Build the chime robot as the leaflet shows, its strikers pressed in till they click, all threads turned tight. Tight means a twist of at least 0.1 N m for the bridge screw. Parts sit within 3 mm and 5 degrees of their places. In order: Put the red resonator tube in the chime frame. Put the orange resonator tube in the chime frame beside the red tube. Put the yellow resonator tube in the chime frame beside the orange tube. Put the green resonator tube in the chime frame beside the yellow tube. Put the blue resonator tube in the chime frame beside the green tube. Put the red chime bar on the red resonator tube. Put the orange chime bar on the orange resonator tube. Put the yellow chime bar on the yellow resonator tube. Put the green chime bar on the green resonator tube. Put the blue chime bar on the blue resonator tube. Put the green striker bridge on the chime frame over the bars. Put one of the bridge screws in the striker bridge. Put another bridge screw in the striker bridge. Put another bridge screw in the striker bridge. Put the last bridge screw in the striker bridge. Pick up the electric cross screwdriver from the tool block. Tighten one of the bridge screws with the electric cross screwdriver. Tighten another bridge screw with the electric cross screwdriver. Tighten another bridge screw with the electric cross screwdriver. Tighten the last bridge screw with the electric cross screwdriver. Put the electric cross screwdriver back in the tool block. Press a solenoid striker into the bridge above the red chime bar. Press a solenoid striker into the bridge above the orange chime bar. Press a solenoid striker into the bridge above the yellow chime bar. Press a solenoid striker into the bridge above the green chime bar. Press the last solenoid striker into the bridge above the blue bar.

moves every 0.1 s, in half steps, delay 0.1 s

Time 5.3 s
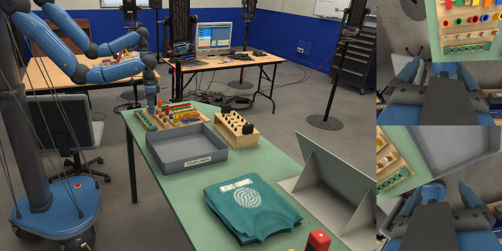C527 R456645575500600500518500402094e377599567 L432633693500600500518500402094e358599678

hold
R500504500 L500504500
R500516500e500516500 L500516500e500516500
R500532500e500534500 L500532500e500534500
R500544500e500544500 L500544500e500544500
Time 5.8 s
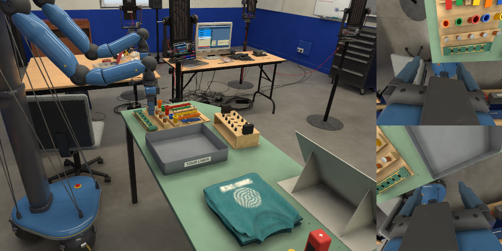C527 R456648575500600500518500402094e377600567 L432636693500600500518500402094e358600678

R500552500e498544501 L500552500e497544499
R500548500e498542501 L500548500e497542499
R500540500e500540500 L500542500e500540500
R500536500e500540500 L498536501e500540500
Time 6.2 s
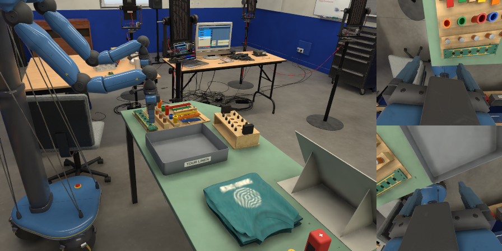C527 R456659575500600500518500402094e377612567 L432647693500600500518500402094e357612678

R498538501e500542500 L497538499e500542500
R498540501e500542500 L500540500e500542500
R500538500e500542500 L500536500e502540499
R500526500e502538499 L500526500e504538501
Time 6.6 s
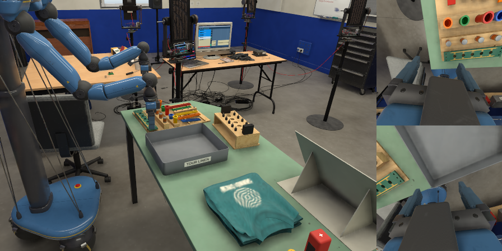C527 R456668575500600500518500402094e377621567 L432656693500600500518500402094e357621678

R500510500
hold
hold
R497500499
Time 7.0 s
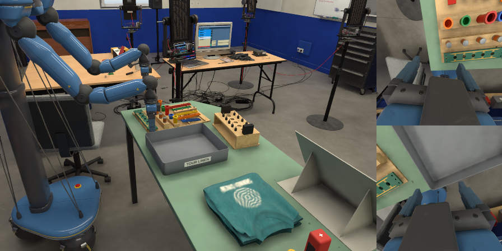C527 R456669575500600500518500402094e377624567 L432657693500600500518500402094e358624678

hold
R497500499500500500460
R485502494500502500460 L501498497501500496500
R470504487500504500460 L503492495502502489500
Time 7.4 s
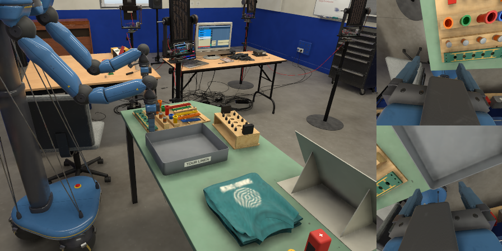C527 R455669575500600500518500402094e377624567 L432657693500600500518500402094e358624678

R444506477500506500500 L502484489504502480500
R419508466500508500500 L503476484504502473500
R404510461500508500470 L505470484504504469500
R399512458500510500500 L507466483506504468500
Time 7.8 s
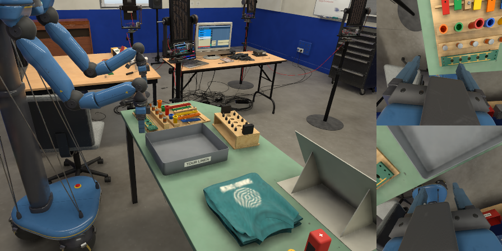C527 R439671567501600500512500401054e361633563 L434652690520598503516500401094e350629675

R402512459500510500500 L506462481506502468500
R412510464500508500500 L504458482504502467500
R434508474500506500500 L500454481504504467500
R461506484 L494452481502504470500
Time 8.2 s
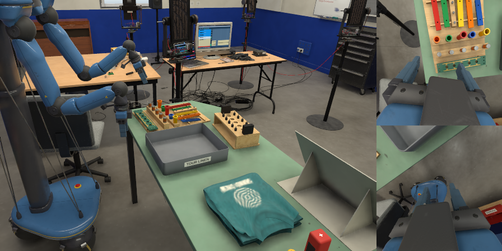C527 R420673559502600501506500400050e343639561 L434643685544590506514500401094e342633672

R482502491 L476454479502504476500
L462460475502504482500
R500500500 L461472477501504489500
L468484486
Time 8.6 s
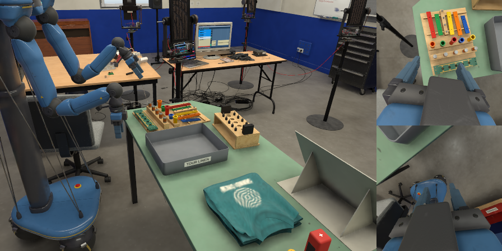C527 R418674558501600500506500400050e341639561 L427634680556582506511500401094e333637670

L481494494
L495498497
hold
R500500500500502500500
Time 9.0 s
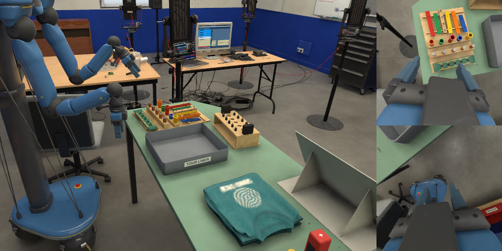C527 R418674558501600500506500400050e341639561 L425633679556582506511500401094e332637670

hold
hold
hold
B501498504
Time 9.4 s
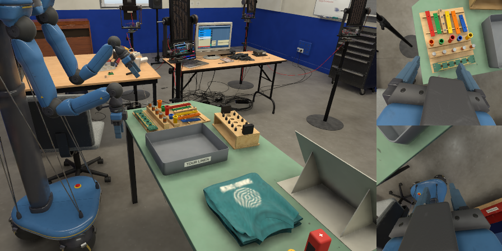C527 R418674558501600500505500400050e341639561 L425633679556583506511500401094e332637670

B502494512
B504489520
B506484528
B507480536
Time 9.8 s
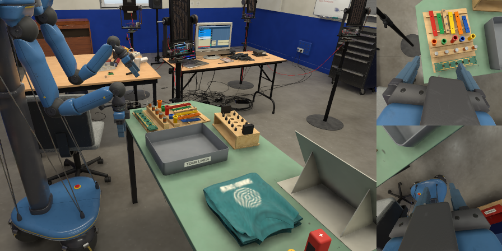C527 R423674562501600500510500401050e346639559 L423633683556583509516500401094e331637668

B508476544
B510473550
B512469557
B514467563
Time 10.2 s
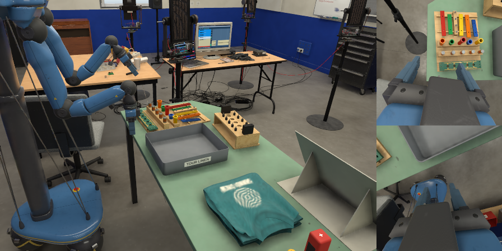C527 R436674571501600500525500403050e360639557 L417633691554582517531500405094e328637662

B515464568
B516461572
B516460575
B517459579
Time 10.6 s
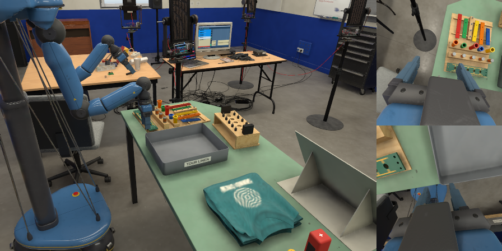C527 R452674588501600501546500411050e381639558 L408633701549583529551500414094e327637653

B517457581
B518456581
B518457581
B518458581
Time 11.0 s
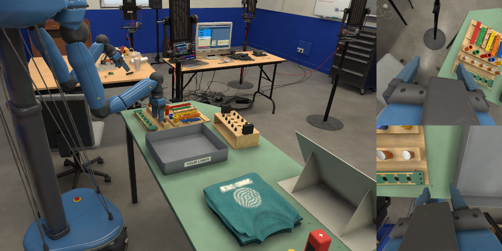C527 R464674610501600501566500425050e403639564 L394633709540583540571500429094e327637643

B517458580
B517459577
B516461573
B515463569
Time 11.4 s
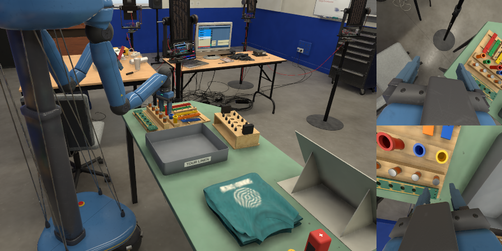C527 R471674634500600501582500443050e423639575 L379633713529583548585500448094e330637634

B513466564
B512469558
B511472553
B509475546
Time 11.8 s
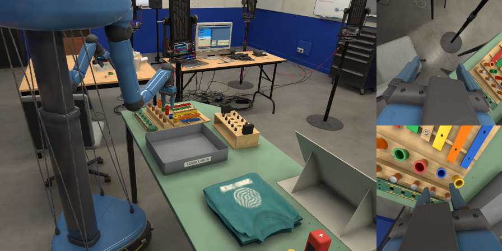C527 R472674653500600501591500459050e435639586 L368633715520583553593500464094e334637627

B507479538
B506483531
B505488523
B503493514
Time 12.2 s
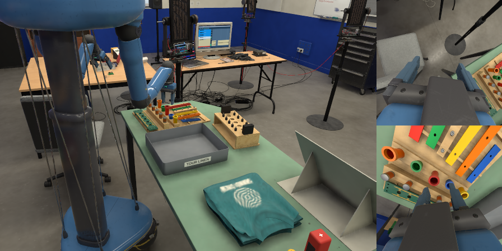C527 R472674663500600501595500468050e440639592 L362633714515583554596500473094e336637624

B501497506
hold
hold
hold
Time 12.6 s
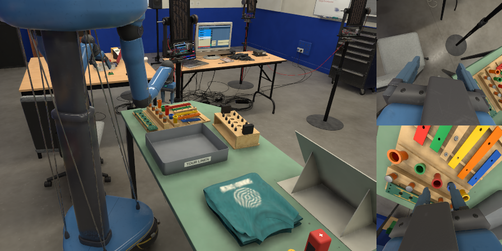C527 R471674665500600501595500469050e442639594 L360634714514583555597500475094e336637623

hold
hold
hold
hold
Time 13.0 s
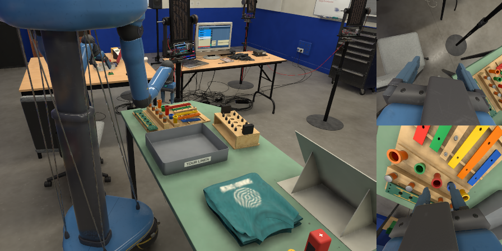C527 R471674665500600501595500469050e442639594 L361634714514583555597500475094e336637623

hold
R497502505500498500500
R496508512
R497514516498498501500
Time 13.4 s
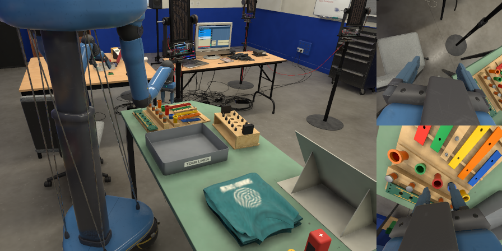C527 R470675666500600501595500470050e442639595 L360633714514583555597500475094e336637623

R497516516498496501500
R497514510
R499508503
R499504498
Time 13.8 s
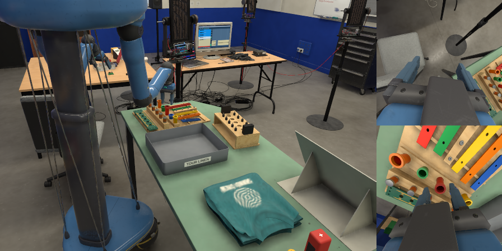C527 R470678668500600500596500472050e442639596 L360634714514583555597500475094e336637623

hold
R500500500
hold
hold
R498514501
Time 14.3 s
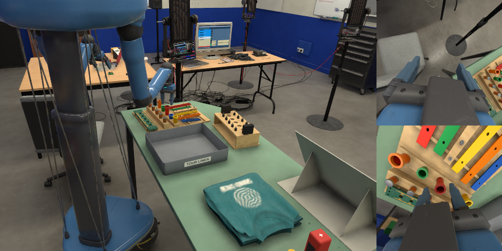C527 R470678668500600500596500472050e442639596 L360634714514583555597500475094e336637623

R497528499498500501500
R499530498
R499524498500500500460
R500514500500500500460
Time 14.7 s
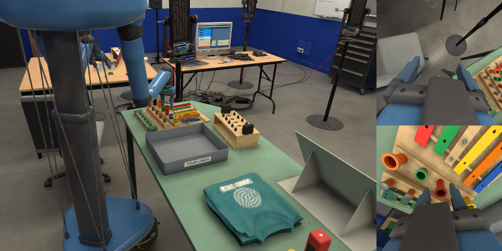C527 R470683668500600499596500472050e442639595 L360634714514583555597500475094e336637623

R500506500500500500460
hold
R499500498500500500460
R500500500500500500468
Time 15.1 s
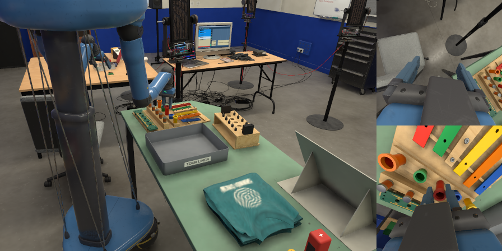C527 R470685668500600499596500472031e442639595 L360634714514583555597500475094e336637623

hold
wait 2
R500482500
R502464499502502499500
R512460498500506500500
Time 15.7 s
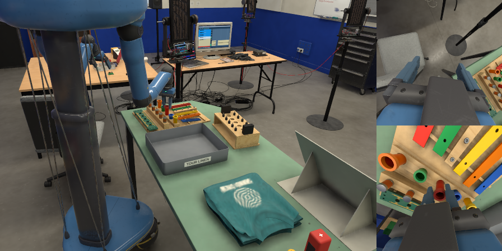C527 R470682668500600500596500472030e442639595 L360634714514583555597500475094e336637623

R528464497500514500500
R559462495501528497500
R590462491501544497500
R609466486504554499500
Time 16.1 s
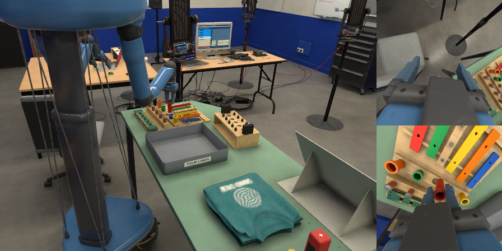C527 R479674667501600501590500456030e447638599 L360634714514583555597500475094e336637623

R618470481504558499500
R620472474503562497500
R618472468503564497500
R616470461503564497500
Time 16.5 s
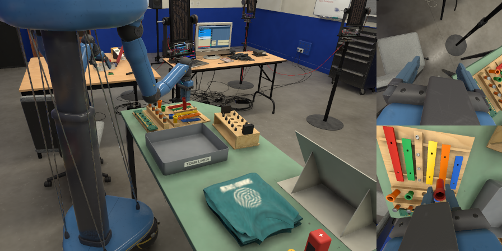C527 R505667663502600503561501421030e458635604 L360634714514583555597500475094e336637623

R614470455503566497500
R609470448504566499500
R607470442502566499500
R603470436502566499500
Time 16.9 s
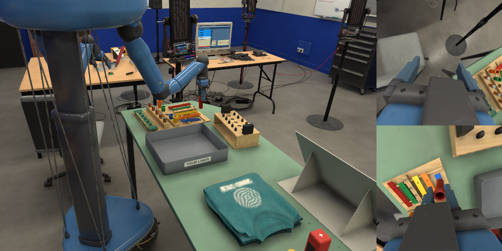C527 R530661653504600504516503401030e471630604 L360634714514583555597500475094e336637623

R598470429502566499500
R594474422501566502500
R588478417499566504500
R582486411498566507500
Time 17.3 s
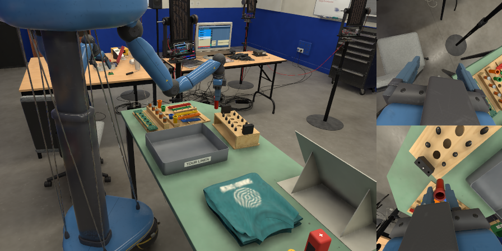C527 R552655637504600502465504406030e484623601 L360634714514583555597500475094e336637623

R580494405496564508500
R574502401497564505500
R570506400500562500500
R561512401499558498500
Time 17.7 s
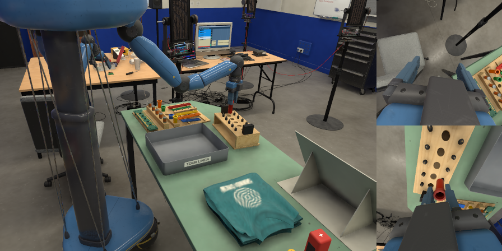C527 R569655616499600500424500434030e496616594 L361634714514583555597500475094e336637623

R553516406499552498500
R539514430499540498500
R523508456499524498500
R510502480499510498500
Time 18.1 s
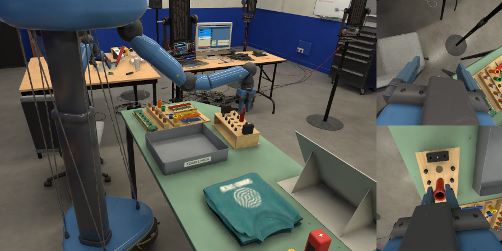C527 R580658598500600500406500465030e502612587 L360633714514583555597500475094e336637623

hold
R499500503500500500500
hold
hold
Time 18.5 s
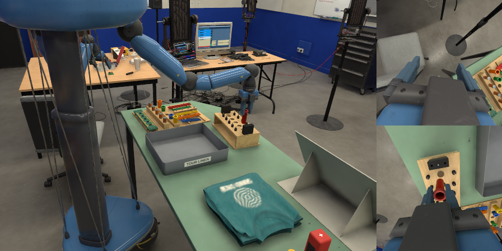C527 R581658597500600500405500467030e502611587 L360634714514583555597500475094e336637623

hold
R499506492
R499514485
R499522484
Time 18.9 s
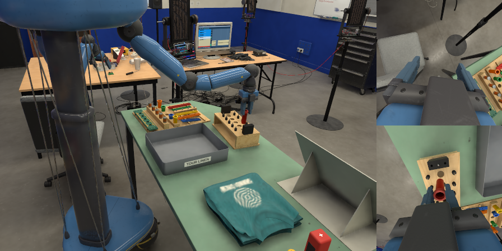C527 R581659596500600500406500467030e502612586 L360634714514583555597500475094e336637623

R497524486
R497520491
R501512496
R500506500
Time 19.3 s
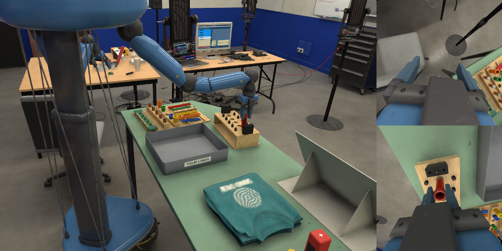C527 R580664593500600500406500467030e501613585 L360633714514583555597500475094e336637623

hold
hold
hold
hold
hold
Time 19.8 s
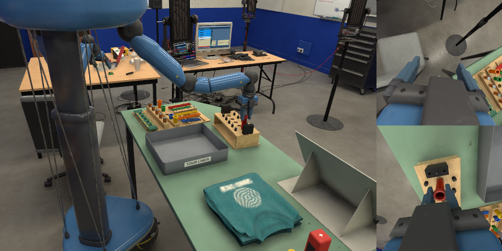C527 R580665594500600500406500467030e501613585 L360634714514583555597500475094e336637623

R501500497
R501504497
R499508498
R500508500
R500508500
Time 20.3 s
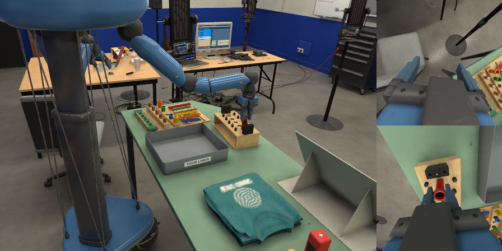C527 R581666593500600500406500467030e501613585 L360634714514583555597500475094e336637623

R500506500
hold
hold
hold
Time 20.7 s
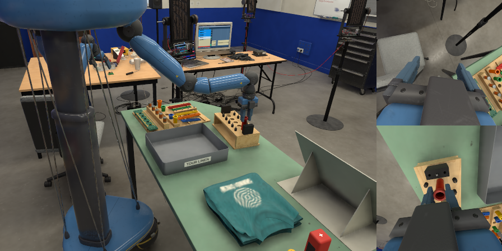C527 R581666593500600500406500467030e501613585 L360634714514583555597500475094e336637623

R500502500
R500498500
hold
hold
hold
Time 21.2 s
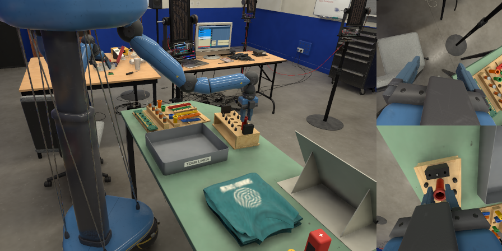C527 R581667593500600500406500467030e501613585 L361634714514583555597500475094e336637623

hold
hold
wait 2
R498500501
R497504499
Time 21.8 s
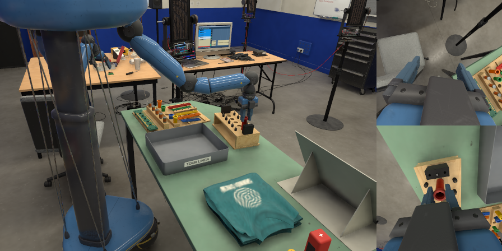C527 R581666593500600500406500467030e501613585 L360634714514583555597500475094e336637623

R497506499
hold
R497506499499498503500
hold
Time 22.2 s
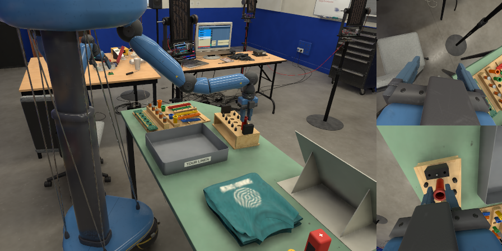C527 R581667593501600500406501467030e501613585 L360634714514583555597500475094e336637623

hold
R497502499
R497498499
hold
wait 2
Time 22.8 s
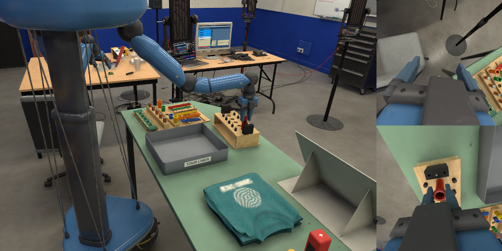C527 R580666593500600500406500466030e501613585 L360634714514583555597500475094e336637623

hold
hold
R500498500
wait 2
R500500500500502500500
R500504500
R500506500
hold
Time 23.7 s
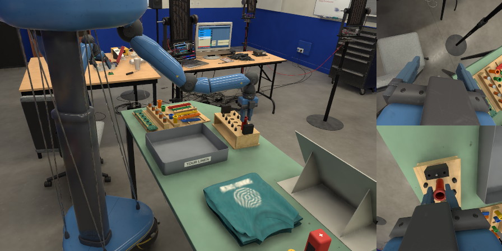C527 R581667593500600500406500467030e501612585 L360633714514583555597500475094e336637623

hold
hold
R498500501
R498496501
hold
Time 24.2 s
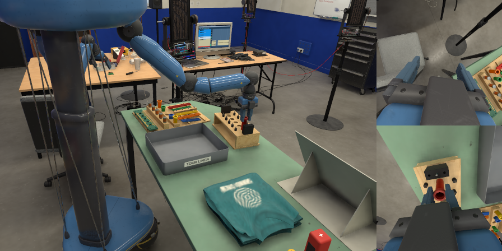C527 R581667593500600500406500467030e501613585 L360634714514583555597500475094e336637623

hold
hold
hold
hold
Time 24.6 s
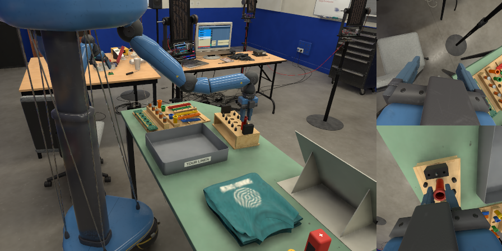C527 R580666593500600500406499467030e501613585 L360634714514583555597500475094e336637623

hold
hold
R500500500501500497500
R502504499
R500506500
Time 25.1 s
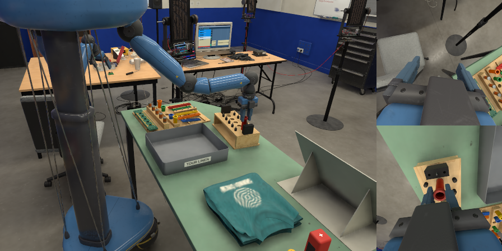C527 R581666593501600500406501467030e501613585 L360634714514583555597500475094e336637623

R500506500
hold
hold
R500498500
R500492500
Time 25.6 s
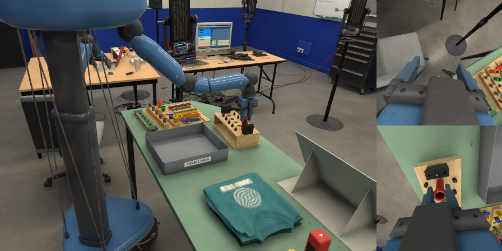C527 R581667593501600501406501467030e501613585 L360634714514583555597500475094e336637623

R500490500
R497494499502500499500
hold
R499498496
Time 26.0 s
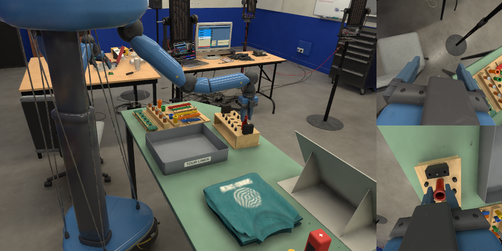C527 R581665593501600501406501467030e501613585 L360634714514583555597500475094e336637623

hold
hold
hold
R500500500
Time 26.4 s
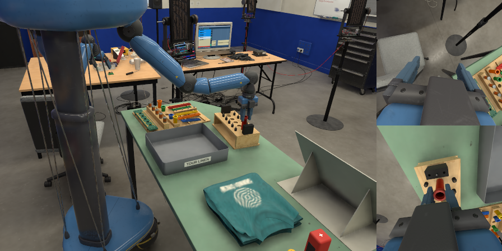C527 R581665593501600501406501467030e501613585 L360633714514583555597500475094e336637623

R499500498499502498500
R499502498
R499506498
R499510498
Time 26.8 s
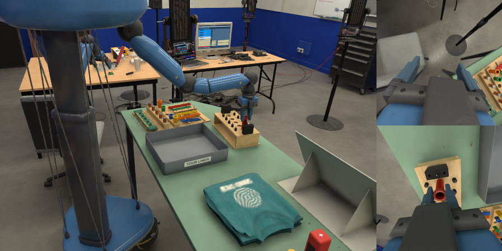C527 R581666593502600501405502468030e500614584 L360634714514583555597500475094e336637623

R500510500
R499508498
hold
R499508498500500500500
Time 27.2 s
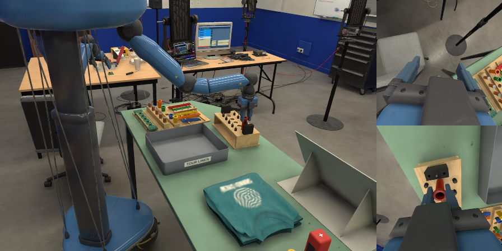C527 R581667593502600501405502468030e500614584 L360634714514583555597500475094e336637623

hold
R502500499
hold
hold
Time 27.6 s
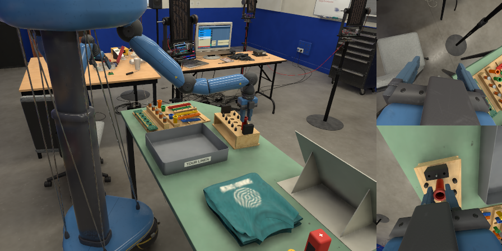C527 R581666593502600501405502468030e500614584 L360634714514583555597500475094e336637623

hold
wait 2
R499502498
hold
R497502499
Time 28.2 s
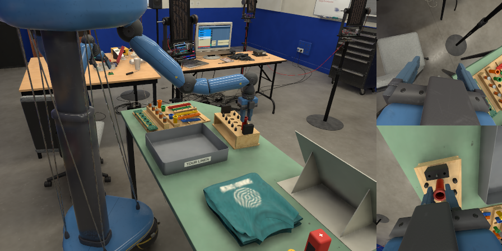C527 R581667593502600501405502468030e500614584 L360634714514583555597500475094e336637623

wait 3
R497504499
hold
R497506499
R498510501
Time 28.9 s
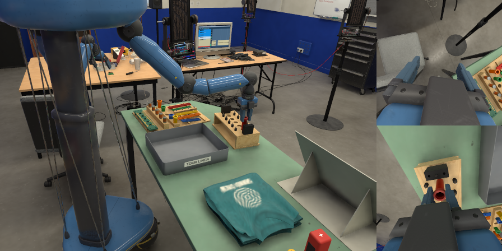C527 R580667593503600501405503468030e500614584 L360634714514583555597500475094e336637623

R498514501
hold
R502502499500500500500
R500502500
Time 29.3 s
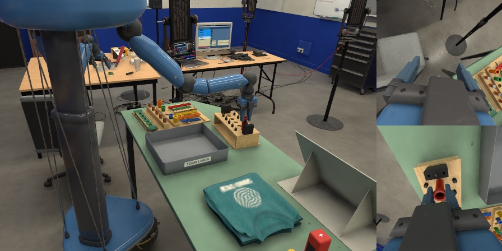C527 R580667593503600501405503468030e499614584 L360634714514583555597500475094e336637623

hold
hold
R500502500500500500500
hold
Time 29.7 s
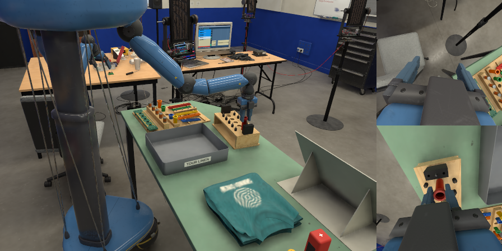C527 R580667593503600501405503468030e499615584 L360634714514583555597500475094e336637623

hold
R498502501
hold
hold
R497502503
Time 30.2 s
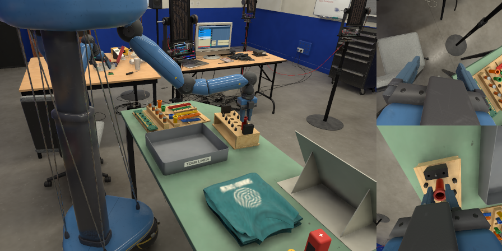C527 R580667593503600501405503468030e499615584 L360634714514583555597500475094e336637623

hold
hold
hold
R499500503
R500502500
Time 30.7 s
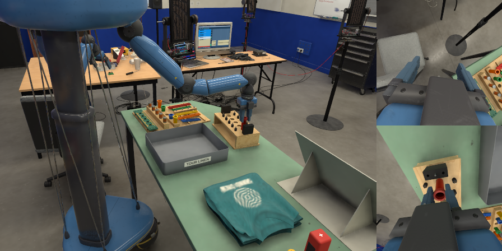C527 R580667593503600501405503468030e499615585 L361633714514583555597500475094e336637623

hold
hold
R500500500
hold
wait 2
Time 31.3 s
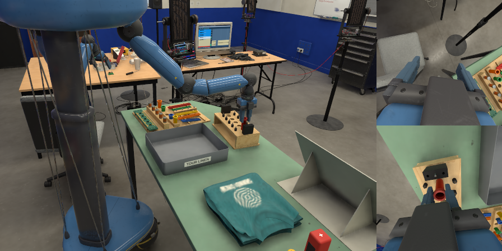C527 R580668593502600501405503468030e499615585 L360633714514583555597500475094e336637623

R502500499503500501500
R503502497503498503500
R503502497503498503500
hold
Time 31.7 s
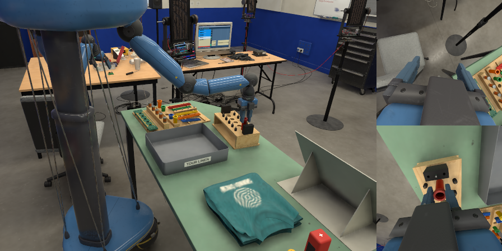C527 R580668593501600503406502467030e500614584 L360634714514583555597500475094e336637623

hold
hold
R500514500
R500534500
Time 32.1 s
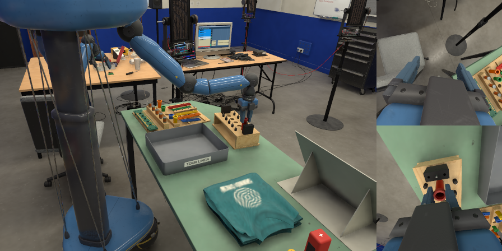C527 R581669593501600503406502467030e501613584 L360634714514583555597500475094e336637623

R500548500
R500552500499500498500
R500538500
R500522500
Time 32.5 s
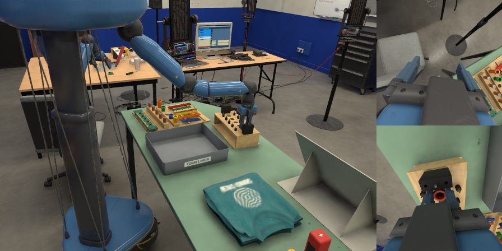C527 R581680593501600503406502467030e501613584 L361634714514583555597500475094e336637623

R500508500
R500502500500500500510
R500500500500500500506
hold
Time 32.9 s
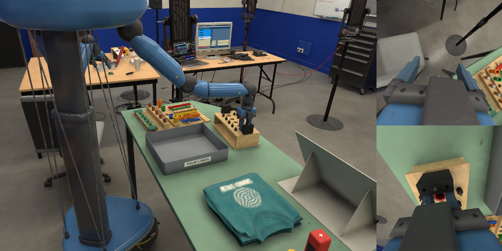C527 R581681593501600503406502467032e501613584 L360634714514583555597500475094e336637623

hold
hold
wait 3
R500492500
R498480501
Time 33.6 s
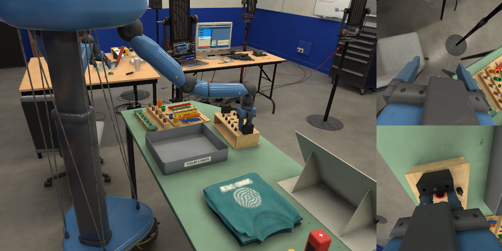C527 R581681593501600503406502467036e501613584 L360634714514583555597500475094e336637623

R500460500
R498440501500500500514
R490428514500498500500
R479430532500492500500
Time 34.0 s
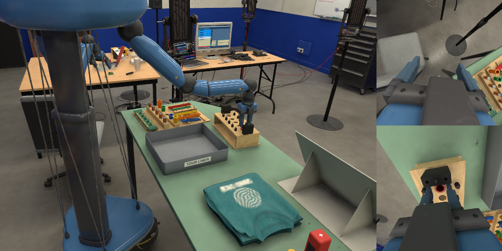C527 R581673593502600503406502467036e500614584 L360634714514583555597500475094e336637623

R461452560498484501500
R445478586498478501500
R433496601499472503500
R425502603501470502500
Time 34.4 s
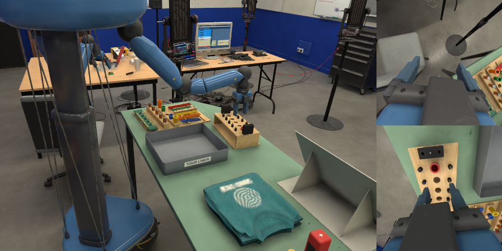C527 R572662605502600502410503457050e494619589 L360633714514583555597500475094e336637623

R420506601500472500500
R417506598498472501500
R416506594498472501500
R413508593501472502500
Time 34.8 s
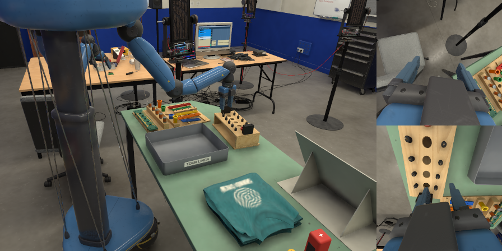C527 R553663630501600501423502436050e480627599 L360634714514583555597500475094e336637623

R411510592501472502500
R408512588500472500500
R406514585500472500500
R403514581501470502500
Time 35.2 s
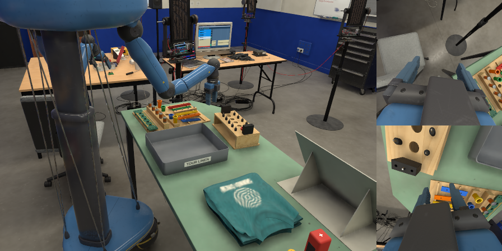C527 R533665649501600501438502421050e469631604 L360634714514583555597500475094e336637623

R402514580501470502500
R399514576500472500500
R396514573500472500500
R395514570501470502500
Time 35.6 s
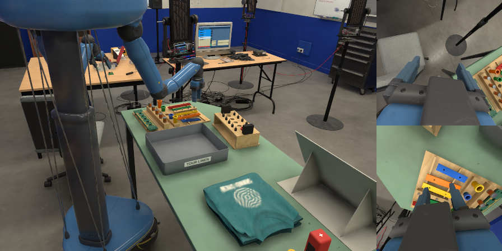C527 R513668664501600501455501411050e461632607 L360634714514583555597500475094e336637623

R393514566501470502500
R391516564501470502500
R390516561500470500500
R388514557500470500500
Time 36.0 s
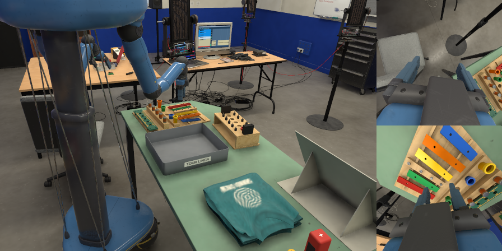C527 R486672681501600500479501402050e451633611 L360634714514583555597500475094e336637623

R387514553499470503500
R392516549499472503500
R410518539501476502500
R435520526501482502500
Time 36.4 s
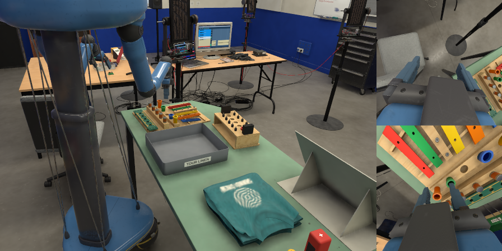C527 R462675691500600499501499400050e444633616 L360634714514583555597500475094e336637623

R465516514503490501500
R489512506
hold
R500500500500500500500
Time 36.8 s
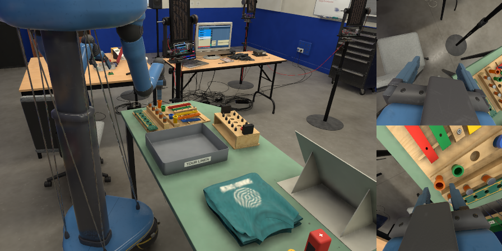C527 R455679694500600500507500400050e442633616 L360634714514583555597500475094e336637623

hold
hold
hold
R501514497
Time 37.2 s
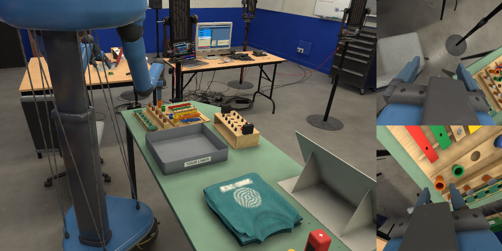C527 R455679694500600500508500400050e442632616 L360634714514583555597500475094e336637623

R501528497
R501530497
R500522500500500500460
R500514500500500500460
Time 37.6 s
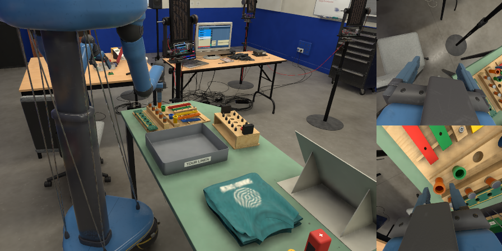C527 R455684694500600500508500400050e442633615 L360634714514583555597500475094e336637623

R500506500500500500460
hold
R499498498500500500460
R500498500500500500466
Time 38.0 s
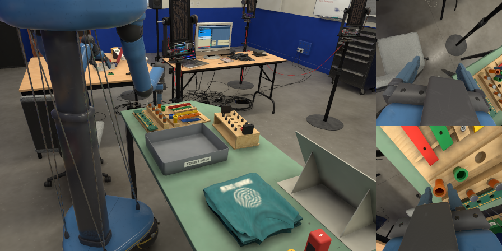C527 R455685694500600500508500400031e442633615 L360634714514583555597500475094e336637623

hold
hold
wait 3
R499482498
R499464498
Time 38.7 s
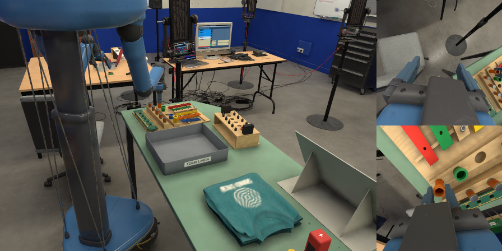C527 R455685694500600500508500400031e442633615 L360634714514583555597500475094e336637623

R504452494500502500500
R515446489500504500500
R535440473500510500500
R557438457502518499500
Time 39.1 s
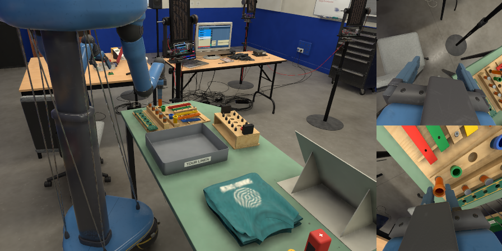C527 R458674692500600500505500400031e443633615 L360634714514583555597500475094e336637623

R580454443508526497500
R595474432511530496500
R601484425511530496500
R603486425507532496500
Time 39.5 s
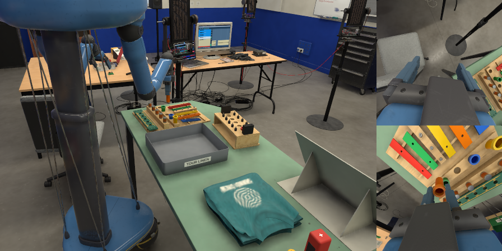C527 R476665679502600507486507401031e447636605 L360634714514583555597500475094e336637623

R601486425504532494500
R601488425504532494500
R603488425503532495500
R603488423503532497500
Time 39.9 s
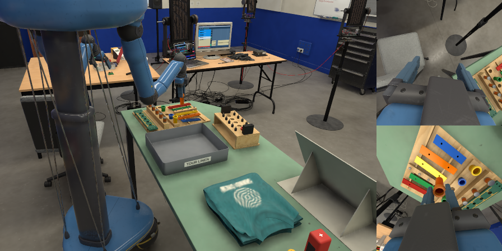C527 R499662663507599511463512408031e452637598 L360634714514583555597500475094e336637623

R605486422501532497500
R605486422501532496500
R603488423499532498500
R603488423497534499500
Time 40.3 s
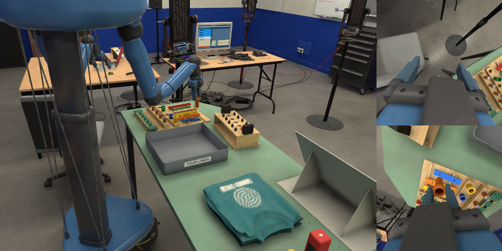C527 R521659647511599510442515420031e460636596 L360634714514583555597500475094e336637623

R603486423498534501500
R603486423499532503500
R602488421497532503500
R602488421496532508500
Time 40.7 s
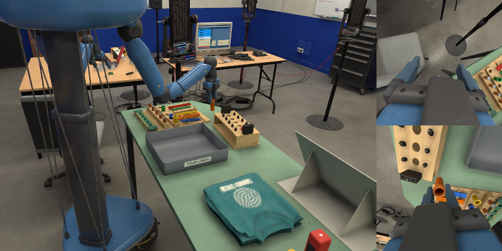C527 R541657632511599507426513434031e470633596 L360634714514583555597500475094e336637623

R600492422494532515500
R596498423493532517500
R589512427496530512500
R580526437497526505500
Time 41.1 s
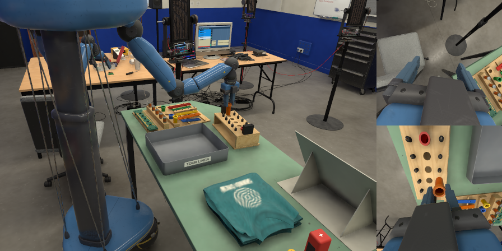C527 R565656613501600501410501456031e493619593 L360634714514583555597500475094e336637623

R557536455498518501500
R532538476499510498500
R512530492
R504518499
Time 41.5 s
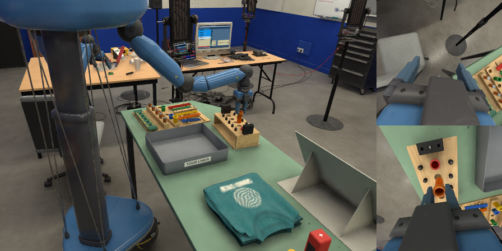C527 R576663605499600500406499467031e498615590 L361633714514583555597500475094e336637623

R500508500
hold
R500500500
hold
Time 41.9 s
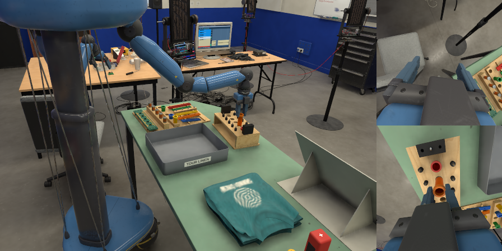C527 R576665605500600500406500467031e498615590 L360634714514583555597500475094e336637623

hold
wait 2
R501502502500502500500
R501504502
R501506502
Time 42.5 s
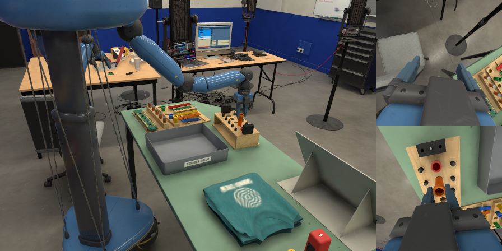C527 R576666605500600500405500468031e498615590 L360634714514583555597500475094e336637623

R500508500
R500508500
R500506500
R500506500
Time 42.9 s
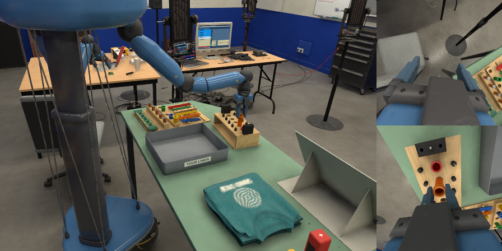C527 R576667605500600500405500468031e498615590 L360633714514583555597500475094e336637623

hold
hold
R500498500
R500492500
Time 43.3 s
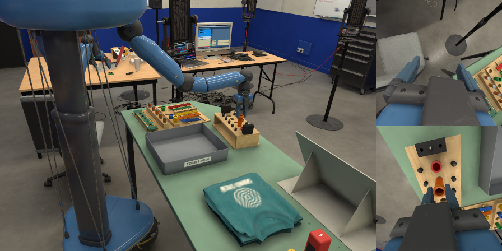C527 R576667605500600500405500468031e498615590 L360634714514583555597500475094e336637623

R500490500
hold
hold
hold
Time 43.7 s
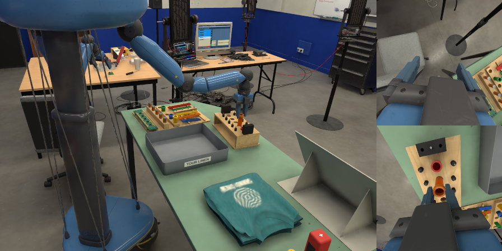C527 R576666605500600500405500468031e498615590 L360634714514583555597500475094e336637623

hold
hold
hold
R499500498
R499502496
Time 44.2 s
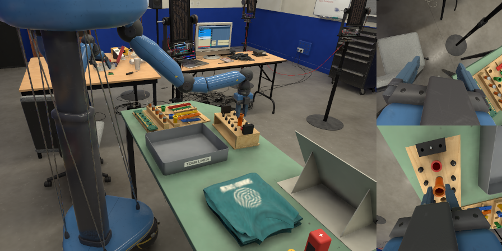C527 R576666605500600500405500468031e498615590 L360634714514583555597500475094e336637623

R499506496502500499500
R499510498
R500510500
hold
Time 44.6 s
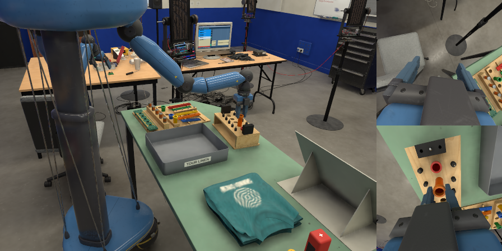C527 R576668605500600501405500468031e498615590 L360634714514583555597500475094e336637623

hold
hold
R498514501
R498532501
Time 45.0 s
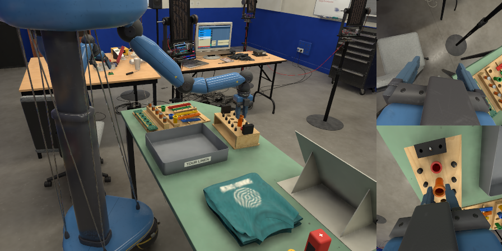C527 R576669605500600501405500468031e498615590 L360634714514583555597500475094e336637623

R498548501498498501500
R498552501
R498540501
R499522498500500500510
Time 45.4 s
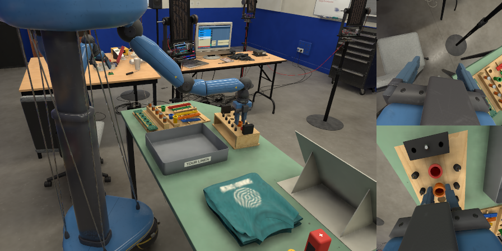C527 R576680605500600500406500467031e498616590 L361634714514583555597500475094e336637623

R499510498500500500505
hold
hold
hold
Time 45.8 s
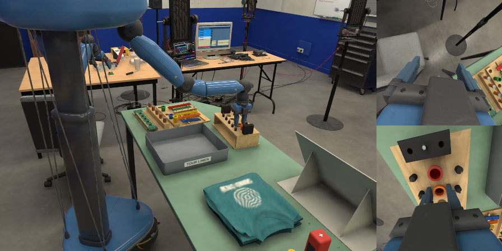C527 R576681605500600500406500467036e498615590 L360634714514583555597500475094e336637623

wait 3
R498488501
R498476501
R496464501
R487460504500498500514
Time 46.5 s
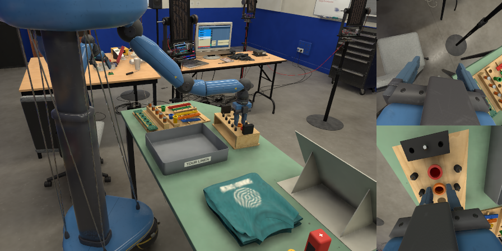C527 R576678605500600500406500467036e497616590 L360634714514583555597500475094e336637623

R463462515500492500500
R435468526500486500500
R408482535501480502500
R391496541501476502500
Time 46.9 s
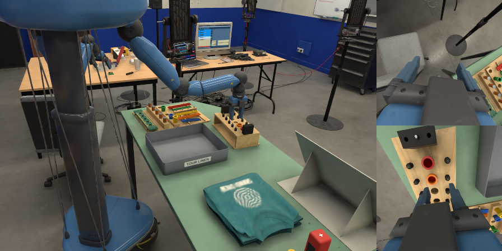C527 R566670609501600500408501460050e486625591 L361634714514583555597500475094e336637623

R384506544498474501500
R382510544498474501500
R385512546501474502500
R385514546501474502500
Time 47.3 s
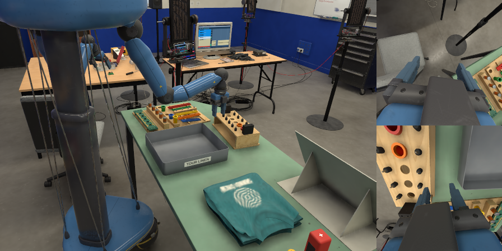C527 R540671618501600499418500443050e466635591 L360634714514583555597500475094e336637623

R382516544501474502500
R382516544501474502500
R383514546501474502500
R385514546501474502500
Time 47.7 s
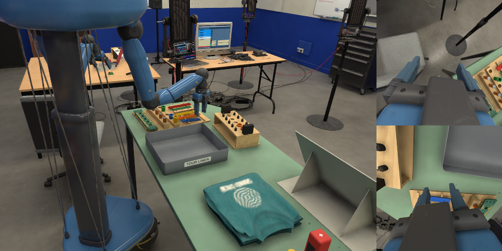C527 R518674627501600500429500430050e452639588 L360634714514583555597500475094e336637623

R386516543501474502500
R391516541501476502500
R412518534501480502500
R437520526501486502500
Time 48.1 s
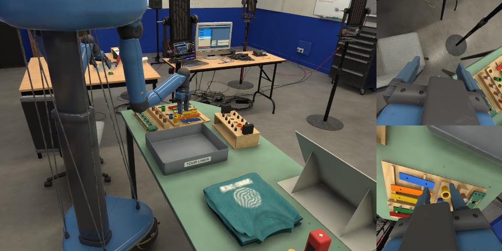C527 R491677637501600500445500416050e437641580 L360634714514583555597500475094e336637623

R465520514501492502500
R487514506
R498508501
hold
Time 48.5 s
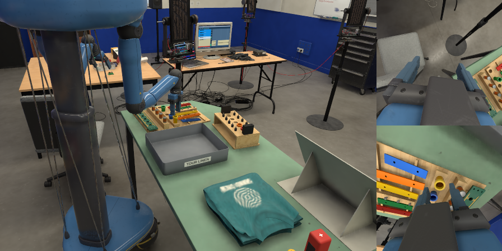C527 R484680639500600500450500414050e436641579 L360634714514583555597500475094e336637623

hold
hold
R499514498
R499528498
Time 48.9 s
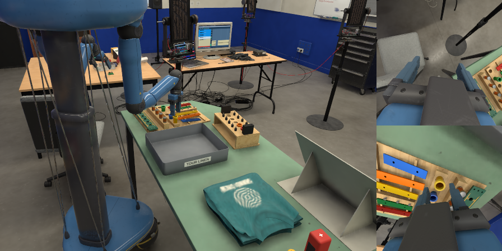C527 R484681639500600500450500414050e436641578 L360634714514583555597500475094e336637623

R499528498
R499522498502500499460
R500514500502500499460
R500506500500500500460
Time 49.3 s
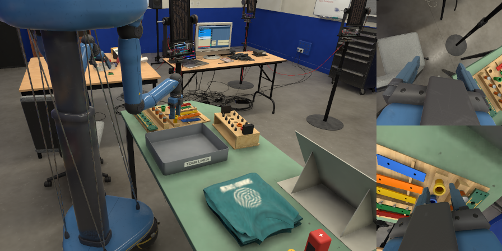C527 R484687639500600500449500414050e435641577 L360634714514583555597500475094e336637623

hold
R500498500500500500463
hold
hold
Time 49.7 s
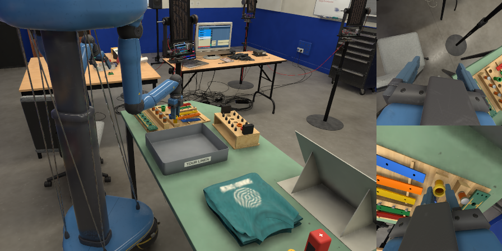C527 R484687639500600500449500414031e435641577 L360634714514583555597500475094e336637623

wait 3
R500482500
R502466499
R513460500500504500500
R531458498500508500500
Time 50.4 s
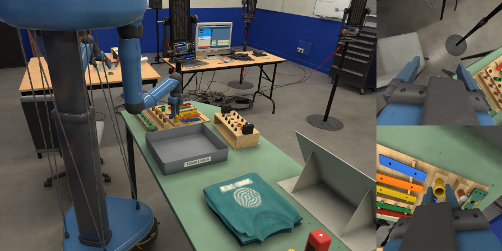C527 R485682639500600500449500414031e436641579 L360634714514583555597500475094e336637623

R564454495501514497500
R595454493504522494500
R613458489506526492500
R619460485506528492500
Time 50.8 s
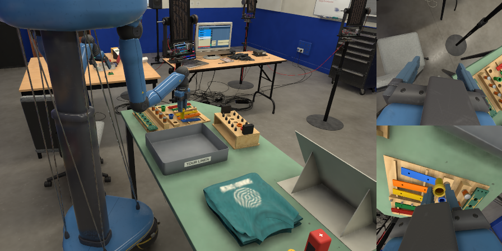C527 R501673638502600503438504421031e445640587 L360634714514583555597500475094e336637623

R622462480504528492500
R622462473503528495500
R621462470501528496500
R619464466499528498500
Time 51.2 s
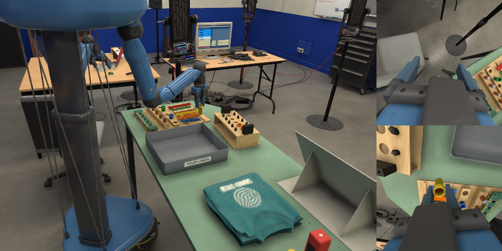C527 R527664633507600505423508436031e462636594 L360634714514583555597500475094e336637623

R618466462499526503500
R614470457497526505500
R607480455496526508500
R597492456495524510500
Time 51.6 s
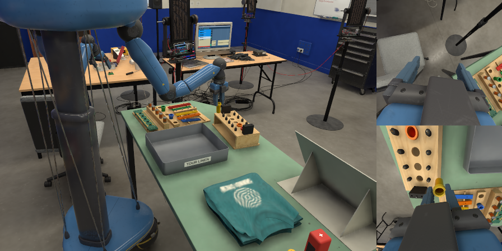C527 R550658626505600503413506451031e478628596 L360634714514583555597500475094e336637623

R580504462496520508500
R563516468499514503500
R544526479499510498500
R527532487501506497500
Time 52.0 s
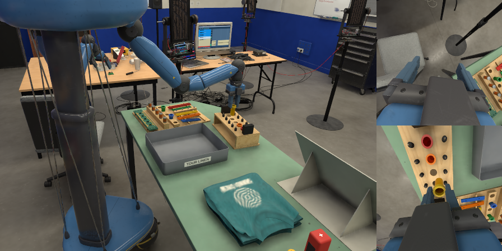C527 R570660617499600500406499465031e495617595 L361634714514583555597500475094e336637623

R513532494
R504526499
R501518502
R498510501
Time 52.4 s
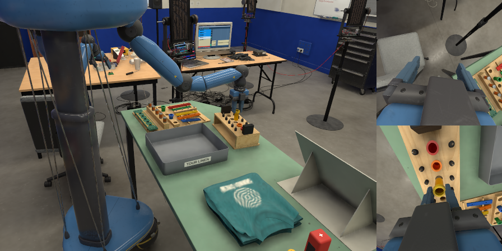C527 R572666616500600500406500467031e496616595 L360634714514583555597500475094e336637623

hold
hold
R500498500500502500500
hold
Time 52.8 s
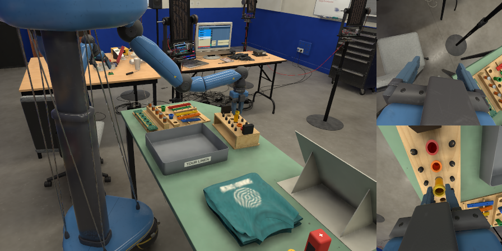C527 R572667616500600500405500468031e495617595 L360634714514583555597500475094e336637623

hold
R500500500
R500502500
R500504500498498501500
R500506500
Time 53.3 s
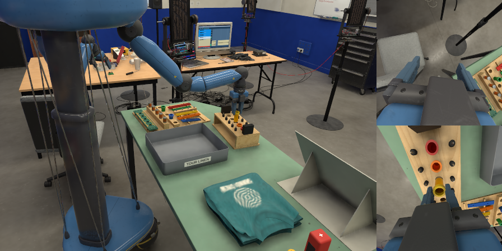C527 R572667616500600500405500468031e496616595 L360634714514583555597500475094e336637623

R500508500500500500500
R500510500
R499510498
R500506500
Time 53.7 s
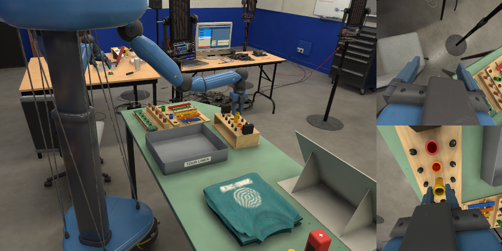C527 R572669616500600500406500467031e496616595 L360634714514583555597500475094e336637623

hold
R500498500
hold
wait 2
R499524498
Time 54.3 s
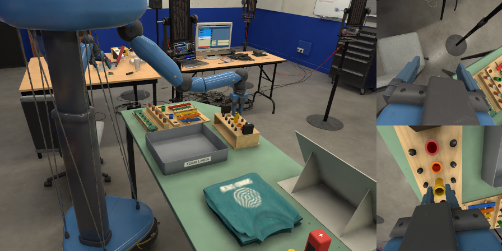C527 R573670616500600500406500467031e496616595 L360634714514583555597500475094e336637623

R499550498
R500550500
R500536500502500499510
R500520500502500499505
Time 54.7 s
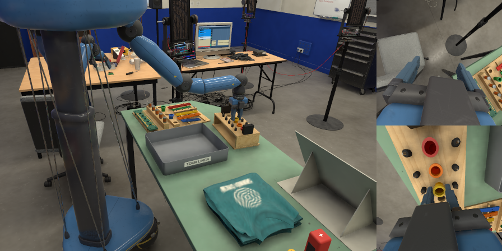C527 R573679616500600500406500467031e496616595 L360634714514583555597500475094e336637623

hold
hold
hold
hold
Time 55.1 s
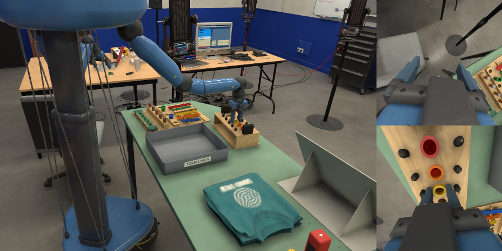C527 R572681616500600500406500467036e496616595 L360634714514583555597500475094e336637623

R500502500
hold
hold
hold
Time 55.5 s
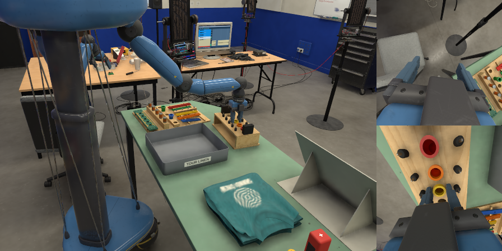C527 R573681616500600500406500467036e496616595 L360634714514583555597500475094e336637623

R500486500
R500474500
R494464502
R485460507498498501514
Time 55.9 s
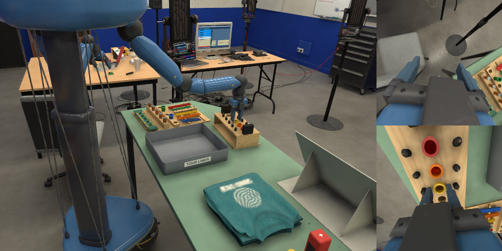C527 R572676616500600500406500467036e495617595 L360634714514583555597500475094e336637623

R465460520500490500500
R439468538500482500500
R412484553500476500500
R397496563498472501500
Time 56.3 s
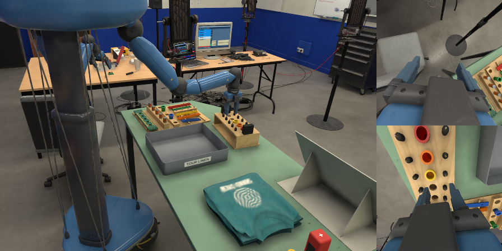C527 R560669624501600500410501456050e485624596 L360633714514583555597500475094e336637623

R391504564499470503500
R391508564501470502500
R391514564501470502500
R393516564501470502500
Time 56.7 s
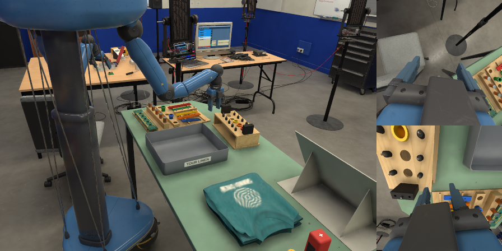C527 R536671637501600500422500437050e469632598 L360634714514583555597500475094e336637623

R391516564501470502500
R392514566500470500500
R392514566500470500500
R391516564501470502500
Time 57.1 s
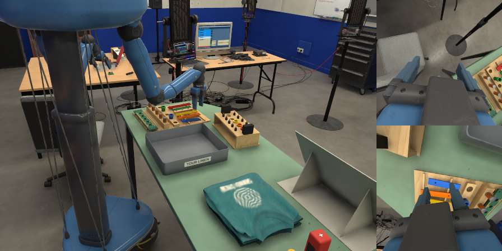C527 R512674651501600500438500421050e456636598 L360634714514583555597500475094e336637623

R391516564501470502500
R393514566501470502500
R393514564501470502500
R391514564501470502500
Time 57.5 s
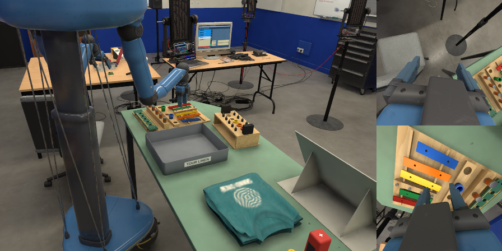C527 R488677665501600500458500409050e448638599 L360634714514583555597500475094e336637623

R393516564500472500500
R399516562500472500500
R418518551501476502500
R443518536501484502500
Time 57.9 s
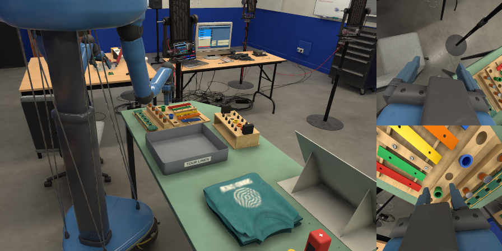C527 R469680676501600499475499403050e444637602 L360634714514583555597500475094e336637623

R468518519501492502500
R487512506
R499506503
R500502500
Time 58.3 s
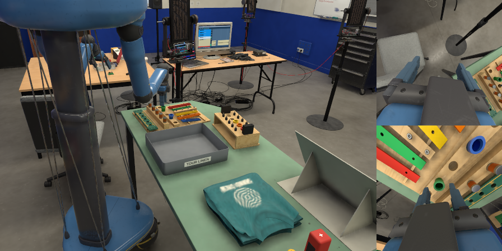C527 R463683680500600499480499402050e442637604 L360634714514583555597500475094e336637623

hold
hold
hold
R500514500502498499500
R498528501
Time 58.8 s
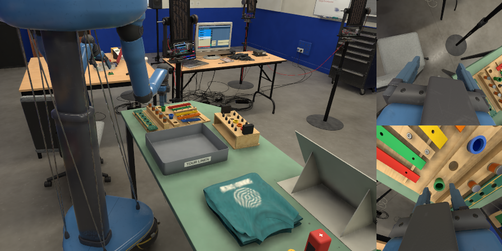C527 R463684680500600500481500402050e442637604 L360634714514583555597500475094e336637623

R497528499
R499522498501500502460
R500514500501500502460
R500506500500500500460
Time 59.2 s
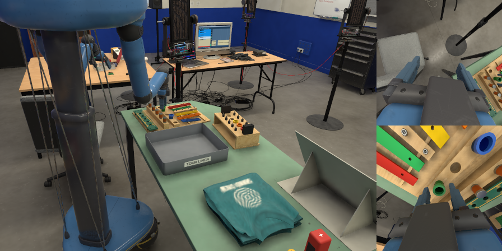C527 R462690680499600500481500402050e442637603 L360634714514583555597500475094e336637623

hold
hold
R500498500500500500464
hold
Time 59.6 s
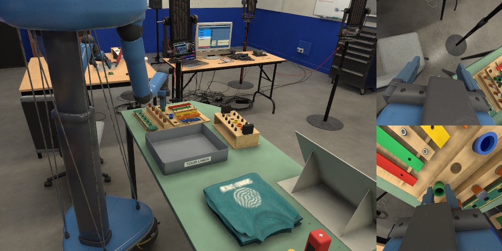C527 R462690680500600500481500402031e442637603 L360634714514583555597500475094e336637623

hold
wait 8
R500482500
R502464499
R512460492500504500500
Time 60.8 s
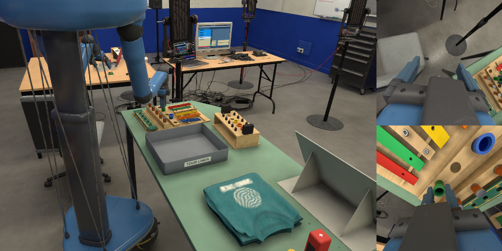C527 R463686680500600500481500402031e442637603 L360634714514583555597500475094e336637623

R528462484500508500500
R555462471500516500500
R583464457500524500500
R600468447500530500500
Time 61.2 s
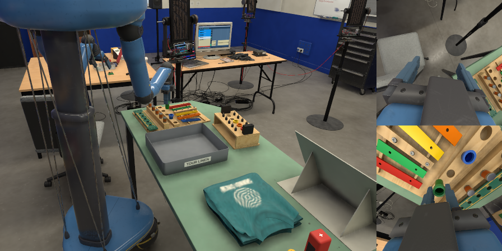C527 R474678674500600501470501405031e445637602 L360634714514583555597500475094e336637623

R607472442500532500500
R611472441497532499500
R612472443497532499500
R612474443501532497500
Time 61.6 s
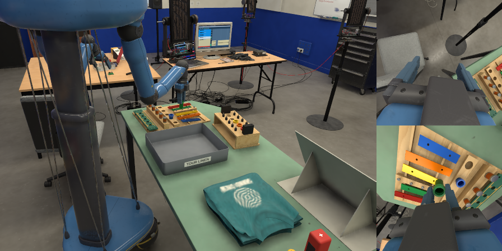C527 R498672662499600501448500415031e453637601 L360634714514583555597500475094e336637623

R614474442504532494500
R614474442503532495500
R614472442501532496500
R612472443499532498500
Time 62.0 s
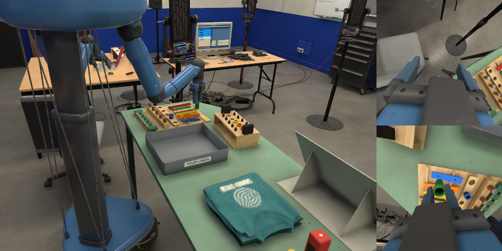C527 R523666650502600503429503430031e463634601 L360634714514583555597500475094e336637623

R611472441499532498500
R611474441498532501500
R609478442496532506500
R604484446497530505500
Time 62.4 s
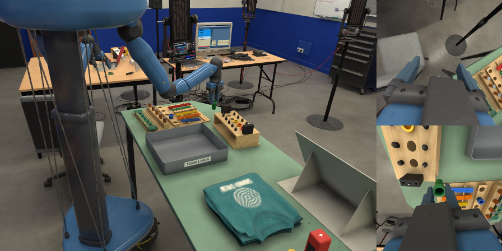C527 R548661637500600501414501450031e480626601 L360634714514583555597500475094e336637623

R597490450498526501500
R579502458499522498500
R559516469499518498500
R538528481499512498500
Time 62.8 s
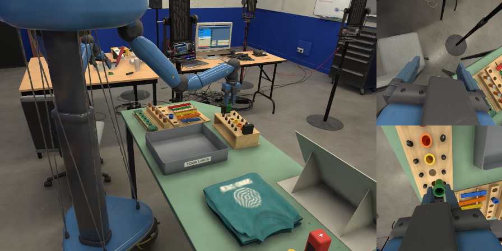C527 R564661628499600500407499464031e490619600 L361633714514583555597500475094e336637623

R524534490501506497500
R511534496
R504526499
R500518500
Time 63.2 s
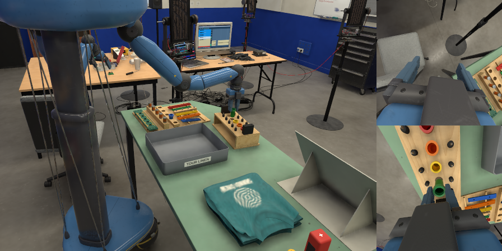C527 R569669626500600501405500468031e494617599 L360634714514583555597500475094e336637623

R500508500
R500502500
hold
R498500501
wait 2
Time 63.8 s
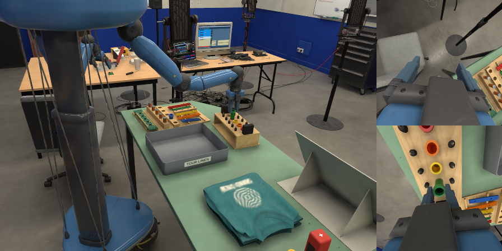C527 R569670626500600501405500468031e494617599 L360634714514583555597500475094e336637623

hold
R500500500498502501500
R501500502
R501502504
R501506502
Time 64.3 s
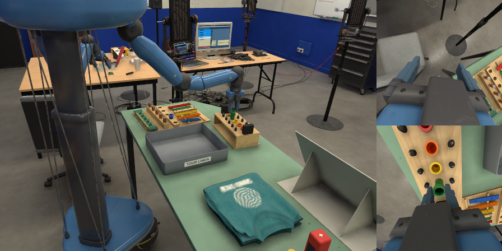C527 R569670627500600500405500469031e494617600 L360634714514583555597500475094e336637623

R498508501
R498510501
R500508500
hold
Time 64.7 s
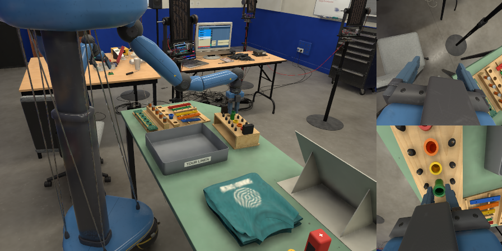C527 R569673627500600500405500469031e494617600 L360634714514583555597500475094e336637623

hold
hold
R497520499
R497538499
R500538500
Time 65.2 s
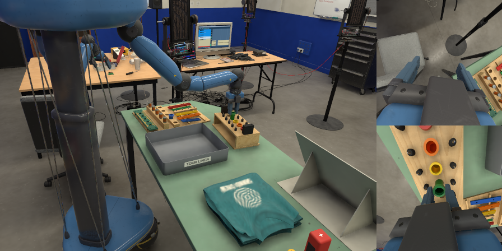C527 R569676627500600500405500469031e494617600 L360634714514583555597500475094e336637623

R500528500500498500510
R500514500500498500505
R500506500
hold
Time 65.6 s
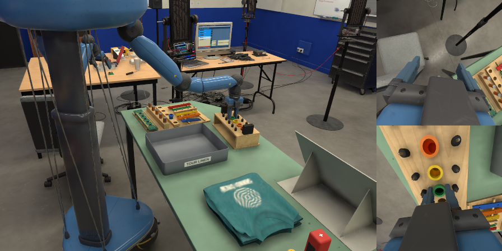C527 R569681627500600500405500468031e494616600 L361634714514583555597500475094e336637623

hold
hold
hold
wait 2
R499488498
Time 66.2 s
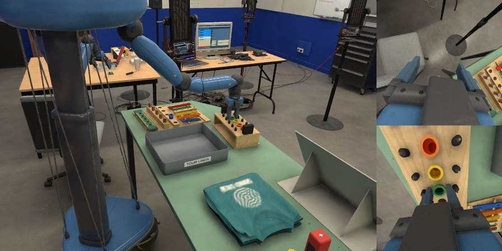C527 R569681627500600500405500468036e494616600 L360634714514583555597500475094e336637623

R497474499
R494462502
R487454504500498500514
R463446510500492500500
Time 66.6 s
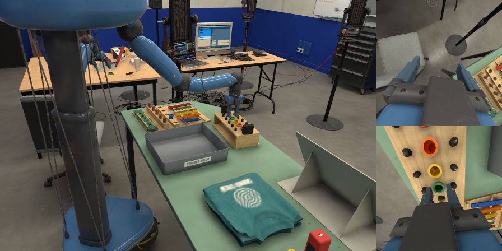C527 R568675627500600500405500468036e492618599 L360634714514583555597500475094e336637623

R437444519500486500500
R412458526500480500500
R393480532500476500500
R384504533500474500500
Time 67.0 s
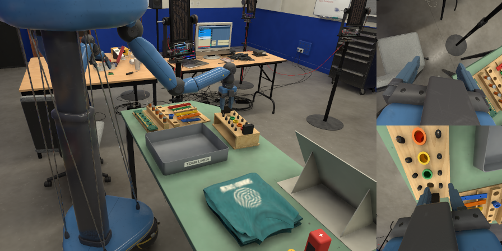C527 R553665631501600500410501457050e479627599 L360634714514583555597500475094e336637623

R383520534501474502500
R383530535501474502500
R383532535500474500500
R381532534499474503500
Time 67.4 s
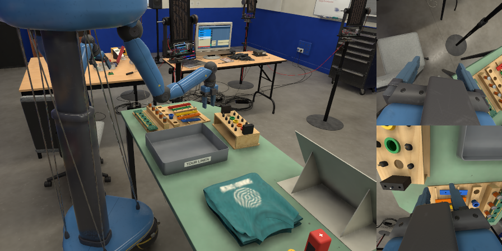C527 R530668638501600501419502442050e465634597 L360634714514583555597500475094e336637623

R381530534499474503500
R383530535499472503500
R383532535501472502500
R385530535501474502500
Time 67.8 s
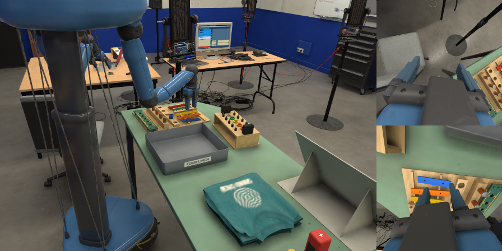C527 R504675645501600500432500427050e449639592 L360634714514583555597500475094e336637623

R391530533501476502500
R412530526501480502500
R436530517501486502500
R466524512
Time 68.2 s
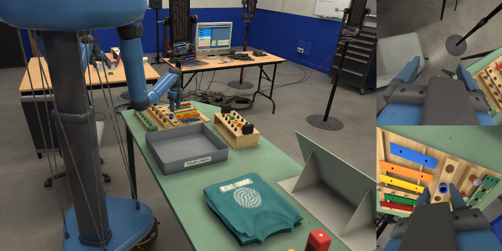C527 R481681652501600500446500416050e440641586 L360634714514583555597500475094e336637623

R487514504501498502500
R498508501
hold
hold
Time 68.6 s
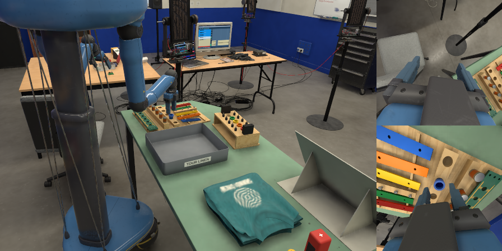C527 R477685653500600500449500414050e439641584 L360634714514583555597500475094e336637623

hold
R499512498
R499526498499498498500
R500530500
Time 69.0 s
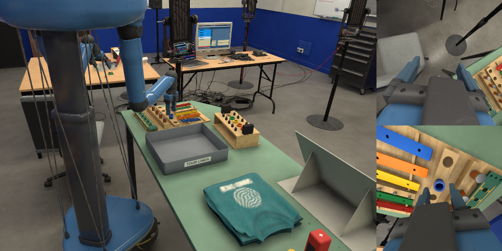C527 R477687653500600500449500414050e439641584 L360634714514583555597500475094e336637623

R500524500500500500460
R500512500502500499460
R499504498502500499460
R500500500500500500460
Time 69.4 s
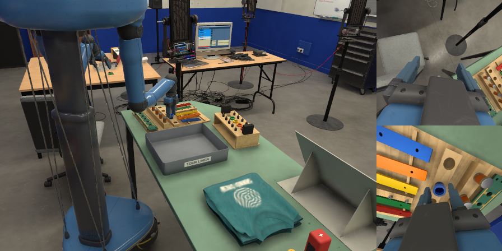C527 R477691653501600500450501414032e438641583 L360634714514583555597500475094e336637623

R500500500500500500468
hold
hold
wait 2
R500482500
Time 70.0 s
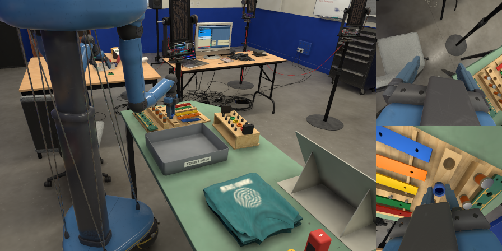C527 R477691653501600500450500414031e438641583 L360634714514583555597500475094e336637623

R502466499
R512460498500502500500
R530458494500506500500
R559454488500514500500
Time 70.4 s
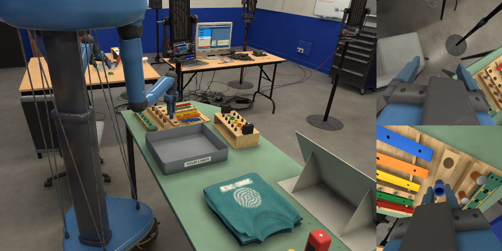C527 R478685653501600500449501414031e439641584 L360634714514583555597500475094e336637623

R587450483500520500500
R606450481500524500500
R614454480501526497500
R618458479504528494500
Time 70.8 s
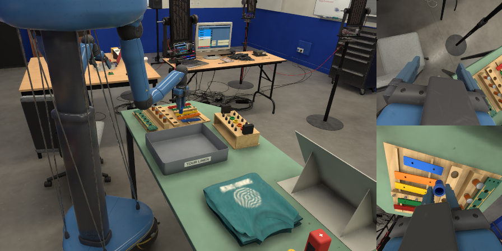C527 R495675650500600501438501422031e446640591 L360634714514583555597500475094e336637623

R619456478506528492500
R619454478506528492500
R619456478504526494500
R619456478501526496500
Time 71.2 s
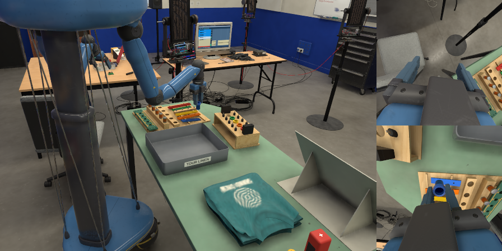C527 R521665645505600505423507437031e460636597 L360634714514583555597500475094e336637623

R618458479499528498500
R611464479497526505500
R602474478495524510500
R585492482494522508500
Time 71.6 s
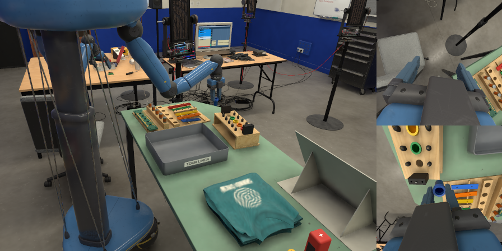C527 R550656640504600503410504456031e484623604 L360634714514583555597500475094e336637623

R565512486496516506500
R547530490499510503500
R532542495500508500500
R518550498
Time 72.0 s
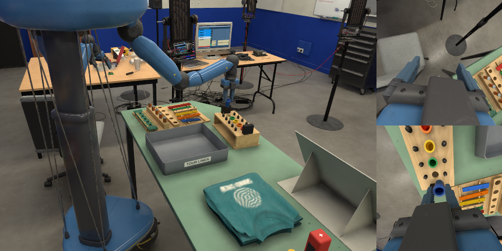C527 R564660637499600500406499466031e493615605 L361634714514583555597500475094e336637623

R508550499499502498500
R502540499
R498528501
R498518501
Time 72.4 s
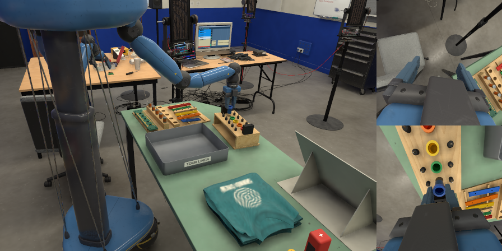C527 R565669637499600499405499468031e493615605 L360634714514583555597500475094e336637623

R498510501
hold
R500500500
hold
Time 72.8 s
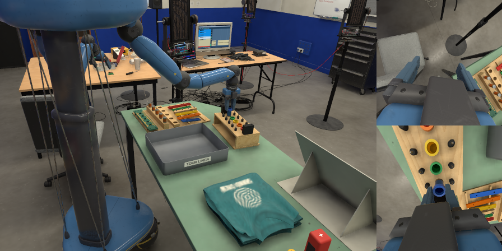C527 R565672637500600500405500468031e493616605 L360634714514583555597500475094e336637623

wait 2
R500500500
R499506498
R499510498502500499500
R499510498
R500508500
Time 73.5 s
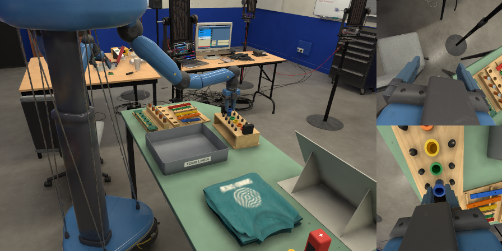C527 R565673637500600500405500468031e492616604 L360634714514583555597500475094e336637623

hold
hold
hold
hold
R499514498
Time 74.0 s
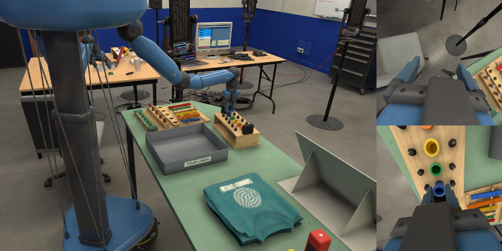C527 R565674637500600500405500468031e493616604 L360634714514583555597500475094e336637623

R497530499
R497532499
R500522500500500500510
R500512500500500500505
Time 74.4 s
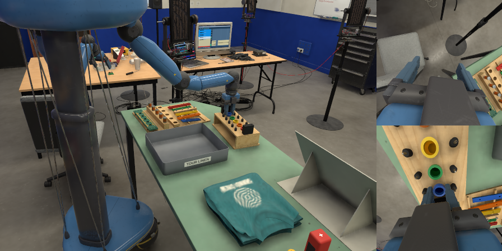C527 R565680637500600500405500468031e492616604 L360634714514583555597500475094e336637623

hold
hold
hold
R500500500
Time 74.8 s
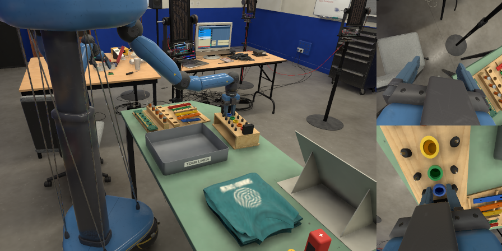C527 R565681637500600500405500468036e492616604 L360634714514583555597500475094e336637623

hold
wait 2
R500492500
R499480498
R499460498
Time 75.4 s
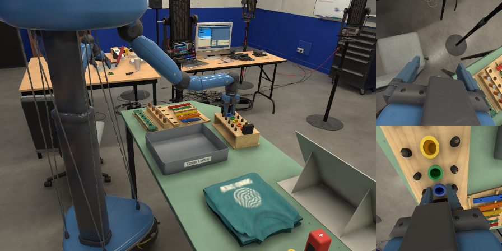C527 R565680637500600500405500468036e493616604 L360634714514583555597500475094e336637623

R498442501500498500503
R487430513500492500500
R473432526500484500500
R448454547498468501500
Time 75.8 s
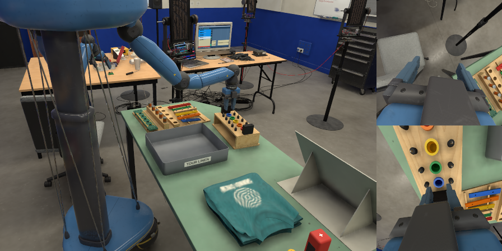C527 R563667639500600501407500464036e491617605 L360633714514583555597500475094e336637623

R428480567498452501500
R415504580500444500500
R410518583500442500500
R409530581499440503500
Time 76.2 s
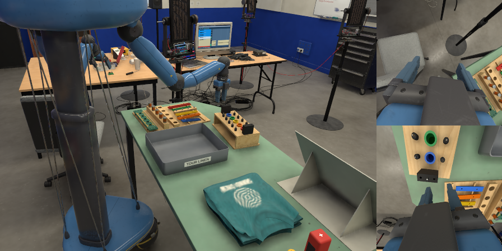C527 R550663651501600500422501437039e483621609 L360634714514583555597500475094e336637623

R413536580501440502500
R413536580501442502500
R411536581500442500500
R412536583500442500500
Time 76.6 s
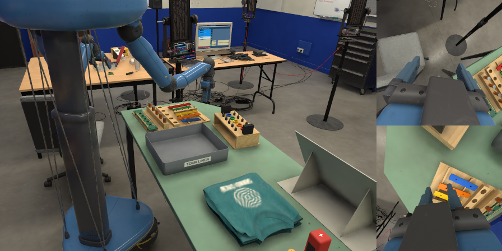C527 R527671671500600499463500407039e471625616 L360633714514583555597500475094e336637623

R411536581501442502500
R411534581503442501500
R413536580502442499500
R413536580500444500500
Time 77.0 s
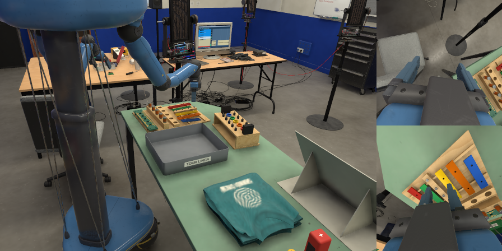C527 R507679689500600500508500400039e463624623 L360634714514583555597500475094e336637623

R416534577501446502500
R432532561501456502500
R453530543502468499500
R474522524502482499500
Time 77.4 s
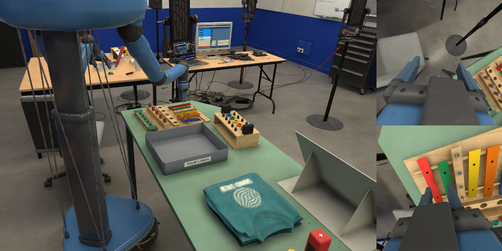C527 R491687704500600499543499410039e459620632 L360634714514583555597500475094e336637623

R492514507
R500506500
hold
hold
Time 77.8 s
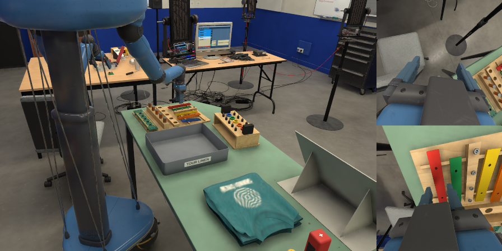C527 R489690706500600500548500412039e458619633 L360634714514583555597500475094e336637623

hold
R500512500
R500526500
R502528499501500502500
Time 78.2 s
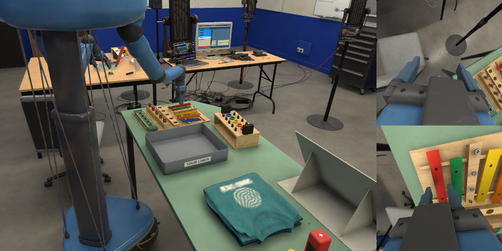C527 R489693706500600500548500412039e459618634 L360634714514583555597500475094e336637623

R502524499
R500520500
R498516501500500500461
R500508500
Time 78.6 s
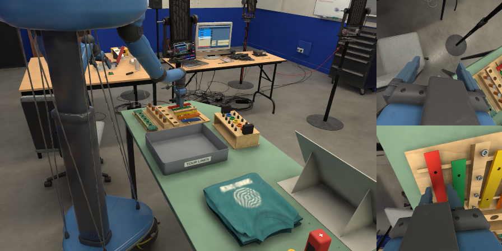C527 R489697706499600500548500412039e459617635 L360634714514583555597500475094e336637623

R500502500
hold
hold
R500500500
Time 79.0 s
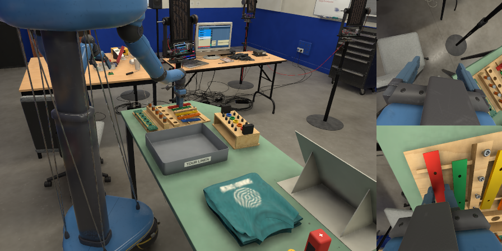C527 R489698706499600500548500412027e460617635 L360634714514583555597500475094e336637623

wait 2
R500488500
R501476497
R513464489
R528458478
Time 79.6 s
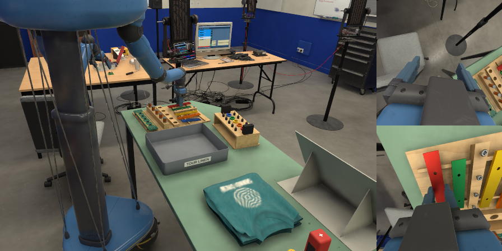C527 R489695706499600500548500412027e459619633 L360634714514583555597500475094e336637623

R552452459500502500500
R573452441500504500500
R584454429500504500500
R586456424500504500500
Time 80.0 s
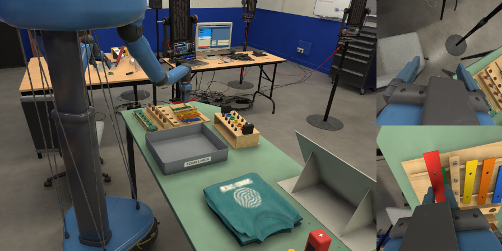C527 R502684696499600501546501411027e464623625 L360634714514583555597500475094e336637623

R586456422497504499500
R585458420497504499500
R584456419500504500500
R581456415500504500500
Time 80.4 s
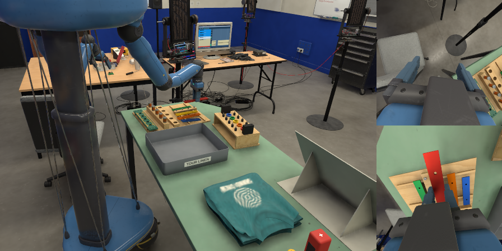C527 R521675679500600500544501410027e471624617 L360634714514583555597500475094e336637623

R580458414497504499500
R578460412497504499500
R577462409500504500500
R574466407500504500500
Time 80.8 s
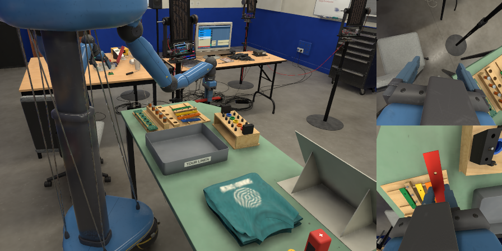C527 R539666660500600500541500409027e479623610 L360634714514583555597500475094e336637623

R573476403500504500500
R572486400500504500500
R568494397497504499500
R566498397497504499500
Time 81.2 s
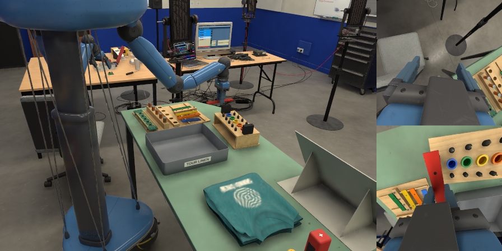C527 R554662641499600501538501408027e485622604 L360634714514583555597500475094e336637623

R563498394500504500500
R561498393500504500500
R556500397499504498500
R551498400499504498500
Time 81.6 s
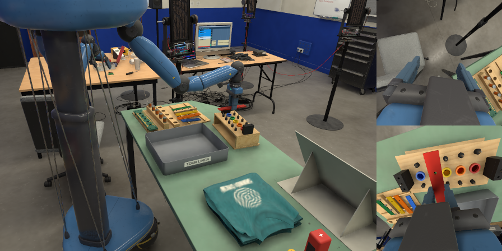C527 R570662615499600500535501406027e495617593 L360634714514583555597500475094e336637623

R541498414
R534502432499504498500
R523514450
R514526468
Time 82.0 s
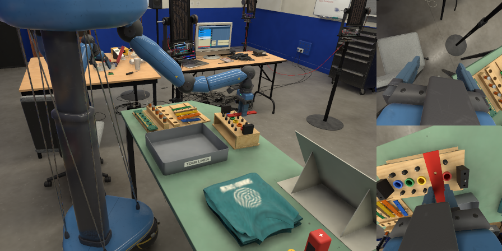C527 R579662598500600500533500406027e500613587 L360633714514583555597500475094e336637623

R506538485
R501542496
R500536500
R500526500
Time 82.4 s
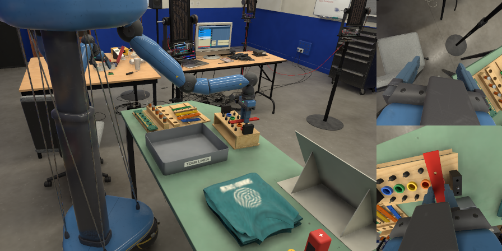C527 R580671595500600500533500406027e501613586 L360634714514583555597500475094e336637623

R500516500500500500500
R498508501
hold
hold
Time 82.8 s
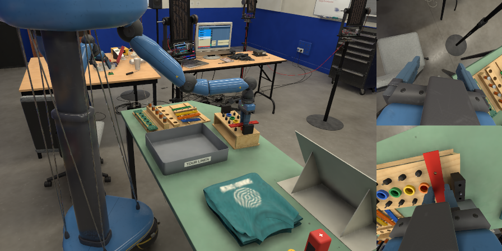C527 R580674595500600500533500406027e501613586 L360634714514583555597500475094e336637623

hold
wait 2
R499502498
R499506498
R500510500
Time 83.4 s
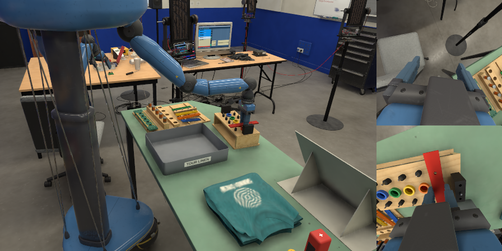C527 R580675595500600500533500406027e501613586 L360634714514583555597500475094e336637623

R502510499
R502510499
R500510500
R500508500
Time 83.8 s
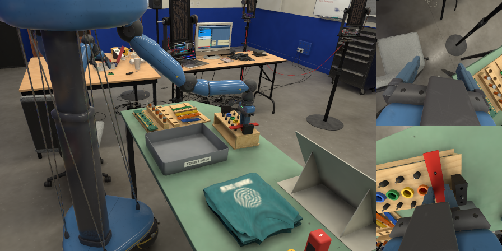C527 R580678595500600500533500406027e501613586 L360634714514583555597500475094e336637623

hold
hold
hold
R500502500499500498510
R500502500499500498505
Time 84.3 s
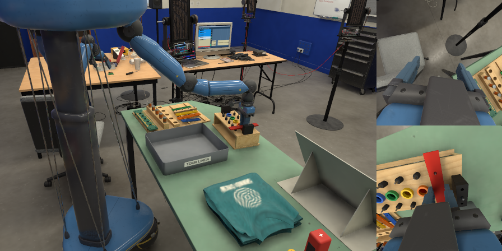C527 R580678595500600500533500406027e501613586 L360634714514583555597500475094e336637623

hold
hold
hold
hold
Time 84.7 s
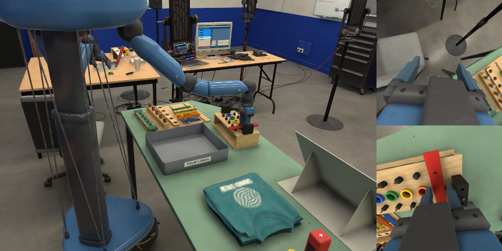C527 R580678595500600500533500406032e501613586 L360634714514583555597500475094e336637623

R500496500
R500488500
R500478500
R499464498
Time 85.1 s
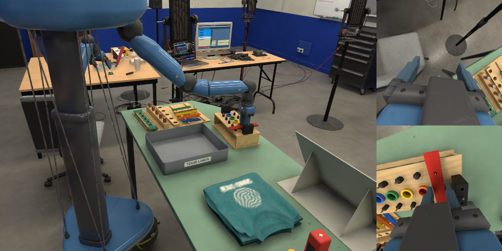C527 R580676595501600500533500406032e501613586 L360634714514583555597500475094e336637623

R496454501
R487448511
R471454527501498502508
R449474549501496502500
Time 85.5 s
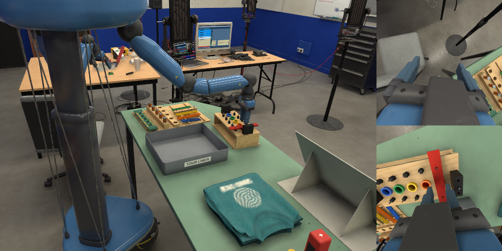C527 R578666596501600500533500406032e498616587 L360633714514583555597500475094e336637623

R430496568500496500500
R418514581500494500500
R411522585500494500500
R409526586501494502500
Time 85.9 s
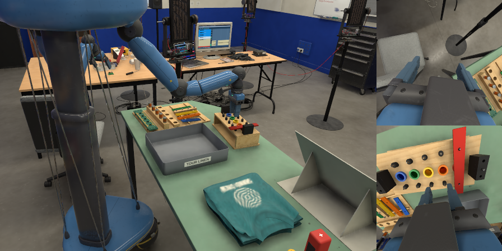C527 R562666611501600500537500407040e484626592 L360634714514583555597500475094e336637623

R411528585501494502500
R413530585501494502500
R413532585500494500500
R414534584500494500500
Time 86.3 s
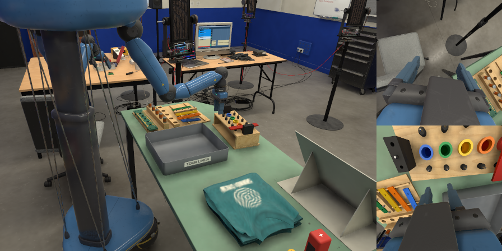C527 R543672630501600500541500409040e470632596 L360634714514583555597500475094e336637623

R413536585501494502500
R414536584501494502500
R414534582502494499500
R416534581502494499500
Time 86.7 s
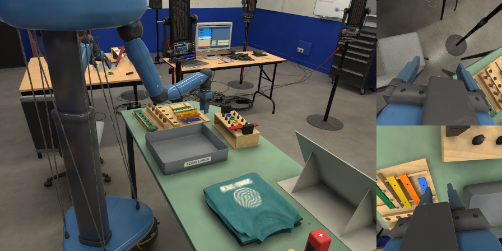C527 R523680648501600499545499411040e460635599 L360634714514583555597500475094e336637623

R422534575501494502500
R438534559501496502500
R457530542
R478522522
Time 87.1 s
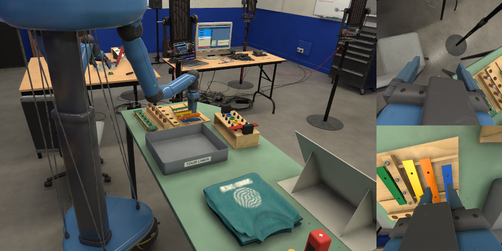C527 R507688663501600499548499412040e455635603 L360634714514583555597500475094e336637623

R494512506502498499500
hold
hold
R500500500
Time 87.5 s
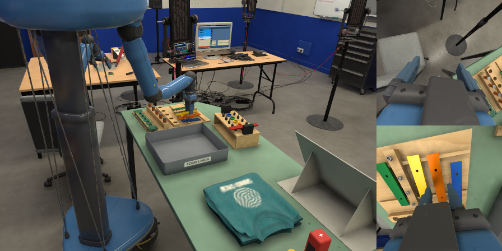C527 R506690665501600500549500413040e455636602 L360634714514583555597500475094e336637623

hold
hold
hold
R500512500501500502500
R499524498
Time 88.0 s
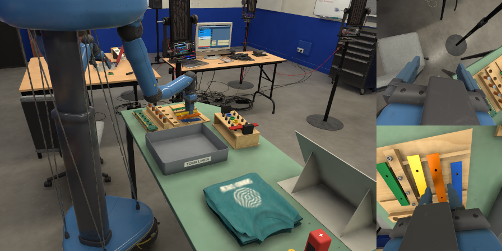C527 R506692665500600500549500413040e455635603 L360634714514583555597500475094e336637623

R497526499
R497524499
R500520500
R500514500500500500460
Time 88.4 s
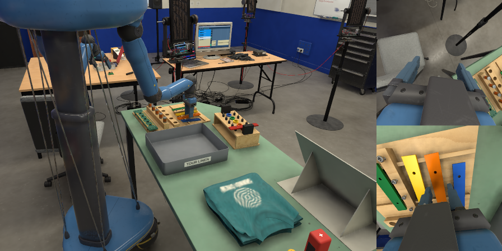C527 R505697665500600500549500413040e455636602 L360634714514583555597500475094e336637623

R500506500
R500504500
hold
hold
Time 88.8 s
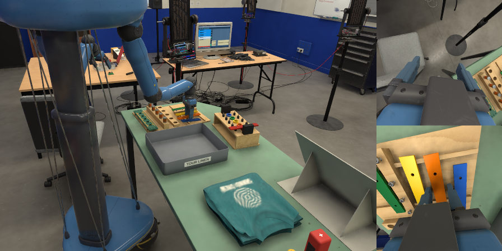C527 R505698665500600500549500413035e455635603 L360634714514583555597500475094e336637623

hold
hold
hold
R499488498
R501474497
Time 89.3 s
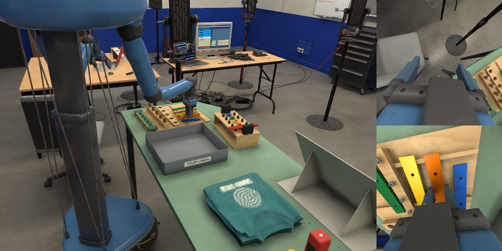C527 R505697665500600500549500413027e455636602 L360634714514583555597500475094e336637623

R509460497
R521450493
R545438483500504500500
R567430473
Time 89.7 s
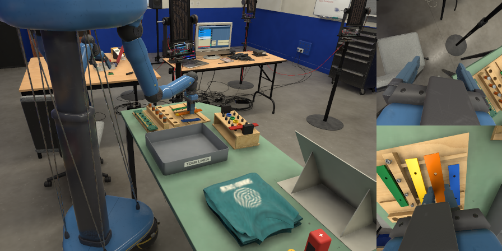C527 R509689663500600500549500413027e456635603 L360634714514583555597500475094e336637623

R581428466498504501500
R587430458498506501500
R587432451500506500500
R586436448500506500500
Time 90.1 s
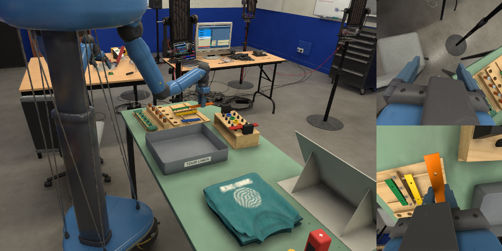C527 R529671654499600501544501410027e469630605 L360634714514583555597500475094e336637623

R586448441498506501500
R588460434497506499500
R587478426499506498500
R585496420500506500500
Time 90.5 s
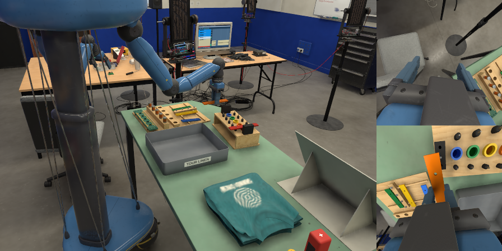C527 R549663640499600500540500408027e481625603 L360634714514583555597500475094e336637623

R581510415500506500500
R578516412499506498500
R570518413499506498500
R560520416499506498500
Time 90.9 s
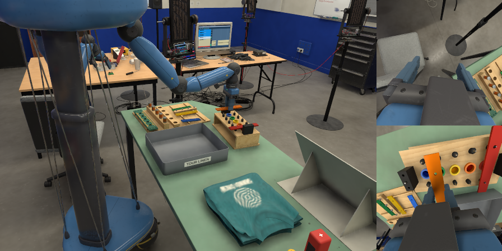C527 R566666621499600500536500407027e492619597 L360634714514583555597500475094e336637623

R547518427499506498500
R537514441
R528516457499502498500
R519518468
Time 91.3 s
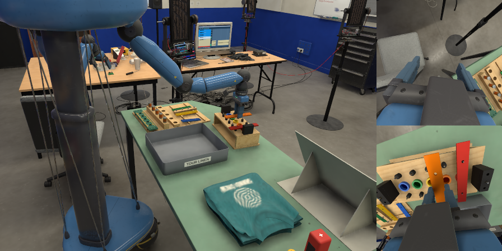C527 R575670608499600500533500406027e497616591 L360633714514583555597500475094e336637623

R509520482
R504518494
R500512500
R500506500
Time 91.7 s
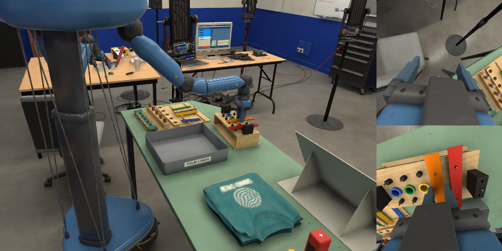C527 R577674605500600500533500406027e498615590 L360634714514583555597500475094e336637623

hold
hold
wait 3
R497500499
R496502499500502500500
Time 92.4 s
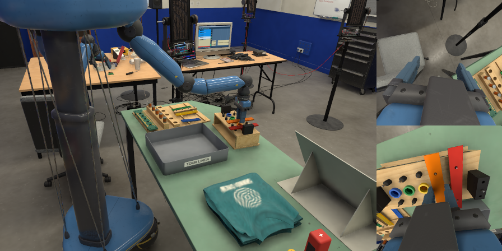C527 R576674605500600500533500406027e498615590 L360634714514583555597500475094e336637623

R497504499
R498508501
R500508500
R500508500
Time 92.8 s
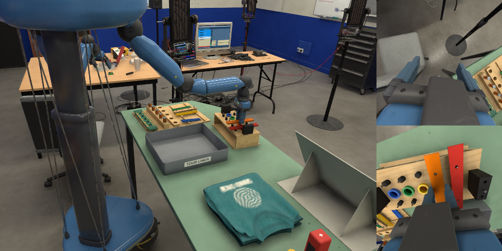C527 R576676605500600500532500405027e498615590 L360634714514583555597500475094e336637623

R500508500
R500510500
R499508498
hold
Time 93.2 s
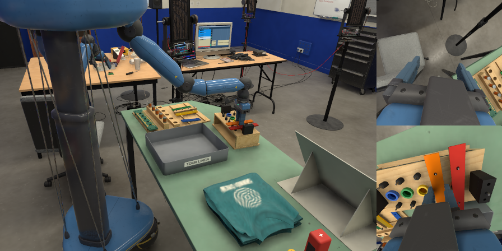C527 R576678605500600500532500405027e498615590 L360634714514583555597500475094e336637623

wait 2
R498500501500500500510
R498500501500500500505
hold
R500500500
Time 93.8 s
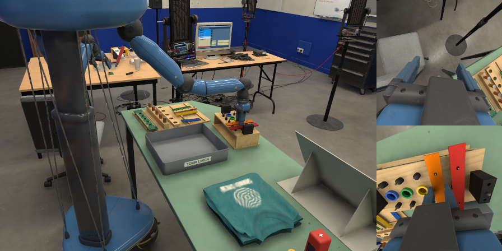C527 R576678605500600500532500405027e498616590 L360634714514583555597500475094e336637623

hold
hold
R500492500
R500482500
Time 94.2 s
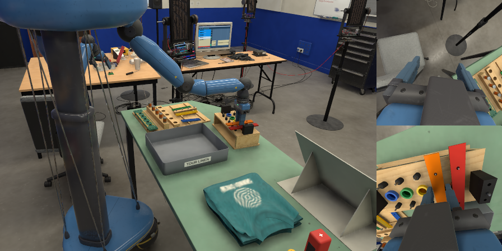C527 R576677605500600500532500405032e498616590 L360634714514583555597500475094e336637623

R500472500
R498468501
R489468510
R471472527
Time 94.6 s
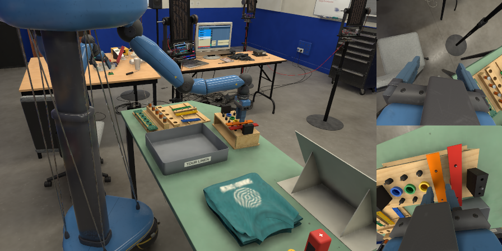C527 R575671606500600500532500405032e497616591 L360633714514583555597500475094e336637623

R451480548500498500500
R432492567500496500500
R419500580501496502500
R414504584501496502500
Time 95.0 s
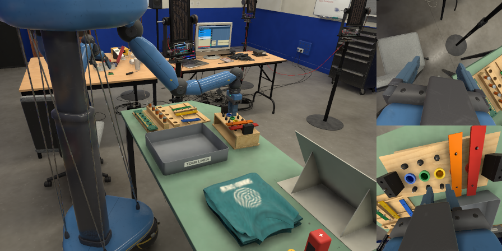C527 R561669620500600500534500406032e486624595 L360634714514583555597500475094e336637623

R414506584
R414510584500496500500
R417518585
R416524583501496502500
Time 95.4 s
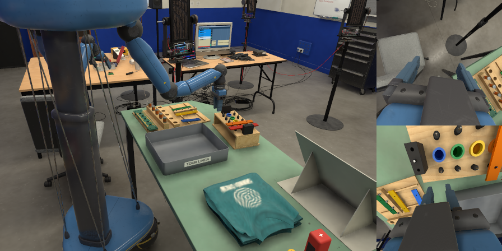C527 R542671638501600500537499407032e474630600 L360634714514583555597500475094e336637623

R416530581
R418532583503496501500
R418532583
R418532581500496500500
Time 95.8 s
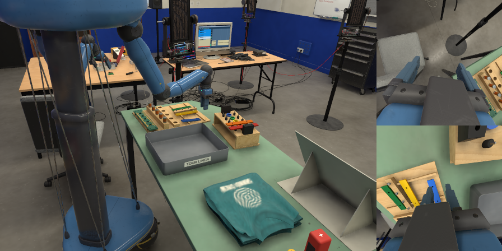C527 R524678656500600500539500408032e465632604 L360634714514583555597500475094e336637623

R418534581500496500500
R421532579
R432532567503498501500
R448530552
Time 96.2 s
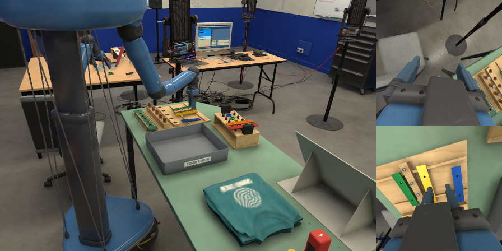C527 R506685673500600500541500409032e459633609 L360634714514583555597500475094e336637623

R467524532500498500503
R486516515500498500500
R499510503
hold
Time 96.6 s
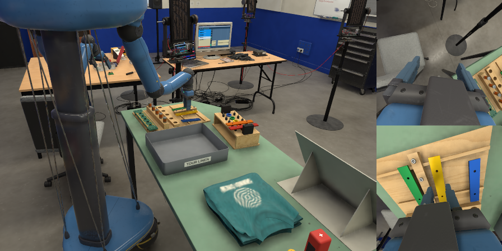C527 R502689677500600500542500409035e457632611 L360634714514583555597500475094e336637623

hold
hold
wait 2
R499514498
R499526498
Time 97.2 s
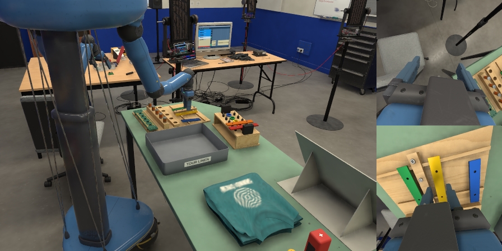C527 R502690677500600500542500409035e457632611 L360634714514583555597500475094e336637623

R499530498
R500526500
R500520500
R500514500502500499465
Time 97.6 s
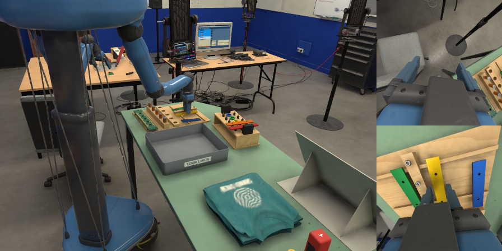C527 R502696677500600500542500409035e457632611 L360634714514583555597500475094e336637623

R499510498
hold
R500500500
hold
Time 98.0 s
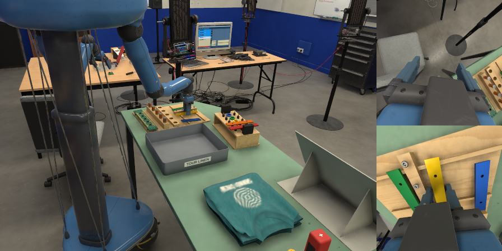C527 R502698677500600501542501409030e457632610 L360634714514583555597500475094e336637623

hold
hold
hold
R500488500
R502474499
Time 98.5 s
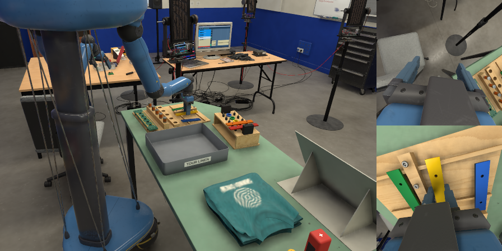C527 R502697677500600501542501409027e457632610 L360634714514583555597500475094e336637623

R509456495
R521442487
R547434471498502501500
R571432455
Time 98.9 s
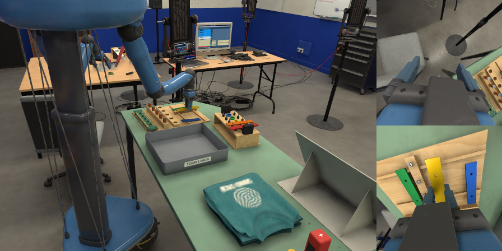C527 R507685674500600501542500409027e459632610 L360634714514583555597500475094e336637623

R586436443500504500500
R592442435500504500500
R595442432498504501500
R594444428
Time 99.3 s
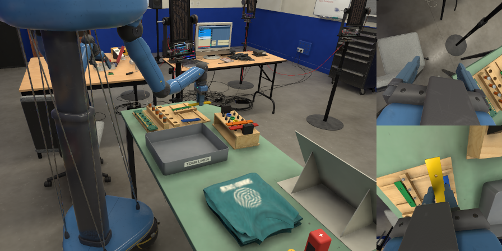C527 R527672660499600501539501408027e469629608 L360634714514583555597500475094e336637623

R591448427499504498500
R590454423499504498500
R591468419497504499500
R591486412498504501500
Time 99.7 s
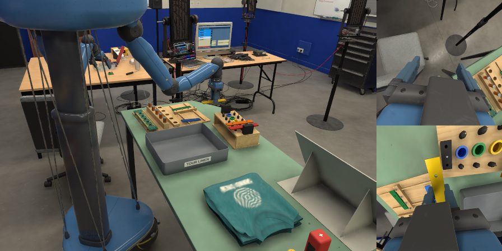C527 R548663643500600500537500407027e481624605 L360634714514583555597500475094e336637623

R586506412500504500500
R580520414499504498500
R569526424499504498500
R557524436
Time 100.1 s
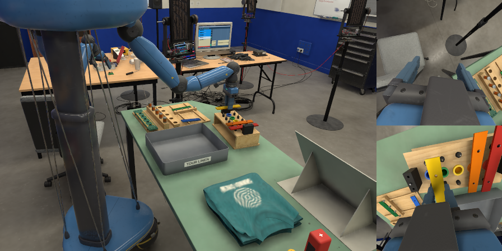C527 R566666625499600500534500406027e492619598 L361633714514583555597500475094e336637623

R541524452499502498500
R528524465
R516524480
R506520492
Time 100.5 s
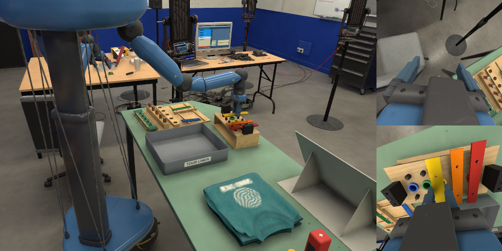C527 R573671617500600500533500406027e496616596 L360634714514583555597500475094e336637623

R501514497
R500508500
R500504500
hold
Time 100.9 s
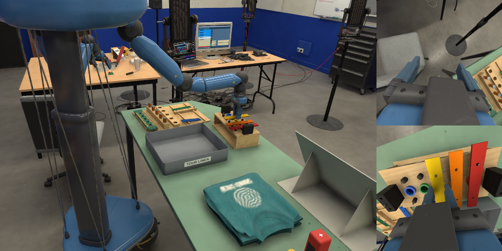C527 R573674617500600500533500406027e496616595 L360634714514583555597500475094e336637623

hold
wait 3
R497500499502502499500
R497502497
R497506497
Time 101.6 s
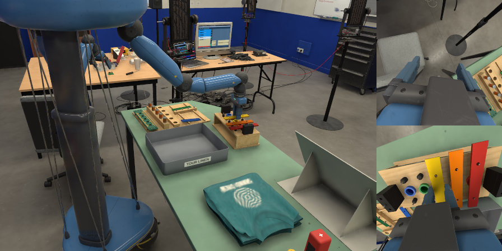C527 R573674616500600500532500405027e496616595 L360634714514583555597500475094e336637623

R499508498
R500510500
R500510500
R500510500
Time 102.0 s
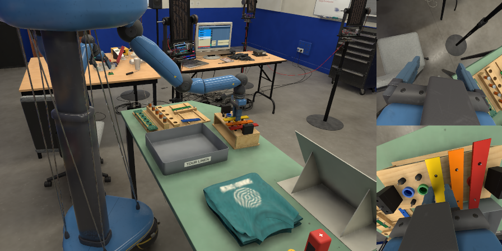C527 R573677616500600500532500405027e495617595 L360634714514583555597500475094e336637623

R498506501
hold
hold
R500500500
hold
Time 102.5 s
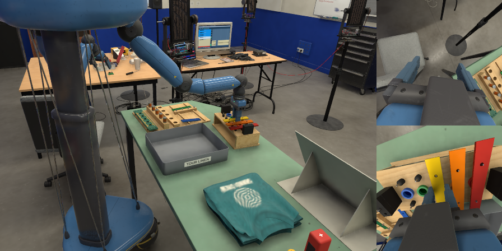C527 R573678616501600500532500405027e495617595 L360634714514583555597500475094e336637623

hold
R500498500500500500510
R500500500500500500505
hold
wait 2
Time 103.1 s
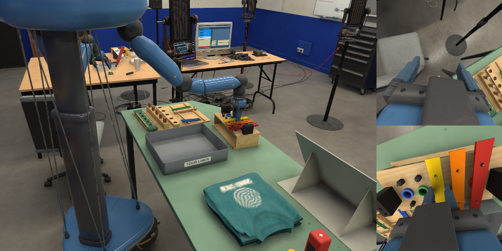C527 R573678616500600500532500405031e496616595 L360634714514583555597500475094e336637623

hold
hold
hold
R499492498
R499480498
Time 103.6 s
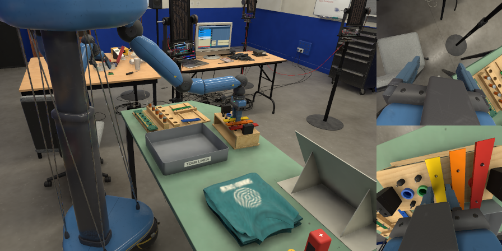C527 R573677616500600500532500405032e495617595 L360634714514583555597500475094e336637623

R498472501
R499468503
R489464512
R473462526500498500500
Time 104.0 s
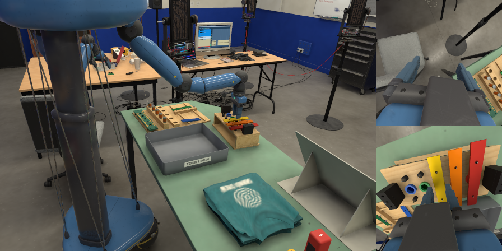C527 R572670617501600500532500405032e495617595 L360633714514583555597500475094e336637623

R450466546500496500474
R430472568500496500500
R419480580500496500500
R417488585501496502500
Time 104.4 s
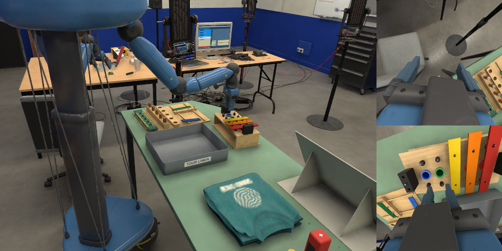C527 R558664630501600500535500406017e485623600 L360634714514583555597500475094e336637623

R415498586501494502500
R415510586
R416524583501496502500
R418532581501494502500
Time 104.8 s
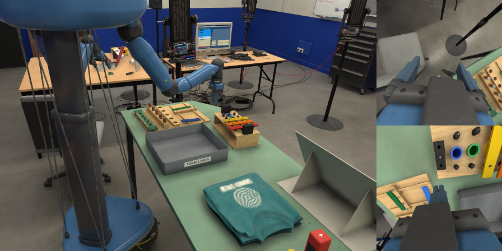C527 R539666649501600500538500408002e475628605 L360634714514583555597500475094e336637623

R418536581500494500500
R418538583500496500500
R418538583501496502500
R418538581501494502500
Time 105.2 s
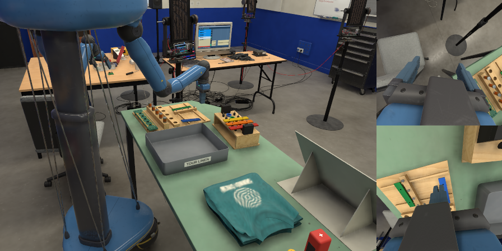C527 R523673665501600500541500409002e468629609 L360634714514583555597500475094e336637623

R418536581
R419536580502496499500
R423538579502494499500
R426538574
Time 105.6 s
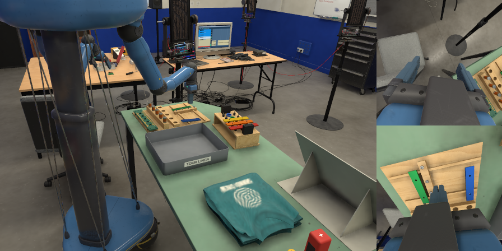C527 R503683685501600500545500411002e460629617 L360634714514583555597500475094e336637623

R440538560501496502500
R461538541
R480532522
R492520509
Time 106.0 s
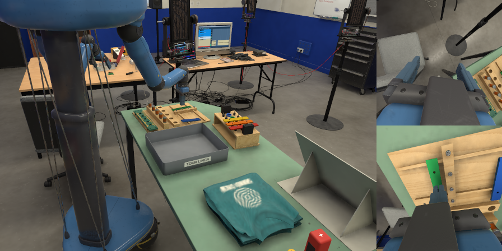C527 R493691694500600500547500412002e458626623 L360634714514583555597500475094e336637623

R498510501
hold
hold
hold
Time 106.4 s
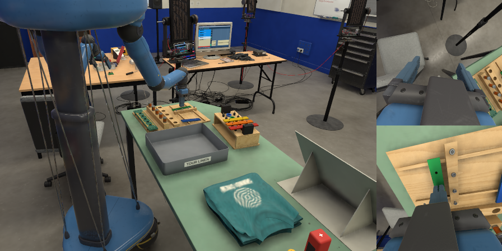C527 R493692694500600500547500412002e458626623 L360634714514583555597500475094e336637623

hold
R502512499
R504524499
R502520499500498500500
R498512501
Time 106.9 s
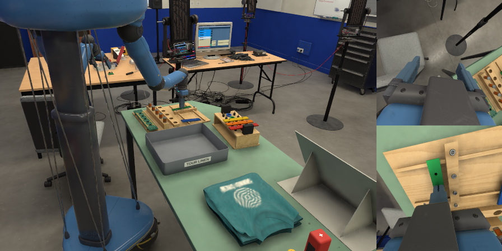C527 R493696694500600500547500412002e458626623 L360634714514583555597500475094e336637623

R494506508
R492506513
R495498510
R500488500500500500529
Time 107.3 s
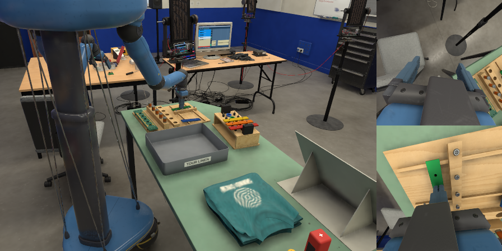C527 R492696696500600500548500412002e458625625 L360633714514582555597500475094e336637623

R503470497
R501460497500500500535
R499472498
R499490498
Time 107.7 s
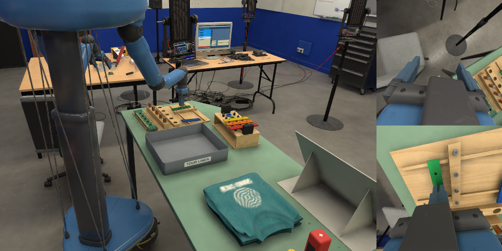C527 R492690696500600500548500412019e458626624 L360634714514583555597500475094e336637623

hold
hold
hold
hold
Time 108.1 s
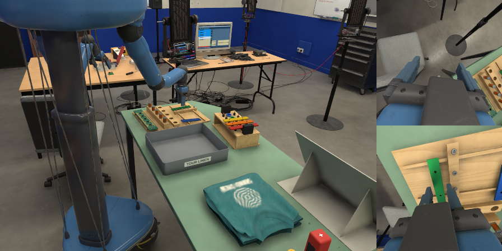C527 R492690696500600500548500412037e458626624 L360634714514583555597500475094e336637623

hold
hold
hold
R499514503
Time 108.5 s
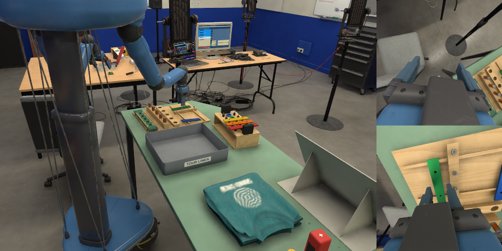C527 R492690695500600500548500412037e458626624 L360633714514583555597500475094e336637623

R497526503
R497530503
R498526501502502499500
R500520500
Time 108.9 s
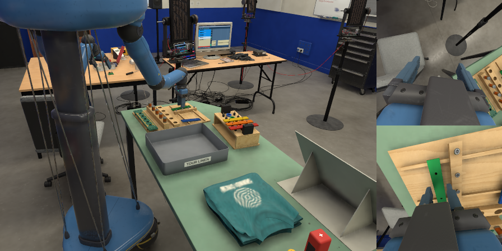C527 R492695696500600500547500412037e458625625 L360634714514583555597500475094e336637623

R500514500500500500463
R500508500
hold
hold
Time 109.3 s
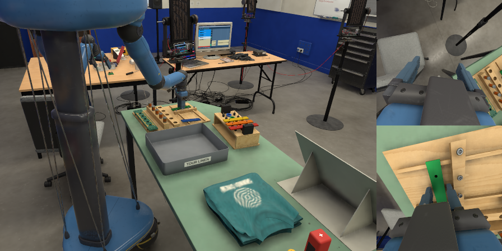C527 R492698696500600500547500412037e458625625 L360634714514583555597500475094e336637623

R500500500
hold
hold
hold
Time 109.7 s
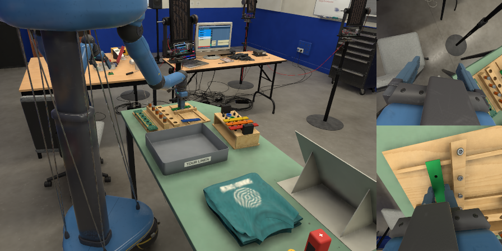C527 R492698696500600500547500412027e458625625 L360634714514583555597500475094e336637623

hold
R499488498
R501474497
R508458493
R518446483
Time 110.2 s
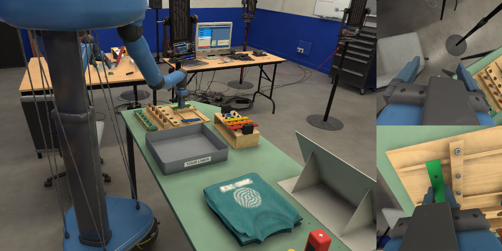C527 R493693696500600500547500412027e458626624 L360634714514583555597500475094e336637623

R538442464500502500500
R560444441500504500500
R579448427500506500500
R585454420498506501500
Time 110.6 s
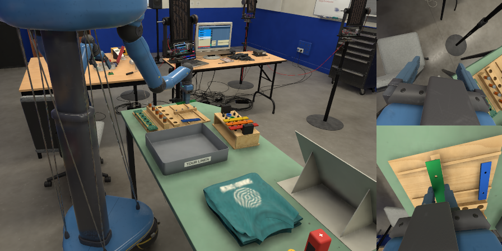C527 R505681684500600501545501411027e461628617 L360634714514583555597500475094e336637623

R586456418497506499500
R589456419499506498500
R589456419
R589456419498504501500
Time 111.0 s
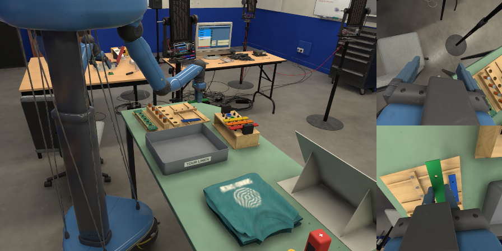C527 R524671667500600501541501409027e468628611 L360634714514583555597500475094e336637623

R588456417498506501500
R588460417498506501500
R590468417499506498500
R590480417499506498500
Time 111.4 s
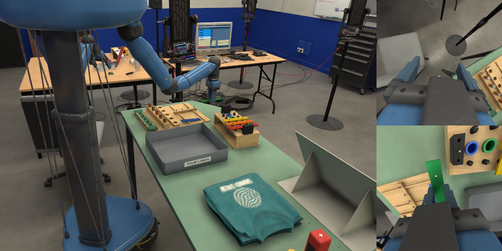C527 R544663649500600500537500407027e479625607 L360634714514583555597500475094e336637623

R587496420499506498500
R580508424
R567520437500504500500
R553530450500504500500
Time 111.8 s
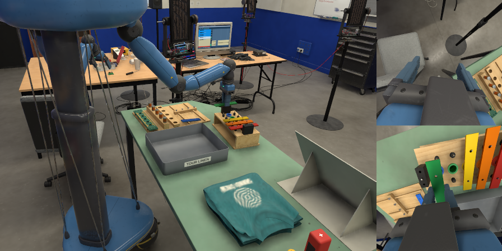C527 R560663634500600500534500406027e487621603 L360634714514583555597500475094e336637623

R539534466
R528532476499502498500
R514528487
R504522494
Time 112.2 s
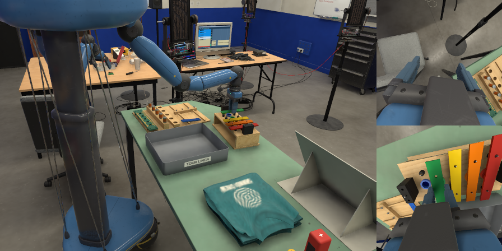C527 R569671627500600500532500405027e493617599 L360634714514583555597500475094e336637623

R502514499
R500508500
R500504500
hold
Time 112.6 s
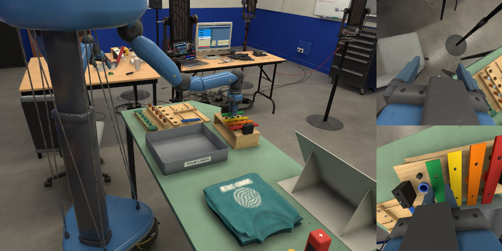C527 R569674626500600500532500405027e493617599 L360634714514583555597500475094e336637623

hold
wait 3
R499502503
R499506503
R500508500
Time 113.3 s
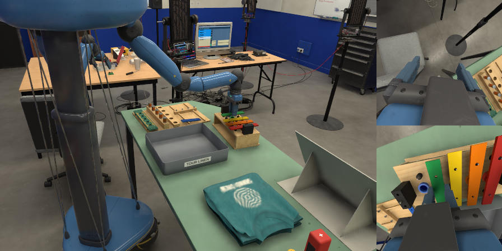C527 R569674627500600500532500405027e493617599 L360634714514583555597500475094e336637623

R500508500
R500508500
R500510500
R500510500
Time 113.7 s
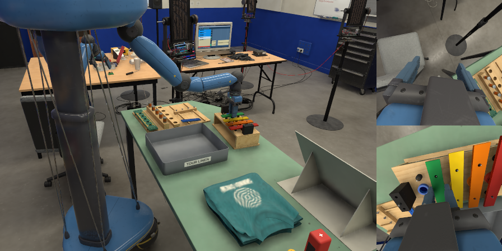C527 R569677627500600500532500405027e494617599 L360634714514583555597500475094e336637623

R500506500
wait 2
R499500498500500500510
R499500498500500500505
hold
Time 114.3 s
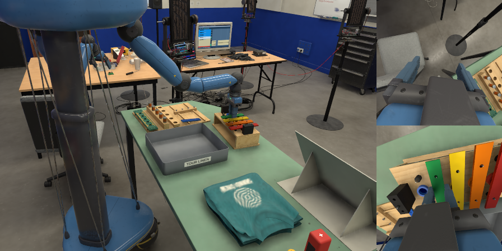C527 R569678627500600500532500405027e494617599 L360634714514583555597500475094e336637623

R500500500
hold
hold
R500494500
R500482500
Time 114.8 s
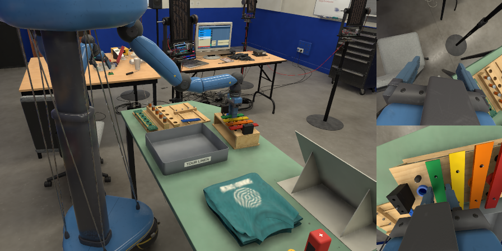C527 R569678627500600500532500405032e494617599 L360634714514583555597500475094e336637623

R498470501
R496462501
R482458510
R459456522499498503500
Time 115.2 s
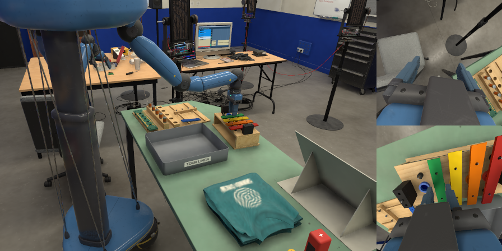C527 R568671627501600500532500405032e492618600 L360634714514583555597500475094e336637623

R433464538499494503510
R409476550497492505500
R394500555496492508500
R391524552498492507500
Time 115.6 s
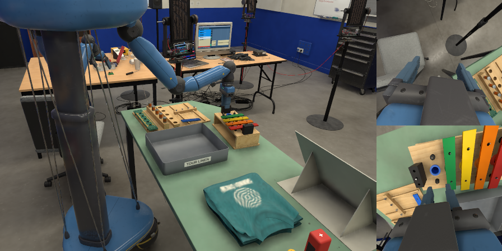C527 R555664634499600499536500407032e485623602 L360634714514583555597500475094e336637623

R393546547498492507500
R394560542498492507500
R397566539497492505500
R398568537497494505500
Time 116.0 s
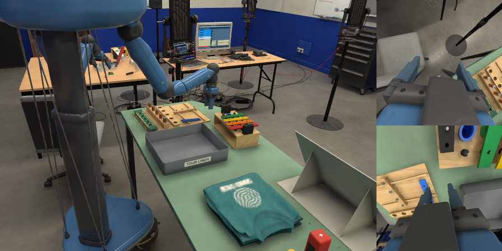C527 R531673645494600497542499409042e470631602 L360634714514583555597500475094e336637623

R409564531500494506500
R429556522499494504500
R456542513
R480526505501500502500
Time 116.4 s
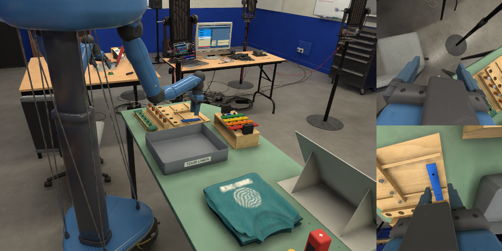C527 R510688652492599495546499411042e457636600 L360634714514583555597500475094e336637623

R494512502
hold
hold
hold
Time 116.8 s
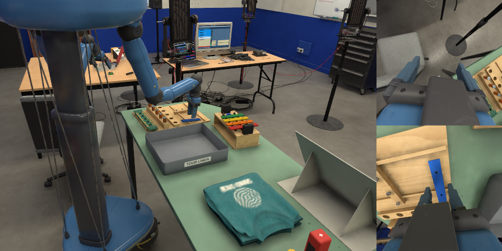C527 R509691652491599495546500411042e457636599 L360634714514583555597500475094e336637623

R497512499500498500500
R496526499501498502500
R496530499
R499524498
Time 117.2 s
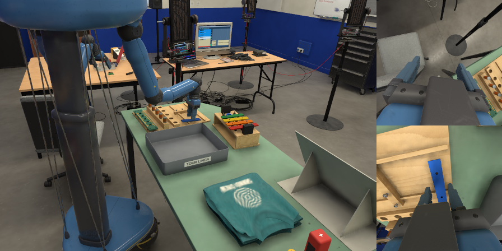C527 R508695652490599495547500412042e457636599 L360634714514583555597500475094e336637623

R499520498
R500514500500500500460
R500508500500500500460
R500504500500500500460
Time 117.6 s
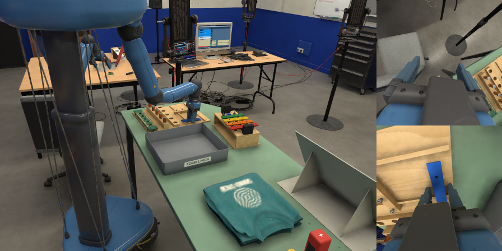C527 R508699652490599495547500412040e457636599 L360634714514583555597500475094e336637623

R500502500500500500460
R500500500
hold
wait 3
R500488500
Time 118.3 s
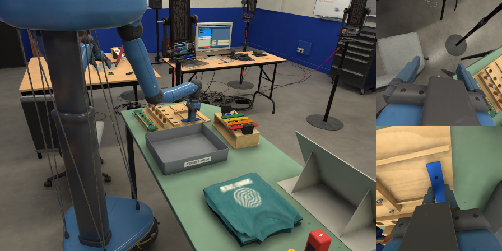C527 R508699652490599495547500412027e457636599 L360634714514583555597500475094e336637623

R502474499
R514458497
R530444494499502498500
R552426493501504496500
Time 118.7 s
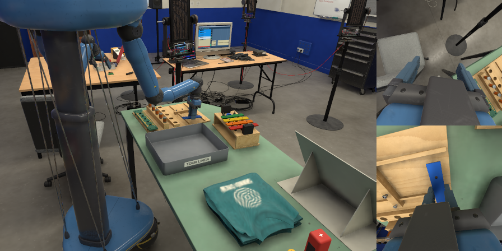C527 R510692651490599495547500412027e457636599 L360634714514583555597500475094e336637623

R572416488501506496500
R583412484501508496500
R588412481501508496500
R595424476502508493500
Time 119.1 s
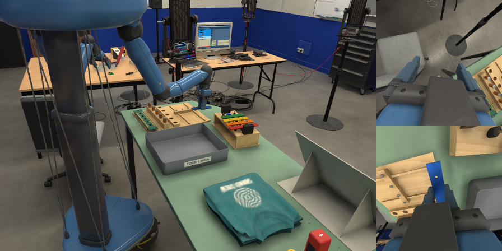C527 R527674649493600497542500409027e466632603 L360634714514583555597500475094e336637623

R600438472504508492500
R604458469502508493500
R603476467501508496500
R591492469501506496500
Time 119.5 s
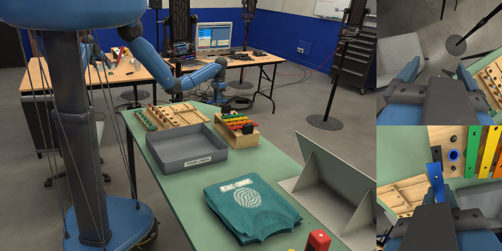C527 R552662642497600499536500407027e485622605 L360634714514583555597500475094e336637623

R576500474501506496500
R552514480501504496500
R533526487501502497500
R517538494501502497500
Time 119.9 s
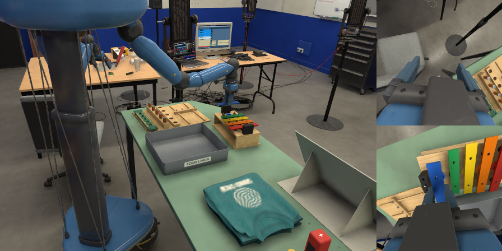C527 R564665637499600499533500406027e493616605 L361634714514583555597500475094e336637623

R506544498
R499540498
R500528500
R500516500
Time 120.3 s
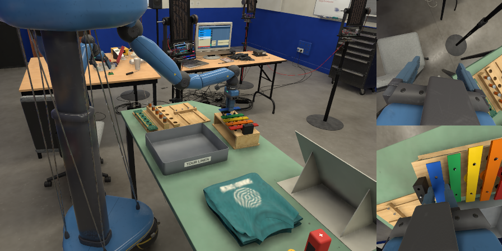C527 R565672637500600499532499405027e493616604 L360634714514583555597500475094e336637623

R498508501
hold
hold
hold
hold
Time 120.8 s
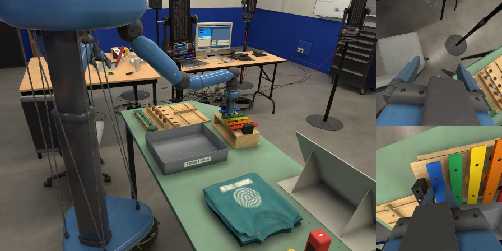C527 R565674637500600500532500405027e492616604 L360634714514583555597500475094e336637623

hold
R500500500
R501504497
R501506497502498499500
R500508500
R498508501
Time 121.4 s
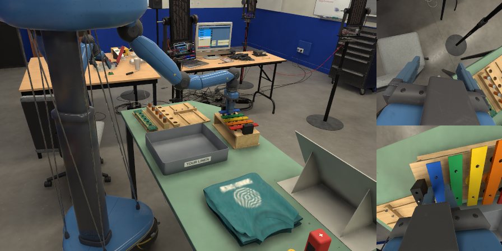C527 R565676637500600500533500406027e492616604 L360634714514583555597500475094e336637623

R500508500
R500510500
R500510500
hold
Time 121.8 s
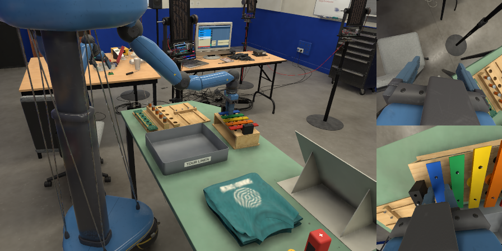C527 R565678637500600500533500406027e492616604 L360634714514583555597500475094e336637623

hold
R500502500500500500510
R500502500500500500506
hold
hold
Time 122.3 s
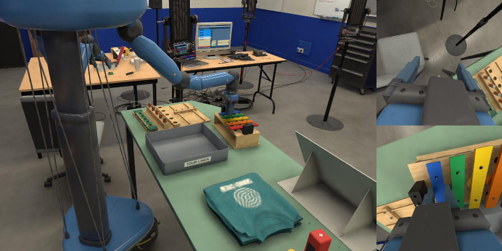C527 R565678637500600500533500406031e493616604 L360634714514583555597500475094e336637623

hold
hold
R499496498
R499490498
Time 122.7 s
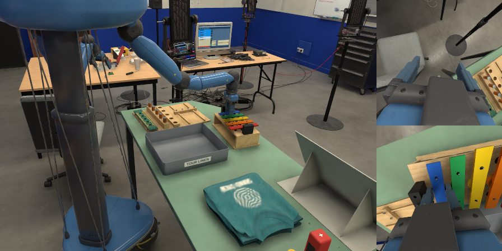C527 R565678637500600500533500406033e492616604 L360634714514583555597500475094e336637623

R500482500
R500466500
R498452501
R485444501501496502500
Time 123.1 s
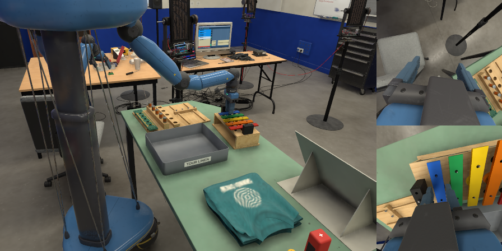C527 R565674637500600500533500406033e492616604 L360634714514583555597500475094e336637623

R467444503501488502537
R435462507500474500500
R405484511500464500500
R386502513499456498500
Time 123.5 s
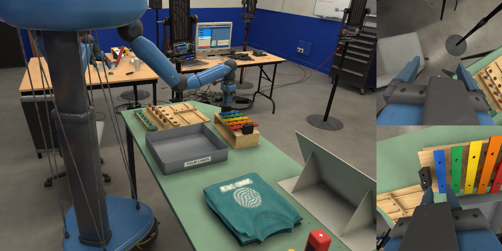C527 R555663638500600501546501411033e483624603 L361634714514583555597500475094e336637623

R378514514501452496500
R374520513503452495500
R374520513503452495500
R376520515503452495500
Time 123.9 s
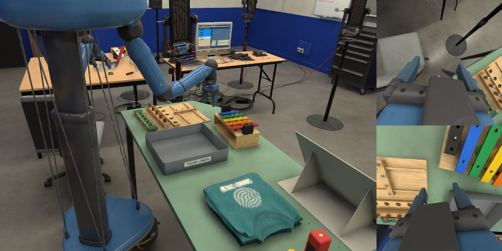C527 R528665641504600503574499432070e461635596 L360634714514583555597500475094e336637623

R376520515501452497500
R374520513500450500500
R372520514498450501500
R372520514497452503500
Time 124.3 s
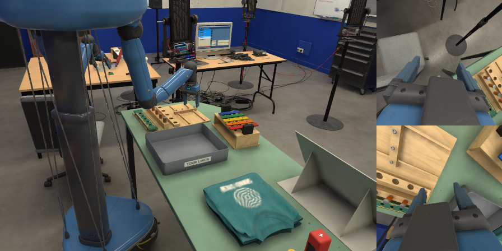C527 R501669644505600505593497463070e444640587 L360634714514583555597500475094e336637623

R372520514495452504500
R374520513495452504500
R373522511496450506500
R373522511496452506500
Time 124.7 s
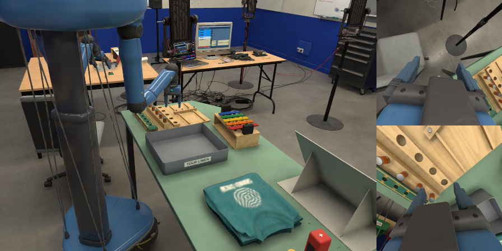C527 R473673646502600502600498499070e435641577 L360634714514583555597500475094e336637623

R374524513495452504500
R380532513497454503500
R392544511499458503500
R416552507501468502500
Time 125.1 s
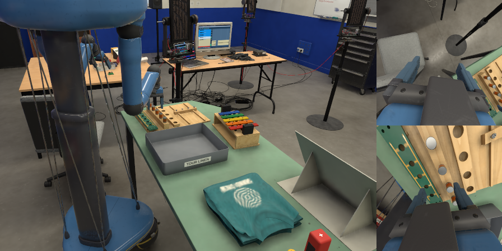C527 R450678648501600500596499530070e435641573 L360634714514583555597500475094e336637623

R442550505501478502500
R469538502501488502500
R488522502501494502500
R496510501
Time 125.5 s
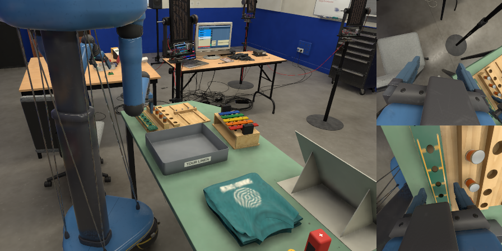C527 R437688649501600499589500546070e436641570 L360634714514583555597500475094e336637623

hold
hold
hold
R501514497
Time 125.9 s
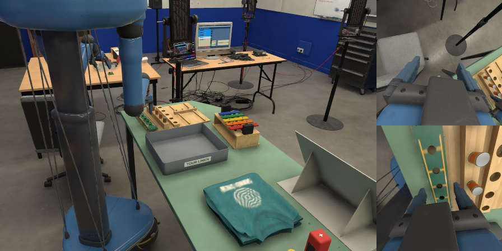C527 R436689650500600500588500547070e436641570 L360634714514583555597500475094e336637623

R501528496503500501500
R501530496
R499526498
R500522500
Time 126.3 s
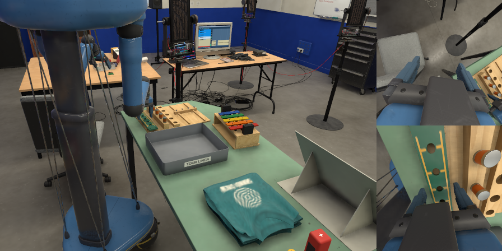C527 R436696649499600501588500547070e435640569 L360634714514583555597500475094e336637623

R500516500500500500460
R500508500500500500460
R500504500500500500460
hold
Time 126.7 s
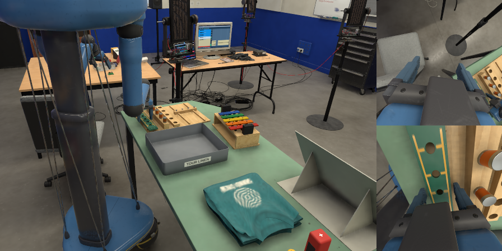C527 R436698649499600501588500547056e436640569 L360634714514583555597500475094e336637623

R500500500500500500460
R500500500500500500490
R500500500500500500490
R500500500500500500490
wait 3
R500486500
R500472500
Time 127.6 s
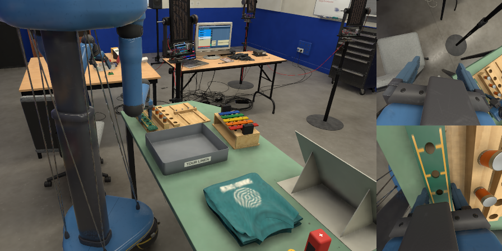C527 R436697649499600500588500547056e435640569 L360634714514583555597500475094e336637623

R506462500
R514454497
R531440492500502500500
R552430486
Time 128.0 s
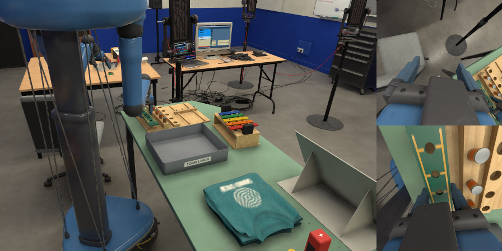C527 R440687648499600501589500547056e435640569 L360634714514583555597500475094e336637623

R578436480499502498500
R597450474499504498500
R609466472501504497500
R617476471503504497500
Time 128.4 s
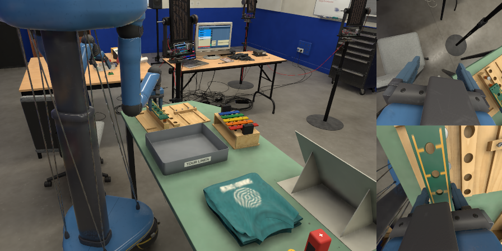C527 R460676643499600502589500545056e433641571 L360634714514583555597500475094e336637623

R621482470503506495500
R623482469504506492500
R621482470504504492500
R621482470502504493500
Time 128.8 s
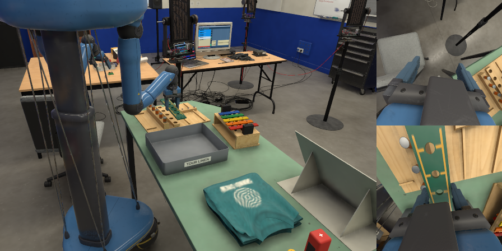C527 R486672637502600505591496541056e435641578 L360634714514583555597500475094e336637623

R623482469502504493500
R623482469500504494500
R623480469498504494500
R623480469499504496500
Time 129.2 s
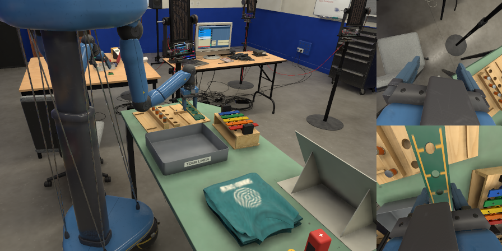C527 R513668631506600505592492539056e447640586 L360634714514583555597500475094e336637623

R620482468497506499500
R618482468496506501500
R618480468495504504500
R617480466496504506500
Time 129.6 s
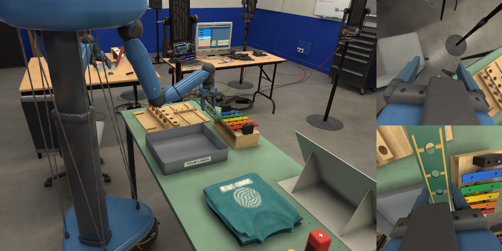C527 R535665625505600504593494536056e462636591 L360634714514583555597500475094e336637623

R614482468496504506500
R611484471497504505500
R599488475499504503500
R583494478
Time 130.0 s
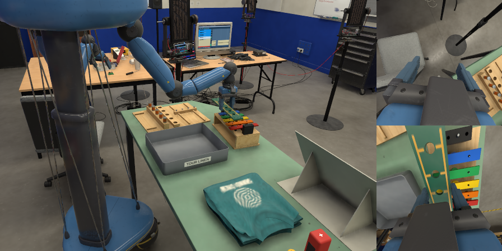C527 R562662618499600501594500533056e488622595 L361634714514583555597500475094e336637623

R560502484499502498500
R541508490
R521512495
R508514497
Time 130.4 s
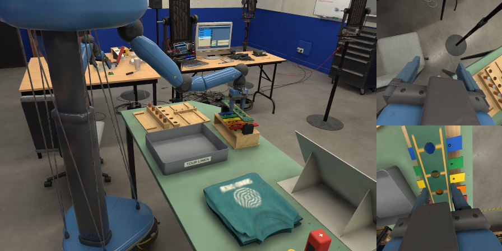C527 R572663616500600501595500532056e495617595 L361634714514583555597500475094e336637623

R502512499
R500508500
hold
hold
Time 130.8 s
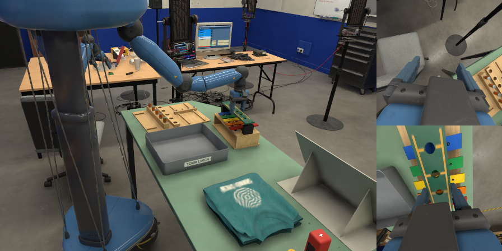C527 R572666615500600501595500532056e496616594 L360634714514583555597500475094e336637623

hold
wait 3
R499498503
R499500504
R499502504
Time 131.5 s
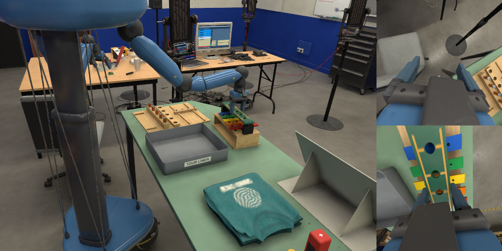C527 R572666616500600501595500532056e496616595 L360634714514583555597500475094e336637623

R500504500
R500506500
R499508498
R498508501
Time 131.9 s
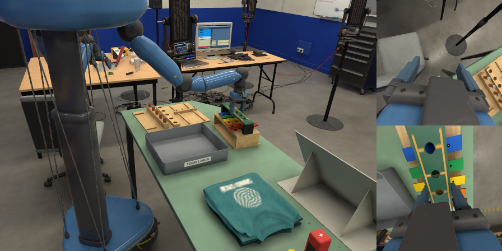C527 R573668616500600501595500533056e496616595 L360633714514583555597500475094e336637623

R498508501
hold
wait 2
R500500500500500500510
R500500500500500500508
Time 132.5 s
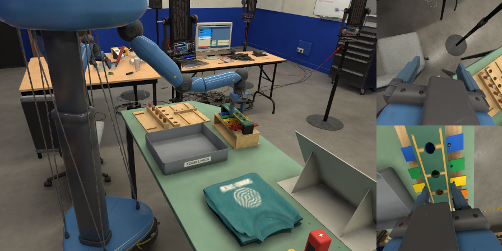C527 R572669616500600501595500532056e496616595 L360634714514583555597500475094e336637623

hold
hold
R500492500
R500478500
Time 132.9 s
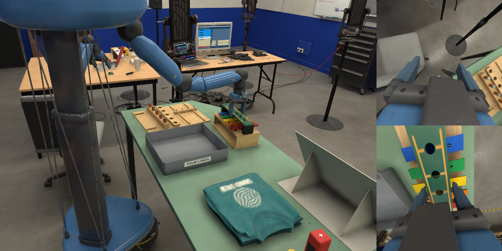C527 R572669616500600501595500532064e496616595 L360634714514583555597500475094e336637623

R497472503
R491472510500498500500
R475476525501492502500
R453480550500484500500
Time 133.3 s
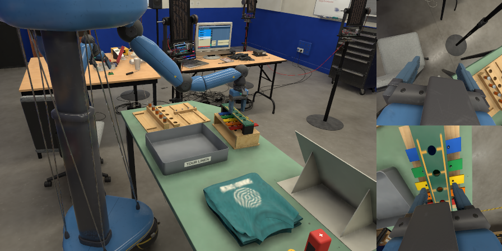C527 R571663618500600501594500534064e494617596 L360633714514583555597500475094e336637623

R435488571500478500460
R420494582498476501500
R413500585498474501500
R407504582501474502500
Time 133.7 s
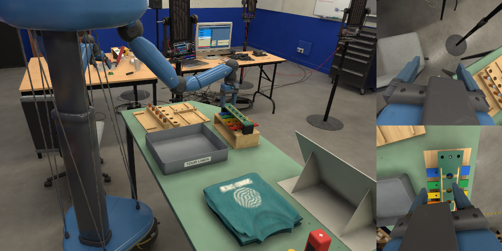C527 R556661634500600500587500549064e484624602 L360634714514583555597500475094e336637623

R408512578501474502500
R407522576501474502500
R408532571501474502500
R407538568500474500500
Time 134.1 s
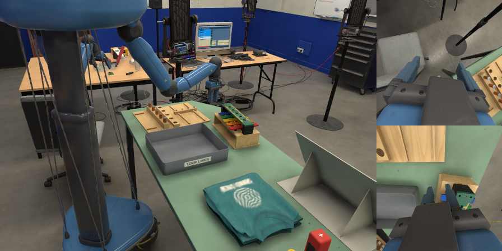C527 R535665650500600500576500565024e472629606 L360634714514583555597500475094e336637623

R404540566502474499500
R402542565503474501500
R402542559501472502500
R401542557500472500500
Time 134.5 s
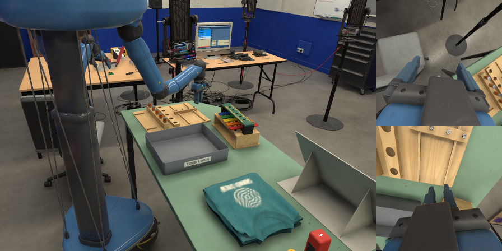C527 R516673663500600500563500578024e463632607 L360634714514583555597500475094e336637623

R400542555500474500500
R399544551501474502500
R411542543501478502500
R432538531501482502500
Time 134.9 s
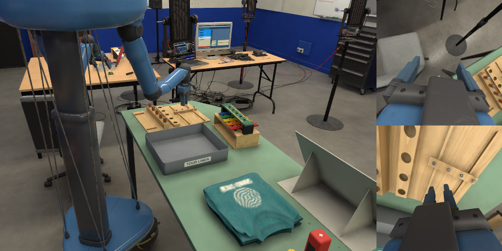C527 R492683676500600499544501590024e451635608 L360634714514583555597500475094e336637623

R458530519502488499500
R482520508
R496510501
R500502500501500502500
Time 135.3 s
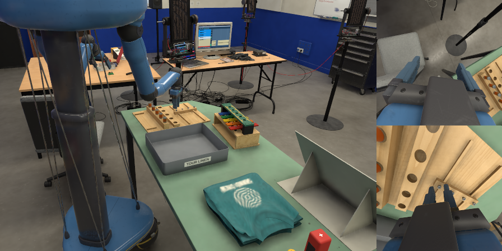C527 R484689680501600500537500593024e449635607 L360634714514583555597500475094e336637623

hold
hold
hold
hold
R503510497
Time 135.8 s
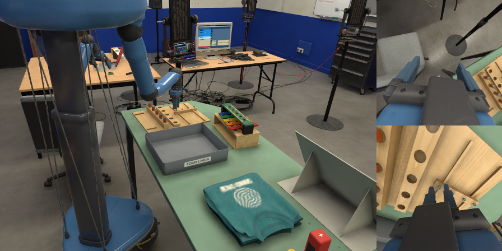C527 R484689680500600500537500593024e449635607 L360634714514583555597500475094e336637623

R505522496
R504522499
R500514500500500500476
R500508500
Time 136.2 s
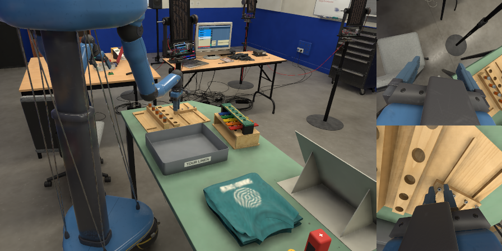C527 R484693679500600500537500593024e450635607 L360634714514583555597500475094e336637623

hold
hold
hold
hold
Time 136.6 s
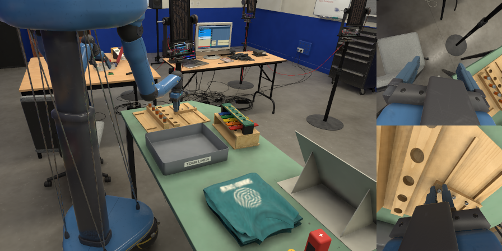C527 R484694679500600500537500593010e450635607 L360634714514583555597500475094e336637623

hold
hold
R500486500
R500472500
R500468500
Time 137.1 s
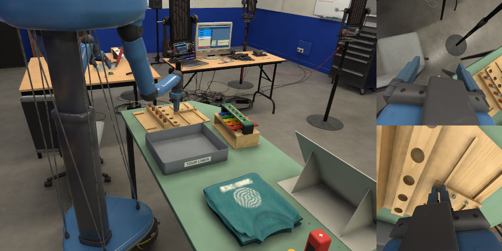C527 R484692679500600500537500593010e450635607 L360634714514583555597500475094e336637623

R500470500
R500482500
R500494500
hold
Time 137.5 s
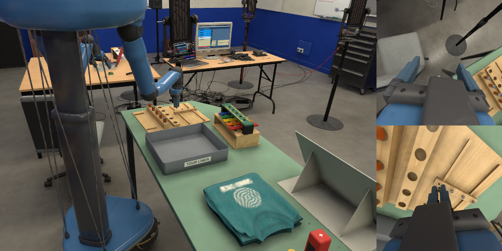C527 R484687679500600500537500593010e450635607 L360634714514583555597500475094e336637623

hold
R515490493500506500500
R535480486500512500500
R566468476500520500500
R593458464499528498500
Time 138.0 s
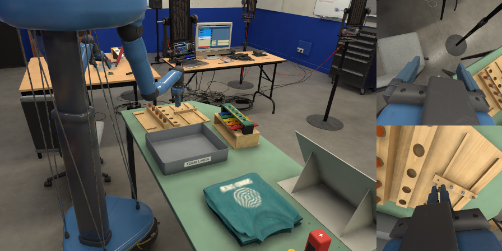C527 R488685678500600500541500591010e451635607 L360634714514583555597500475094e336637623

R608452457499532498500
R612452456500534500500
R614452457498534501500
R614452457497534499500
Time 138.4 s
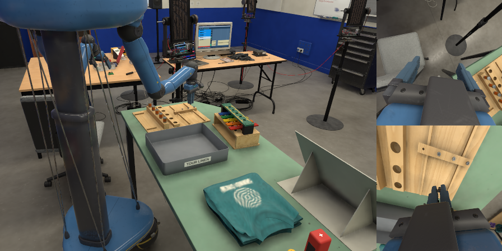C527 R514674668500600501564500577010e464631610 L360634714514583555597500475094e336637623

R614452455499536498500
R612452456499536498500
R614454457500534500500
R612460458500532500500
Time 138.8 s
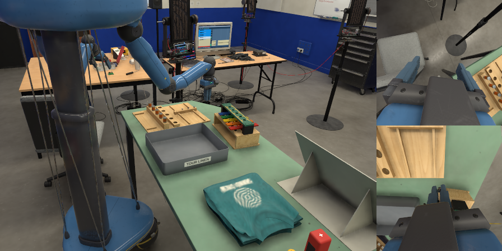C527 R536665660500600500580500560010e476625611 L360634714514583555597500475094e336637623

R600470460499532498500
R588482466499528498500
R568496475499520498500
R547506482499514498500
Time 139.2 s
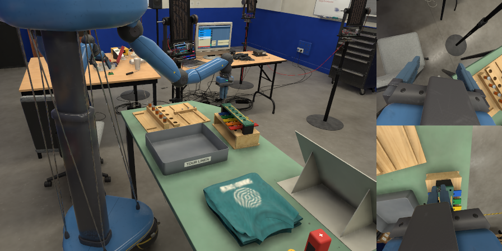C527 R561658651499600500593501537010e494612612 L361634714514583555597500475094e336637623

R526516489501508497500
R511518496
R502514499500502500500
R500508500
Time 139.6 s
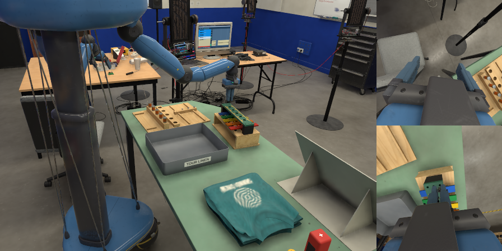C527 R566662649500600500595500533010e496610611 L360634714514583555597500475094e336637623

hold
hold
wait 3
R500502500
R500508500
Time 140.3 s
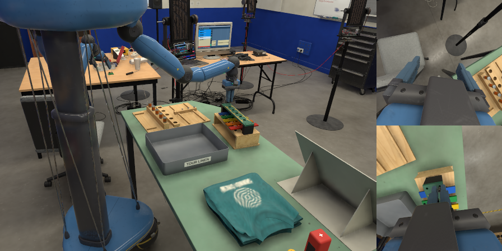C527 R566662649500600500595500532010e496610611 L360634714514583555597500475094e336637623

R500510500500498500500
R499510498
R499510498
R499512498
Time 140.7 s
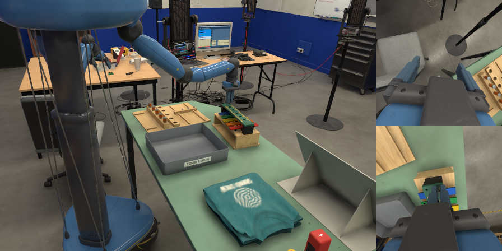C527 R566665649500600500594500533010e495610611 L360634714514583555597500475094e336637623

R500508500
hold
hold
hold
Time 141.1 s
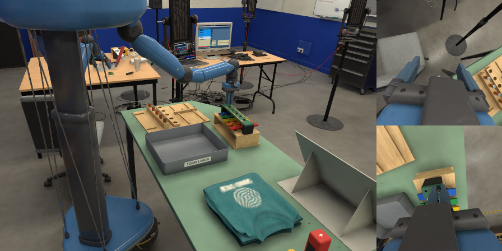C527 R566666649500600500594500533010e496610611 L360634714514583555597500475094e336637623

R500504500500500500510
R500504500500500500508
hold
hold
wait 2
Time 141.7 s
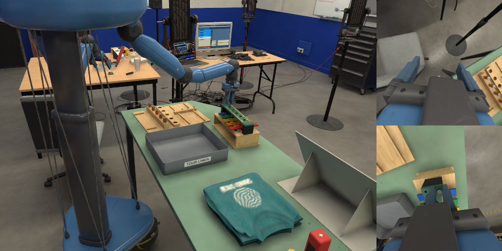C527 R566667649500600500594500533018e495610611 L360634714514583555597500475094e336637623

R499492498
R499482498
R489474506500498500500
R472470516500494500500
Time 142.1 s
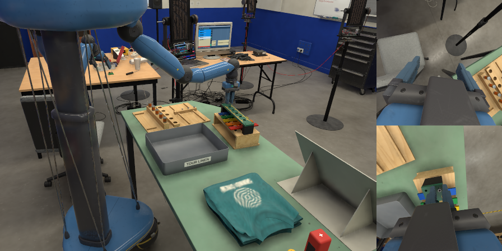C527 R566665649500600500594500533018e495610611 L360634714514583555597500475094e336637623

R443478530500488500506
R414496544500480500500
R395518552500476500500
R390536554500476500500
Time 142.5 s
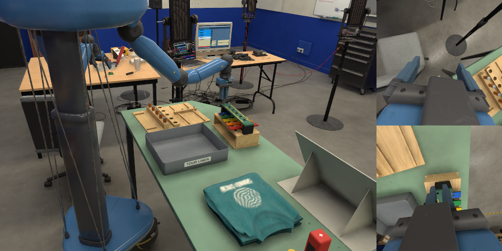C527 R551661657501600500590499544018e484619613 L360634714514583555597500475094e336637623

R392548554501474502500
R393550553501474502500
R392552554501476502500
R392552556500476500500
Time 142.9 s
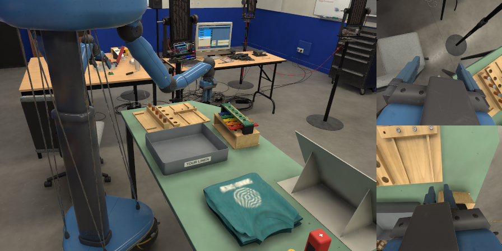C527 R527671668500600500580500560024e469627613 L360634714514583555597500475094e336637623

R392550556500476500500
R392550554501476502500
R406550547501478502500
R426546538500482500500
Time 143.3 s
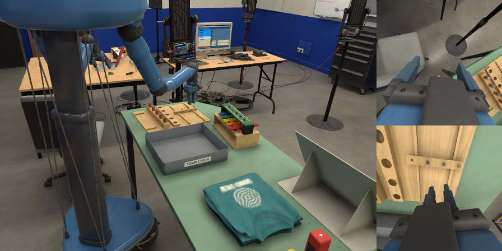C527 R503683680500600500568500574024e458631614 L360634714514583555597500475094e336637623

R453534524500488500500
R478522510
R494512502
hold
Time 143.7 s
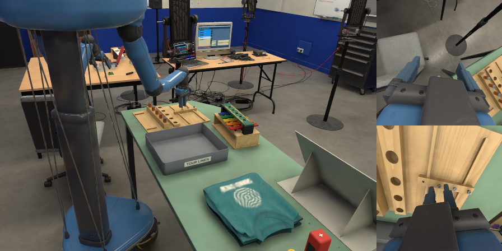C527 R494690684500600499562500578024e455631614 L360634714514583555597500475094e336637623

hold
hold
hold
hold
R500510500
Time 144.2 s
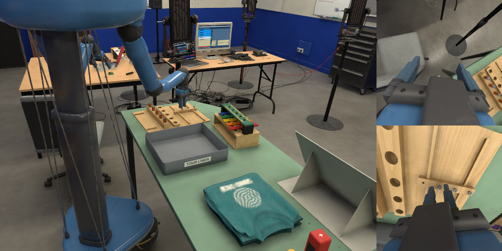C527 R494690684500600500562500578024e455631614 L360634714514583555597500475094e336637623

R501518502
R501516502
R500512500503500501476
R499508498
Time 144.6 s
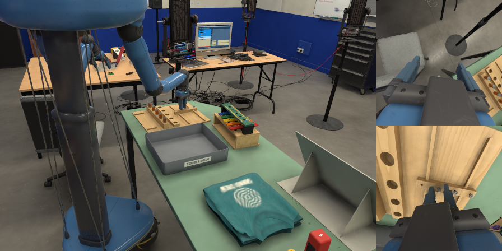C527 R494693685500600500562500578024e456631615 L360634714514583555597500475094e336637623

R499504498500500500500
hold
hold
hold
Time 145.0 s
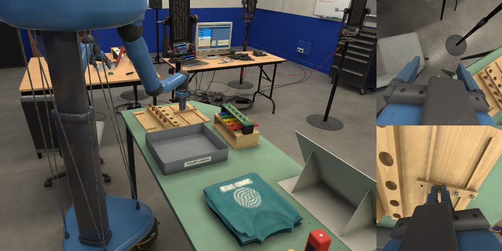C527 R494694684500600500562500578010e456631614 L360634714514583555597500475094e336637623

hold
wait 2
R500486500
R500472500
R500468500
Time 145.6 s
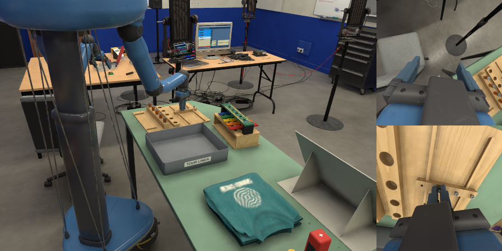C527 R494692685500600500562500578010e456631614 L360634714514583555597500475094e336637623

R500470500
R500480500
hold
hold
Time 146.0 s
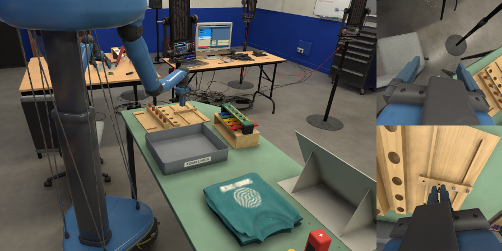C527 R494687685500600500562500578010e456631615 L360634714514583555597500475094e336637623

hold
R514492491500504500500
R531482479500508500500
R555470464500514500500
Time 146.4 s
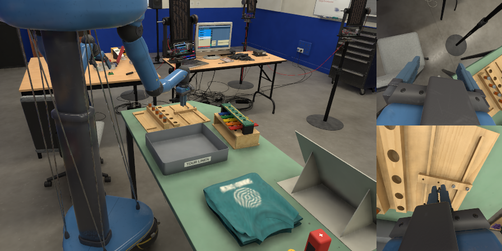C527 R496686683500600500564500577010e456631614 L360634714514583555597500475094e336637623

R577460453500520500500
R591452446500522500500
R596450440498524501500
R596450440497526499500
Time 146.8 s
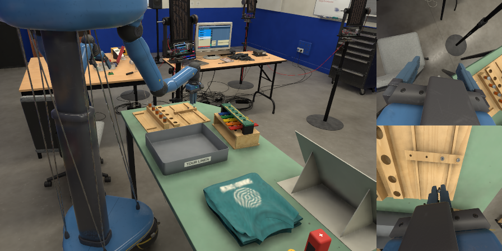C527 R516675671499600501576500565010e465629612 L360634714514583555597500475094e336637623

R596448440499526498500
R596448440500524500500
R596450440500524500500
R591454444497524499500
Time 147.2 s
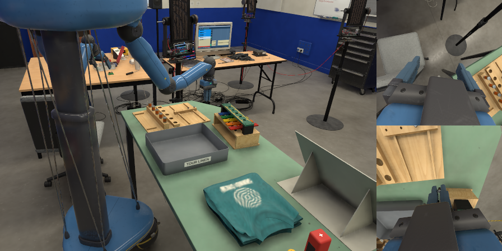C527 R538664659499600501587500549010e477625610 L360634714514583555597500475094e336637623

R586460448497522499500
R571470455500518500500
R555482464500516500500
R538500476499510498500
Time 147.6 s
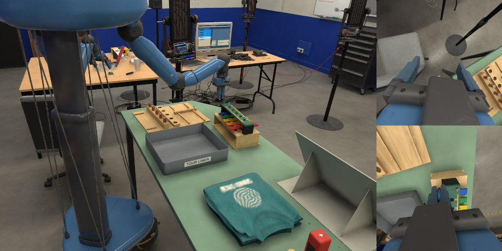C527 R554658649499600500593501536010e488618609 L361634714514583555597500475094e336637623

R525514485499506498500
R510522492
R503520497
R500516500
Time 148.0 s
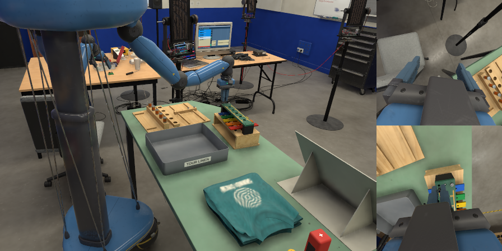C527 R557661647500600500594500533010e489617608 L360634714514583555597500475094e336637623

R498510501
hold
R500500500
hold
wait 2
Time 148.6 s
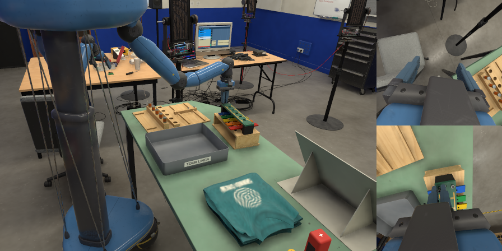C527 R557663647500600500594500533010e489618608 L360634714514583555597500475094e336637623

hold
R497502499500502500500
R497506499
R499510498
R500512500
R500512500
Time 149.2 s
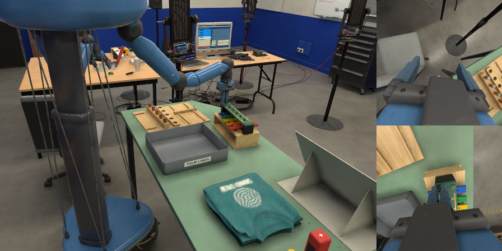C527 R557665646500600500595500532010e488618608 L360634714514583555597500475094e336637623

R500508500
R500502500
R500502500
hold
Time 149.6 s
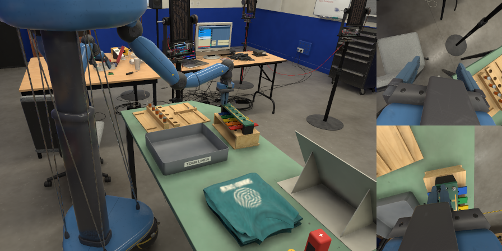C527 R557666646500600500595500532010e488618608 L360634714514583555597500475094e336637623

hold
R500502500500500500510
R500502500500500500508
hold
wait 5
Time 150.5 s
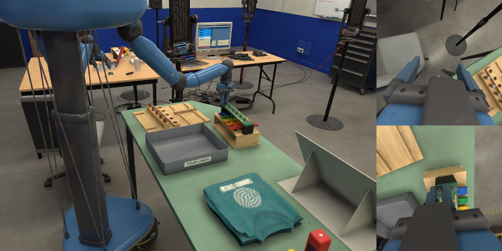C527 R557666647500600500595500532018e488618608 L360634714514583555597500475094e336637623

R500492500
R500482500
R493474504500498500500
R480472515500494500500
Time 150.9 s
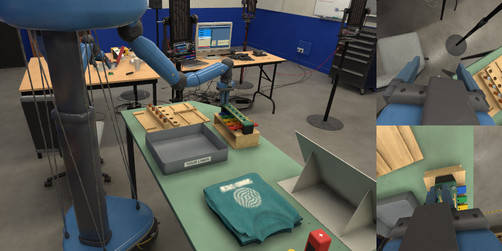C527 R557663647500600500594500533018e488618608 L360633714514583555597500475094e336637623

R460480532500490500506
R439492550501484502500
R423510564501478502500
R418530568500476500500
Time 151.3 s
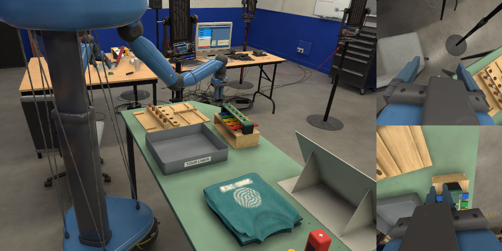C527 R544662657500600500590500544018e481621611 L360633714514583555597500475094e336637623

R416544569500478500500
R416552569500478500500
R418556568500476500500
R418554568503476501500
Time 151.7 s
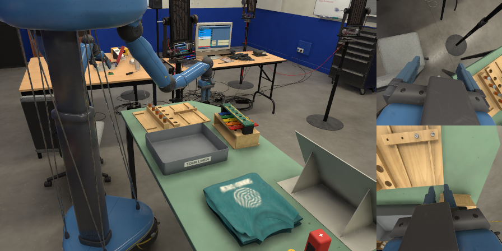C527 R526673672500600499581500559024e471625615 L360634714514583555597500475094e336637623

R418554568503478501500
R421552565500478500500
R431550557500482500500
R447542543502486499500
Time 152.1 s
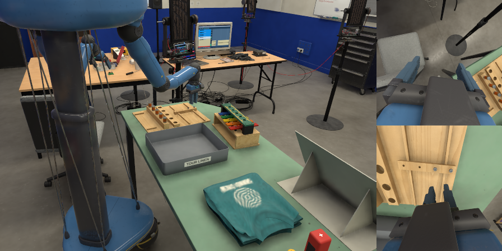C527 R510683685500600499571500570024e465626619 L360634714514583555597500475094e336637623

R469532525503490501500
R487520511
R497510503
hold
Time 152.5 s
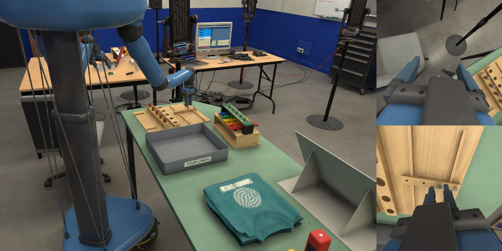C527 R504690690499600500567500574024e462626622 L360634714514583555597500475094e336637623

hold
hold
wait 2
R502510499499500498500
R504520499
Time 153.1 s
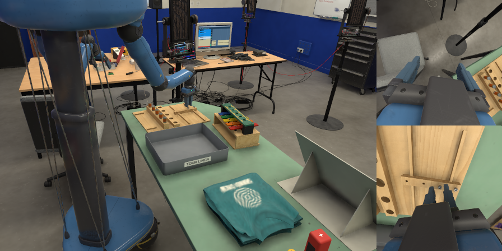C527 R504690690500600500567500574024e462626622 L360634714514583555597500475094e336637623

R502518499
R502512499500500500476
R500508500
hold
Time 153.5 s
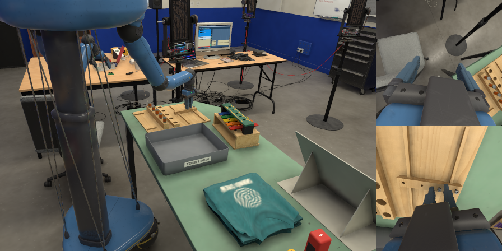C527 R504694689500600500567500574024e463625622 L360634714514583555597500475094e336637623

hold
R500500500
hold
hold
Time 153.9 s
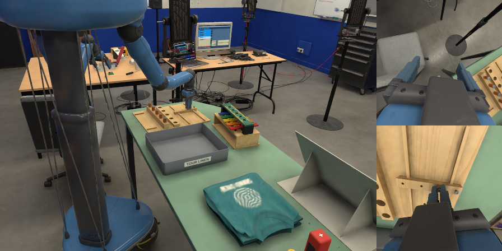C527 R504694690500600500567500574009e463625622 L360634714514583555597500475094e336637623

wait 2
R500486500
R500474500
R500468500
R499470498
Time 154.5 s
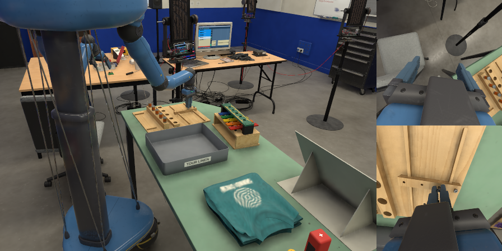C527 R504690690500600500567500574009e462626622 L360634714514583555597500475094e336637623

R499480498
hold
hold
R501500502
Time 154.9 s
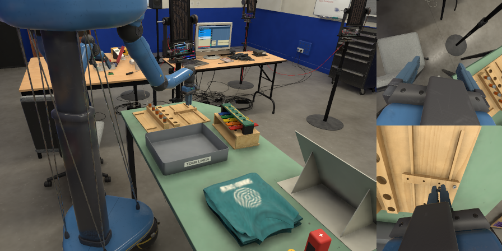C527 R504687689500600500567500574009e462626621 L360634714514583555597500475094e336637623

hold
R501498497500502500500
R511490490500508500500
R526480478500516500500
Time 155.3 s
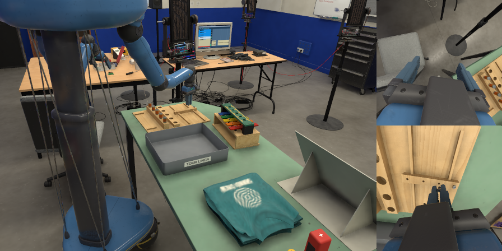C527 R505687689500600500568500573010e463626621 L360634714514583555597500475094e336637623

R547466459500530500500
R569454441500542500500
R580448431500548500500
R582446426498550501500
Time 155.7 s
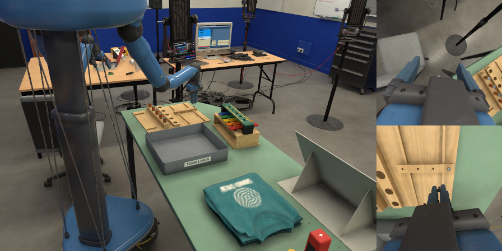C527 R517678679500600501584500554010e468626616 L360634714514583555597500475094e336637623

R581444422498550501500
R581444420500550500500
R578444419499552498500
R575446415497552499500
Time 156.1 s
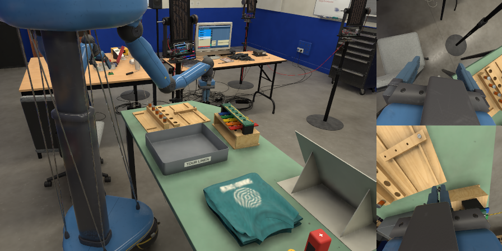C527 R535666662500600501598500518010e476624611 L360634714514583555597500475094e336637623

R574452412498550501500
R575460411500550500500
R575476405500552500500
R574490401500554500500
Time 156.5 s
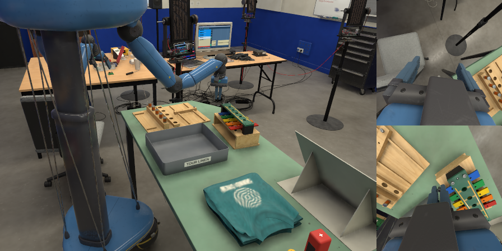C527 R552657643500600500598500478010e486621605 L360634714514583555597500475094e336637623

R571498398500554500500
R568502397497554499500
R568504395497554499500
R565502393499554498500
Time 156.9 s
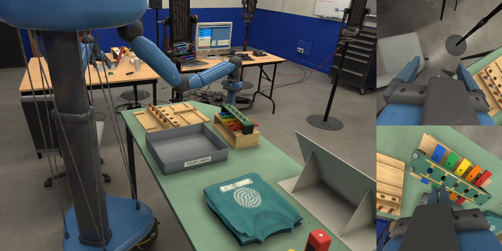C527 R566656623500600500583500445010e493618598 L360634714514583555597500475094e336637623

R561502393499554498500
R555502395500552500500
R545502409500544500500
R538504424499536498500
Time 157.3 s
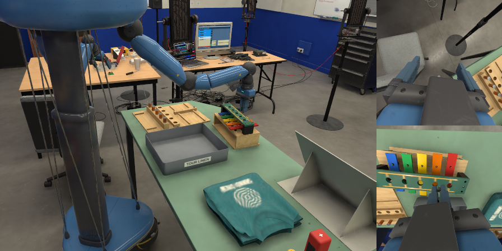C527 R580657600499600500554500416010e502611588 L360634714514583555597500475094e336637623

R527508442499528498500
R518510460499520498500
R509516478500510500500
R503516490500504500500
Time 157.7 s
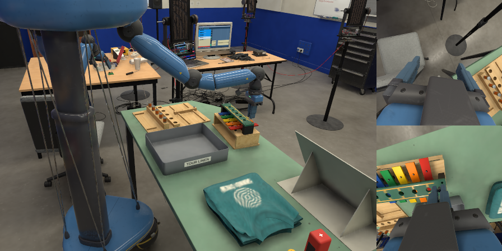C527 R587660586500600500533500406009e507606582 L360633714514583555597500475094e336637623

R501512497
R500510500
hold
hold
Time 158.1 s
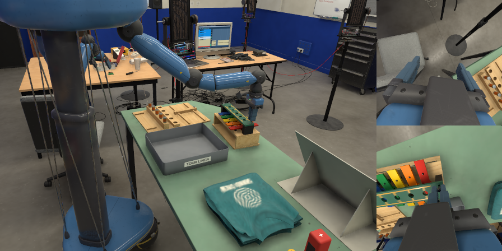C527 R587662585500600500532500405009e507606582 L360634714514583555597500475094e336637623

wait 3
R500500500
R501502502
hold
hold
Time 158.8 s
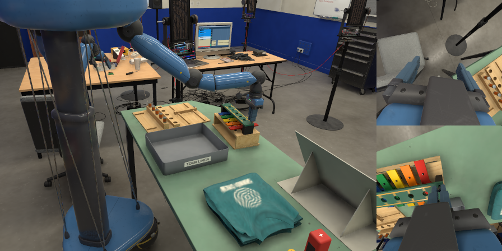C527 R587663586500600500533500405009e507606582 L360634714514583555597500475094e336637623

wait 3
R499500498
R499504498500498500500
R499508498
R499510498
R500510500
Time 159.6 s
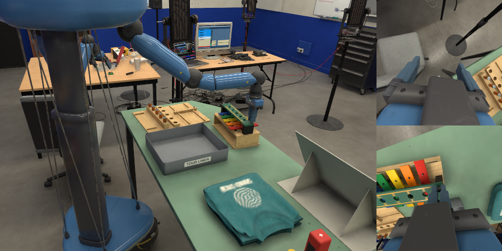C527 R587664585500600500533500406010e507606582 L360634714514583555597500475094e336637623

R500510500
R500508500
R500504500
hold
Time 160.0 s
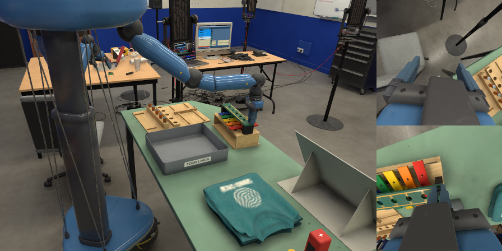C527 R587666585500600500533500406010e507606582 L360633714514583555597500475094e336637623

hold
R500502500500500500510
R500502500500500500508
hold
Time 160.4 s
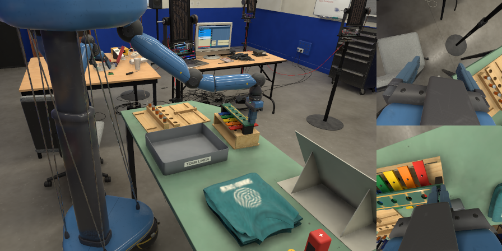C527 R587666585500600500533500406010e507606582 L360634714514583555597500475094e336637623

hold
hold
R500490500
R498480501
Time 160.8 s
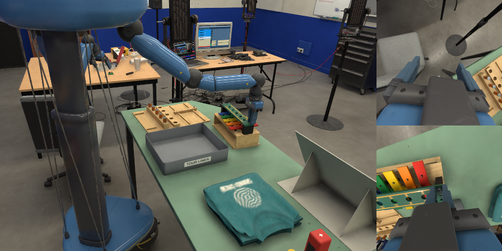C527 R587666585500600500533500406018e507606582 L360634714514583555597500475094e336637623

R490472514500496500500
R479470532500492500506
R463478559500486500500
R445488586500480500500
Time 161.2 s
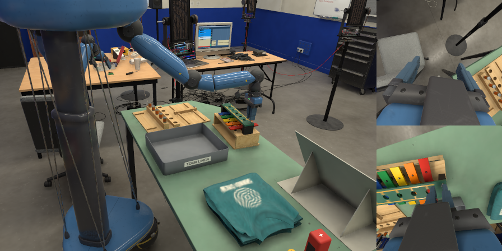C527 R584660590500600500537500407018e503610585 L360633714514583555597500475094e336637623

R435496600500476500500
R430500606500474500500
R429500609501474502500
R429500609501474502500
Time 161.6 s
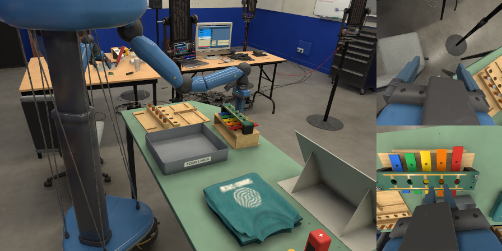C527 R572659609501600500552499414024e495618592 L360634714514583555597500475094e336637623

R430500606501474502500
R430502606501474502500
R431502608500474500500
R430504606500474500500
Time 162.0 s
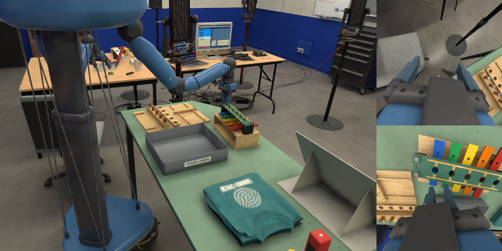C527 R554659636500600500569500428024e483623603 L360633714514583555597500475094e336637623

R432518603501474502500
R435532600501476502500
R438544597500476500500
R439554595500476500500
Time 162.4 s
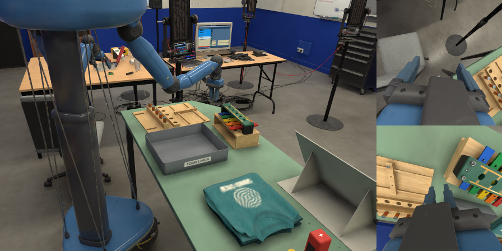C527 R539665658500600499582499443024e476624612 L360634714514583555597500475094e336637623

R439558595503478501500
R439558595503478501500
R441556594502478499500
R440556592502478499500
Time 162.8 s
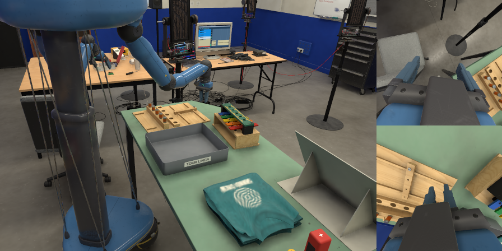C527 R527676676500600499590500456024e473623618 L360634714514583555597500475094e336637623

R450552578502482499500
R464546556500486500500
R479532532502492499500
R494518513
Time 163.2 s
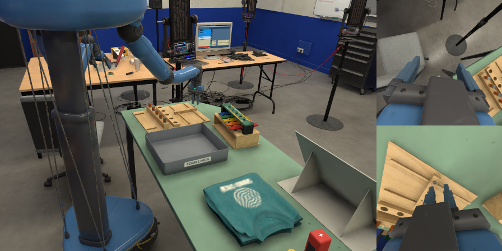C527 R515689694500600499595500470024e470617630 L360634714514583555597500475094e336637623

R499508503
hold
hold
hold
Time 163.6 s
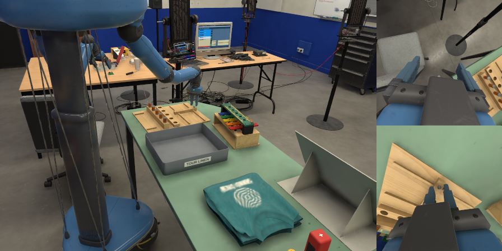C527 R514690695500600500595500470024e470617630 L360633714514583555597500475094e336637623

hold
R501508497499498503500
R501516497
R500516500
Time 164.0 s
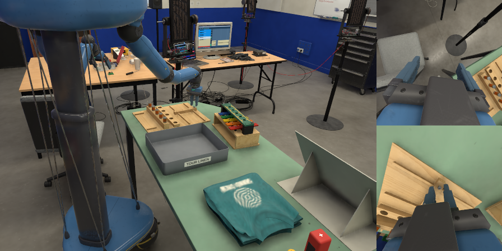C527 R514692695499600499596500471024e471616631 L360634714514583555597500475094e336637623

R500512500500500500476
R500506500
R500504500
hold
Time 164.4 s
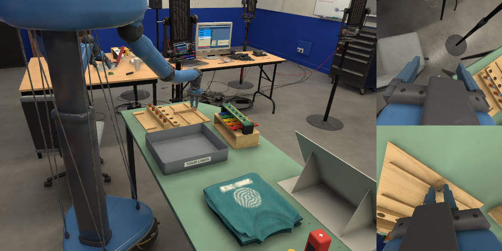C527 R514694695499600499596501471020e471615631 L360634714514583555597500475094e336637623

hold
hold
hold
hold
R499484498
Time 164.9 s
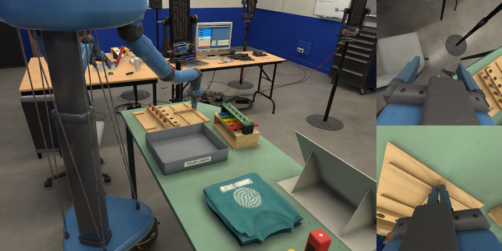C527 R514694695499600499596500471010e471615631 L360634714514583555597500475094e336637623

R499472498
R500468500
R500470500
R500482500
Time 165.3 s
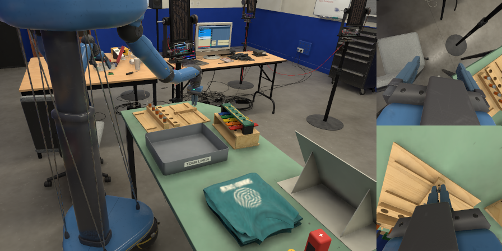C527 R514688695499600500596500471010e470616630 L360634714514583555597500475094e336637623

hold
hold
R500498500
hold
R501498497
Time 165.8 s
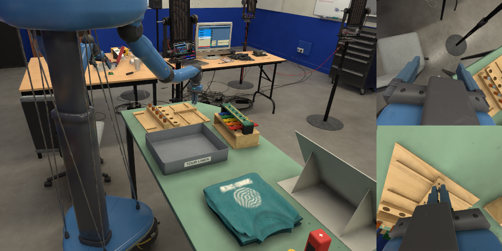C527 R514687695499600499596500471010e470617630 L360634714514583555597500475094e336637623

R511490488500502500500
R523480473500508500500
R542466450500514500500
R558454429500518500500
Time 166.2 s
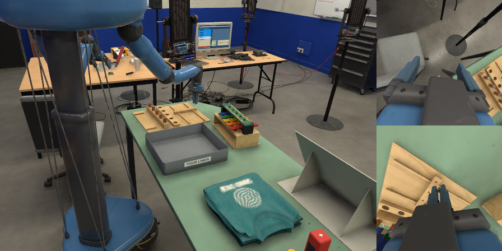C527 R518684691499600500594500467010e472619625 L360634714514583555597500475094e336637623

R567444418500522500500
R568442414500524500500
R567442412500524500500
R566442408497522499500
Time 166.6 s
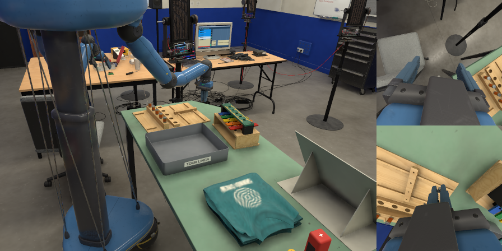C527 R533672673500600501588501452010e477622616 L360633714514583555597500475094e336637623

R565444406497522499500
R563446407498524501500
R562454403500524500500
R562466397500524500500
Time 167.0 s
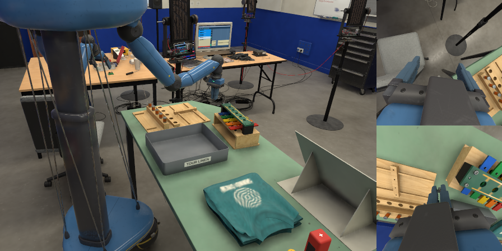C527 R547660653500600500578500437010e484621609 L360634714514583555597500475094e336637623

R561480393500526500500
R558492392498526501500
R557498388497526499500
R554500386499526498500
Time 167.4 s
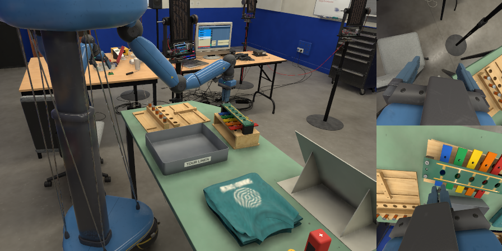C527 R559656632499600501566501425010e489620601 L360634714514583555597500475094e336637623

R549500384500526500500
R545500383500526500500
R542498388499524498500
R539500396499522498500
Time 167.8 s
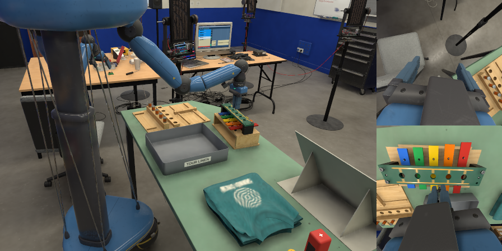C527 R572656604500600501547501412010e496617588 L360634714514583555597500475094e336637623

R531500411499520498500
R522504429500516500500
R513512451498510501500
R509520470497506499500
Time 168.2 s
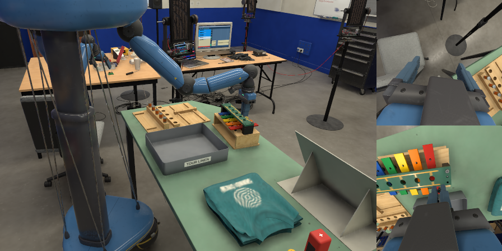C527 R578657586500600501535501406010e500614581 L360633714514583555597500475094e336637623

R503524484
R501524496500502500500
R500516500
R500508500
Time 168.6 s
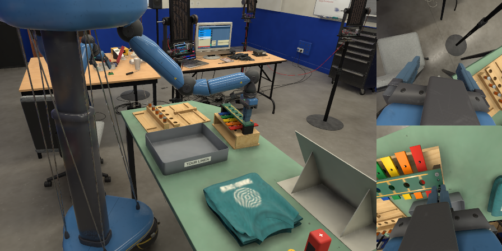C527 R579662583500600500533500405010e500614580 L360634714514583555597500475094e336637623

hold
R500500500
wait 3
R498500501
R498504501
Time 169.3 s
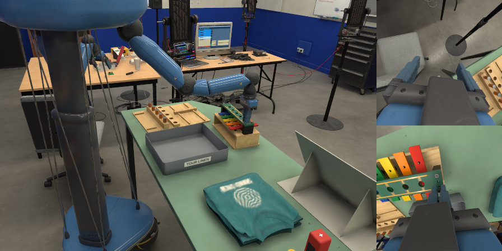C527 R579663583500600500533500405010e500615580 L360634714514583555597500475094e336637623

R498506501
R500508500
R500510500
R500510500
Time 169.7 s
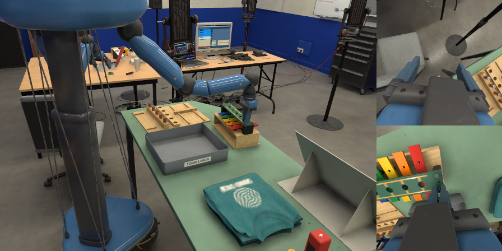C527 R579665583500600500533500405010e499615580 L360634714514583555597500475094e336637623

R500510500
hold
hold
hold
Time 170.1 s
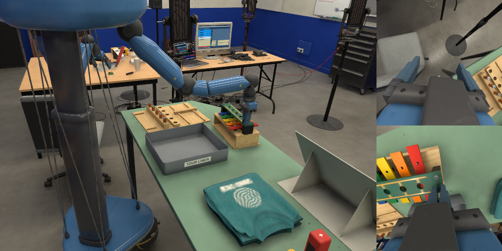C527 R579666583500600500533500405010e499615580 L360633714514583555597500475094e336637623

R500502500500500500510
R500502500500500500508
hold
hold
R500498500
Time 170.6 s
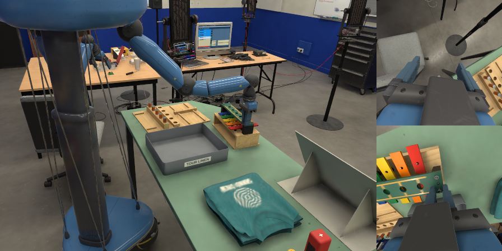C527 R579666583500600500533500405020e499615580 L360634714514583555597500475094e336637623

R500490500
R500478500
R505460503500492500500
R510442505500482500540
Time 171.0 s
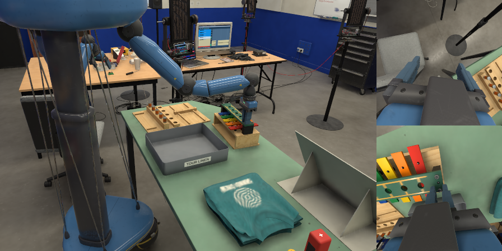C527 R579663583500600500533500406018e500614580 L360634714514583555597500475094e336637623

R519422513500466500540
R527406518501450502540
R533400523500442500540
R533404523501442496540
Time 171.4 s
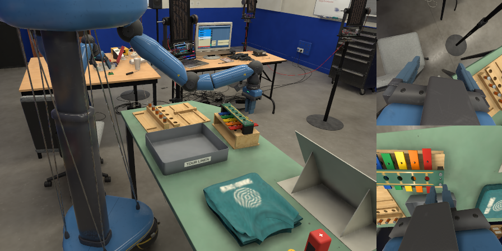C527 R584645586500600500560500420024e508605582 L360633714514583555597500475094e336637623

R527426516499454492532
R518450511499470490500
R510476505500484494500
R503492501
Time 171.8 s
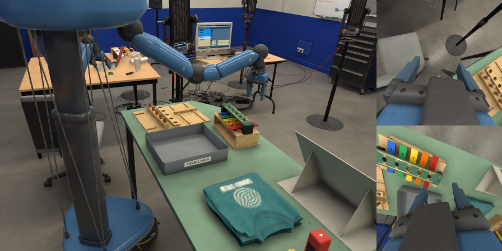C527 R589631590506600501581496442064e511600584 L360634714514583555597500475094e336637623

hold
hold
hold
B499499498
B496496494
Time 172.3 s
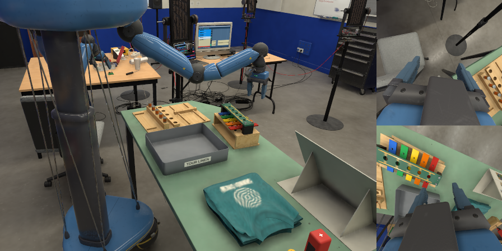C527 R589630589506600501582496442064e511600583 L361634714514583555597500475094e337637623

B491491489
B487488484
B484485479
B481482474
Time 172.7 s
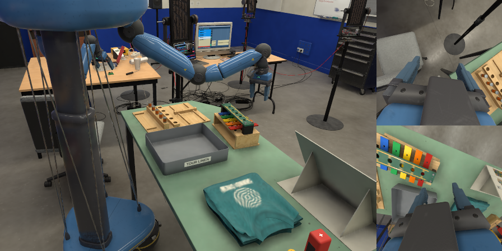C527 R593630577506600500579495439064e516600571 L369634710517583554596500471094e343637619

B478478471
B475476467
B473474464
B470473460
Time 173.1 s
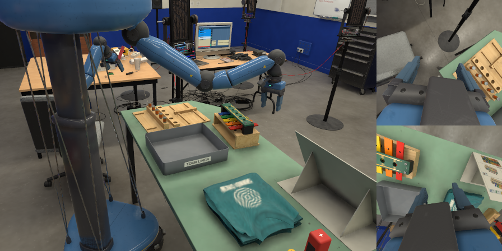C527 R601630544506600500573495432064e524600545 L391634699521583552593500462094e356637610

B468471458
B467469457
B466468456
B466469455
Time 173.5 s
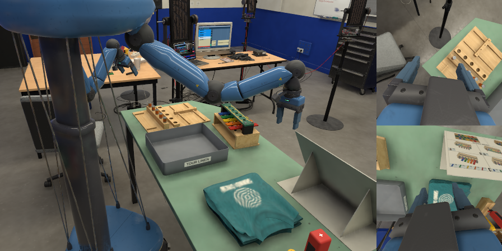C527 R605630505506600499565496424064e528600518 L414634682527583549588500452094e368637600

B466469455
B466469456
B467470457
B469471459
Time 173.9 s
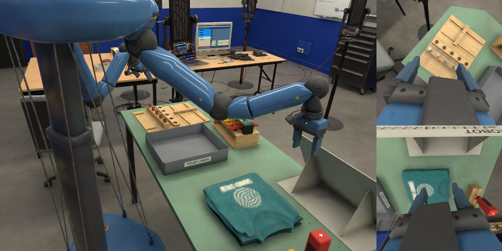C527 R605631451506600498553496415064e530600472 L443634655534583545579500439094e386637579

B471472461
B473475464
B476477467
B478479471
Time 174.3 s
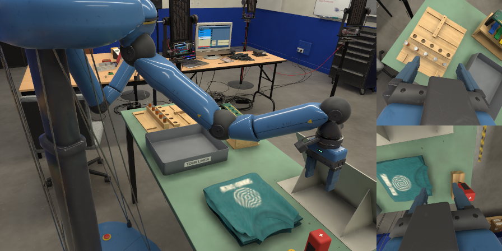C527 R599631410505600498542496410064e527600441 L461633632539583541572500430094e396637564

B482482476
B485486480
B489489485
B492493489
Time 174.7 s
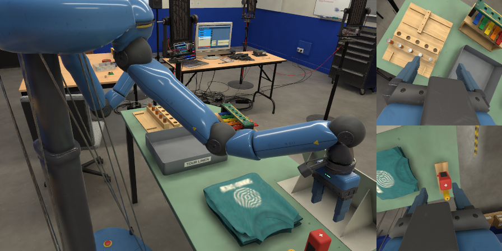C527 R592631386505600498536496407064e524600424 L471633617542582538566500425094e401637555

B496497495
hold
hold
hold
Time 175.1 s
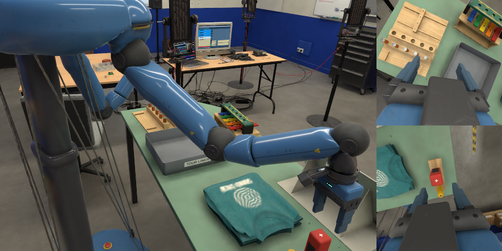C527 R591631382505600497535496406064e523600422 L473633615543583537565500424094e402637554

hold
hold
hold
hold
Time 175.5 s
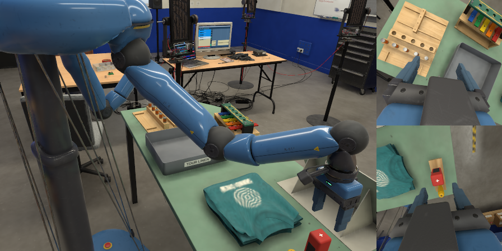C527 R591630383505600497535496406064e523600422 L473634615543583537565500424094e402637554

hold
R499502503
R499514503501500502500
R499532503502500506500
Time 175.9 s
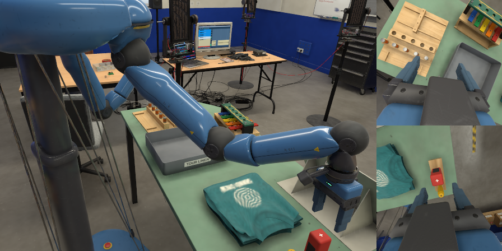C527 R591631383505600497535496406064e523601422 L473634615543583537565500424094e402637554

R499546503504498507500
R499552504504498507500
R499538503
R499520503
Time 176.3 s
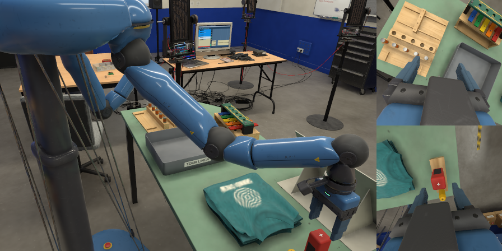C527 R591641383500600500536500407064e523601423 L473633615543583537565500424094e402637554

R500506500
hold
hold
hold
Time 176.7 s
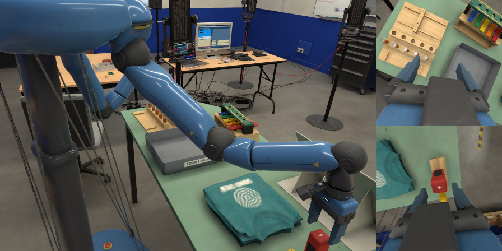C527 R591643383500600500536500407064e523601423 L473634615543583537565500424094e402637554

hold
R498512501
R498526501
R500538500501500502500
R500546500
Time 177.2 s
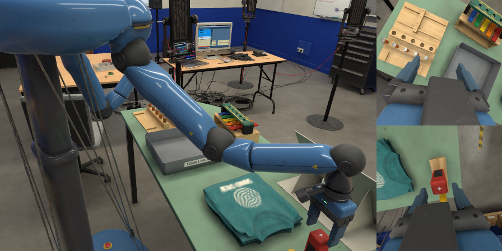C527 R591646384500600500536500407064e522602423 L473634615543583537565500424094e402637554

R500548500
R500550500
R500548500
R498548501
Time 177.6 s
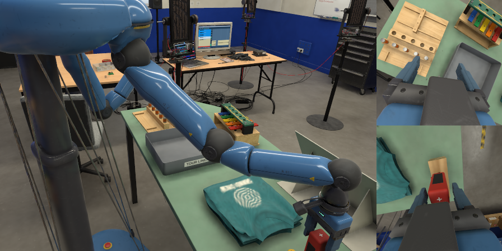C527 R591658383499600500536500407064e522603423 L473634615543583537565500424094e402637554

R500540500
R500530500500500500460
R500516500499500498460
R500506500499500498460
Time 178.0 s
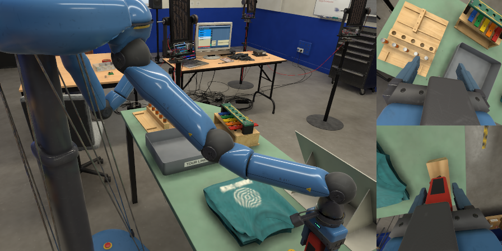C527 R591666384499600500536501407063e522603424 L473634615543583537565500424094e402637554

R500500500500500500460
R498498501500500500490
R498498501500500500490
R498498501501500502490
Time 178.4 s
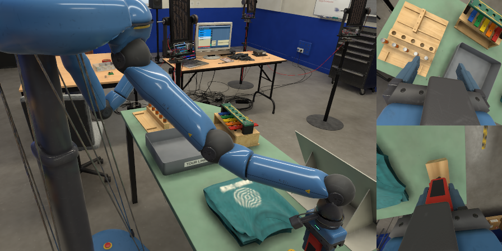C527 R591666383500600500536500407046e521604424 L473634615543583537565500424094e402637554

hold
hold
hold
hold
R498494501 L498496501
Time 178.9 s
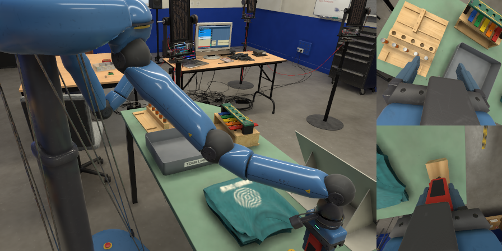C527 R591666383500600500536500407046e522603424 L473634615543583537565500424094e402637554

R498482501e500484500 L498484501e500484500
R498464501e500466500 L498466501e500466500
R498448501e500456500 L498454501e503456501
R498442501e500458500 L498450501e505456503
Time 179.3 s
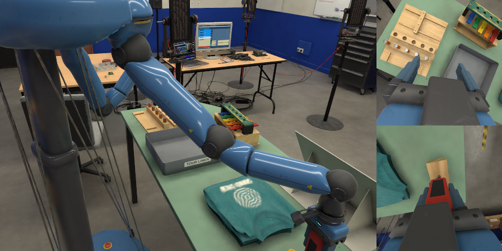C527 R591660384499600500536500407046e522598424 L473627615543583537565500424094e402631554

R498448501e498462501 L498454501e503458503
R500456500e498462501 L498458501e500460500
R500462500e498462501 L500462500e497462499
R500460500e500460500 L500464500e497462499
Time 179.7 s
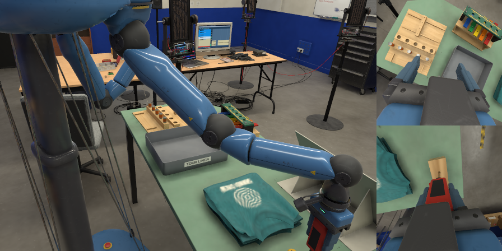C527 R591650384499600500536500407046e522589424 L473617615543583537565500424094e403622555

R500468500e500460500 L498474501e494464494
Re500476500 L498488501e494478494
hold
R500496500
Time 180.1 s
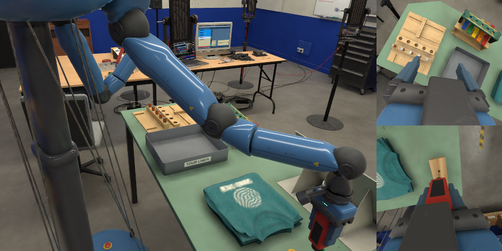C527 R590647384499600500536500407046e522583424 L473614615543583537565500424094e402617554

hold
hold
R497484503 L498498501
R496466506499500498500
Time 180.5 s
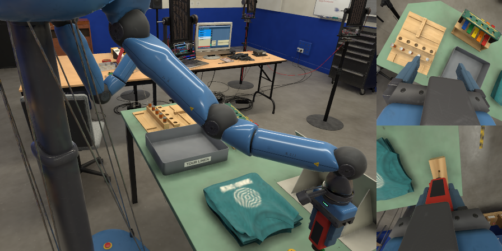C527 R591645384499600500536500407046e522584424 L473614615543583537565500424094e402617554

R494442513
R493420517500498500500
R494412519
R493416517502498499500
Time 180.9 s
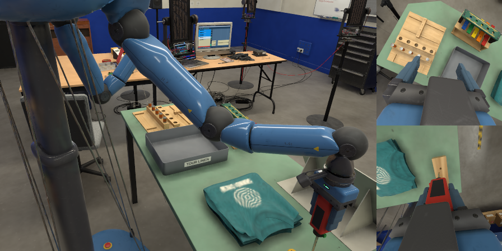C527 R590630387500600500536500407046e521586425 L473614615543583537565500424094e402617554

R494434513
R496458508500498500500
R499478504
R499492503
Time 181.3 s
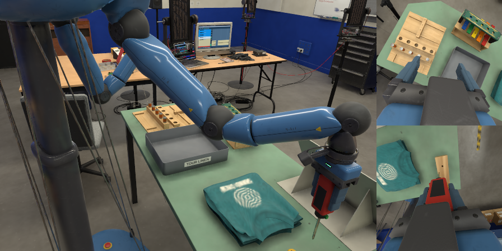C527 R589621389501600500537500407046e521586426 L473614615543583537565500424094e402617554

hold
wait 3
R497494499
hold
hold
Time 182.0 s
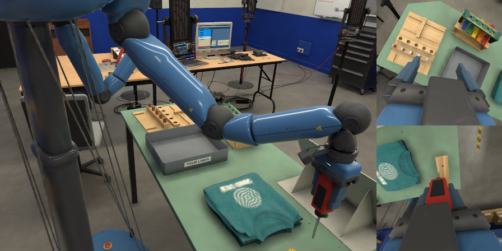C527 R589621389500600500537500407046e521585426 L473614615543583537565500424094e402617554

hold
B501502502
B505507509
B511514520
B516521530
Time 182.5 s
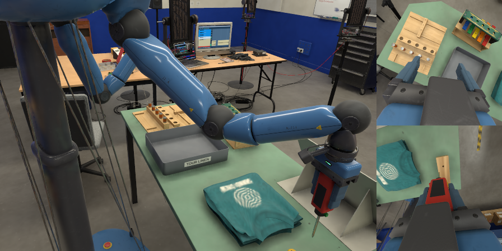C527 R590621391500600501538500408046e522585428 L471613616542582538566500425094e401617555

B521528539
B525534546
B529540553
B530544559
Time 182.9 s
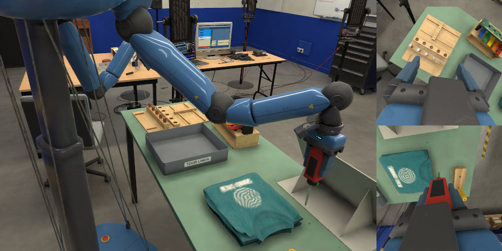C527 R598621435500600500551500414046e525585467 L450614642537583543576500435094e386617574

B532546562
R494494500 B533547564
B533548565
B531546563
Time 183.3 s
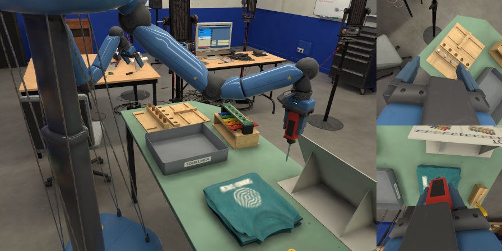C527 R598621497500600500566500425046e521586515 L413614672528583549587500451094e363617593

B530544559
B529540555
B526535549
B521529541
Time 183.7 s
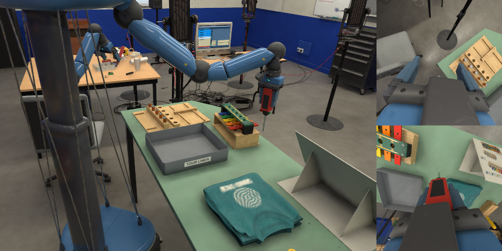C527 R587620554501600500578499438046e509586556 L375614693519583553594500467094e341617605

B516523531
B512515522
B507508512
hold
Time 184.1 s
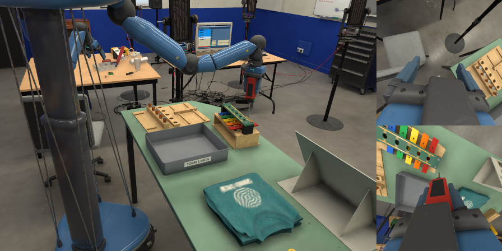C527 R578620580501600500583499445046e502586572 L354614701515583554597499475094e331617609

hold
hold
hold
hold
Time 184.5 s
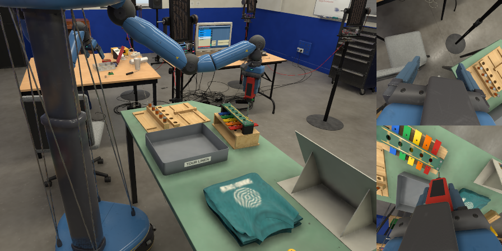C527 R579621580500600500584500445046e502586572 L355614700514583555597500475094e331617609

hold
R497504505
R501518508498498501500
R503528509
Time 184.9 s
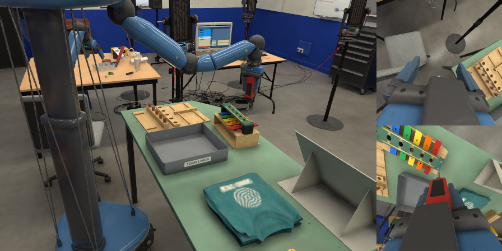C527 R578621581501600500584500445046e502586572 L355614700514583555597500475094e331617609

R503530509498498501500
R500522506500498500500
R497510503
hold
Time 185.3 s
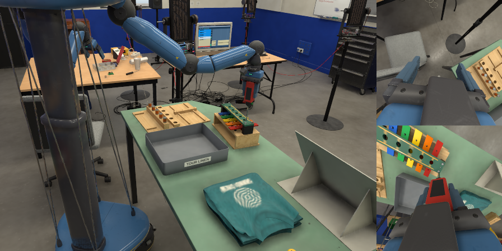C527 R579628583500600499585500447046e501587573 L355614700514583555597500475094e331617609

R497496499
hold
hold
hold
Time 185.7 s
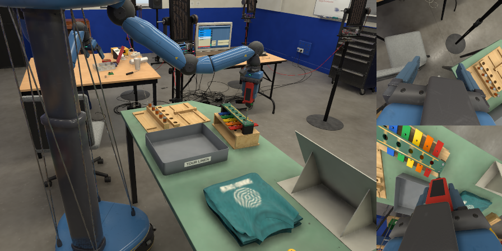C527 R579628583500600499585500447046e501587573 L355614700514583555597500475094e331617609

hold
hold
hold
hold
R500498500
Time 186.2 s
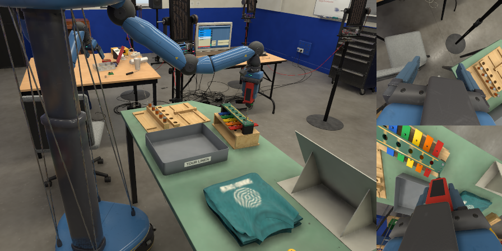C527 R579628583500600499585500447046e501587573 L355614700514583555597500475094e331617609

R500498500498500501500
hold
hold
R497498499
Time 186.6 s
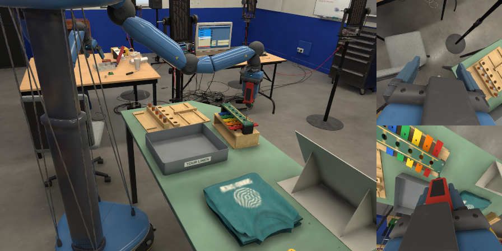C527 R579628583500600498585500447046e502586574 L355614700514583555597500475094e331617609

hold
hold
hold
R498500501503500501500
R498502501
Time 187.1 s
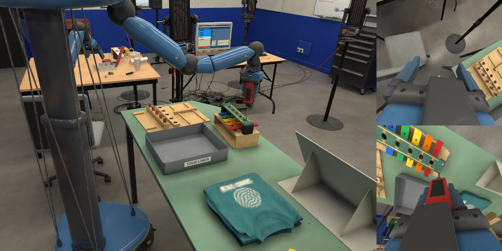C527 R579629583499600499585500447046e502586574 L355614700514583555597500475094e331617609

R497504499
R497506499
R498506501
R498506501
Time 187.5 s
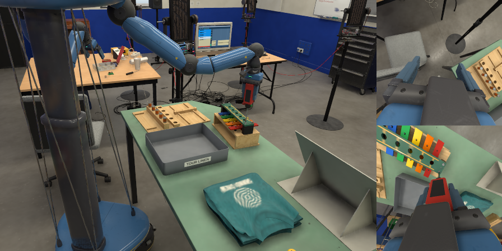C527 R579630583499600499585500447046e501587573 L355614700514583555597500475094e331617609

R498506501
hold
hold
hold
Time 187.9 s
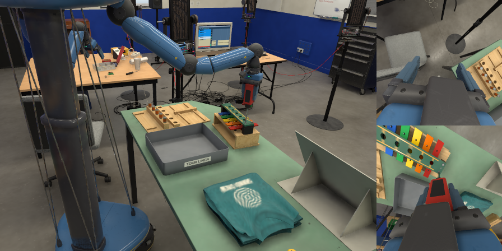C527 R579630583500600499585500447046e501587573 L355614700514583555597500475094e331617609

hold
hold
R498506501
R498510501
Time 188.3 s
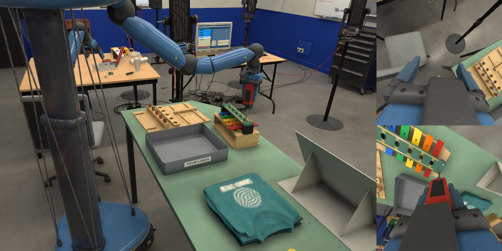C527 R579630583500600499585500447046e501587573 L355614700514583555597500475094e331617609

R498514501
R498516501
R500518500
R500518500
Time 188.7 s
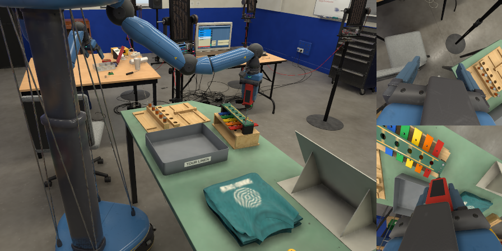C527 R579631583500600499585500447046e501587573 L354614700514582555597500475094e331617609

R500520500
hold
hold
R498520501
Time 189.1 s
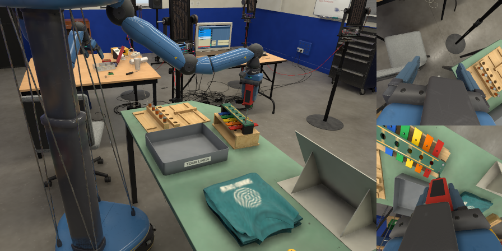C527 R579631583500600499585500447046e501587573 L354614700514583555597500475094e331617609

hold
R500520500
R500520500
R500522500
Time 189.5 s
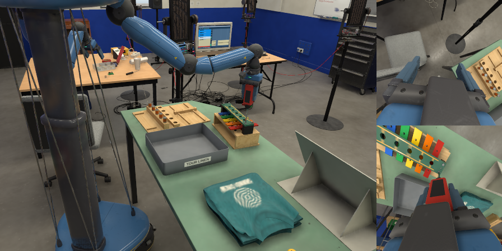C527 R579631583500600499585500447046e501587573 L354614700514583555597500475094e331617609

hold
hold
hold
hold
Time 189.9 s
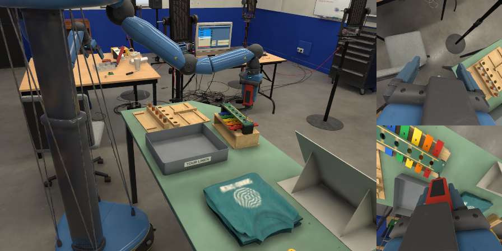C527 R579631582500600499585500447046e501587573 L354614700514583555597500475094e331617609

R498522501
hold
hold
R500522500
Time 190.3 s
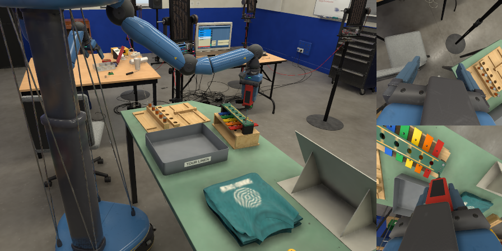C527 R579631583500600499585500447046e501587573 L354614700514583555597500475094e331617609

hold
hold
hold
R500522500
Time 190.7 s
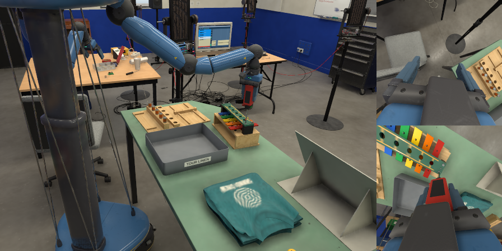C527 R579632583500600499585500448046e501587573 L354614700514583555597500475094e331617609

hold
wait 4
R500524500
hold
hold
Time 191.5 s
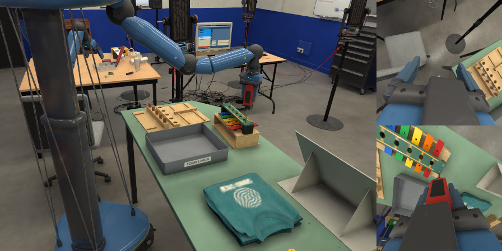C527 R579632583500600499585500448046e501587573 L354614700514582555597500475094e331617609

R500506500501498502500
R500492500501490502500
R500482500
R498478501
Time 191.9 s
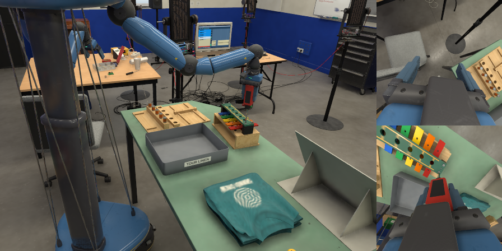C527 R579631583499600499588501452046e501587573 L355614700514583555597500475094e331617610

R496476499
R497478499
R510484503500504500500
R523492507500508500500
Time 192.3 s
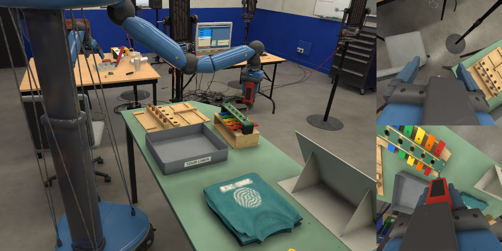C527 R579627583499600500587501451046e503585574 L354614700514583555597500475094e331617609

R535500511
R542504513
R529506509500500500500
R510506505
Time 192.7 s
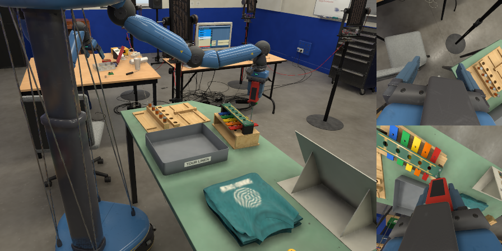C527 R587628585498600499586501449046e509576575 L355614700514583555597500475094e331617609

hold
hold
hold
hold
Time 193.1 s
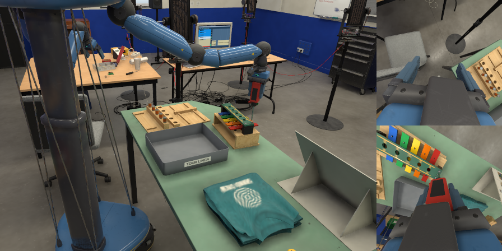C527 R587629586499600500586501449046e509575575 L355614700514583555597500475094e331617609

hold
hold
R500500500500498500500
R500502500499498498500
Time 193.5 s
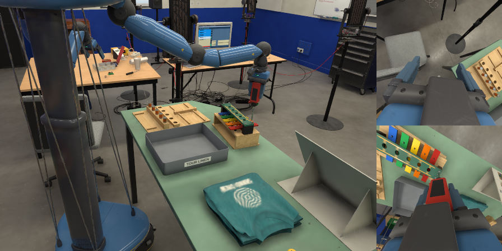C527 R587629586499600499586501449046e509575575 L355614700514583555597500475094e331617609

R500502500
R497504499
R497506499
R500508500
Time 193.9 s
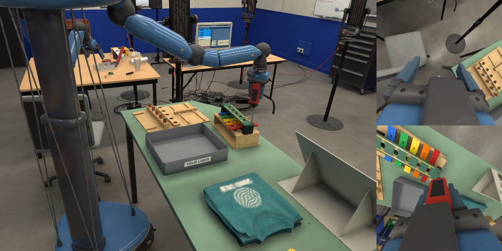C527 R587630586499600499586500449046e509576575 L355614700514583555597500475094e331617609

hold
hold
R500508500
hold
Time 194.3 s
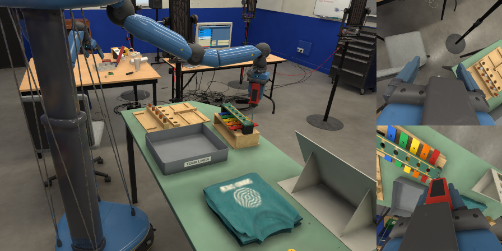C527 R587630586500600499586500449046e509575575 L355614700514583555597500475094e331617609

hold
hold
hold
hold
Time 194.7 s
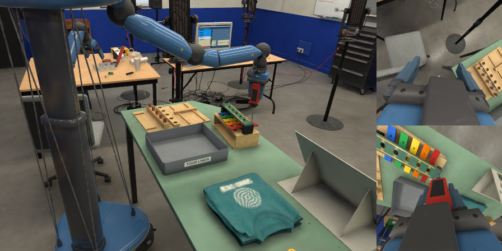C527 R587630586500600499586500449046e509576575 L355614700514583555597500475094e331617609

R500512500
R500516500
R500518500
R500520500
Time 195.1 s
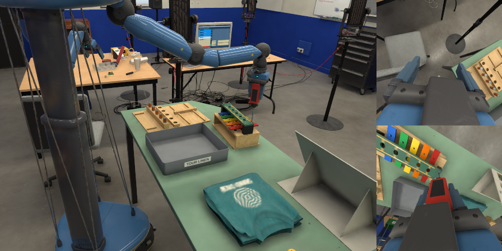C527 R587630586500600499586500449046e509575575 L354614700514582555597500475094e331617609

hold
R500522500
hold
R500522500
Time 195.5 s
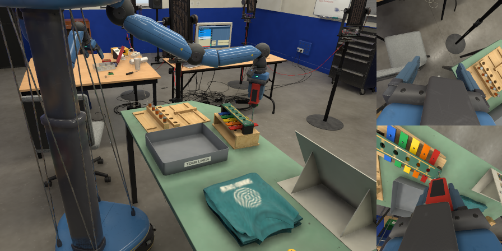C527 R587631586500600499586500449046e509575575 L354614700514583555597500475094e331617609

hold
R500522500
R500524500
hold
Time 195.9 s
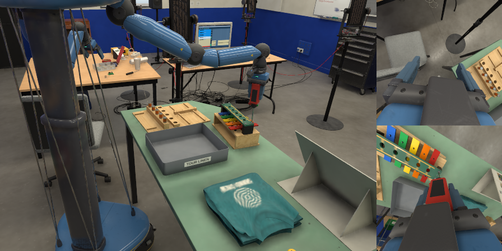C527 R587631586500600499586500449046e509575575 L354614700514583555597500475094e331617609

hold
hold
hold
hold
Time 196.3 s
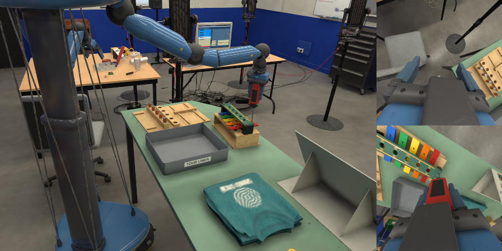C527 R587631586500600499586500449046e509575575 L354614700514583555597500475094e331617609

R500522500
hold
R500522500
R500522500
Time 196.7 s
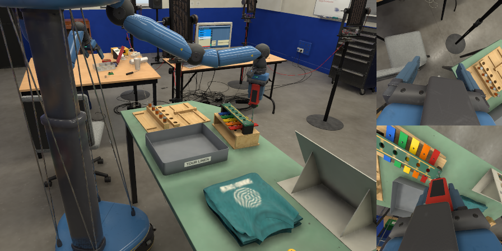C527 R587631586500600499586500449046e509575575 L354614700514583555597500475094e331617609

R500524500
hold
hold
hold
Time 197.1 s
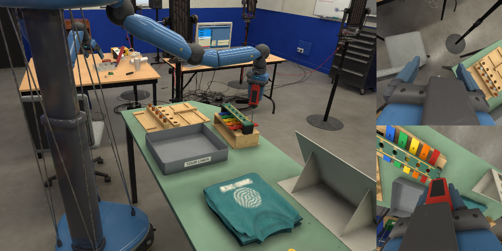C527 R587632586500600499586499450047e509575575 L354614700514582555597500475094e331617609

R500522500
hold
hold
hold
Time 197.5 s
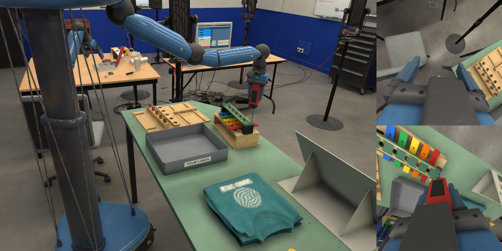C527 R587632586500600499587500451046e509575575 L354614700514583555597500475094e331617609

R500524500
hold
R500522500
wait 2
R500506500501498502500
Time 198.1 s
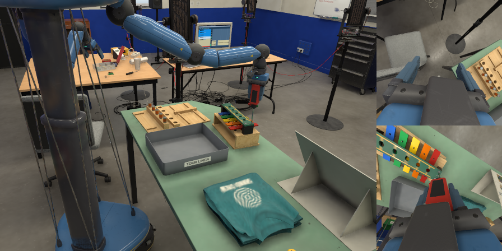C527 R587632586500600499587499451046e509575575 L354614700514583555597500475094e331617609

R500490500501492502500
R500482500501492502500
R499476498
R495476497
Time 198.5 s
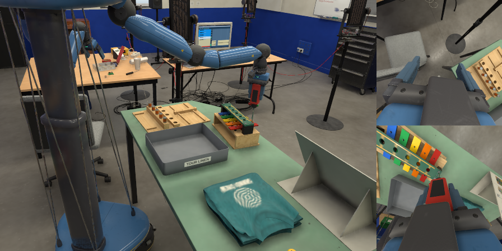C527 R588630586499600499589500455046e509576575 L356614700514583555597500475094e331617610

R494478500
R494488506500504500500
R491498518
R481498544500496500500
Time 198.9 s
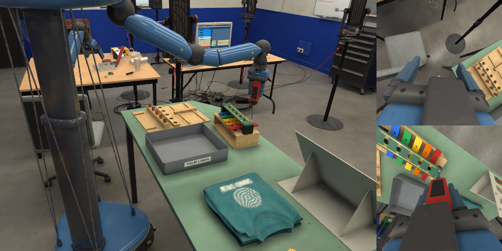C527 R586627586499600499589500454046e508576576 L354614700514583555597500475094e331617609

R468494572500488500500
R454492596500482500500
R446492607500480500500
R442492610500478500500
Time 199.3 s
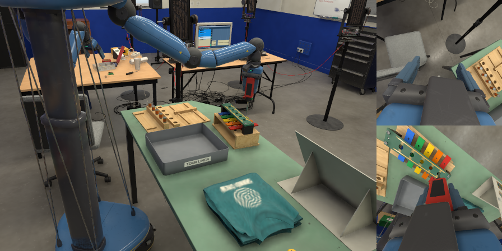C527 R579627603499600499593500463046e502583585 L355614700514583555597500475094e331617609

R444494610500478500500
R448496608501478502500
R451496605501478502500
R456496593501480502500
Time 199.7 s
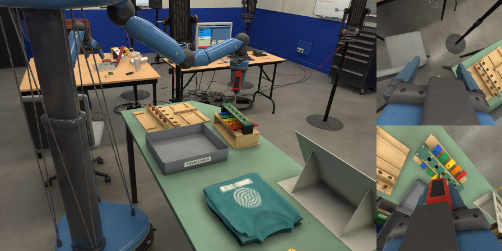C527 R567626628499600499598500479046e496585597 L355614700514583555597500475094e331617609

R460496581500482500500
R468496562502488499500
R477500544502492499500
R487506525500494500500
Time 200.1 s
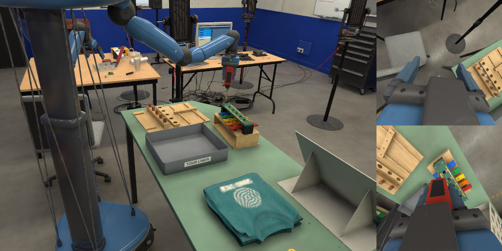C527 R559626644499600499600501490046e492584604 L355614700514583555597500475094e331617609

R493510511
R497508503
R500504500
R500500500
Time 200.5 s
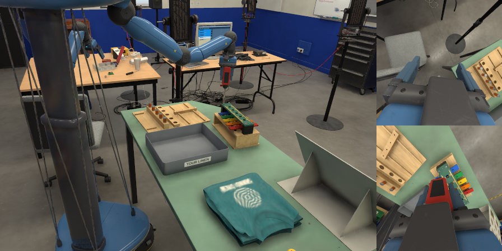C527 R557628647499600498600501492046e492584605 L355614700514583555597500475094e331617609

hold
hold
hold
R499496498
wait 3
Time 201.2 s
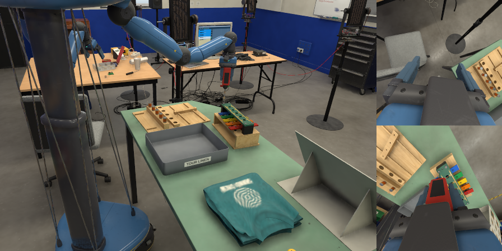C527 R557628647499600499600501492046e492584605 L355614700514583555597500475094e331617609

R497500499502500499500
R497502499
R499504498
R499506498
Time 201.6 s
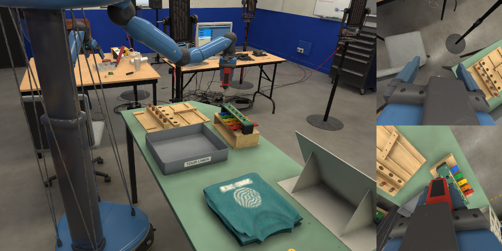C527 R557629646499600499600501492046e491585604 L355614700514583555597500475094e331617609

R497508499
R498508501
hold
hold
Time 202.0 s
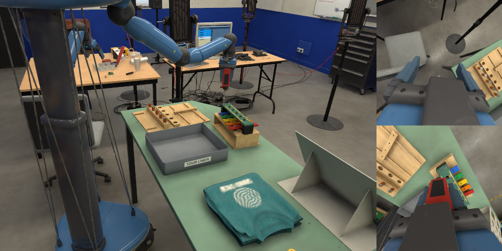C527 R557630646500600499600500492046e491585604 L355614700514583555597500475094e331617609

R500506500500500500500
hold
hold
hold
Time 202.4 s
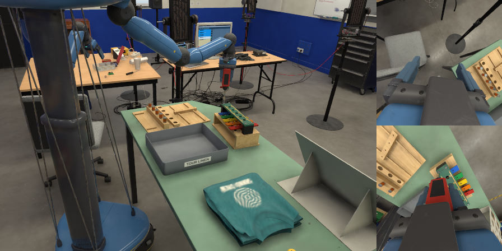C527 R557630646500600499600500492046e491585604 L355614700514583555597500475094e331617609

hold
hold
R500510500
R500514500
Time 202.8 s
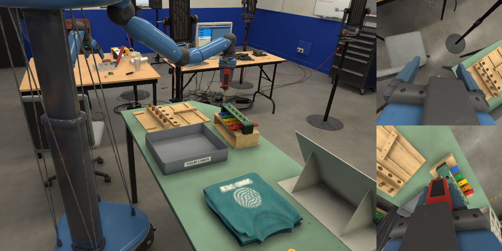C527 R557630646500600499600500492046e491585604 L355614700514583555597500475094e331617609

R500516500
R500518500
R500520500
R500522500
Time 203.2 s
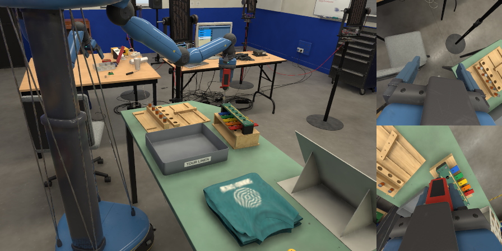C527 R557630646500600500600500492046e491585604 L354614700514582555597500475094e331617609

hold
R500524500
hold
hold
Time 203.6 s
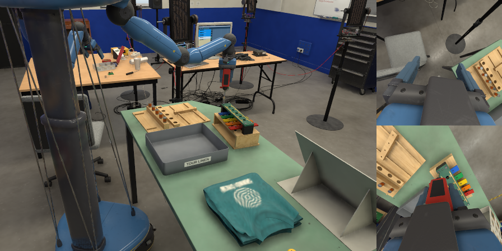C527 R557631646500600499600499492046e491585604 L354614700514582555597500475094e331617609

hold
hold
hold
R500524500
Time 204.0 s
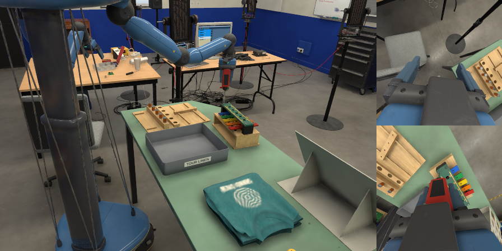C527 R557631646500600499600500492046e491585604 L354614700514582555597500475094e331617609

hold
hold
hold
hold
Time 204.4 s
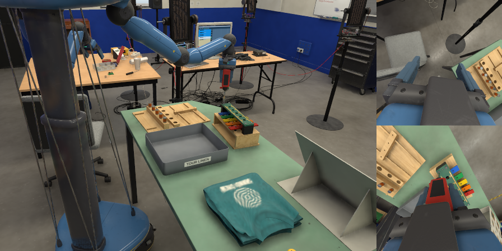C527 R557631646500600499600499492046e491585604 L354614700514582555597500475094e331617609

R502524499
hold
hold
hold
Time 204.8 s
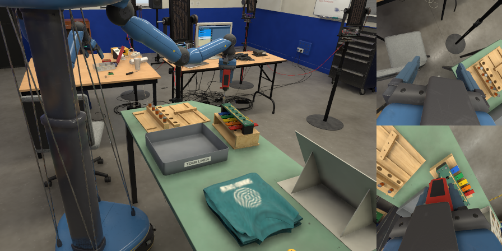C527 R557631646500600500600500492046e491585604 L354614700514582555597500475094e331617609

hold
R500524500
hold
hold
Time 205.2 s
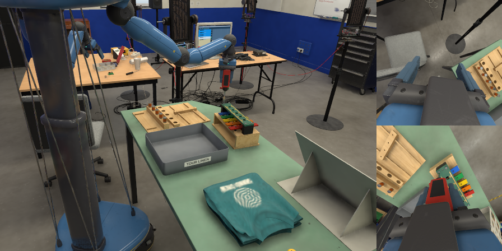C527 R557632646500600500600500493046e491585604 L354614700514582555597500475094e331617609

hold
hold
hold
hold
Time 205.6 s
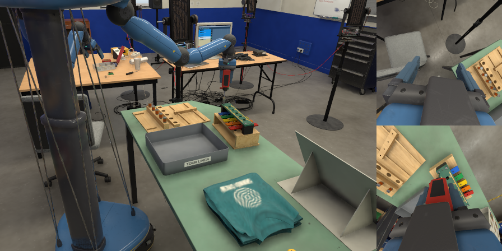C527 R557632646500600499600500495046e491585604 L354614700514582555597500475094e331617609

hold
hold
R500524500
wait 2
R502506499501496502500
R502490499501490502500
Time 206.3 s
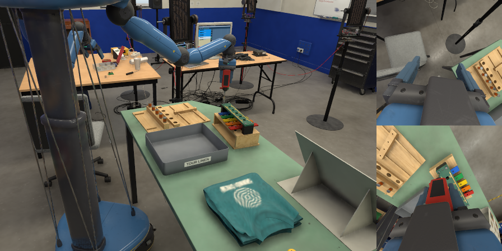C527 R557632646500600500600500496046e491586604 L354614700514582555597500475094e331617609

R500482500501492502500
R498478501500496500500
R495478497
R497478499
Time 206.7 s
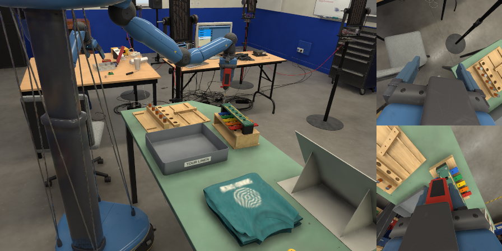C527 R557629647500600500600500499046e491585604 L355614700514583555597500475094e331617610

R510484503500506500500
R523492507500510500500
R538498512500508500500
R543504515500504500500
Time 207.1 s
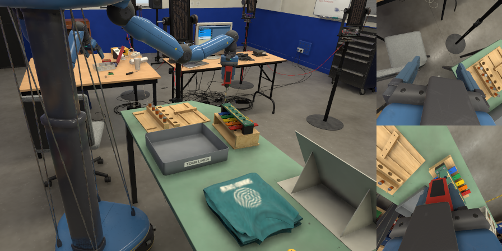C527 R560627648499600499600501495046e494582605 L355614700514583555597500475094e331617609

R530504509500502500500
R511504502
R499502498
R497498499
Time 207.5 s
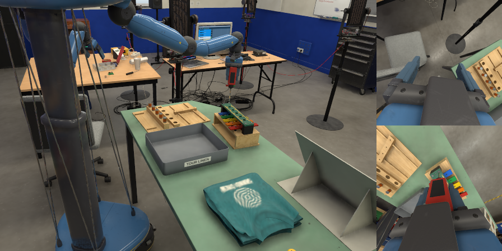C527 R566629650499600499600501494046e499573607 L355614700514583555597500475094e331617609

hold
hold
hold
hold
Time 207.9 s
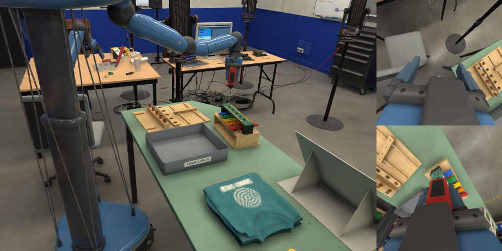C527 R566629650499600499600501494046e499573607 L355614700514583555597500475094e331617609

R499502498500502500500
R497506499
R497508499499502498500
R497508499
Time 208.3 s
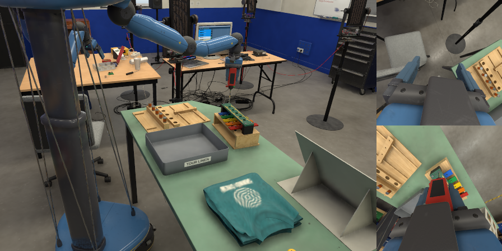C527 R566630649499600499600501492046e499573607 L355614700514583555597500475094e331617609

R499508498
hold
hold
hold
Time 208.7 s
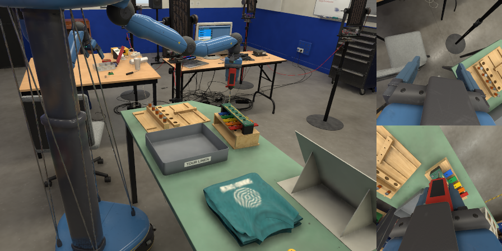C527 R566630649500600499600500492046e498573607 L354614700514583555597500475094e331617609

hold
hold
hold
R500510500
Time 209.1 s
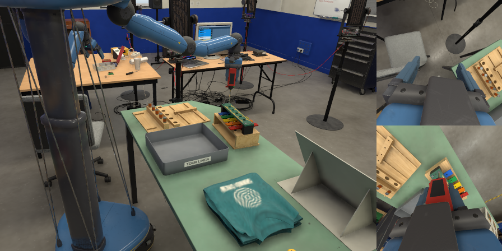C527 R566630649500600499600500492046e498573607 L355614700514583555597500475094e331617609

R500514500
R500516500
R499518498
R500520500
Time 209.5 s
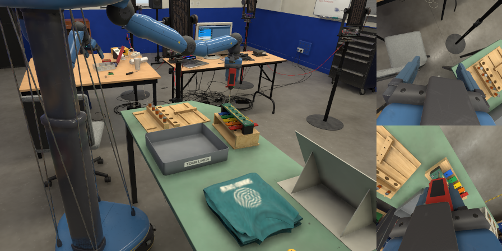C527 R566630649500600499600500492046e498573608 L354614700514582555597500475094e331617609

R502522499
hold
hold
R500522500
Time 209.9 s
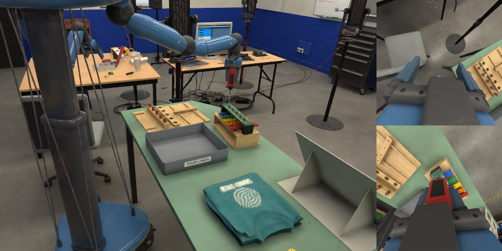C527 R566631649500600499600500492046e499573608 L354614700514582555597500475094e331617609

hold
R500522500
hold
R499522498
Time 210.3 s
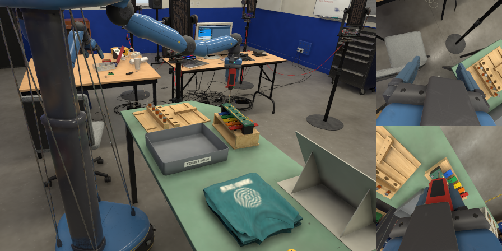C527 R566631649500600499600500492046e499573608 L354614700514582555597500475094e331617609

hold
R502522499
hold
R500522500
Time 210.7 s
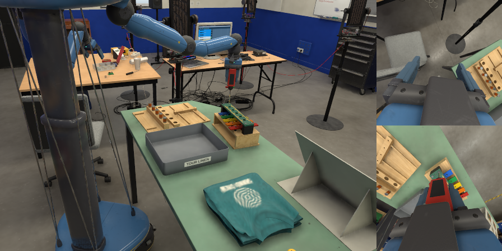C527 R566631649500600499600500492046e499573608 L354614700514582555597500475094e331617609

hold
R500522500
hold
hold
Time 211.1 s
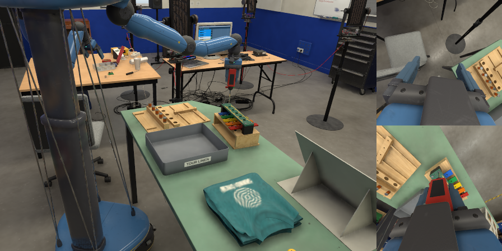C527 R566631649500600499600500492046e499573608 L354614700514582555597500475094e331617609

R501522497
hold
hold
R500522500
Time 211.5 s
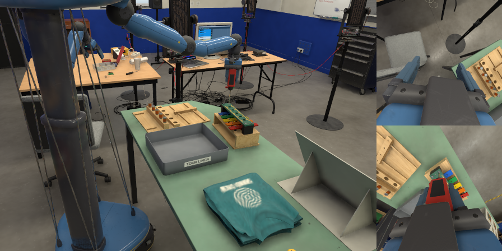C527 R566632649500600499600500492046e498573607 L354614700514582555597500475094e331617609

hold
hold
R500522500
hold
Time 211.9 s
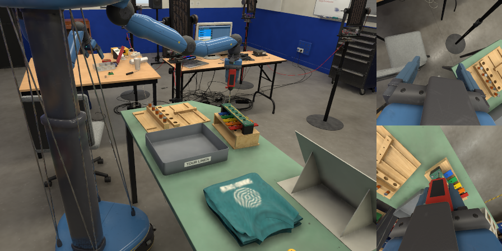C527 R566632649500600499600500493046e499573608 L354614700514582555597500475094e331617609

hold
hold
hold
hold
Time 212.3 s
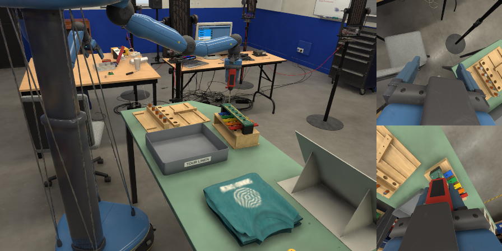C527 R566632649500600499600500494046e499573608 L354614700514582555597500475094e331617609

hold
R501506497500498500500
R501490497500492500500
R502482499501492502500
R500476500500496500500
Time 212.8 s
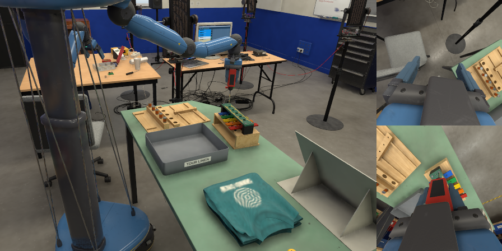C527 R566631650500600499600500498046e498574607 L355614701514583555597500475094e331617610

R495476497
R494480496
R497488492500506500500
R502498482500514500500
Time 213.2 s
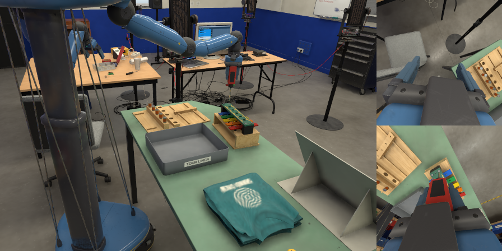C527 R565627649500600499600500497046e498574607 L355614700514583555597500475094e331617609

R506500456500518500500
R507496426500520500500
R505494401500526500500
R505496384500530500500
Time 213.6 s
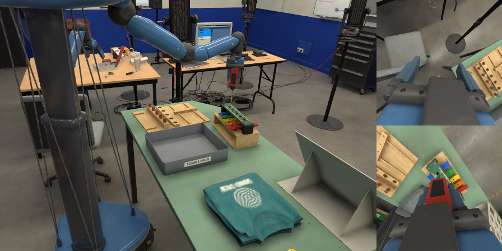C527 R567627637500600499599500484046e497580602 L355614701514583554597500475094e331617609

R505498378501530502500
R506498382501528502500
R508500387500528500500
R507500396500526500500
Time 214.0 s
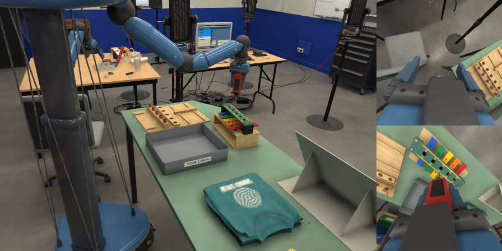C527 R569627611500600500592500462046e496589588 L355614700514583555597500475094e331617609

R504500425500520500500
R503498453500512500500
R501498477498506501500
R498496494
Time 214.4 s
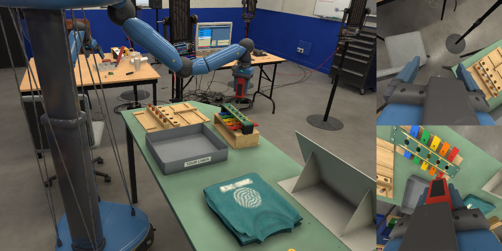C527 R570628596499600500586501450046e496592579 L355614700514583555597500475094e331617609

hold
hold
hold
B498498497
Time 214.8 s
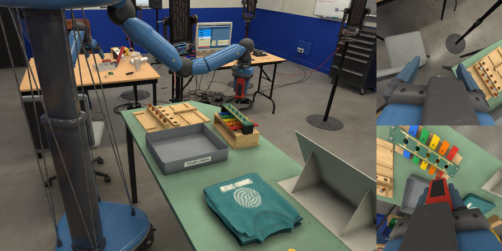C527 R570627596499600500586500450046e496592579 L355614700514583555597500475094e331617609

B496494493
B493490488
B490486483
B487482478
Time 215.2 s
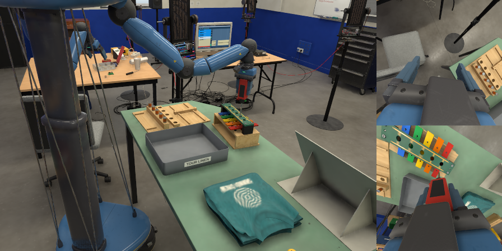C527 R574627586500600499585500447046e500592572 L363614698516583554596500472094e336617607

B484479474
R501500496502500499500 B482476470
B480474467
B477471463
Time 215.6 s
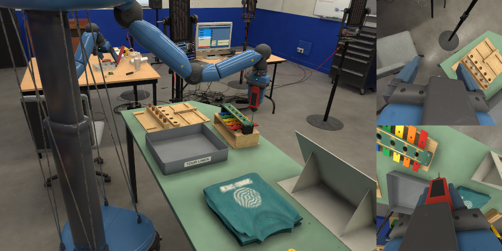C527 R586628558500600500579500439046e509592550 L385614688521583552593500463094e350617601

R499496498 B475469460
B474467457
B474466456
B472464454
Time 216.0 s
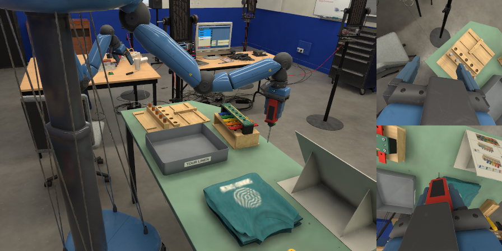C527 R596628517500600500571500430046e520592519 L414614672527583549587500451094e368617590

B472464454
B472464453
B472464454
B472465455
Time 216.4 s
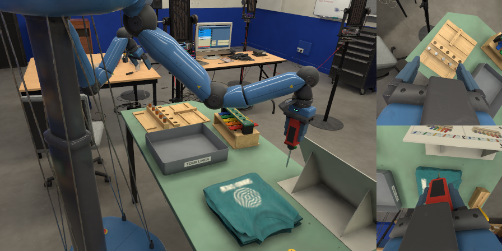C527 R602628469500600500560500420046e526592483 L444614649534583545580500439094e387617575

B473467457
B475468458
B477469460
B478472464
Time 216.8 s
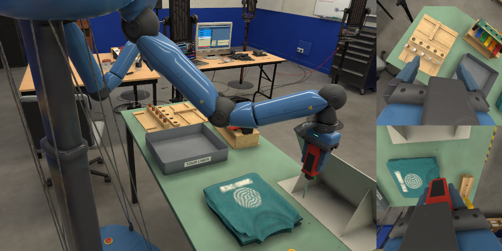C527 R601628427500600501549501413046e528592450 L467614625540583540571500430094e401617559

B480474467
B483477471
B486480475
B488484480
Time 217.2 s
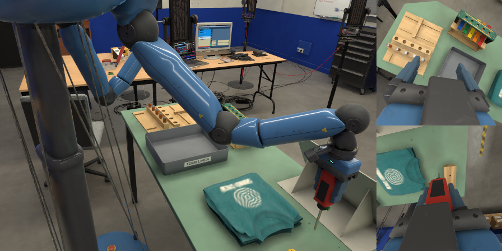C527 R597628397500600501541501409046e526592427 L482614606543583537564500424094e410617547

B491488485
B494492489
B497495494
hold
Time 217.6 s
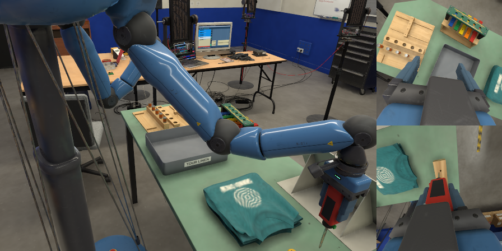C527 R594628385500600501538501407046e525592418 L487614599544583535562500421094e413617542

hold
hold
hold
hold
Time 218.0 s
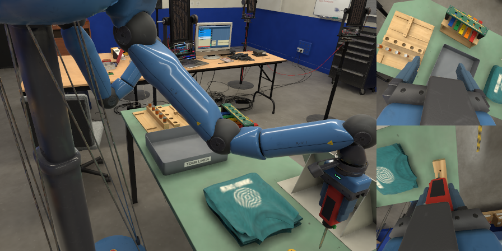C527 R595627386500600500538500408046e525592418 L487614600544583535562500421094e413617542

hold
R495512497
R492528496500502500500
R488550496
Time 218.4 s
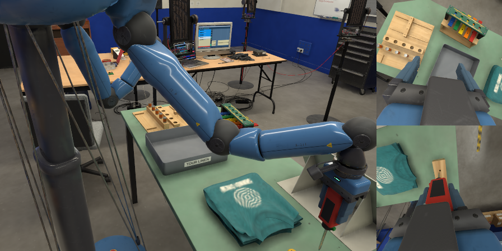C527 R594630386500600500538500407046e525593418 L487614599544583535562500421094e413617542

R485566492498504501500
R483566493
R487552494500502500500
R492532496
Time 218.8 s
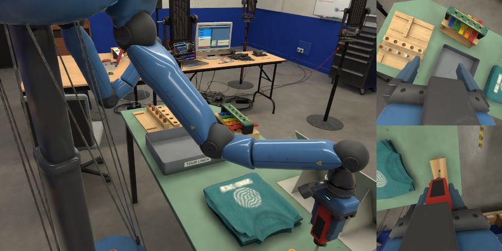C527 R591645384499600500536500407046e520597419 L487614600544583535562500421094e413617542

R497514499
R500502500
hold
hold
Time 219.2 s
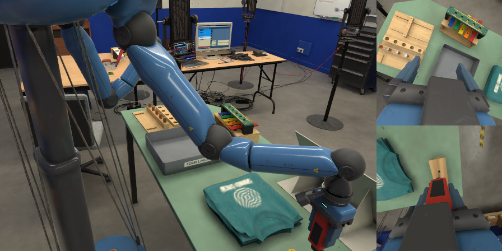C527 R591648384499600500535500406046e520597419 L487614600544583535562500421094e413617542

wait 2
R498498501
R498502501
R500506500
R500508500
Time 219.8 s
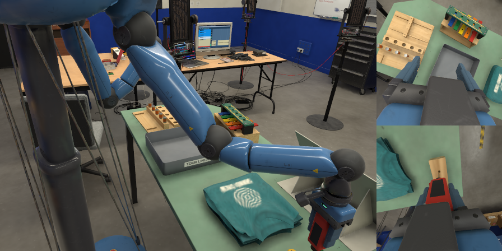C527 R591649384499600500535500406046e520597419 L487614599544583535562500421094e413617542

R498508501
R498508501
R498506501
R498506501
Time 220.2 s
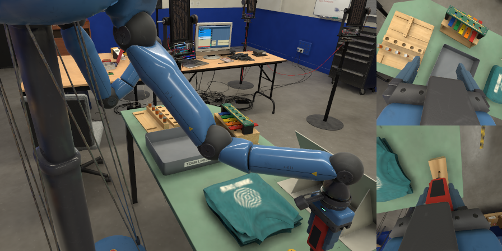C527 R591651384499600500535500406046e519598419 L487614599544583535562500421094e413617542

R498506501499500503500
hold
hold
hold
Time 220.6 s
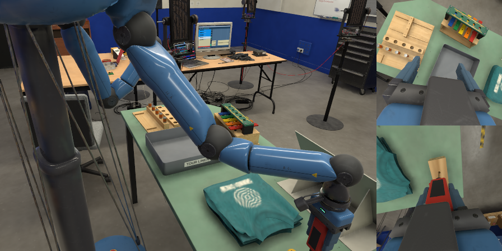C527 R591652384499600499535500407046e520598419 L487614600544583535562500421094e413617542

R498518501
R498538501
R498552501502500499500
R498554501
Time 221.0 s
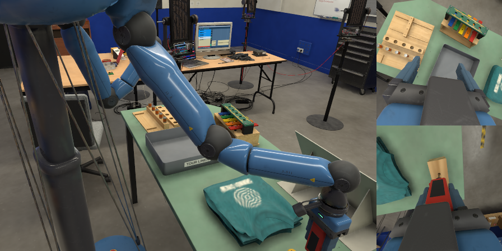C527 R591658384499600499535500406046e519598419 L487614599544583535562500421094e413617542

R498538501
R498518501
R498506501
hold
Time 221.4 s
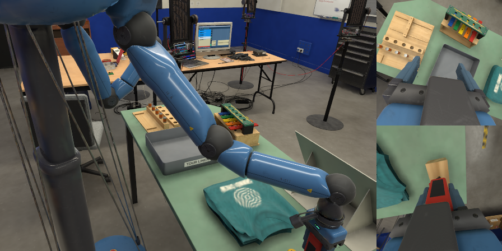C527 R591666384499600500535500406046e520597419 L487614599544583535562500421094e413617542

hold
hold
R498498501500500500512
hold
hold
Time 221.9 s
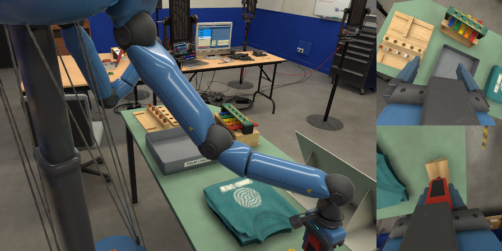C527 R591666384499600500535500406046e520598419 L487614600544583535562500421094e413617542

hold
R500498500
hold
R500488500
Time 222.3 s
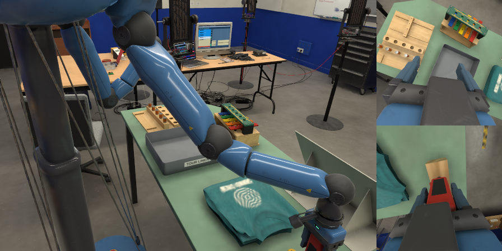C527 R591666384499600500535500406058e520597419 L487614600544583535562500421094e413617542

R500466500
R500448500
R498438501
R498432501
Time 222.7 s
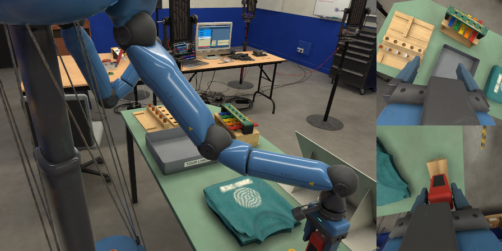C527 R591656384500600500535500406058e519598419 L487614600544583535562500421094e413617542

R498430501
R501444502
R499474504
R494486521500496500500
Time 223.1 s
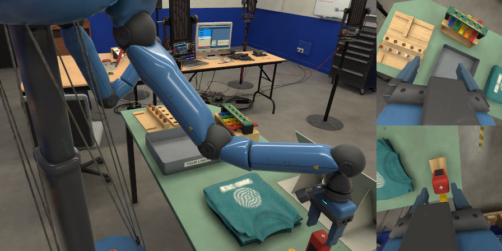C527 R590645384500600500535500406058e520597419 L487614600544583535562500421094e413617542

R487474549500490500500
R479476575500482500480
R472496598500478500500
R464516612501476502500
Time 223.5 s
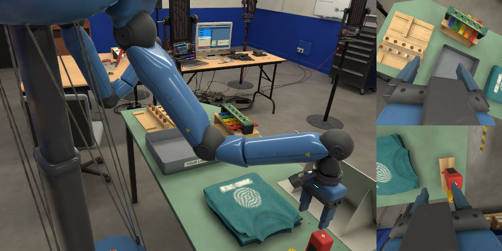C527 R587641396500600500544500410058e516602424 L487614599544583535562500421094e413617542

R459530611501474502500
R456538608502474499500
R454542607502474499500
R449542604501474502500
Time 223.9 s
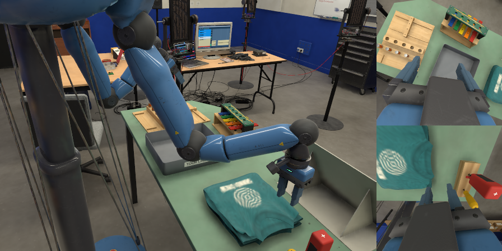C527 R576649424500600500563500422038e501613439 L487614600544583535562500421094e413617542

R446542603501474502500
R443540600502474499500
R439540599502474499500
R435542596502472499500
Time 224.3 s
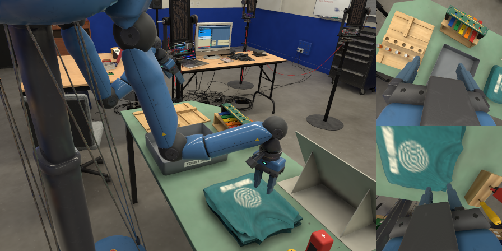C527 R564658446500600499577500436038e486619446 L487614600544583535562500421094e413617542

R433544595501472502500
R432542591501472502500
R428544588502472499500
R427544584502472499500
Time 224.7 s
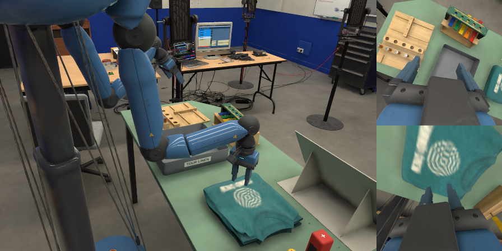C527 R548667466500600499589500455038e471621448 L487614600544583535562500421094e413617542

R429542577502474499500
R441534562502478499500
R458524544503484501500
R477514525503492501500
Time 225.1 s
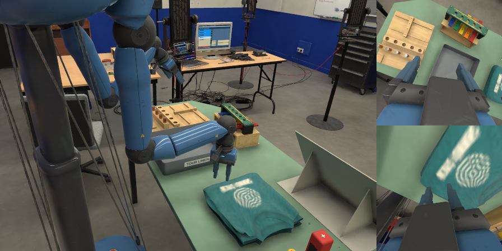C527 R535675479500600500595500470038e463621445 L487614600544583535562500421094e413617542

hold
R498502501
R500500500500500500500
hold
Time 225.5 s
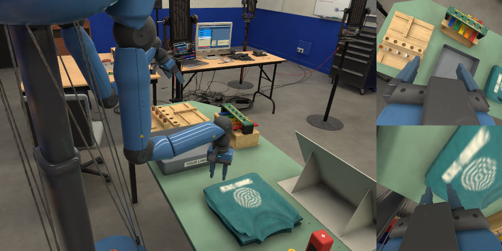C527 R534676480500600500596500471038e462621445 L487614600544583535562500421094e413617542

hold
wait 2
R502500499
hold
hold
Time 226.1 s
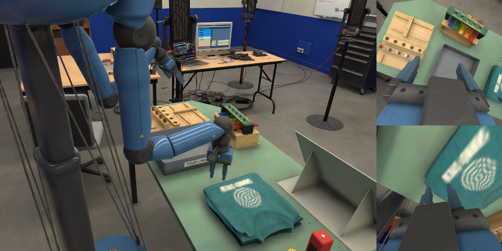C527 R534676481500600500596500471038e462621445 L487614600544583535562500421094e413617542

R500500500
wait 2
B503503506
B507507516
B512512527
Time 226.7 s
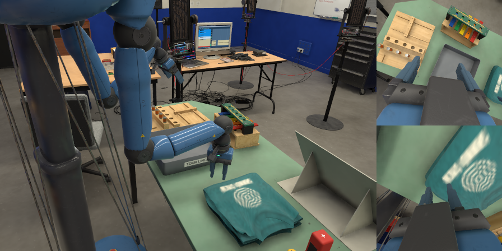C527 R534676484500600501596500473038e463621448 L484613602544582536564500423094e411617544

B516517537
B520521547
B524525556
B527529563
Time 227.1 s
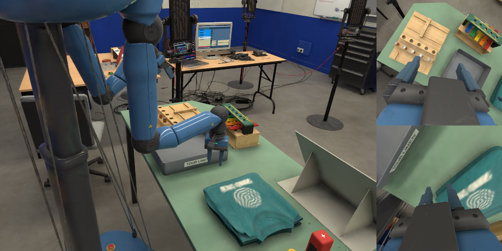C527 R531676514500600500599500487038e466621467 L465614624538583542574500432094e401617555

B528532569
B529534574
B531535577
B532535577
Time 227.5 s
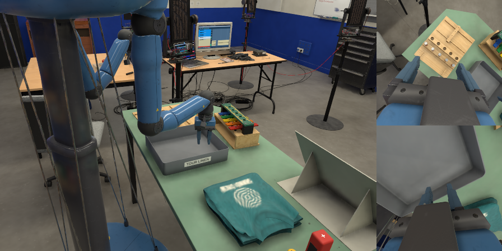C527 R518676559500600500600500509038e465621499 L429614651528583549587500450094e382617570

B531535576
B530534574
B529532571
B527529565
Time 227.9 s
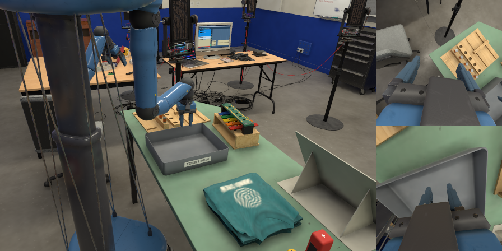C527 R494676601500600500595500531038e456621530 L387614671516583554596500471094e360617581

B525527559
B521523550
B517518541
B513513531
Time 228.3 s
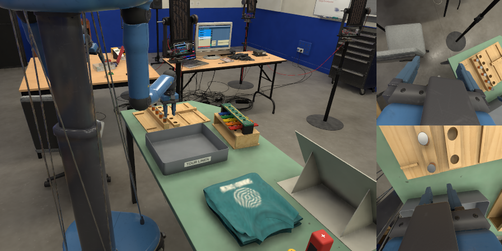C527 R472676626500600500589500546038e446621550 L355614678508583556599500487094e343617585

B508508520
B503503508
hold
hold
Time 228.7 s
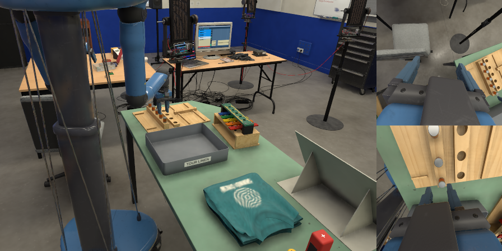C527 R467676631500600500587500549038e443621554 L348614679506583556600500490094e339617585

hold
hold
hold
hold
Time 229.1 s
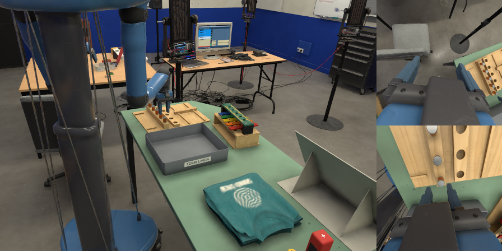C527 R467676630500600500587500549038e444621554 L349614679506583556600500490094e339617585

hold
hold
R504502501
R505506503500502500500
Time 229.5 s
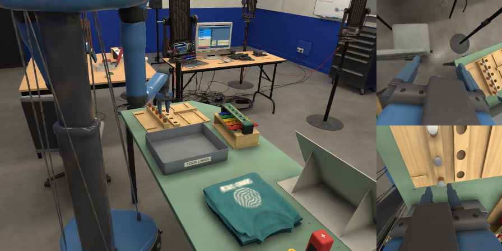C527 R468676630500600500587500549038e444621554 L349614678506583556600500490094e339617585

R506510504
R504512505
R503510503
R503506501
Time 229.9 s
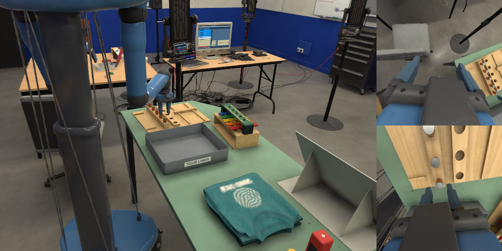C527 R469678631500600500587500548038e444621555 L349614679506583556600500490094e339617585

R500504500
hold
hold
hold
R500514500
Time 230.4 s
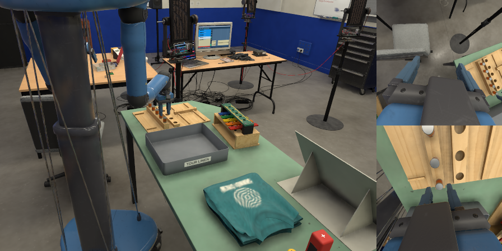C527 R469679631500600500588500548038e444621555 L349614679506583556600500490094e339617585

R502528499500502500500
R501536497
R499536498
R500530500
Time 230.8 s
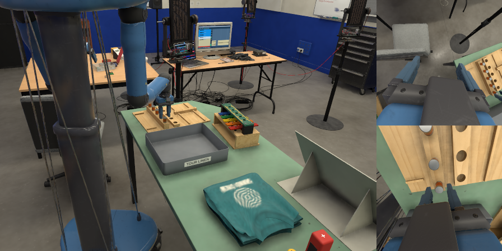C527 R469685631500600500588500548038e444621555 L349614679506583556600500490094e339617585

R500520500500500500462
R500512500
hold
hold
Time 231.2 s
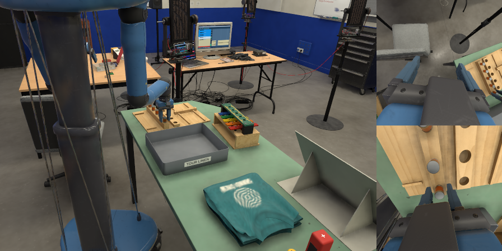C527 R469690631500600500588500548036e444621556 L349614679506583556600500490094e339617585

hold
hold
hold
hold
R500484500
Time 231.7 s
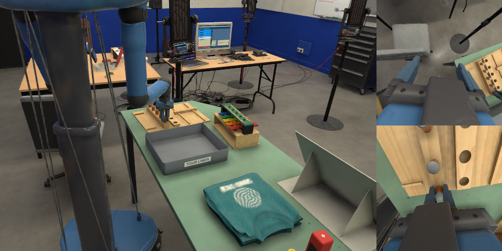C527 R469690631500600500588500548021e444621556 L349614679506583556600500490094e339617585

R500468500
R499456498
R503452497
R521454493500504500500
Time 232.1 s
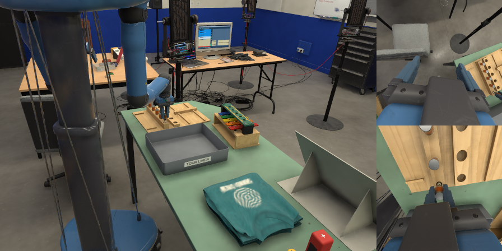C527 R469681631500600500588500548021e444621555 L349614679506583556600500490094e339617585

R545458485500512500500
R576460476500520500500
R601464468500526500500
R614468461498528501500
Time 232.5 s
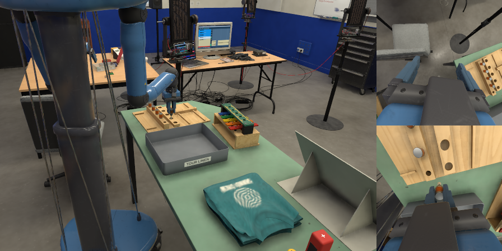C527 R484672626499600501594500535021e445621557 L349614679506583556600500490094e339617585

R619470460497530499500
R619470460499530498500
R619470460499530498500
R619470460497530499500
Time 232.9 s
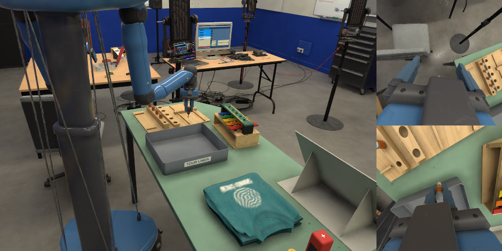C527 R511665618499600501599501513021e453621564 L349614679506583556600500490094e339617585

R619470460497530499500
R619470460499530498500
R620470461499530498500
R622468461499530498500
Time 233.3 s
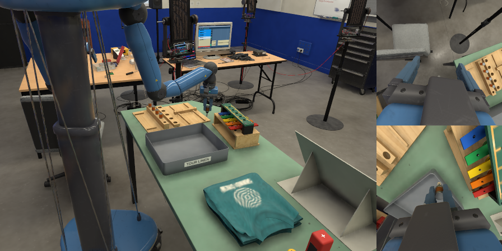C527 R537659609499600500600501490021e469617570 L349614679506583556600500490094e339617585

R619468460499530498500
R619470460500530500500
R616474463500530500500
R605482467499528498500
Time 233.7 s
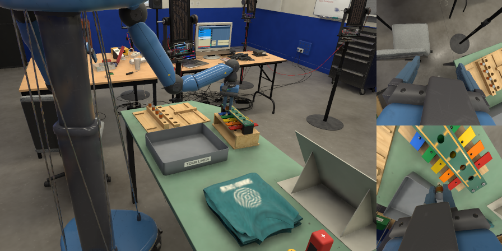C527 R563653601499600501595501468021e490607573 L349614679506583556600500490094e339617585

R589490470499522498500
R568498477499518498500
R545506485499512498500
R525514492499506498500
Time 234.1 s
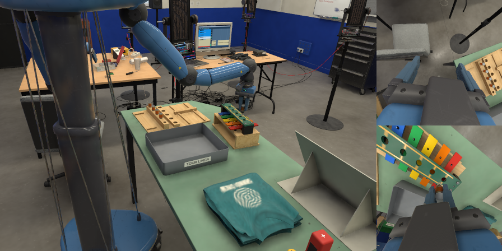C527 R578653596499600500590501455021e502599573 L349614679506583556600500490094e339617585

R512516498
R504514501500502500500
R500508500
hold
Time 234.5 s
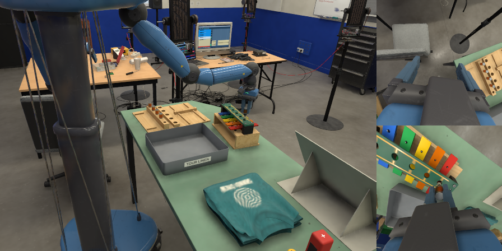C527 R580656596500600500589501454021e503597573 L349614679506583556600500490094e339617585

R500500500
hold
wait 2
R497496499
R495496497499500498500
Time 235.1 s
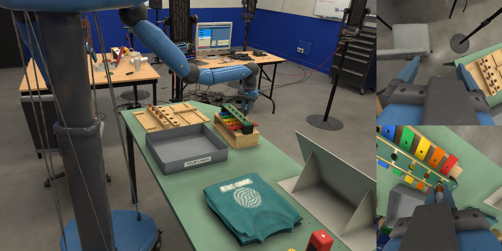C527 R580656595500600500589501454021e503598573 L349614679506583556600500490094e339617585

hold
R497498499
hold
hold
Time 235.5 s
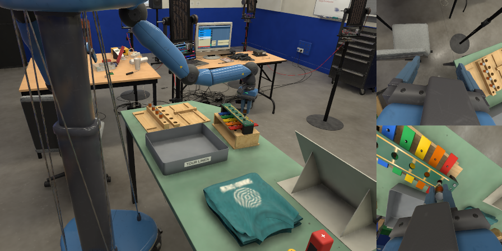C527 R579655595500600500589500454021e502598573 L349614679506583556600500490094e339617585

hold
R501506497
R501514497
R500524500
R500532500
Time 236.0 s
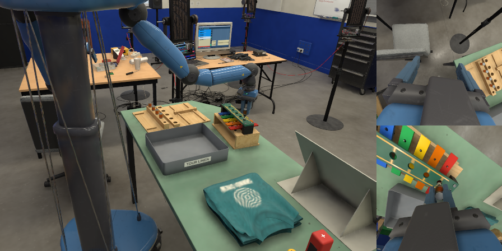C527 R580658595500600500589500454021e503598573 L349614679506583556600500490094e339617585

R500522500
R499506498500500500500
hold
hold
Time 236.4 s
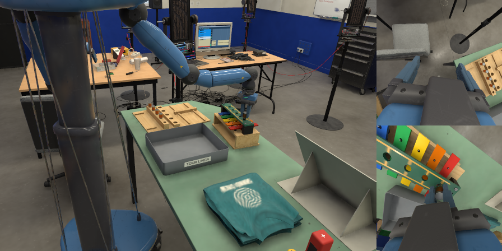C527 R580662595500600500589500454021e503598573 L349614679506583556600500490094e339617585

hold
R500504500
R501508502
R501510502
R500510500
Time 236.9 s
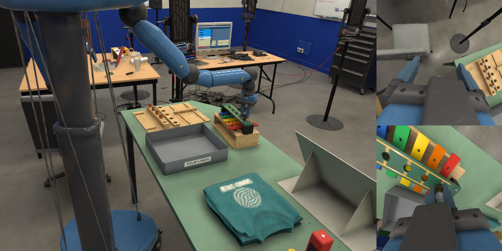C527 R580663595500600500589500454021e503598573 L349614679506583556600500490094e339617585

R500510500
R498510501
R498510501
R497514499
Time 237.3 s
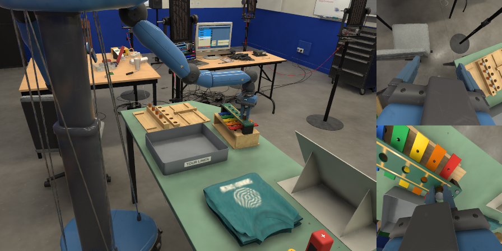C527 R580664595500600500589500454021e503598573 L349614679506583556600500490094e339617585

R497520499
R497524499
R498528501
R503504501
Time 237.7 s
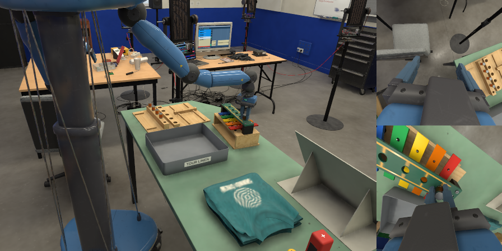C527 R580665595501600500589499454021e504597573 L348614678506582556600500490094e339617585

R500502500
hold
hold
hold
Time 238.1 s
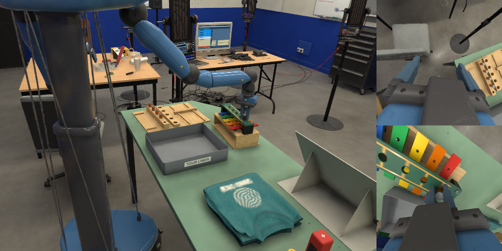C527 R580665595500600500589500454021e503598573 L349614679506583556600500490094e339617585

hold
R498500501
R498496501
hold
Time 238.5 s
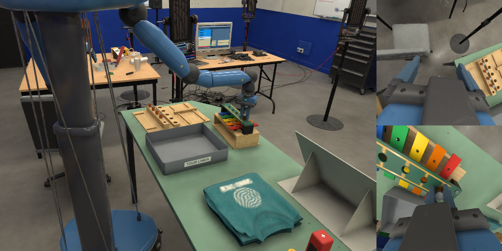C527 R580665595500600500589500454021e503598573 L349614679506583556600500490094e339617585

hold
hold
hold
R498496501501500502510
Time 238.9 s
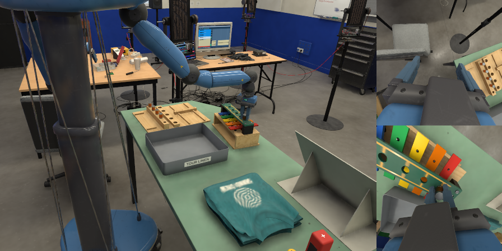C527 R580665595500600500589500454021e503598573 L349614679506583556600500490094e339617585

hold
hold
hold
hold
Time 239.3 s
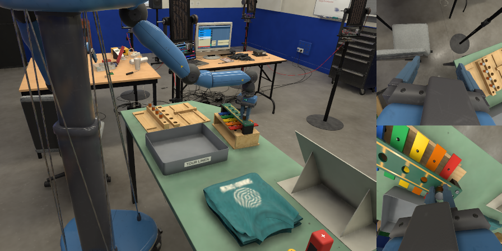C527 R580665595500600500589500454026e503598573 L349614679506583556600500490094e339617585

hold
R499498498
R502486499
R500472500
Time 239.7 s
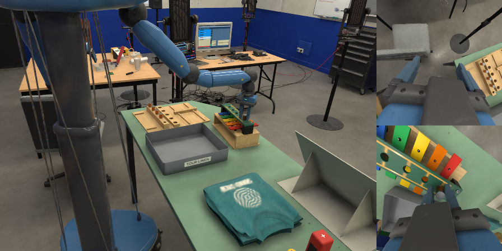C527 R579664595500600500589500454031e503598573 L349614679506583556600500490094e339617585

R500462500
R497460499
R496476501
R491496503500498500500
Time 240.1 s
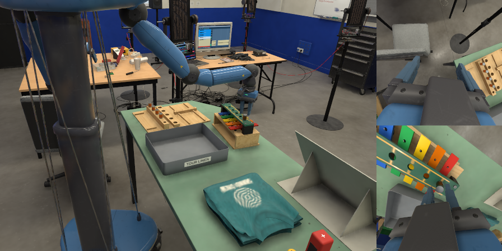C527 R579656595500600500589500454031e503598573 L349614679506583556600500490094e339617585

R467490513500490500500
R439478527500484500507
R412488540500476500500
R391504547498470501500
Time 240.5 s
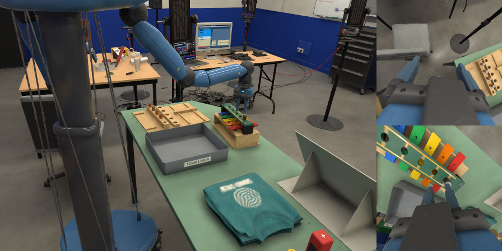C527 R570653599500600500592500462031e492606574 L349614679505583556600500490094e339617585

R382516551498468501500
R380522551501468502500
R382526551501470502500
R384528550501470502500
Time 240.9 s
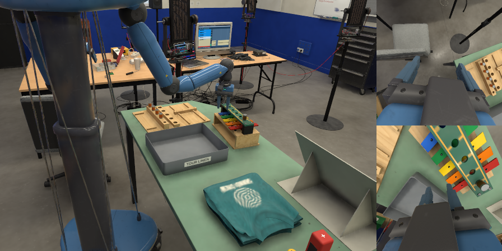C527 R544657610500600500599500485038e473615573 L349614679506583556600500490094e339617585

R382526551501468502500
R382526551501468502500
R382526551501468502500
R383526552501468502500
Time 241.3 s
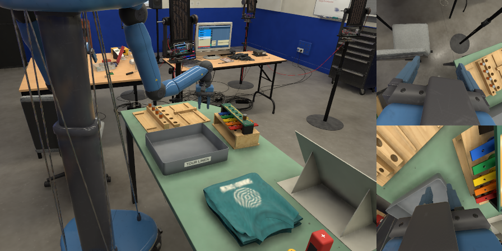C527 R519663621500600499600500509038e458619569 L349614679505583556600500490094e339617585

R383526552501468502500
R384526550501468502500
R382524551503468501500
R383524552503468501500
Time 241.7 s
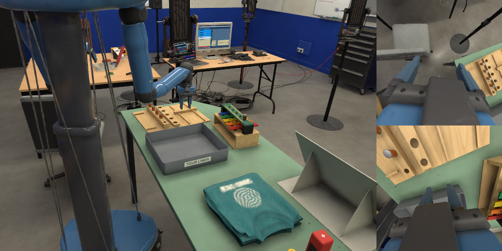C527 R493668632500600499594500533038e449621565 L349614679505583556600500490094e339617585

R385526552501470502500
R388526549501470502500
R406526540503476501500
R432526529501482502500
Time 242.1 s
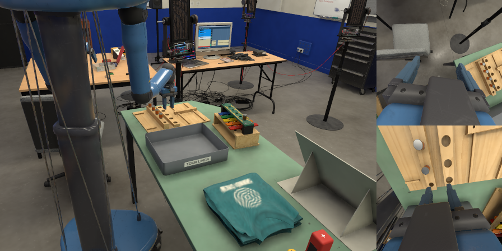C527 R471673641500600500586500551038e447621565 L349614679505583556600500490094e339617585

R462522517501490502500
R486516509
hold
hold
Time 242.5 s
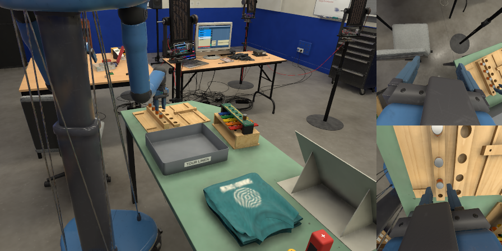C527 R461678645500600500581500558038e446621567 L349614679506583556600500490094e339617585

hold
hold
R499510498
R501522497
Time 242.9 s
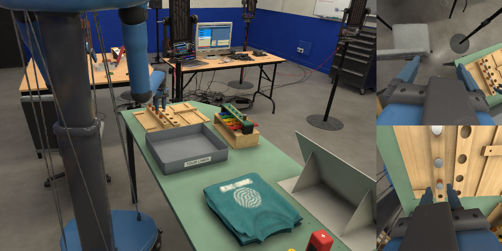C527 R461678645499600500581500558038e446621567 L349614679506583556600500490094e339617585

R504532499500498500500
R504534499
R502532499
R500526500
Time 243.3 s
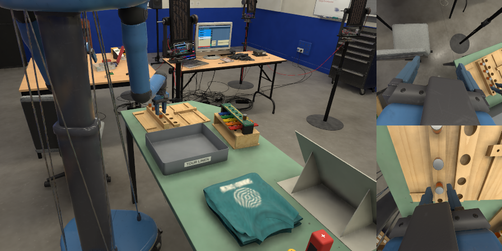C527 R461686645499600500581501559038e446621567 L349614679506583556600500490094e339617585

R500520500
R500514500501500497462
R500508500
R500504500500500500500
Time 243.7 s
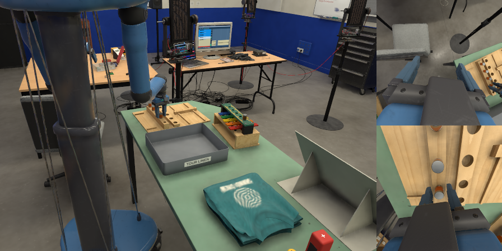C527 R461689645500600500581500559038e446621567 L349614679506583556600500490094e339617585

hold
R500500500
hold
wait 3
R499484498
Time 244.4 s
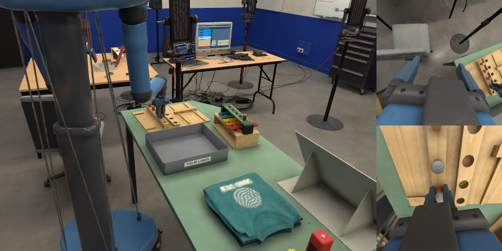C527 R462690645500600500581500559021e446621567 L349614679506583556600500490094e339617585

R499468498
R500456500
R504452499500502500500
R519454494500506500500
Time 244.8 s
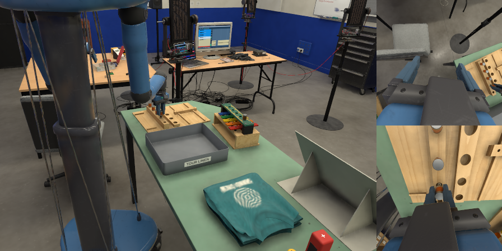C527 R462682645500600500581500559021e446621566 L349614679506583556600500490094e339617585

R539460485500510500500
R568462475498516501500
R594462466498522501500
R607464461500526500500
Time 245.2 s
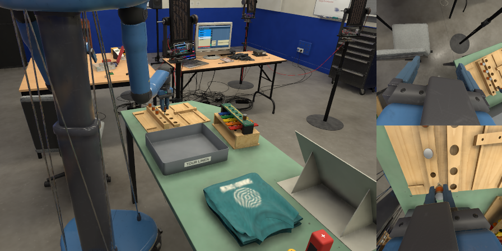C527 R473673641499600500586500551021e448621565 L349614679506583556600500490094e339617585

R611466460499528498500
R615466459499528498500
R615466459499528498500
R614468457497530499500
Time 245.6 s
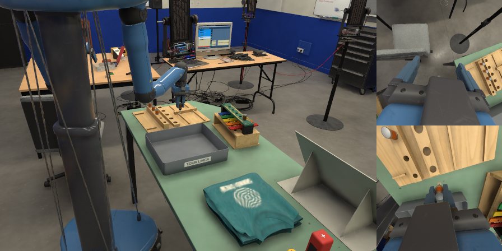C527 R498666632499600501595501532021e453620568 L349614679506583556600500490094e339617585

R615468459497528499500
R615466459499528498500
R615466459499528498500
R615466459499528498500
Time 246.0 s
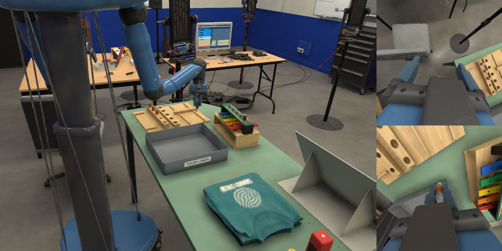C527 R523659623499600500599500510021e465617573 L349614679506583556600500490094e339617585

R615466459499528498500
R615466459500528500500
R613466460500528500500
R611468460499528498500
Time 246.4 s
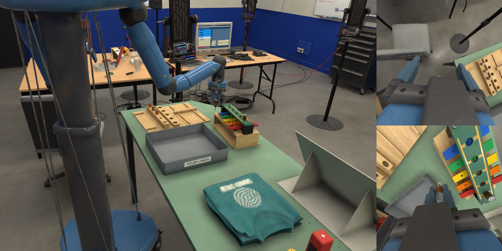C527 R548652615499600501599501489021e483610577 L349614679506583556600500490094e339617585

R604470463499526498500
R588472468499522498500
R573478473499518498500
R552496480499514498500
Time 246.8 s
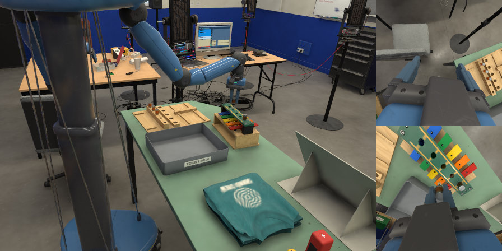C527 R569646607499600500596501471021e498601577 L349614679506583556600500490094e339617585

R534514488500510500500
R517532494
R506540498
R500536500
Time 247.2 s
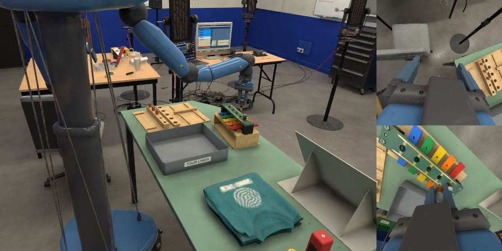C527 R576649605499600500594501465021e502598577 L349614679506583556600500490094e339617585

R500526500
R498516501
R498508501
hold
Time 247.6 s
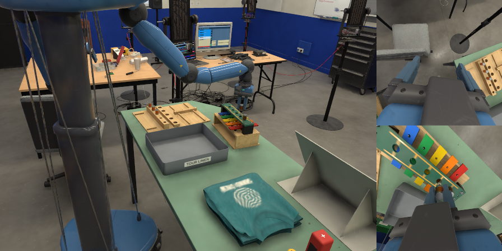C527 R576655605500600500594501465021e501598577 L349614679506583556600500490094e339617585

R500500500
hold
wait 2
R501504502499500498500
R499514504
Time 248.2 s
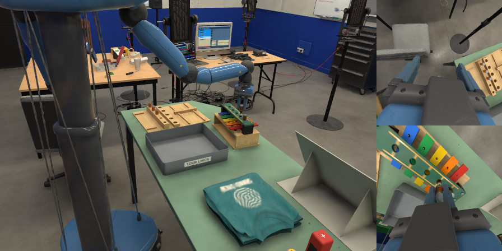C527 R576656605500600500594500465021e501598577 L349614679506583556600500490094e339617585

R499526504
R500530500
R500518500
R500506500
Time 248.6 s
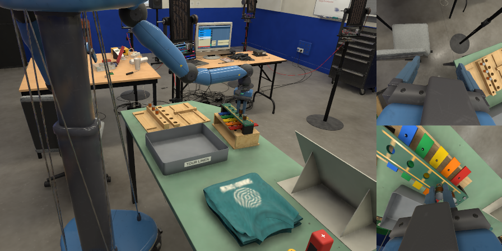C527 R576661606500600500594500465021e501598578 L349614679506583556600500490094e339617585

hold
hold
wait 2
R499502498
R499506498
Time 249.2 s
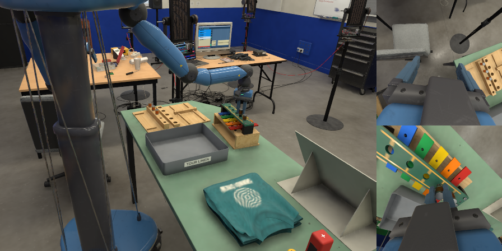C527 R576662606500600500594500465021e501598578 L349614679506583556600500490094e339617585

R500508500
R500508500
R500508500
R500510500
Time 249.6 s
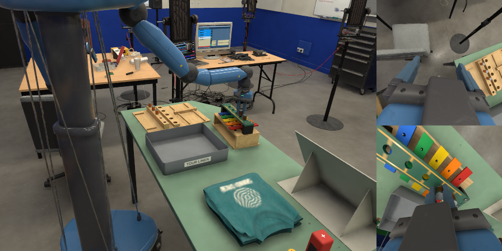C527 R576664606500600500594500465021e501598578 L349614679506583556600500490094e339617585

R500510500
R500510500
R499514498
R499520498
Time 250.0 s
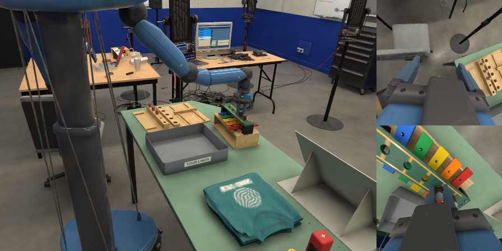C527 R576665606501600500594499465021e502597578 L348614678506583556600500490094e339617585

R499524498
R500526500
R504504501
R502504499
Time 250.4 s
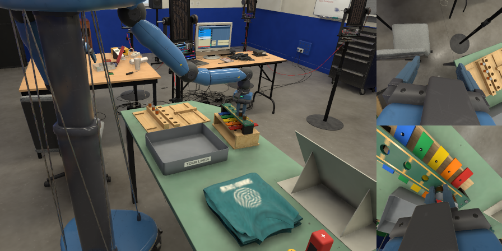C527 R576665606501600500594499465021e502597578 L348614678506582556600500490094e339617585

hold
hold
hold
hold
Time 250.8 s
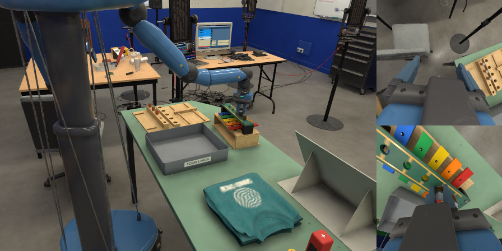C527 R576665606500600500594500465021e502598578 L348614679506583556600500490094e339617585

R500500500
R500496500
hold
hold
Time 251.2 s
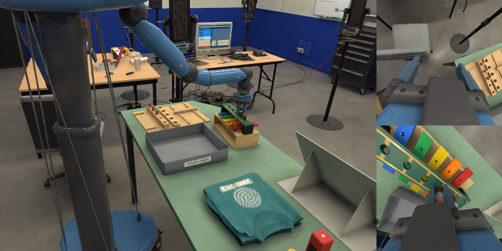C527 R576665606500600500594500465021e501598578 L349614679506583556600500490094e339617585

hold
hold
R500496500500500500510
hold
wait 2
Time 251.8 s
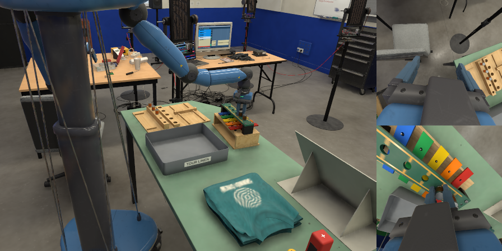C527 R576665606500600500594500465021e501598578 L349614679506583556600500490094e339617585

hold
hold
R499498498
R499486498
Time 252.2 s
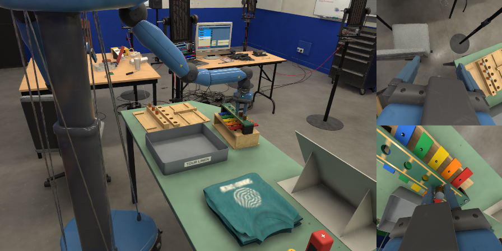C527 R576664606500600500594500465031e501598578 L349614679506583556600500490094e339617585

R499472498
R500462500
R498462501
R496480501
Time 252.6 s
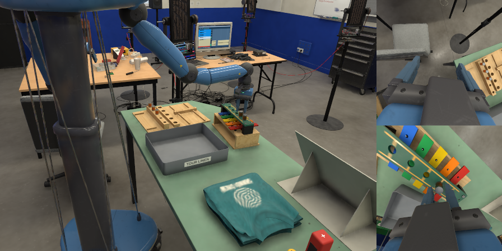C527 R576658606500600500594500465031e501598577 L349614679506583556600500490094e339617585

R492498503501498502500
R474490511501492502500
R453476522500486500507
R423484535500480500500
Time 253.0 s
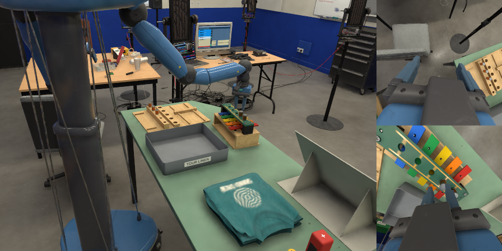C527 R571654608500600500596500471031e497602578 L349614679505583556600500490094e339617585

R399498545500474500500
R390512548498472501500
R388520551498472501500
R388524551501470502500
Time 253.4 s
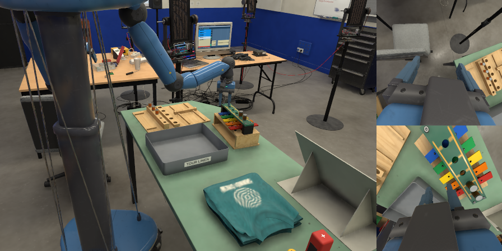C527 R547656618500600499600499491038e480611578 L349614679506583556600500490094e339617585

R392524549501470502500
R390524548501470502500
R390524548501472502500
R388522549501472502500
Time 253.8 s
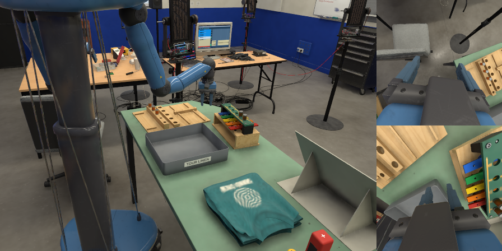C527 R523661629500600500599500513038e465617575 L349614679505583556600500490094e339617585

R390522550500470500500
R390522550500470500500
R390524550501472502500
R392524549503472501500
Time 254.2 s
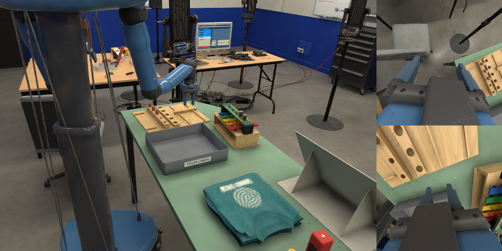C527 R498666639500600499594500535038e455619573 L349614679506583556600500490094e339617585

R392524549501470502500
R390522550501470502500
R389522552501472502500
R393524551503472501500
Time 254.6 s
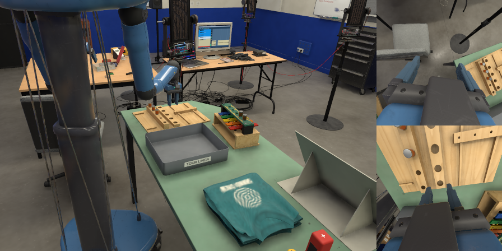C527 R474671650500600499584500555038e450619574 L349614679505583556600500490094e339617585

R398522547503472501500
R418522538501478502500
R442524528501486502500
R469520515501492502500
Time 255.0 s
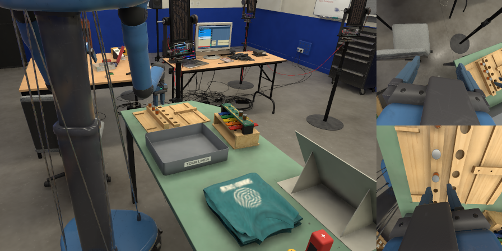C527 R456676658500600500573500568038e447619578 L349614679506583556600500490094e339617585

R489512506
hold
R500502500
hold
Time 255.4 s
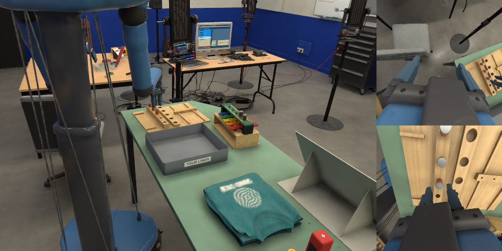C527 R454678659500600500572500569038e446618579 L349614679506583556600500490094e339617585

hold
hold
R502516499
R502532499
R502538499502500499500
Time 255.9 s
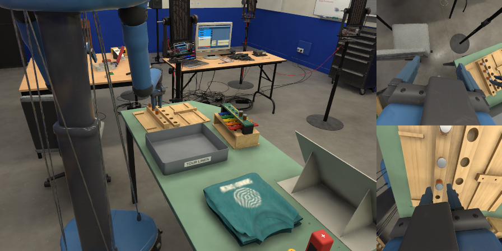C527 R454682658500600500572501569038e447618579 L349614679506583556600500490094e339617585

R500538500
R499532498
R500522500500500500462
R500512500
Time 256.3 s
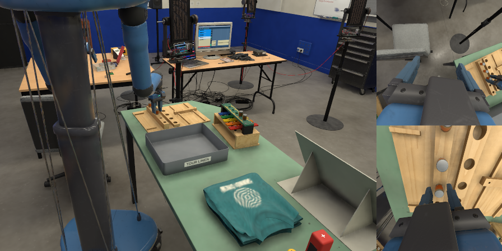C527 R454689658500600500572500569038e447618580 L349614679506583556600500490094e339617585

R500506500
hold
hold
hold
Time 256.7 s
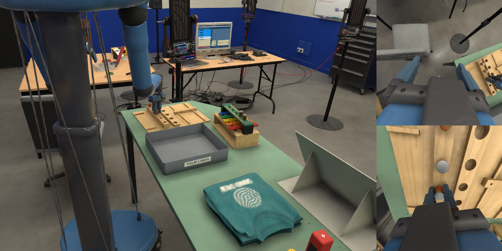C527 R454690658500600500572500569021e447618580 L349614679506583556600500490094e339617585

hold
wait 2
R500482500
R500466500
R500456500
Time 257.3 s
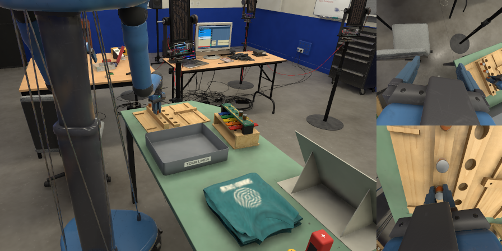C527 R454687659500600500572500569021e447618579 L349614679506583556600500490094e339617585

R503454497
R518454492499504498500
R542456486500512500500
R572460476500520500500
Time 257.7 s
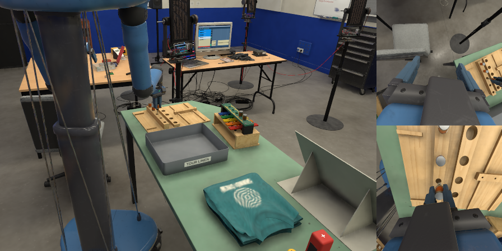C527 R456679658500600500573499568021e447619578 L349614679506583556600500490094e339617585

R597462463500526500500
R610464456498530501500
R616466456497530499500
R617468458499530498500
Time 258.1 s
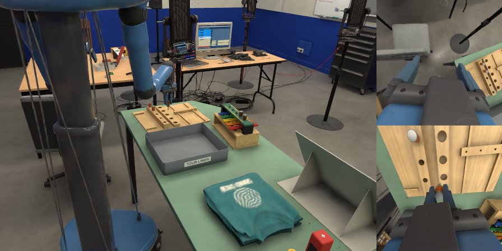C527 R479669650499600500586500551021e452619575 L349614679506583556600500490094e339617585

R614468457499532498500
R614466457499532498500
R617466458499532498500
R619466458499532498500
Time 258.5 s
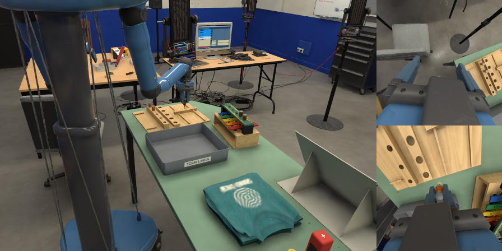C527 R504662641500600501596500529021e460618577 L349614679506583556600500490094e339617585

R617466458500532500500
R617466458500532500500
R616466456497532499500
R616466456497530499500
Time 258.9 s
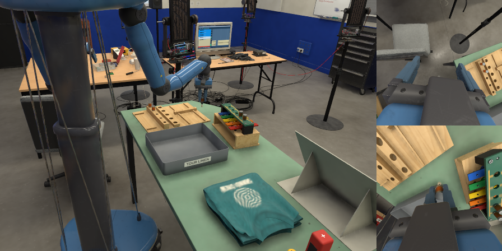C527 R530655632500600501600500505021e473613580 L349614679506583556600500490094e339617585

R615466459499530498500
R613466460499530498500
R607468460499530498500
R593472464499526498500
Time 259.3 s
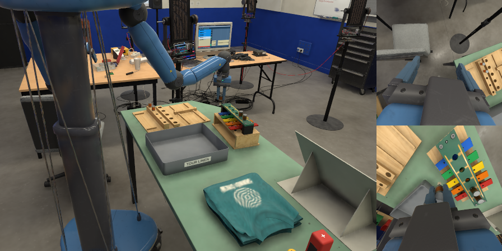C527 R552649624500600500599500485021e486607582 L349614679506583556600500490094e339617585

R577480472499522498500
R557494481502516499500
R538510487502510499500
R518528492
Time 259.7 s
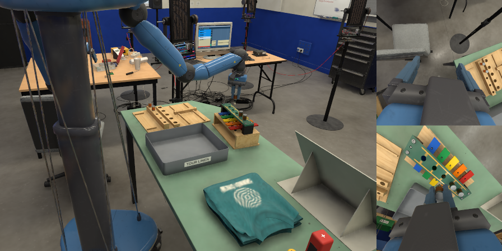C527 R571645617500600500594500467021e500597583 L349614679506583556600500490094e339617585

R506540498499502498500
R502538499
R500528500
R500516500
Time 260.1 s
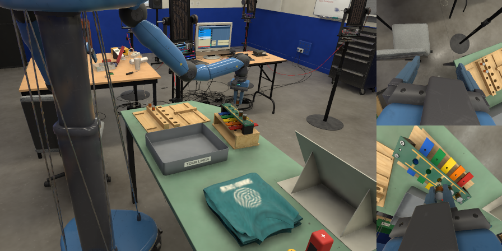C527 R572653616500600500594500465021e500597582 L349614679506583556600500490094e339617585

R498508501
R500502500
hold
hold
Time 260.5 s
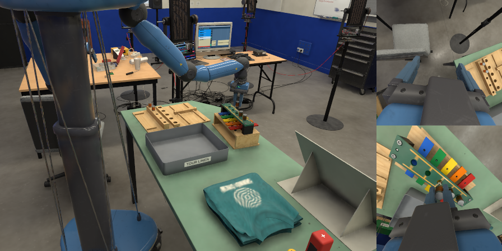C527 R572655617501600500594500466021e500598582 L349614679506583556600500490094e339617585

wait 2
R499504498
R499510498
R499514498501500502500
R499516498
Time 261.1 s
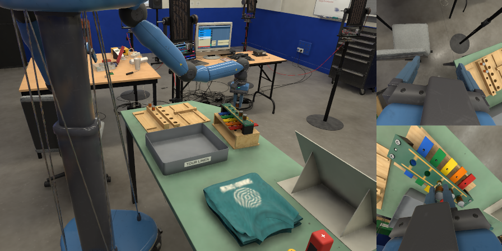C527 R572657616500600500594500466021e500597582 L349614679506583556600500490094e339617585

R499520498
R499524498
R500516500
hold
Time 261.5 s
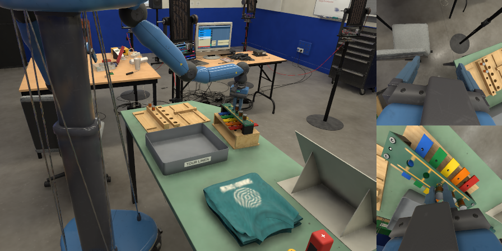C527 R572662616500600500594500466021e500597582 L349614679506583556600500490094e339617585

hold
hold
R497500499
R499504498
R500508500
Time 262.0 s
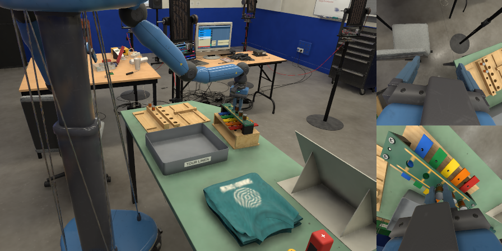C527 R572662616500600500594500466021e500597582 L349614679506583556600500490094e339617585

R500508500
R500510500
R499510498
R499508498499500498500
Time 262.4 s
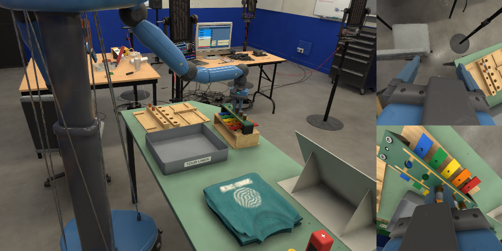C527 R572664616500600500594500466021e500597582 L349614679506583556600500490094e339617585

R500510500
R500512500
R500516500
R500522500
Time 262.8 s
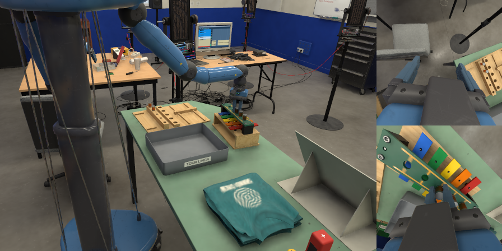C527 R572665616501600500594499466021e500597582 L348614678506583556600500490094e339617585

R500526500499500503500
R497528499
R502504499500500500500
hold
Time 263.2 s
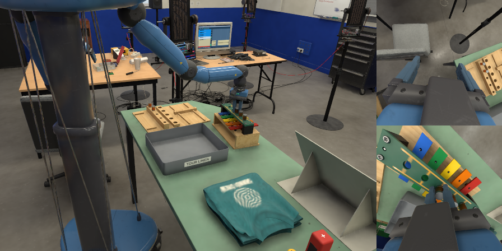C527 R572665616501600500594499466021e501596583 L348614678506582556600500490094e339617585

hold
hold
hold
hold
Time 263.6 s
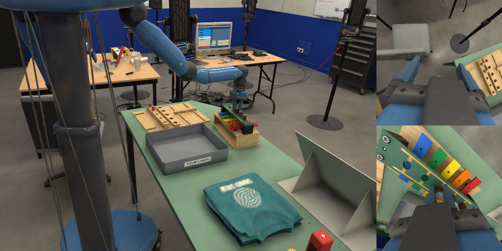C527 R572665616501600500594499466021e500597582 L348614678506583556600500490094e339617585

R498498501498500501500
R498494501
hold
hold
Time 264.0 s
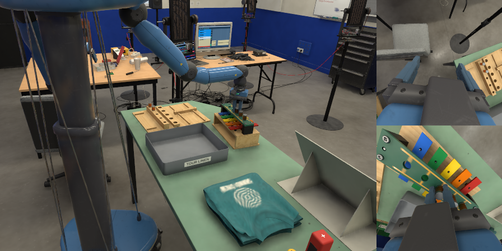C527 R572665616500600499594500465021e500598582 L349614679505583556600500490094e339617585

hold
hold
R499496498500500500510
hold
hold
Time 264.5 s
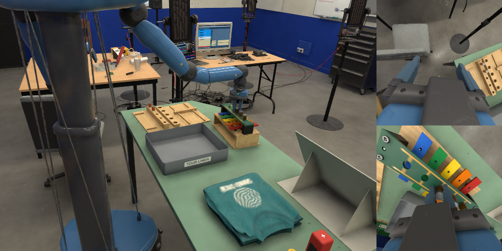C527 R572665616500600499594500466021e500597582 L349614679505583556600500490094e339617585

hold
R498498501
R500488500
R500472500
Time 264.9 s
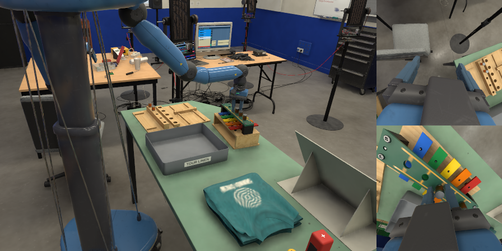C527 R572664616500600499594499466031e500597582 L349614679506583556600500490094e339617585

R500462500
R497462499
R496478499
R492496503501498502500
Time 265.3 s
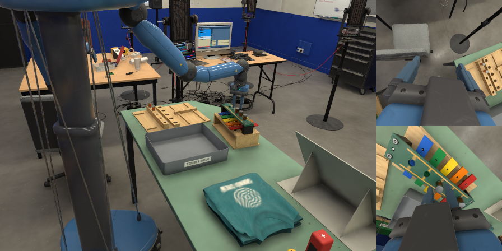C527 R572657616501600499594499466031e500598582 L349614679506583556600500490094e339617585

R473490513501492502500
R447478524500486500507
R418484538500480500500
R396500548500474500500
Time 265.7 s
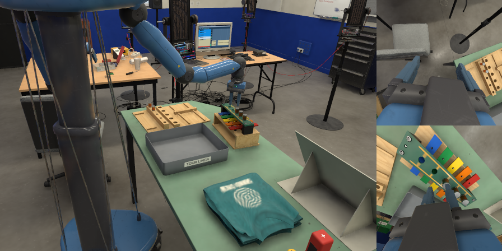C527 R566654619500600500596500471031e495601582 L349614679505583556600500490094e339617585

R386514551500472500500
R385520552500472500500
R387522553501470502500
R389524552501470502500
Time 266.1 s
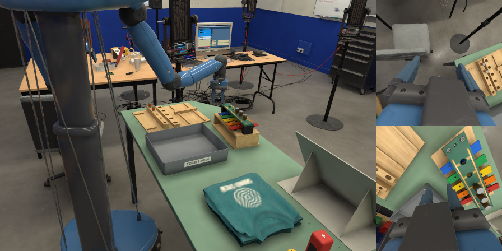C527 R539656631501600500600499494038e475612582 L349614679506583556600500490094e339617585

R388524551501472502500
R388524551501472502500
R387524553500472500500
R387522553500472500500
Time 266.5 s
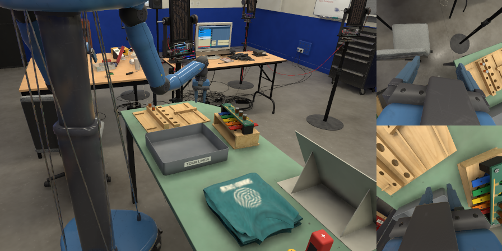C527 R514662642500600500599500516038e463616581 L349614679505583556600500490094e339617585

R386522551501470502500
R389522552501470502500
R389524552501472502500
R389522552501472502500
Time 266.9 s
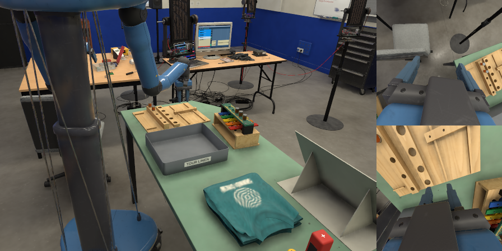C527 R492666652501600500594500535038e457617581 L349614679506583556600500490094e339617585

R389522552501472502500
R387522553503472501500
R389522552503472501500
R395522551501472502500
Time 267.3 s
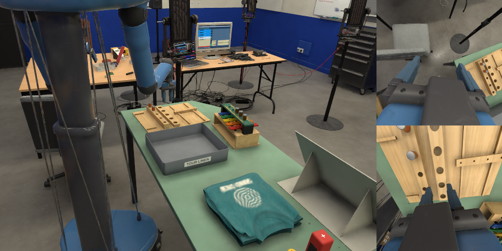C527 R464672664500600500583500556038e449616586 L349614679505583556600500490094e339617585

R415522542501478502500
R440524529500484500500
R467520515
R489512506503498501500
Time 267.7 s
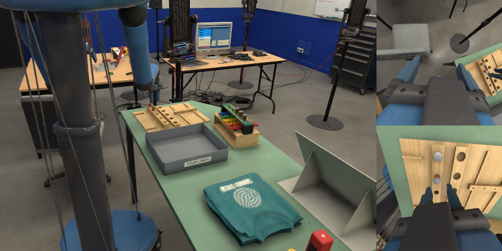C527 R447677672501600499573500568038e445614592 L349614679506583556600500490094e339617585

hold
hold
R500500500
hold
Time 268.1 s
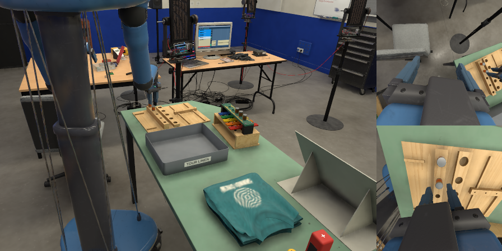C527 R447678672500600501573500568038e445614592 L349614678506583556600500490094e339617585

hold
hold
R500512500498498501500
R500528500
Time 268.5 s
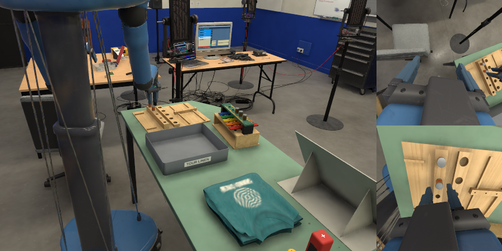C527 R447680672500600500573500569038e445614593 L349614679506583556600500490094e339617585

R500536500
R500536500
R500530500
R500522500500500500462
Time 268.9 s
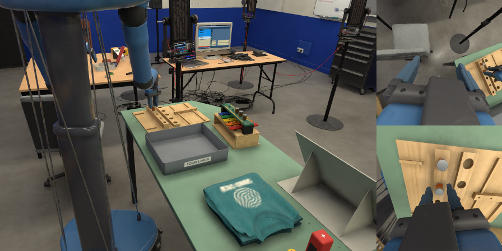C527 R447687672500600500572501569038e445613594 L349614679506583556600500490094e339617585

R500512500
R500504500
hold
hold
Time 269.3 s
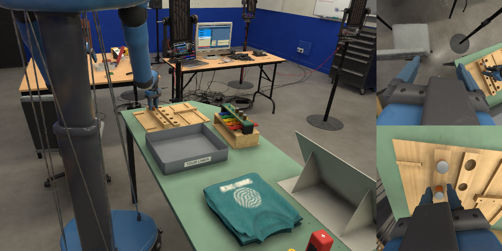C527 R447689672500600500572501569025e445613595 L349614679506583556600500490094e339617585

hold
hold
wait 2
R499484498
R499468498
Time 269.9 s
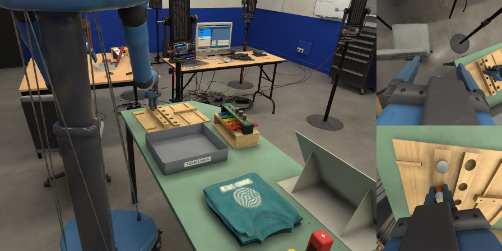C527 R447689672500600499572501569021e445613594 L349614679506583556600500490094e339617585

R500456500
R502454499
R515456493500504500500
R535462486500510500500
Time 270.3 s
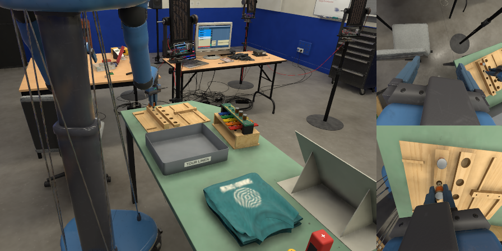C527 R447679672500600500573500569021e445614592 L349614679506583556600500490094e339617585

R564464476500516500500
R590464465500522500500
R604466458500528500500
R608468457499530498500
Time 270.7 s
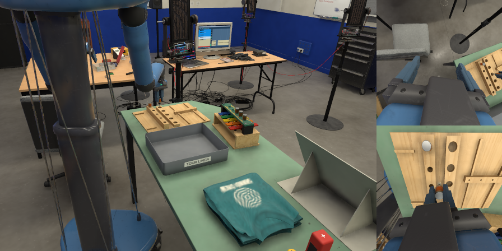C527 R463671666499600500581500558021e450616587 L349614679506583556600500490094e339617585

R610470456497530499500
R610470458497528499500
R610468458499528498500
R612470458499530498500
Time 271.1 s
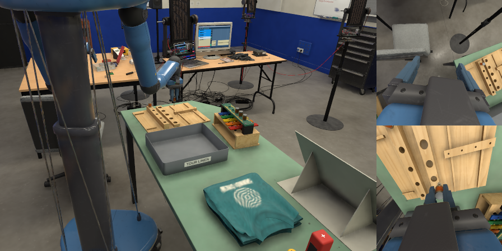C527 R484665658499600500591501541021e455616584 L349614679506583556600500490094e339617585

R612470458500530500500
R612470456500530500500
R610468458499530498500
R610468456499530498500
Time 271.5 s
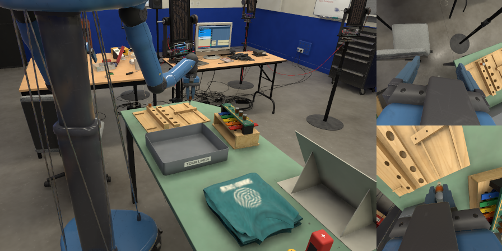C527 R512658648499600500599501516021e467614585 L349614679506583556600500490094e339617585

R610468458499528498500
R610470458499528498500
R610470458499530498500
R610470456500530500500
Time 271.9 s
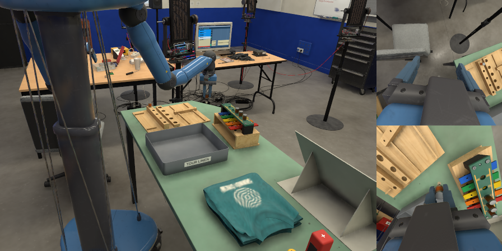C527 R537651639500600500600500494021e480608587 L349614679506583556600500490094e339617585

R604470458500526500500
R597472463499524498500
R582476468499522498500
R565484474499518498500
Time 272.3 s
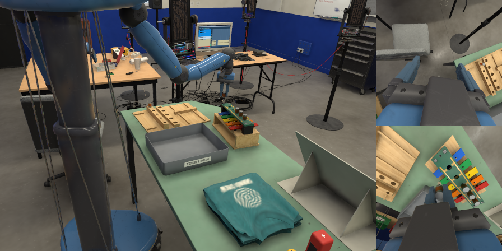C527 R557646631500600500597500476021e492601588 L349614679506583556600500490094e339617585

R547500482499512498500
R530516488500508500500
R515532495
R504540499
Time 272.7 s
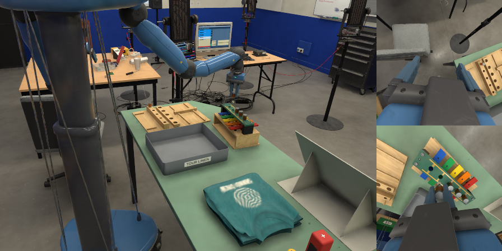C527 R569647627500600500594500466021e500595588 L349614679506583556600500490094e339617585

R500534500
R500524500
R500514500
R500508500
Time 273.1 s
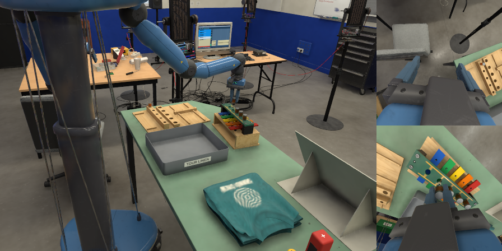C527 R569654627500600500594500466021e499596587 L349614679506583556600500490094e339617585

hold
hold
hold
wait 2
R497506499502502499500
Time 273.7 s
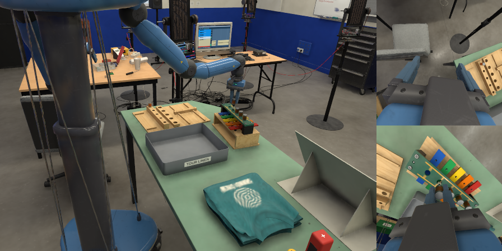C527 R569655627500600500594500466021e499596587 L349614679506583556600500490094e339617585

R498514501
R500526500
R500530500
R499520498
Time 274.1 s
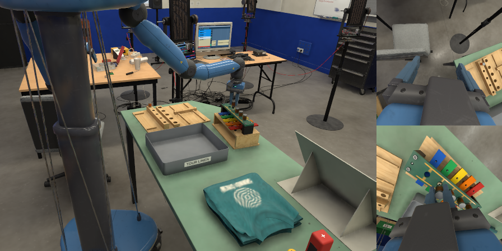C527 R569659627500600501594500465021e499596587 L349614679506583556600500490094e339617585

hold
hold
R498498501
hold
hold
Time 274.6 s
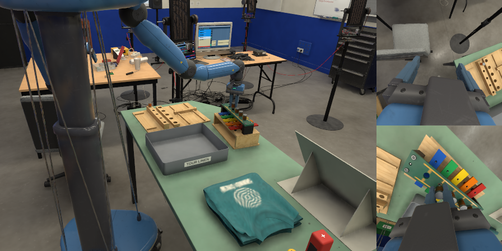C527 R568661627500600501594500465021e499596587 L349614679506583556600500490094e339617585

R500502500
R502506499
R502508499
R500510500498500501500
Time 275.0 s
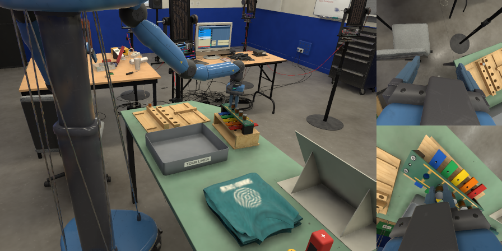C527 R569662627500600501594500465021e499596587 L349614679506583556600500490094e339617585

R500510500
R500508500
R500508500
R500510500
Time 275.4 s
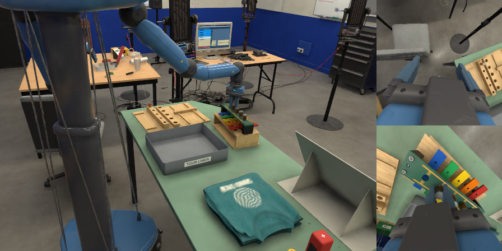C527 R569664627500600500594500465021e500595588 L349614679506583556600500490094e339617585

R500516500
R500520500500500500500
R500524500
R500530500
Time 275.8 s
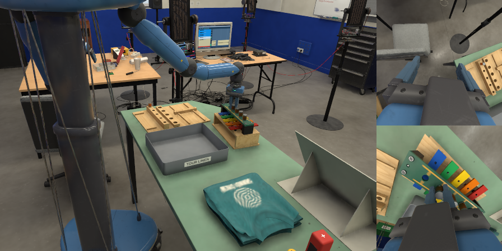C527 R569664627501600500594499465021e501594588 L348614678506582556600500490094e339617585

R503502501
R503502501
hold
hold
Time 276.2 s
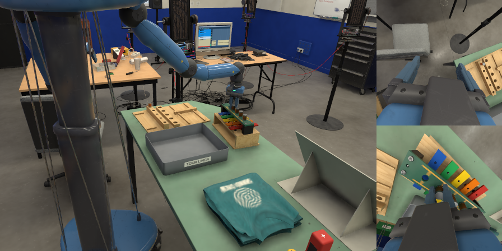C527 R569664627500600500594500465021e500595588 L349614679506583556600500490094e339617585

hold
hold
R500498500
R500494500
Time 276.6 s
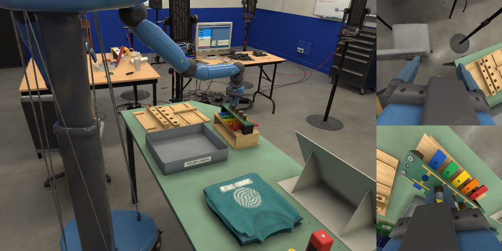C527 R569664627500600500594500465021e500595588 L349614678506583556600500490094e339617585

R500492500
hold
hold
R500494500
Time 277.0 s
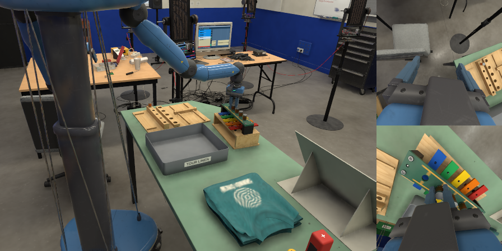C527 R569664627500600500594500465021e500595588 L349614679506583556600500490094e339617585

R500496500500500500510
R500498500
hold
hold
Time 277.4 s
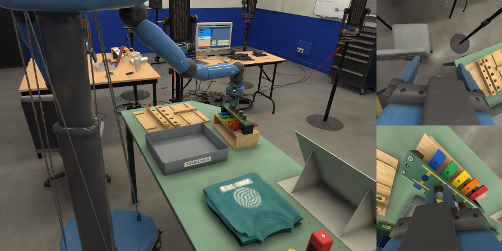C527 R569664627500600500594500465021e500595588 L349614679506583556600500490094e339617585

hold
hold
R498498501
R498486501
R499470498
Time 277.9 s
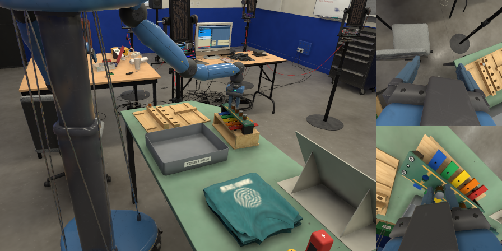C527 R569664627500600500594500465031e500595588 L349614679506583556600500490094e339617585

R499460498
R497460499
R496480501
R491498505500498500500
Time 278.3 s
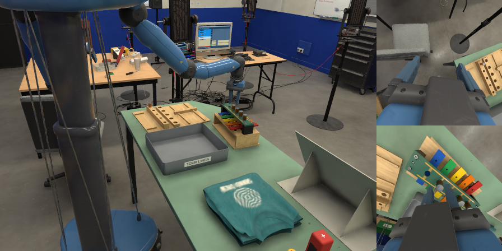C527 R568656627500600500594500465031e499596588 L349614679506583556600500490094e339617585

R467492515500492500500
R440480529500484500507
R413488542500478500500
R392504549500474500500
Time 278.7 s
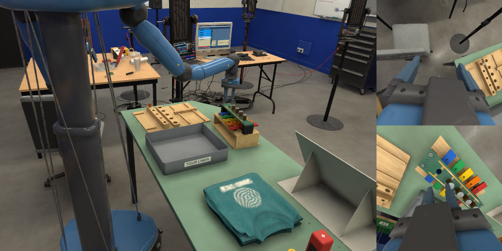C527 R556654633501600500597499475031e490602588 L349614679505583556600500490094e339617585

R385516554500472500500
R385522554500472500500
R385524554499472503500
R385524554499472503500
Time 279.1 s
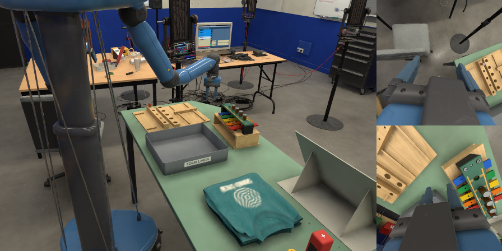C527 R534657643501600500600499494038e478609588 L349614679506583556600500490094e339617585

R385522554501472502500
R387522553501472502500
R387522553500472500500
R385524554500472500500
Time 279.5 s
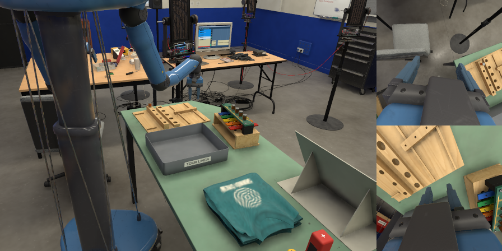C527 R505663656501600499598499518038e464613589 L349614679505583556600500490094e339617585

R385522554503472501500
R387522553501474502500
R387524553501474502500
R388522555501472502500
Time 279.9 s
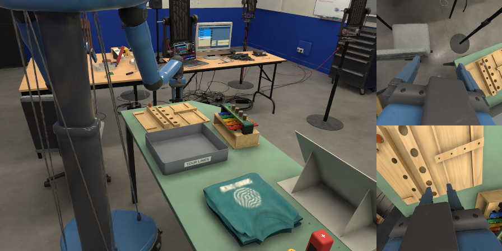C527 R480668668501600500592500538038e455613592 L349614679505583556600500490094e339617585

R387522553501472502500
R388520555503472501500
R387522553503472501500
R391522552500474500500
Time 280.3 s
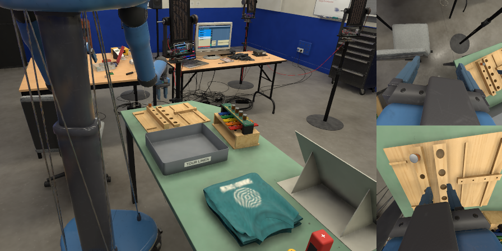C527 R455673679500600500582500557038e448610599 L349614679505583556600500490094e339617585

R411522543500478500500
R437522532501484502500
R468520517501492502500
R489514506
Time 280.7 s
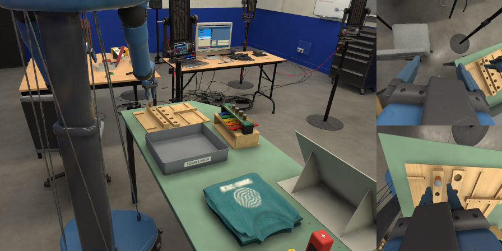C527 R440678686501600499575500567038e443606607 L349614679506583556600500490094e339617585

hold
hold
hold
hold
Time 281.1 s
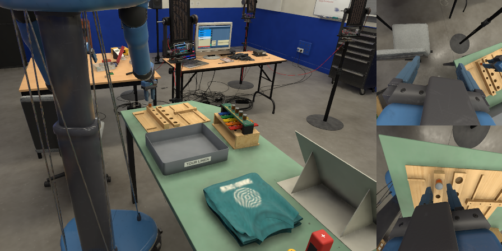C527 R440679686500600500574500567038e442605608 L349614679506583556600500490094e339617585

hold
R500514500
R499530498502498499500
R501536497
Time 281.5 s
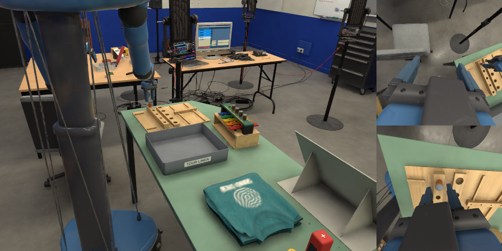C527 R440682686500600500574500567038e442605608 L349614679506583556600500490094e339617585

R501536497
R500530500
R500522500501500502462
R500510500
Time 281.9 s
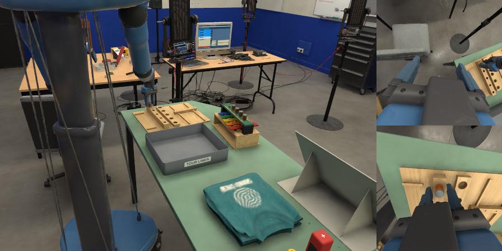C527 R440689686500600500574500567038e442604610 L349614679506583556600500490094e339617585

R500504500500500500500
hold
hold
hold
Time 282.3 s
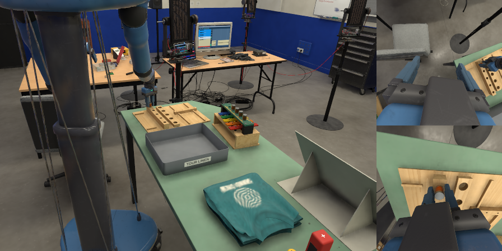C527 R440690686500600500574500568021e442603611 L349614679506583556600500490094e339617585

hold
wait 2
R500484500
R500466500
R499456498
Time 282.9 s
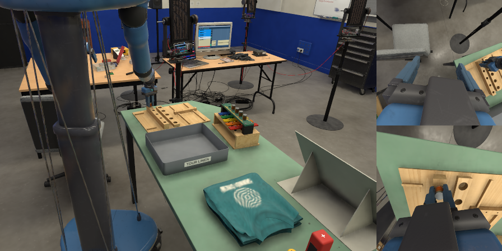C527 R440687686500600501574500567021e442604609 L349614679506583556600500490094e339617585

R503454497
R518456492500504500500
R537460485500510500500
R567462473498518501500
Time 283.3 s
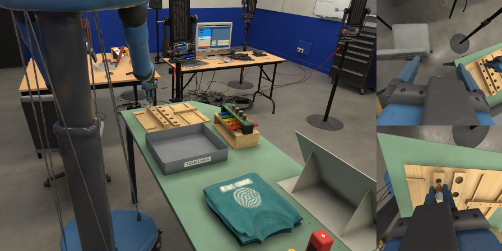C527 R443678685500600501575499566021e444608604 L349614679506583556600500490094e339617585

R593464462498524501500
R606468458500526500500
R610470456499528498500
R611470454497528499500
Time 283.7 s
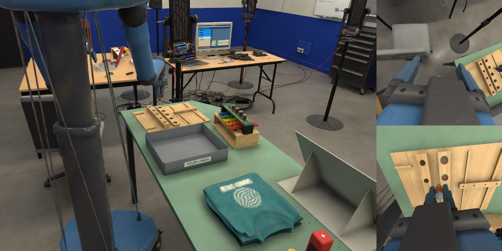C527 R460671678499600501584500554021e450611598 L349614679506583556600500490094e339617585

R613470453498528501500
R614470455500528500500
R612470456499528498500
R612470456499528498500
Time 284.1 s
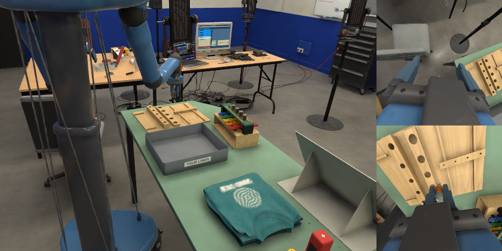C527 R488663667499600501595501532021e460612593 L349614679506583556600500490094e339617585

R614470455499528498500
R614470455499528498500
R612470456499528498500
R611470454500530500500
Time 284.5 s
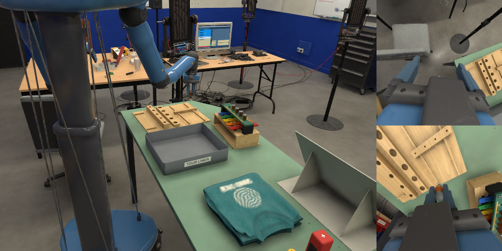C527 R513657658500600500599500511021e470610592 L349614679506583556600500490094e339617585

R611468454500530500500
R612470456497528499500
R612470456497526499500
R608470457500526500500
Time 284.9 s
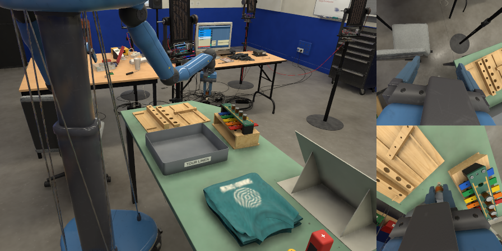C527 R538651648500600500599500488021e483604593 L349614679506583556600500490094e339617585

R600472460502526499500
R585476465499522498500
R568482471499518498500
R550498479499514498500
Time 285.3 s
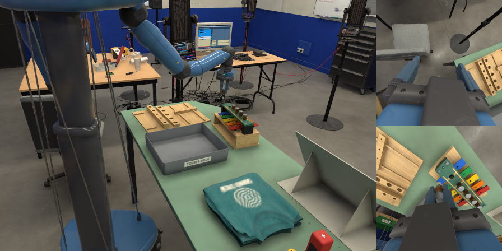C527 R559645640500600500596500471021e496596593 L349614679506583556600500490094e339617585

R533516487500508500500
R517532494500504500500
R506540498
R502534499
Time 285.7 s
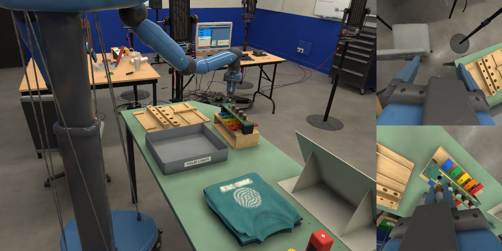C527 R565650637499600500594501465021e499593593 L349614679506583556600500490094e339617585

R500524500
R497516499
R497508499
R500502500
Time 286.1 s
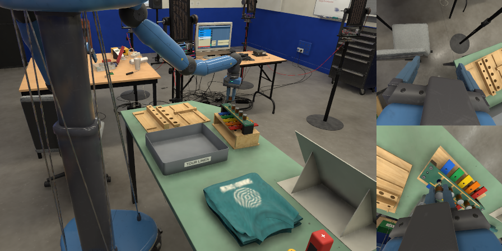C527 R565655637500600500594500465021e499593593 L349614679506583556600500490094e339617585

hold
hold
hold
hold
R500506500
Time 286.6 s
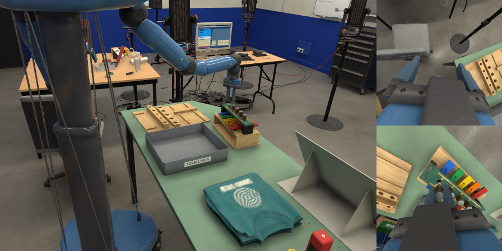C527 R565656637500600500594500465021e499593593 L349614679506583556600500490094e339617585

R500514500501500497500
R500524500
R500532500
R500522500
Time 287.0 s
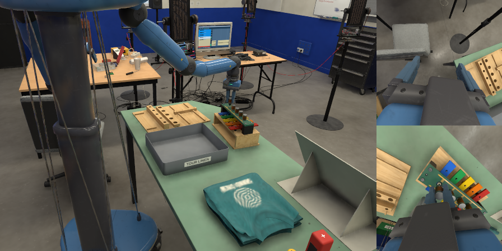C527 R565661637501600500594500465021e499593593 L349614679506583556600500490094e339617585

hold
hold
hold
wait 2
R500504500
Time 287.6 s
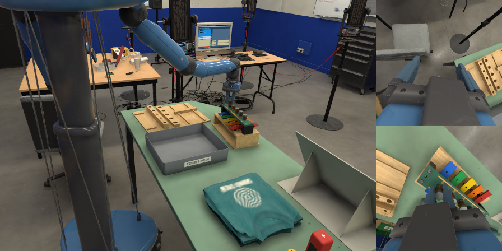C527 R565662637501600500594499465021e499593593 L349614679506583556600500490094e339617585

R500508500
R500510500501500502500
R500510500
R500510500
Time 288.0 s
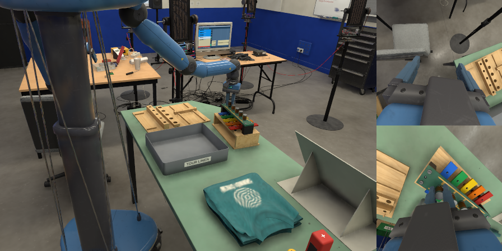C527 R565664637500600500594500465021e500592593 L349614679506583556600500490094e339617585

R500510500
R500508500
R500514500
R500518500
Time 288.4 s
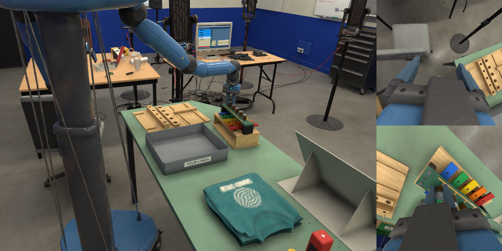C527 R565665637500600501594500465021e500591594 L348614678506583556600500490094e339617585

R500522500
R500526500
R505504503
R503504501
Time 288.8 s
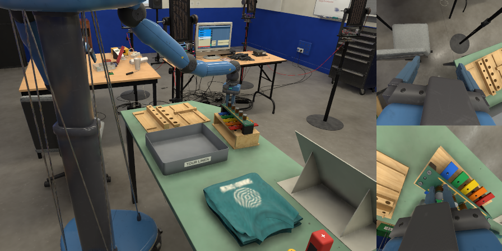C527 R565665637500600501594500465021e500591594 L348614678506582556600500490094e339617585

hold
hold
hold
hold
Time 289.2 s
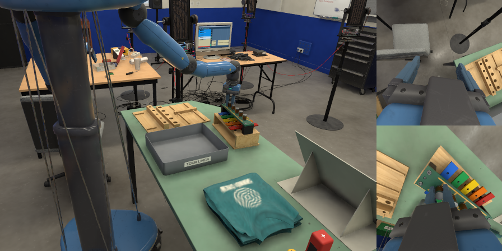C527 R565665637500600500594500465021e500592594 L348614678506583556600500490094e339617585

R501498502
R501496502
R501494502
hold
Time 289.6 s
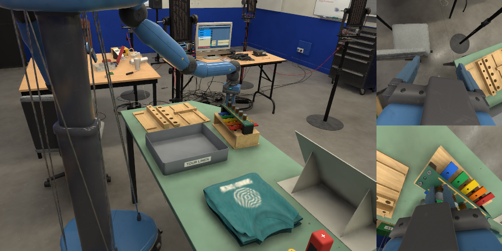C527 R565665637500600500594500465021e499593593 L349614679506583556600500490094e339617585

hold
R501496502
R501498502500500500510
hold
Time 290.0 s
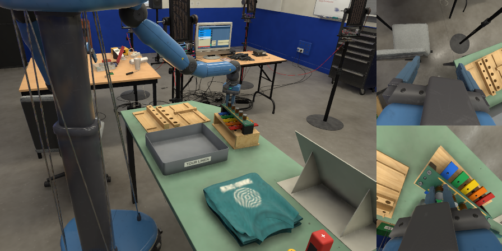C527 R565665637500600500594500465021e500592593 L349614679506583556600500490094e339617585

hold
hold
hold
R499494498
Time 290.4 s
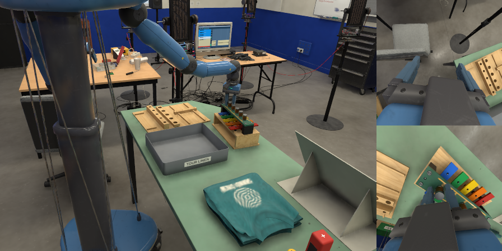C527 R565665638500600500594500465031e500592594 L349614679506583556600500490094e339617585

R499484498
R499472498
R497462499
R497452497
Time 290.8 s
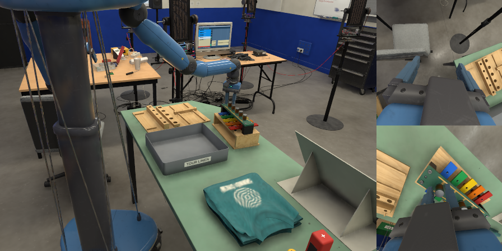C527 R565660638500600500594500465031e499593593 L349614679506583556600500490094e339617585

R494446496498500501535
R489440493
R482434489
R478434486
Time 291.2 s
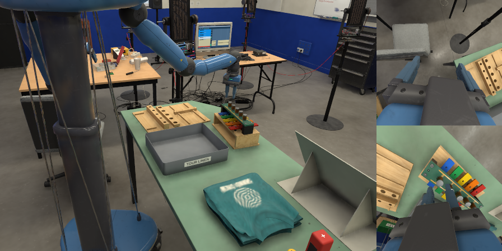C527 R564649637500600500594500465031e498595592 L349614679506583556600500490094e339617585

R478436486
R483452487
R489470491
R495488497
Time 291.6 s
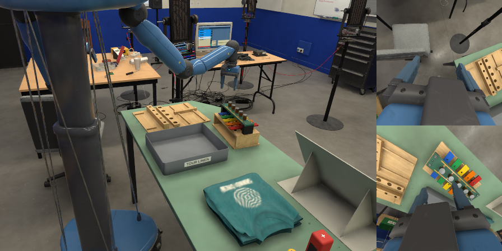C527 R559636634500600500594500465066e495598590 L349614679506583556600500490094e339617585

hold
R500500500
hold
hold
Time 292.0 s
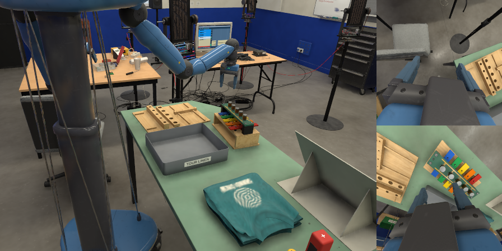C527 R559635633500600500594500465066e495597591 L349614679506583556600500490094e339617585

hold
R500498500
hold
hold
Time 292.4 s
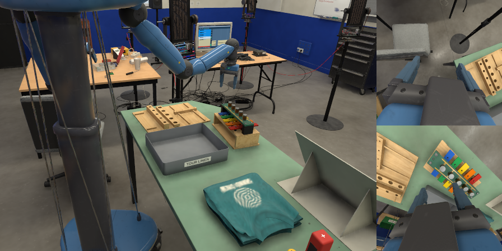C527 R559635633500600500594500465066e495597591 L349614679506583556600500490094e339617585

hold
hold
hold
hold
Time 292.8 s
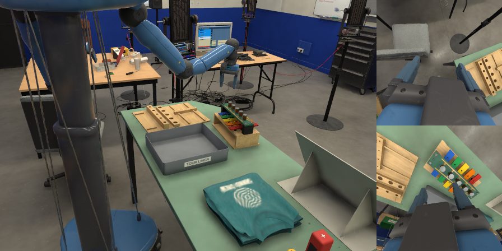C527 R559635633500600500594500465066e495597591 L349614679506583556600500490094e339617585

done
